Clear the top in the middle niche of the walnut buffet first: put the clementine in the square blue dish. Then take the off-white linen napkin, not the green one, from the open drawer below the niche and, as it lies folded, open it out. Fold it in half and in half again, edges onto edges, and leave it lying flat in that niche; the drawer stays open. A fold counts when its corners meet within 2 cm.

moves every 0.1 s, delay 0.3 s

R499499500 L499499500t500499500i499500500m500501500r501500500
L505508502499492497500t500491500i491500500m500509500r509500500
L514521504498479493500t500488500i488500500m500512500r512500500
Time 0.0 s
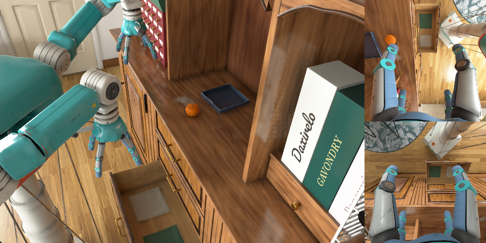C539 R457645396500600499537501593126t500427623i572500623m500572623r428500623e412603341 L461623502500600500462500407126t500573623i573500623m500427623r427500623e423596558

L519529506498471491500t500489500i489500500m500511500r511500500
L520532507498469490500t500492500i489500500m500511500r511500500
L520532506498469489500t500494500i489500500m500511500r511500500
L520531506498470489500t500495500i489500500m500511500r511500500
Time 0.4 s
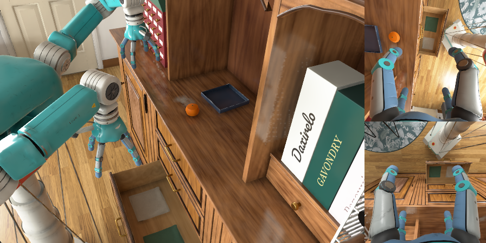C539 R457645396500600499537501593126t500427623i572500623m500572623r428500623e412603341 L466631503508600499488500401110t500561623i561500623m500439624r439500624e422601560

L521531506497470490500t500495500i496500500m500504500r504500500
L521531505497469490500t500494500i496500500m500504500r504500500
L523531505497470489500t500493500i496500500m500503500r503500500
L526532506497472489500i485500499m500515499r515500499
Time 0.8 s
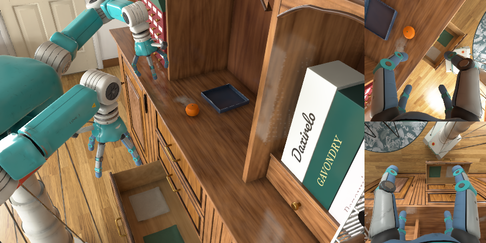C539 R457645396500600499537501593126t500427623i572500623m500572623r428500623e412603341 L475644506522598502528496404092t500555624i551500623m500449623r449500623e421605562

L531535507496474490500t500500499i498500500m500502500r502500500
L538538507495477490500t500501500i499500500m500501500r501500500e521493488
L542540507494480490500t500499500i505500500m500495500r495500500
L548546508493479489500
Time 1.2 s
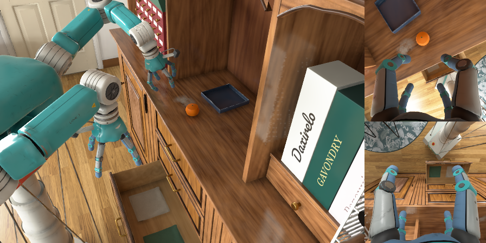C539 R457645396500600499537501593126t500427623i572500623m500572623r428500623e412603341 L488661509535593511568483429077t500548623i542500623m500458623r458500623e425602559

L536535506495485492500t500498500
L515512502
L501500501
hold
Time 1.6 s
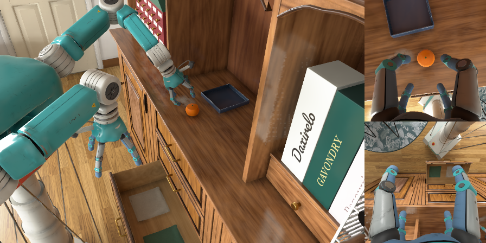C539 R457645396500600499537501593126t500427623i572500623m500572623r428500623e412603341 L506677511543589514581469451080t500547623i546500623m500454623r454500623e436601553

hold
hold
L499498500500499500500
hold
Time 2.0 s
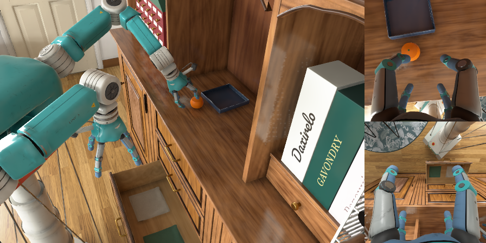C539 R457645396500600499537501593126t500427623i572500623m500572623r428500623e412603341 L506678511543589514582468452080t500547623i546500623m500453623r453500623e437601552

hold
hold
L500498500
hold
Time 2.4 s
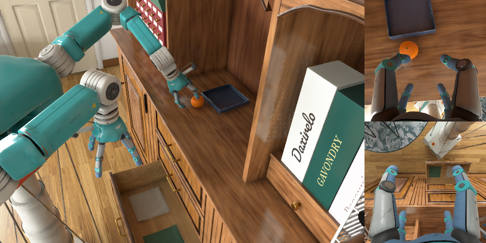C539 R457645396500600499537501593126t500427623i572500623m500572623r428500623e412603341 L506677511543589514582468453080t500547623i546500623m500453623r453500623e437601552

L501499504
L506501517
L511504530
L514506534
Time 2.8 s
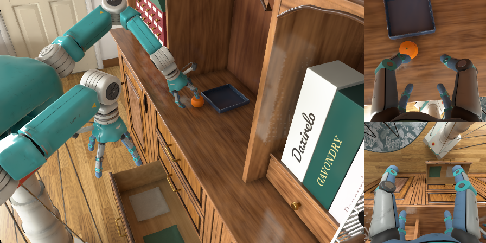C539 R457645396500600499537501593126t500427623i572500623m500572623r428500623e412603341 L506677511543589514582468453080t500547623i546500623m500453623r453500623e437601552

L515509532
L514515522
L513520513
L511520507
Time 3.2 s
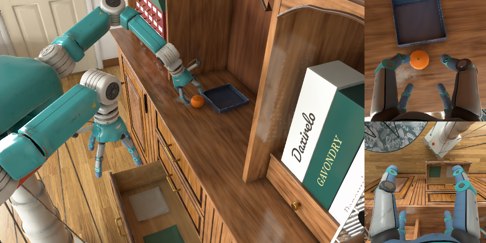C539 R457645396500600499537501593126t500427623i572500623m500572623r428500623e412603341 L512680523543589514582468453080t500547623i546500623m500453623r453500623e434603555

L508516504
L505512502
L504509502
L502504501
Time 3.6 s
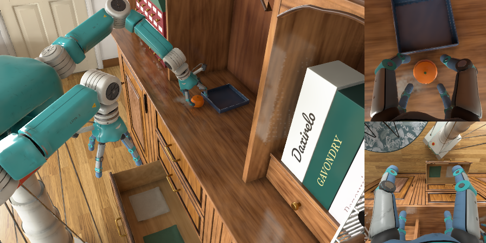C539 R457645396500600499537501593126t500427623i572500623m500572623r428500623e412603341 L518689529543589514582468453080t500547623i546500623m500453623r453500623e439605552

hold
hold
hold
hold
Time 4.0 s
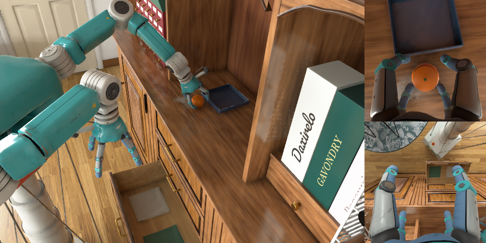C539 R457645396500600499537501593126t500427623i572500623m500572623r428500623e412603341 L519692529543589514582468453080t500547623i546500623m500453623r453500623e441606551

Lt500495500i495500500m500505500r505500500
L500499501t500488500i488500500m500512500r512500500
Lt500488500i488500500m500512500r512500500
Lt500488500i488500500m500512500r512500500
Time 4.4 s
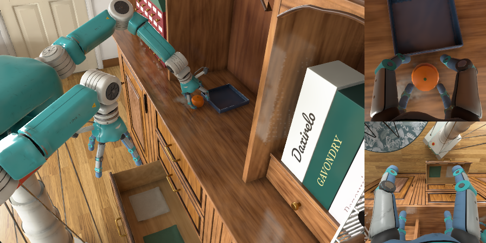C539 R457645396500600499537501593126t500427623i572500623m500572623r428500623e412603341 L519692529543589514582468453080t500547623i546500623m500454623r454500623e441606551

Lt500488500i488500500m500499500r499500500
Lt500499499i498500499m500502499r502500499
Lt500499498i496500498m500507498r506500498
L499499500t500496498i492500497m500513497r513500497
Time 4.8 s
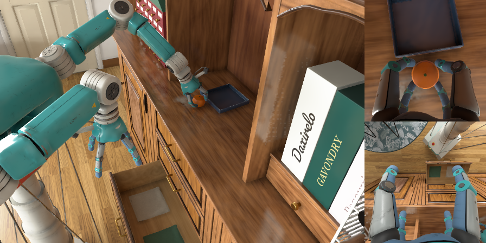C539 R457645396500600499537501593126t500427623i572500623m500572623r428500623e412603341 L519692529543589514582468453054t500533623i533500623m500465623r465500624e441606551

Lt500494498i491500497m500513497r513500497
hold
L500500501
L500501501
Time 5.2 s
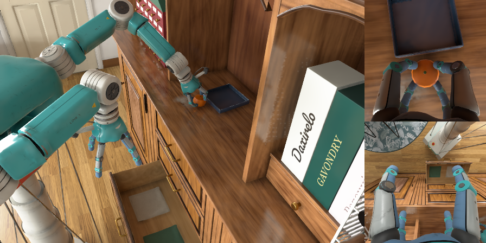C539 R457645396500600499537501593126t500427623i572500623m500572623r428500623e412603341 L519692529543589514582467453049t500530622i528500622m500468622r467500622e441606551

hold
L500501501
hold
hold
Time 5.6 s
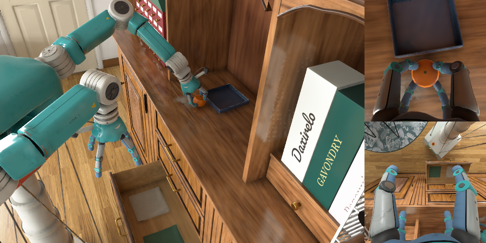C539 R457645396500600499537501593126t500427623i572500623m500572623r428500623e412603341 L520692529544589514582467453048t500529622i527500621m500468622r468500622e441606550

hold
hold
L501483502
L505467504500500501500
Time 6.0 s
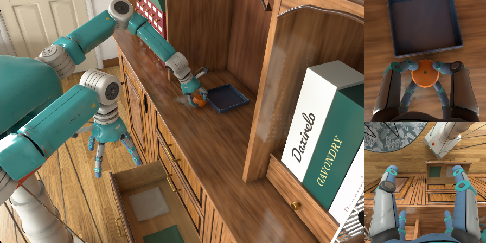C539 R457645396500600499537501593126t500427623i572500623m500572623r428500623e412603341 L520692529544589514582467453047t500529622i527500621m500468622r468500622e441606550

L517471511t500494499i492500498m500511497r511500497
L530484518500500501500t500494499i493500499m500507498r507500498
L530493517500500502500t500501502i503500503m500498503r498500503
L515497508t500504502i505500503
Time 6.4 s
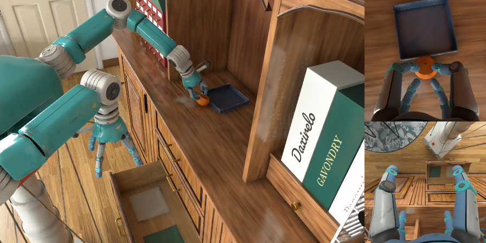C539 R457645396500600499537501593126t500427623i572500623m500572623r428500623e412603341 L523683531543589514582468453033t500524621i521500620m500478620r478500620e440605551

Lt500505502i506500503m500494503r494500503
Lt500500501i500500501m500500501r500500501
Lt500495499i493500498m500506498r506500498
Lt500492497i488500495m500512495r512500495
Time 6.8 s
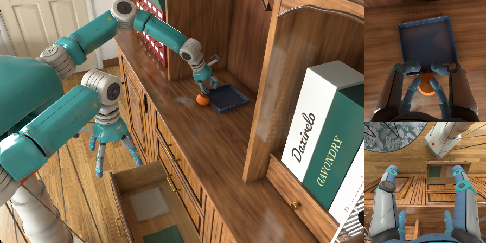C539 R457645396500600499537501593126t500427623i572500623m500572623r428500623e412603341 L532682536541590514583470453034t500525622i522500622m500477622r477500622e444606548

L500499500t500499500i499500500m500501500r501500500
Lt500503501i507500502m500494502r494500502
L498498500500500501500t500508502i512500503m500488503r488500503
L494495497498499504500t500515502i518500502m500483502r483500502
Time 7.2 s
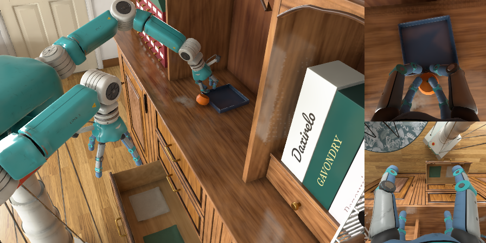C539 R457645396500600499537501593126t500427623i572500623m500572623r428500623e412603341 L531682536541590514583469453023t500520621i516500620m500484620r484500620e444606548

L490493494497497507500t500521501i522500501m500478501r478500501
L488493494496497509500t500517500i519500500m500481500r482500500
L489496494496498510500i512500500r488500500
L490499495496498510500
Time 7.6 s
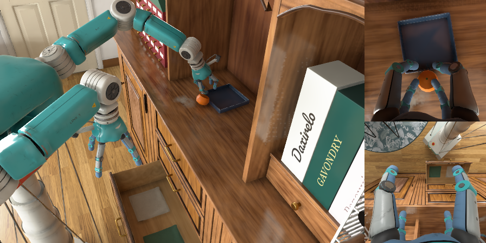C539 R457645396500600499537501593126t500427623i572500623m500572623r428500623e412603341 L530681535537592513584472454049t500532623i530500623m500470623r470500623e444605547

L491501496497498509500m500498500
L491501496497498509500t500501500
L491500496496498509500
L494499498497499506500
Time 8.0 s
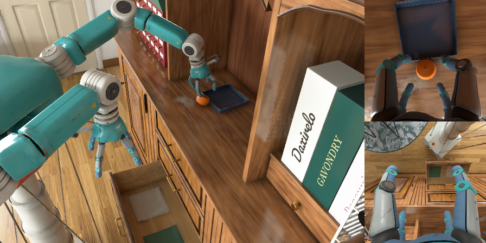C539 R457645396500600499537501593126t500427623i572500623m500572623r428500623e412603341 L525680532523597509589482459077t500545623i545500623m500455623r455500623e446605546

L498499500
hold
hold
hold
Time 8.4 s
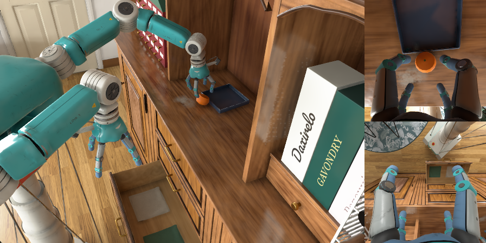C539 R457645396500600499537501593126t500427623i572500623m500572623r428500623e412603341 L522681531513599505592490461078t500546623i545500623m500454623r455500623e447606545

hold
L498499501
hold
hold
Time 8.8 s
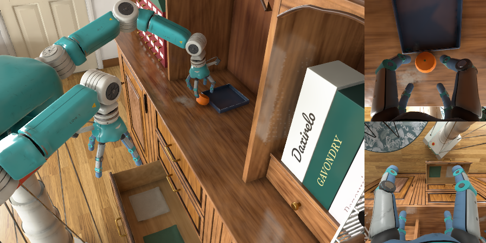C539 R457645396500600499537501593126t500427623i572500623m500572623r428500623e412603341 L522681531513599505592490461078t500546623i545500623m500454623r455500623e448606544

hold
L502507503498496505500t500497500i497500500m500503500r503500500
L504516505496493510500t500493500i491500499m500509499r509500499
L503519503496494508500t500498500i497500500m500503500r503500500
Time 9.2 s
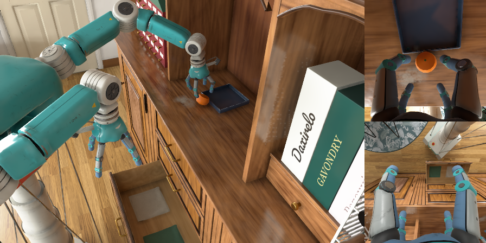C539 R457645396500600499537501593126t500427623i572500623m500572623r428500623e412603341 L522681531513599505592490461078t500546623i545500623m500454623r455500623e447606545

L501516501498497504500i501500500m500499500r499500500
L500512501
L499509501499500501500
L499508501t500501500
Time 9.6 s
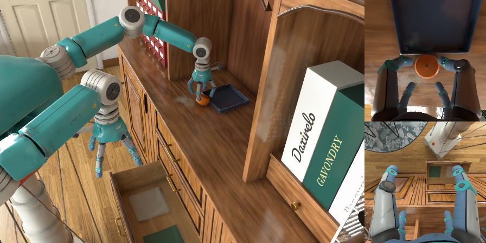C539 R457645396500600499537501593126t500427623i572500623m500572623r428500623e412603341 L523689532502600501595499469071t500542623i541500623m500459623r459500623e454611540

L500506500500499501500
L499503500
hold
hold
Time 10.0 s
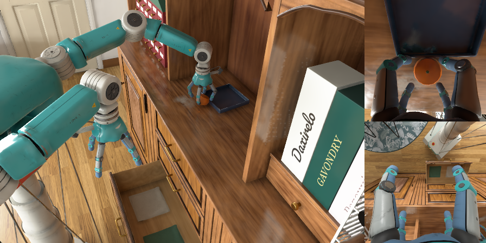C539 R457645396500600499537501593126t500427623i572500623m500572623r428500623e412603341 L523693532500600500595500469074t500543623i543500623m500457623r457500623e455614538

hold
L500500500t500496500i496500500m500504500r504500500
Lt500488500i488500500m500512500r512500500
L499501500t500488500i488500500m500512500r512500500
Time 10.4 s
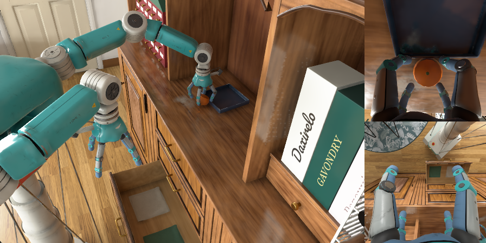C539 R457645396500600499537501593126t500427623i572500623m500572623r428500623e412603341 L523693532500600500595500470074t500544623i543500623m500456623r457500623e455614538

L499501500t500488500i488500500m500512500r512500500
Lt500492500i492500500m500509500r508500500
L499500500t500497499i497500499m500505499r505500499
Lt500494497i492500496m500510496r510500496
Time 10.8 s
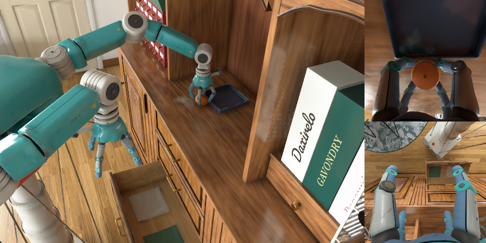C539 R457645396500600499537501593126t500427623i572500623m500572623r428500623e412603341 L523694532500600500595500470055t500534623i533500623m500466623r466500623e455614538

Lt500491496i488500495m500514495r514500495
Lm500513496
Li490500497r513500496
Lt500492498
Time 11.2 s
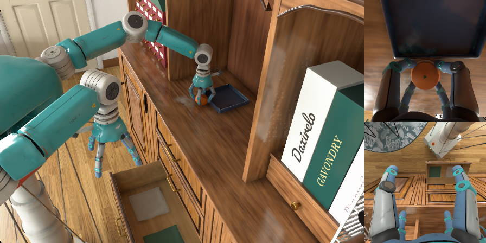C539 R457645396500600499537501593126t500427623i572500623m500572623r428500623e412603341 L523694532500600500595500470052t500532623i531500623m500467623r468500623e456614538

hold
L500496501500500499500
L499482501501500497500
L500467502502500495500
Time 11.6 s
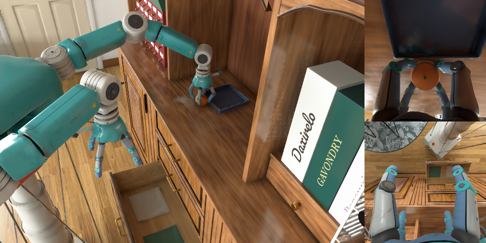C539 R457645396500600499537501593126t500427623i572500623m500572623r428500623e412603341 L523694532500600500595500470051t500532623i531500622m500468623r468500623e456614538

L511470508504500491500
L524482515506500488500
L532492519507500488500
L534497520507500488500
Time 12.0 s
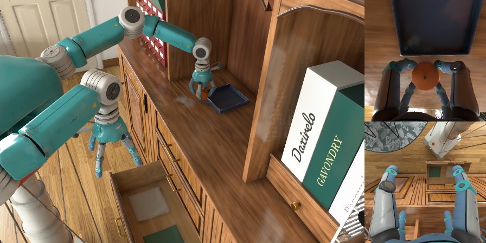C539 R457645396500600499537501593126t500427623i572500623m500572623r428500623e412603341 L524686533506600502595495470051t500532623i531500622m500468623r468500623e453610540

L532502518507500488500
L527505515506500489500
L518510510503501493500
L511514506502501496500
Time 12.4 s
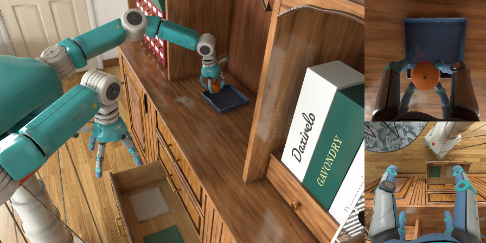C539 R457645396500600499537501593126t500427623i572500623m500572623r428500623e412603341 L539683541524596512593481469051t500532623i531500622m500468623r468500623e455611538

L507514504501500498500
L504511502
L501505501500500499500
hold
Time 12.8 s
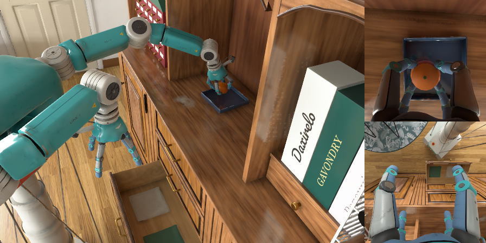C539 R457645396500600499537501593126t500427623i572500623m500572623r428500623e412603341 L547690545533593517591474467051t500532623i531500622m500468623r468500623e460619533

L499498501
hold
hold
L499500500
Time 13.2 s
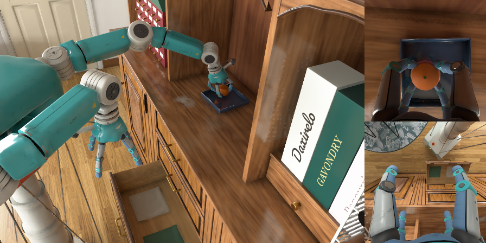C539 R457645396500600499537501593126t500427623i572500623m500572623r428500623e412603341 L548692545534593517591473467051t500532623i531500622m500468623r468500623e460621532

L499501500500500501500
L499501500499500502500
L500502500
L499502501499500502500
L499502500
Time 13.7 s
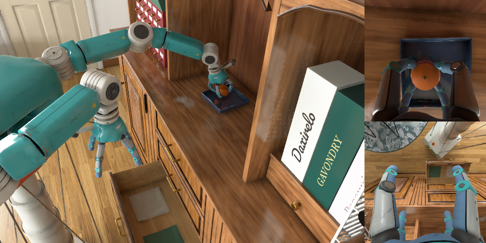C539 R457645396500600499537501593126t500427623i572500623m500572623r428500623e412603341 L548692545532593516591474467051t500532623i531500622m500468623r468500623e461622531

L499502500499500501500
L499498500500500500500
hold
hold
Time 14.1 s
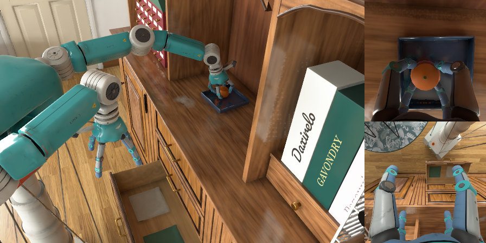C539 R457645396500600499537501593126t500427623i572500623m500572623r428500623e412603341 L548694545530594515591476467051t500532623i531500622m500468623r468500623e462624530

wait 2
Li491500498m499512496
Lm499512496r512500496
Lt500496499i496500499m499506498r506500498
Lt500501500i500500499m500500501r499500500
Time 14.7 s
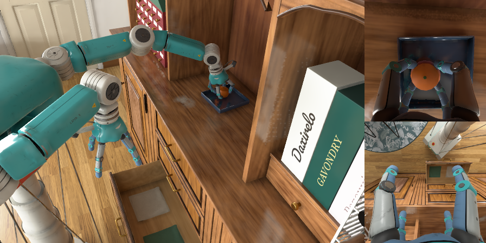C539 R457645396500600499537501593126t500427623i572500623m500572623r428500623e412603341 L548694545530594515591476467051t500532623i531500622m500468623r468500623e462624530

L499499501t500502500i501500500m500498500r498500500
Lt500503500i503500500m500497500r497500500
Lt500504500i504500500m500496500r497500500
Lt500508500i509500500m500492500r492500500
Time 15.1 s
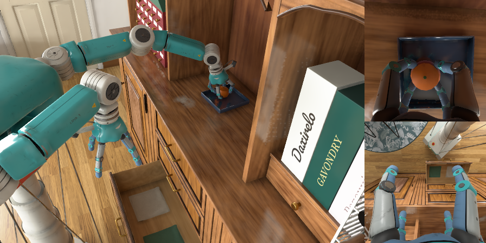C539 R457645396500600499537501593126t500427623i572500623m500572623r428500623e412603341 L548694545530594515591476467054t500533623i532500622m500466623r467500623e462624530

Lt500513500i514500501m500487500r487500500
Li512500501
hold
Li504500500m500497500
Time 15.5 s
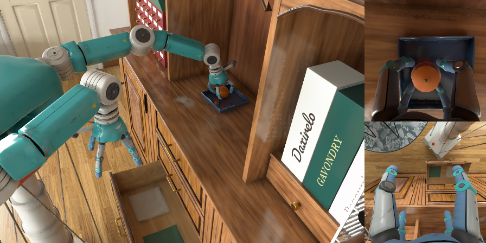C539 R457645396500600499537501593126t500427623i572500623m500572623r428500623e412603341 L548694545530594515591476467066t500539623i538500622m500461623r461500623e462624530

L499498500
hold
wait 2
L499498501t500506500i506500500m500494500r494500500
L498498502
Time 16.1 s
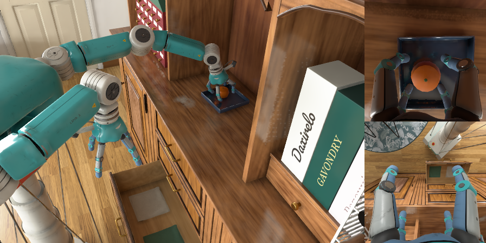C539 R457645396500600499537501593126t500427623i572500623m500572623r428500623e412603341 L548694545530594515591476467083t500548623i548500623m500452623r452500623e462624530

L498498504
L498499505
L497499508
L496498511
L495498514
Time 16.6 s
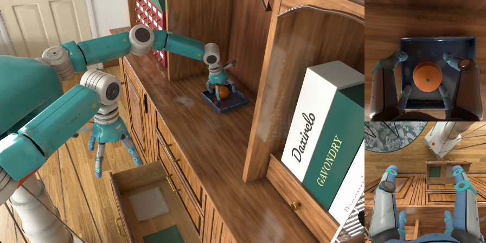C539 R457645396500600499537501593126t500427623i572500623m500572623r428500623e412603341 L548694546530594515591476467094t500554623i553500623m500446623r447500623e462624531

L495499514m500498500
L495499514m500497500
L496499513
L496499512m500496500
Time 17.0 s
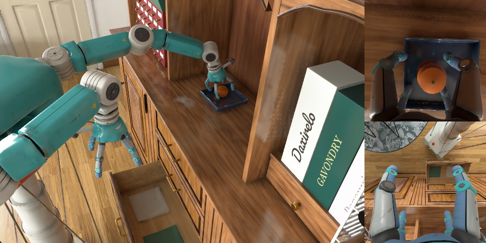C539 R457645396500600499537501593126t500427623i572500623m500572623r428500623e412603341 L547694551530594515591476467093t500554623i554500623m500448623r446500623e461624532

L497499510m500496500
L497499508500500500500m500495500
L498499504
Lm500495499
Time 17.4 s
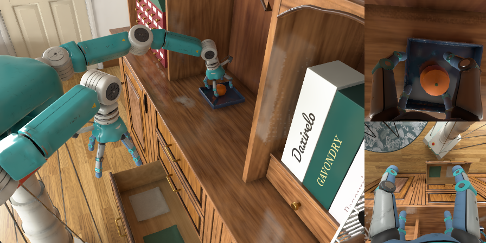C539 R457645396500600499537501593126t500427623i572500623m500572623r428500623e412603341 L545694555530594515591476467093t500554623i554500623m500448623r446500623e460625534

L499499501
hold
hold
hold
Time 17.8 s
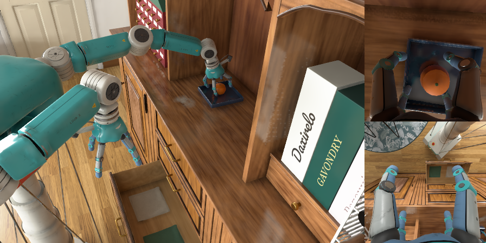C539 R457645396500600499537501593126t500427623i572500623m500572623r428500623e412603341 L545694557530594515592476468096t500554623i554500623m500445623r446500623e460626534

L499497497m500499500
L499495493
L498490492m500502500
L497483493
L489469492500500501500m500503500
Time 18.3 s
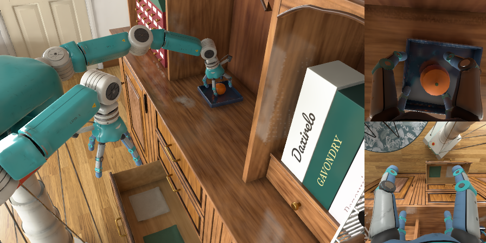C539 R457645396500600499537501593126t500427623i572500623m500572623r428500623e412603341 L545694557530594515591476467098t500554623i554500623m500443623r446500623e460625534

L479458487499500502500
L466466480498501503500
L456480472498502505500
L453488469497502507500
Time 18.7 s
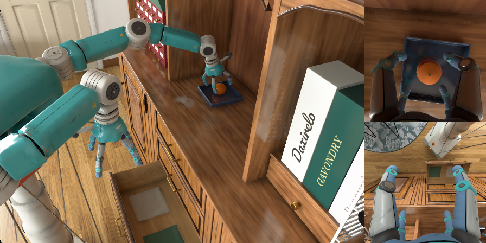C539 R457645396500600499537501593126t500427623i572500623m500572623r428500623e412603341 L543686553530594515592476467096t500554623i554500623m500445623r446500623e457618537

L453489468497502507500
L452489467497503507500
L452490467497503507500
L452493467497502507500
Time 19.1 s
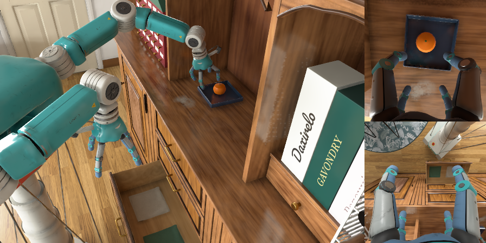C539 R457645396500600499537501593126t500427623i572500623m500572623r428500623e412603341 L526675542524596512592482466095t500554623i554500623m500446623r446500623e444606548

L453497466497502506500
L453502465497503505500
L454507465497503505500
L454509464498502505500
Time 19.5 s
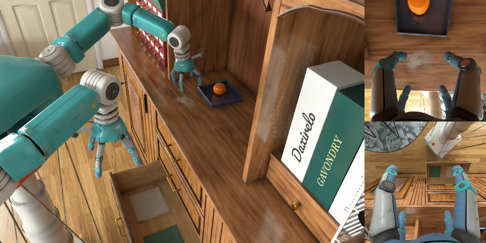C539 R457645396500600499537501593126t500427623i572500623m500572623r428500623e412603341 L505672528515599508592489463095t500554623i554500623m500446623r446500623e433604556

L455509464498502504500
L456509465498503504500
L455509465498503504500
L455509464498503504500e510496493
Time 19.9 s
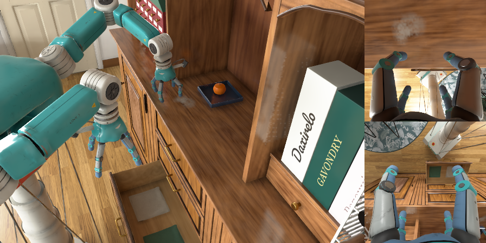C539 R457645396500600499537501593126t500427623i572500623m500572623r428500623e412603341 L482675511507600504591495460095t500554623i554500623m500446623r446500623e428604559

L458509466497503504500e513494490
L474505480
L491501494
hold
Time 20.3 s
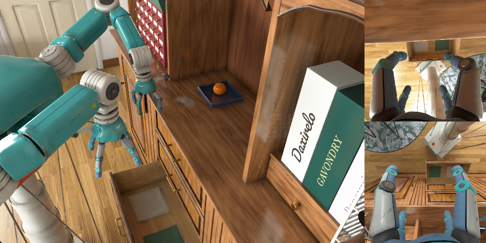C539 R457645396500600499537501593126t500427623i572500623m500572623r428500623e412603341 L464679497502600502590499456095t500554623i554500623m500446623r446500623e430604558

hold
Li501500500
Lt500503501i507500500m500497501r494500500
Lt500509502i517500498m500491502r481500498
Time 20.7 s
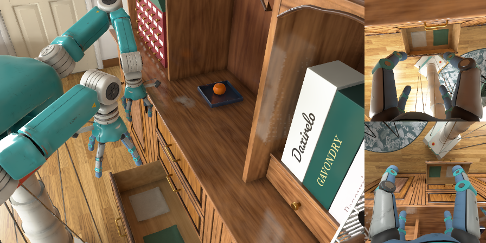C539 R457645396500600499537501593126t500427623i572500623m500572623r428500623e412603341 L457680492500600500589500455095t500554623i554500623m500446623r446500623e432603556

Lt500514501i531500492m500486501r471500494
Lt500513500i532500489m500486500r465500486
Lt500510499i523500489m500490499r476500488
Lt500505499r486500491
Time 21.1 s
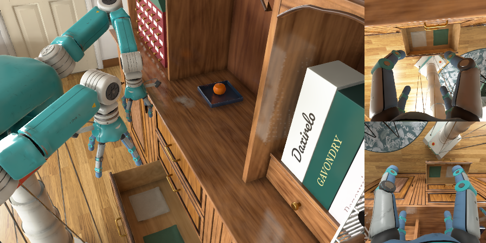C539 R457645396500600499537501593126t500427623i572500623m500572623r428500623e412603341 L458680492500600500589500455103t500558624i561500623m500442624r439500623e432603556

Li505500495r494500495
Li504500497
L498503501t500496500i506500495m500505500
L494525503t500488500m500513500r499500499
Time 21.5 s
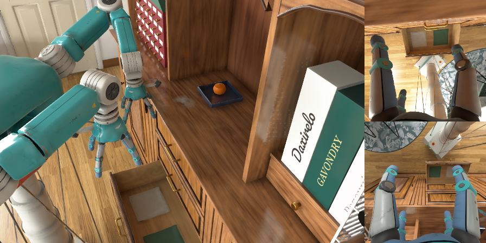C539 R457645396500600499537501593126t500427623i572500623m500572623r428500623e412603341 L458680492500600500589500455126t500572624i591500613m500427623r406500611e432603556

L490549505t500488500
L488559507t500490499m500510499
L487560508t500493499m500510499
L488560509t500495500m500511500e526521485
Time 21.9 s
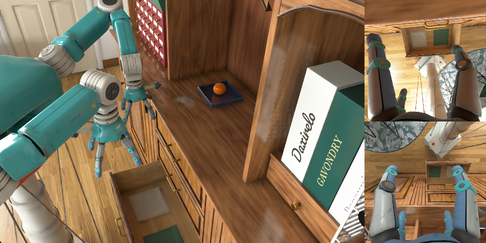C539 R457645396500600499537501593126t500427623i572500623m500572623r428500623e412603341 L456688493500600500589500455116t500565624i596500609m500436624r405500610e435605555

L488559510t500495500m500512500
L490559512t500494500m500513500
L490559515t500493500m500512500e514542492
L491558516501501499500t500492500m500512500e510544495
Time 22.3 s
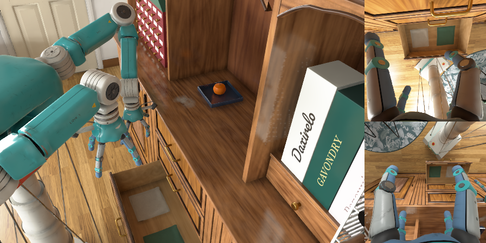C539 R457645396500600499537501593126t500427623i572500623m500572623r428500623e412603341 L451715496500600500590500455094t500555623i596500609m500448623r405500610e446614549

L491558516t500492500m500512500e508544492
L491558516t500492500m500512500
L491558517t500490500m500512500
L490559517t500488500m500512500
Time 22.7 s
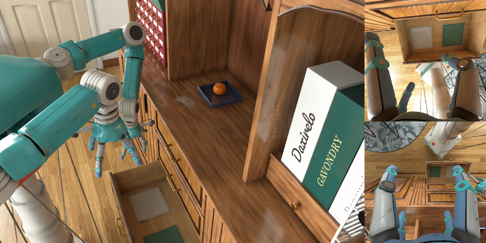C539 R457645396500600499537501593126t500427623i572500623m500572623r428500623e412603341 L447739501500600500589500455075t500548623i596500609m500460623r405500610e450628547

L490558516t500488500m500505500
L490558516t500488500m500506500
L490558516500500500500t500488500
L491555516t500498499m500506498r499500499
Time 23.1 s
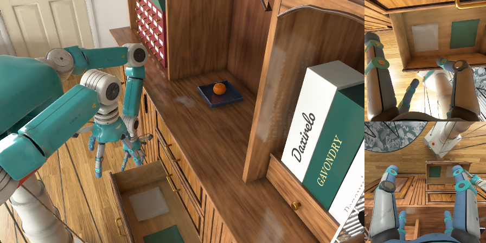C539 R457645396500600499537501593126t500427623i572500623m500572623r428500623e412603341 L443765508500600500589500455049t500536623i596500609m500474623r405500610e450648543

L492550515t500495498i498500502m500511496r501500501e477543491
L493540512t500499500i500500499m500501500r499500499e478536491
L494530509t500495499i499500501m500504499r499500499e481527492
L498516505t500493498i497500502m500506497r501500501e489515495
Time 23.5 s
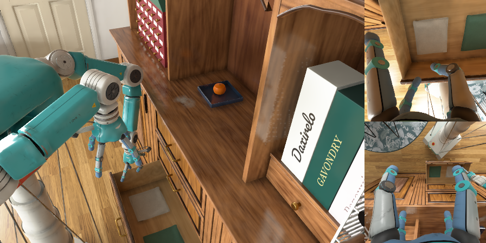C539 R457645396500600499537501593126t500427623i572500623m500572623r428500623e412603341 L439791515500600500590500456030t500523623i596500609m500480623r405500610e444669539

Lt500501501i502500498m500497501r498500498e496506499
Lt500499500i502500498m500501500r498500498
Lt500502502i503500497m500493503r497500497
Lt500500501r497500497
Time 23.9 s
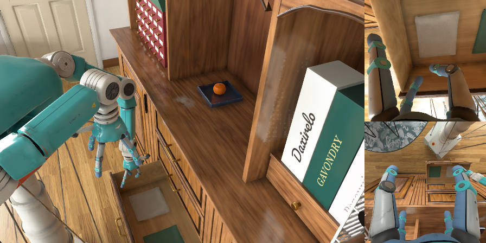C539 R457645396500600499537501593126t500427623i572500623m500572623r428500623e412603341 L436805518500600500590500456020t500519622i594500611m500486621r406500611e436681536

hold
R499500500 L499500500e497503502
R499505500e503514500 L499505501e490509507
R499511500e505526500 L499511501e484517511
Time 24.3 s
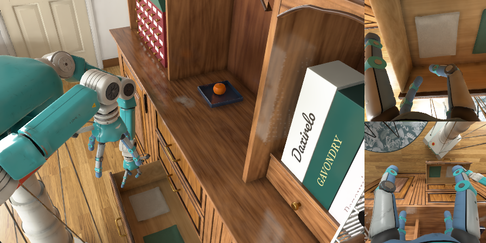C539 R457645396500600499537501593126t500427623i572500623m500572623r428500623e412603341 L437805518500600500590500456024t500520623i596500609m500482623r406500611e436681536

R499517501e505532500 L499517501e483523511
R500522501e504534500 L499522500500501501500e483528507
R500525500e504535500 L499525500e484530503
R500522500e503531500 L499523500500500500500e487527503
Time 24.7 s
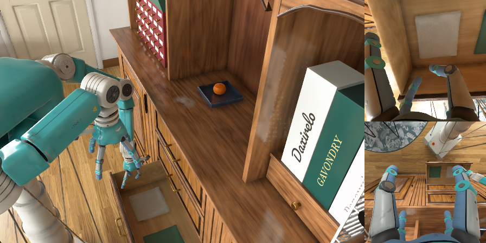C539 R457649396500600499537501593126t500427623i572500623m500572623r428500623e414613341 L437809518500600500590500456026t500520623i596500608m500480623r406500611e430687540

R499520500e502528500 L499520501e490524504
R499519500e502526500 L499519500e492523504
R499519500e502526500 L499519500e492523504
R499520500e502528500 L499520500e491525502
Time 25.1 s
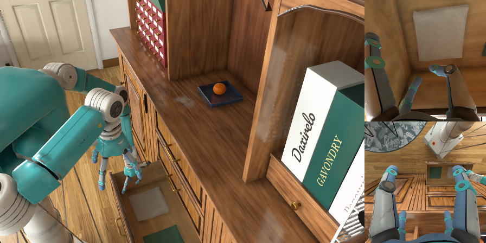C539 R457660396500600499537501593126t500427623i572500623m500572623r428500623e415626341 L436820519500600500589500455026t500520623i596500608m500480623r406500611e425699541

R500519500e502526501 L500518500e492523502
R500517501e502524501 L500517500e493521502
R499517501e502524501 L500517500e494522502
R499518500e502525500 L499519500e493523502
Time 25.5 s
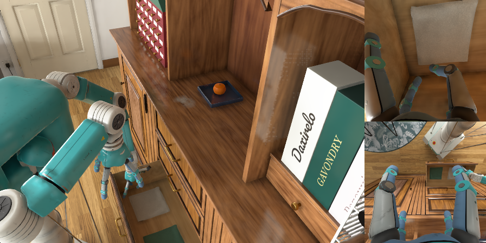C539 R457669396500600499537501593126t500427623i572500623m500572623r428500623e416638341 L436829519500600500589500455026t500520623i596500608m500480623r406500611e421709543

R499519500e502526500 L499520500e492524501
R499518500e503526501 L499518500e491524502
R499515500e503525501 L500515501e490521504
R499510500e503521502 L501511500e491518506
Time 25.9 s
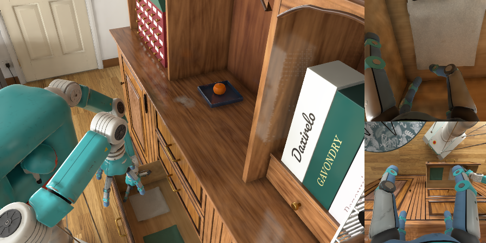C539 R457677396500600499537501593126t500427623i572500623m500572623r428500623e417649342 L436838519500600500589500455026t500520623i596500608m500480623r406500611e418719544

Re502513502 Le491511504
hold
R499499501
hold
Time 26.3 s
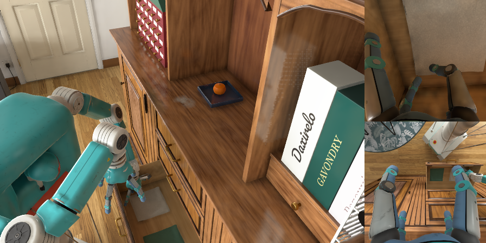C539 R457683396500600499537501593126t500427623i572500623m500572623r428500623e418657342 L436844518500600500589500455026t500520623i596500608m500480623r406500611e415726545

hold
L498503501
L496507501
L495508501501500500500
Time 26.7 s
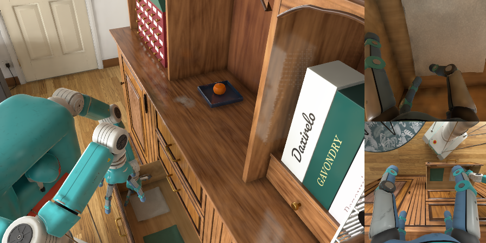C539 R457683396500600499537501593126t500427623i572500623m500572623r428500623e418658343 L437844518500600500589500455026t500520623i596500608m500480623r406500611e414727546

L496508501
L498509502
L499508501
L500504500
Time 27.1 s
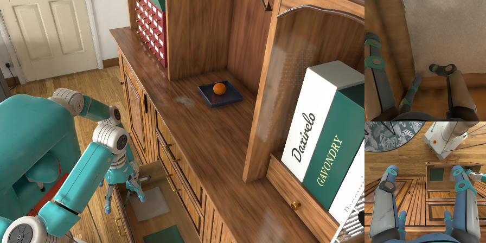C539 R457684396500600499537501593126t500427623i572500623m500572623r428500623e418658343 L435847519500600500589500455026t500520623i596500608m500480623r406500611e413728544

L500501500500501500500
hold
hold
hold
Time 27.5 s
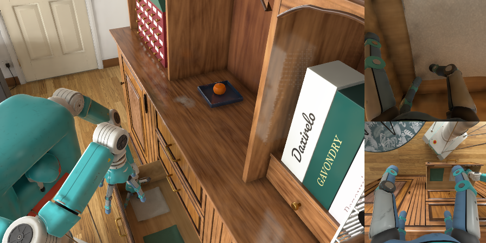C539 R457684396500600499537501593126t500427623i572500623m500572623r428500623e418658343 L435850519500600501589500455026t500520623i596500608m500480623r406500611e413731541

hold
L499499499
hold
hold
L500499500
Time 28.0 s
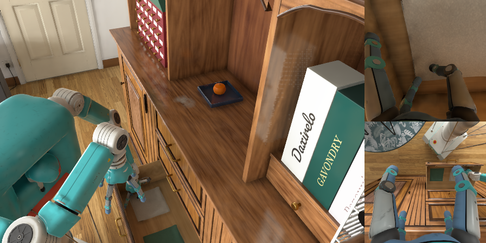C539 R457684396500600499537501593126t500427623i572500623m500572623r428500623e418658343 L435850519500600501589500454026t500520623i596500608m500480623r406500611e413731541

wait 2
L500500500
L500501500
L500502500
L499503500
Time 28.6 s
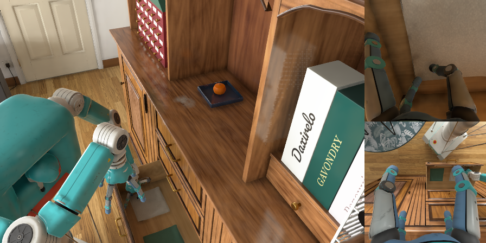C539 R457684396500600499537501593126t500427623i572500623m500572623r428500623e418658343 L435851519500600501589500454026t500520623i596500608m500480623r406500611e413731541

L499503500
L500503500
L500503501
L499503500
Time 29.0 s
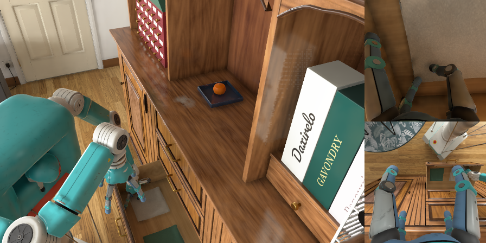C539 R457684396500600499537501593126t500427623i572500623m500572623r428500623e418658343 L435852519500600501589500454026t500520623i596500608m500480623r406500611e413732539

L500503500
L500499500
hold
hold
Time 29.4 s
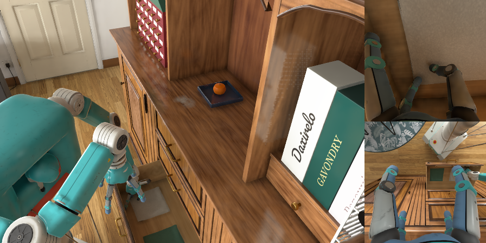C539 R457684396500600499537501593126t500427623i572500623m500572623r428500623e418658343 L435854519500600501589500455026t500520623i596500608m500481623r406500611e413733538

hold
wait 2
L500498500499499500500t500498500m500501501
Lt500495500m500504500
Lt500495500m500505500
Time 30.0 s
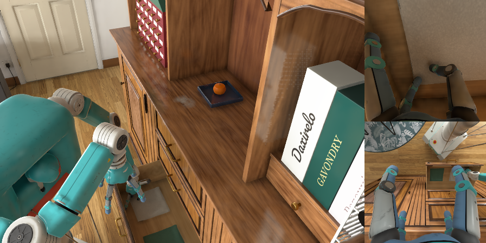C539 R457684396500600499537501593126t500427623i572500623m500572623r428500623e418658343 L435853519500600501589500454026t500520623i596500608m500481623r406500611e413733538

Lt500495500m500506500
Lt500495500m500505500
Lt500495500m500506500
Lt500495500m500506500
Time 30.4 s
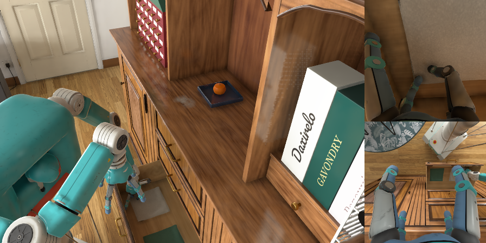C539 R457684396500600499537501593126t500427623i572500623m500572623r428500623e418658343 L435853519500600500589500455018t500515623i596500608m500484623r406500611e413733538

Lt500495500m500506500
Lt500495500m500506500
Lt500495500m500506499
Lt500495500m500507502
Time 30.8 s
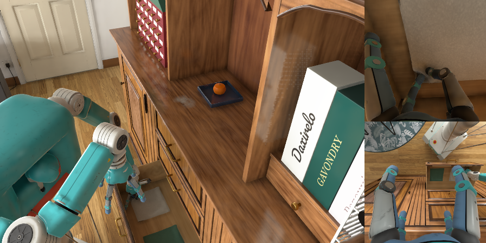C539 R457684396500600499537501593126t500427623i572500623m500572623r428500623e418658343 L435853519500600500589500455006t500509623i596500608m500490624r406500611e413733538

Lt500494499m500508501
Lt500493498m500506499
L499501500t500492495i499500501m500511495r498500498
L499500500t500487493i498500502m500518491r501500500
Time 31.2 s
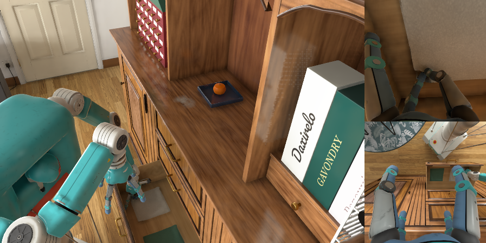C539 R457684396500600499537501593126t500427623i572500623m500572623r428500623e418658343 L435853519500600500589500455000t500507625i596500608m500494626r406500611e413733538

L499497500t500484491i495500504m500521489r503500503
L500493500i495500504r505500504
L499489500i495500504r504500503
L499485500i495500504r504500503
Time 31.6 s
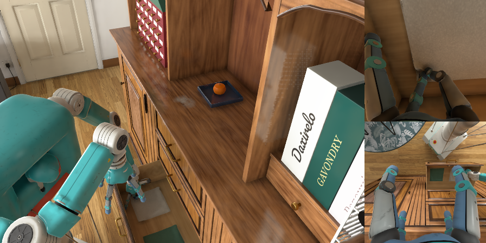C539 R457684396500600499537501593126t500427623i572500623m500572623r428500623e418658343 L435853519500600500589500455000t500507626i595500609m500497627r408500613e413732539

L500483500i494500504r503500502
L500488501i494500504r503500502
Li494500504
Li494500503r502500501
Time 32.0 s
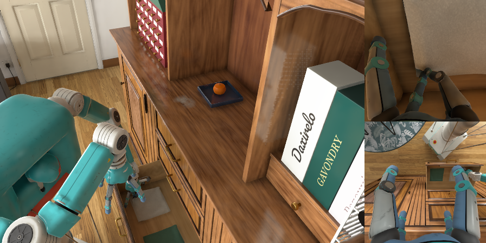C539 R457684396500600499537501593126t500427623i572500623m500572623r428500623e418658343 L435848519500600500589500455000t500507626i589500614m500497627r413500616e412730543

Li494500503r502500501
Li494500503r502500501
Lr503500502
Li497500502r503500502
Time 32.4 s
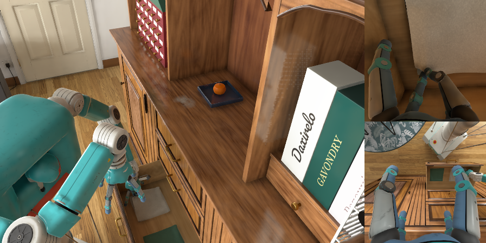C539 R457684396500600499537501593126t500427623i572500623m500572623r428500623e418658343 L435846519500600500589500455000t500506626i582500619m500497627r416500618e412728545

Li497500502
Lr501500500
Lr499500499
R499498500 Lr500500499
R499494500e500498501 L500495500r502500501e496497499
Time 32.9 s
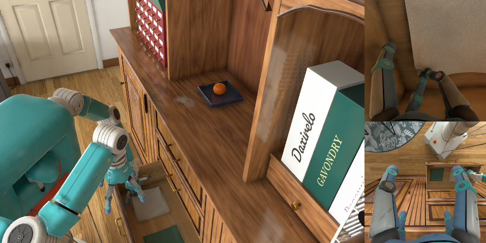C539 R457684396500600499537501593126t500427623i572500623m500572623r428500623e418658343 L435846519500600500589500455000t500507626i576500622m500497627r419500620e412728545

R499486500e500493503 L500487499r504500502e492492499
R499479501e500486503 L500480500r504500502e490485500
R499475501e499481503 L500475500e490481502
R500474500e499479502 L499474500e491480503
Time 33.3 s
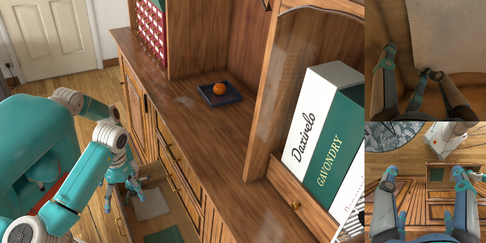C539 R457682396500600499537501593126t500427623i572500623m500572623r428500623e418657343 L435844519500600500589500455000t500507626i575500622m500497627r421500620e412727545

R500477500e499479501 L499477500r501500500e493481501
R499480500e499481500 L499480500e495483498
R499480500e499481500 L499479500e495482498
R500479500e499480501 L499478500e496481499
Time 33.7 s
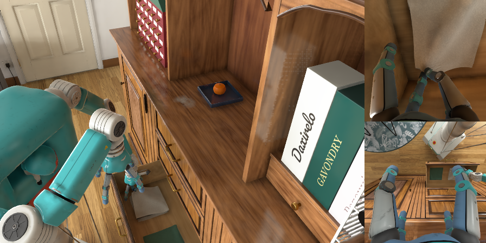C539 R457671396500600499537501593126t500427623i572500623m500572623r428500623e418649344 L435834519500600500589500455000t500507626i575500622m500497627r424500622e408719546

R500478501e499480501 L499478501e496481499
R499479501e499480500 L500479500e496482498
R499481500e499481499 L499481500e496483496
R499487500e499486499 L499487500e497488493
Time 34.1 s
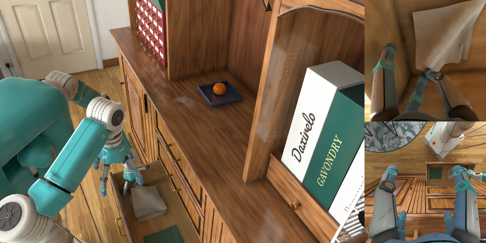C539 R457663396500600499537501593126t500427623i572500623m500572623r428500623e418640345 L435825519500600500589500455000t500506626i575500622m500497627r424500622e405711545

R500493500 Le497495495
hold
hold
hold
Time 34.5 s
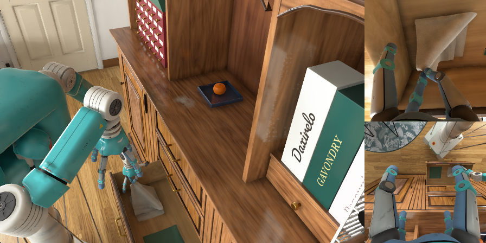C539 R457656396500600499537501593126t500427623i572500623m500572623r428500623e417632345 L435818519500600500589500455000t500506626i575500622m500497626r424500622e404704544

hold
L499498500
hold
R499499500
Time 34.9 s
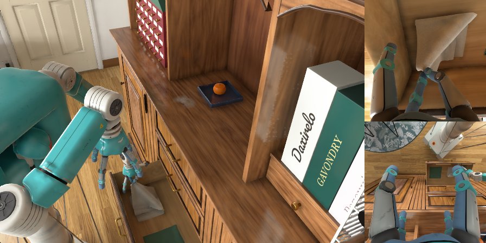C539 R457656396500600499537501593126t500427623i572500623m500572623r428500623e417632345 L435819519500600500589500455000t500507626i575500622m500497627r424500622e403704544

hold
hold
hold
hold
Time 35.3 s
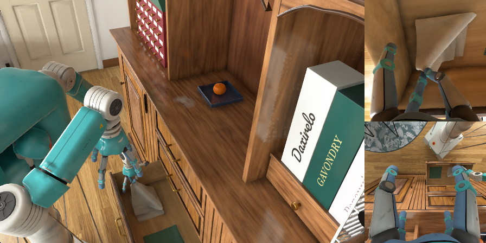C539 R457656396500600499537501593126t500427623i572500623m500572623r428500623e417632344 L435818519500600500589500455000t500506626i575500622m500497627r424500622e403704544

hold
hold
hold
hold
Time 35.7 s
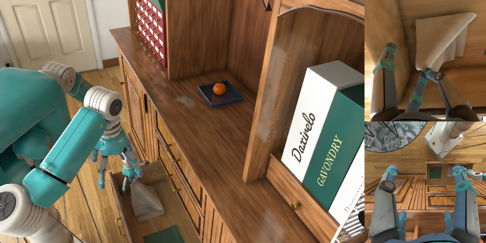C539 R457656396500600499537501593126t500427623i572500623m500572623r428500623e417632344 L435818519500600500589500455000t500506626i575500622m500497627r424500622e403704544

hold
hold
hold
hold
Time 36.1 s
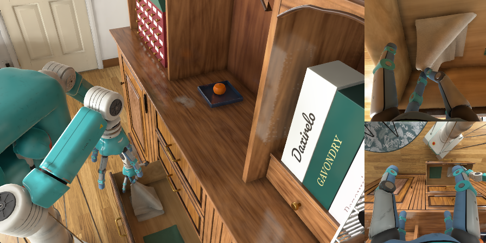C539 R457656396500600499537501593126t500427623i572500623m500572623r428500623e417632344 L435818519500600500589500455000t500507626i575500622m500497627r424500622e403704544

hold
hold
hold
hold
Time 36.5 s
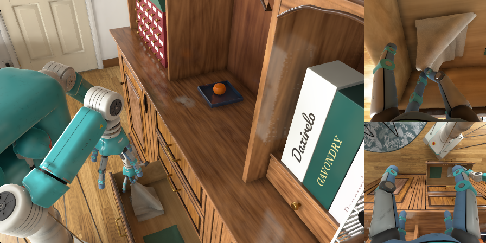C539 R457656396500600499537501593126t500427623i572500623m500572623r428500623e417632344 L435818519500600500589500455000t500507626i575500622m500497627r424500622e403704544

hold
hold
hold
hold
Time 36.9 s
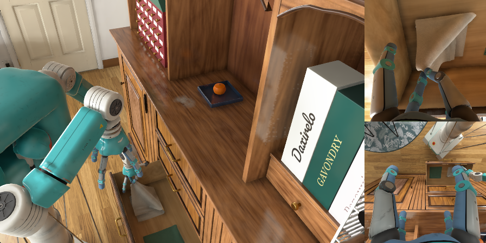C539 R457656396500600499537501593126t500427623i572500623m500572623r428500623e417632344 L435818519500600500589500455000t500507626i575500622m500497626r424500622e403704544

hold
hold
hold
hold
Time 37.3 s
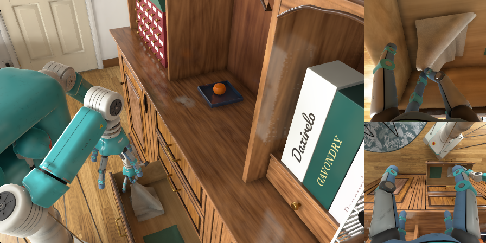C539 R457656396500600499537501593126t500427623i572500623m500572623r428500623e417632344 L435818519500600500589500455000t500507626i575500622m500497627r424500622e403704544

hold
hold
hold
hold
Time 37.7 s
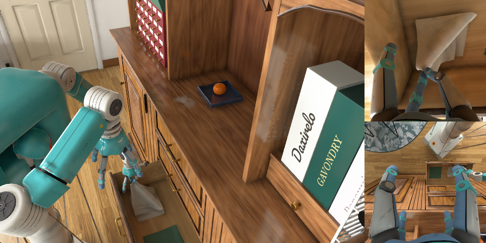C539 R457656396500600499537501593126t500427623i572500623m500572623r428500623e417632344 L435818519500600500589500455000t500507626i575500622m500497626r424500622e403704544

hold
hold
hold
hold
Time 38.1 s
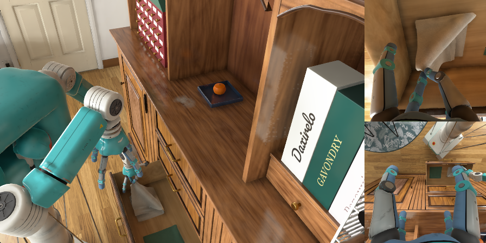C539 R457656396500600499537501593126t500427623i572500623m500572623r428500623e417632344 L435818519500600500589500455000t500507626i575500622m500497627r424500622e403704544

hold
hold
hold
hold
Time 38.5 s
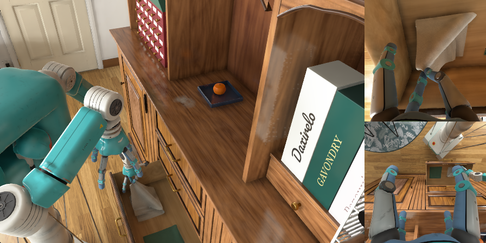C539 R457656396500600499537501593126t500427623i572500623m500572623r428500623e417632344 L435818519500600500589500455000t500507626i575500622m500497627r424500622e403704544

hold
hold
hold
hold
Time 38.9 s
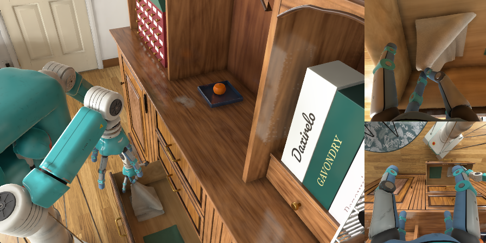C539 R457656396500600499537501593126t500427623i572500623m500572623r428500623e417632344 L435818519500600500589500455000t500506626i575500622m500497627r424500622e403704544

hold
hold
hold
hold
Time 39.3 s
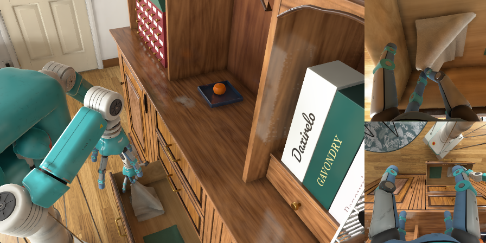C539 R457656396500600499537501593126t500427623i572500623m500572623r428500623e417632344 L435818519500600500589500455000t500507626i575500622m500497627r424500622e403704544

hold
hold
hold
hold
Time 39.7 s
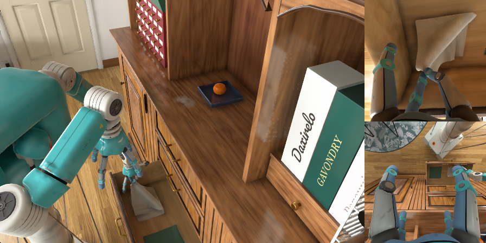C539 R457656396500600499537501593126t500427623i572500623m500572623r428500623e417632344 L435818519500600500589500455000t500507626i575500622m500497627r424500622e403704544

hold
Ri502500499r498500499
Ri509500496r491500496
Ri512500494r488500494
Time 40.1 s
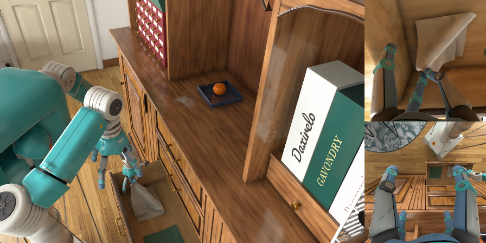C539 R457656396500600499537501593126t500427623i572500623m500572623r428500623e417632344 L435818519500600500589500455000t500507626i575500622m500497627r424500622e403704544

Ri519500488r481500488
Ri515500490r485500490
Ri511500492r489500492
Ri506500495r494500495
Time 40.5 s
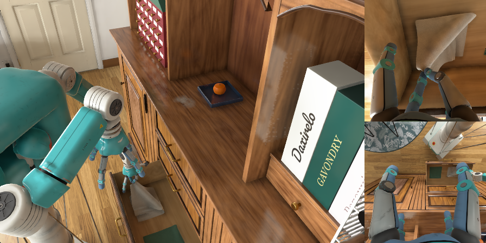C539 R457656396500600499537501593126t500427623i581500619m500572623r419500619e417632344 L435818519500600500589500455000t500506625i575500622m500497627r424500622e403704544

hold
hold
R499503500505504502500t500507500m500493500 L503480496
R498508500510507504500t500512500m500488500 L506460491
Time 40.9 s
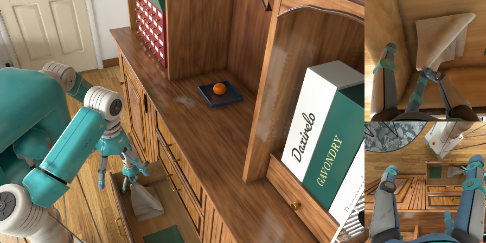C539 R457656396500600499537501593126t500427623i595500609m500572623r405500609e417632344 L435818519500600500589500455000t500506626i575500622m500497627r424500622e403704544

R497510499511508505500t500511500m500489500e494501481 L507452490e499487515
R497510499511509505500t500509499m500490499e493496478 L506452490e501477521
R497509499511509505500t500507500m500490500e493502480 L505452491e505485514
R497510500512509505500t500505500m500489500e493508482 L506453490e507477519
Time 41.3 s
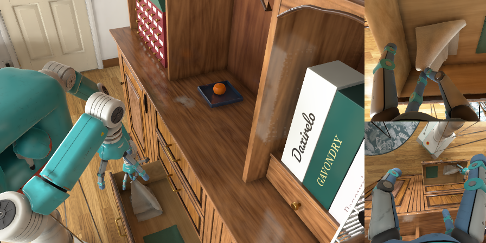C539 R456659397496600509544494590114t500436624i596500609m500563624r404500609e417635342 L437808516500600500589500455000t500507626i575500622m500497627r424500622e403700549

R497509499512509505500t500505500m500488500e494512484 L506452489
R497509498512509505500t500506500m500489500 L507452488
R497509499512509505500t500507500m500489500 L507454487
R497510499511509505500t500508500m500488500 L508455485
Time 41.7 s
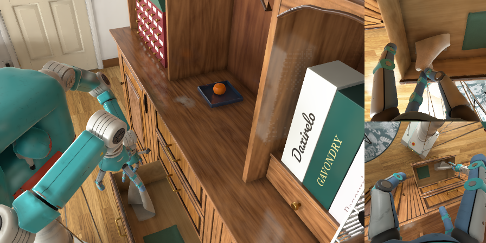C539 R455664397491595529558482579091t500445623i596500609m500550623r404500609e413637332 L440784512500600500589500455000t500507626i575500622m500497626r424500622e405687559

R497510499511508505500t500508500m500488500 L510454483
R497510499512508505500t500508500m500495500 L510455482
R497510499512509505500t500510500m500495500 L510456481
R496510499511509505500t500509500m500499500 L510456481
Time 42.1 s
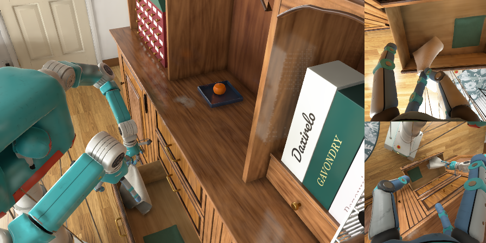C539 R454668397489589544568475569071t500453623i596500609m500538624r404500609e411644328 L443767506500600500589500455000t500507626i575500622m500497627r424500622e408681561

R497509499511509505500t500508498i499500501m500485496r501500501e489527492 L510456480
R497510500511508505500t500503500i501500500m500499500r499500500 L510457480500499500500
R496510500511508505500t500507498i500500501m500491497r500500501 L511457480
R496509499512509505500t500501501i500500499m500505501r500500499 L511456480
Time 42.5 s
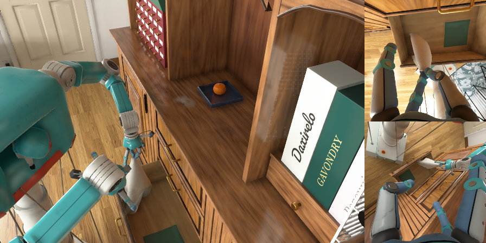C539 R453673397489579560579470554055t500464623i596500609m500533623r404500609e406654322 L447748498500600500589500454000t500507626i575500622m500497626r424500622e415676562

R497510499512509505500 L510456479
R497510499512509504500i501500499r499500499 L509456478499500500500
R497511499511509505500i501500500m500503501r499500500 L509456478499500499500e531488485
R496510499511508505500i500500501r500500501 L508457479499500499500e533479485
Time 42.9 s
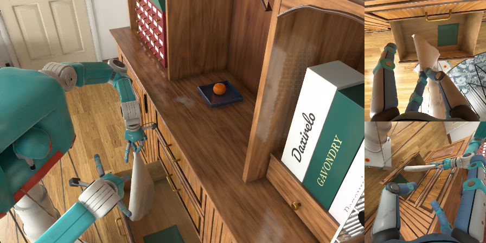C539 R452678397493567574587468537045t500469623i595500609m500527622r405500609e400665319 L452729489500600500589500455000t500507626i575500622m500497626r424500622e425674558

R496510500511508505500i500500501r500500501 L507457478499500498500e534469485
R496511500512509505500 L507457477499500498500e533466484
R496510500512509505500 L507456478499499498500e529468483
R496510499511509505500i501500499r499500499 L507456478498499498500e525469482
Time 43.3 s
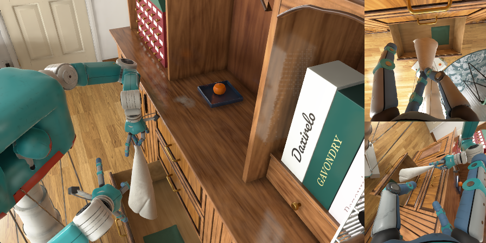C539 R450683397499553585593470520050t500468623i597500608m500531623r403500608e393676317 L456710480501600499589499455000t500507626i575500622m500497626r424500622e439669552

R496510500511509504500 L506456478e524467479
R496511500512509505500 L505455479498500498500e520464480
R496510500512508505500 L504454480498500497500e516464482
R496510500511508504500e489511503 L503454482497500496500e512463484
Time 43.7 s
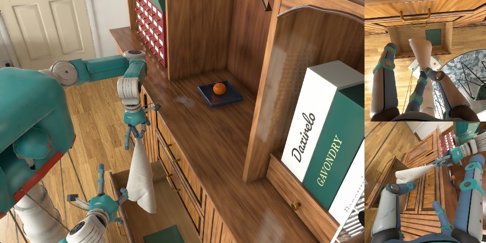C539 R449687397508537592597475502050t500468623i595500610m500531623r405500610e384686316 L459692470504600498589495455000t500507626i575500622m500497626r424500622e452655544

R496511500511509505500e478519506 L502454483497500494500e508466485
R496511499511509505500 L502453484496500493500e505466487
R496510500512509505500 L500453485496501493500e503468489
R496509500512509505500 L500452486496500493500e500465489
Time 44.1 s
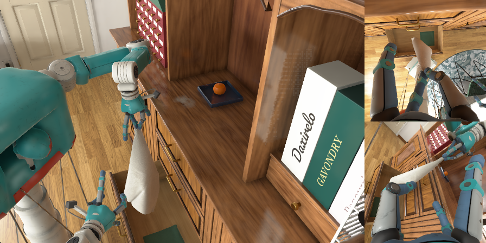C539 R448692397518522596598483486050t500468623i595500610m500531623r405500610e375695317 L461672462509599495589489456000t500507626i575500622m500497626r424500622e459639536

R496511500511509505500 L500452486496500493500e497463490
R496510500510508504500 L499454487496500493500e495465489
R497505501506505502500 L499457489496500493500e495471490
R499501501502502501500 L499463490497500494500e495475491
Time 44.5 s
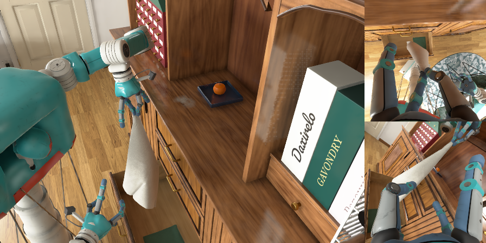C539 R447697397530507595595495470050t500468623i595500610m500531623r405500610e365704322 L462652455520597490587477456000t500507626i575500622m500497626r424500622e460623530

L500470492498500496500e496481493
L500476494498500497500e497486494
L499480495498500497500e496487496
L499483496499500497500e494486497
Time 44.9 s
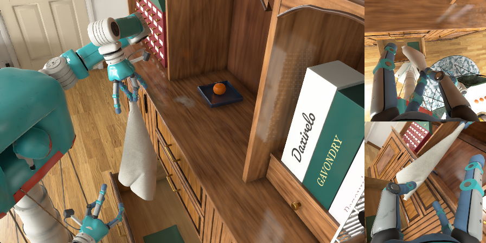C539 R446699397536500593593500464050t500468623i595500610m500531623r405500610e359708326 L462635450529594485584467457000t500507626i575500622m500497626r424500622e458610526

L499490497e495490499
L499496499e498497500
hold
hold
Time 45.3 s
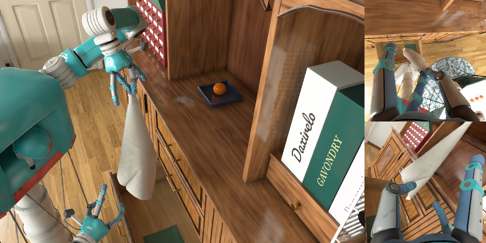C539 R446699397536500593593500464050t500468623i595500610m500531623r405500610e359708326 L462627448533593483583463458000t500507626i575500622m500497626r424500622e456604524

hold
hold
R499498500
hold
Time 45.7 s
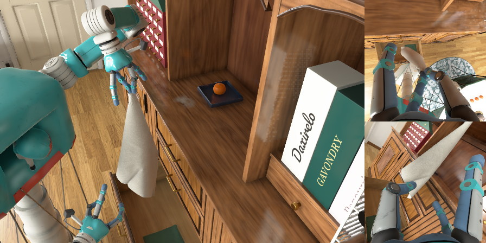C539 R446699397536500593593500464050t500468623i595500610m500531623r405500610e359709326 L462627448533593483583463458000t500507626i575500622m500497626r424500622e456603524

R499498500
hold
hold
R499499501
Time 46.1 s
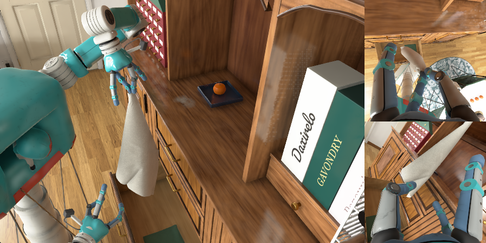C539 R446699397536500593593500464050t500468623i595500610m500531623r405500610e359708326 L462627448533593483583463458000t500507626i575500622m500497626r424500622e456603524

hold
hold
hold
hold
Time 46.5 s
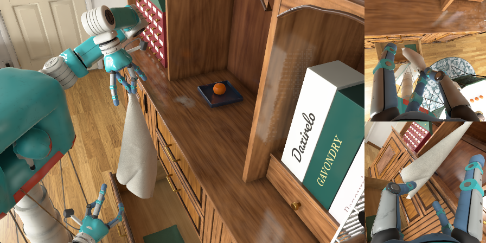C539 R446699397536501593593500464050t500468623i595500610m500531623r405500610e359708326 L462627448533593483583463458000t500507626i575500622m500497626r424500622e456603524

hold
hold
hold
hold
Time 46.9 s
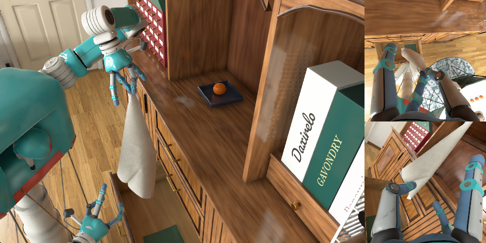C539 R446699397536501593593500464050t500468623i595500610m500531623r405500610e359708326 L462627448533593483583463458000t500507626i575500622m500497626r424500622e456603524

hold
hold
hold
hold
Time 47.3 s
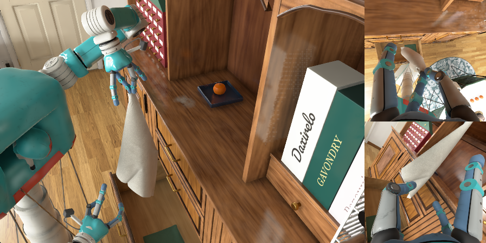C539 R446699397536500593593500464050t500468623i595500610m500531623r405500610e359708326 L462627448533593483583463458000t500507626i575500622m500497626r424500622e456603524

hold
hold
hold
hold
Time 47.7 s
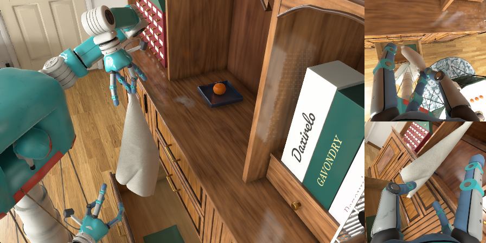C539 R446699397536500593593500464050t500468623i595500610m500531623r405500610e359708326 L462627448533593483583463458000t500507626i575500622m500497626r424500622e456603524

hold
hold
hold
hold
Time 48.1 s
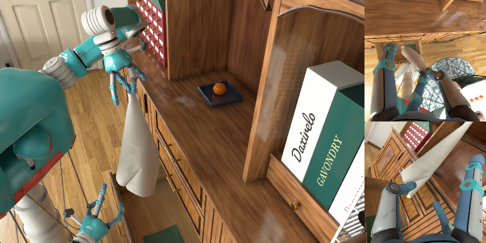C539 R446699397536500593593500464050t500468623i595500610m500531623r405500610e359708326 L462627448533593483583463458000t500507626i575500622m500497626r424500622e456603524

hold
hold
hold
hold
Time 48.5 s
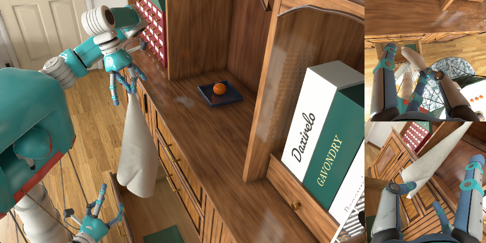C539 R446699397536500593593500464050t500468623i595500610m500531623r405500610e359708326 L462627448533593483583463458000t500507626i575500622m500497626r424500622e456603524

hold
hold
hold
hold
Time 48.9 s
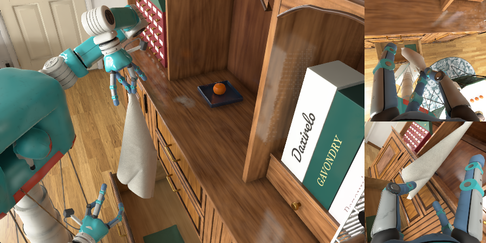C539 R446699397536500593593500464050t500468623i595500610m500531623r405500610e359708326 L462627448533593483583463458000t500507626i575500622m500497626r424500622e456603524

hold
hold
hold
L500498500495488502500
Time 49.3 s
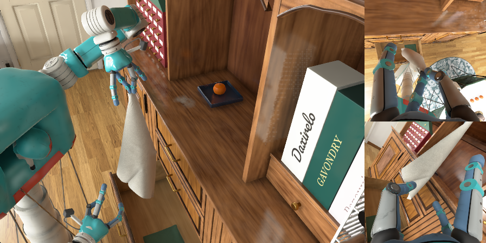C539 R446699397536500593593500464050t500468623i595500610m500531623r405500610e359708326 L462627448533593483583463458000t500507626i575500622m500497626r424500622e456603524

L500498500491476504500
L499499501489471505500
L499499501489470505500
L499498500489471505500
L499498500489471505500
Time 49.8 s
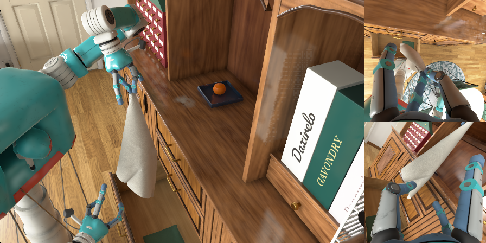C539 R446699397536500593593500464050t500468623i595500610m500531623r405500610e359708326 L462627447533593483592464482000t500507626i575500622m500497626r424500622e456602524

L499499500489471505500
L499499501489471505500
L499499501489471506500
L499499500489471506500
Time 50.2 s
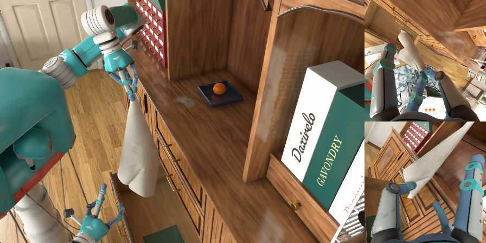C539 R446699397536500593593500464050t500468623i595500610m500531623r405500610e359708326 L462627447534593483592472529000t500507626i575500622m500497626r424500622e455601525

L499499500489471505500e496494502
L499498500489471505500
L499498500489471505500
L499499501490472505500
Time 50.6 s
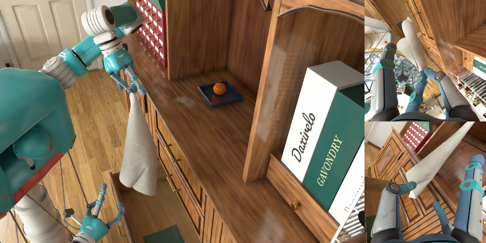C539 R446699397536501593593500464050t500468623i595500610m500531623r405500610e359708326 L462627447533593483571487569000t500507626i575500622m500497626r424500622e454600525

L499499501493480504500
L499499500495488502500e496496502
L499498500496491502500e491491504
R499498500 L498498500497492502500e483481505
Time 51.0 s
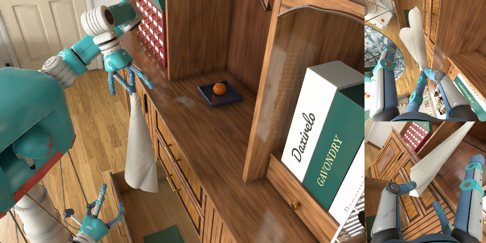C539 R446699397536500593593500464050t500468623i595500610m500531623r405500610e359708326 L462627448534593483535505594000t500507626i575500622m500497626r424500622e452598526

L499499500498492501500e473471506
L498499499497493501500e466466505
L498498500497493501500e466469503
L500498502498495501500e479481502
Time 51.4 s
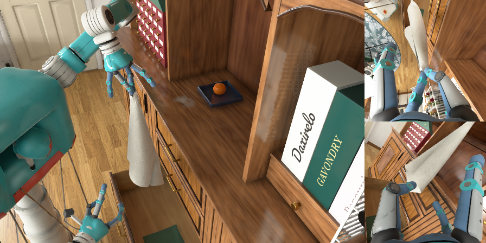C539 R446699397536500593593500464050t500468623i595500610m500531623r405500610e359708326 L462627447533593483523509597000t500507626i575500622m500497626r424500622e448594527

hold
hold
hold
hold
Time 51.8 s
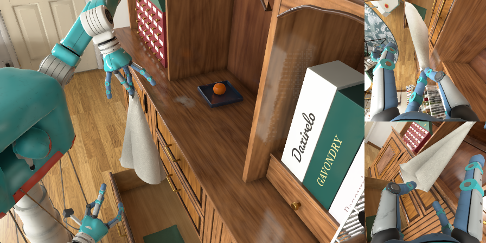C539 R446699397536500593593500464050t500468623i595500610m500531623r405500610e359708326 L462627447534593483514513598000t500507626i575500622m500497626r424500622e435582529

hold
hold
hold
hold
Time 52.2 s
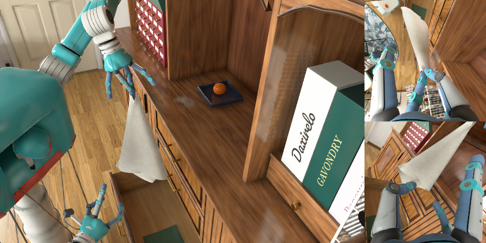C539 R446699397536500593593500464050t500468623i595500610m500531623r405500610e359708326 L462627448533593483514513598000t500507626i575500622m500497626r424500622e436582529

hold
hold
hold
hold
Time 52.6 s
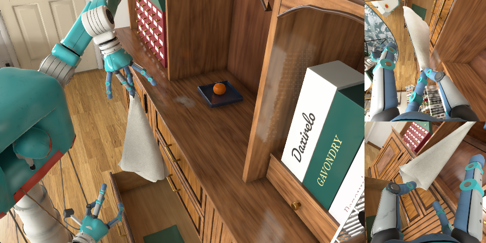C539 R446699397536500593593500464050t500468623i595500610m500531623r405500610e359708326 L462627448533593483514513598000t500507626i575500622m500497626r424500622e436582529

hold
hold
hold
hold
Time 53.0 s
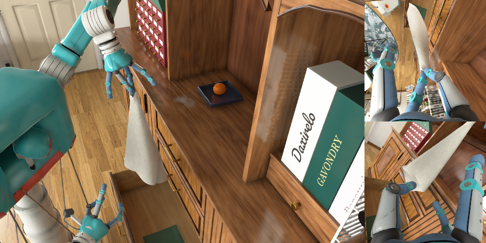C539 R446699397536500593593500464050t500468623i595500610m500531623r405500610e359708326 L462627448533593483514513598000t500507626i575500622m500497626r424500622e436582529

hold
hold
hold
hold
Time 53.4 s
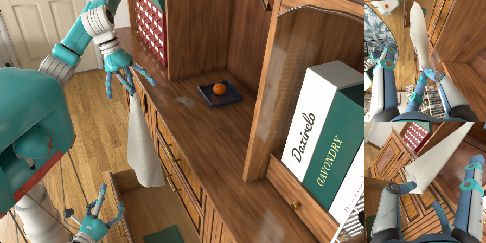C539 R446699397536500593593500464050t500468623i595500610m500531623r405500610e359708326 L462627448533593483514513598000t500507626i575500622m500497626r424500622e436582529

hold
hold
hold
hold
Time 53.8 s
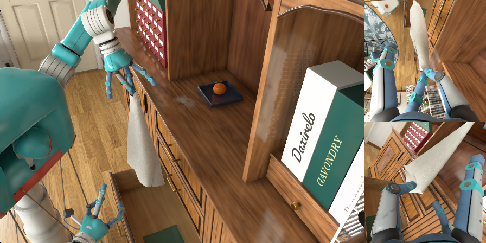C539 R446699397536500593593500464050t500468623i595500610m500531623r405500610e359708326 L462627448533593483514513598000t500507626i575500622m500497626r424500622e436582529

hold
hold
hold
hold
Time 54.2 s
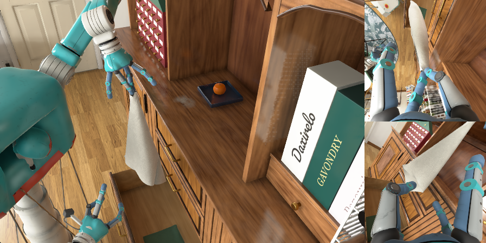C539 R446699397536500593593500464050t500468623i595500610m500531623r405500610e359708326 L462627448533593483514513598000t500507626i575500622m500497626r424500622e436582529

hold
hold
hold
hold
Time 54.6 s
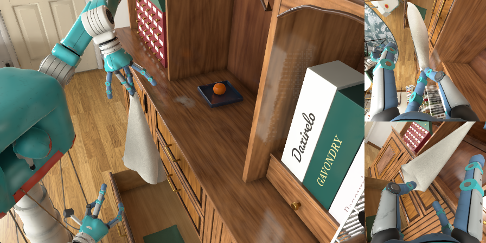C539 R446699397536500593593500464050t500468623i595500610m500531623r405500610e359708326 L462627448533593483514513598000t500507626i575500622m500497626r424500622e436582529

hold
hold
hold
hold
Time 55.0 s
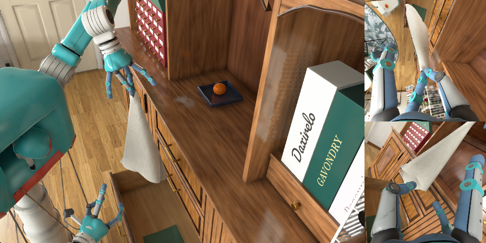C539 R446699397536500593593500464050t500468623i595500610m500531623r405500610e359708326 L462627448533593483514513598000t500507626i575500622m500497626r424500622e436582529

hold
hold
hold
hold
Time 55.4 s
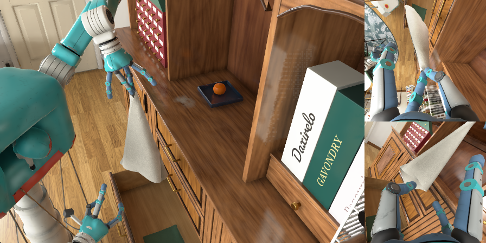C539 R446699397536500593593500464050t500468623i595500610m500531623r405500610e359708326 L462627448533593483514513598000t500507626i575500622m500497626r424500622e436582529

hold
hold
hold
hold
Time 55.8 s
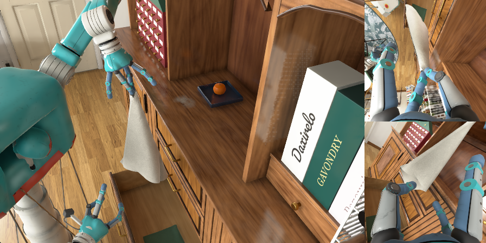C539 R446699397536500593593500464050t500468623i595500610m500531623r405500610e359708326 L462627448533593483514513598000t500507626i575500622m500497626r424500622e436582529

hold
hold
hold
hold
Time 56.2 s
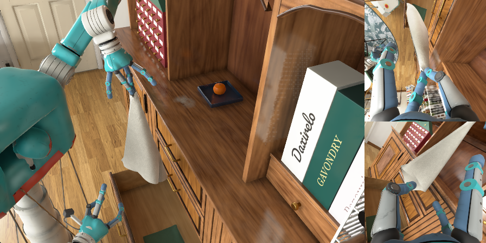C539 R446699397536500593593500464050t500468623i595500610m500531623r405500610e359708326 L462627448533593483514513598000t500507626i575500622m500497626r424500622e436582529

hold
hold
hold
hold
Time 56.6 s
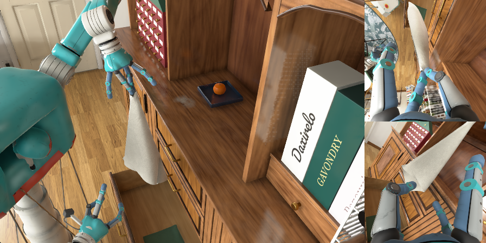C539 R446699397536500593593500464050t500468623i595500610m500531623r405500610e359708326 L462627448533593483514513598000t500507626i575500622m500497626r424500622e436582529

hold
hold
hold
hold
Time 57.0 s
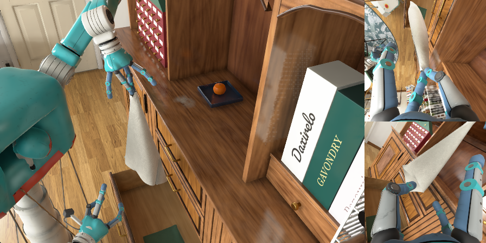C539 R446699397536500593593500464050t500468623i595500610m500531623r405500610e359708326 L462627448533593483514513598000t500507626i575500622m500497626r424500622e436582529

hold
hold
hold
hold
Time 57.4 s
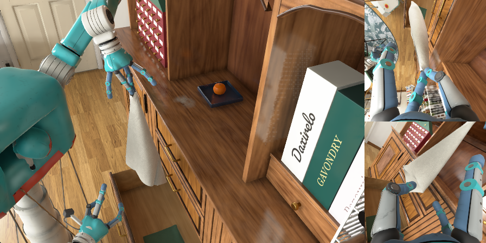C539 R446699397536500593593500464050t500468623i595500610m500531623r405500610e359708326 L462627448533593483514513598000t500507626i575500622m500497626r424500622e436582529

Re502496493
Re505489484
Re506485480
R500498500500500499500t500504500m500496500e506485482
R502498497499503495500t500505500m500495500e501493491 L500497499
R505498493498506489500t500505500m500495500 L501495496499499499500
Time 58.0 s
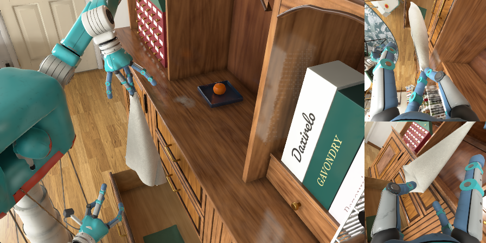C539 R446699397536501593593500464050t500468623i595500610m500531623r405500610e359706322 L462627448533593483514513598000t500507626i575500622m500497626r424500622e436582529

R506497490497508485500t500503499i501500499m500496499r499500499 L503491491
R508497489497510483500t500513495i499500500m500482493r501500500 L506487488498498499500
R509497488497511482500t500504499i501500499m500494498r499500499 L508484484498497499500
R510497487497512481500t500511496i499500500m500485494r501500500 L510481481498497498500e499489481
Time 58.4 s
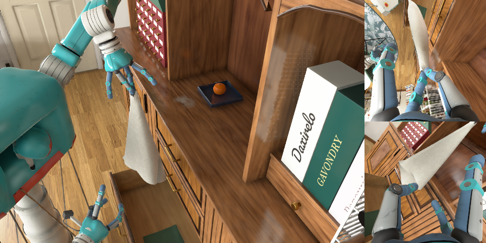C539 R448698395541498591591489459041t500473623i595500610m500527623r405500610e360703318 L463626446534592483514513598000t500507626i575500622m500497626r424500622e436581528

R510497486496512480500t500495502i502500498m500508503r498500498 L511478478497497497500e498488478
R510497486496512479500t500495502i503500497r497500497 L511476475496497497500e500489477
R511497486496513478500t500493503i506500495m500510504r494500495 L513474474496497498500
R512497486496514478500 L514473473497497498500
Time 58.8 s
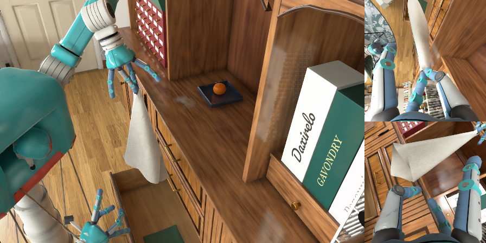C539 R453697389554489583576463446019t500482620i592500612m500514619r408500612e355709325 L467619438537591481510516598000t500507626i575500622m500497626r424500622e436578521

R513496487496514478500i503500497r497500497e502511531 L514473471497496497500
R513494488495514477500i501500498r498500498e507509531 L514473471496496496500
R514493491495514476500i501500499e512507533 L515472471496496497500
R515492493496514477500i503500497r499500499 L515472472496496497500
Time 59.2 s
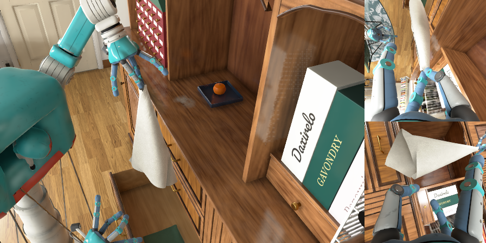C539 R458696383563474573548439437035t500476623i596500609m500524623r404500609e352715338 L473608426541589479506521598000t500507626i575500622m500497626r424500622e436573510

R515490495496513478500i503500497 L513473473496497497500
R515489498495513479500i503500497 L512475475496497497500
R515488500495512479500i502500498 L511477478497497497500
R515488501496512480500 L510479480497497498500
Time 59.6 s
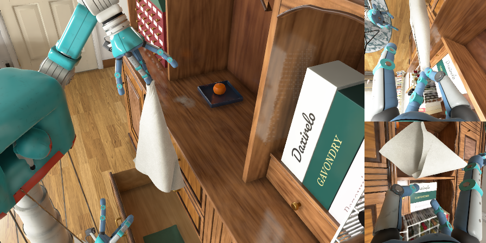C539 R465693379564455562510425435036t500475623i594500610m500524623r404500608e357718351 L480596413546586476501526597000t500507626i575500622m500497626r424500622e436571495

R514488502497511482500 L509482482498497498500
R513488502497510483500i502500498e524489507 L507485485498498498500
R512489502497510484500e523488498 L504489490
R511490502497509486500e520489496 L502493494499499499500
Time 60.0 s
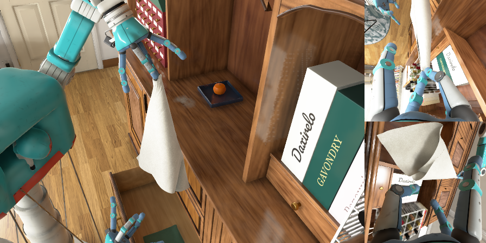C539 R472687378557438554472424442036t500475623i593500611m500524623r404500608e371715364 L486586402550583475497530595000t500507626i575500622m500498626r424500622e435572478

R506493502498505492500i502500498e513493497 L501496498
R501497501499502497500
Ri502500498
R499499500i502500498 L498498500
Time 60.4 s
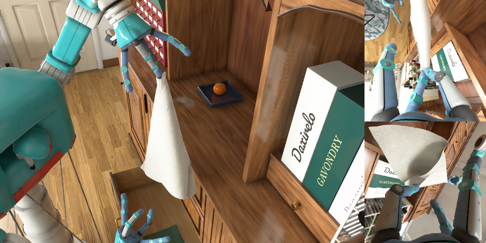C539 R477683379550429550451429449036t500475623i593500612m500524623r404500608e378711363 L488583399551582474496532595000t500507626i575500622m500498626r424500622e434572472

Ri502500498
Ri502500498
hold
hold
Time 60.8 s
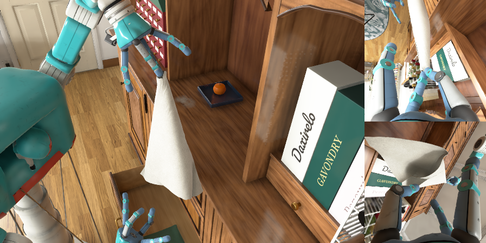C539 R477683379550429550450430450036t500475623i591500613m500524623r404500608e379710363 L488583399552582474496532595000t500507626i575500622m500498626r424500622e434572472

Ri504500497 L498498501
hold
hold
Ri503500497
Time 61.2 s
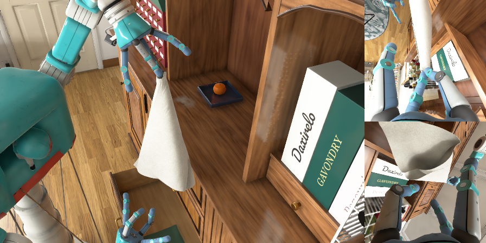C539 R477683379550429550450430450036t500475623i590500614m500524623r404500608e379710363 L487583399552582474497532595000t500507626i575500622m500498626r424500622e434572472

Ri503500497
Ri503500497
hold
hold
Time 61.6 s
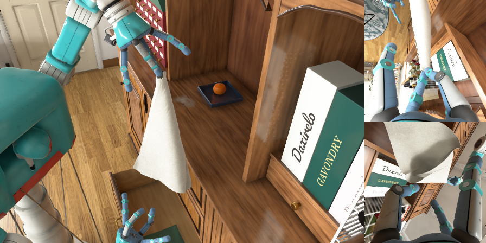C539 R477683379550429550450429450036t500475623i593500611m500524623r404500608e379710363 L487583399552582474497532595000t500507626i575500622m500498626r424500622e434572472

hold
hold
hold
hold
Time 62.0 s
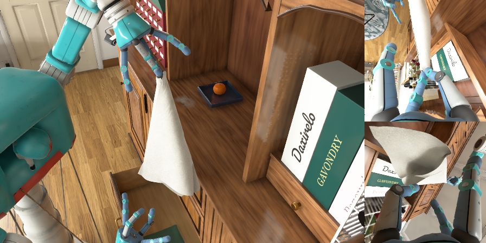C539 R477683379550429550450429450036t500475623i593500611m500524623r404500608e379710363 L487583399552582474497532595000t500507626i575500622m500498626r424500622e434572472

hold
hold
hold
hold
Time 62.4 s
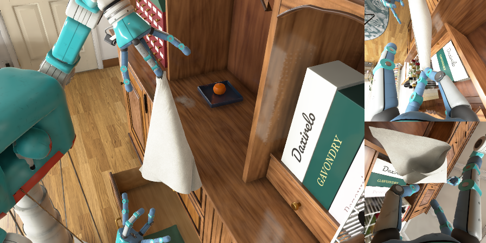C539 R477683379550429550450429450036t500475623i593500611m500524623r404500608e379710363 L487583399552582474497532595000t500507626i575500622m500498626r424500622e434572472

hold
hold
hold
hold
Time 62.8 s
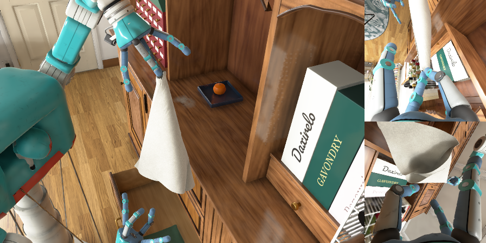C539 R477683379550429550450429450036t500475623i593500611m500524623r404500608e379710363 L487583399552582474497532595000t500507626i575500622m500498626r424500622e434572472

hold
hold
hold
hold
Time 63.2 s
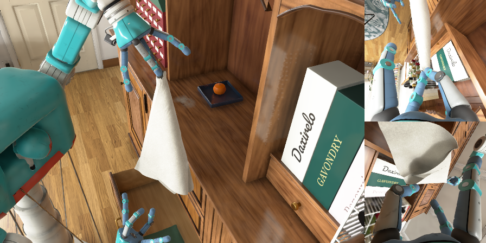C539 R477683379550429550450429450036t500475623i593500611m500524623r404500608e379710363 L487583399552582474497532595000t500507626i575500622m500498626r424500622e434572472

hold
hold
hold
hold
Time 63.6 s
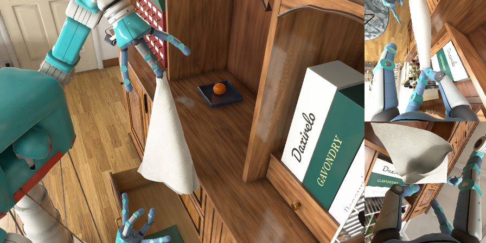C539 R477683379550429550450429450036t500475623i593500611m500524623r404500608e379710363 L487583399552582474497532595000t500507626i575500622m500498626r424500622e434572472

hold
hold
hold
hold
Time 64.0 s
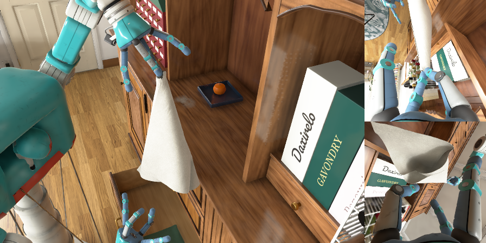C539 R477683379550429550450429450036t500475623i593500611m500524623r404500608e379710363 L487583399552582474497532595000t500507626i575500622m500498626r424500622e434572472

hold
hold
hold
hold
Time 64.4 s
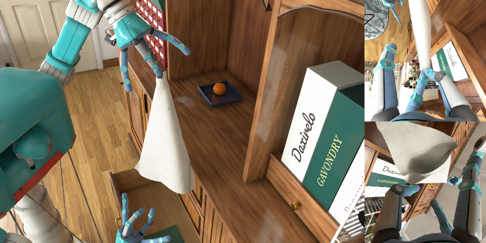C539 R477683379550429550450429450036t500475623i593500611m500524623r404500608e379710363 L487583399552582474497532595000t500507626i575500622m500498626r424500622e434572472

hold
hold
hold
hold
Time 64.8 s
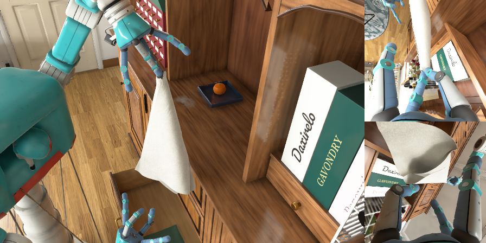C539 R477683379550429550450429450036t500475623i593500611m500524623r404500608e379710363 L487583399552582474497532595000t500507626i575500622m500498626r424500622e434572472

hold
hold
hold
hold
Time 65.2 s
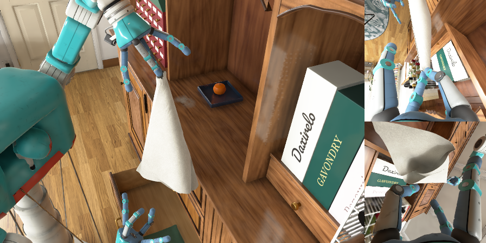C539 R477683379550429550450429450036t500475623i593500611m500524623r404500608e379710363 L487583399552582474497532595000t500507626i575500622m500498626r424500622e434572472

hold
hold
hold
hold
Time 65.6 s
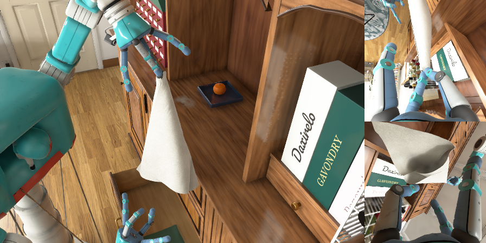C539 R477683379550429550450429450036t500475623i593500611m500524623r404500608e379710363 L487583399552582474497532595000t500507626i575500622m500498626r424500622e434572472

hold
hold
hold
hold
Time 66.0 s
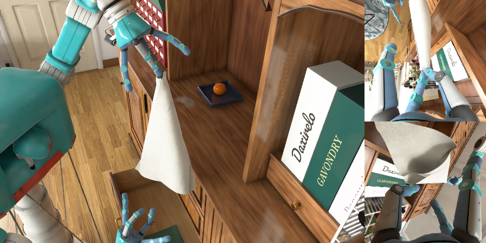C539 R477683379550429550450429450036t500475623i593500611m500524623r404500608e379710363 L487583399552582474497532595000t500507626i575500622m500498626r424500622e434572472

hold
hold
hold
hold
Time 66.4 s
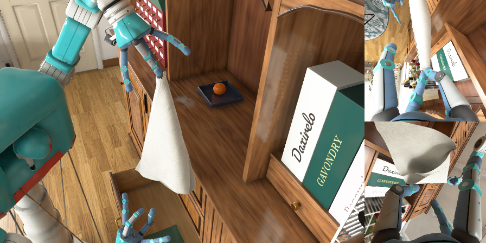C539 R477683379550429550450429450036t500475623i593500611m500524623r404500608e379710363 L487583399552582474497532595000t500507626i575500622m500498626r424500622e434572472

hold
hold
hold
hold
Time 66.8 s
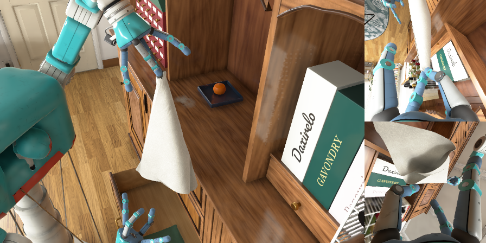C539 R477683379550429550450429450036t500475623i593500611m500524623r404500608e379710363 L487583399552582474497532595000t500507626i575500622m500498626r424500622e434572472

hold
R509491506
R518484512e517489499
R521481515e520487498
R520482513e519487499
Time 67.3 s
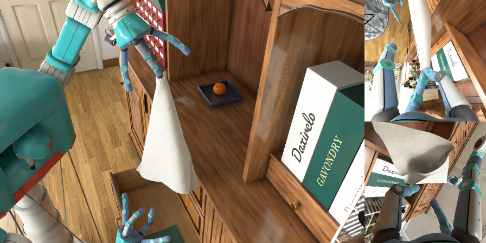C539 R477683379550429550450429450036t500475623i593500611m500524623r404500608e379710363 L487583399552582474497532595000t500507626i575500622m500498626r424500622e434572472

R517481512
R514480510
R508479507
R503480504e503498497
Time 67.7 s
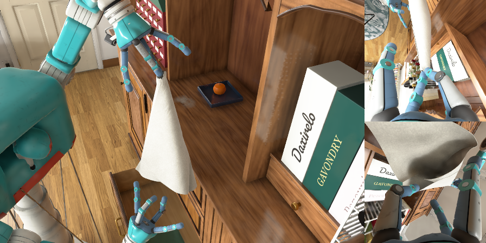C539 R487675385550429550450430450036t500475623i593500611m500524623r404500608e389703363 L487583399552582474497532595000t500507626i575500622m500498626r424500622e434572472

R500480502500499500500
R499481500
R499481500
R498482501
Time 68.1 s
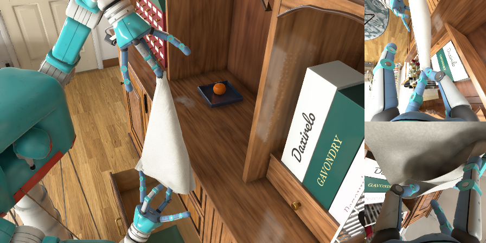C539 R490667387550429550450429450036t500475623i593500611m500524623r404500608e391702363 L487583399552582474497532595000t500507626i575500622m500498626r424500622e434572472

R493486503
R488492504
R486494504
R486494504
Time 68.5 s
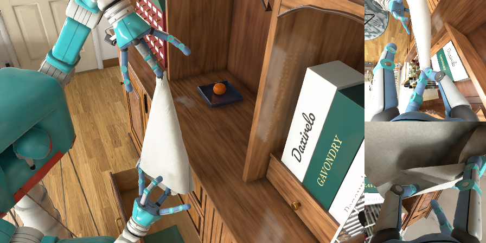C539 R489660388550429550450429450036t500475623i593500611m500524623r404500608e391702362 L487583399552582474497532595000t500507626i575500622m500498626r424500622e434572472

R486494504
R485495504
R485495504
R486494504e489507497
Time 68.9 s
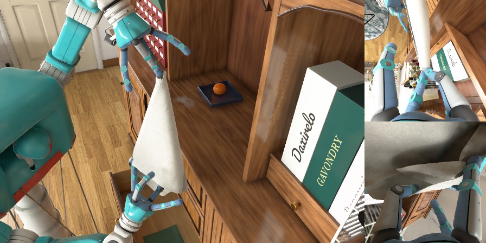C539 R483657390550429550450429450036t500475623i593500611m500524623r404500608e385706363 L487583399552582474497532595000t500507626i575500622m500498626r424500622e434572472

R486494504
R486495504
R486495504
R487495504 L499498501
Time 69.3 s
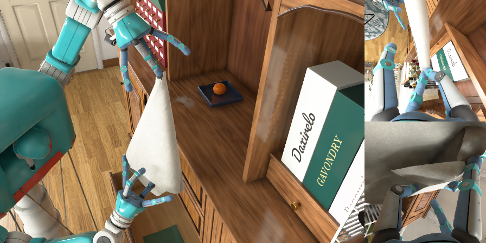C539 R478656391550429550450429450036t500475623i593500611m500524623r404500608e381709363 L487583399552582474497532595000t500507626i575500622m500498626r424500622e434572472

R491496503
hold
hold
hold
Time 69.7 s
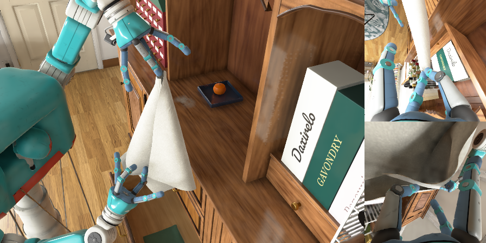C539 R473654393550429550450429450036t500475623i593500611m500524623r404500608e377711363 L487583399552582474497532595000t500507626i575500622m500498626r424500622e434572472

hold
hold
hold
hold
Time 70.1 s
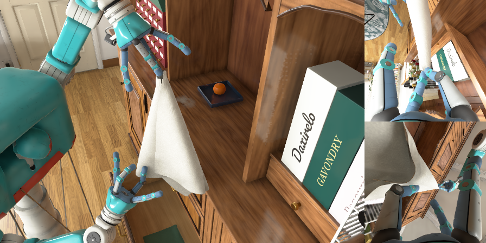C539 R472654393550429550450429450036t500475623i593500611m500524623r404500608e376712363 L487583399552582474497532595000t500507626i575500622m500498626r424500622e434572472

hold
hold
hold
hold
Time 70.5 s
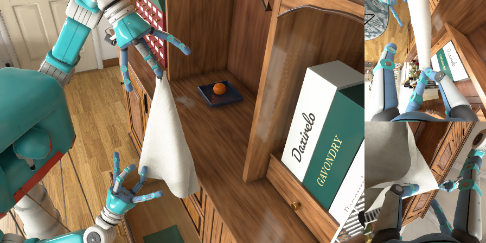C539 R472654393550429550450429450036t500475623i593500611m500524623r404500608e376712363 L487583399552582474497532595000t500507626i575500622m500498626r424500622e434572472

hold
hold
hold
hold
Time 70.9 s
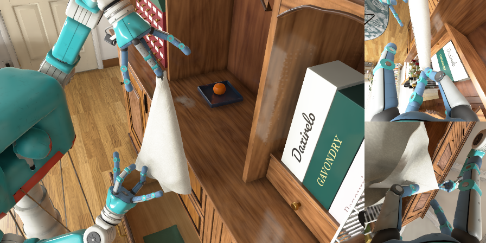C539 R472654393550429550450429450036t500475623i593500611m500524623r404500608e376712363 L487583399552582474497532595000t500507626i575500622m500498626r424500622e434572472

hold
hold
hold
hold
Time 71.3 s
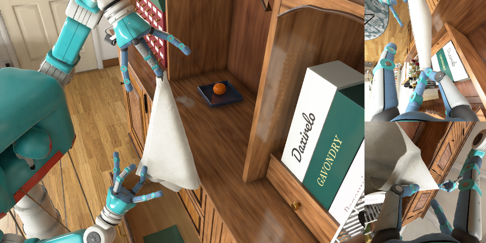C539 R472654393550429550450429450036t500475623i593500611m500524623r404500608e376712363 L487583399552582474497532595000t500507626i575500622m500498626r424500622e434572472

hold
hold
hold
hold
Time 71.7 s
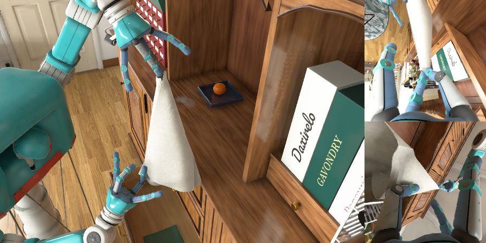C539 R472654393550429550450429450036t500475623i593500611m500524623r404500608e376712363 L487583399552582474497532595000t500507626i575500622m500498626r424500622e434572472

hold
hold
hold
hold
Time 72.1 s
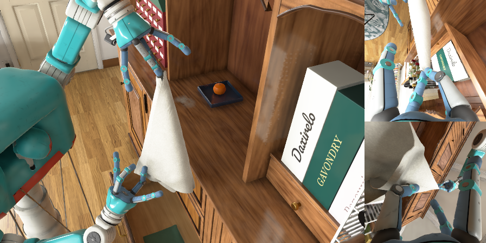C539 R472654393550429550450429450036t500475623i593500611m500524623r404500608e376712363 L487583399552582474497532595000t500507626i575500622m500498626r424500622e434572472

hold
hold
hold
hold
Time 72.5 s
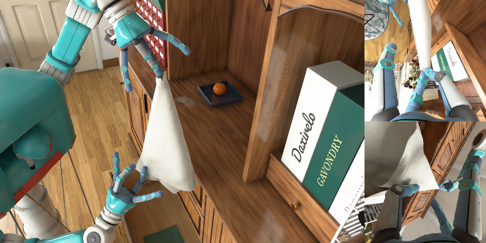C539 R472654393550429550450429450036t500475623i593500611m500524623r404500608e376712363 L487583399552582474497532595000t500507626i575500622m500498626r424500622e434572472

hold
hold
hold
hold
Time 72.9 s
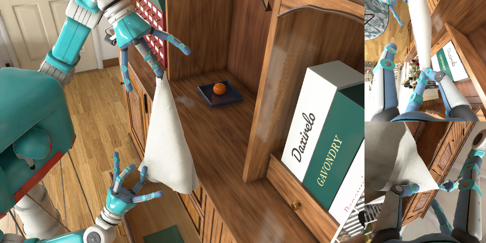C539 R472654393550429550450429450036t500475623i593500611m500524623r404500608e376712363 L487583399552582474497532595000t500507626i575500622m500498626r424500622e434572472

hold
hold
hold
hold
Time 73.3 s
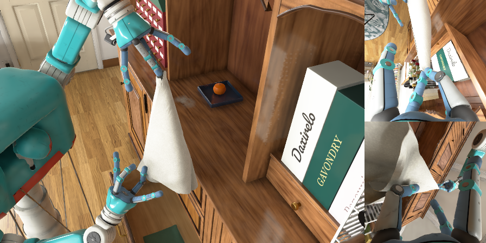C539 R472654393550429550450429450036t500475623i593500611m500524623r404500608e376712363 L487583399552582474497532595000t500507626i575500622m500498626r424500622e434572472

hold
hold
hold
hold
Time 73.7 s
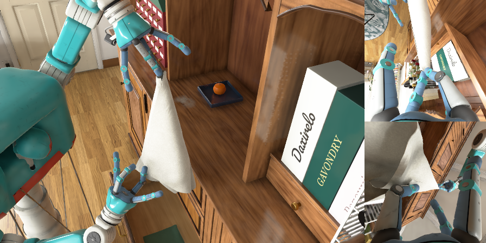C539 R472654393550429550450429450036t500475623i593500611m500524623r404500608e376712363 L487583399552582474497532595000t500507626i575500622m500498626r424500622e434572472

hold
hold
hold
hold
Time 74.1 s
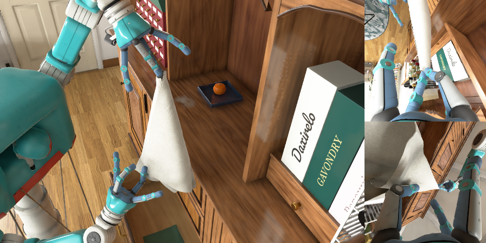C539 R472654393550429550450429450036t500475623i593500611m500524623r404500608e376712363 L487583399552582474497532595000t500507626i575500622m500498626r424500622e434572472

hold
hold
hold
hold
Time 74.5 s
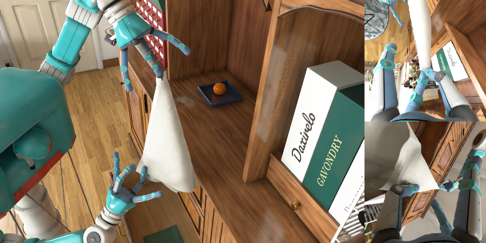C539 R472654393550429550450429450036t500475623i593500611m500524623r404500608e376712363 L487583399552582474497532595000t500507626i575500622m500498626r424500622e434572472

hold
hold
hold
hold
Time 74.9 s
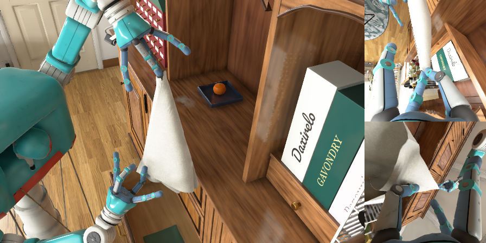C539 R472654393550429550450429450036t500475623i593500611m500524623r404500608e376712363 L487583399552582474497532595000t500507626i575500622m500498626r424500622e434572472

hold
hold
hold
hold
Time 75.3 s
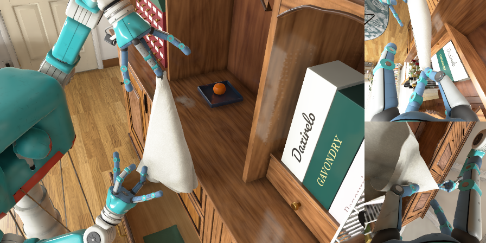C539 R472654393550429550450429450036t500475623i593500611m500524623r404500608e376712363 L487583399552582474497532595000t500507626i575500622m500498626r424500622e434572472

hold
hold
hold
hold
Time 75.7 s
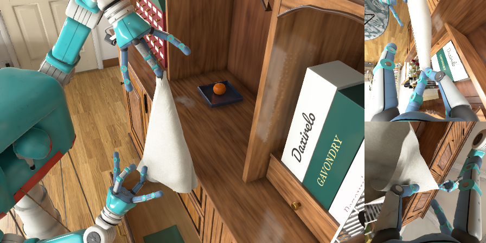C539 R472654393550429550450429450036t500475623i593500611m500524623r404500608e376712363 L487583399552582474497532595000t500507626i575500622m500498626r424500622e434572472

hold
R500510494
R503521488
R509524488
R514522491
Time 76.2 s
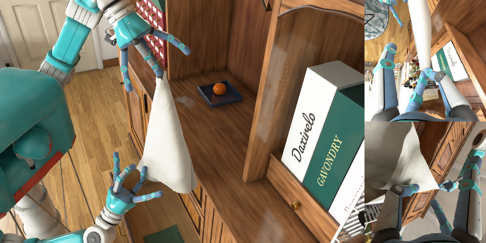C539 R472655393549429550450429450036t500475623i593500611m500524623r404500608e376712363 L487583399552582474497532595000t500507626i575500622m500498626r424500622e434572472

R518521493e514492497
R520519495e518489497
R523513499e522485500
R525505505
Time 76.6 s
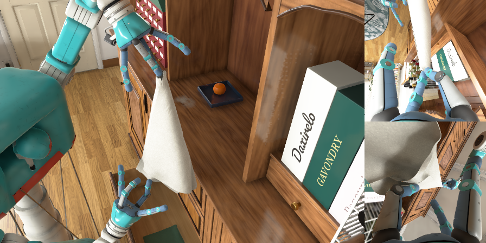C539 R476664388550429550450430449036t500475623i593500611m500524623r404500608e378711363 L487583399552582474497532595000t500507626i575500622m500498626r424500622e434572472

R518493506
R509482504
R502478502
R500478502
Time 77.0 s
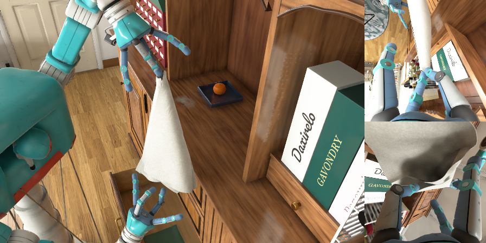C539 R486671387549429550450430449036t500475623i593500611m500524623r404500608e387704363 L487583399552582474497532595000t500507626i575500622m500498626r424500622e434572472

R500479502
R499480502
R495486503
R490492504
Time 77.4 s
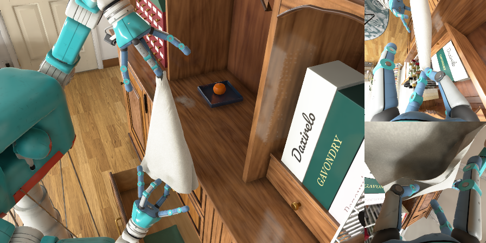C539 R489663388550429550450430449036t500475623i593500611m500524623r404500608e390702363 L487583399552582474497532595000t500507626i575500622m500498626r424500622e434572472

R489495504
R489496504e491507498
R489496504e491507498
R488496504e490507500
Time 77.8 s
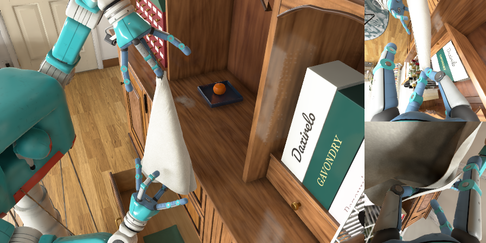C539 R487657390550429550450429450036t500475623i593500611m500524623r404500608e389703363 L487583399552582474497532595000t500507626i575500622m500498626r424500622e434572472

R488496504e491506501
R489496504e492505501
hold
hold
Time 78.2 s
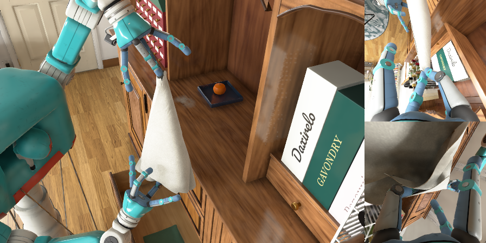C539 R482656392550429550450429450036t500475623i593500611m500524623r404500608e384707363 L487583399552582474497532595000t500507626i575500622m500498626r424500622e434572472

hold
hold
hold
hold
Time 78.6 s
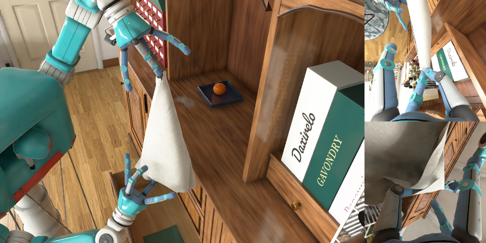C539 R480655392550429550450429450036t500475623i593500611m500524623r404500608e383708363 L487583399552582474497532595000t500507626i575500622m500498626r424500622e434572472

hold
hold
hold
hold
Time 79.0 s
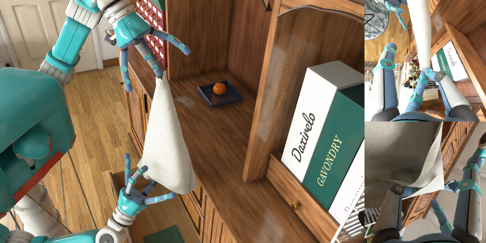C539 R480655392550429550450429450036t500475623i593500611m500524623r404500608e383708363 L487583399552582474497532595000t500507626i575500622m500498626r424500622e434572472

hold
hold
hold
R496499503t500505500m500495500
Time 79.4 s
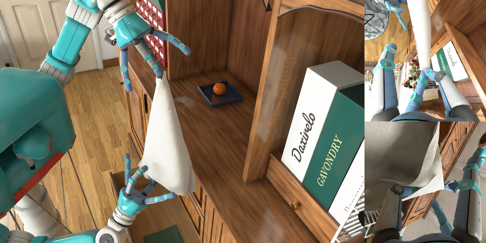C539 R480655392550429550450429450036t500475623i593500611m500524623r404500608e383708363 L487583399552582474497532595000t500507626i575500622m500498626r424500622e434572472

R494499505e495503498
R493499507t500505500e494504498
R493500508t500503499i503500497m500495499e494504502
R493500509t500513494i501500499m500482491r504500503e494504502
R493500508t500505498i503500497m500493497r501500501e494503500
R493500507t500511495i501500499m500485492r504500503e495503498
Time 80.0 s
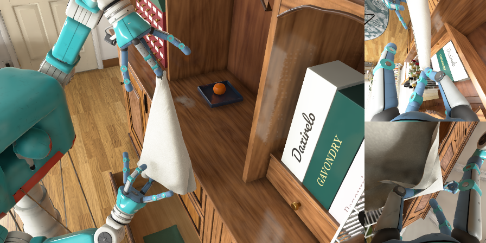C539 R478655394550429550450429450026t500480623i593500611m500520623r404500608e381709363 L487583399552582474497532595000t500507626i575500622m500498626r424500622e434572472

R494499505t500498501i504500497m500502502r499500499e496502498
R496499503t500493503m500509505r498500499e497501498
Ri503500497
Rt500495503i503500497
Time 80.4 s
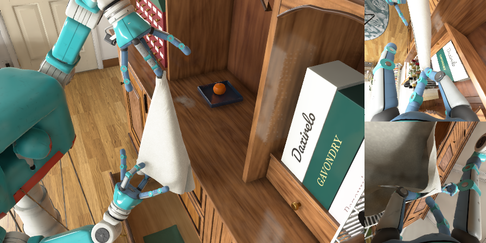C539 R476656397550429550450430450006t500489620i592500612m500508618r406500610e379710363 L487583399552582474497532595000t500507626i575500622m500498626r424500622e434572472

Ri503500497
Ri503500497
hold
hold
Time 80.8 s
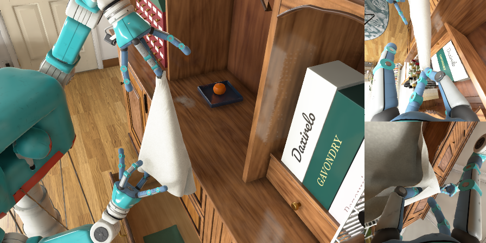C539 R475656398550429550450429450020t500482623i593500611m500516622r404500608e378710363 L487583399552582474497532595000t500507626i575500622m500498626r424500622e434572472

hold
hold
hold
hold
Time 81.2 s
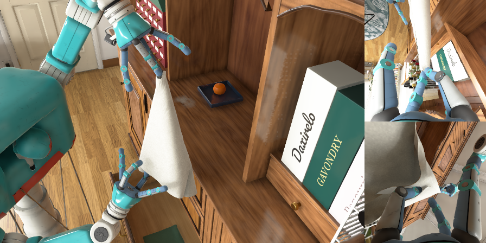C539 R475656398550429550450429450022t500482623i593500612m500517623r404500609e378710363 L487583399552582474497532595000t500507626i575500622m500498626r424500622e434572472

hold
hold
hold
hold
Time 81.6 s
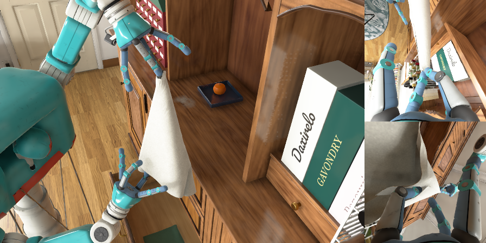C539 R475656398550429550450429450022t500482623i592500612m500517623r404500609e378710363 L487583399552582474497532595000t500507626i575500622m500498626r424500622e434572472

hold
hold
hold
hold
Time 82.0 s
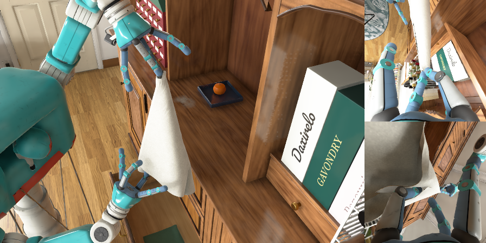C539 R475656398550429550450429450022t500482623i592500612m500517623r404500609e378710363 L487583399552582474497532595000t500507626i575500622m500498626r424500622e434572472

hold
hold
hold
R500500501t500504500m500497501
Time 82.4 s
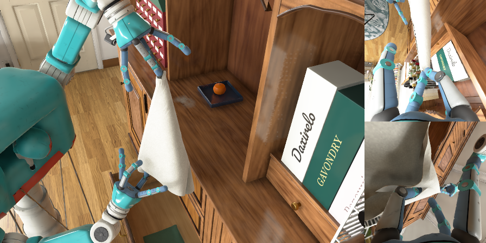C539 R475656398550429550450429450022t500482623i592500612m500517623r404500609e378710363 L487583399552582474497532595000t500507626i575500622m500498626r424500622e434572472

R501501502t500506500m500496501
R501501503m500495500
R501501503t500506500m500494500
R501502502t500506500m500494500
R501502502t500506500m500494500e501499498
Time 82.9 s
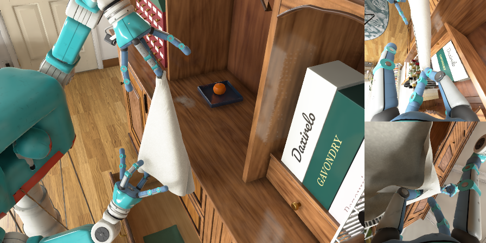C539 R475657399550429550450430450014t500487623i592500612m500514624r404500609e379710363 L487583399552582474497532595000t500507626i575500622m500498626r424500622e434572472

R501501502t500506499m500493499e501499497
R501501502t500506500m500493500
Rt500505500m500492502
Rt500506499m500491500
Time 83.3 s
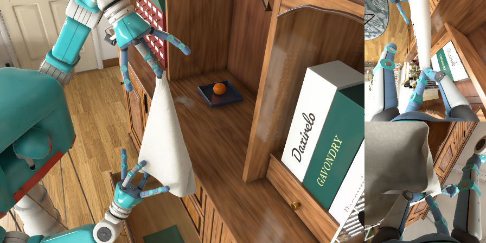C539 R476658399550429550450430450002t500493624i592500612m500509624r404500609e379710363 L487583399552582474497532595000t500507626i575500622m500498626r424500622e434572472

Rt500506497m500490496
Rt500510494i502500498m500483492r502500502
Rt500514492i499500501m500478489r505500504
Rt500514492i496500503r505500504
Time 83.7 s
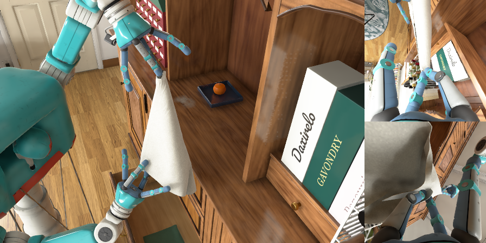C539 R476658400550429550450430449000t500494626i592500612m500507628r404500609e380710363 L487583399552582474497532595000t500507626i575500622m500498626r424500622e434572472

Ri496500503r505500504
R499498500i496500503m500478488r505500504
R497497498i495500503r505500504
R494496495r506500504e495503500
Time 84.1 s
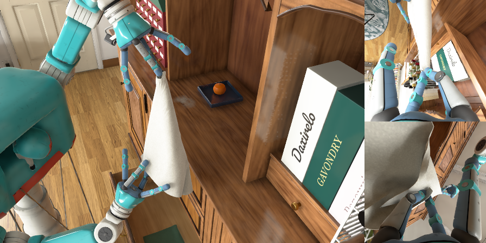C539 R476658400550429550450430450000t500494626i589500615m500505627r409500613e380710363 L487583399552582474497532595000t500507626i575500622m500498626r424500622e434572472

R493496493r506500504e493504501
R492495492i496500502e493504500
R492495492i495500503r504500502e493504498
R492495493i495500503e494504499
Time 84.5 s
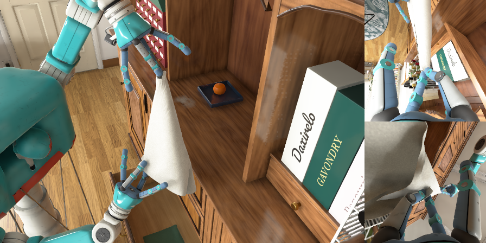C539 R475657398550429550450429450000t500494626i584500618m500505627r414500617e379710363 L487583399552582474497532595000t500507626i575500622m500498626r424500622e434572472

R495497496i496500502r503500501
Rr504500502
Rr504500502
Ri498500500r504500502
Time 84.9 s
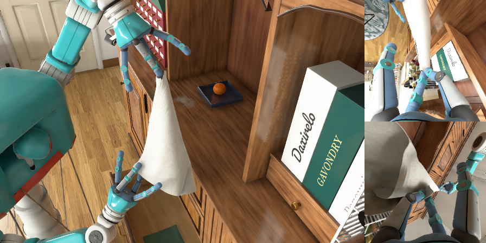C539 R472656395550429550450429450000t500494626i579500620m500505627r419500619e376712363 L487583399552582474496532595000t500507626i575500622m500498626r424500622e434572472

Ri498500501
hold
hold
hold
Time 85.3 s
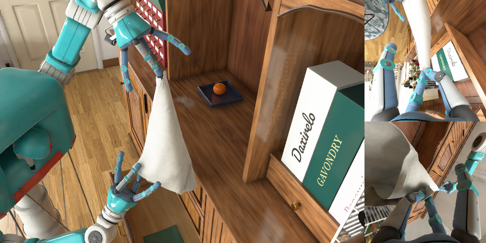C539 R472656395550429550450429450000t500494626i576500621m500505627r423500621e376712363 L487583399552582474497532595000t500507626i575500622m500498626r424500622e434572472

Rr501500500
hold
hold
hold
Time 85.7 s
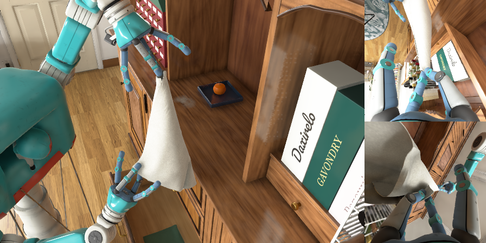C539 R472656395550429550450429450000t500494626i576500622m500505627r424500622e376712363 L487583399552582474497532595000t500507626i575500622m500498626r424500622e434572472

hold
hold
hold
hold
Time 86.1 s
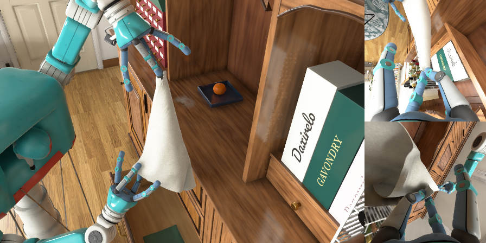C539 R472656395550429550450429450000t500494626i576500622m500505627r425500622e376712363 L487583399552582474497532595000t500507626i575500622m500498626r424500622e434572472

hold
hold
hold
hold
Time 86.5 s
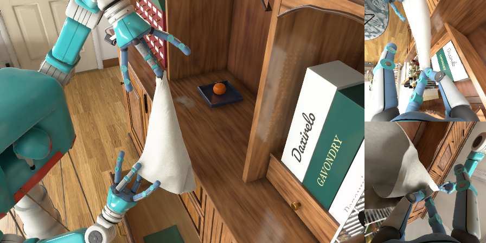C539 R472656395550429550450429450000t500494626i576500622m500505627r425500622e376712363 L487583399552582474497532595000t500507626i575500622m500498626r424500622e434572472

hold
hold
hold
hold
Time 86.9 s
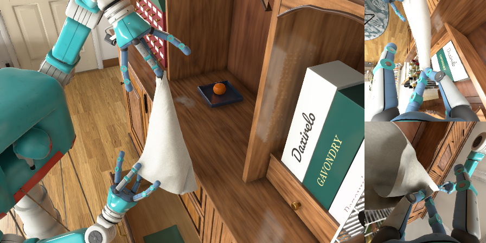C539 R472656395550429550450429450000t500494626i576500622m500505627r425500622e376712363 L487583399552582474497532595000t500507626i575500622m500498626r424500622e434572472

R497497499500500501500 L499498501504506499500
R496496498501499502500 L499497502508512497500
R496496498501498502500 L500496503511517496500
R496495498501497503500 L500496505514522495500
R496494499501496504500 L500495508517527493500
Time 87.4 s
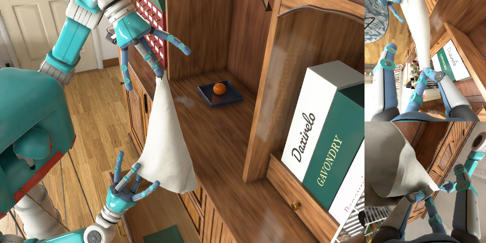C539 R472656395550430550451429449000t500494626i576500622m500505627r425500622e375712362 L487583399551582474503528596000t500507626i575500622m500498626r424500622e434573472

R496493500502494505500 L501494511520532491500
R496491501503493506500 L500494514524539490500
R497489501503492507500 L500494517527544489500
R497489501503492508500e502497490 L501495519528546488500
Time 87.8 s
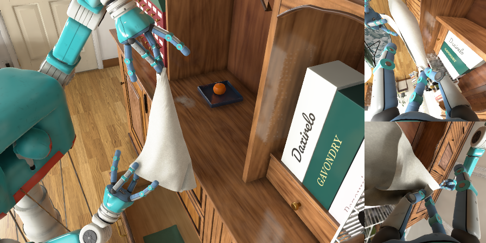C539 R470654394552432552459427445000t500494626i576500622m500505627r425500622e374712358 L488581402549583475545500589000t500507626i575500622m500498626r424500622e435573473

R497490503504491509500 L501496521527546488500
R498490505504491510500 L501497524526545488500
R498489508503490510500 L501498526526544487500
R498489511504489511500 L502499528526543487500
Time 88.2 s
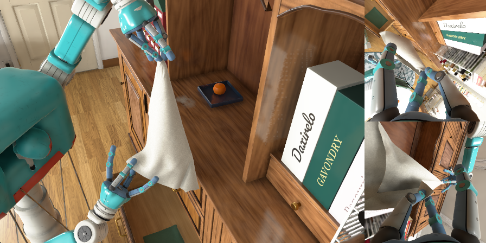C539 R469650394553435554473426438000t500494626i576500622m500505627r425500622e375712354 L489580409547585476583466543000t500508626i575500622m500497626r424500622e437573477

R498489514504488513500 L503498531527542488500
R498489517504488514500 L505498534526538488500
R498489518504488515500 L506498534524534489500
R498488521503487515500e517478478 L509500535522529489500
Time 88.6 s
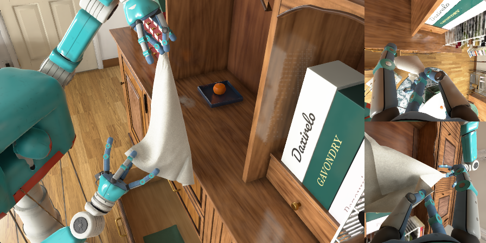C539 R469646399555442560500428430000t500494626i575500622m500505627r425500622e379707343 L490579423549585478574447459000t500507626i575500622m500497627r424500622e441574490

R499488524503487516500e521473479 L513502536520525488500
R499488528503487518500e525466479 L517505538519521487500e500507534
R499488531503486519500 L520507540519518486500e499509535
R498486533503487519500 L521508541519515486500e499511535
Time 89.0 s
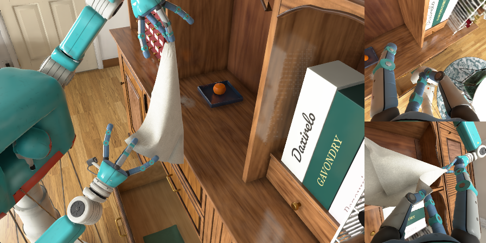C539 R469642407555450567525434429000t500494626i575500622m500505627r425500622e384700335 L494580436553583482542456421000t500506626i575500622m500497627r424500622e442575500

R499485535502488520500 L522509542518512487500
R500483538501489520500e533436494 L524510543517510489500
R500481540500489520500e532430502 L525512545517508490500
R500478542500490520500e529423510 L527514547516506491500
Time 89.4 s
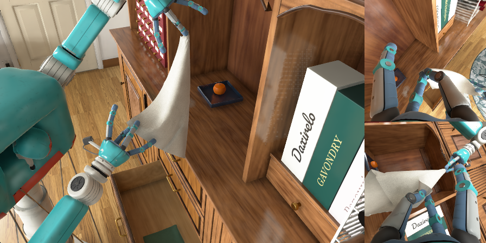C539 R469636422554465576559451436000t500494625i575500622m500505627r425500622e399677326 L505583456568573490509479403000t500507626i575500622m500497627r424500622e442581518

R500476544499491519500e525422521 L527515547515504492500
R500475543499492517500e518429526 L526516545513503494500
R501475541499493516500e511437530 L523516543511502495500
R502476538499494514500e507449533 L520517540509500497500
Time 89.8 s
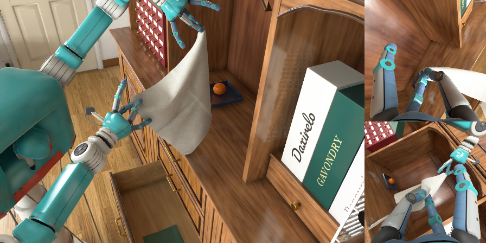C539 R469628440551480584579472446000t500494625i575500622m500505627r425500622e412645330 L517590476577564500498502400000t500507626i575500622m500497627r424500622e441588531

R503477537499494512500e504460534 L518517539507499498500
R504477535499494510500e503469535 L517516537506499498500
R504479533498495509500 L515516534505499499500
R504482528499496507500 L512514529504499499500
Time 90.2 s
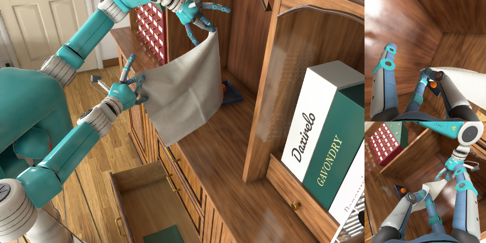C539 R471620455546490588587487453000t500494625i575500622m500505627r425500622e415626341 L526597492580560506496515401000t500507626i575500622m500497626r424500622e440594538

R503485523499497505500 L509512525503499499500
R502489518499499504500 L507509519
R500491514 L506506514
R500493509500500501500 L504504510
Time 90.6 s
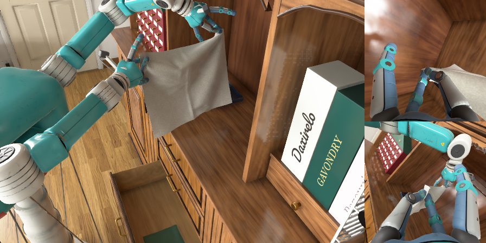C539 R473612469541498591591497459000t500494625i575500622m500505627r425500622e416615355 L533604506581558512498522402000t500507626i575500622m500497626r424500622e438599543

R500495506500500501500 L502503506
R500497503
L499499501
hold
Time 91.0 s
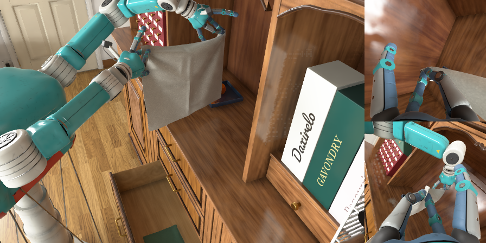C539 R474608474540500592592500460000t500494625i575500622m500505627r425500622e416612363 L536607512581557512499523403000t500507626i575500622m500497626r424500622e438601546

hold
hold
hold
hold
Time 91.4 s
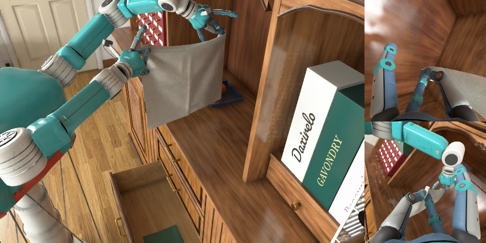C539 R474608475540500592592500460000t500494625i575500622m500505627r425500622e416612364 L536607512581557512499523403000t500507626i575500622m500497626r424500622e437602546

hold
hold
hold
hold
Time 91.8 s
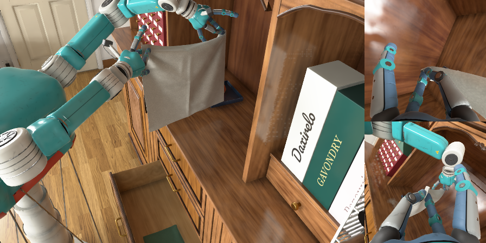C539 R474608475540500591591500460000t500494625i575500622m500505627r425500622e416612364 L536607512581557512499523403000t500507626i575500622m500497626r424500622e437602546

hold
hold
hold
hold
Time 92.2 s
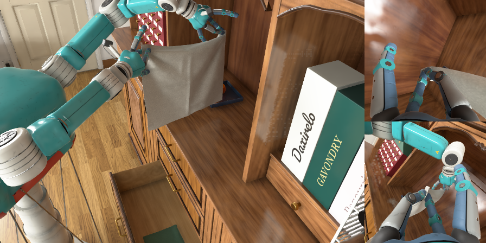C539 R474608475540500591591500460000t500494625i575500622m500505627r425500622e416612364 L536607512581557512499523403000t500507626i575500622m500497626r424500622e437602546

hold
hold
hold
hold
hold
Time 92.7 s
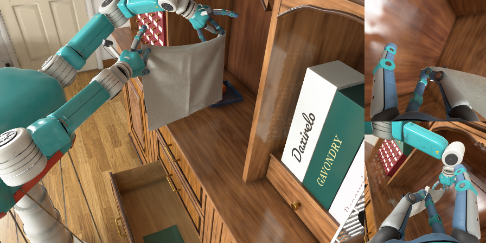C539 R474608475540500591591500460000t500494625i575500622m500505627r425500622e416612363 L536607512581557512499523403000t500507626i575500622m500497626r424500622e437602546

R499504499 L501504500
R500509498 L503509499
R502513496 L504513498
R502515495 L505515497
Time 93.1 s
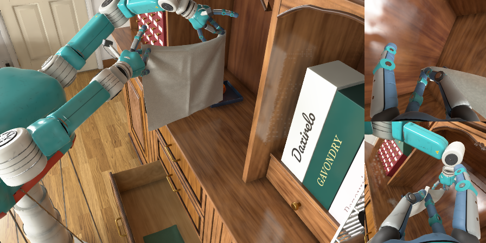C539 R474608475540500591591500460000t500494625i575500622m500505627r425500622e416612364 L536607512581557512499523403000t500507626i575500622m500497626r424500622e437602546

R502518494500501500500 L506518495501501500500
R504521492 L507521493501502500500
R506524491500502500500 L508524492502503500500
R507527491500503500500 L509527491502503500500
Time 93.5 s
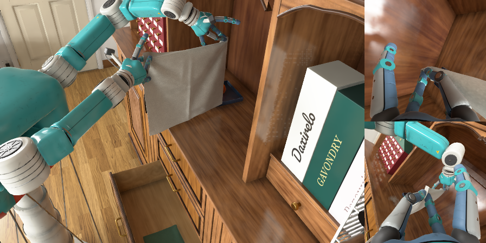C539 R475615473541500591591500459000t500494625i575500622m500505627r425500622e417616362 L538614511581557512498523403000t500507626i575500622m500497626r424500622e438603546

R507529492500503501500e502514495 L508528492503503500500
R506530493500503502500e502513497 L506529493503504501500
R505531493500503504500e502515497 L505531494504505501500
R506532492501504505500e502517497 L506532494504506500500
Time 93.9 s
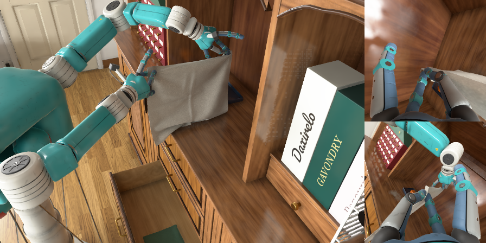C539 R478627469544500590590500456000t500494625i575500622m500505627r425500622e419624358 L542626507581557510494525403000t500507626i575500622m500497626r424500622e441605545

R507531490502504506500e502521496 L508531493504506500500
R508530489502503507500 L508530491505506500500
R510531487504504509500 L509529490506507500500
R511529485505504510500 L510528488506508500500e512504490
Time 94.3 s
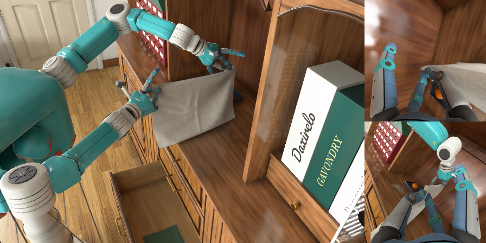C539 R481641465549502587587506451000t500494625i575500622m500505627r425500622e419631357 L545640504581558507487531406000t500507626i575500622m500497626r424500622e443608545

R511528483506504511500 L510527488506507500500e513503488
R512526482507505512500 L511525486506507500500
R514524480508505514500 L513524484506508500500
R515523479509506515500 L514522483506508500500
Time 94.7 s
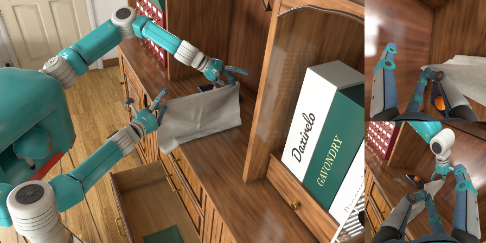C539 R486655459553503585582522448000t500494625i575500622m500505627r425500622e419643354 L550654499582557504477539411000t500507626i575500622m500497626r424500622e448610541

R517523477511507517500 L515521481505508499500
R518522475512507519500 L517520479505508498500
R519521474513507519500 L518519478506508498500
R519518474513507519500 L518518478506508497500
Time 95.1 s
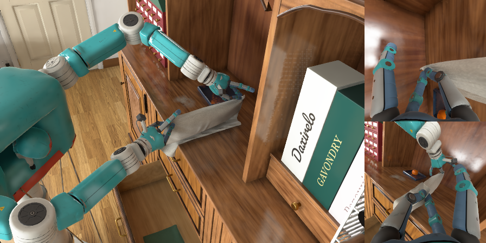C539 R493667450559505580570545445000t500494625i575500622m500505627r425500622e417654351 L556665492582557499467546418000t500507626i575500622m500497626r424500622e454613535

R518516475513507517500 L517515478505507497500
R518514476512507515500 L516512479504506497500
R517513478511507514500 L516510481503506497500
R516511479510507512500 L515509482503505497500
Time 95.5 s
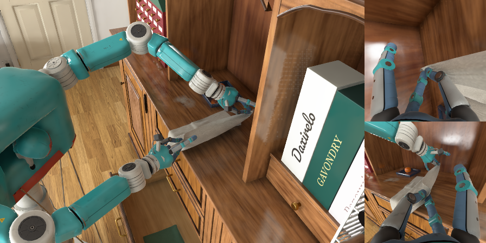C539 R502676438566508575547573451000t500494625i575500622m500505627r425500622e415663349 L564674482583555494459554427000t500507626i575500622m500497626r424500622e462619525

R516511480509506511500 L515509482503505496500
R516510480509506511500 L515508481503505496500
R516509479509506510500 L514508483503504496500
R515508480508506509500e498508507 L514506483503504496500
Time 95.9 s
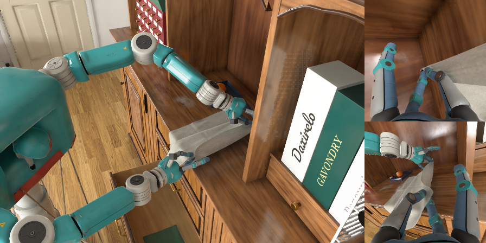C539 R510682428572510569526588461000t500494625i575500622m500505627r425500622e413667349 L571679473585551489456559433000t500507626i575500622m500498626r424500622e467625516

R515507481508506509500 L514505483502503495500
R515506481507506508500 L513504484502503495500
R515505482507506507500 L513504484501503495500
R513503484506505506500 L513501485501502495500
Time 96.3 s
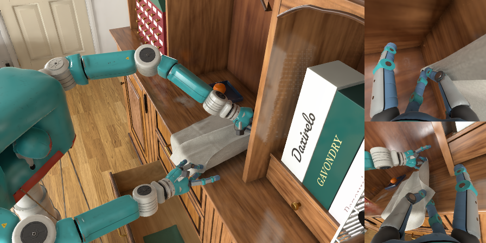C539 R517687419576512564509595471000t500494625i575500622m500505627r425500622e413670352 L578683465587547486455565439000t500507626i575500622m500498626r424500622e470632506

R507501490 L507500491
R502498496501501501500
hold
R498498501 L499498501
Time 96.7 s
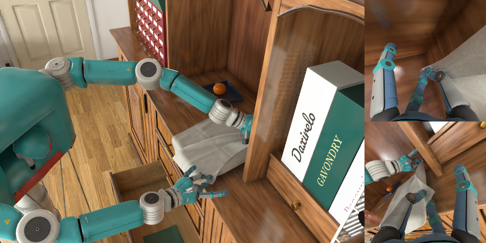C539 R524690412579514559497598480000t500494625i575500622m500505627r425500622e413670357 L584685457590541484458569441000t500507626i575500622m500498626r424500622e472640495

hold
R499499500
hold
hold
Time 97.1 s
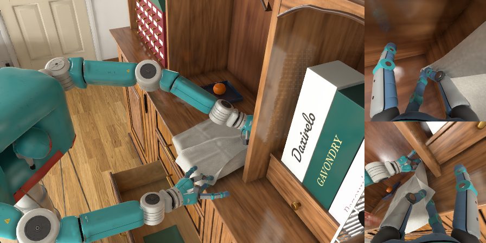C539 R524690411580514559497598481000t500494625i575500622m500505627r425500622e413670357 L584685458590541484458569441000t500507626i575500622m500498626r424500622e472641493

hold
hold
hold
hold
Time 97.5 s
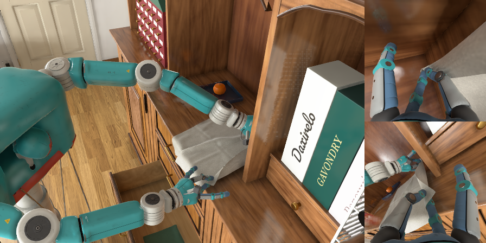C539 R524690411580514559497598481000t500494625i575500622m500505627r425500622e413670357 L584685457590541484458569441000t500507626i575500622m500498626r424500622e472641493

hold
hold
hold
hold
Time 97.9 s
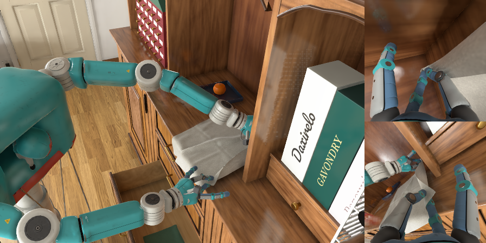C539 R524690412580514559497598481000t500494625i575500622m500505627r425500622e413670357 L584685457590541484458569441000t500507626i575500622m500498626r424500622e472641493

hold
hold
hold
hold
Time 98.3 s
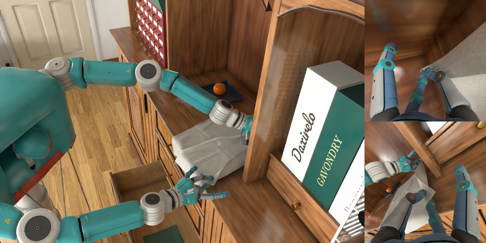C539 R524690411580514559497598481000t500494625i575500622m500505627r425500622e413670357 L584685457590541484458569441000t500507626i575500622m500498626r424500622e472641493

hold
hold
hold
hold
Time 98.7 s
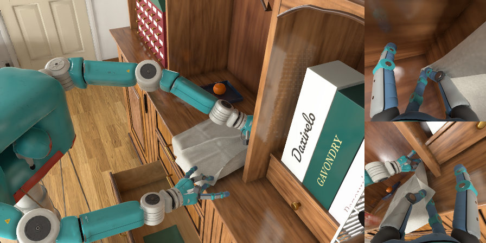C539 R524690411580514559497598481000t500494625i575500622m500505627r425500622e413670357 L584685457590541484458569441000t500507626i575500622m500498626r424500622e472641493

R499499499499501500500 L499499500501502499500
R500499497499501501500 L500500499503503498500
R500500496498501502500 L500502500504504498500
R501501495498502503500 L500503499504504498500
R501500495498502503500 L500502500504504498500
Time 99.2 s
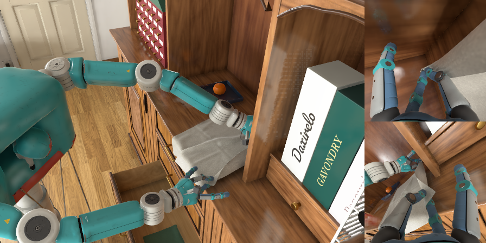C539 R524690411580515558496598480000t500494625i575500622m500505627r425500622e413670357 L584685457590540482457570443000t500507626i575500622m500498626r424500622e472641493

R500500496498501503500 L499501500504504498500
R500500495498501502500 L499501500504504498500
R501500495499502502500 L500502500504504498500
R501501495499502503500 L500502499504504498500
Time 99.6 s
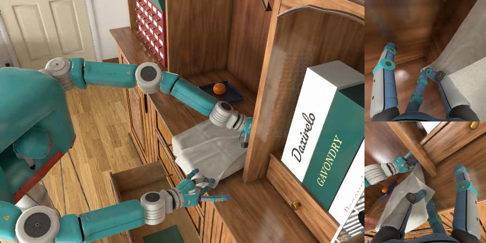C539 R525691409581520556492597477000t500494625i575500622m500505627r425500622e414666356 L584687457590539479456575450000t500507626i575500622m500498626r424500622e472643493

R500501495498501503500 L500502500504504497500
R500500495498501502500 L500501500504504497500
R500500495498502502500 L500501500504504498500
R500499496499501502500
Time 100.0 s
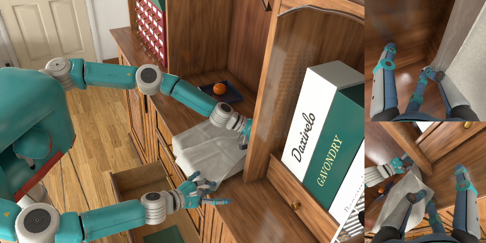C539 R526692407581524553487596476000t500494625i575500622m500505627r425500622e415663355 L584688456590537476456579457000t500507626i575500622m500497626r424500622e472645493

R499499498 L500499501501501499500
hold
hold
R498488500497499501500 L499489501498498501500
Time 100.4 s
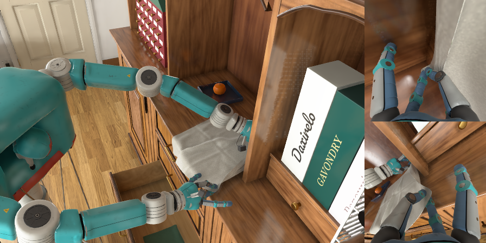C539 R526692405581527552484595474000t500494625i575500622m500505627r425500622e416660354 L584689455589536473456581463000t500508626i575500622m500498626r424500622e471647493

R498478501495498501500 L497479501497497502500
R497474500492497500500 L496474501496496502500
R496475501490495499500e503472493 L496475501496496503500
R496474502488494498500e502474495 L496475500496496504500e499470496
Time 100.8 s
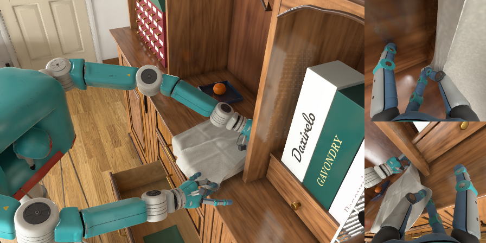C539 R526689405581529551484594471000t500494625i575500622m500505627r425500622e417658354 L584687455589537473455580461000t500508626i575500622m500498626r424500622e472646493

R496474502486493497500e502472497 L496474500497496504500e498470496
R494471502483491495500 L495473500497496504500e498475498
R492470505479489494500 L494473500497496504500e497479503
R490469506473485490500 L493472499497497504500e497480505
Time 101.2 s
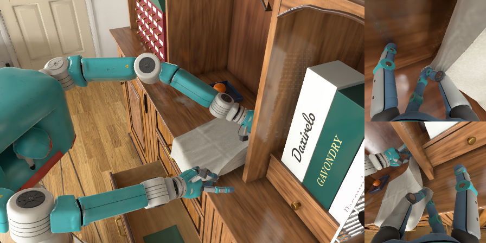C539 R525679406577536552488589456000t500494625i575500622m500505627r425500622e419645351 L583677455589540476454576454000t500508626i575500622m500498626r424500622e472634494

R488470506470482487500 L493473498497497505500e497482502
R488473506469480485500 L493474498498497505500e497485502
R489475506470478482500 L493476498498497505500
R489479507471477480500 L494481499498498504500
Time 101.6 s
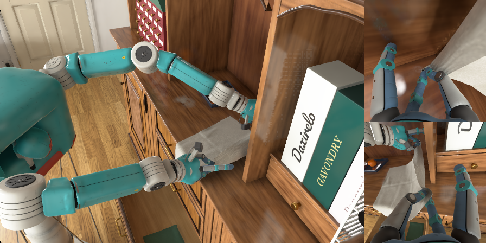C539 R522667407572545552510568427000t500494625i575500622m500505627r425500622e418631350 L581666455587544479452571448000t500507626i575500622m500498626r424500622e470624495

R489482506473477478500 L495483500498499504500
R489485506473476475500 L495486500499499504500
R491488505475478475500 L495488500499499503500
R494492503484486484500 L496492500
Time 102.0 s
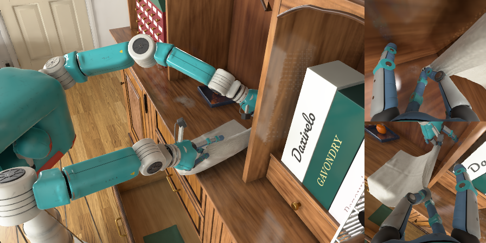C539 R518657410568550553549522416000t500494625i575500622m500505627r425500622e417625349 L578657454585550481449566445000t500507626i575500622m500498626r424500622e469618496

hold
R499499501499499499500
hold
hold
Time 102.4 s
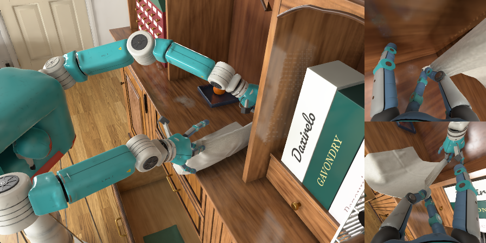C539 R515653412567547557571482431000t500495625i575500622m500505627r425500622e416625345 L577653454583553481447563444000t500507626i575500622m500498626r424500622e468616497

hold
hold
hold
R494507503496495493500 L496509503500499502500
R490516507491490486500 L492519506501498504500
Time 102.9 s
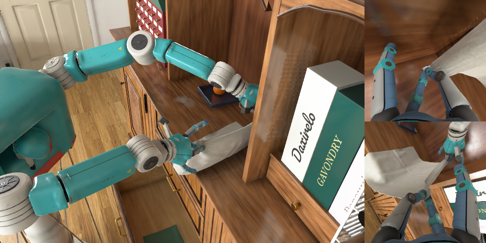C539 R515654412567547557571482432000t500495625i575500622m500505627r425500622e416626345 L577653454583553481447563444000t500507626i575500622m500498626r424500622e468616497

R489519509490489483500e499508492 L490522508501498504500
R488518511491490483500e499506494 L490519510501497505500
R487517513492491483500m500479489e500502498 L489518512501497506500
R487518516493491484500e501493508 L489517513501497507500
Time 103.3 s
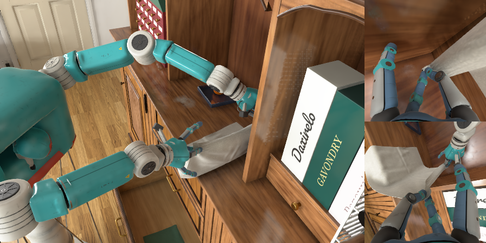C539 R513659414568543560573467441000t500495625i575500622m500505627r425500622e416628343 L575659456581556483446562443000t500508626i575500622m500498626r424500622e468616498

R487516517494492486500e501480516 L490514514501498508500
R488514515495494488500e502482519 L490512515500498509500
R489512514496495488500e502489518 L490510515500498509500
R488515516496495486500e503497519 L488511516501497510500
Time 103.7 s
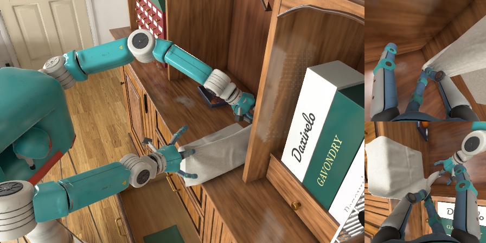C539 R508667420568533565569443456000t500494625i575500622m500504627r425500622e416628343 L571668461576564488442557442000t500507626i575500622m500498626r424500622e468616501

R486517519495495484500e504503519 L487513519501497511500
R486517520494495484500e504508517 L488514520500497511500
R486517520494495485500e504511517 L489513519500496510500
R486518518494496485500e504513518 L488513517501496510500
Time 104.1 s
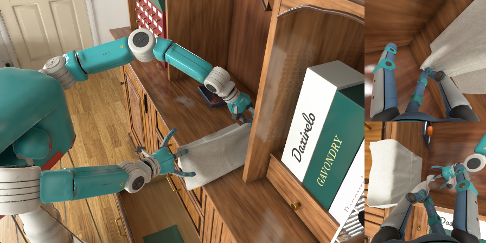C539 R503673427569524569559427467000t500494625i575500622m500504627r425500622e417622351 L566674468566574491437549440000t500507626i575500622m500498626r424500622e468617505

R487518517493496484500 L489512517501497511500
R487517517493496484500 L489512517500497510500
R488517517493497485500 L490512516500497509500
R489516515493498487500e502520509 L492511513501497509500
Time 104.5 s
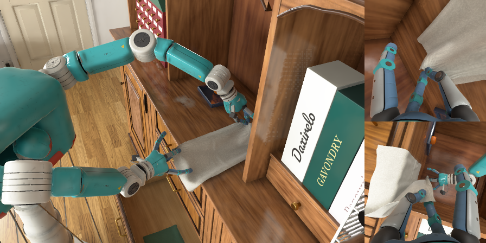C539 R497682435568515572542412478000t500493626i575500622m500503627r425500622e419627359 L561681476554584495433539437000t500508626i575500622m500498626r424500622e468619509

R491515512494498488500e500521503 L493511510501497508500
R494512508495498490500e500520501 L495510507500498506500
R495511507495498491500e500518502 L496508506500499505500
R496510505496499492500e500517503 L497508505500499504500
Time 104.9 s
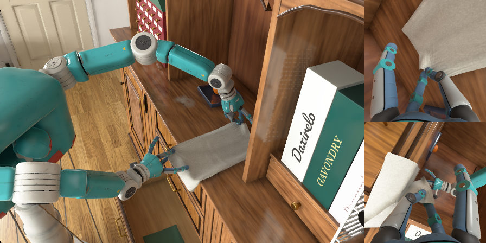C539 R493689442567508574523403490000t500493626i575500622m500503627r425500622e420634364 L557687482542591498431530434000t500508626i575500622m500498626r424500622e468622509

R495511504496499493500e499514502 L497508504500499504500
R497508503496499494500e499513500 L498506503500499503500
R497507502497499496500e499511499 L499505502501500502500
L499501501
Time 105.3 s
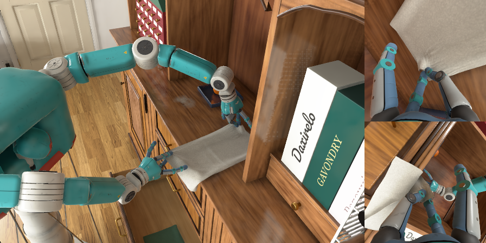C539 R491695445566504575510401497000t500494626i575500622m500503627r425500622e420642365 L556691485535594498430525433000t500508626i575500622m500498626r424500622e469626508

R499499501
R499499501
hold
hold
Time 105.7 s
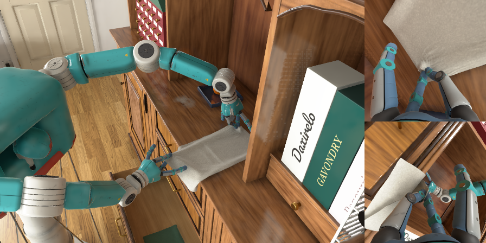C539 R490697445565504576505400500000t500494625i575500622m500503627r425500622e420646365 L556693485532595499430523433000t500508626i575500622m500498626r424500622e470628506

hold
hold
hold
hold
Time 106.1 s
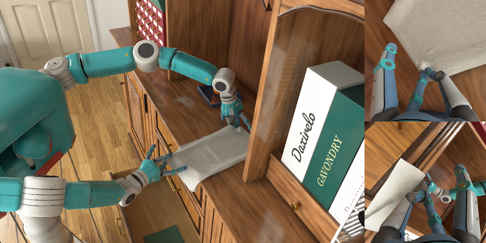C539 R490698446565504576505400500000t500494625i575500622m500503627r425500622e420647365 L556693485532595499430523433000t500508626i575500622m500498626r424500622e470628507

hold
hold
hold
hold
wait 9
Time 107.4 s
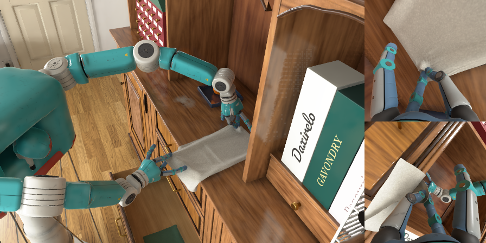C539 R490697446565504576505400500000t500495625i575500622m500504627r425500622e420647365 L556693486532595499430523433000t500508626i575500622m500498626r424500622e470628507

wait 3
R498495501 Lt500487492i503500499m500516492r498500499
R497493503500501500500 Lt500498495i510500494m500501497r491500496
R498493503 Lt500511497i515500491m500485498r485500491
R498495503500501499500 Lt500516498i514500491m500479498r485500491
R497497503500502500500 L499497500t500515499i513500491m500476497r489500492
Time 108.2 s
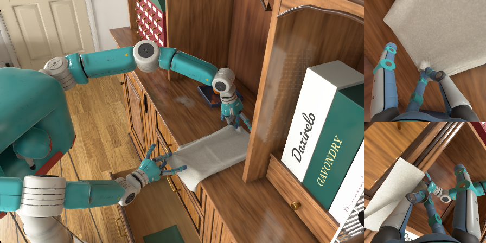C539 R490697446565504576505400500000t500495625i575500622m500504627r425500622e420646365 L556693485532595499430523433000t500508626i577500622m500498626r423500621e470628507

R496499504 L499496500t500508500i508500493m500485499r492500494
R497500504500501500500 L499494501t500502500m500493500
R497501503500501499500e499505499 L498491500
R498501502e499508496 L491482499
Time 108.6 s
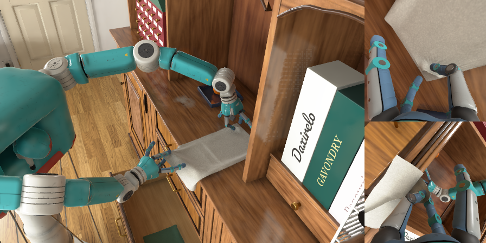C539 R489695447567504574506400500000t500495625i575500622m500504627r425500622e420645366 L556693485532595499430523433030t500523623i593500611m500480623r407500611e470628507

R499501501500501500500e499508496 L483474498500501499500i502500498m500501500
R499501500e499506497 L481473497502504495500i502500498
R499501500500501500500 L483477495504507490500i502500498
R499502500 L485481494506510488500i504500496
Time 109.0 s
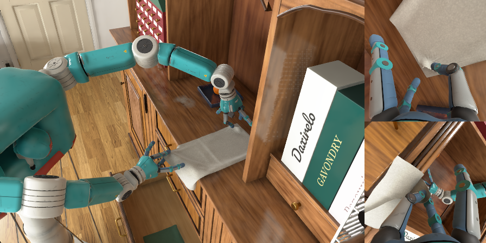C539 R489696448568503573505400500000t500495625i575500622m500504627r425500622e420647365 L553688485533594499430524433035t500524623i593500612m500476624r404500609e469625508

R499502500500501500500 L486483493506510488500
R499501500 L490489495503506493500
L496495498501502498500
hold
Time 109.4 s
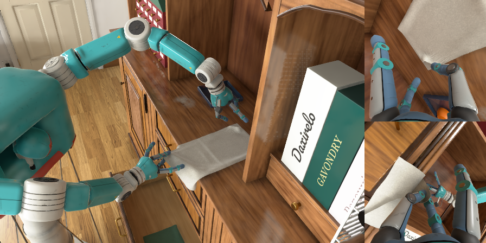C539 R489698448569503572505400500000t500495625i575500622m500504627r425500622e419649365 L547678483546589501427538443035t500524623i592500613m500476623r404500609e463612518

hold
hold
hold
hold
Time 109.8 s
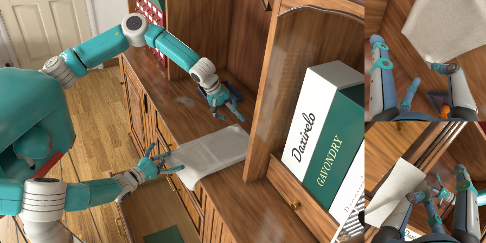C539 R489698448569503572505400500000t500495625i575500622m500504627r425500622e419649365 L545677482550587501427543447034t500524623i592500612m500476623r404500609e461609521

R499498501
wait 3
L499498502494489500500
L500497504487477501500e500498498
L501498507481468503500e500499498
L501498509477461504500
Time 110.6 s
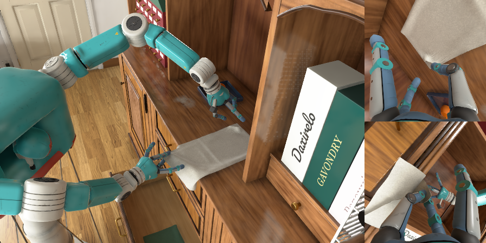C539 R488698448569503572505400500000t500495625i575500622m500504627r425500622e419649365 L545677482550587501427542447034t500524623i592500612m500476623r404500609e461610521

L502499511477457505500
L504500512478455505500
R499499500 L505500512479454505500
L505500512479453505500
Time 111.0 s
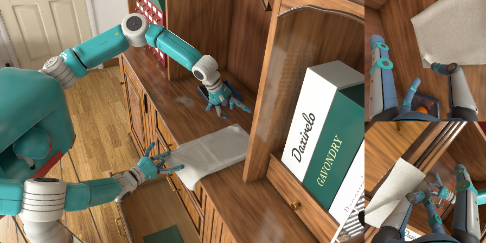C539 R488698448569503572505400500000t500495625i575500622m500504627r425500622e419649365 L546677485546589500459521411034t500524623i592500612m500476623r404500609e461610520

L504501513480452505500e504504493
L504501513481452504500e504503492
L504502512481452504500
L503504512482451503500
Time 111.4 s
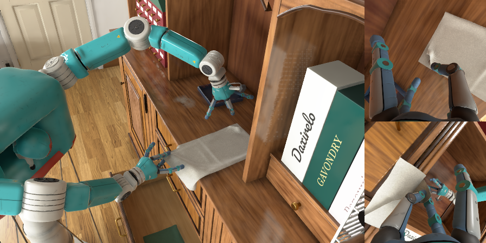C539 R488698448569503572505400500000t500495625i575500622m500504627r425500622e419649365 L548677490538593499527488404034t500524623i592500612m500476623r404500609e462612519

L502506512483450503500
L502508511484451503500
L502509511485452503500
L503509511486455502500
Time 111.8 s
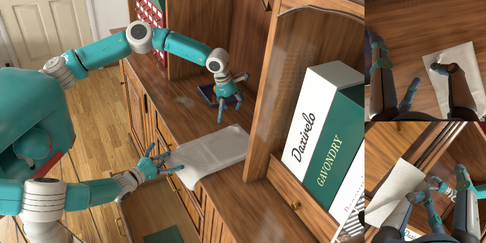C539 R488698448569503572505400500000t500495625i575500622m500504627r425500622e419649365 L550679495532595498584471453034t500524623i592500612m500476623r404500609e464615516

L503509512488459501500
L502509512490465501500
L502507509493475501500
L501504505496485500500
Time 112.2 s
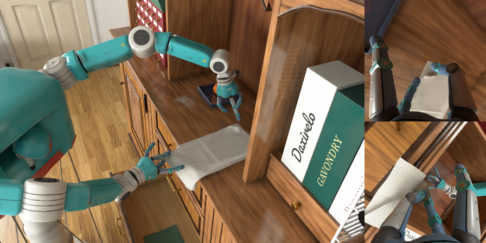C539 R488698448569503572505400500000t500495625i575500622m500504627r425500622e419649365 L552684500528596498590474534034t500524623i592500612m500476623r404500609e466620514

L500501502498493500500
hold
hold
hold
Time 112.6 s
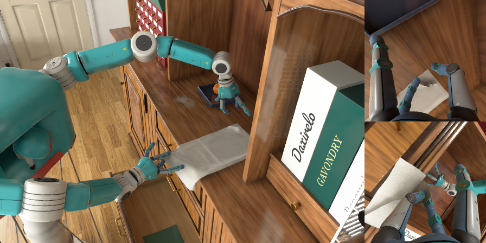C539 R489698448569503572505400500000t500495625i575500622m500504627r425500622e419649365 L553687504527596499575480563034t500524623i592500612m500476623r404500609e467622513

Lt500501500i502500498m500498500r498500498
Lm500496500
hold
Li502500498m500496500r498500498
Li502500498m500496501
Li502500498m500496501
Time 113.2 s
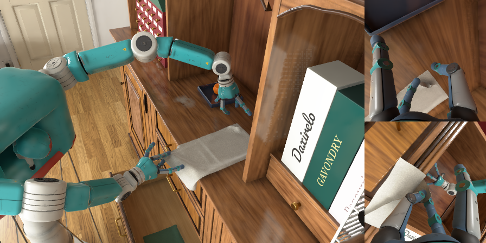C539 R488698448569503572505400500000t500495625i575500622m500504627r425500622e419649365 L553688504527596498574480565037t500525623i591500613m500474623r403500608e467622513

Li502500498m500496500
Li502500498m500496500
Li502500498r498500498
Li502500498m500496500
Li502500498m500496500
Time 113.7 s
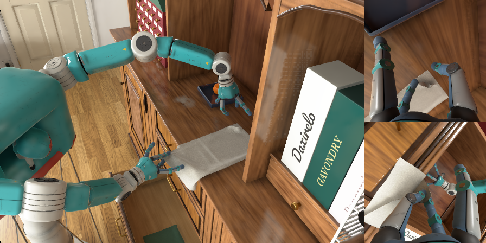C539 R488698448569503572505400500000t500495625i575500622m500504627r425500622e419649365 L553688504527596498574480565042t500525623i589500615m500469624r403500608e467622513

Li502500498m500496500r498500498
L499498499i502500498m500496500
L499499494498496500500i502500498m500496500
L498499488497493501500i502500498m500496500r498500498
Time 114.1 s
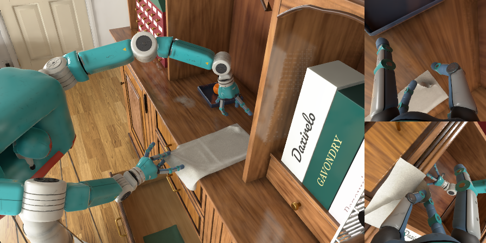C539 R488698448569503572505400500000t500495625i575500622m500504627r425500622e419649365 L553688504527596498574480565047t500525623i587500616m500465624r402500607e467622513

L497500483495490502500i502500498m500496500
L497500479494488503500i502500499m500496500r498500498
L497501476494486503500m500496500r498500498
L497502475495485504500
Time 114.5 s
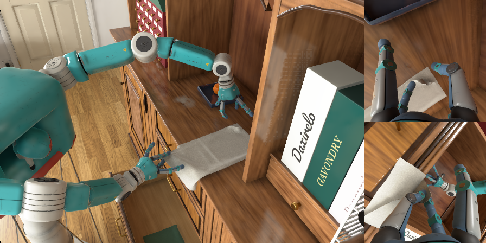C539 R488698448569503572505400500000t500495625i575500622m500504627r425500622e419649365 L553688500526596497569483570051t500525623i584500618m500461624r401500606e468622512

L498502476495485504500m500497499r498500498
L498502478495486504500i502500499m500497499
L498502482496489503500i502500498
L498501486497492503500
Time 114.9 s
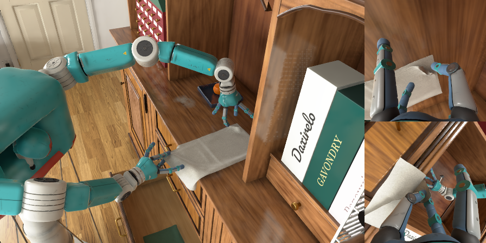C539 R488698448569503572505400500000t500495625i575500622m500504627r425500622e419649365 L552689490522597494553493585055t500525623i586500617m500457624r399500604e469624506

L499500493499495502500
Li503500498
Li504500497
Li504500497
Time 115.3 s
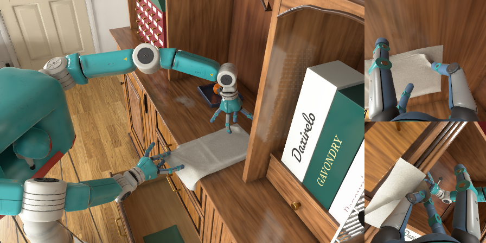C539 R488698448569503572505400500000t500495625i575500622m500504627r425500622e419649365 L551690482518598492539500592058t500525623i587500616m500454623r398500602e471627500

L499498500500502499500
L499498499502512499500i503500497
L498497499505523498500i503500497
L497497499508535497500i504500497
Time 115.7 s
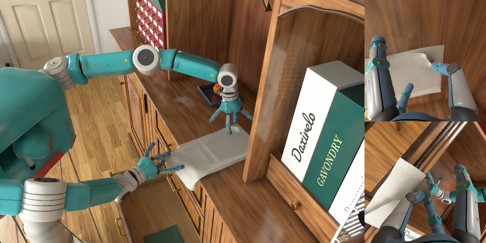C539 R488698448569503572505400500000t500495625i575500622m500504627r425500622e419649365 L551691482518598492539500592058t500525623i591500613m500454623r398500602e471628498

L497495499510545496500i505500496
L498496499511550497500i504500497
L498496499511551497500
L498498499511551497500i502500498
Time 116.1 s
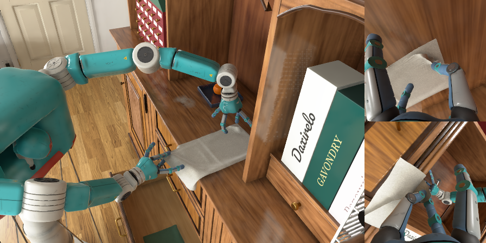C539 R488698448569503572505400500000t500495625i575500622m500504627r425500622e419649365 L551690481519598494579489561058t500525623i596500609m500454623r398500602e470626500

L498497499511552498500
L498498498511552498500i502500498
L499499498511552498500
L500500499510552499500
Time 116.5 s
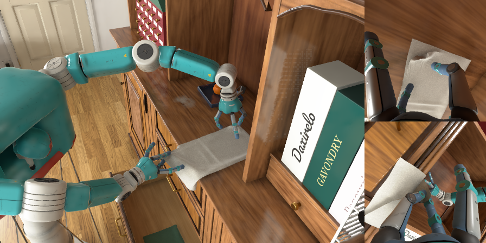C539 R488698448569503572505400500000t500495625i575500622m500504627r425500622e419649365 L550689481519598495598480496058t500525623i598500607m500454623r398500602e470626502

L500501498509552499500i502500498
L499501497509552499500
L499501498509552499500i502500498
L500501498508549499500i502500498
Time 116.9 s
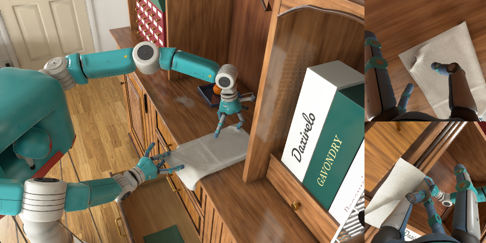C539 R488698448569503572505400500000t500495625i575500622m500504627r425500622e419649365 L550689480518598495565484425058t500525623i599500606m500454623r398500602e470627501

L500502497507544499500
L499502498506535499500i501500498
L499500499504525499500
L499499500502514500500i501500498
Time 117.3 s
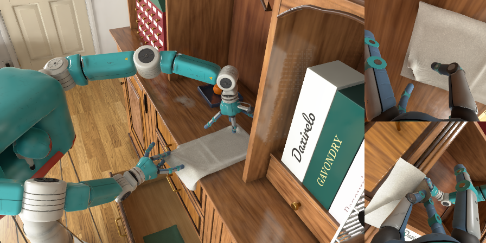C539 R488698448569503572505400500000t500495625i575500622m500504627r425500622e419649365 L551691479517598494495495400058t500525623i601500604m500454623r398500602e471630500

Li502500498
Li502500498
hold
Li502500498
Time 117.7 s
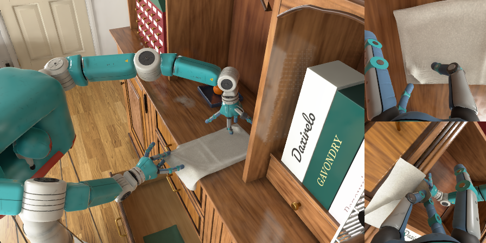C539 R488698448569503572505400500000t500495625i575500622m500504627r425500622e419649365 L551691478516599494464500407058t500525623i599500605m500454623r398500602e471632498

L499499500
L500501500
L501503500
L500503500
L500503499
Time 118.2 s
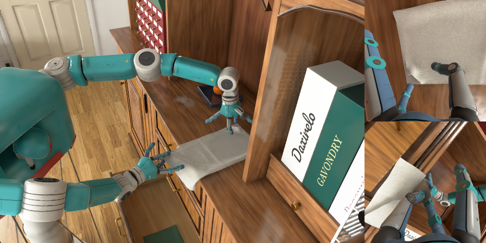C539 R488698448569503572505400500000t500495625i575500622m500504627r425500622e419649365 L551692478516599494464500407058t500525623i602500603m500454623r398500602e471632498

L500503499
L500504499
L499504499
L499504499
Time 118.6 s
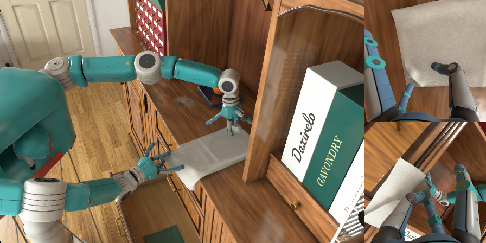C539 R488698448569503572505400500000t500495625i575500622m500504627r425500622e419649365 L551694478516599494464500407058t500525623i602500603m500454623r398500602e472635496

L499503499
L498503498
L498502498
L498501499
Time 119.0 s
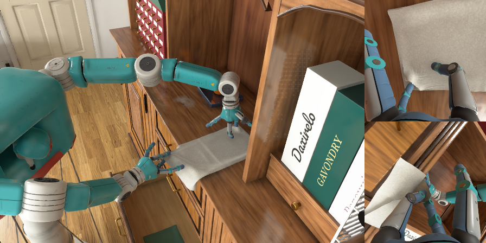C539 R488698448569503572505400500000t500495625i575500622m500504627r425500622e419649365 L551696477516599494464500407058t500525623i602500603m500454623r398500602e472636494

hold
L499500500
L499500500
L499500499
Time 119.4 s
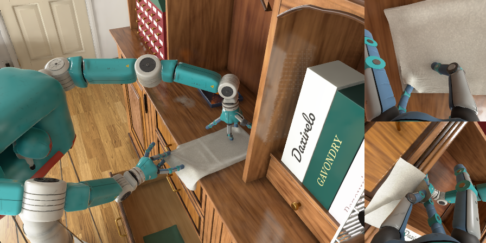C539 R488698448569503572505400500000t500495625i575500622m500504627r425500622e419649365 L551698476516599494464500407058t500525623i602500603m500454623r398500602e472637495

L499500500
hold
L499500500
L499501500
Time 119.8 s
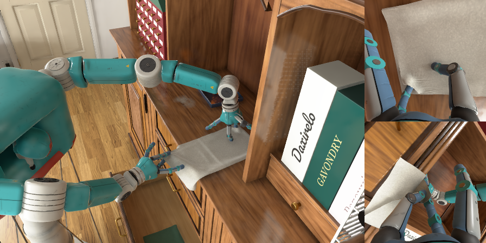C539 R488698448569503572505400500000t500495625i575500622m500504627r425500622e419649365 L551698476516599494464500407058t500525623i602500603m500454623r398500602e472637495

L499498500
L499498501
hold
hold
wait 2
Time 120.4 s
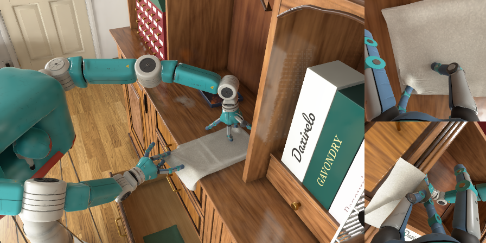C539 R488698448569503572505400500000t500495625i575500622m500504627r425500622e419649365 L551698476516599494464500407057t500524623i602500603m500454623r398500602e472637495

L499500500
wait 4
L499500501499500500500
L499501501498500501500
hold
hold
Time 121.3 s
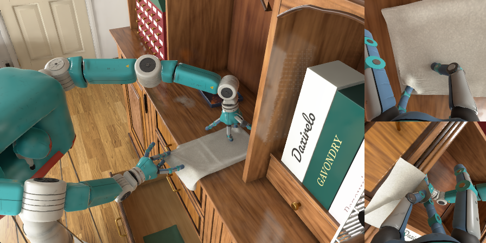C539 R488698448569503572505400500000t500495625i575500622m500504627r425500622e419649365 L551699476516598493464499407057t500524623i602500603m500454623r398500602e472637495

Lm500499501
Lm500500501
hold
hold
L499502500
L499503500500500500500m500499501
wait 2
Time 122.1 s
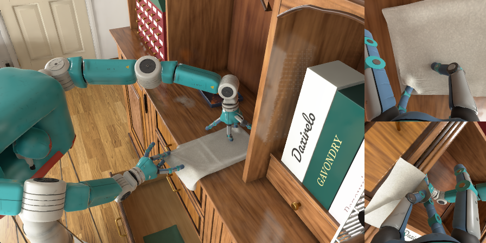C539 R488698448569503572505400500000t500495625i575500622m500504627r425500622e419649365 L551698476515599493465498407057t500525623i602500603m500454623r398500602e472638494

Lm500498500
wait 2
L499504501501500500500
Lm500498500
L499504501
Lt500502501m500500501
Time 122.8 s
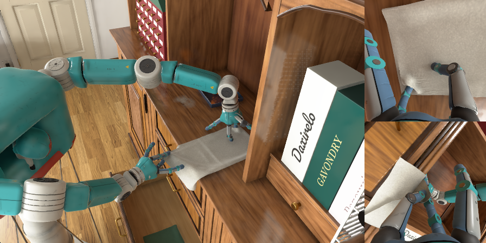C539 R488698448569503572505400500000t500495625i575500622m500504627r425500622e419649365 L551699476516598493465499406057t500524623i602500603m500454623r398500602e472638494

Lt500504502m500501500
hold
Lt500505502m500494500
Lm500494500
Lm500494500
Lt500505502m500495500
hold
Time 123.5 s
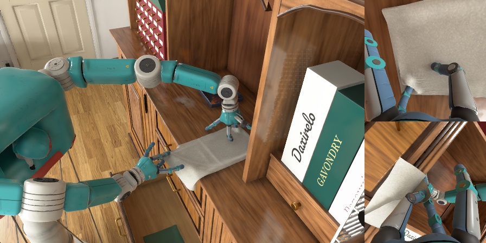C539 R488698448569503572505400500000t500495625i575500622m500504627r425500622e419649365 L551699476516598493465500406058t500524623i602500603m500453623r398500602e472637495

Lm500497500
Lm500497500
hold
Lm500497500
hold
Lt500505501
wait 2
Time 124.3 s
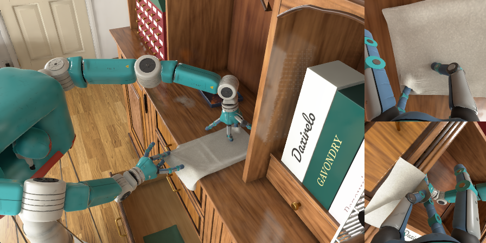C539 R488698448569503572505400500000t500495625i575500622m500504627r425500622e419649365 L551699476516598493465499406068t500525623i602500603m500444623r398500602e472637495

hold
Lt500503502
hold
Lt500502502
Lt500502502
hold
Lm500497500
Lt500504501
hold
Lt500505500m500498500
Lt500506500m500498500
hold
L499504500
Lt500503502m500498500
Lt500499502
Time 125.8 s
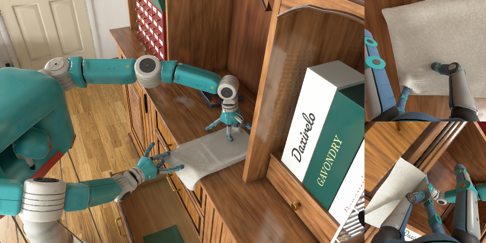C539 R488698448569503572505400500000t500495625i575500622m500504627r425500622e419649365 L551699476516598493465499406071t500525622i602500603m500441623r398500602e472638495

Lt500498502
Lt500498501m500498500
Lt500499501m500498500
Lt500500502
Lt500502502m500498500
L500504503500501501500t500504502
Lt500507501m500498500
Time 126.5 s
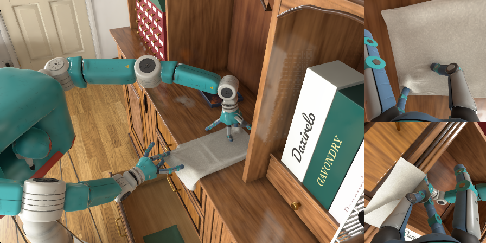C539 R488698448569503572505400500000t500495625i575500622m500504627r425500622e419649365 L551699475516598493465499406071t500523623i602500603m500438623r398500602e472638495

L500505501500500500500t500504499m500498500
hold
L499504501t500503499
Lt500501500
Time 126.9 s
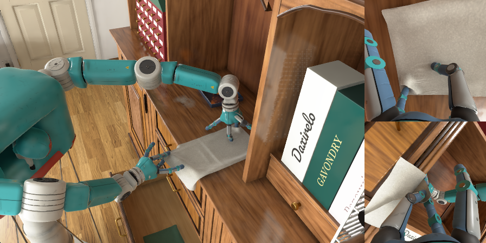C539 R488698448569503572505400500000t500495625i575500622m500504627r425500622e419649365 L551699476516598492464498407076t500525623i602500603m500436623r398500602e472638494

Lt500500501
hold
Lt500499501
Lt500499502m500499500
hold
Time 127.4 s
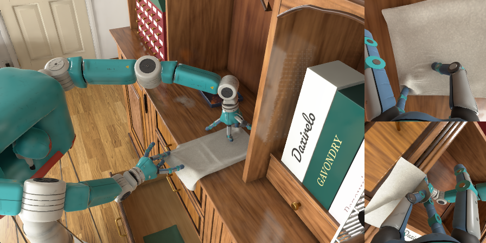C539 R488698448569503572505400500000t500495625i575500622m500504627r425500622e419649365 L551699476516598492464499407076t500525622i602500603m500435623r398500602e472638494

Lm500498500
Lt500501501
Lt500502500
Lt500504500m500499500
Lt500505500
Lt500505500m500500501
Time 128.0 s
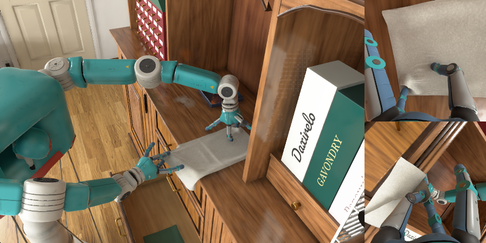C539 R488698448569503572505400500000t500495625i575500622m500504627r425500622e419649365 L551699476516598491464498407078t500524623i602500603m500433623r398500602e472638495

L499504501
Lt500503501
Lt500500501m500499500
Lt500499501m500498500
L499504501500500501500t500497502
L499504501m500498500
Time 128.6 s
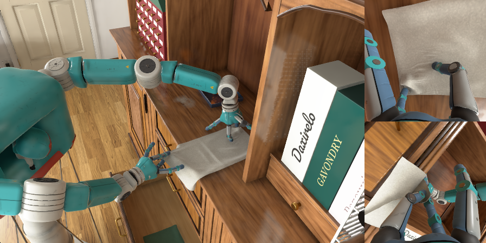C539 R488698448569503572505400500000t500495625i575500622m500504627r425500622e419649365 L551699476516598493464499407080t500526623i602500603m500433624r398500602e472638495

Lt500498501m500498499
Lm500497499
Lt500501500
Lt500503499m500499500
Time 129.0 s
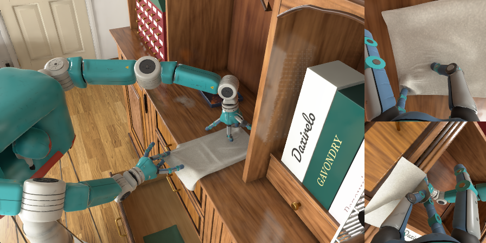C539 R488698448569503572505400500000t500495625i575500622m500504627r425500622e419649365 L551698475516598492464498407079t500523624i602500603m500431624r398500602e472638494

Lm500499500
Lt500503499m500499500
Lt500504500m500496499
Lt500503501m500494498
Lt500502502m500494497
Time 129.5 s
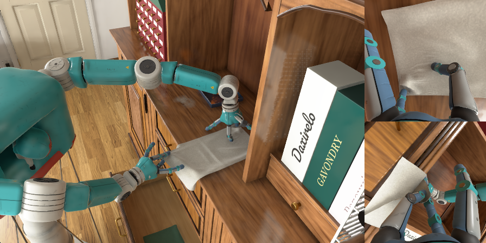C539 R488698448569503572505400500000t500495625i575500622m500504627r425500622e419649365 L551699476516598492464498407082t500525622i602500603m500429623r398500602e472638494

Lt500498502m500494497
Lm500495498
Lt500498502m500497499
Lm500498499
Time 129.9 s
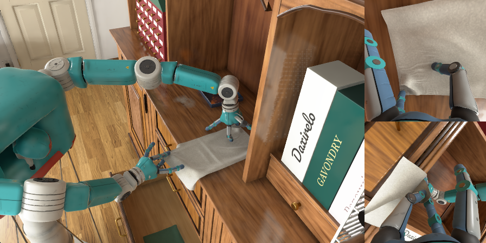C539 R488698448569503572505400500000t500495625i575500622m500504627r425500622e419649365 L551699476516598492464498407088t500525622i602500603m500424621r398500602e472638494

hold
Lt500501500
Lt500502499
Lt500504499
Lt500504499
hold
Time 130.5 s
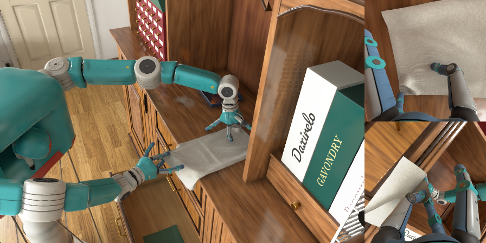C539 R488698448569503572505400500000t500495625i575500622m500504627r425500622e419649365 L551699475515598491464498407091t500524624i602500603m500420619r398500602e472638494

Lt500501500
Lt500498501
Lt500498502
L499503502500500500500
Lt500498502
Lt500498501
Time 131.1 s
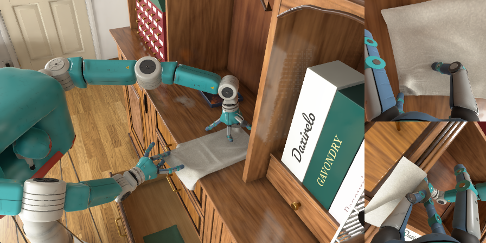C539 R488698448569503572505400500000t500495625i575500622m500504627r425500622e419649365 L551699476515598492464498407093t500525621i602500603m500419619r398500602e472638494

Lt500497501
L500505502501501501500t500497500
Lt500498499
L500505502501500500500t500502499
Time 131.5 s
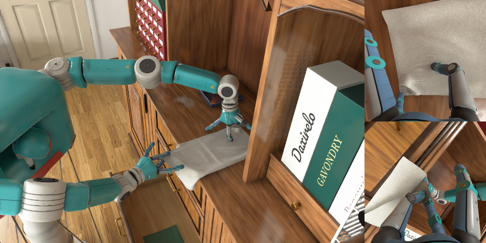C539 R488698448569503572505400500000t500495625i575500622m500504627r425500622e419649365 L551699476516598491464497407091t500524623i602500603m500419619r398500602e472638495

Lt500504500
Lt500505500
L499503502t500505500
Lt500505501
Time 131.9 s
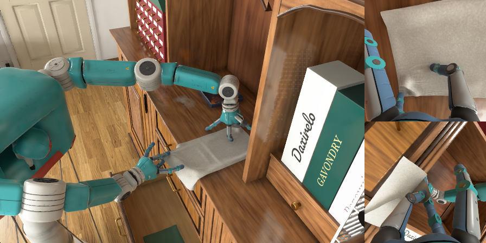C539 R488698448569503572505400500000t500495625i575500622m500504627r425500622e419649365 L551699475515598490464496407089t500522622i602500603m500419619r398500602e472639493

L499500501t500503502
L499494500t500499502
L498489497499500500500t500498502
L497485493498500500500t500498501
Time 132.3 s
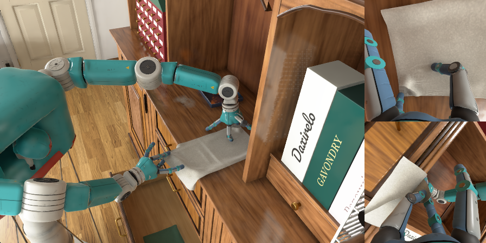C539 R488698448569503572505400500000t500495625i575500622m500504627r425500622e419649365 L551699476515598491464497407092t500525621i602500603m500419619r398500602e472639494

L496487489498501500500t500500501
L495492485t500501500
L496498485
L497501489
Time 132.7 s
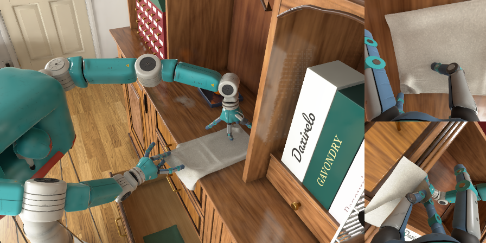C539 R489698448569503572505400500000t500495625i575500622m500504627r425500622e419649365 L551696474515598489464495407091t500524623i602500603m500419619r398500602e472636495

L497503493
L498504498
L500505502
L500505503
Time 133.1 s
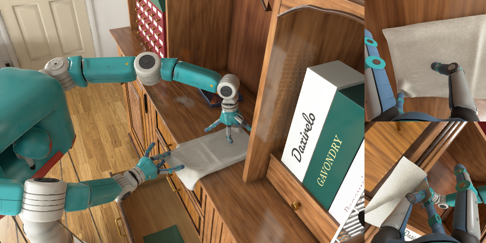C539 R488698448569503572505400500000t500495625i575500622m500504627r425500622e419649365 L549695468515598489463495407092t500525623i602500603m500419619r398500602e472634495

L500504503
L499503502
L499502501
L499501501
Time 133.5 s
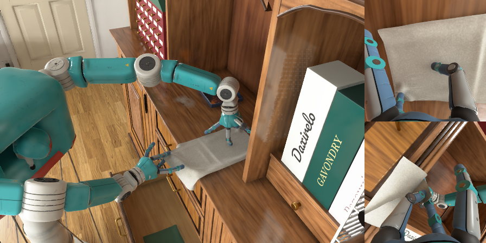C539 R488698448569503572505400500000t500495625i575500622m500504627r425500622e419649365 L549697468515598488463495407092t500525623i602500603m500419619r398500602e472636494

L499501500
hold
L499499501
L499494501
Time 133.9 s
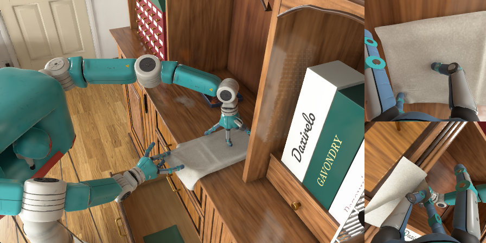C539 R488698448569503572505400500000t500495625i575500622m500504627r425500622e419649365 L549699469515598488463494407092t500525623i602500603m500419619r398500602e472637494

L499487501
L499481501
L497479501
L496481501
L496486500
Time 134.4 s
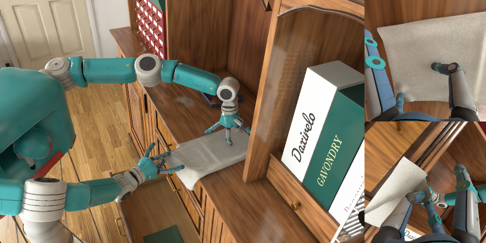C539 R489698448569503572505400500000t500495625i575500622m500504627r425500622e419649365 L549696469515598488463495407092t500525623i602500603m500419619r398500602e472634495

L498493500
L499497500
hold
hold
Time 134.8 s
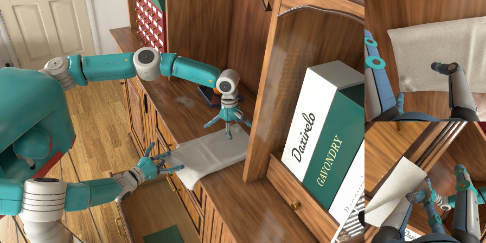C539 R488698448569503572505400500000t500495625i575500622m500504627r425500622e419649365 L548690469515598489463495407092t500525623i602500603m500419619r398500602e471631497

L494496503500493500500
L488493505501485499500
L481490508502477498500
L476489510502471498500
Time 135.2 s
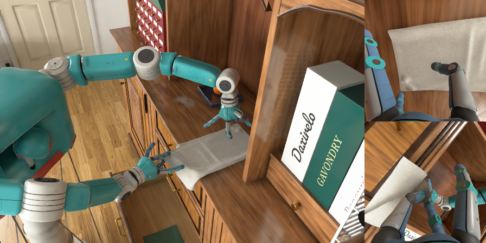C539 R488698448569503572505400500000t500495625i575500622m500504627r425500622e419649365 L548689469515598489464495407092t500525623i602500603m500419619r398500602e471630497

L473488511502466498500e487469522
L470487512503462498500
L467488513503459498500
L465492515503457497500
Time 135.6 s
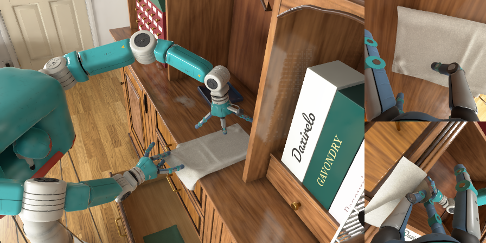C539 R488698448569503572505400500000t500495625i575500622m500504627r425500622e419649365 L540686473519598498501498400092t500525623i602500603m500419619r398500602e468621509

L463498516503455497500
L462503516503455498500
L462508517503457498500
L463513517503460497500
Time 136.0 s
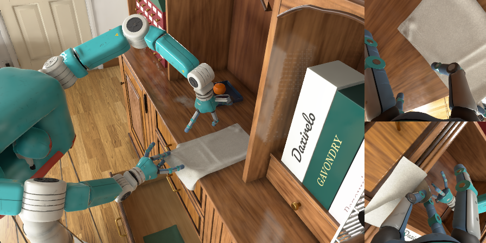C539 R488698448569503572505400500000t500495625i575500622m500504627r425500622e419649365 L523682481518597518566502425092t500525623i602500603m500419619r398500602e461607517

L467514515503464498500
L471514513502468498500e499508511
L476511511502475499500e499511514
L483507508501482499500e499508509
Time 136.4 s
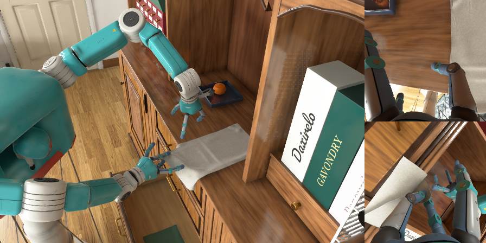C539 R488698448569503572505400500000t500495625i575500622m500504627r425500622e419649365 L509687488508595529595501469092t500525623i602500603m500419619r398500602e459605520

L491503504501490499500
L496500501
hold
hold
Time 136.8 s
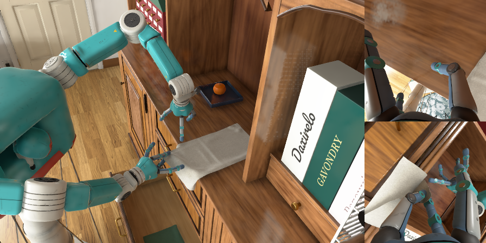C539 R488698448569504572505400500000t500495625i575500622m500504627r425500622e419649365 L500691492499595532600500503092t500525623i602500603m500419619r398500602e458608524

hold
hold
hold
L500499500
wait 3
L499500500
L499502500
L500504500
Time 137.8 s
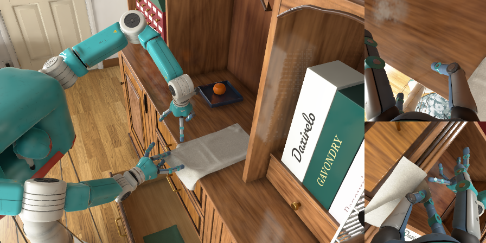C539 R488698448569503572505400500000t500495625i575500622m500504627r425500622e419649365 L500691492499594533600500504092t500525623i602500603m500419619r398500602e458608524

L500504500
L499503500
L499503500
L499503500
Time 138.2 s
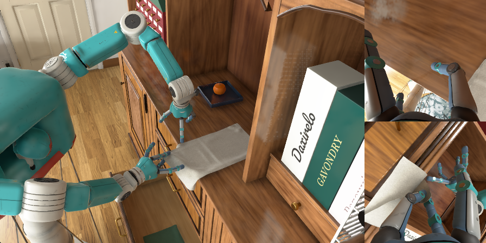C539 R488698448569503572505400500000t500495625i575500622m500504627r425500622e419649365 L500693492499594533600500504092t500525623i602500603m500419619r398500602e459609524

L499502501
L499501501
L499501500
L499499500
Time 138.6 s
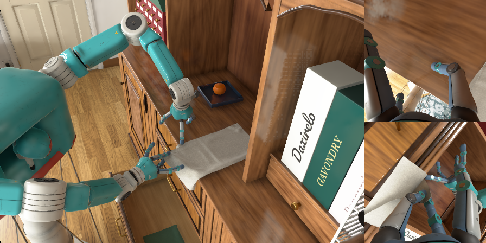C539 R488698448569503572505400500000t500495625i575500622m500504627r425500622e419649365 L500695492499594533600500504092t500525623i602500603m500419619r398500602e459610523

hold
hold
hold
hold
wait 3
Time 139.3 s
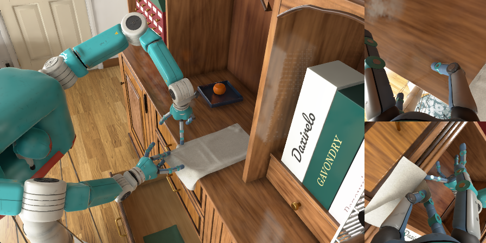C539 R488698448569503572505400500000t500495625i575500622m500504627r425500622e419649365 L500695492499594533600500504092t500525623i602500603m500419619r397500602e459610523

R499497500
R499495500 L499500501
R500492501
R500490502
R499489504 L499500500
R499489506
R498491507
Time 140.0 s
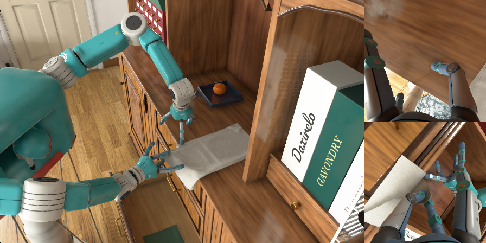C539 R488697448569503572505400500000t500495625i575500622m500504627r425500622e419648365 L500695492499595533600500504092t500525623i602500603m500419619r397500601e459610524

R497494507
R497499507
R497503506
R497506503e499512499
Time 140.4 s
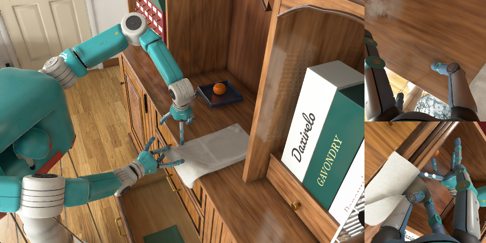C539 R488693451569503572505400500000t500495625i575500622m500504627r425500622e420646365 L500696492499595532600500504092t500525623i602500603m500419619r397500601e459610524

R498508500e498514495
R499508499e498512497
R499507500
hold
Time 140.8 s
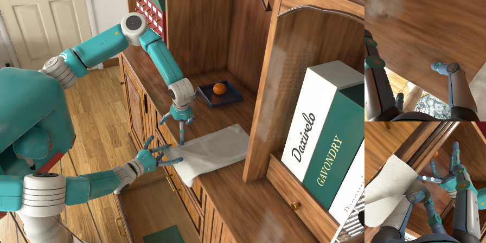C539 R487694453569503572505400500000t500495625i575500622m500504627r425500622e419648366 L500696492499595532600500504092t500525623i602500603m500419619r397500601e459610524

hold
R499499499
hold
hold
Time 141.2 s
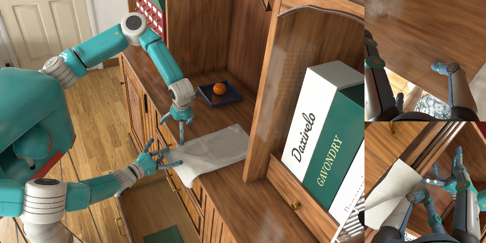C539 R487697453569503572505400500000t500495625i575500622m500504627r425500622e419652366 L500696492499595532600500504092t500525623i602500603m500419619r396500601e459610524

hold
R500499500
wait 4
L499496501
L499493502
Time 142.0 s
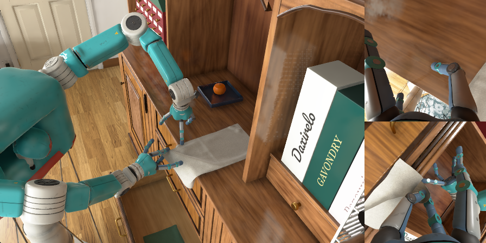C539 R487698452569503572505400500000t500495625i575500622m500504627r425500622e419652366 L500696491499595532600500504092t500525623i602500603m500419619r397500601e459610524

L499490505500500500500
L498488508
L497487512
L497488513
L498492509
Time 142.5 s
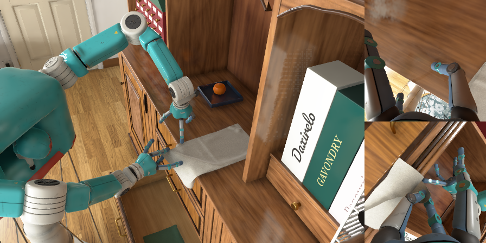C539 R487698452569503572505400500000t500495625i575500622m500504627r425500622e419652366 L500694493498595533600500504092t500525623i602500603m500419619r397500602e458609525

hold
hold
hold
Rt500511493i502500499m500483491r498500499
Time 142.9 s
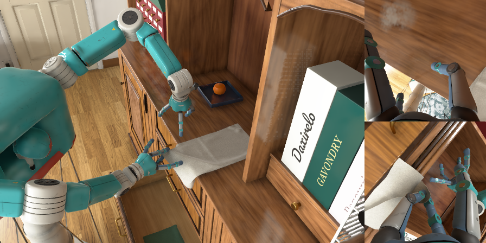C539 R487697452569503572505400500000t500495625i575500622m500504627r425500622e419652366 L499689497499595532600500504092t500525623i602500603m500419619r397500602e455608529

Rt500500497i510500494m500496496r491500495
Rt500488498i512500493m500512497r483500490
Rt500485499i515500490m500518497
Rt500484499i511500492m500521495r489500493
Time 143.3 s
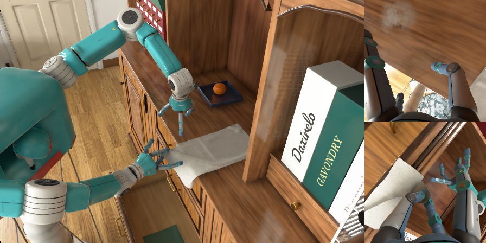C539 R487698452569503572505400500000t500494625i576500622m500504627r424500621e419652366 L499689497499595532600500504092t500525623i602500603m500419619r397500602e455608529

Rt500492500i509500494m500513499r493500495
Rt500498500m500506500r495500496
Ri504500497m500501501
R499499500
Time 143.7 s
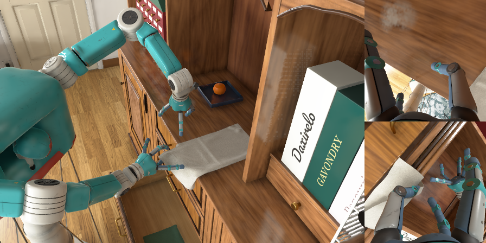C539 R487698452569503572505400500027t500479623i591500612m500519622r407500612e419652366 L499689497499595532600500504092t500525623i602500603m500419619r397500602e455608529

R498499499
R497500498
R496501496
R494503495
R492504494
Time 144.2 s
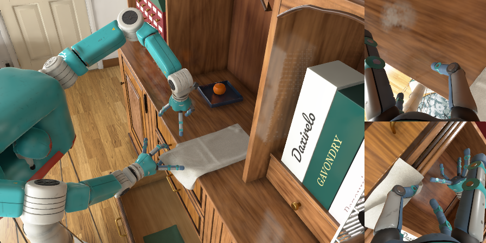C539 R487698452569503572505400500030t500478623i597500608m500522623r404500609e419652365 L499689497499595532600500504092t500525623i602500603m500419619r397500602e455608529

R491504491
R489504488
R482505482
R474506473e498495473
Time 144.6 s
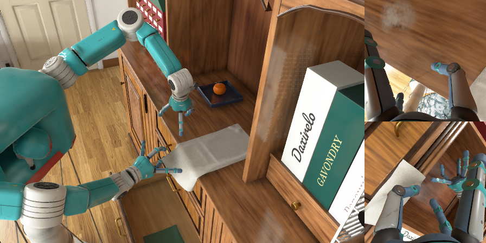C539 R484700449569503572505400500030t500478623i597500608m500522623r404500609e419652362 L499689497499595532600500504092t500525623i602500603m500419619r397500602e455608529

R471505465e497493469
R476503460500498500500e495493466
R486503457500496500500e492493463
R497502454500495500500e491493466
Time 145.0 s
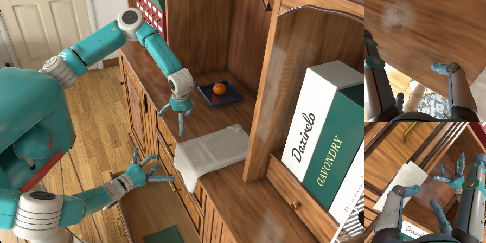C539 R477702442569504572505400500030t500478623i597500608m500522623r404500609e418651354 L499689497499595532600500504092t500525623i602500603m500419619r397500602e455608529

R504501453500493499500e491492471
R507500452500493499500e491491475
R507500452500493500500e489496474
R507500453500493500500e488500475
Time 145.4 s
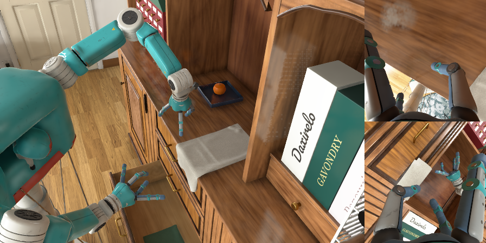C539 R471704423566504575506400500030t500478623i597500608m500522623r404500609e415648339 L499689497499595532600500504092t500525623i602500603m500419619r397500602e455608529

R507500453500493500500e488504477
R507499454501493500500e489503482
R505500458501494500500e490507485
R504500464500495500500e492509488
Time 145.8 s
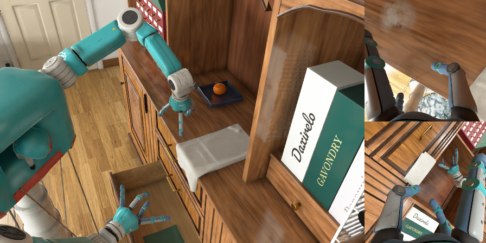C539 R474705401558504581505400501030t500478623i597500608m500522623r404500609e410646327 L499689497499595532600500504092t500525623i602500603m500419619r397500602e455608529

R504500469500496500500e493509491
R504499473500496499500e494508494
R502499481500497499500
R500499492
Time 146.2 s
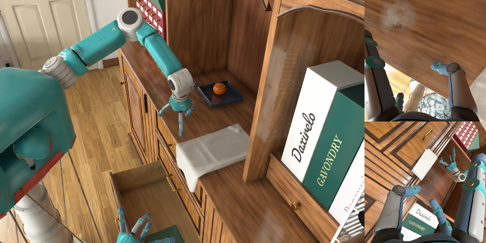C539 R477706381550504587506400501030t500478623i597500608m500522623r404500609e405649319 L499689497499595532600500504092t500525623i602500603m500419619r397500602e455608529

hold
hold
hold
hold
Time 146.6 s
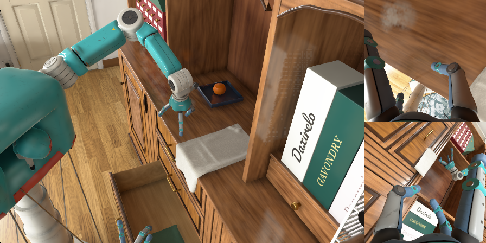C539 R478706374547503588505400501030t500478623i597500608m500522623r404500609e404650319 L499689497499595532600500504092t500525623i602500603m500419619r397500602e455608529

hold
L488494487490498501500t500502500i494500506m500512504r506500506
L477490473479496502500m500520504
L471487467474497503500m500519503r505500505
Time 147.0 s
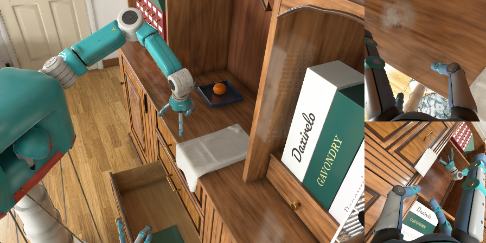C539 R478706374547503588505400501030t500478623i597500608m500522623r404500609e404650319 L499689497499595532600500504092t500525623i602500603m500419619r397500602e455608529

L469487466473499503500m500514501
L469489465472503503500m500513500
L469493465472506502500m500512500
L470497465472508499500m500512500
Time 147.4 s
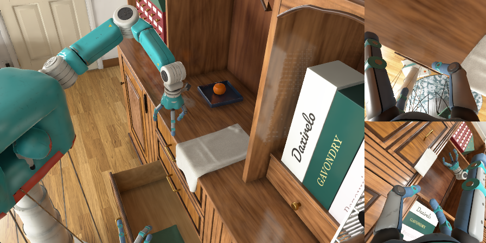C539 R478706374547503588505400501030t500478623i597500608m500522623r404500609e404650319 L489685485494600503600505507076t500527623i597500608m500438623r403500607e451608536

L472502466472510496500m500512500
L474508466472513492500m500512500e491509512
L477513467473514488500m500512500
L481518469474514484500m500512500
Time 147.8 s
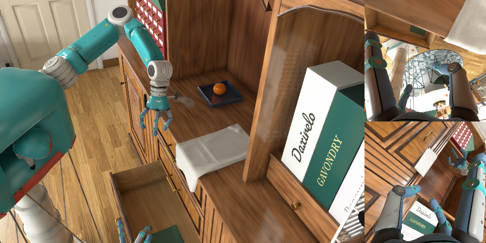C539 R478706374547503588505400501030t500478623i597500608m500522623r404500609e404650319 L476683468492592462600507495062t500527623i596500608m500452623r403500608e443611546

L484522471475513480500m500512500
L489519479481509481500t500497499m500503499r501500501
L493514486487505484500t500494498i497500503m500506498r504500503
L495512488489504485500t500499500i500500501m500501500r501500500
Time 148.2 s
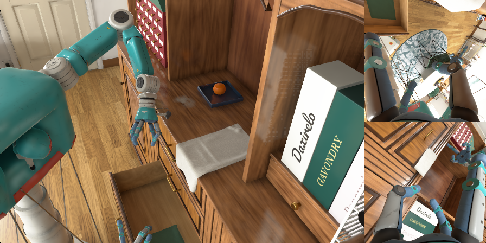C539 R478706374547503588505400501030t500478623i597500608m500522623r404500609e404650319 L467690453497571430595481476048t500527623i596500608m500466623r403500608e442617550

L495513488489504485500t500498499i499500501m500506499r501500501
L496517487488502480500t500504501i501500499m500501501r498500498
L497523485485499470500t500501500i501500499m500501500r499500499
L497525485483495463500t500497499i499500500m500505499r502500502e502563498
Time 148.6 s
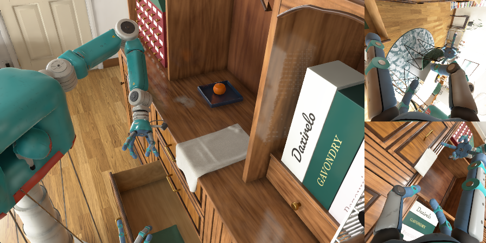C539 R478706374547503588505400501030t500478623i597500608m500522623r404500609e404650319 L464696446506555417585454476040t500524622i596500609m500471622r406500610e445626550

L500524488484489460500t500502501i502500498m500501501r499500499
L504523493487482460500m500500501
L506521497490476461500i502500498
L508519500493471464500t500501500i503500497
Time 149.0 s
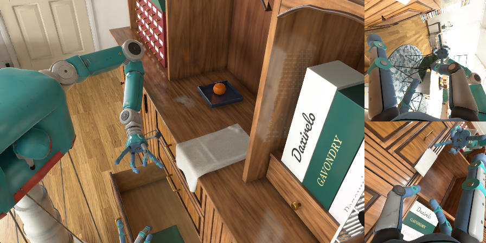C539 R478706374547503588505400501030t500478623i597500608m500522623r404500609e404650319 L465705440530526408555416494036t500523622i593500611m500474622r405500609e447648550

L510517502495467468500i503500497
L512515503496464472500i503500497
L513513502497463476500
L515510501497464481500e479546450
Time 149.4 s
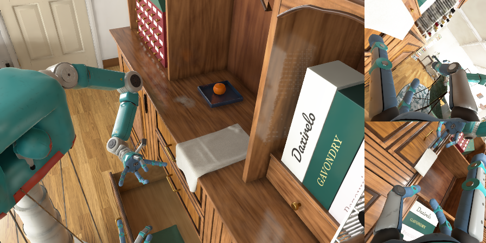C539 R478706374547503588505400501030t500478623i597500608m500522623r404500609e404650319 L470715439570483431493402516040t500527623i593500611m500474623r404500608e440686538

L517509500497465485500e483536446
L518508498497468489500e485527445
L518508496496471493500e488519445
L517507495496476496500e490513449
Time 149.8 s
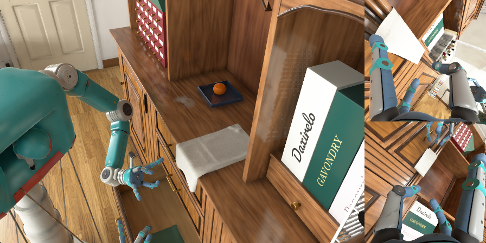C539 R478706374547503588505400501030t500478623i597500608m500522623r404500609e404650319 L476719441587459471460409507040t500527623i593500612m500474623r404500608e432703523

L515507495497480498500e489510453
L510505496498486499500e489505466
L504502498
hold
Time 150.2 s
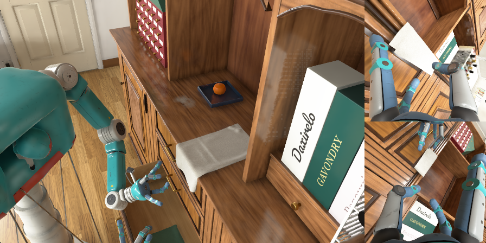C539 R478706374547503588505400501030t500478623i597500608m500522623r404500609e404650319 L484723440586450510451413493040t500527623i593500612m500474623r404500608e427713500

hold
hold
Rt500492500m500508500 L500485500498499506500
Rt500485500m500515500 L500470501497499512500
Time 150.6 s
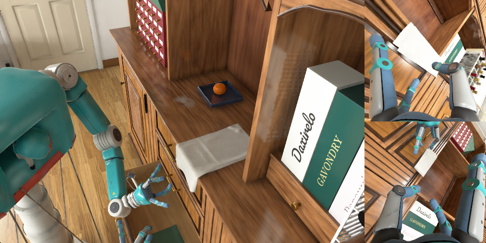C539 R478706374547503588505400501030t500478623i597500608m500522623r404500609e404650319 L486724440585450518451414489040t500527623i593500612m500474623r404500608e424714491

L499462502497500515500
L499459503497500516500
L503453504496500518500
R499498502 L507450506495499520500e509495507
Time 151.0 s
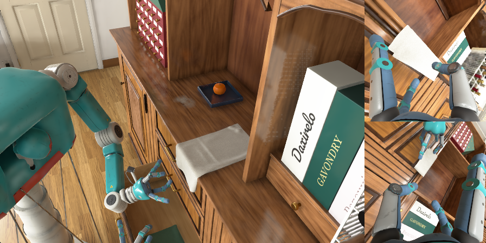C539 R478706374547503588505400501053t500466623i597500608m500533623r404500609e404650319 L486715440591464520465407492040t500527623i593500612m500474623r404500608e425714498

R499492510 L512447510494499522500e514493499
R499484519 L518445514494499524500e518491491
R498479527500501499500 L523446517495499526500e516493478
R497475533 L527447520494500527500e514492462
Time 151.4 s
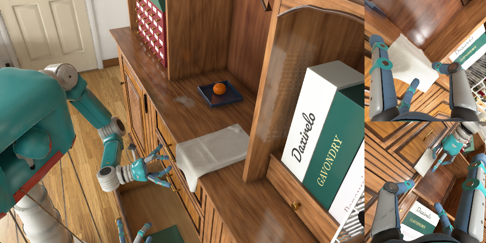C539 R477705375547503588505400501060t500463623i597500608m500537623r404500609e404650319 L489698442597491521491400498040t500527623i593500612m500474623r404500608e426713502

R497471538500501499500 L532453524494500526500e522484458
R497468542500501498500 L536458528495500525500e535471466
R498468546500501498500 L540466532495500522500
R499466549501501498500e507488511 L543472535496499518500
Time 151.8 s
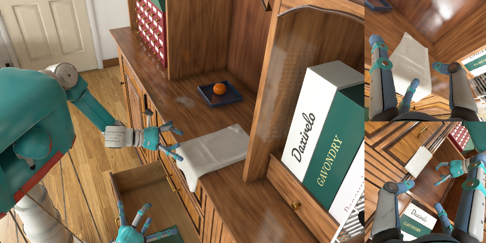C539 R477696388548502588504400501060t500463623i597500608m500537623r404500609e405644319 L500676450593531520530405507040t500527623i593500612m500474623r404500608e433709493

R500468551501501499500e510492516 L545478537497499515500e536462509
R503469554500502499500e512495521 L545481538496500514500e533462512
R507473553e514499525 L544484537496500514500e528462510
R509475552500502500500e515500531 L544486534497500513500e525460508
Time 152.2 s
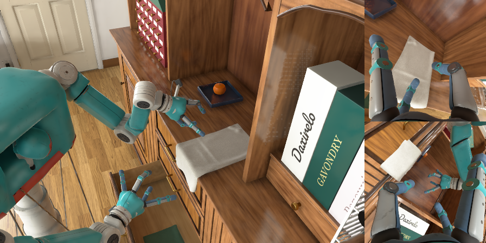C539 R477682408549500587501400500060t500463623i597500608m500537623r404500609e408638322 L518663463579559517558419512040t500527623i593500612m500474623r404500608e449695483

R512478550500502500500e515500535 L543489530498500511500e521460514
R512481549500502500500e514499538 L540493528498500509500e518460523
R511483545e511498537 L537495526499499507500e514461525
R510485540500502500500e508498535 L535496523499499506500e511462517
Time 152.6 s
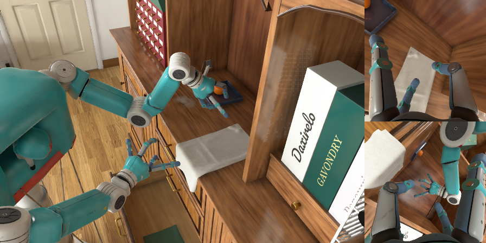C539 R481671431552500586501400500060t500463623i597500608m500537623r404500609e414637333 L537657478565575513573434516040t500527623i593500612m500474623r404500608e462678488

R508487532 L531497520499500505500
R506490525 L525498516499500504500
R503493514 L514499509
R500497504500501500500
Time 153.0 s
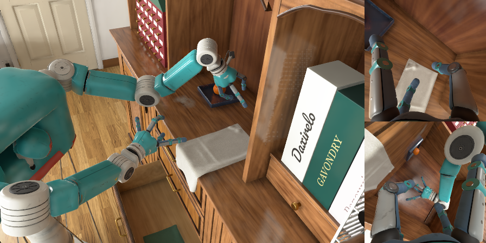C539 R486664452554500584501400500060t500463623i597500608m500537623r404500609e419636352 L555656489555583511581444517040t500527623i593500612m500474623r404500608e470655497

R499498500
L499498500
hold
hold
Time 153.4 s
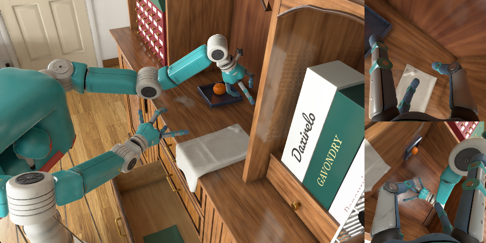C539 R487663455555500584501400500060t500463623i597500608m500537623r404500609e419636356 L559656492553584511582446518040t500527623i593500612m500474623r404500608e471650497

Le500498507
Le500495515
Le499494517
L499498501e499491517
Le498490517
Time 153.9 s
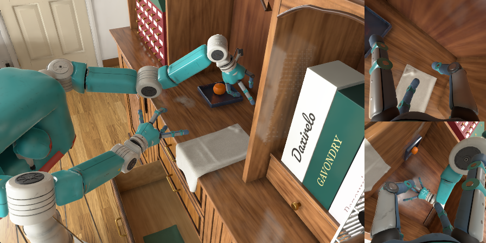C539 R487663455555500584501400500060t500463623i597500608m500537623r404500609e419636356 L559656491553584511582446518040t500527623i593500612m500474623r404500608e471650498

Le499489515
Le498488515
L499498501e497487515
Le497487513
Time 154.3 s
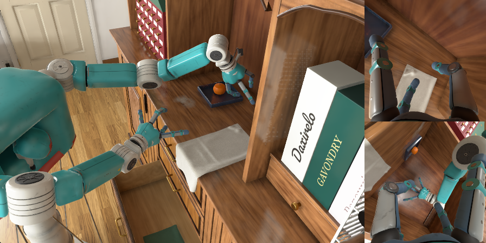C539 R487663455555500584501400500060t500463623i597500608m500537623r404500609e419636356 L559656491553584512582446518040t500527623i593500612m500474623r404500608e470646505

Le498485511
Le498485511
Re501500500 Le497485509
Le496485508
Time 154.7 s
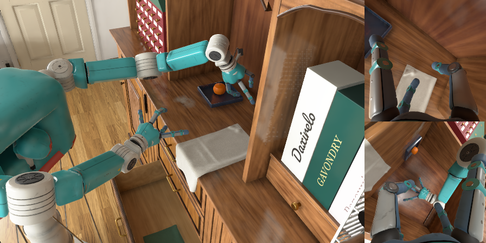C539 R487663455555500584501400500060t500463623i597500608m500537623r404500609e419636356 L559656491553584512582446518040t500527623i593500612m500474623r404500608e470641511

Le496484507
L500497501e496483505
Le497483503
L499498500e495484503
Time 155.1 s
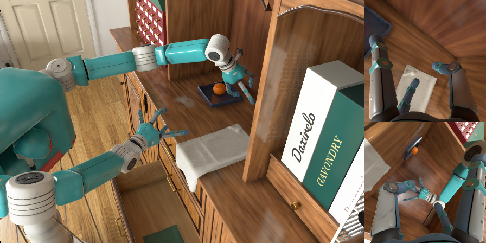C539 R487663455555500584501400500060t500463623i597500608m500537623r404500609e419636356 L559656492553584512582446518040t500527623i593500612m500474623r404500608e468634515

Le496485502
Le497489501
hold
hold
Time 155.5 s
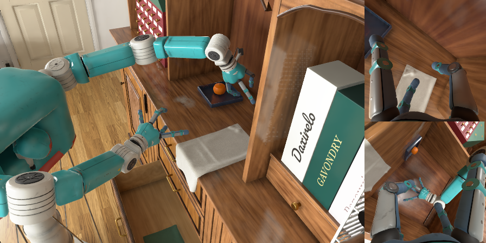C539 R487663455555500584501400500060t500463623i597500608m500537623r404500609e419636356 L559656492553584512582446518040t500527623i593500612m500474623r404500608e467625517

hold
R499500500 L499500501
R499504500e500518495 L499504501e500511501
R499511500e500534491 L499511500e501522501
R500518500e499541492 L499519500e502528501
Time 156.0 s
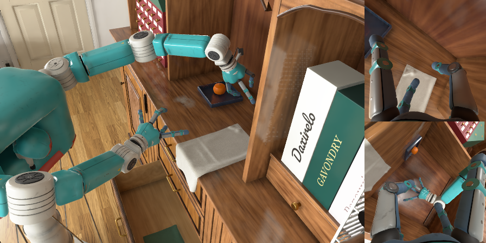C539 R488663455555500584501400500060t500463623i597500608m500537623r404500609e419635356 L559656491553584512582446518040t500527623i593500612m500474623r404500608e466623517

R500522500e499541495 L500523500e502530502
R499519501e499532497 L499520500e501526501
R499516500e500525498 L498516500e501523501
R499515500e500522498 L499514500e501522501
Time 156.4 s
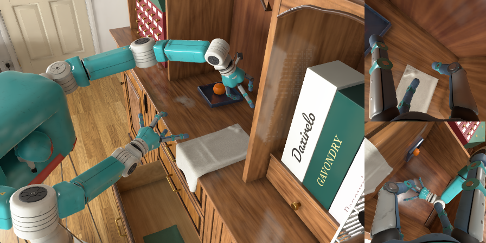C539 R488668455555500584501400500060t500463623i597500608m500537623r404500609e419647353 L559661492553584512582446518040t500527623i593500612m500474623r404500608e467631517

R499514500e501519499 L499514500e501520500
R499515501e501519499 L499516500e501521500
R499517500e501521499 L499517501e501523501
R499516500e501520499 L499516500e501522501
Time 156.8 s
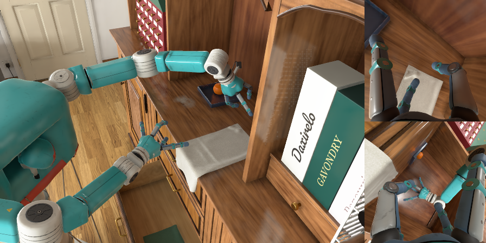C539 R488677455554500584501400500060t500463623i597500608m500537623r404500609e419660352 L559670492553584512582446518040t500527623i593500612m500474623r404500608e468642518

R499516500e501519499 L499515500e501521500
R499516500e502518499 L499516500e501522500
R499518501e502519499 L499518501e502525500
R499518501e502519499 L499518501e502526501
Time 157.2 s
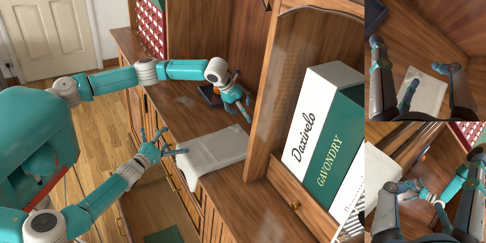C539 R488685455554500584501400500060t500463623i597500608m500537623r404500609e419668352 L559678492553584512582446518040t500527623i593500612m500474623r404500608e468651518

R499514500e502515499 L499514500e502524500
R498507500e502508499 L499506500e502518499
Re501503499 Le502509499
hold
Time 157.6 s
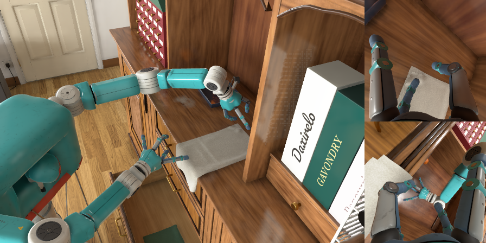C539 R488694455554500584501400500060t500463623i597500608m500537623r404500609e421678351 L559688492553584512582446518040t500527623i593500612m500474623r404500608e469664518

hold
hold
hold
R502499504 L499502500
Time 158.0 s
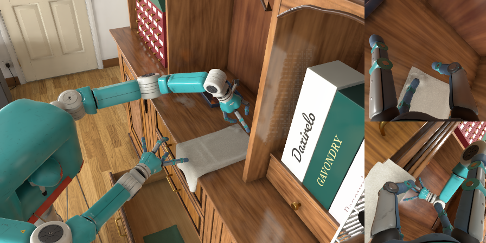C539 R487695455554500584501400500060t500463623i597500608m500537623r404500609e421678351 L559688492553584512582446518040t500527623i593500612m500474623r404500608e469666517

R505499509500501499500 L499505501
R509500514500502499500 L499508501
R511499516 L499509501499500499500
R509499514500502500500 L499508501
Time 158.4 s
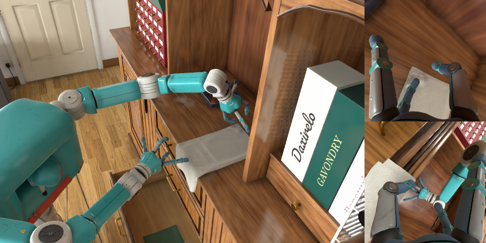C539 R488695456554500584501400500060t500463623i597500608m500537623r404500609e421679352 L559689491553584512582446518040t500527623i593500612m500474623r404500608e469667517

R506499509 L499506501
R503499505
hold
hold
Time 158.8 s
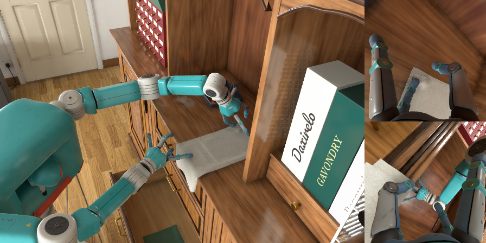C539 R492695462557500582500400500060t500463623i597500608m500537623r404500609e421681360 L559693492553584511582445518040t500527623i593500612m500474623r404500608e469669519

hold
R500498500
R502498500
R502499501
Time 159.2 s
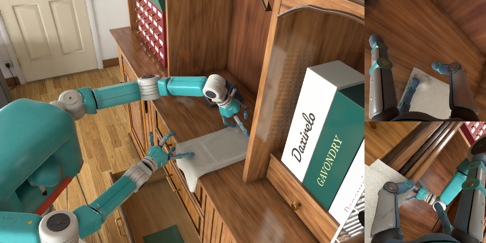C539 R493696463557500582500400500060t500463623i597500608m500537623r404500609e421682362 L559694492553584511582445518040t500527623i593500612m500474623r404500608e469670519

R501499501
hold
R500498500
hold
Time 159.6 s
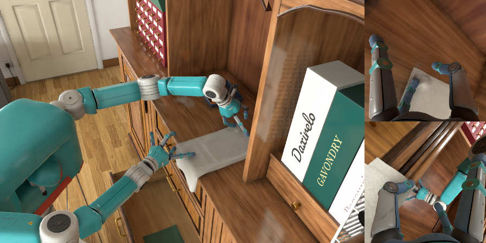C539 R494696463557500582500400500060t500463623i597500608m500537623r404500609e421683362 L559694492553584511582445518040t500527623i593500612m500474623r404500608e469670519

R500499501
R500499501
hold
hold
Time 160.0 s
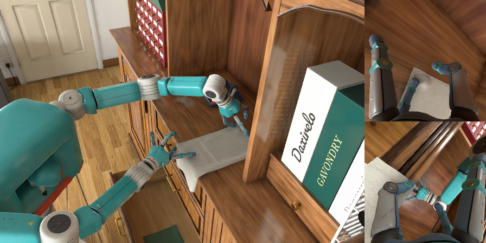C539 R495695463557500582500400500060t500463623i597500608m500537623r404500609e421683362 L559694492553584511582445518040t500527623i593500612m500474623r404500608e469670519

hold
R500498501
R501498502
R501498502
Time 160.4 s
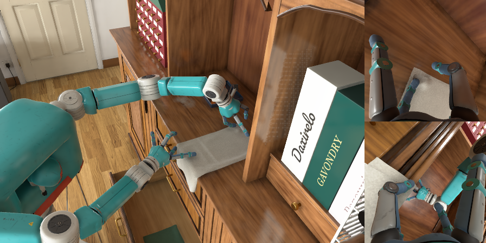C539 R495695463557500582500400500060t500463623i597500608m500537623r404500609e421684363 L559694492553584511582445518040t500527623i593500612m500474623r404500608e469670519

hold
R500498500
hold
hold
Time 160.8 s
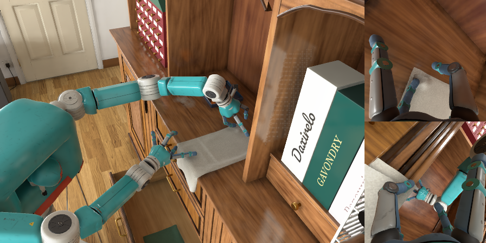C539 R496695464557500582500400500060t500463623i597500608m500537623r404500609e421685364 L559694492553584511582445518040t500527623i593500612m500474623r404500608e469670519

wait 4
L499500500
L499502500
L500502501
L500501501
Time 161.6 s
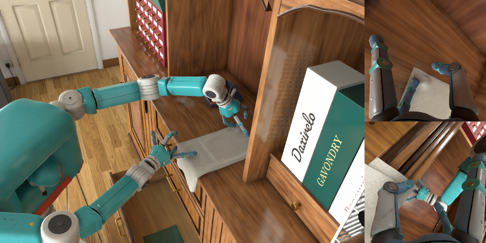C539 R496695464557500582500400500060t500463623i597500608m500537623r404500609e421685364 L559694492553584511582445518040t500527623i593500612m500474623r404500608e469670519

L499501500
L499501500
L499501501
Rt500501500 L499498500
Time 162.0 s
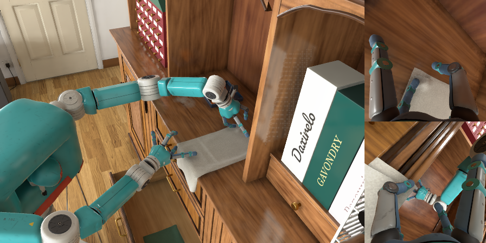C539 R496695464557500582500400500060t500463623i597500608m500537623r404500609e421685364 L559695492553584511582445518040t500527623i593500612m500474623r404500608e469670519

R501499501 L500498500
hold
hold
hold
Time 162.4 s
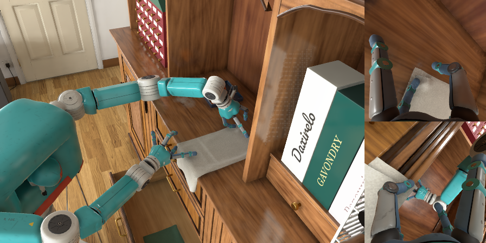C539 R496695464557500582500400500060t500463623i597500608m500537623r404500609e421685364 L559695492553584511582446518039t500527623i593500612m500475623r404500608e469670519

hold
Rt500499500 Lm500498500
R500497500500500499500 L500500501
L500501501
R500498500t500499501 L500501501m500498501
L501501502
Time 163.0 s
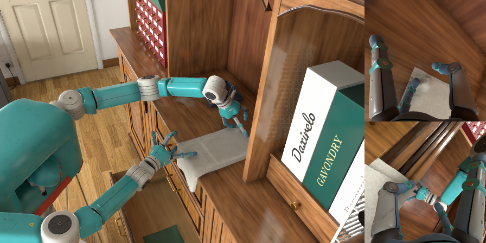C539 R496696464557500582501400500059t500464623i597500608m500537623r404500609e421686364 L559695492553584511582445518039t500527623i593500612m500474623r404500608e469670519

L503501503
L504500503m500496502
R501498501 L505500503
L505501503
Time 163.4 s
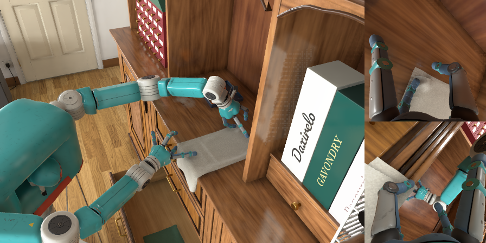C539 R496695464557500582500400500060t500463623i597500608m500537623r404500609e421686364 L559696492553584511582445518038t500527623i593500612m500475622r404500608e469670519

L504501502m500496501
R500499501 L503501502501500500500m500495501
hold
hold
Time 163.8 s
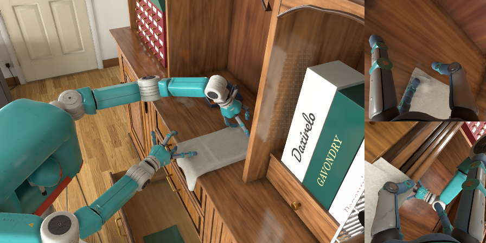C539 R496695464557500582500400500060t500463623i597500608m500537623r404500609e421686364 L561696493553584511582446518039t500527623i593500612m500475623r404500608e469670518

hold
Lm500496502
hold
R501498501t500500499
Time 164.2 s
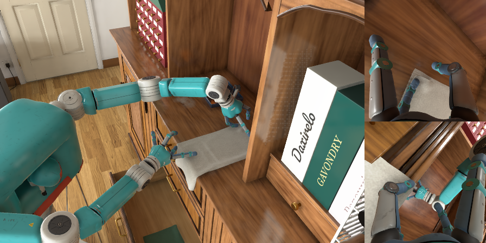C539 R496695464557500582500400500060t500463623i597500608m500537623r404500609e421686364 L562695493553584511582446518040t500527623i593500612m500474623r404500608e470670517

L501501501
L502501502
L503501503
L504501503m500496501
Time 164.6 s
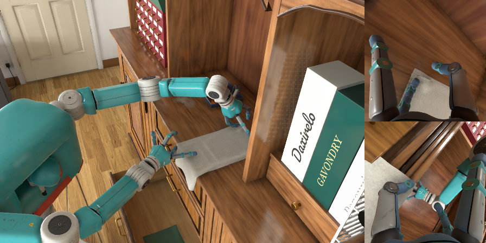C539 R496695464557500582500400500060t500463623i597500608m500537623r404500609e421686364 L562695493553584511582445518040t500527623i593500612m500474623r404500608e470670517

Rt500500501 L504501503
hold
hold
R501499501
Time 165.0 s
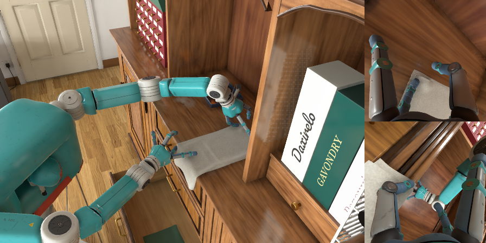C539 R496695464557500582500400500060t500463622i597500608m500537623r404500609e421686364 L563695494553584511582446518040t500527623i593500612m500473623r404500608e470669516

hold
hold
hold
L502501502
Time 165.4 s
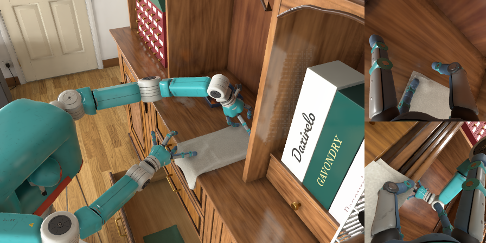C539 R496695464557500582500400500060t500463623i597500608m500537623r404500609e421686364 L563695494553584511582446518041t500527623i593500612m500473623r404500608e470669516

L503501503
L503501503
hold
L502502502
Lm500497500
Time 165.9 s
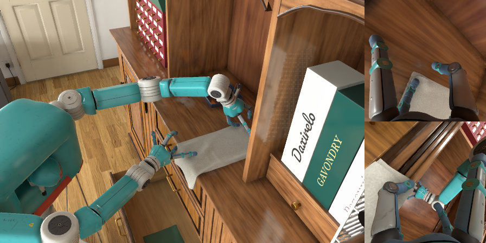C539 R496695464557501582501400500060t500463623i597500608m500537623r404500609e421686364 L563695494553584511582446518041t500527623i593500612m500473623r404500608e470669515

hold
L501501501
hold
Lm500498501
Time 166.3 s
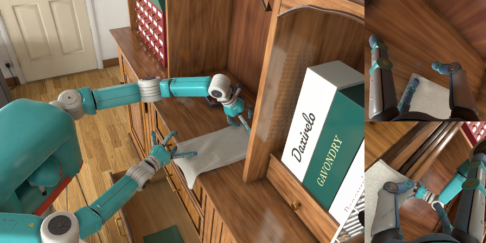C539 R496695464557501582501400500060t500464623i597500608m500537623r404500609e421686364 L564695494553584511582445518041t500527623i593500612m500473623r404500608e470669515

L500500501
L500498501
R499498500 L499495501
R497498499t500499501 L498491500m500499501
R492498497 L497487499m500501500
R485498492 L495484498m500502500
R486499491t500500499 L495487498
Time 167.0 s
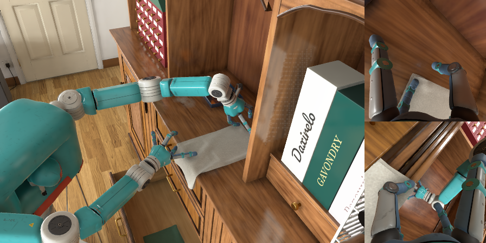C539 R496695464557501582501400500060t500464623i597500608m500537623r404500609e421686364 L564695495553584511582446518042t500527623i593500612m500471623r404500608e470669515

R493500495 L497493499
hold
R499499500
hold
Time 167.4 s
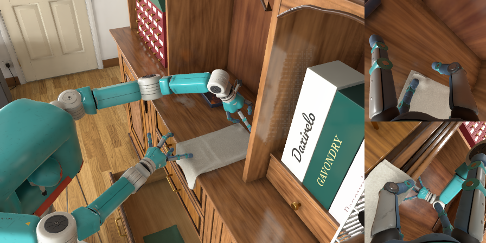C539 R492695461557500582500400500060t500463624i597500608m500537623r404500609e422679358 L563690494553584511582445518041t500527623i593500612m500472624r404500608e470667515

hold
R499496501 L499496501
R499490501e499491501 L499490501e500495499
R498482500e498483501 L499481500e500488497
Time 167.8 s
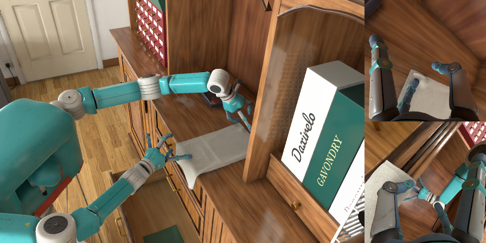C539 R491695460557500582500400500060t500463623i597500608m500537623r404500609e422679358 L562689494553584511582445518041t500527623i593500612m500473624r404500608e470667515

R498475500e498478501 L498475500e499481496
R498473501e498477501 L498472500e500479496
R499473501e498477501 L499473500e500479496
R500475500e498479501 L500475500e500479496
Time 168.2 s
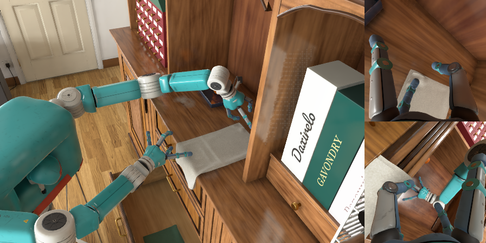C539 R491691460557500582500400500060t500463623i597500608m500537623r404500609e421675358 L563685494554584511582445518041t500527623i593500612m500473624r404500608e470664514

R499476500e498480501 L499477500e500479497
R499477501e498481501 L499478500e500481498
R499482501e498486501 L499483501e500484498
R499489500e498493500 L499490501e500490499
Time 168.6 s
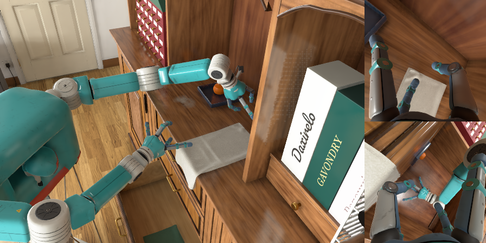C539 R491680460557500582500400500060t500463623i597500608m500537623r404500609e420665358 L562674494554584511582445518041t500527623i593500612m500473624r404500608e470654512

Re499499500
hold
R499499501 L500498500
hold
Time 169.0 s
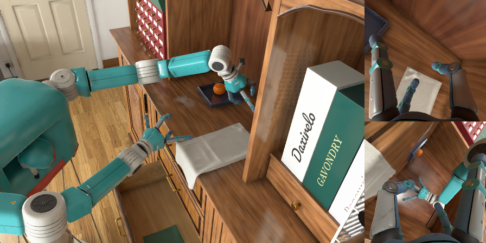C539 R491673460557500582500400500060t500463623i597500608m500537623r404500609e420658359 L562667494553584511582445518041t500527623i593500612m500473624r404500608e470647512

hold
hold
Le501509494
Le503513490
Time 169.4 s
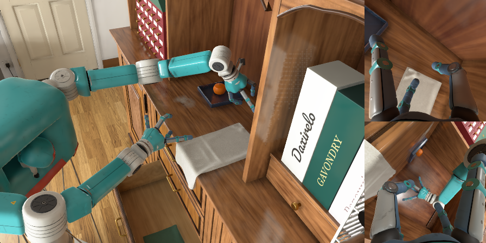C539 R491673460557500582500400500060t500463623i597500608m500537623r404500609e420658359 L563667494554584511582445518041t500527623i593500612m500473624r404500608e470647511

Le501514490
Le503510489
R499498500 L498498500e503510488
Le502511488
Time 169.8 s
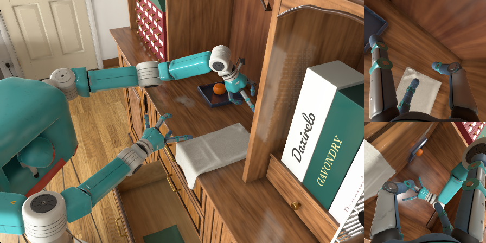C539 R491673460557500582500400500060t500463623i597500608m500537623r404500609e420658359 L563667494554584511582445518041t500527623i593500612m500473624r404500608e470650509

Le502509488
Le501508487
L499498500e502506485
Le502505484
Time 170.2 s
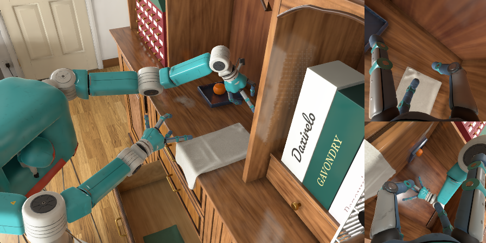C539 R491673460557500582500400500060t500463623i597500608m500537623r404500609e420659359 L562667494554584511582445518041t500527623i593500612m500473624r404500608e471655504

Le501505484
R498500497 L496497498
R497503489 L489495493501500499500e498514493
R496506480 L484493490501500497500
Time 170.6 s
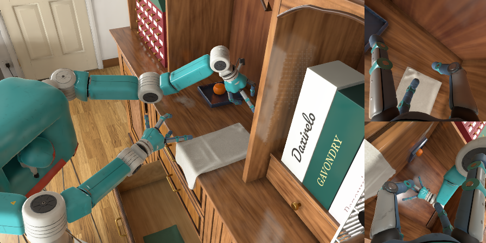C539 R491673460557500582500400500060t500463623i597500608m500537623r404500609e420658359 L563667494554584511582445518041t500527623i593500612m500473624r404500608e472658498

R495508474499499500500 L481493487501500497500
R495509471499498501500e490524471 L479492486501500497500
R494510467500498501500e489524470 L477491485501500496500
R493512463 L475490483501500496500
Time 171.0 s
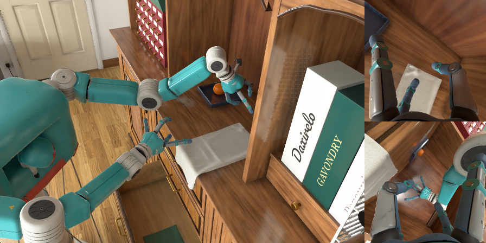C539 R491675456557500582500400500060t500463623i597500608m500537623r404500609e419660354 L559666491556582511580443517041t500527623i593500612m500473624r404500608e471663495

R492513462500498500500 L474490482501500496500
R491515459 L472491481501500495500
R492515457500498501500 L471492481501500495500
R492515459500498501500 L473493479501500495500e493517479
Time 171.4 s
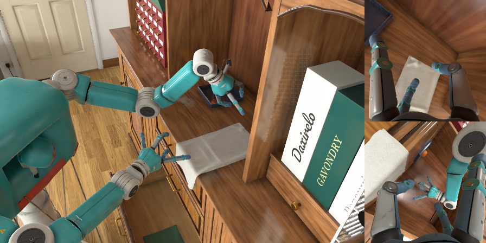C539 R489680441555501583501400501060t500463623i597500608m500537623r404500609e415667341 L549662485560579513577439516041t500527623i593500612m500473624r404500608e469672494

R493512464500498500500 L475495482501500495500e487521454
R495511468500498500500 L476499484501500496500e483521449
R495511467500498501500 L474500484501499495500e483519463
R493514462 L470502482502499492500e482523479
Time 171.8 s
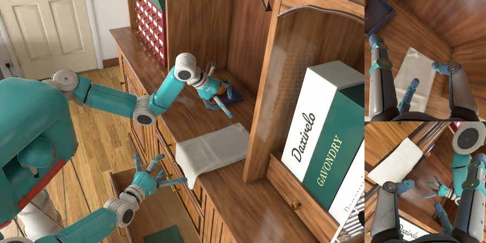C539 R485687423553502585502400501060t500463623i597500608m500537623r404500609e411660328 L538659476566574514572432515041t500527623i593500612m500473624r404500608e466679489

R493515458499498500500 L467504479503500490500e480527488
R493515457 L466507476503500489500e478529492
R494514459500498500500 L466510476503500489500e475530494
R493514463500498501500 L466512477503500489500
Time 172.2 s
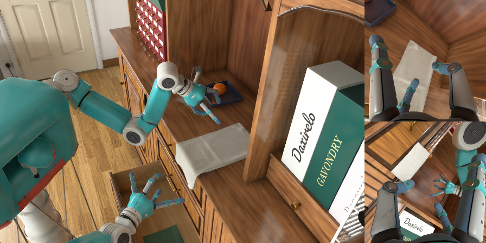C539 R483693407551502586503400501060t500463623i597500608m500537623r404500609e407656321 L526660469573567515565426515041t500527623i593500612m500473624r404500608e459689472

R494512465 L466514477503500488500
R494511468500499501500e493501492 L467518478503500487500
R495509473e497501496 L470522479503500486500
R497507477500499500500 L473526481504501484500
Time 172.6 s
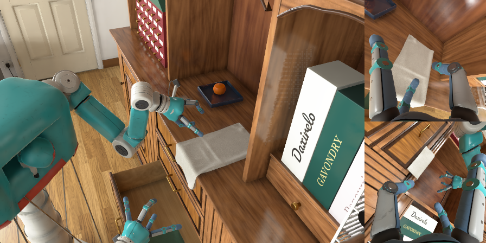C539 R480700389548503588504400502060t500463623i597500608m500537623r404500609e403655315 L512664458583553518552415511041t500527623i593500612m500473624r404500608e448702470

R497505484 L475529484504501482500
R498502493 L478531486504500481500
L480533486504500482500
L482534487504501482500
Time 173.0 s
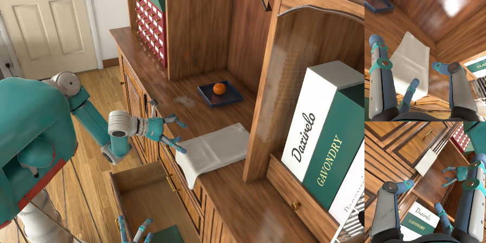C539 R478705376547504588505400502060t500463623i597500608m500537623r404500609e401656312 L499673449592533520532405507041t500527623i593500612m500473624r404500608e433716475

L483535489504501482500
L486534491504501483500
L490534493504501484500
L493533495503501484500
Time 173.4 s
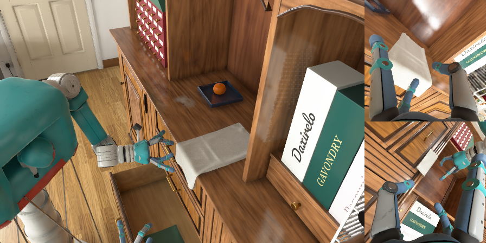C539 R478706374547504588505400502060t500463623i597500608m500537623r404500609e400656312 L490687443598505522504400501041t500527623i593500612m500473624r404500608e419726489

L496533497503501485500
L499531499503500487500
L500528500502500488500
L500525500502500488500
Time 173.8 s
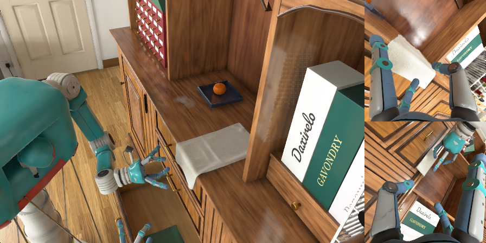C539 R478706374547504588505400502060t500463623i597500608m500537623r404500609e400656312 L486702440596479520479402496041t500527623i593500612m500473624r404500608e414728498

L501523500502500489500
L501521500502501491500
L500515500502501493500
L499506500
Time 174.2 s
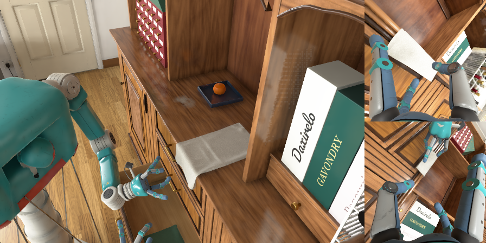C539 R478706374547504588505400502060t500463623i597500608m500537623r404500609e400656312 L485715439589459519460409492041t500527623i593500612m500473624r404500608e416727498

L500500500
hold
hold
hold
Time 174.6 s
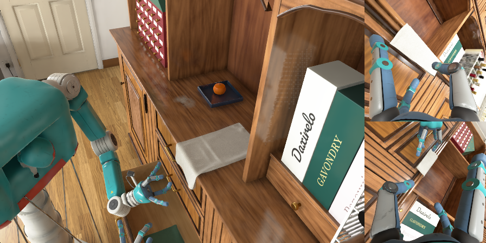C539 R478706374547504588505400502060t500463623i597500608m500537623r404500609e400656312 L485722439585450517451414490041t500527623i593500612m500473624r404500608e417727496

L506496503500499499500
L513494506500499498500
L519493509500500497500
L522493512501500496500
L523493512501500496500
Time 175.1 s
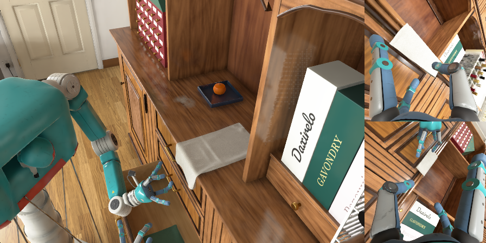C539 R478706374547504588505400502060t500463623i597500608m500537623r404500609e400656312 L488721440584449518450414489041t500527623i593500612m500473624r404500608e418727496

L521494510501500496500
L516493508
L510492506
L505489504
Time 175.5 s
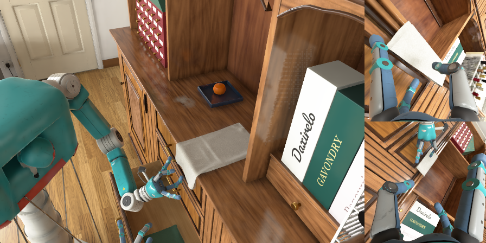C539 R478706374547504588505400502060t500463623i597500608m500537623r404500609e400656312 L497719445581444518445417488041t500527623i593500612m500473624r404500608e424724497

L502487502
L499486500
L497486499
L495488499
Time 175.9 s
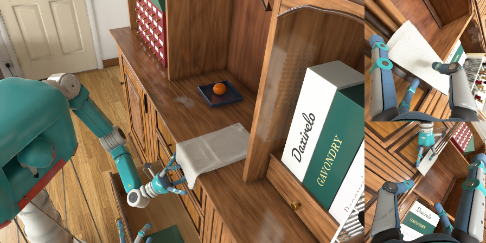C539 R478706374547504588505400502060t500463623i597500608m500537623r404500609e400656312 L501715447580443517444418488041t500527623i593500612m500473624r404500608e427723499

L494491499
L495495499
hold
hold
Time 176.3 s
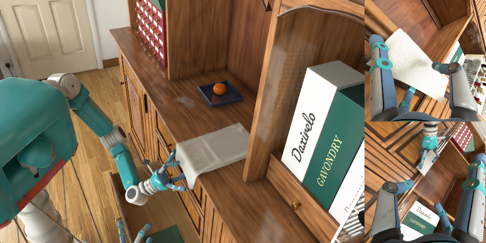C539 R478706374547504588505400502060t500463623i597500608m500537623r404500609e400656312 L500710446580443517444418488041t500527623i593500612m500473624r404500608e427722501

hold
L499500500t500495500m500506500
L498501499
L497501499t500495500m500506500
L497501499t500495500m500506499
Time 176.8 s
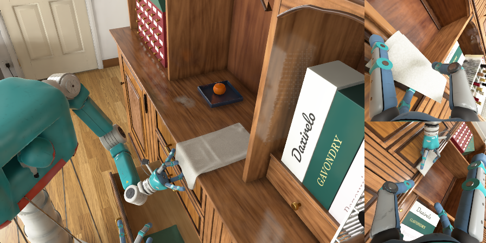C539 R478706374547504588505400502060t500463623i597500608m500537623r404500609e400656312 L500710446580443517444418488040t500526623i593500612m500473624r404500608e426723501

L498502500t500495500m500506499
L498502500t500495500m500506500
L498501499t500495500m500505500
L497501499t500495500m500505500
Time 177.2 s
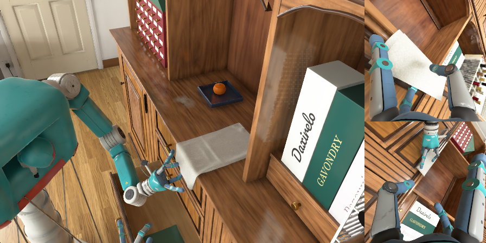C539 R478706374547504588505400502060t500463623i597500608m500537623r404500609e400656312 L499711446580443517444418488026t500520623i593500612m500480623r404500608e426723500

L497501499t500495500m500506500
L498501499t500495500m500505500
L498501499t500495500m500506500
Lt500495500m500506500
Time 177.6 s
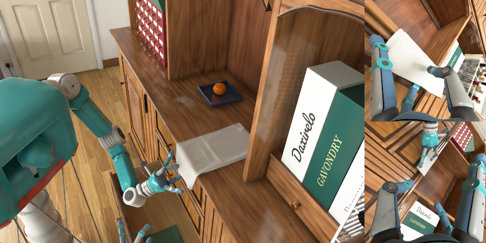C539 R478706374547504588505400502060t500463623i597500608m500537623r404500609e400656312 L498712445580443517444418488013t500513623i593500612m500487623r404500608e425723500

L499501500t500495500m500506500
L499502501t500495500m500507501
L500501501t500495500m500507501
L500501500t500493499m500509499
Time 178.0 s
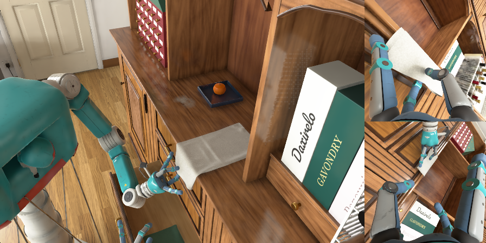C539 R478706374547504588505400502060t500463623i597500608m500537623r404500609e400656312 L498713445580443517444418488002t500507623i593500612m500492624r404500608e425723499

Lt500494498
Lt500492496i503500497m500514495r500500501
Lt500488493i501500500m500520491r502500502
Lt500486491i497500502m500523488r505500504
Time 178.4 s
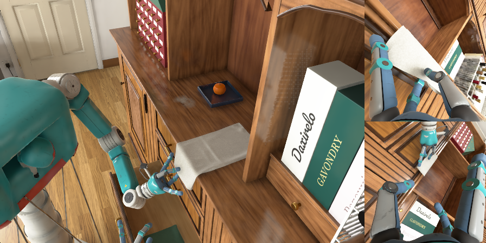C539 R478706374547504588505400502060t500463623i597500608m500537623r404500609e400656312 L498714445580443517444418488000t500506626i593500612m500494628r404500608e425723499

Li495500503r505500504
Li495500504r505500504
Li494500504r505500504
Li494500504r505500504
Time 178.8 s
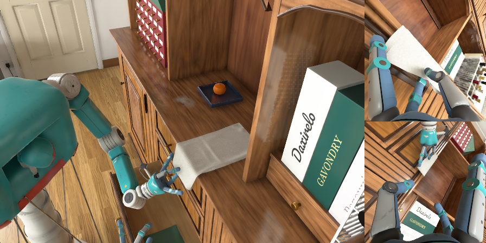C539 R478706374547504588505400502060t500463623i597500608m500537623r404500609e400656312 L498714445580443517444418488000t500507626i591500613m500496627r407500611e425723499

L497495500499500503500r506500504
L493490499498500508500i495500503r506500504e495502508
L491484498497500513500i495500503r506500503
L491478497497500516500r506500503
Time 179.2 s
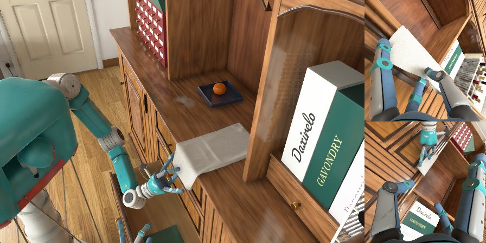C539 R478706374547504588505400502060t500463623i597500608m500537623r404500609e400656312 L498714445581443517445418488000t500507625i584500618m500496627r412500615e425723499

L492473498496500517500r506500503
L493470499496500518500r505500503
L496470500496499518500r504500502
L500471501496499517500r503500502
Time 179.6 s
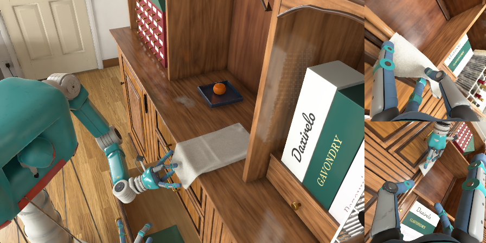C539 R478706374547504588505400502060t500463623i597500608m500537623r404500609e400656312 L494706444592466519466406493000t500507625i579500621m500496627r420500619e420725502

R499499500 L503471503496499517500e506499482
L505471504496499517500
L507471505497499517500
L508472505497500516500
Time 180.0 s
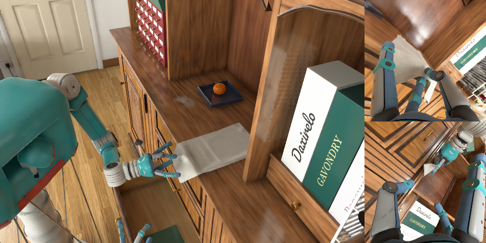C539 R478706374547504588505400502060t500463623i597500608m500537623r404500609e400656312 L494695444597490521490401498000t500507625i579500621m500496627r424500622e418726498

L511473506496500516500
L514473508496499517500t500485492
L516474509496499517500
L519475510496499517500
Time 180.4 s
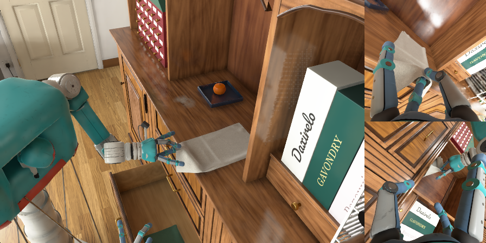C539 R478706374547504588505400502060t500463623i597500608m500537623r404500609e400656312 L498684446597515521515401504000t500507625i579500621m500496627r424500622e424724487

L522476512496500517500
L523478512496500516500
L523481512497500514500
L524483513497500513500
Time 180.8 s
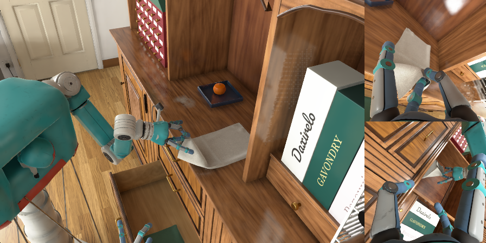C539 R478706374547504588505400502060t500463623i597500608m500537623r404500609e400656312 L505674449589541519540409509000t500507625i579500621m500495627r424500622e436715474

L525485514497499513500
L525486514497499512500e520469491
L524488513498500511500e515472490
L522491511498500509500e513475494
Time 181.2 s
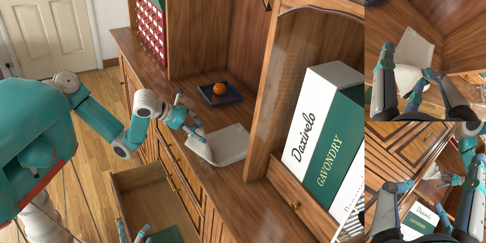C539 R478706374547504588505400502060t500463623i597500608m500537623r404500609e400656312 L516667454578560516559420513000t500506625i579500621m500495627r424500622e449701468

L519493510498500507500e512479499
L516495509499500505500e510484502
L510497506500500503500
L503498503
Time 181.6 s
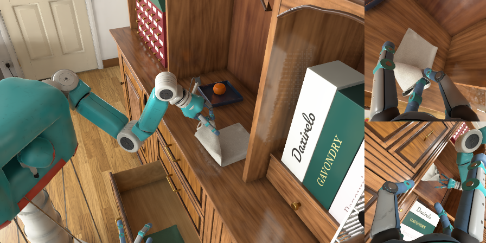C539 R478706374547504588505400502060t500463623i597500608m500537623r404500609e400656312 L526664459567573514571431516000t500506625i579500621m500495627r424500622e456688465

hold
hold
L499498500
hold
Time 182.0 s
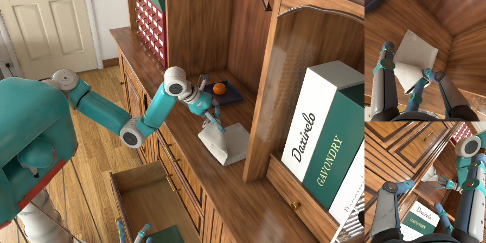C539 R478706374547504588505400502060t500463623i597500608m500537623r404500609e400656312 L530663461564576514574434516000t500506625i579500621m500495627r424500622e459684466

hold
hold
hold
hold
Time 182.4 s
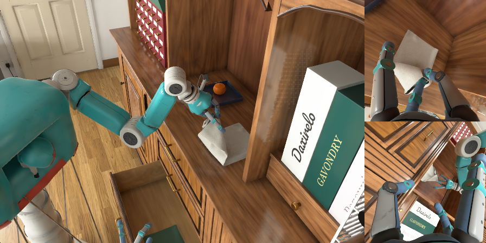C539 R478706374547504588505400502060t500463623i597500608m500537623r404500609e400656312 L530663461564575514574434516000t500506625i579500621m500495627r424500622e459684466

hold
L492498497500500497500
L484498493501500494500
L478500491502500492500
L476500490502500491500
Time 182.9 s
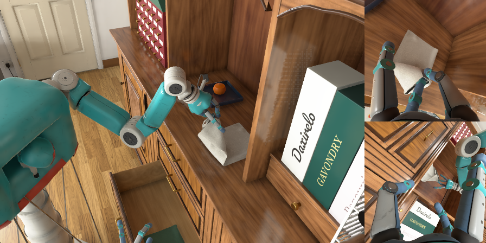C539 R478706374547504588505400502060t500463623i597500608m500537623r404500609e400656312 L530663461565575514573434516000t500506625i579500621m500495627r424500622e459685466

L474501489502500490500
L473502488502500489500
L472503488503500488500
L473503488503500488500
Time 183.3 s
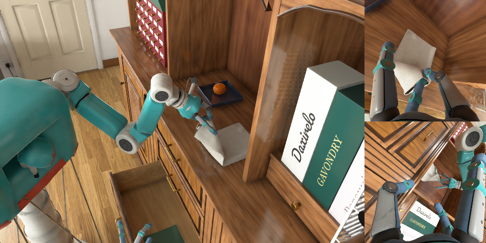C539 R478706374547504588505400502060t500463623i597500608m500537623r404500609e400656312 L522663458572567515566426514000t500506625i579500621m500495627r424500622e454691465

L474506488503500487500e476526502
L474511488503500486500
L474516488504500486500
L475519488504500485500
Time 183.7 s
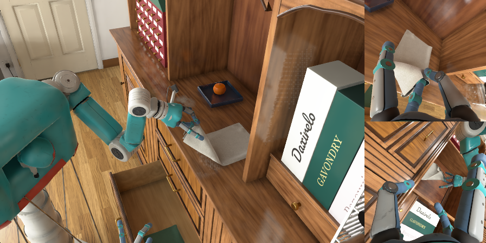C539 R478706374547504588505400502060t500463623i597500608m500537623r404500609e400656312 L511665453583553518552415511000t500506625i579500621m500495627r424500622e446702465

L476522489503500484500
L479523490503501484500
L482524492504501484500
L484525493504500484500
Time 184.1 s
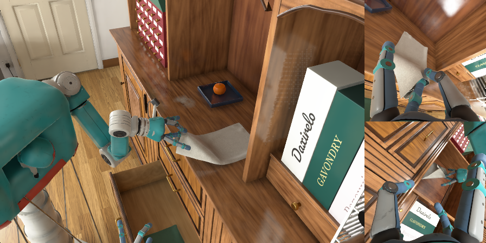C539 R478706374547504588505400502060t500463623i597500608m500537623r404500609e400656312 L500671447592533520532406507000t500506625i579500621m500495627r424500622e433715470

L486527493504500483500
L487529494504501483500
L490530496504501483500
L494530497504501483500
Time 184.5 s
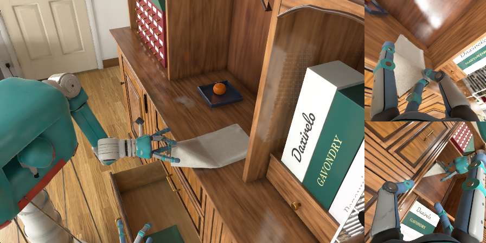C539 R478706374547504588505400502060t500463623i597500608m500537623r404500609e400656312 L492683443598505521505400501000t500506625i579500621m500495627r424500622e419726487

L499530498503501483500
L502529500503501483500
L504528502503500484500
L506527503503500486500
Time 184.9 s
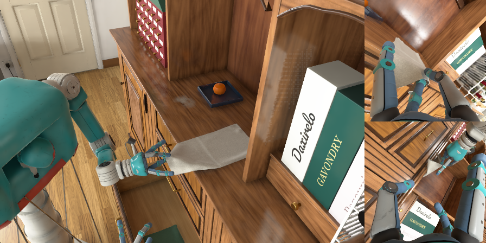C539 R478706374547504588505400502060t500463623i597500608m500537623r404500609e400656312 L488694441596482521482402496000t500506625i579500621m500495627r424500622e415728496

L509523503503500487500
L511520505502500489500
L512517506502500491500
L512514505501501493500
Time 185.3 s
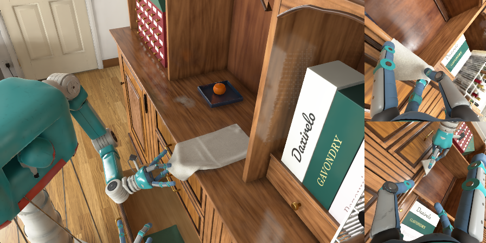C539 R478706374547504588505400502060t500463623i597500608m500537623r404500609e400656312 L490707442589458519459409491000t500506625i579500621m500495627r424500622e418727500

L510510504501500495500
L507505503
L503502502500500499500
hold
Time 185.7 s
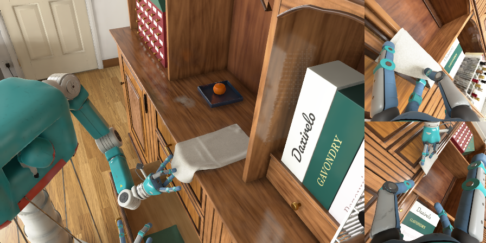C539 R478706374547504588505400502060t500463623i597500608m500537623r404500609e400656312 L496715444581444517445417488000t500506625i579500621m500495627r424500622e423725498

hold
hold
Lt500489493i502500499m500518491r498500499
L499498501t500501496i508500495m500504496r490500495
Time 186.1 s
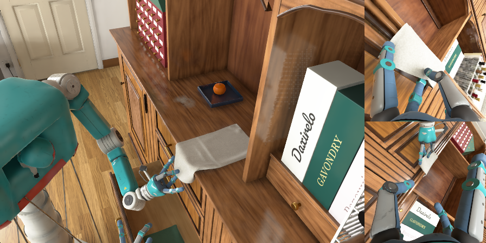C539 R478706374547504588505400502060t500463623i597500608m500537623r404500609e400656312 L497717444580442517444418488000t500506625i579500621m500495627r424500622e424724497

Lt500515498i513500491m500487497r485500491
Lt500518499m500478498r487500491
Lt500517500i510500492m500477497
Lt500508500i507500494m500486498r494500496
Lt500502500i505500496r495500496
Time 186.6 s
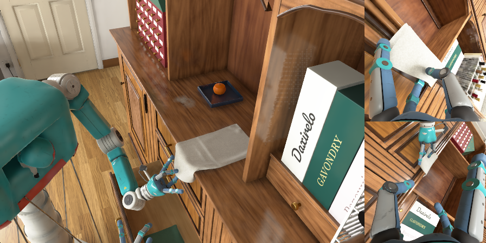C539 R478706374547504588505400502060t500463623i597500608m500537623r404500609e400656312 L497717445580442517444418488008t500514623i587500616m500493625r413500616e424724498

hold
Lr495500495
L500499500
L502501501
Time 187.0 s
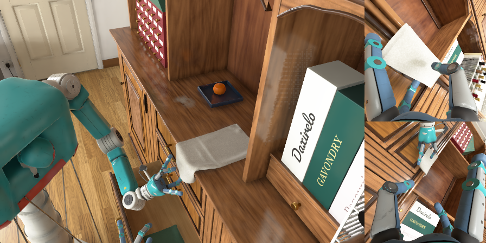C539 R478706374547504588505400502060t500463623i597500608m500537623r404500609e400656312 L497717445580442517444418488037t500525623i596500609m500475623r409500613e424724498

L503504502
L502506503
L502508503
L501508503
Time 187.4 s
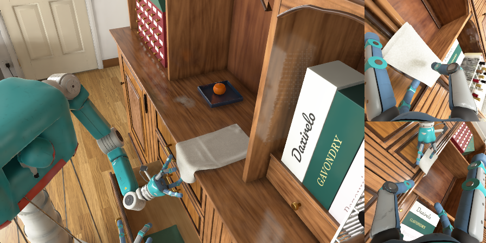C539 R478706374547504588505400502060t500463623i597500608m500537623r404500609e400656312 L498717445580442517444418488037t500525623i596500608m500475623r405500609e424724497

L500507504r500500501
L499506505
L498504507r500500501
L496501510
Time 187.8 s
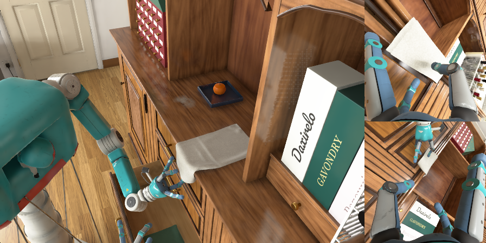C539 R478706374547504588505400502060t500463623i597500608m500537623r404500609e400656312 L499721446580442517444418488037t500525623i596500608m500475623r404500608e424724496

L493499514
L492499517r499500499
L492499519
L492498518
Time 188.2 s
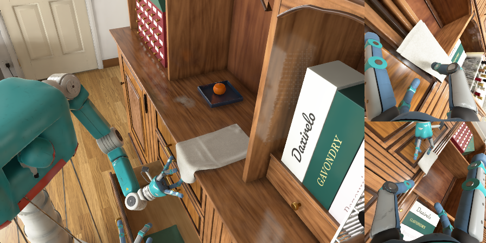C539 R478706374547504588505400502060t500463623i597500608m500537623r404500609e400656312 L498723450580442517444418488037t500525623i596500608m500475623r405500610e423725498

L494497515500500500500
L496498509
hold
L499499501
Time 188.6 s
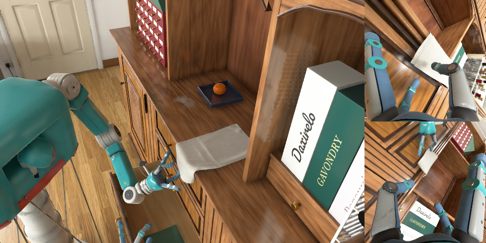C539 R478706374547504588505400502060t500463623i597500608m500537623r404500609e400656312 L494723457580443517444418488037t500525623i596500608m500475623r405500610e420725506

hold
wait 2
L501498495500498500500
L504498489500496500500
L508498479500493500500
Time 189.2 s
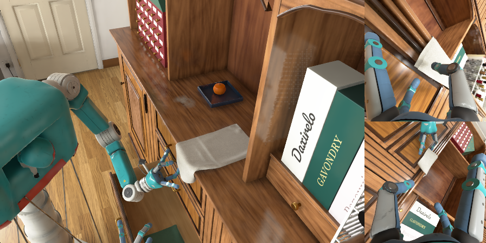C539 R478706374547504588505400502060t500463623i597500608m500537623r404500609e400656312 L494723459580443517444418488037t500525623i596500608m500475623r405500610e419725509

L512498471500492500500
L515497466500492500500
L517497467499493500500
L515496473499495500500
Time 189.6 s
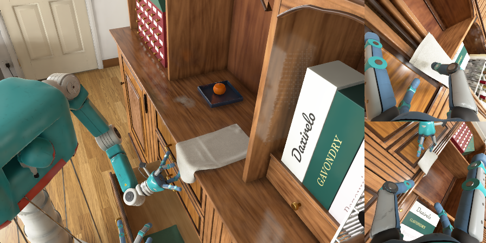C539 R478706374547504588505400502060t500463623i597500608m500537623r404500609e400656312 L496723454579443522445418485037t500525623i596500608m500475623r405500610e421725501

L511496479500497500500
L506497489
hold
hold
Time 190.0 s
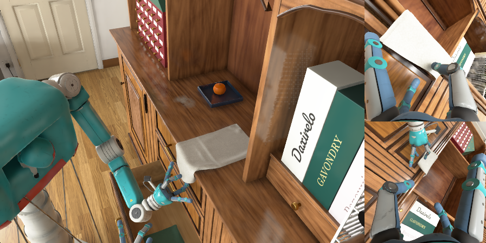C539 R478706374547504588505400502060t500463623i597500608m500537623r404500609e400656312 L503722440576442530446418479037t500525623i596500608m500475623r405500610e427721480

hold
hold
L501493498
L502486496
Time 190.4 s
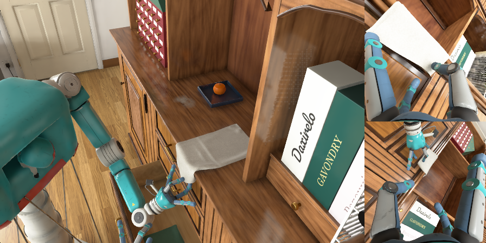C539 R478706374547504588505400502060t500463623i597500608m500537623r404500609e400656312 L504722437576442531447418479037t500525623i596500608m500475623r405500610e429719475

L501481496
L499479497
L498478495
L497478491
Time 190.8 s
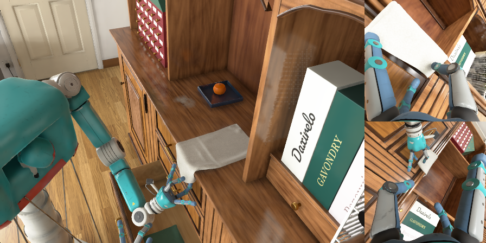C539 R478706374547504588505400502060t500463623i597500608m500537623r404500609e400656312 L505719436576443531447418479037t500525623i596500608m500475623r405500610e429719476

L496478487
L496478484
L496478483
L496479484
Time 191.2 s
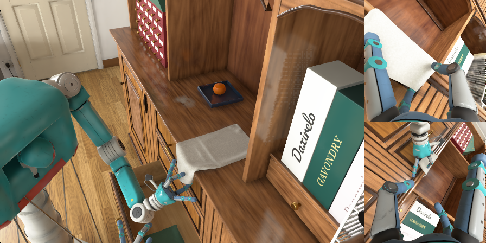C539 R478706374547504588505400502060t500463623i597500608m500537623r404500609e400656312 L505711434576443531447418479037t500525623i596500608m500475623r405500610e430719478

L496480487
L496483491
L497489495
L498494498
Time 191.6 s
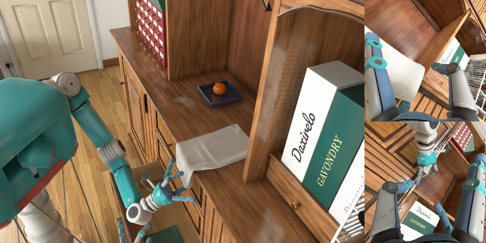C539 R478706374547504588505400502060t500463623i597500608m500537623r404500609e400656312 L503702427576443531447418479037t500525623i596500608m500475623r405500610e431718474

L499496500
hold
hold
hold
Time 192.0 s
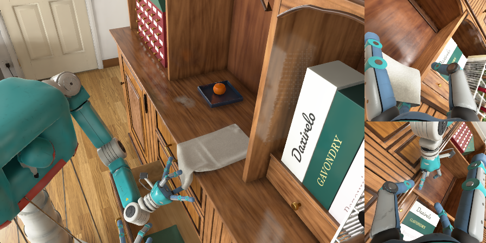C539 R478706374547504588505400502060t500463623i597500608m500537623r404500609e400656312 L502697424576443531447418479037t500525623i596500608m500475623r405500610e431717473

hold
hold
hold
hold
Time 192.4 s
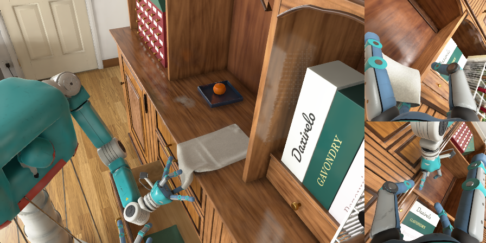C539 R478706374547504588505400502060t500463623i597500608m500537623r404500609e400656312 L502697424576443531447418479037t500525623i596500608m500475623r405500610e431717473

hold
hold
L500496501498500505500
L500494501495499511500e496502501
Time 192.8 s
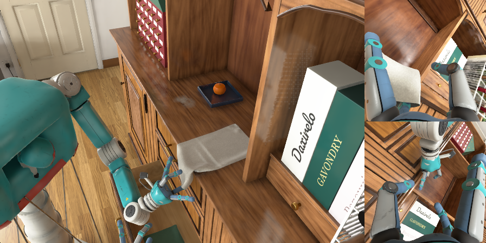C539 R478706374547504588505400502060t500463623i597500608m500537623r404500609e400656312 L502697424576443531447418479037t500525623i596500608m500475623r405500610e431717473

L500492502494499514500
L501492502494500516500
L502492502493500517500
L502492502492500517500
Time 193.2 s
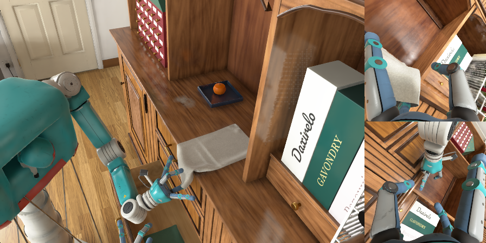C539 R478706374547504588505400502060t500463623i597500608m500537623r404500609e400656312 L503695424583456534459410483037t500525623i596500608m500475623r405500610e430718473

L503493502493500517500
L503493502493500516500
L503492502493499516500
L503493503494499516500
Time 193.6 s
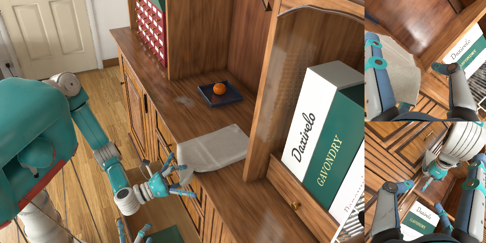C539 R478706374547504588505400502060t500463623i597500608m500537623r404500609e400656312 L504694425591479537480402492037t500525623i596500608m500475623r405500610e427719471

L502494502494500514500
L502495502495500511500e505494493
L501496501497500506500e507496498
hold
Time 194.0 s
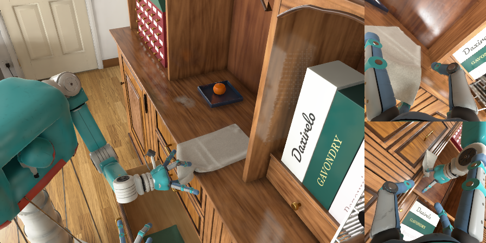C539 R478706374547504588505400502060t500463623i597500608m500537623r404500609e400656312 L506692426593505538505400502037t500525623i596500608m500475623r405500610e425718465

hold
L499498501
hold
hold
hold
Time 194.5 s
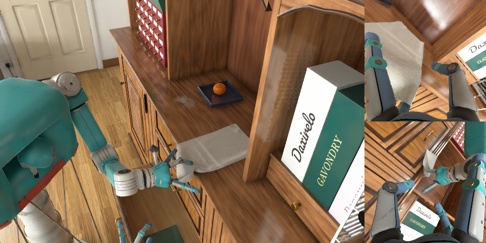C539 R478706374547504588505400502060t500463623i597500608m500537623r404500609e400656312 L507691426592514537513401506037t500525623i596500608m500475623r405500610e426716463

L499498502
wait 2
L499499500
hold
L499500499501500498500
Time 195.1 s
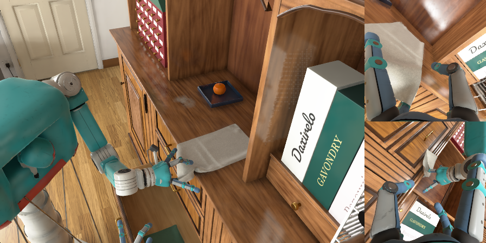C539 R478706374547504588505400502060t500463623i597500608m500537623r404500609e400656312 L507691426592514537513401506037t500525623i596500608m500475623r405500610e426716464

L499501498503500494500
L499504497505500489500
L498507496506500485500
L497509496507500483500
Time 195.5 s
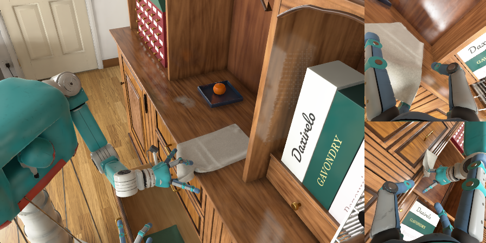C539 R478706374547504588505400502060t500463623i597500608m500537623r404500609e400656312 L507692426592511537510401505037t500525623i596500608m500475623r405500610e426716464

L498510497507500483500
L499511498507501483500
L500512498507501483500
L500513499507500483500
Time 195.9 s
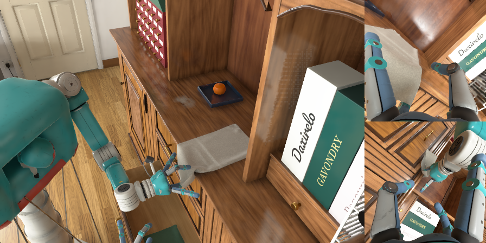C539 R478706374547504588505400502060t500463623i597500608m500537623r404500609e400656312 L506695424592487538488401495037t500525623i596500608m500475623r405500610e427718468

L500513500507500484500
L500512501506501485500
L500511501505501486500
L500507501504500490500
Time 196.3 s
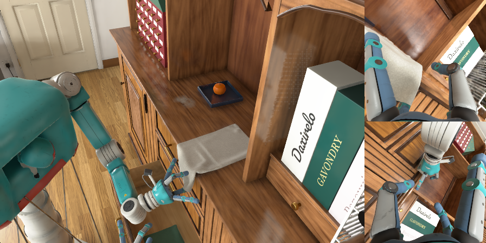C539 R478706374547504588505400502060t500463623i597500608m500537623r404500609e400656312 L506701424583457534460410483037t500525623i596500608m500475623r405500610e431717471

L499502500502500495500
hold
hold
hold
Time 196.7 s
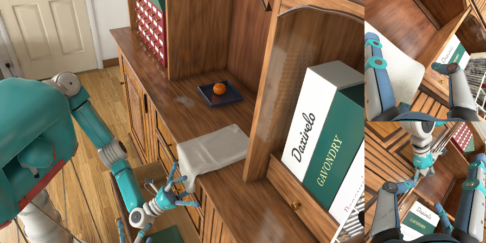C539 R478706374547504588505400502060t500463623i597500608m500537623r404500609e400656312 L506704424576443531447418479037t500525623i596500608m500475623r405500610e433715470

hold
hold
hold
hold
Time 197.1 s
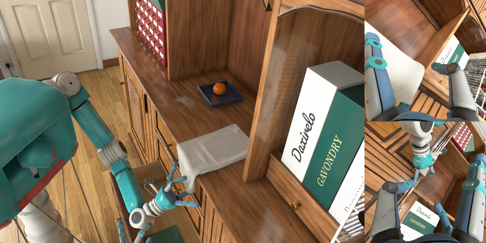C539 R478706374547504588505400502060t500463623i597500608m500537623r404500609e400656312 L506704424576442531447418479037t500525623i596500608m500475623r405500610e433715469

hold
hold
L499503502
L499509503
L500514503
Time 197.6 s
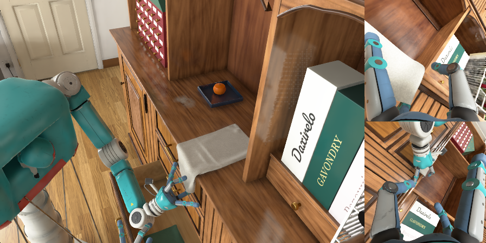C539 R478706374547504588505400502060t500463623i597500608m500537623r404500609e400656312 L506704424576443531447418479037t500525623i596500608m500475623r405500610e433715469

L500517502
L500520502
L499522502
L498522504
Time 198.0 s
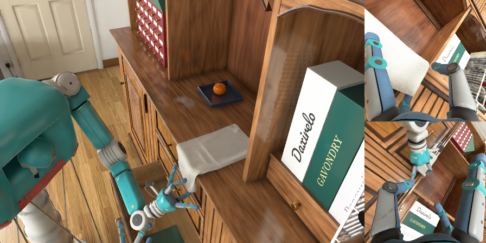C539 R478706374547504588505400502060t500463623i597500608m500537623r404500609e400656312 L506709425576442531447418479037t500525623i596500608m500475623r405500610e433715468

L497520507
L493517514500501501500
L489512522500502501500
L485508533500503500500
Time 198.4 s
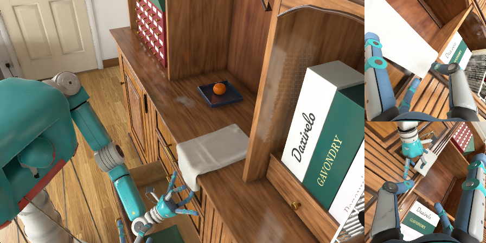C539 R478706374547504588505400502060t500463623i597500608m500537623r404500609e400656312 L506720426576442531446418478037t500525623i596500608m500475623r405500610e432712462

L483503538500504499500
L483500541500505500500
L485498540500505500500
L487498536500505499500
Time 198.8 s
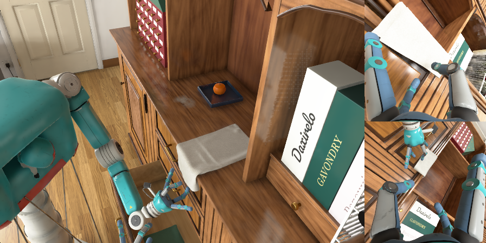C539 R478706374547504588505400502060t500463623i597500608m500537623r404500609e400656312 L501725437577443528446418481037t500525623i596500608m500475623r405500610e428719474

L489497528500504499500
L493497520500503500500
L496498512500503500500
L498498506
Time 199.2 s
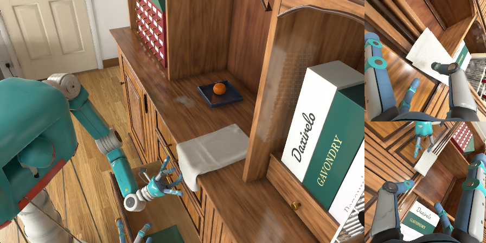C539 R478706374547504588505400502060t500463623i597500608m500537623r404500609e400656312 L496725453579443522445418485037t500525623i596500608m500475623r405500610e422725498

hold
hold
hold
L493494498499500502500
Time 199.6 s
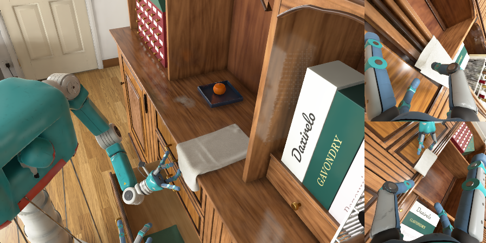C539 R478706374547504588505400502060t500463623i597500608m500537623r404500609e400656312 L494724458580443520445418486037t500525623i596500608m500475623r405500610e420725506

L486489496499500504500
L483486495499500505500
L482485495499501505500
L481483494499501506500
L482481495498500507500
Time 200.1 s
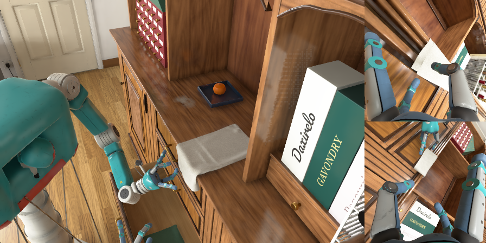C539 R478706374547504588505400502060t500463623i597500608m500537623r404500609e400656312 L490721456583448520449415488037t500525623i596500608m500475623r405500610e417726508

L484478496497500509500
L487475497497501511500
L492472499497501513500e492501502
L496469501497500515500e495501498
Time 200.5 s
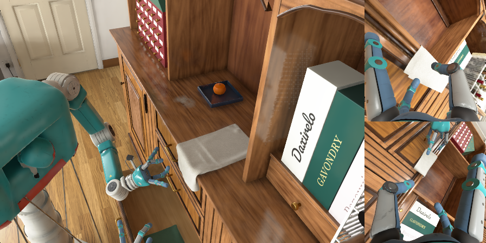C539 R478706374547504588505400502060t500463623i597500608m500537623r404500609e400656312 L483715454587456521457410490037t500525623i596500608m500475623r405500610e412727511

L500467502497500516500
L503466503496500517500
L507466505496500517500
L510467507496500517500
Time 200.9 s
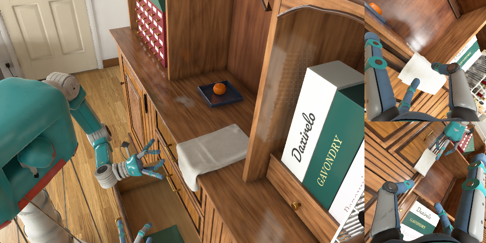C539 R478706374547504588505400502060t500463623i597500608m500537623r404500609e400656312 L481702454596480521481402496037t500525623i596500608m500475623r405500610e408728510

L513469509496499517500e521497472
L516471510496499517500
L520473511496500517500
R499498501 L523473513496500518500
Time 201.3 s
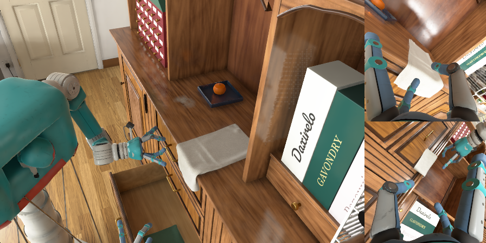C539 R478706374547504588505400502060t500463623i597500608m500537623r404500609e400656312 L484690456598504521504400501037t500525623i596500608m500475623r405500610e410729503

R499496504 L524475513497499518500
R500494507 L525477513497499518500
R500492511 L526480514496500517500
R499489515500501499500 L527482515496500515500
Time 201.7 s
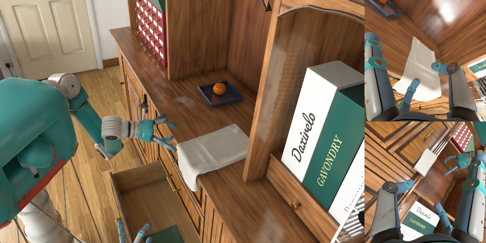C539 R478706375547504588505400502060t500463623i597500608m500537623r404500609e400656312 L494679461593531520530405507037t500525623i596500608m500475623r405500610e424724489

R498487518 L528485516497500513500e529473488
R499485520 L529488517497500511500e522476485
R499484522500501499500 L529492516497499510500e518478486
R499483525 L529494516498499510500e518477492
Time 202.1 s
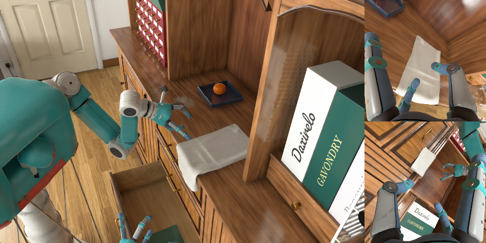C539 R478702380548503588504400501060t500463623i597500608m500537623r404500609e400655312 L505672467583553518552415511037t500525623i596500608m500475623r405500610e441712479

R499482525500501499500 L529494516498500509500e518477498
R499482526500501499500 L529496515498500509500
R499482526500502499500 L528497515498500509500
R499482526 L528498515498500508500
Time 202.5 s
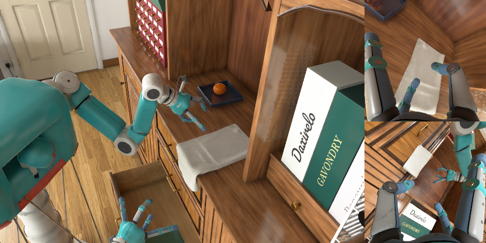C539 R478695391549502587503400501060t500463623i597500608m500537623r404500609e402652313 L520669474572568515566427515037t500525623i596500608m500475623r405500610e453698473

R498482526500501499500e505499506 L527500514499500506500
R498482525500501499500e505500506 L526502513499500504500
R499483523501501499500e504502505 L524502512499500503500e511487515
R499485521501501499500 L524503511499500503500e511486520
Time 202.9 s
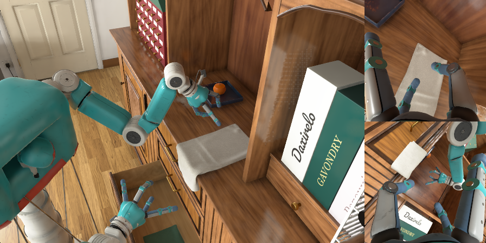C539 R478688403551502586501400501060t500463623i597500608m500537623r404500609e403651315 L533669480563577513575436516037t500525623i596500608m500475623r405500610e460688476

R499487518 L523504511499500503500e510485520
R499488515 L522504511499500503500e509485518
R499491512500501499500 L520503510500500503500e508484517
R499493509 L519503509500500503500e507484516
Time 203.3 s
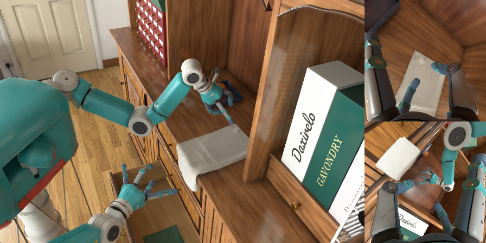C539 R478682411552500585500400500060t500463623i597500608m500537623r404500609e405652317 L543671484559580512578440517037t500525623i596500608m500475623r405500610e464684482

L518502508499500502500e506484514
R499497502 L515503508499500502500e505485512
R499498501 L508500505e503491507
L502499502e501498503
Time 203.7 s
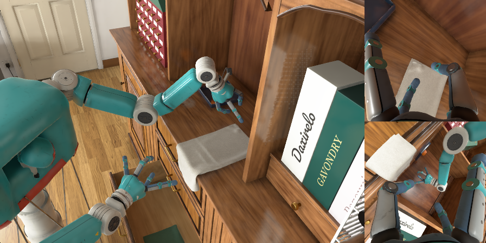C539 R478679416553500585500400500060t500463623i597500608m500537623r404500609e406654318 L552674488554583512581444517037t500525623i596500608m500475623r405500610e468676489

hold
hold
hold
hold
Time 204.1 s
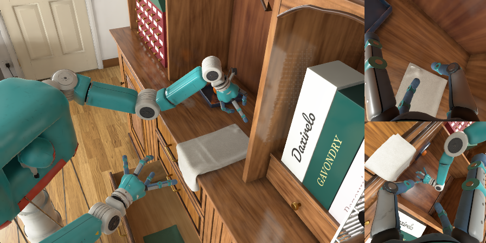C539 R478679416553500585500400500060t500463623i597500608m500537623r404500609e406654319 L555674490553584511582446518037t500525623i596500608m500475623r405500610e469672493

L499498500e500499505
Le500497515
Le500495522
Le500493524
Le500491523
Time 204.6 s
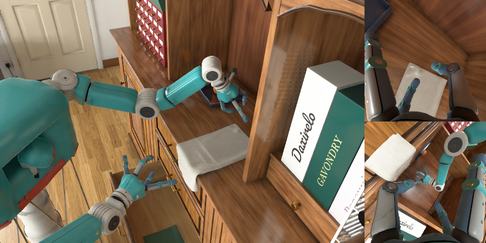C539 R478679416553500585500400500060t500463623i597500608m500537623r404500609e406654319 L555674490553584511582446518037t500525623i596500608m500475623r405500610e469672493

Le499490522
L499498501e499488521
L500497501499500499500e499486520
Le499485518
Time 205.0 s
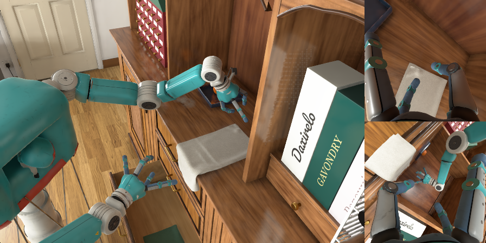C539 R478679416553500585500400500060t500463623i597500608m500537623r404500609e406654319 L555675490553584512582446517037t500525623i596500608m500475623r405500610e469669503

Le498483518
Le498483516
Le498482514
Le498483511
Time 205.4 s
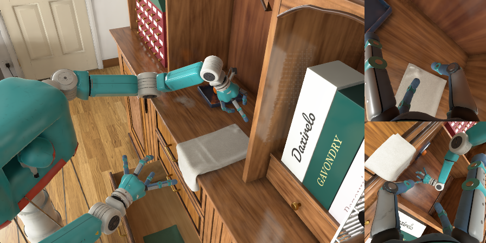C539 R478679416553500585500400500060t500463623i597500608m500537623r404500609e406654319 L555674490553584512582445518037t500525623i596500608m500475623r405500610e469663512

hold
hold
hold
hold
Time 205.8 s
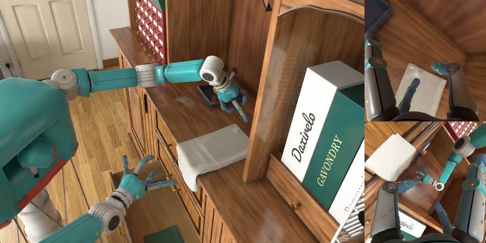C539 R478679416553500585500400500060t500463623i597500608m500537623r404500609e406654319 L555674490553584512582445518037t500525623i596500608m500475623r405500610e468655518

hold
R499501501e498512498 L499500501
R499507500e494532495 L499507501e500508501
R499516500e493544495 L499516500e500516501
R499522500e495543498 L499522500e500521501
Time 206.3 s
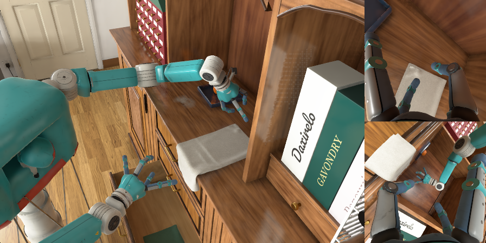C539 R478679416553500585499400500060t500463623i597500608m500537623r404500609e406654319 L555675490553584511582445518037t500525623i596500608m500475623r405500610e468655518

R499521500e497536499 L499522501e500521501
R499517500e498528499 L499517501500500500500e501518501
R499516500e499525499 L499515500e501518501
R499515500e500525499 L499514500e501518501
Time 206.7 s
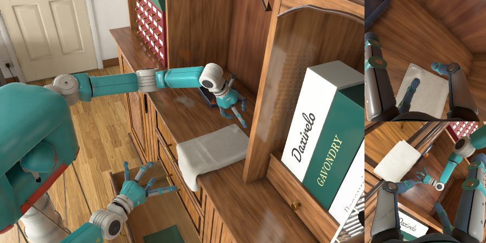C539 R478688416553500585500400500060t500463623i597500608m500537623r404500609e403670317 L555683490553584511582446518037t500525623i596500608m500475623r405500610e468661519

R499510501e500522498 L499510500e502515500
Re500512499 L499502500
hold
hold
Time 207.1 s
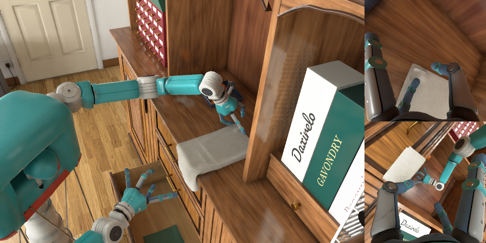C539 R478695416553500585500400500061t500463623i597500608m500537623r404500609e403682317 L555691490553584512582446518037t500525623i596500608m500475623r405500610e468669519

hold
hold
R500499505
R502498512 L499498501
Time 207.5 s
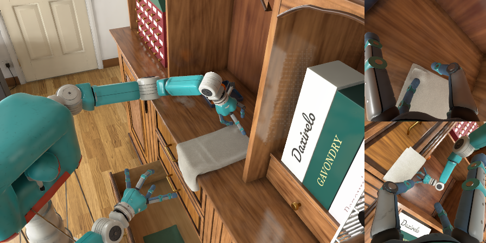C539 R478695416553500585500400500061t500463623i597500608m500537623r404500609e403685316 L555690490553584511582446518037t500525623i596500608m500475623r405500610e468671519

R504498519 L499498501
R505499524500501500500
R506500528
R507499532500501500500
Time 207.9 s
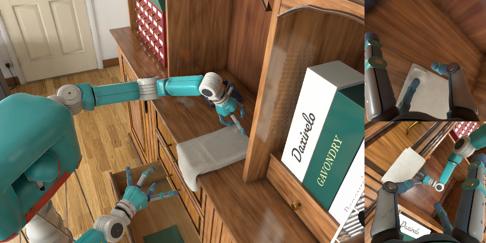C539 R479695419553500585500400500061t500463623i597500608m500537623r404500609e404686318 L555691490553584512582446518037t500525623i596500608m500475623r405500610e468671519

R507498536
R508499537500501500500
R508499537 L499500500
R508500537500502501500 L500501500
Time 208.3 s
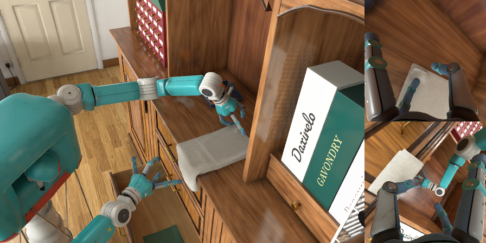C539 R482695432554500584500400500061t500463623i597500608m500537623r404500609e408692329 L555691490553584512582446518037t500525623i596500608m500475623r405500610e468671519

R510499535 L500502501
R511499532500501500500 L500503501
R512498527 L501504501
R512499523500501500500 L501504500
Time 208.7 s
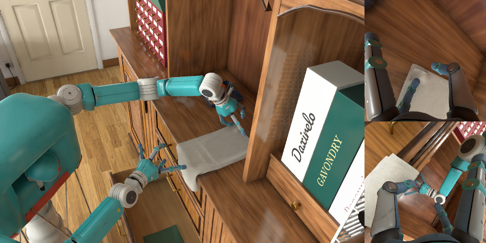C539 R486696448555501583501400500061t500463623i597500608m500537623r404500609e413697344 L555691490553584512582446518037t500525623i596500608m500475623r405500610e468671519

R511499517500502500500 L501503500
R507499512 L500502501
R503498506
hold
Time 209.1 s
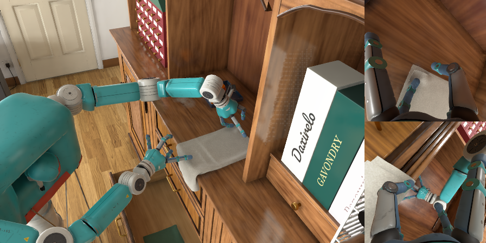C539 R493696460557500582500400500061t500463623i597500608m500537623r404500609e416693361 L556694490553584511582446518037t500525623i596500608m500475623r405500610e468672519

hold
R502499501 L499499500
R504499503 L499501500
R504498504 L499502500
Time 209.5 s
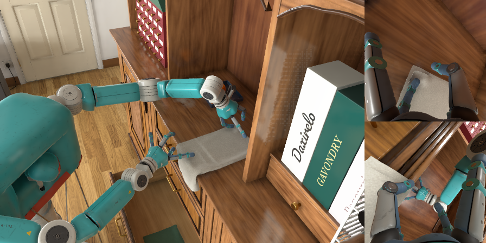C539 R494695462557500582500400500061t500463623i597500608m500537623r404500609e417692363 L556694490553584511582446518037t500525623i596500608m500475623r405500610e468672519

R503498503 L499501501
R502499502 L499500500
R502499502 L499500500
hold
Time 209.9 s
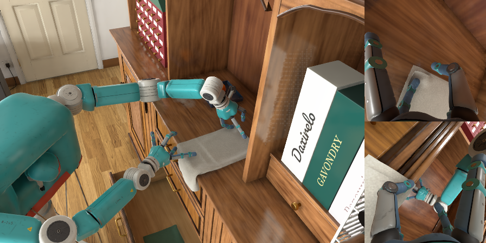C539 R496695463557500582500400500061t500463623i597500608m500537623r404500609e418690365 L556695490553584512582446518037t500525623i596500608m500475623r405500610e468673519

Lm500500501
Rt500501501
Lm500500501
hold
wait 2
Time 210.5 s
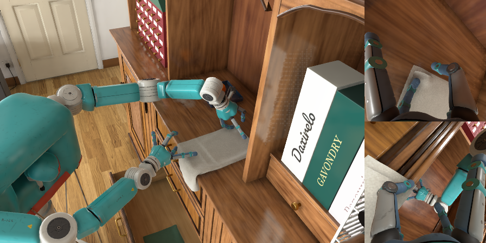C539 R496695463557501582500400501060t500463623i597500608m500537623r404500609e418689366 L556696490553584512582446518036t500525623i596500608m500476623r405500610e468673519

L500500501
L501500502
L502500502m500499500
L503500503
Rt500501500 L504500503
L504499503
L503499503m500498501
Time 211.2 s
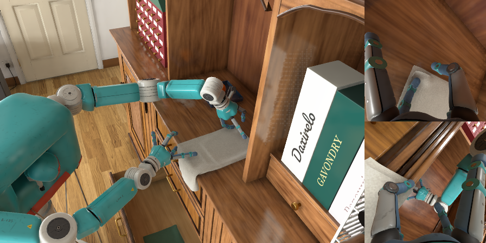C539 R496695463557501582501400501060t500463623i597500608m500537623r404500609e418689365 L557696490553584511582446518036t500525623i596500608m500476623r405500610e468673519

L503500503
L503500503m500498501
hold
hold
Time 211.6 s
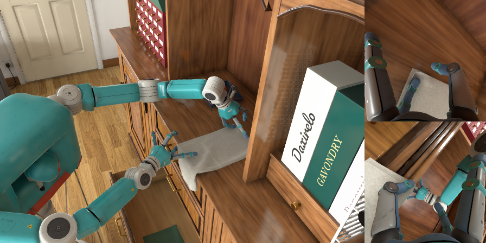C539 R496696463557501582501400501060t500463623i597500608m500537623r404500609e418689365 L558696491553584511582446518036t500525623i596500608m500476623r405500610e469672518

hold
Lm500497501
Rt500501499
hold
L500499500
Rt500501500 L500497500
R498498500 L499494500
R496498499 L497490500
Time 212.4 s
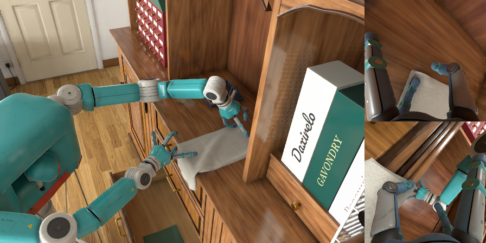C539 R496695463557501582500400500060t500463622i597500608m500537623r404500609e418689366 L559696492553584511582446518036t500525623i596500608m500476623r405500610e469672517

R491499496 L496486499m500501500
R486498491t500499500 L495484498
R487498490 L495487498m500502499
hold
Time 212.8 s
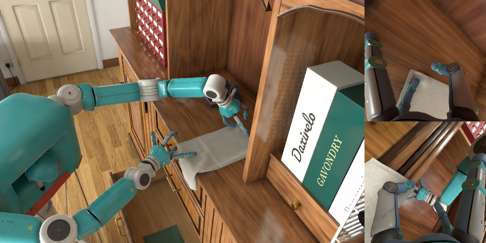C539 R495695463557500582500400500059t500464623i597500608m500537623r404500609e418690365 L559693492553584511582446518039t500525623i596500608m500473624r405500610e469671517

R498499500
hold
hold
R499498500 L499497501
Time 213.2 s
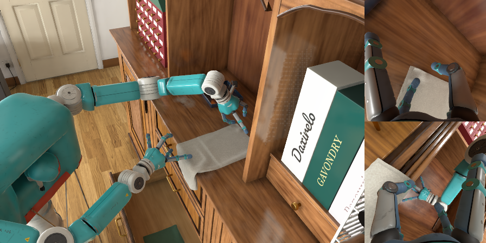C539 R491695460557500582500400500060t500463623i597500608m500537623r404500609e415696360 L557690491553584511582446518037t500525623i596500608m500475623r405500610e469669517

R499493500e500495500 L499493501e499496501
R498485500e499486500 L499484500e499488500
R498477500e499478500 L499476500500500499500e499480499
R498474501e500475500 L498473500e499477499
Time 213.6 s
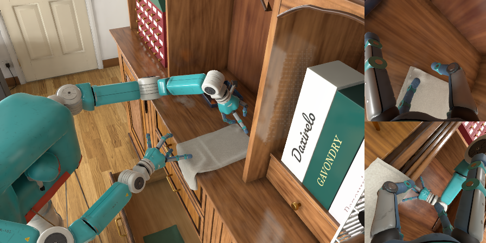C539 R491695460557500582500400500060t500463623i597500608m500537623r404500609e415696360 L558689491553584512582446518036t500525623i596500608m500476623r405500610e469669517

R499476501e500476500 L499476501e499479498
R500478500e499478500 L500479500e500480498
R500481500e499480501 L499482500e499482499
R499487500e498483502 L499487500e499485500
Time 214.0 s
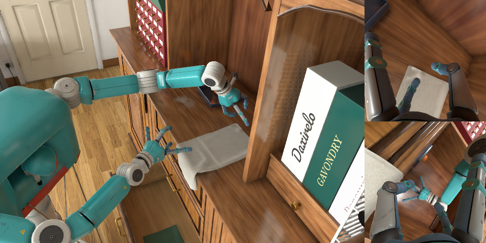C539 R491684460557500582500400500060t500463623i597500608m500537623r404500609e415684360 L557678491554584512582445518036t500525623i596500608m500476623r405500610e469659517

L499495500
hold
hold
hold
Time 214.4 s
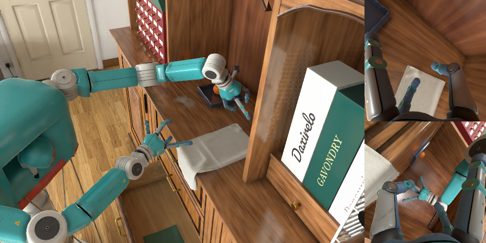C539 R491679460557500582500400500060t500463623i597500608m500537623r404500609e415678360 L558673491554584511582445518036t500525623i596500608m500476623r405500610e468653517

hold
hold
Le501509495
Le502517489
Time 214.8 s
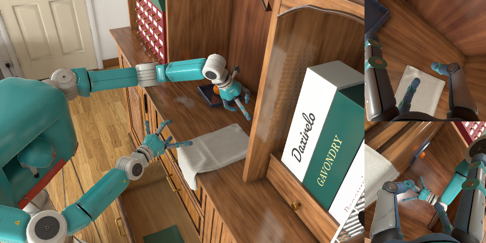C539 R491679460557500582500400500060t500463623i597500608m500537623r404500609e415678360 L558673491554584511582445518036t500525623i596500608m500476623r405500610e468653517

Le502518487
Le503514486
Le502514485
Le502513484
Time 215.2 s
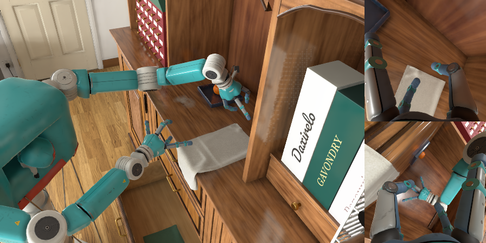C539 R491679460557500582500400500060t500463623i597500608m500537623r404500609e415678360 L558673491554584511582445518036t500525623i596500608m500476623r405500610e469657514

L498499500e502513483
Le501512483
L499498500500500500500e501509481
L499499500e502507480
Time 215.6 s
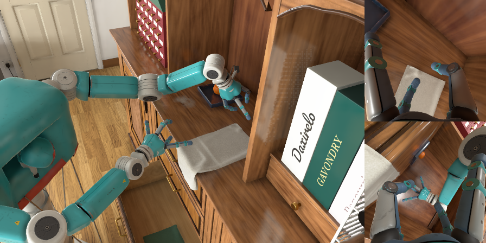C539 R491679460557500582500400500060t500463623i597500608m500537623r404500609e415678360 L558673491554584511582445518036t500525623i596500608m500476623r405500610e470665506

Le501507480
R498499496 L496498498501500500500
R496500487500499500500 L490495495501500499500
R494501478 L485494492501500497500
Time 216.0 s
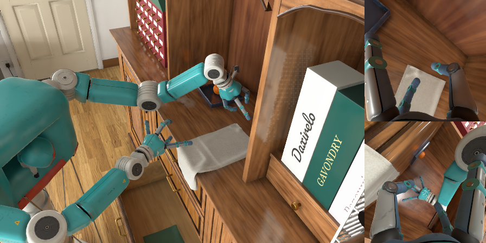C539 R491679460557500582500400500060t500463623i597500608m500537623r404500609e415678360 L558673491554584511582445518036t500525623i596500608m500476623r405500610e470667500

R492502472500499500500 L483494490501500496500e495518494
R491503469500498501500 L482493489501500496500
R491503466500498501500 L480493488501500496500
R490503464500498500500 L478493488501500496500
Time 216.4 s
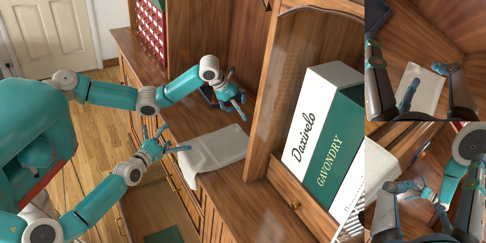C539 R490680453556500583500400500060t500463623i597500608m500537623r404500609e414678354 L553672489556582512580443517036t500525623i596500608m500476623r405500610e469672497

R490504461500498500500 L476492487501500496500
R490505458500498501500e490486463 L475492485501500496500
R491508458500497501500e488484465 L475492485501500495500
R492511458 L474494485501500495500
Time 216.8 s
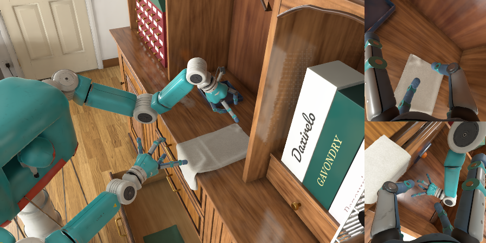C539 R486682437554501584501400500060t500463623i597500608m500537623r404500609e411676339 L545669484561578513576438516036t500525623i596500608m500476623r405500610e466679495

R493511461499498500500 L475495485501500495500e489520473
R494513463 L475498486501500494500e484524459
R496514461500499500500 L472502485502500493500e481526471
R496516460500498501500 L470505485503500491500e481526488
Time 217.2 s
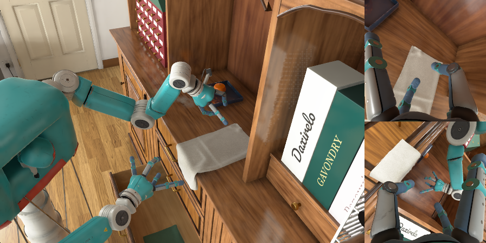C539 R482687417551502586503400501060t500463623i597500608m500537623r404500609e405668321 L533667476568572514571431515036t500525623i596500608m500476623r405500610e462688490

R495516461 L468508485503500490500
R496516462500499500500 L468509484502500490500
R496516462500499500500 L468510483502500490500
R496515465500498501500 L469510483502500490500
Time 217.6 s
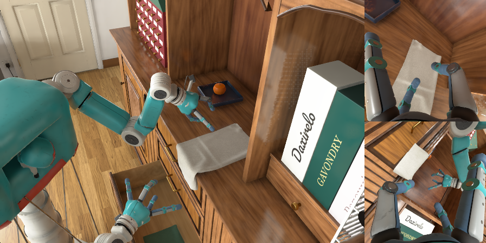C539 R480695399549502587504400501060t500463623i597500608m500537623r404500609e400665314 L520669470577562516561422513036t500525623i596500608m500476623r405500610e454700482

R496513468 L469511484502500490500
R497512472500499500500 L469512485503500489500
R497511475 L471517486503500487500e468526510
R497508480 L473521487503500486500
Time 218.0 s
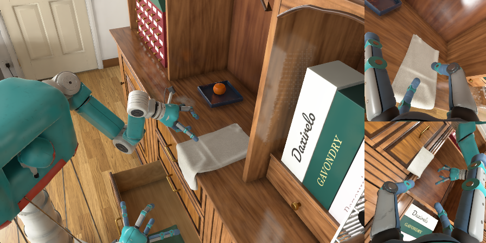C539 R479701385548503588504400501060t500463623i597500608m500537623r404500609e397664310 L508673463584551518550414511036t500525623i596500608m500476623r405500610e446708483

R498503488 L475525489504500484500e458526523
R499500496 L478527491505501482500e456524528
L480529492504501482500
L481530492504501482500
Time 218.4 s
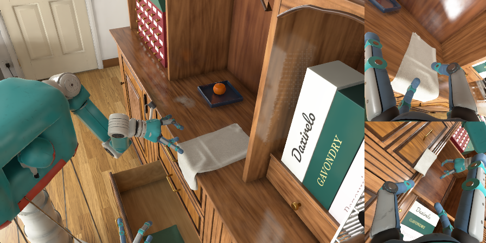C539 R478706375547503588504400501060t500463623i597500608m500537623r404500609e395666308 L496681457593532520531405507036t500525623i596500608m500476623r405500610e433719487

L483530493504501482500
L486529495504500483500
L490528497504500483500
L493528499504501483500
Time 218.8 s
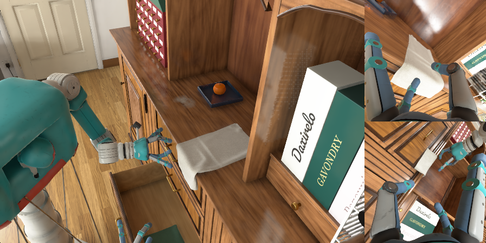C539 R478706374547503588504400501060t500463623i597500608m500537623r404500609e394666308 L488694454598504521504400501036t500525623i596500608m500476623r405500610e416727500

L497527502503501484500
L500525503503500484500
R500498500500499500500 L502523504503500485500
L503522505503500486500
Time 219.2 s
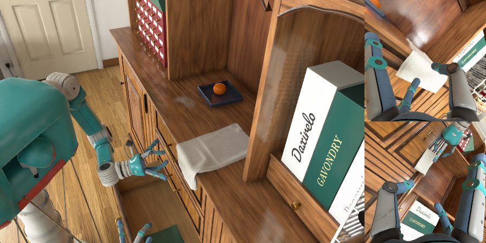C539 R478706374547503588504400501060t500463623i597500608m500537623r404500609e394666308 L484708453595475520476403494036t500525623i596500608m500476623r405500610e410728510

R499499501 L504520505502501487500
L504518504502501488500
L503516504502500490500
L502513503502500491500
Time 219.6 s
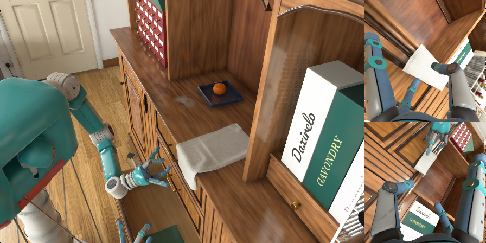C539 R478706374546503588504400501060t500463623i597500608m500537623r404500609e395666308 L485717455587454519455411490036t500525623i596500608m500476623r405500610e413727511

L501507502
hold
L499499500500500500500
hold
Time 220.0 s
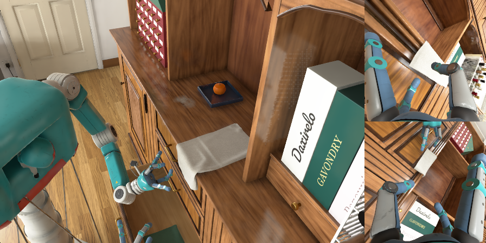C539 R478706374546503589504400501060t500463623i597500608m500537623r404500609e395666308 L486723456580443517444418488036t500525623i596500608m500476623r405500610e415727509

hold
L505499502
L510499504
L515499506
L517499507
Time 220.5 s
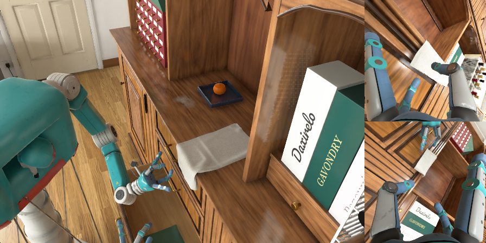C539 R478706374546503589504400501060t500463623i597500608m500537623r404500609e395666308 L486723456580443517444418488036t500525623i596500608m500476623r405500610e415726508

L516497507
L513496506
L509494504
L505491503
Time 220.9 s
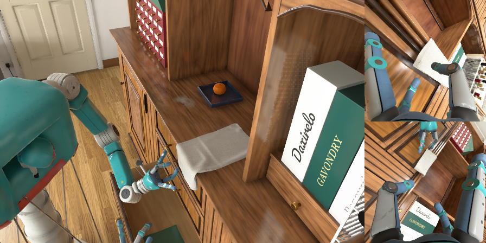C539 R478706375546503589504400501060t500463623i597500608m500537623r404500609e395666308 L492723458580443517444418488036t500525623i596500608m500476623r405500610e418725508

L502488501
L500487501
L498486500
L497487499
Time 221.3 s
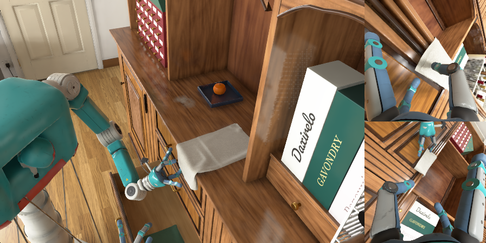C539 R478706375546503589504400501060t500463623i597500608m500537623r404500609e395666308 L497721460580443517444418488036t500525623i596500608m500476623r405500610e421724510

L496490499
L495492499
L495494499
L496497499
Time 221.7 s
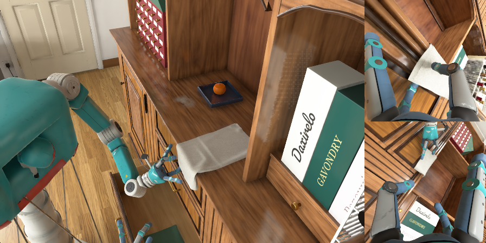C539 R478706375546503589504400501060t500463623i597500608m500537623r404500609e395666308 L497716459580443517444418488036t500525623i596500608m500476623r405500610e421724512

hold
hold
hold
Lt500494500m500505500
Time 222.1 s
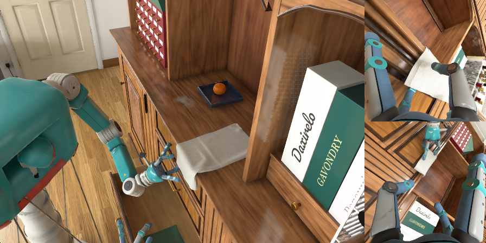C539 R478706375546503589504400501060t500463623i597500608m500537623r404500609e395666308 L495714459580443517444418488036t500525623i596500608m500476623r405500610e420724512

L499500500
L499501499t500494500
L498501499t500494500m500505500
L497501499t500494500m500505500
L496501499t500494500m500505500
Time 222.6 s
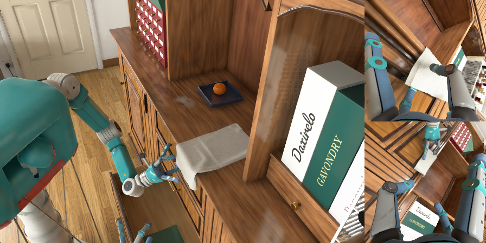C539 R478706375546503589504400501060t500463623i597500608m500537623r404500609e395666308 L495715459580443517444418488027t500519623i596500608m500480623r405500610e420724512

L496500499t500494500m500505500e502499499
L496500499t500494500m500505500
L497501499t500494500m500505500
L497501499t500494500m500505500
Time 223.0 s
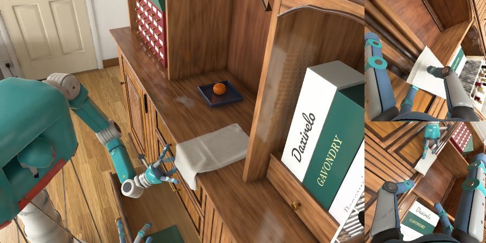C539 R478706375546503589504400501060t500463623i597500608m500537623r404500609e395666308 L494715458580443517444418488016t500513624i596500608m500484623r405500610e420724511

L498501499t500494500m500505500
L499501500t500494500m500506500
L501501500t500494500m500506500
L501501500t500495499m500507500
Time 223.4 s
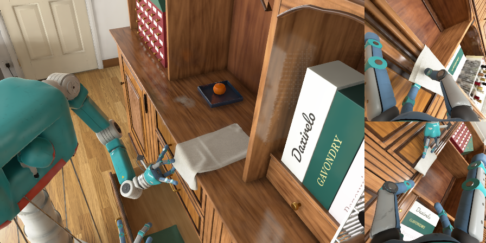C539 R478706374546503589504400501060t500463623i597500608m500537623r404500609e395666308 L493716458580443517444418488003t500506624i596500608m500489623r405500610e420724511

Lm500510500
Lt500493497m500510498
Lt500489494i498500502m500514491r500500499
Lt500486492i495500504m500519487r503500502
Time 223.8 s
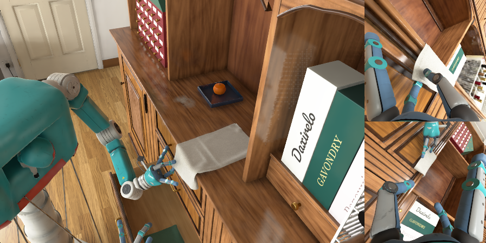C539 R478706374546503589504400501060t500463623i597500608m500537623r404500609e395666308 L493717457580443517444418488000t500504626i596500608m500491626r405500610e420724510

Lt500485491i495500504m500521486r505500504
Li495500504r505500504
Li495500504r504500503
L499497500500500501500i495500504
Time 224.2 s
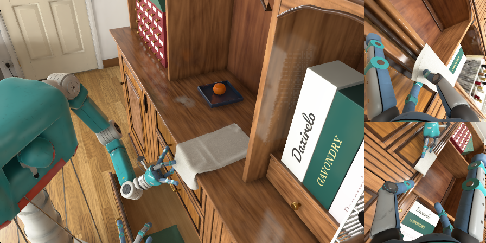C539 R478706375546503589504400501060t500463623i597500608m500537623r404500609e395666308 L493717457580443517444418488000t500502625i593500611m500490627r409500613e420724510

L498495500499500503500i494500504r502500501
L497494500499500505500i494500504
L496492499499500506500i494500504
L496490498498501507500i494500503r498500499
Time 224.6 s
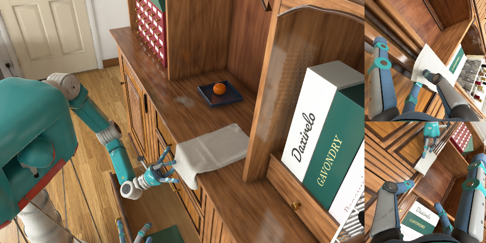C539 R478706374546503589504400501060t500463623i597500608m500537623r404500609e395666308 L493717457581444517445417488000t500502625i588500615m500490627r415500617e420724511

L496488497498501509500i496500502
L496486497498502511500
L495484497498503513500i497500501
L495482497498503514500
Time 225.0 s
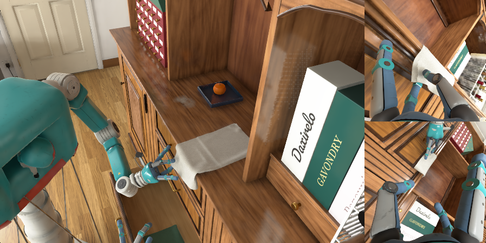C539 R478706374546503589504400501060t500463623i597500608m500537623r404500609e395666308 L492714457587453517454412491000t500502625i581500620m500490627r418500619e417725513

L496480496497503515500i497500501
L497480496497504515500i498500501
L499481496498505515500
L501481497499505515500e507499498
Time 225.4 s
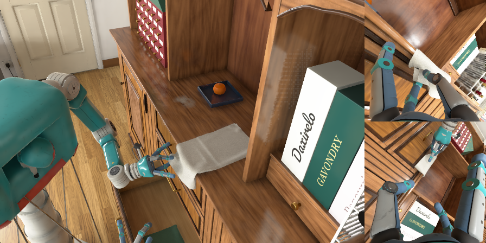C539 R478706375546503589504400501060t500463623i597500608m500537623r404500609e395666308 L491708455595472515473404495000t500502625i577500621m500490627r415500618e414725515

L502481497499506515500m500522487
L505481497499507515500
L507480497499507515500
L508481496500508515500
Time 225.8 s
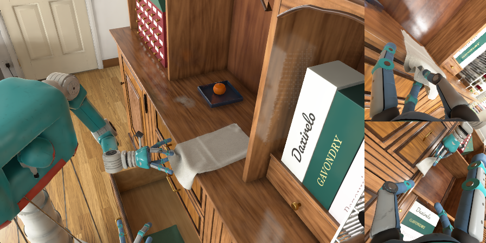C539 R478706375546503589504400501060t500463623i597500608m500537623r404500609e395666308 L491700453600495507495400499000t500502625i576500622m500490627r415500618e414726514

L510481496501509515500
L511483496501509515500
L512484496501509515500
L513486495502509515500
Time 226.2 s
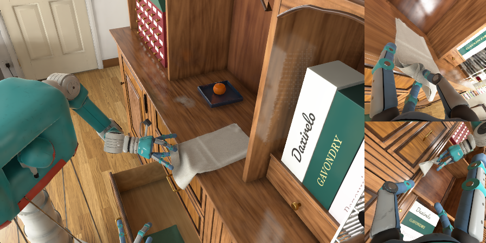C539 R478706375546503589504400501060t500463623i597500608m500537623r404500609e395666308 L494693451598518495518402499000t500501624i576500622m500490627r415500618e421724512

L514488495502509514500
L516490494503509514500
L519491494503509514500
L522492494504509513500e529474499
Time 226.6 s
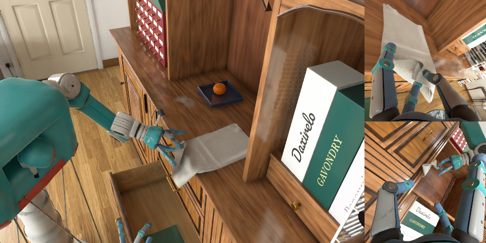C539 R478706374546503589504400501060t500463623i597500608m500537623r404500609e395666308 L499687448590539482539408492000t500501624i576500622m500490627r415500618e434717508

L524493494504509513500e530469505
L524494495504507512500e527468506
L523496495503506510500e523470506
L521497494503506509500e519472505
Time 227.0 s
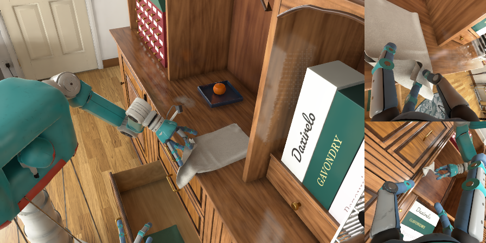C539 R478706374546503588504400501060t500463623i597500608m500537623r404500609e395666308 L508685445577558473554418480000t500501624i576500622m500490627r415500618e447708505

L521497493503506508500e517473502
L521497494503505507500e516473501
L520498497503504506500e513478499
L519498501503502504500
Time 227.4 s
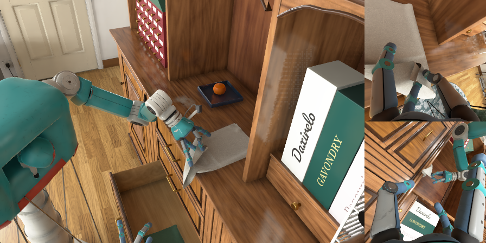C539 R478706374546503589504400501060t500463623i597500608m500537623r404500609e395666308 L518684443564570470564429470000t500501624i576500622m500490627r415500618e457694508

L518498505502499503500
L518498508501496503500
L519499510501493502500
L518499511501492501500
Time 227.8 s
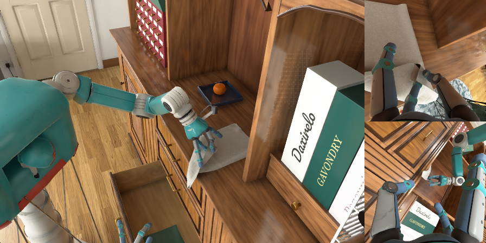C539 R478706375546503589504400501060t500463623i597500608m500537623r404500609e395666308 L527684442557577471568436464000t500501624i576500622m500490627r415500618e463685507

L516499510500492501500
L513498508500493501500
L510498507501495501500
L506498504501497500500
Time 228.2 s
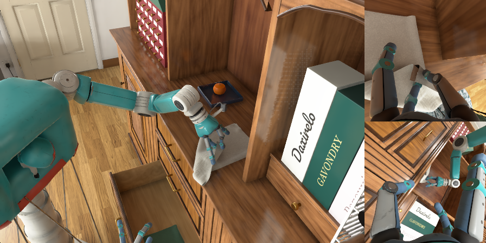C539 R478706374546503589504400501060t500463623i597500608m500537623r404500609e395666308 L536684446557579477573439470000t500501624i576500622m500490627r415500618e465680505

L501498502500498500500
hold
hold
hold
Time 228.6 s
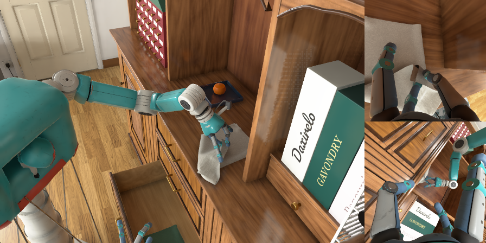C539 R478706374546503589504400501060t500463623i597500608m500537623r404500609e395666308 L540684448557580482576440475000t500501624i576500622m500490627r415500618e466678503

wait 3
L502499503500499500500
L506499506500498501500
L508498509500497501500
L508498510500496501500
L509499512500495501500
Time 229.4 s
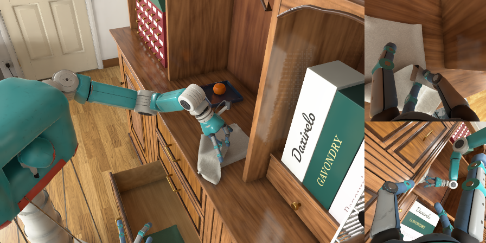C539 R478706374546503589504400501060t500463623i597500608m500537623r404500609e395666308 L540684449557580482576440476000t500501624i576500622m500490627r415500618e466678503

L509499514501494501500
L509500516501493502500
L510500517500493502500
L510500519500493502500
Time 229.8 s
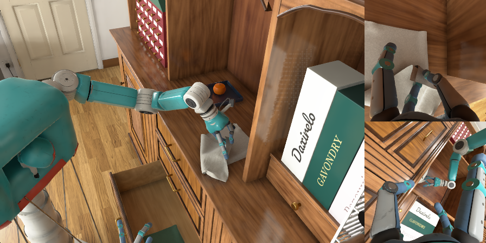C539 R478706374546503589504400501060t500463623i597500608m500537623r404500609e395666308 L545684454556581486579442481000t500501624i576500622m500490627r415500618e467675503

L509501521500493502500
L508501522500492502500
L506502522500492502500
L505502523501492502500
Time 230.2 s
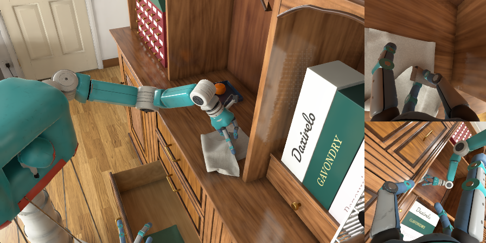C539 R478706374546503589504400501060t500463623i597500608m500537623r404500609e395666308 L549685460555583492582444488000t500501624i576500622m500490627r415500618e468673504

L504503524501492502500
L502503523500492502500
L500505522499492502500
L499505521500492502500e498504504
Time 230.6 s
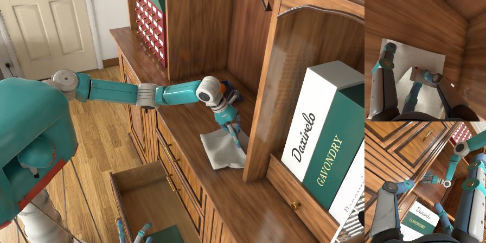C539 R478706374546503589504400501060t500463623i597500608m500537623r404500609e395666308 L552687470553585499585447498000t500501624i576500622m500490627r415500618e468671506

L498505520500493502500
L496506518500494502500
L496506517500494502500
L496506514500495501500
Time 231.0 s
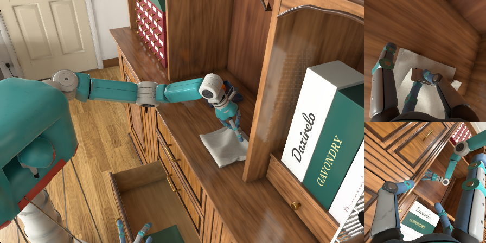C539 R478706375546503589504400501060t500463623i597500608m500537623r404500609e395666308 L553689480550587505586450509000t500501624i576500622m500490627r415500618e468672508

L496505510500496501500
L497503506
hold
hold
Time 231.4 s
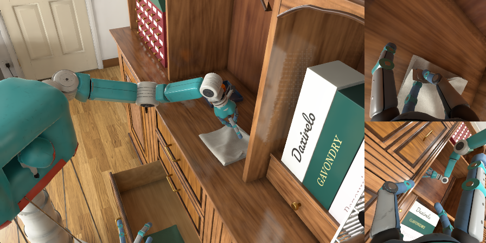C539 R478706375546503589504400501060t500463623i597500608m500537623r404500609e395666308 L552693487547588509586452516000t500501624i576500622m500490627r415500618e466673511

hold
hold
L499501500
L499503500
L499503501
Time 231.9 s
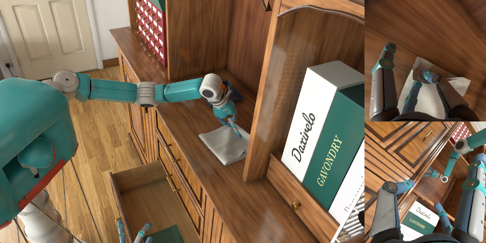C539 R478706374546503589504400501060t500463623i597500608m500537623r404500609e395666308 L551694489546588510586453518000t500501624i576500622m500490627r415500618e466674512

L499502501
hold
hold
L499499500
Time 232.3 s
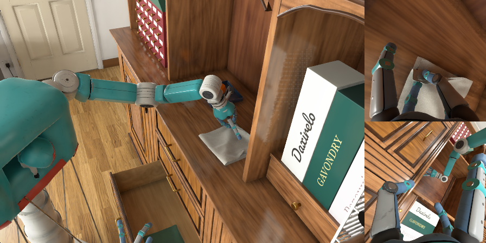C539 R478706374546503589504400501060t500463623i597500608m500537623r404500609e395666308 L551696489546588510586453518000t500501624i576500622m500490627r415500618e466675512

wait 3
L500499500t500491494i502500499m500519488r499500499
L500500501t500504498i510500495m500506493r496500497
L501499501t500518500i516500490m500491496r490500492
L501498501t500520500i515500490m500485497
L501497501t500520500i511500492m500483500
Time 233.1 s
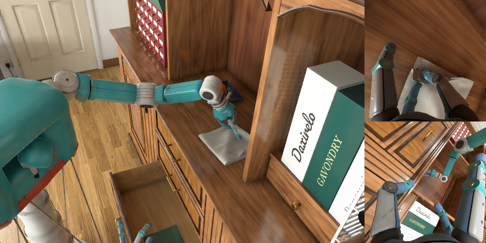C539 R478706374546503589504400501060t500463623i597500608m500537623r404500609e395666308 L552696489546588510586453518000t500502624i578500621m500490626r416500618e466675512

L502497501t500510499i507500495m500490500r495500496
L502497501i505500496m500496500
L502497500t500501500m500498501r497500497
L502497501r497500497
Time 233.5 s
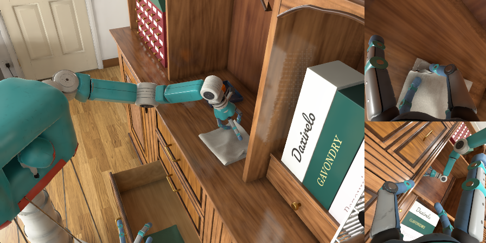C539 R478706374546503589504400501060t500463623i597500608m500537623r404500609e395666308 L552696489546588510586453518032t500523623i593500611m500478623r409500613e466674512

L502497501r497500497
L502498501r498500498
L501498501i502500498r498500498
L501497501
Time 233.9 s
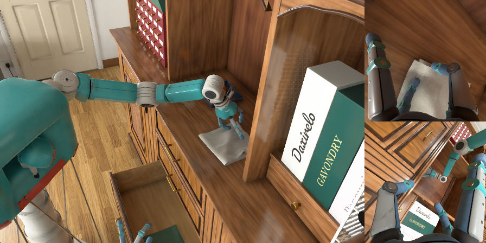C539 R478706374546503589504400501060t500463623i597500608m500537623r404500609e395666308 L554695489546588510586453518037t500525623i595500610m500475623r409500613e467673511

Lr497500497
hold
hold
L499490499499499500500
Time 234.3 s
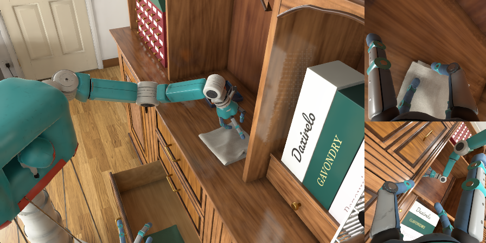C539 R478706374546503589504400501060t500463623i597500608m500537623r404500609e395666308 L555695489546588510586453518037t500525623i595500610m500475624r410500614e467672510

L497481497
L493477491500502499500
L488477483500504499500
L484481476500506499500
L481484471500508499500
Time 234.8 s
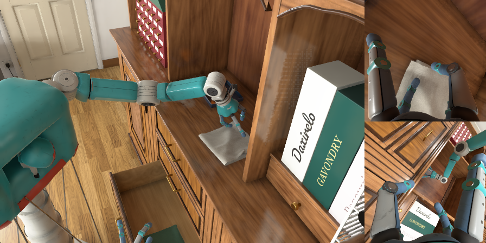C539 R478706374546503589504400501060t500463623i597500608m500537623r404500609e395666308 L554690488546588510586453519037t500525623i595500610m500475624r410500614e468670510

L479487469500508499500
L479486469500508499500
L481487471500507500500
L483487473499507500500
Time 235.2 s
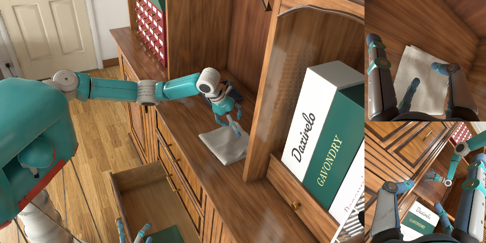C539 R478706374546503589504400501060t500463623i597500608m500537623r404500609e395666308 L548683479548588506587452511037t500525623i595500610m500475624r410500614e468670509

L485489477499506499500
L488492483500504499500e501496499
L493495491500502500500
L497497498500501500500
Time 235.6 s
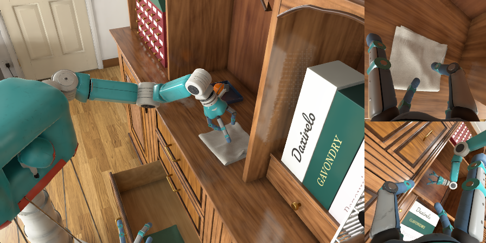C539 R478706374546503589504400501060t500463623i597500608m500537623r404500609e395666308 L540678466549587500587451501037t500525623i595500610m500475624r410500614e468671506

hold
hold
L507503500500503500500t500496500m500505500r494500494
L514507500500507500500t500490500m500510500
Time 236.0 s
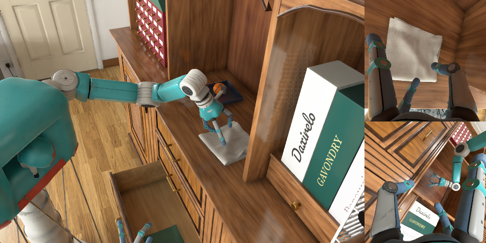C539 R478706374546503589504400501060t500463623i597500608m500537623r404500609e395666308 L537676461550587498587450498037t500525623i595500610m500475624r410500614e468670506

L518509499500510500500t500496499i501500499m500507498r495500495
L520511498500511500500t500498500i502500498m500504499r495500496
L521512497500511500500t500499500m500502499
L522513497500511499500t500495499i501500499m500506498r497500497
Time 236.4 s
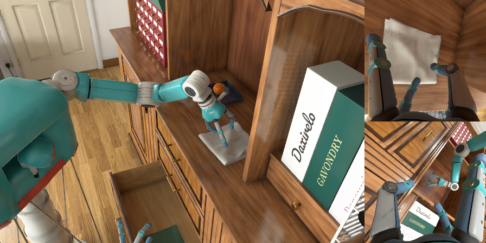C539 R478706375546503589504400501060t500463623i597500608m500537623r404500609e395666308 L540678461549587496587450493029t500521623i595500610m500478624r409500613e469670505

L521513496500510499500t500497500i502500498m500502501r498500498
L519514496500508500500t500499500m500501500
L515513495500506500500t500496498i501500499m500505498r501500501
L513512495500505500500t500499500i502500498m500501500r499500499
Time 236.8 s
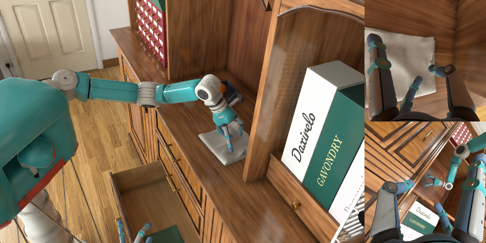C539 R478706375546503589504400501060t500463623i597500608m500537623r404500609e395666308 L551685459548587487584450477018t500516623i594500611m500485622r405500610e470667501

L509511494500503500500t500497499i502500499m500505498r501500501
L505510493t500495498i499500501m500508496r504500504
L503508493500500499500t500501500i503500497m500499500r499500499
L502506493t500498499i501500499m500502499r501500500
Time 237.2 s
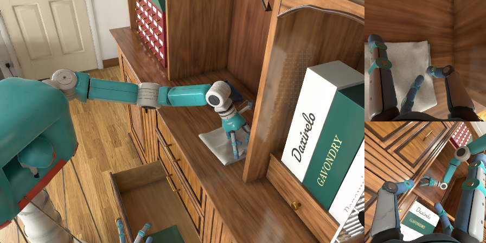C539 R478706374546503589504400501060t500463623i597500608m500537623r404500609e395666308 L557691457546587482582451470013t500514622i593500611m500488621r405500610e470665497

L502504493t500502501i502500498m500496502r497500497
L502502494t500498499i501500499m500502499r498500498
L501501495t500495498i498500501m500507497r501500500
L501500496i496500503m500508496r503500503
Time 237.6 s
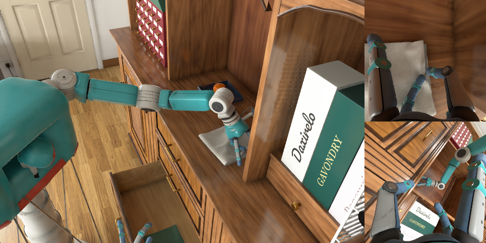C539 R478706374546503589504400501060t500463623i597500608m500537623r404500609e395666308 L559695453546587482581450470009t500512621i594500611m500490620r407500611e471665493

L501499497t500496498i495500504r504500503
L500497498t500506504i503500498m500491505r496500497
L498491500t500506504i506500495
L496484501i505500496r494500495
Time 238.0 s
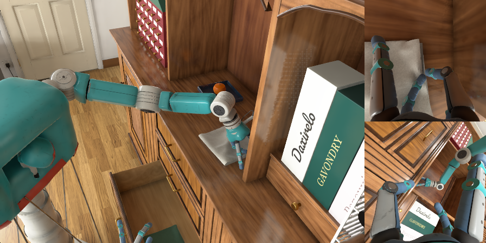C539 R478706374546503589504400501060t500463623i597500608m500537623r404500609e395666308 L561696451546587482581450470000t500508620i590500614m500495618r410500614e471664490

L489479503500499500500r496500496
L481478505500497499500i503500497r497500497
L474479507499496499500i503500497r497500497
L470481508499495499500r498500498
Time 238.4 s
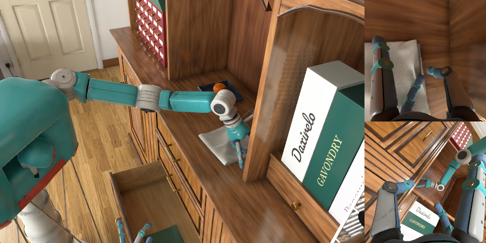C539 R478706374546503589504400501060t500463623i597500608m500537623r404500609e395666308 L560693450547587482581450470012t500513623i590500614m500488623r407500612e471663490

L468481508500495499500
L467481507500495499500r498500498
L469482507499495499500r498500498
L473483507499495500500r498500498
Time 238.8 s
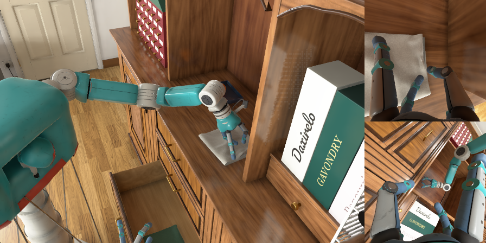C539 R478706375546503589504400501060t500463623i597500608m500537623r404500609e395666308 L550685453549586484582449475014t500514623i590500614m500486623r408500612e470668500

L478486505500497500500e498496514
L484489503500498500500e498492516
L490494502r496500497
hold
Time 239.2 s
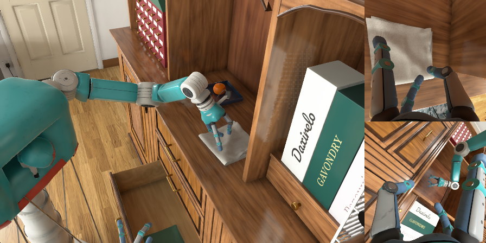C539 R478706375546503589504400501060t500463623i597500608m500537623r404500609e395666308 L537677457551585488583447481014t500514623i590500614m500486623r409500613e468671508

L499499500500500500500
Lr497500497
L498498500t500504500m500496500r497500497
L490494499500499498500t500512500m500488500r497500497
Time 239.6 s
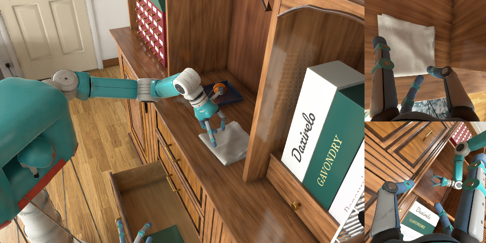C539 R478706375546503589504400501060t500463623i597500608m500537623r404500609e395666308 L533675458551585489583447483014t500514623i590500614m500486623r408500612e468669512

L480490497499499497500t500517500m500483500e498498510
L470487496499498496500e497491517
L462485494499498495500m500491500e497485519
L456482493499498494500e497479520
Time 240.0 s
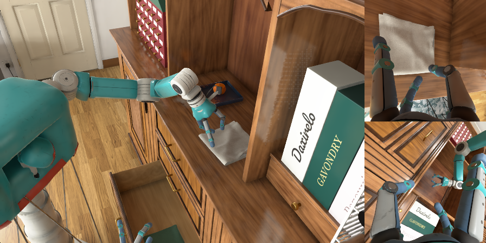C539 R478706374546503589504400501060t500463623i597500608m500537623r404500609e395666308 L530674457553584489582446484027t500521624i590500614m500480623r407500611e467669512

L453481492499497494500e498472518
L451481492498497495500e499468512
L452482492498497495500e499466509
L455483493499497495500e500465503
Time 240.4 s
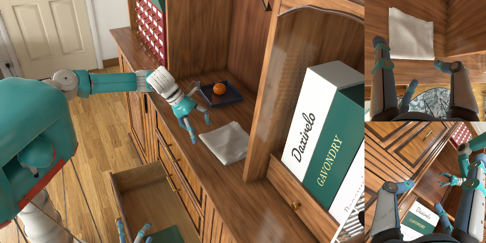C539 R478706374546503589504400501060t500463623i597500608m500537623r404500609e395666308 L511666454562578491577438488049t500531623i590500614m500469623r407500611e466659522

L459484493499498495500e500467496
L467487495499498496500e500473495
L476490496499499498500e500480495
L487493498500499499500e501490496
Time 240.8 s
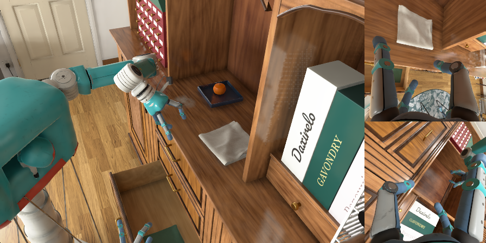C539 R478706375546503589504400501060t500463623i597500608m500537623r404500609e395665308 L493660451568573492573432492049t500531623i590500614m500469623r407500611e466648524

L495497500e500496498
L499499500
hold
hold
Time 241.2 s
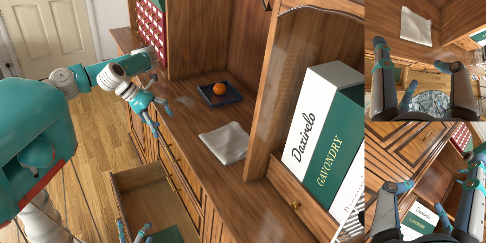C539 R478706375546503589504400501060t500463623i597500608m500537623r404500609e395666308 L485657450570571493570429493049t500531623i590500614m500469623r407500611e466639522

hold
L499499500
L498499499
hold
L499498500
hold
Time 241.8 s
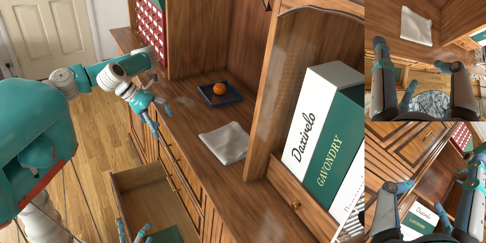C539 R478706375546503589504400501060t500463623i597500608m500537623r404500609e395666308 L485657450570571493571429493049t500531623i590500614m500469623r407500611e466639521

hold
hold
hold
hold
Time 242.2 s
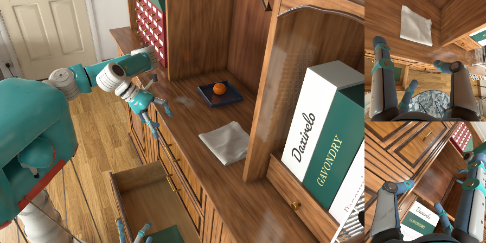C539 R478706374546503589504400501060t500463623i597500608m500537623r404500609e395666308 L485657450570571493571429493049t500531623i590500614m500469623r407500611e466638521

hold
hold
hold
hold
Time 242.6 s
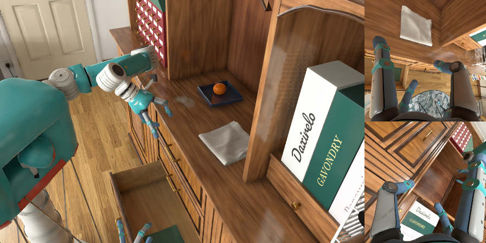C539 R478706374546503589504400501060t500463623i597500608m500537623r404500609e395666308 L485657450570571493571429493049t500531623i590500614m500469623r407500611e466638521

done
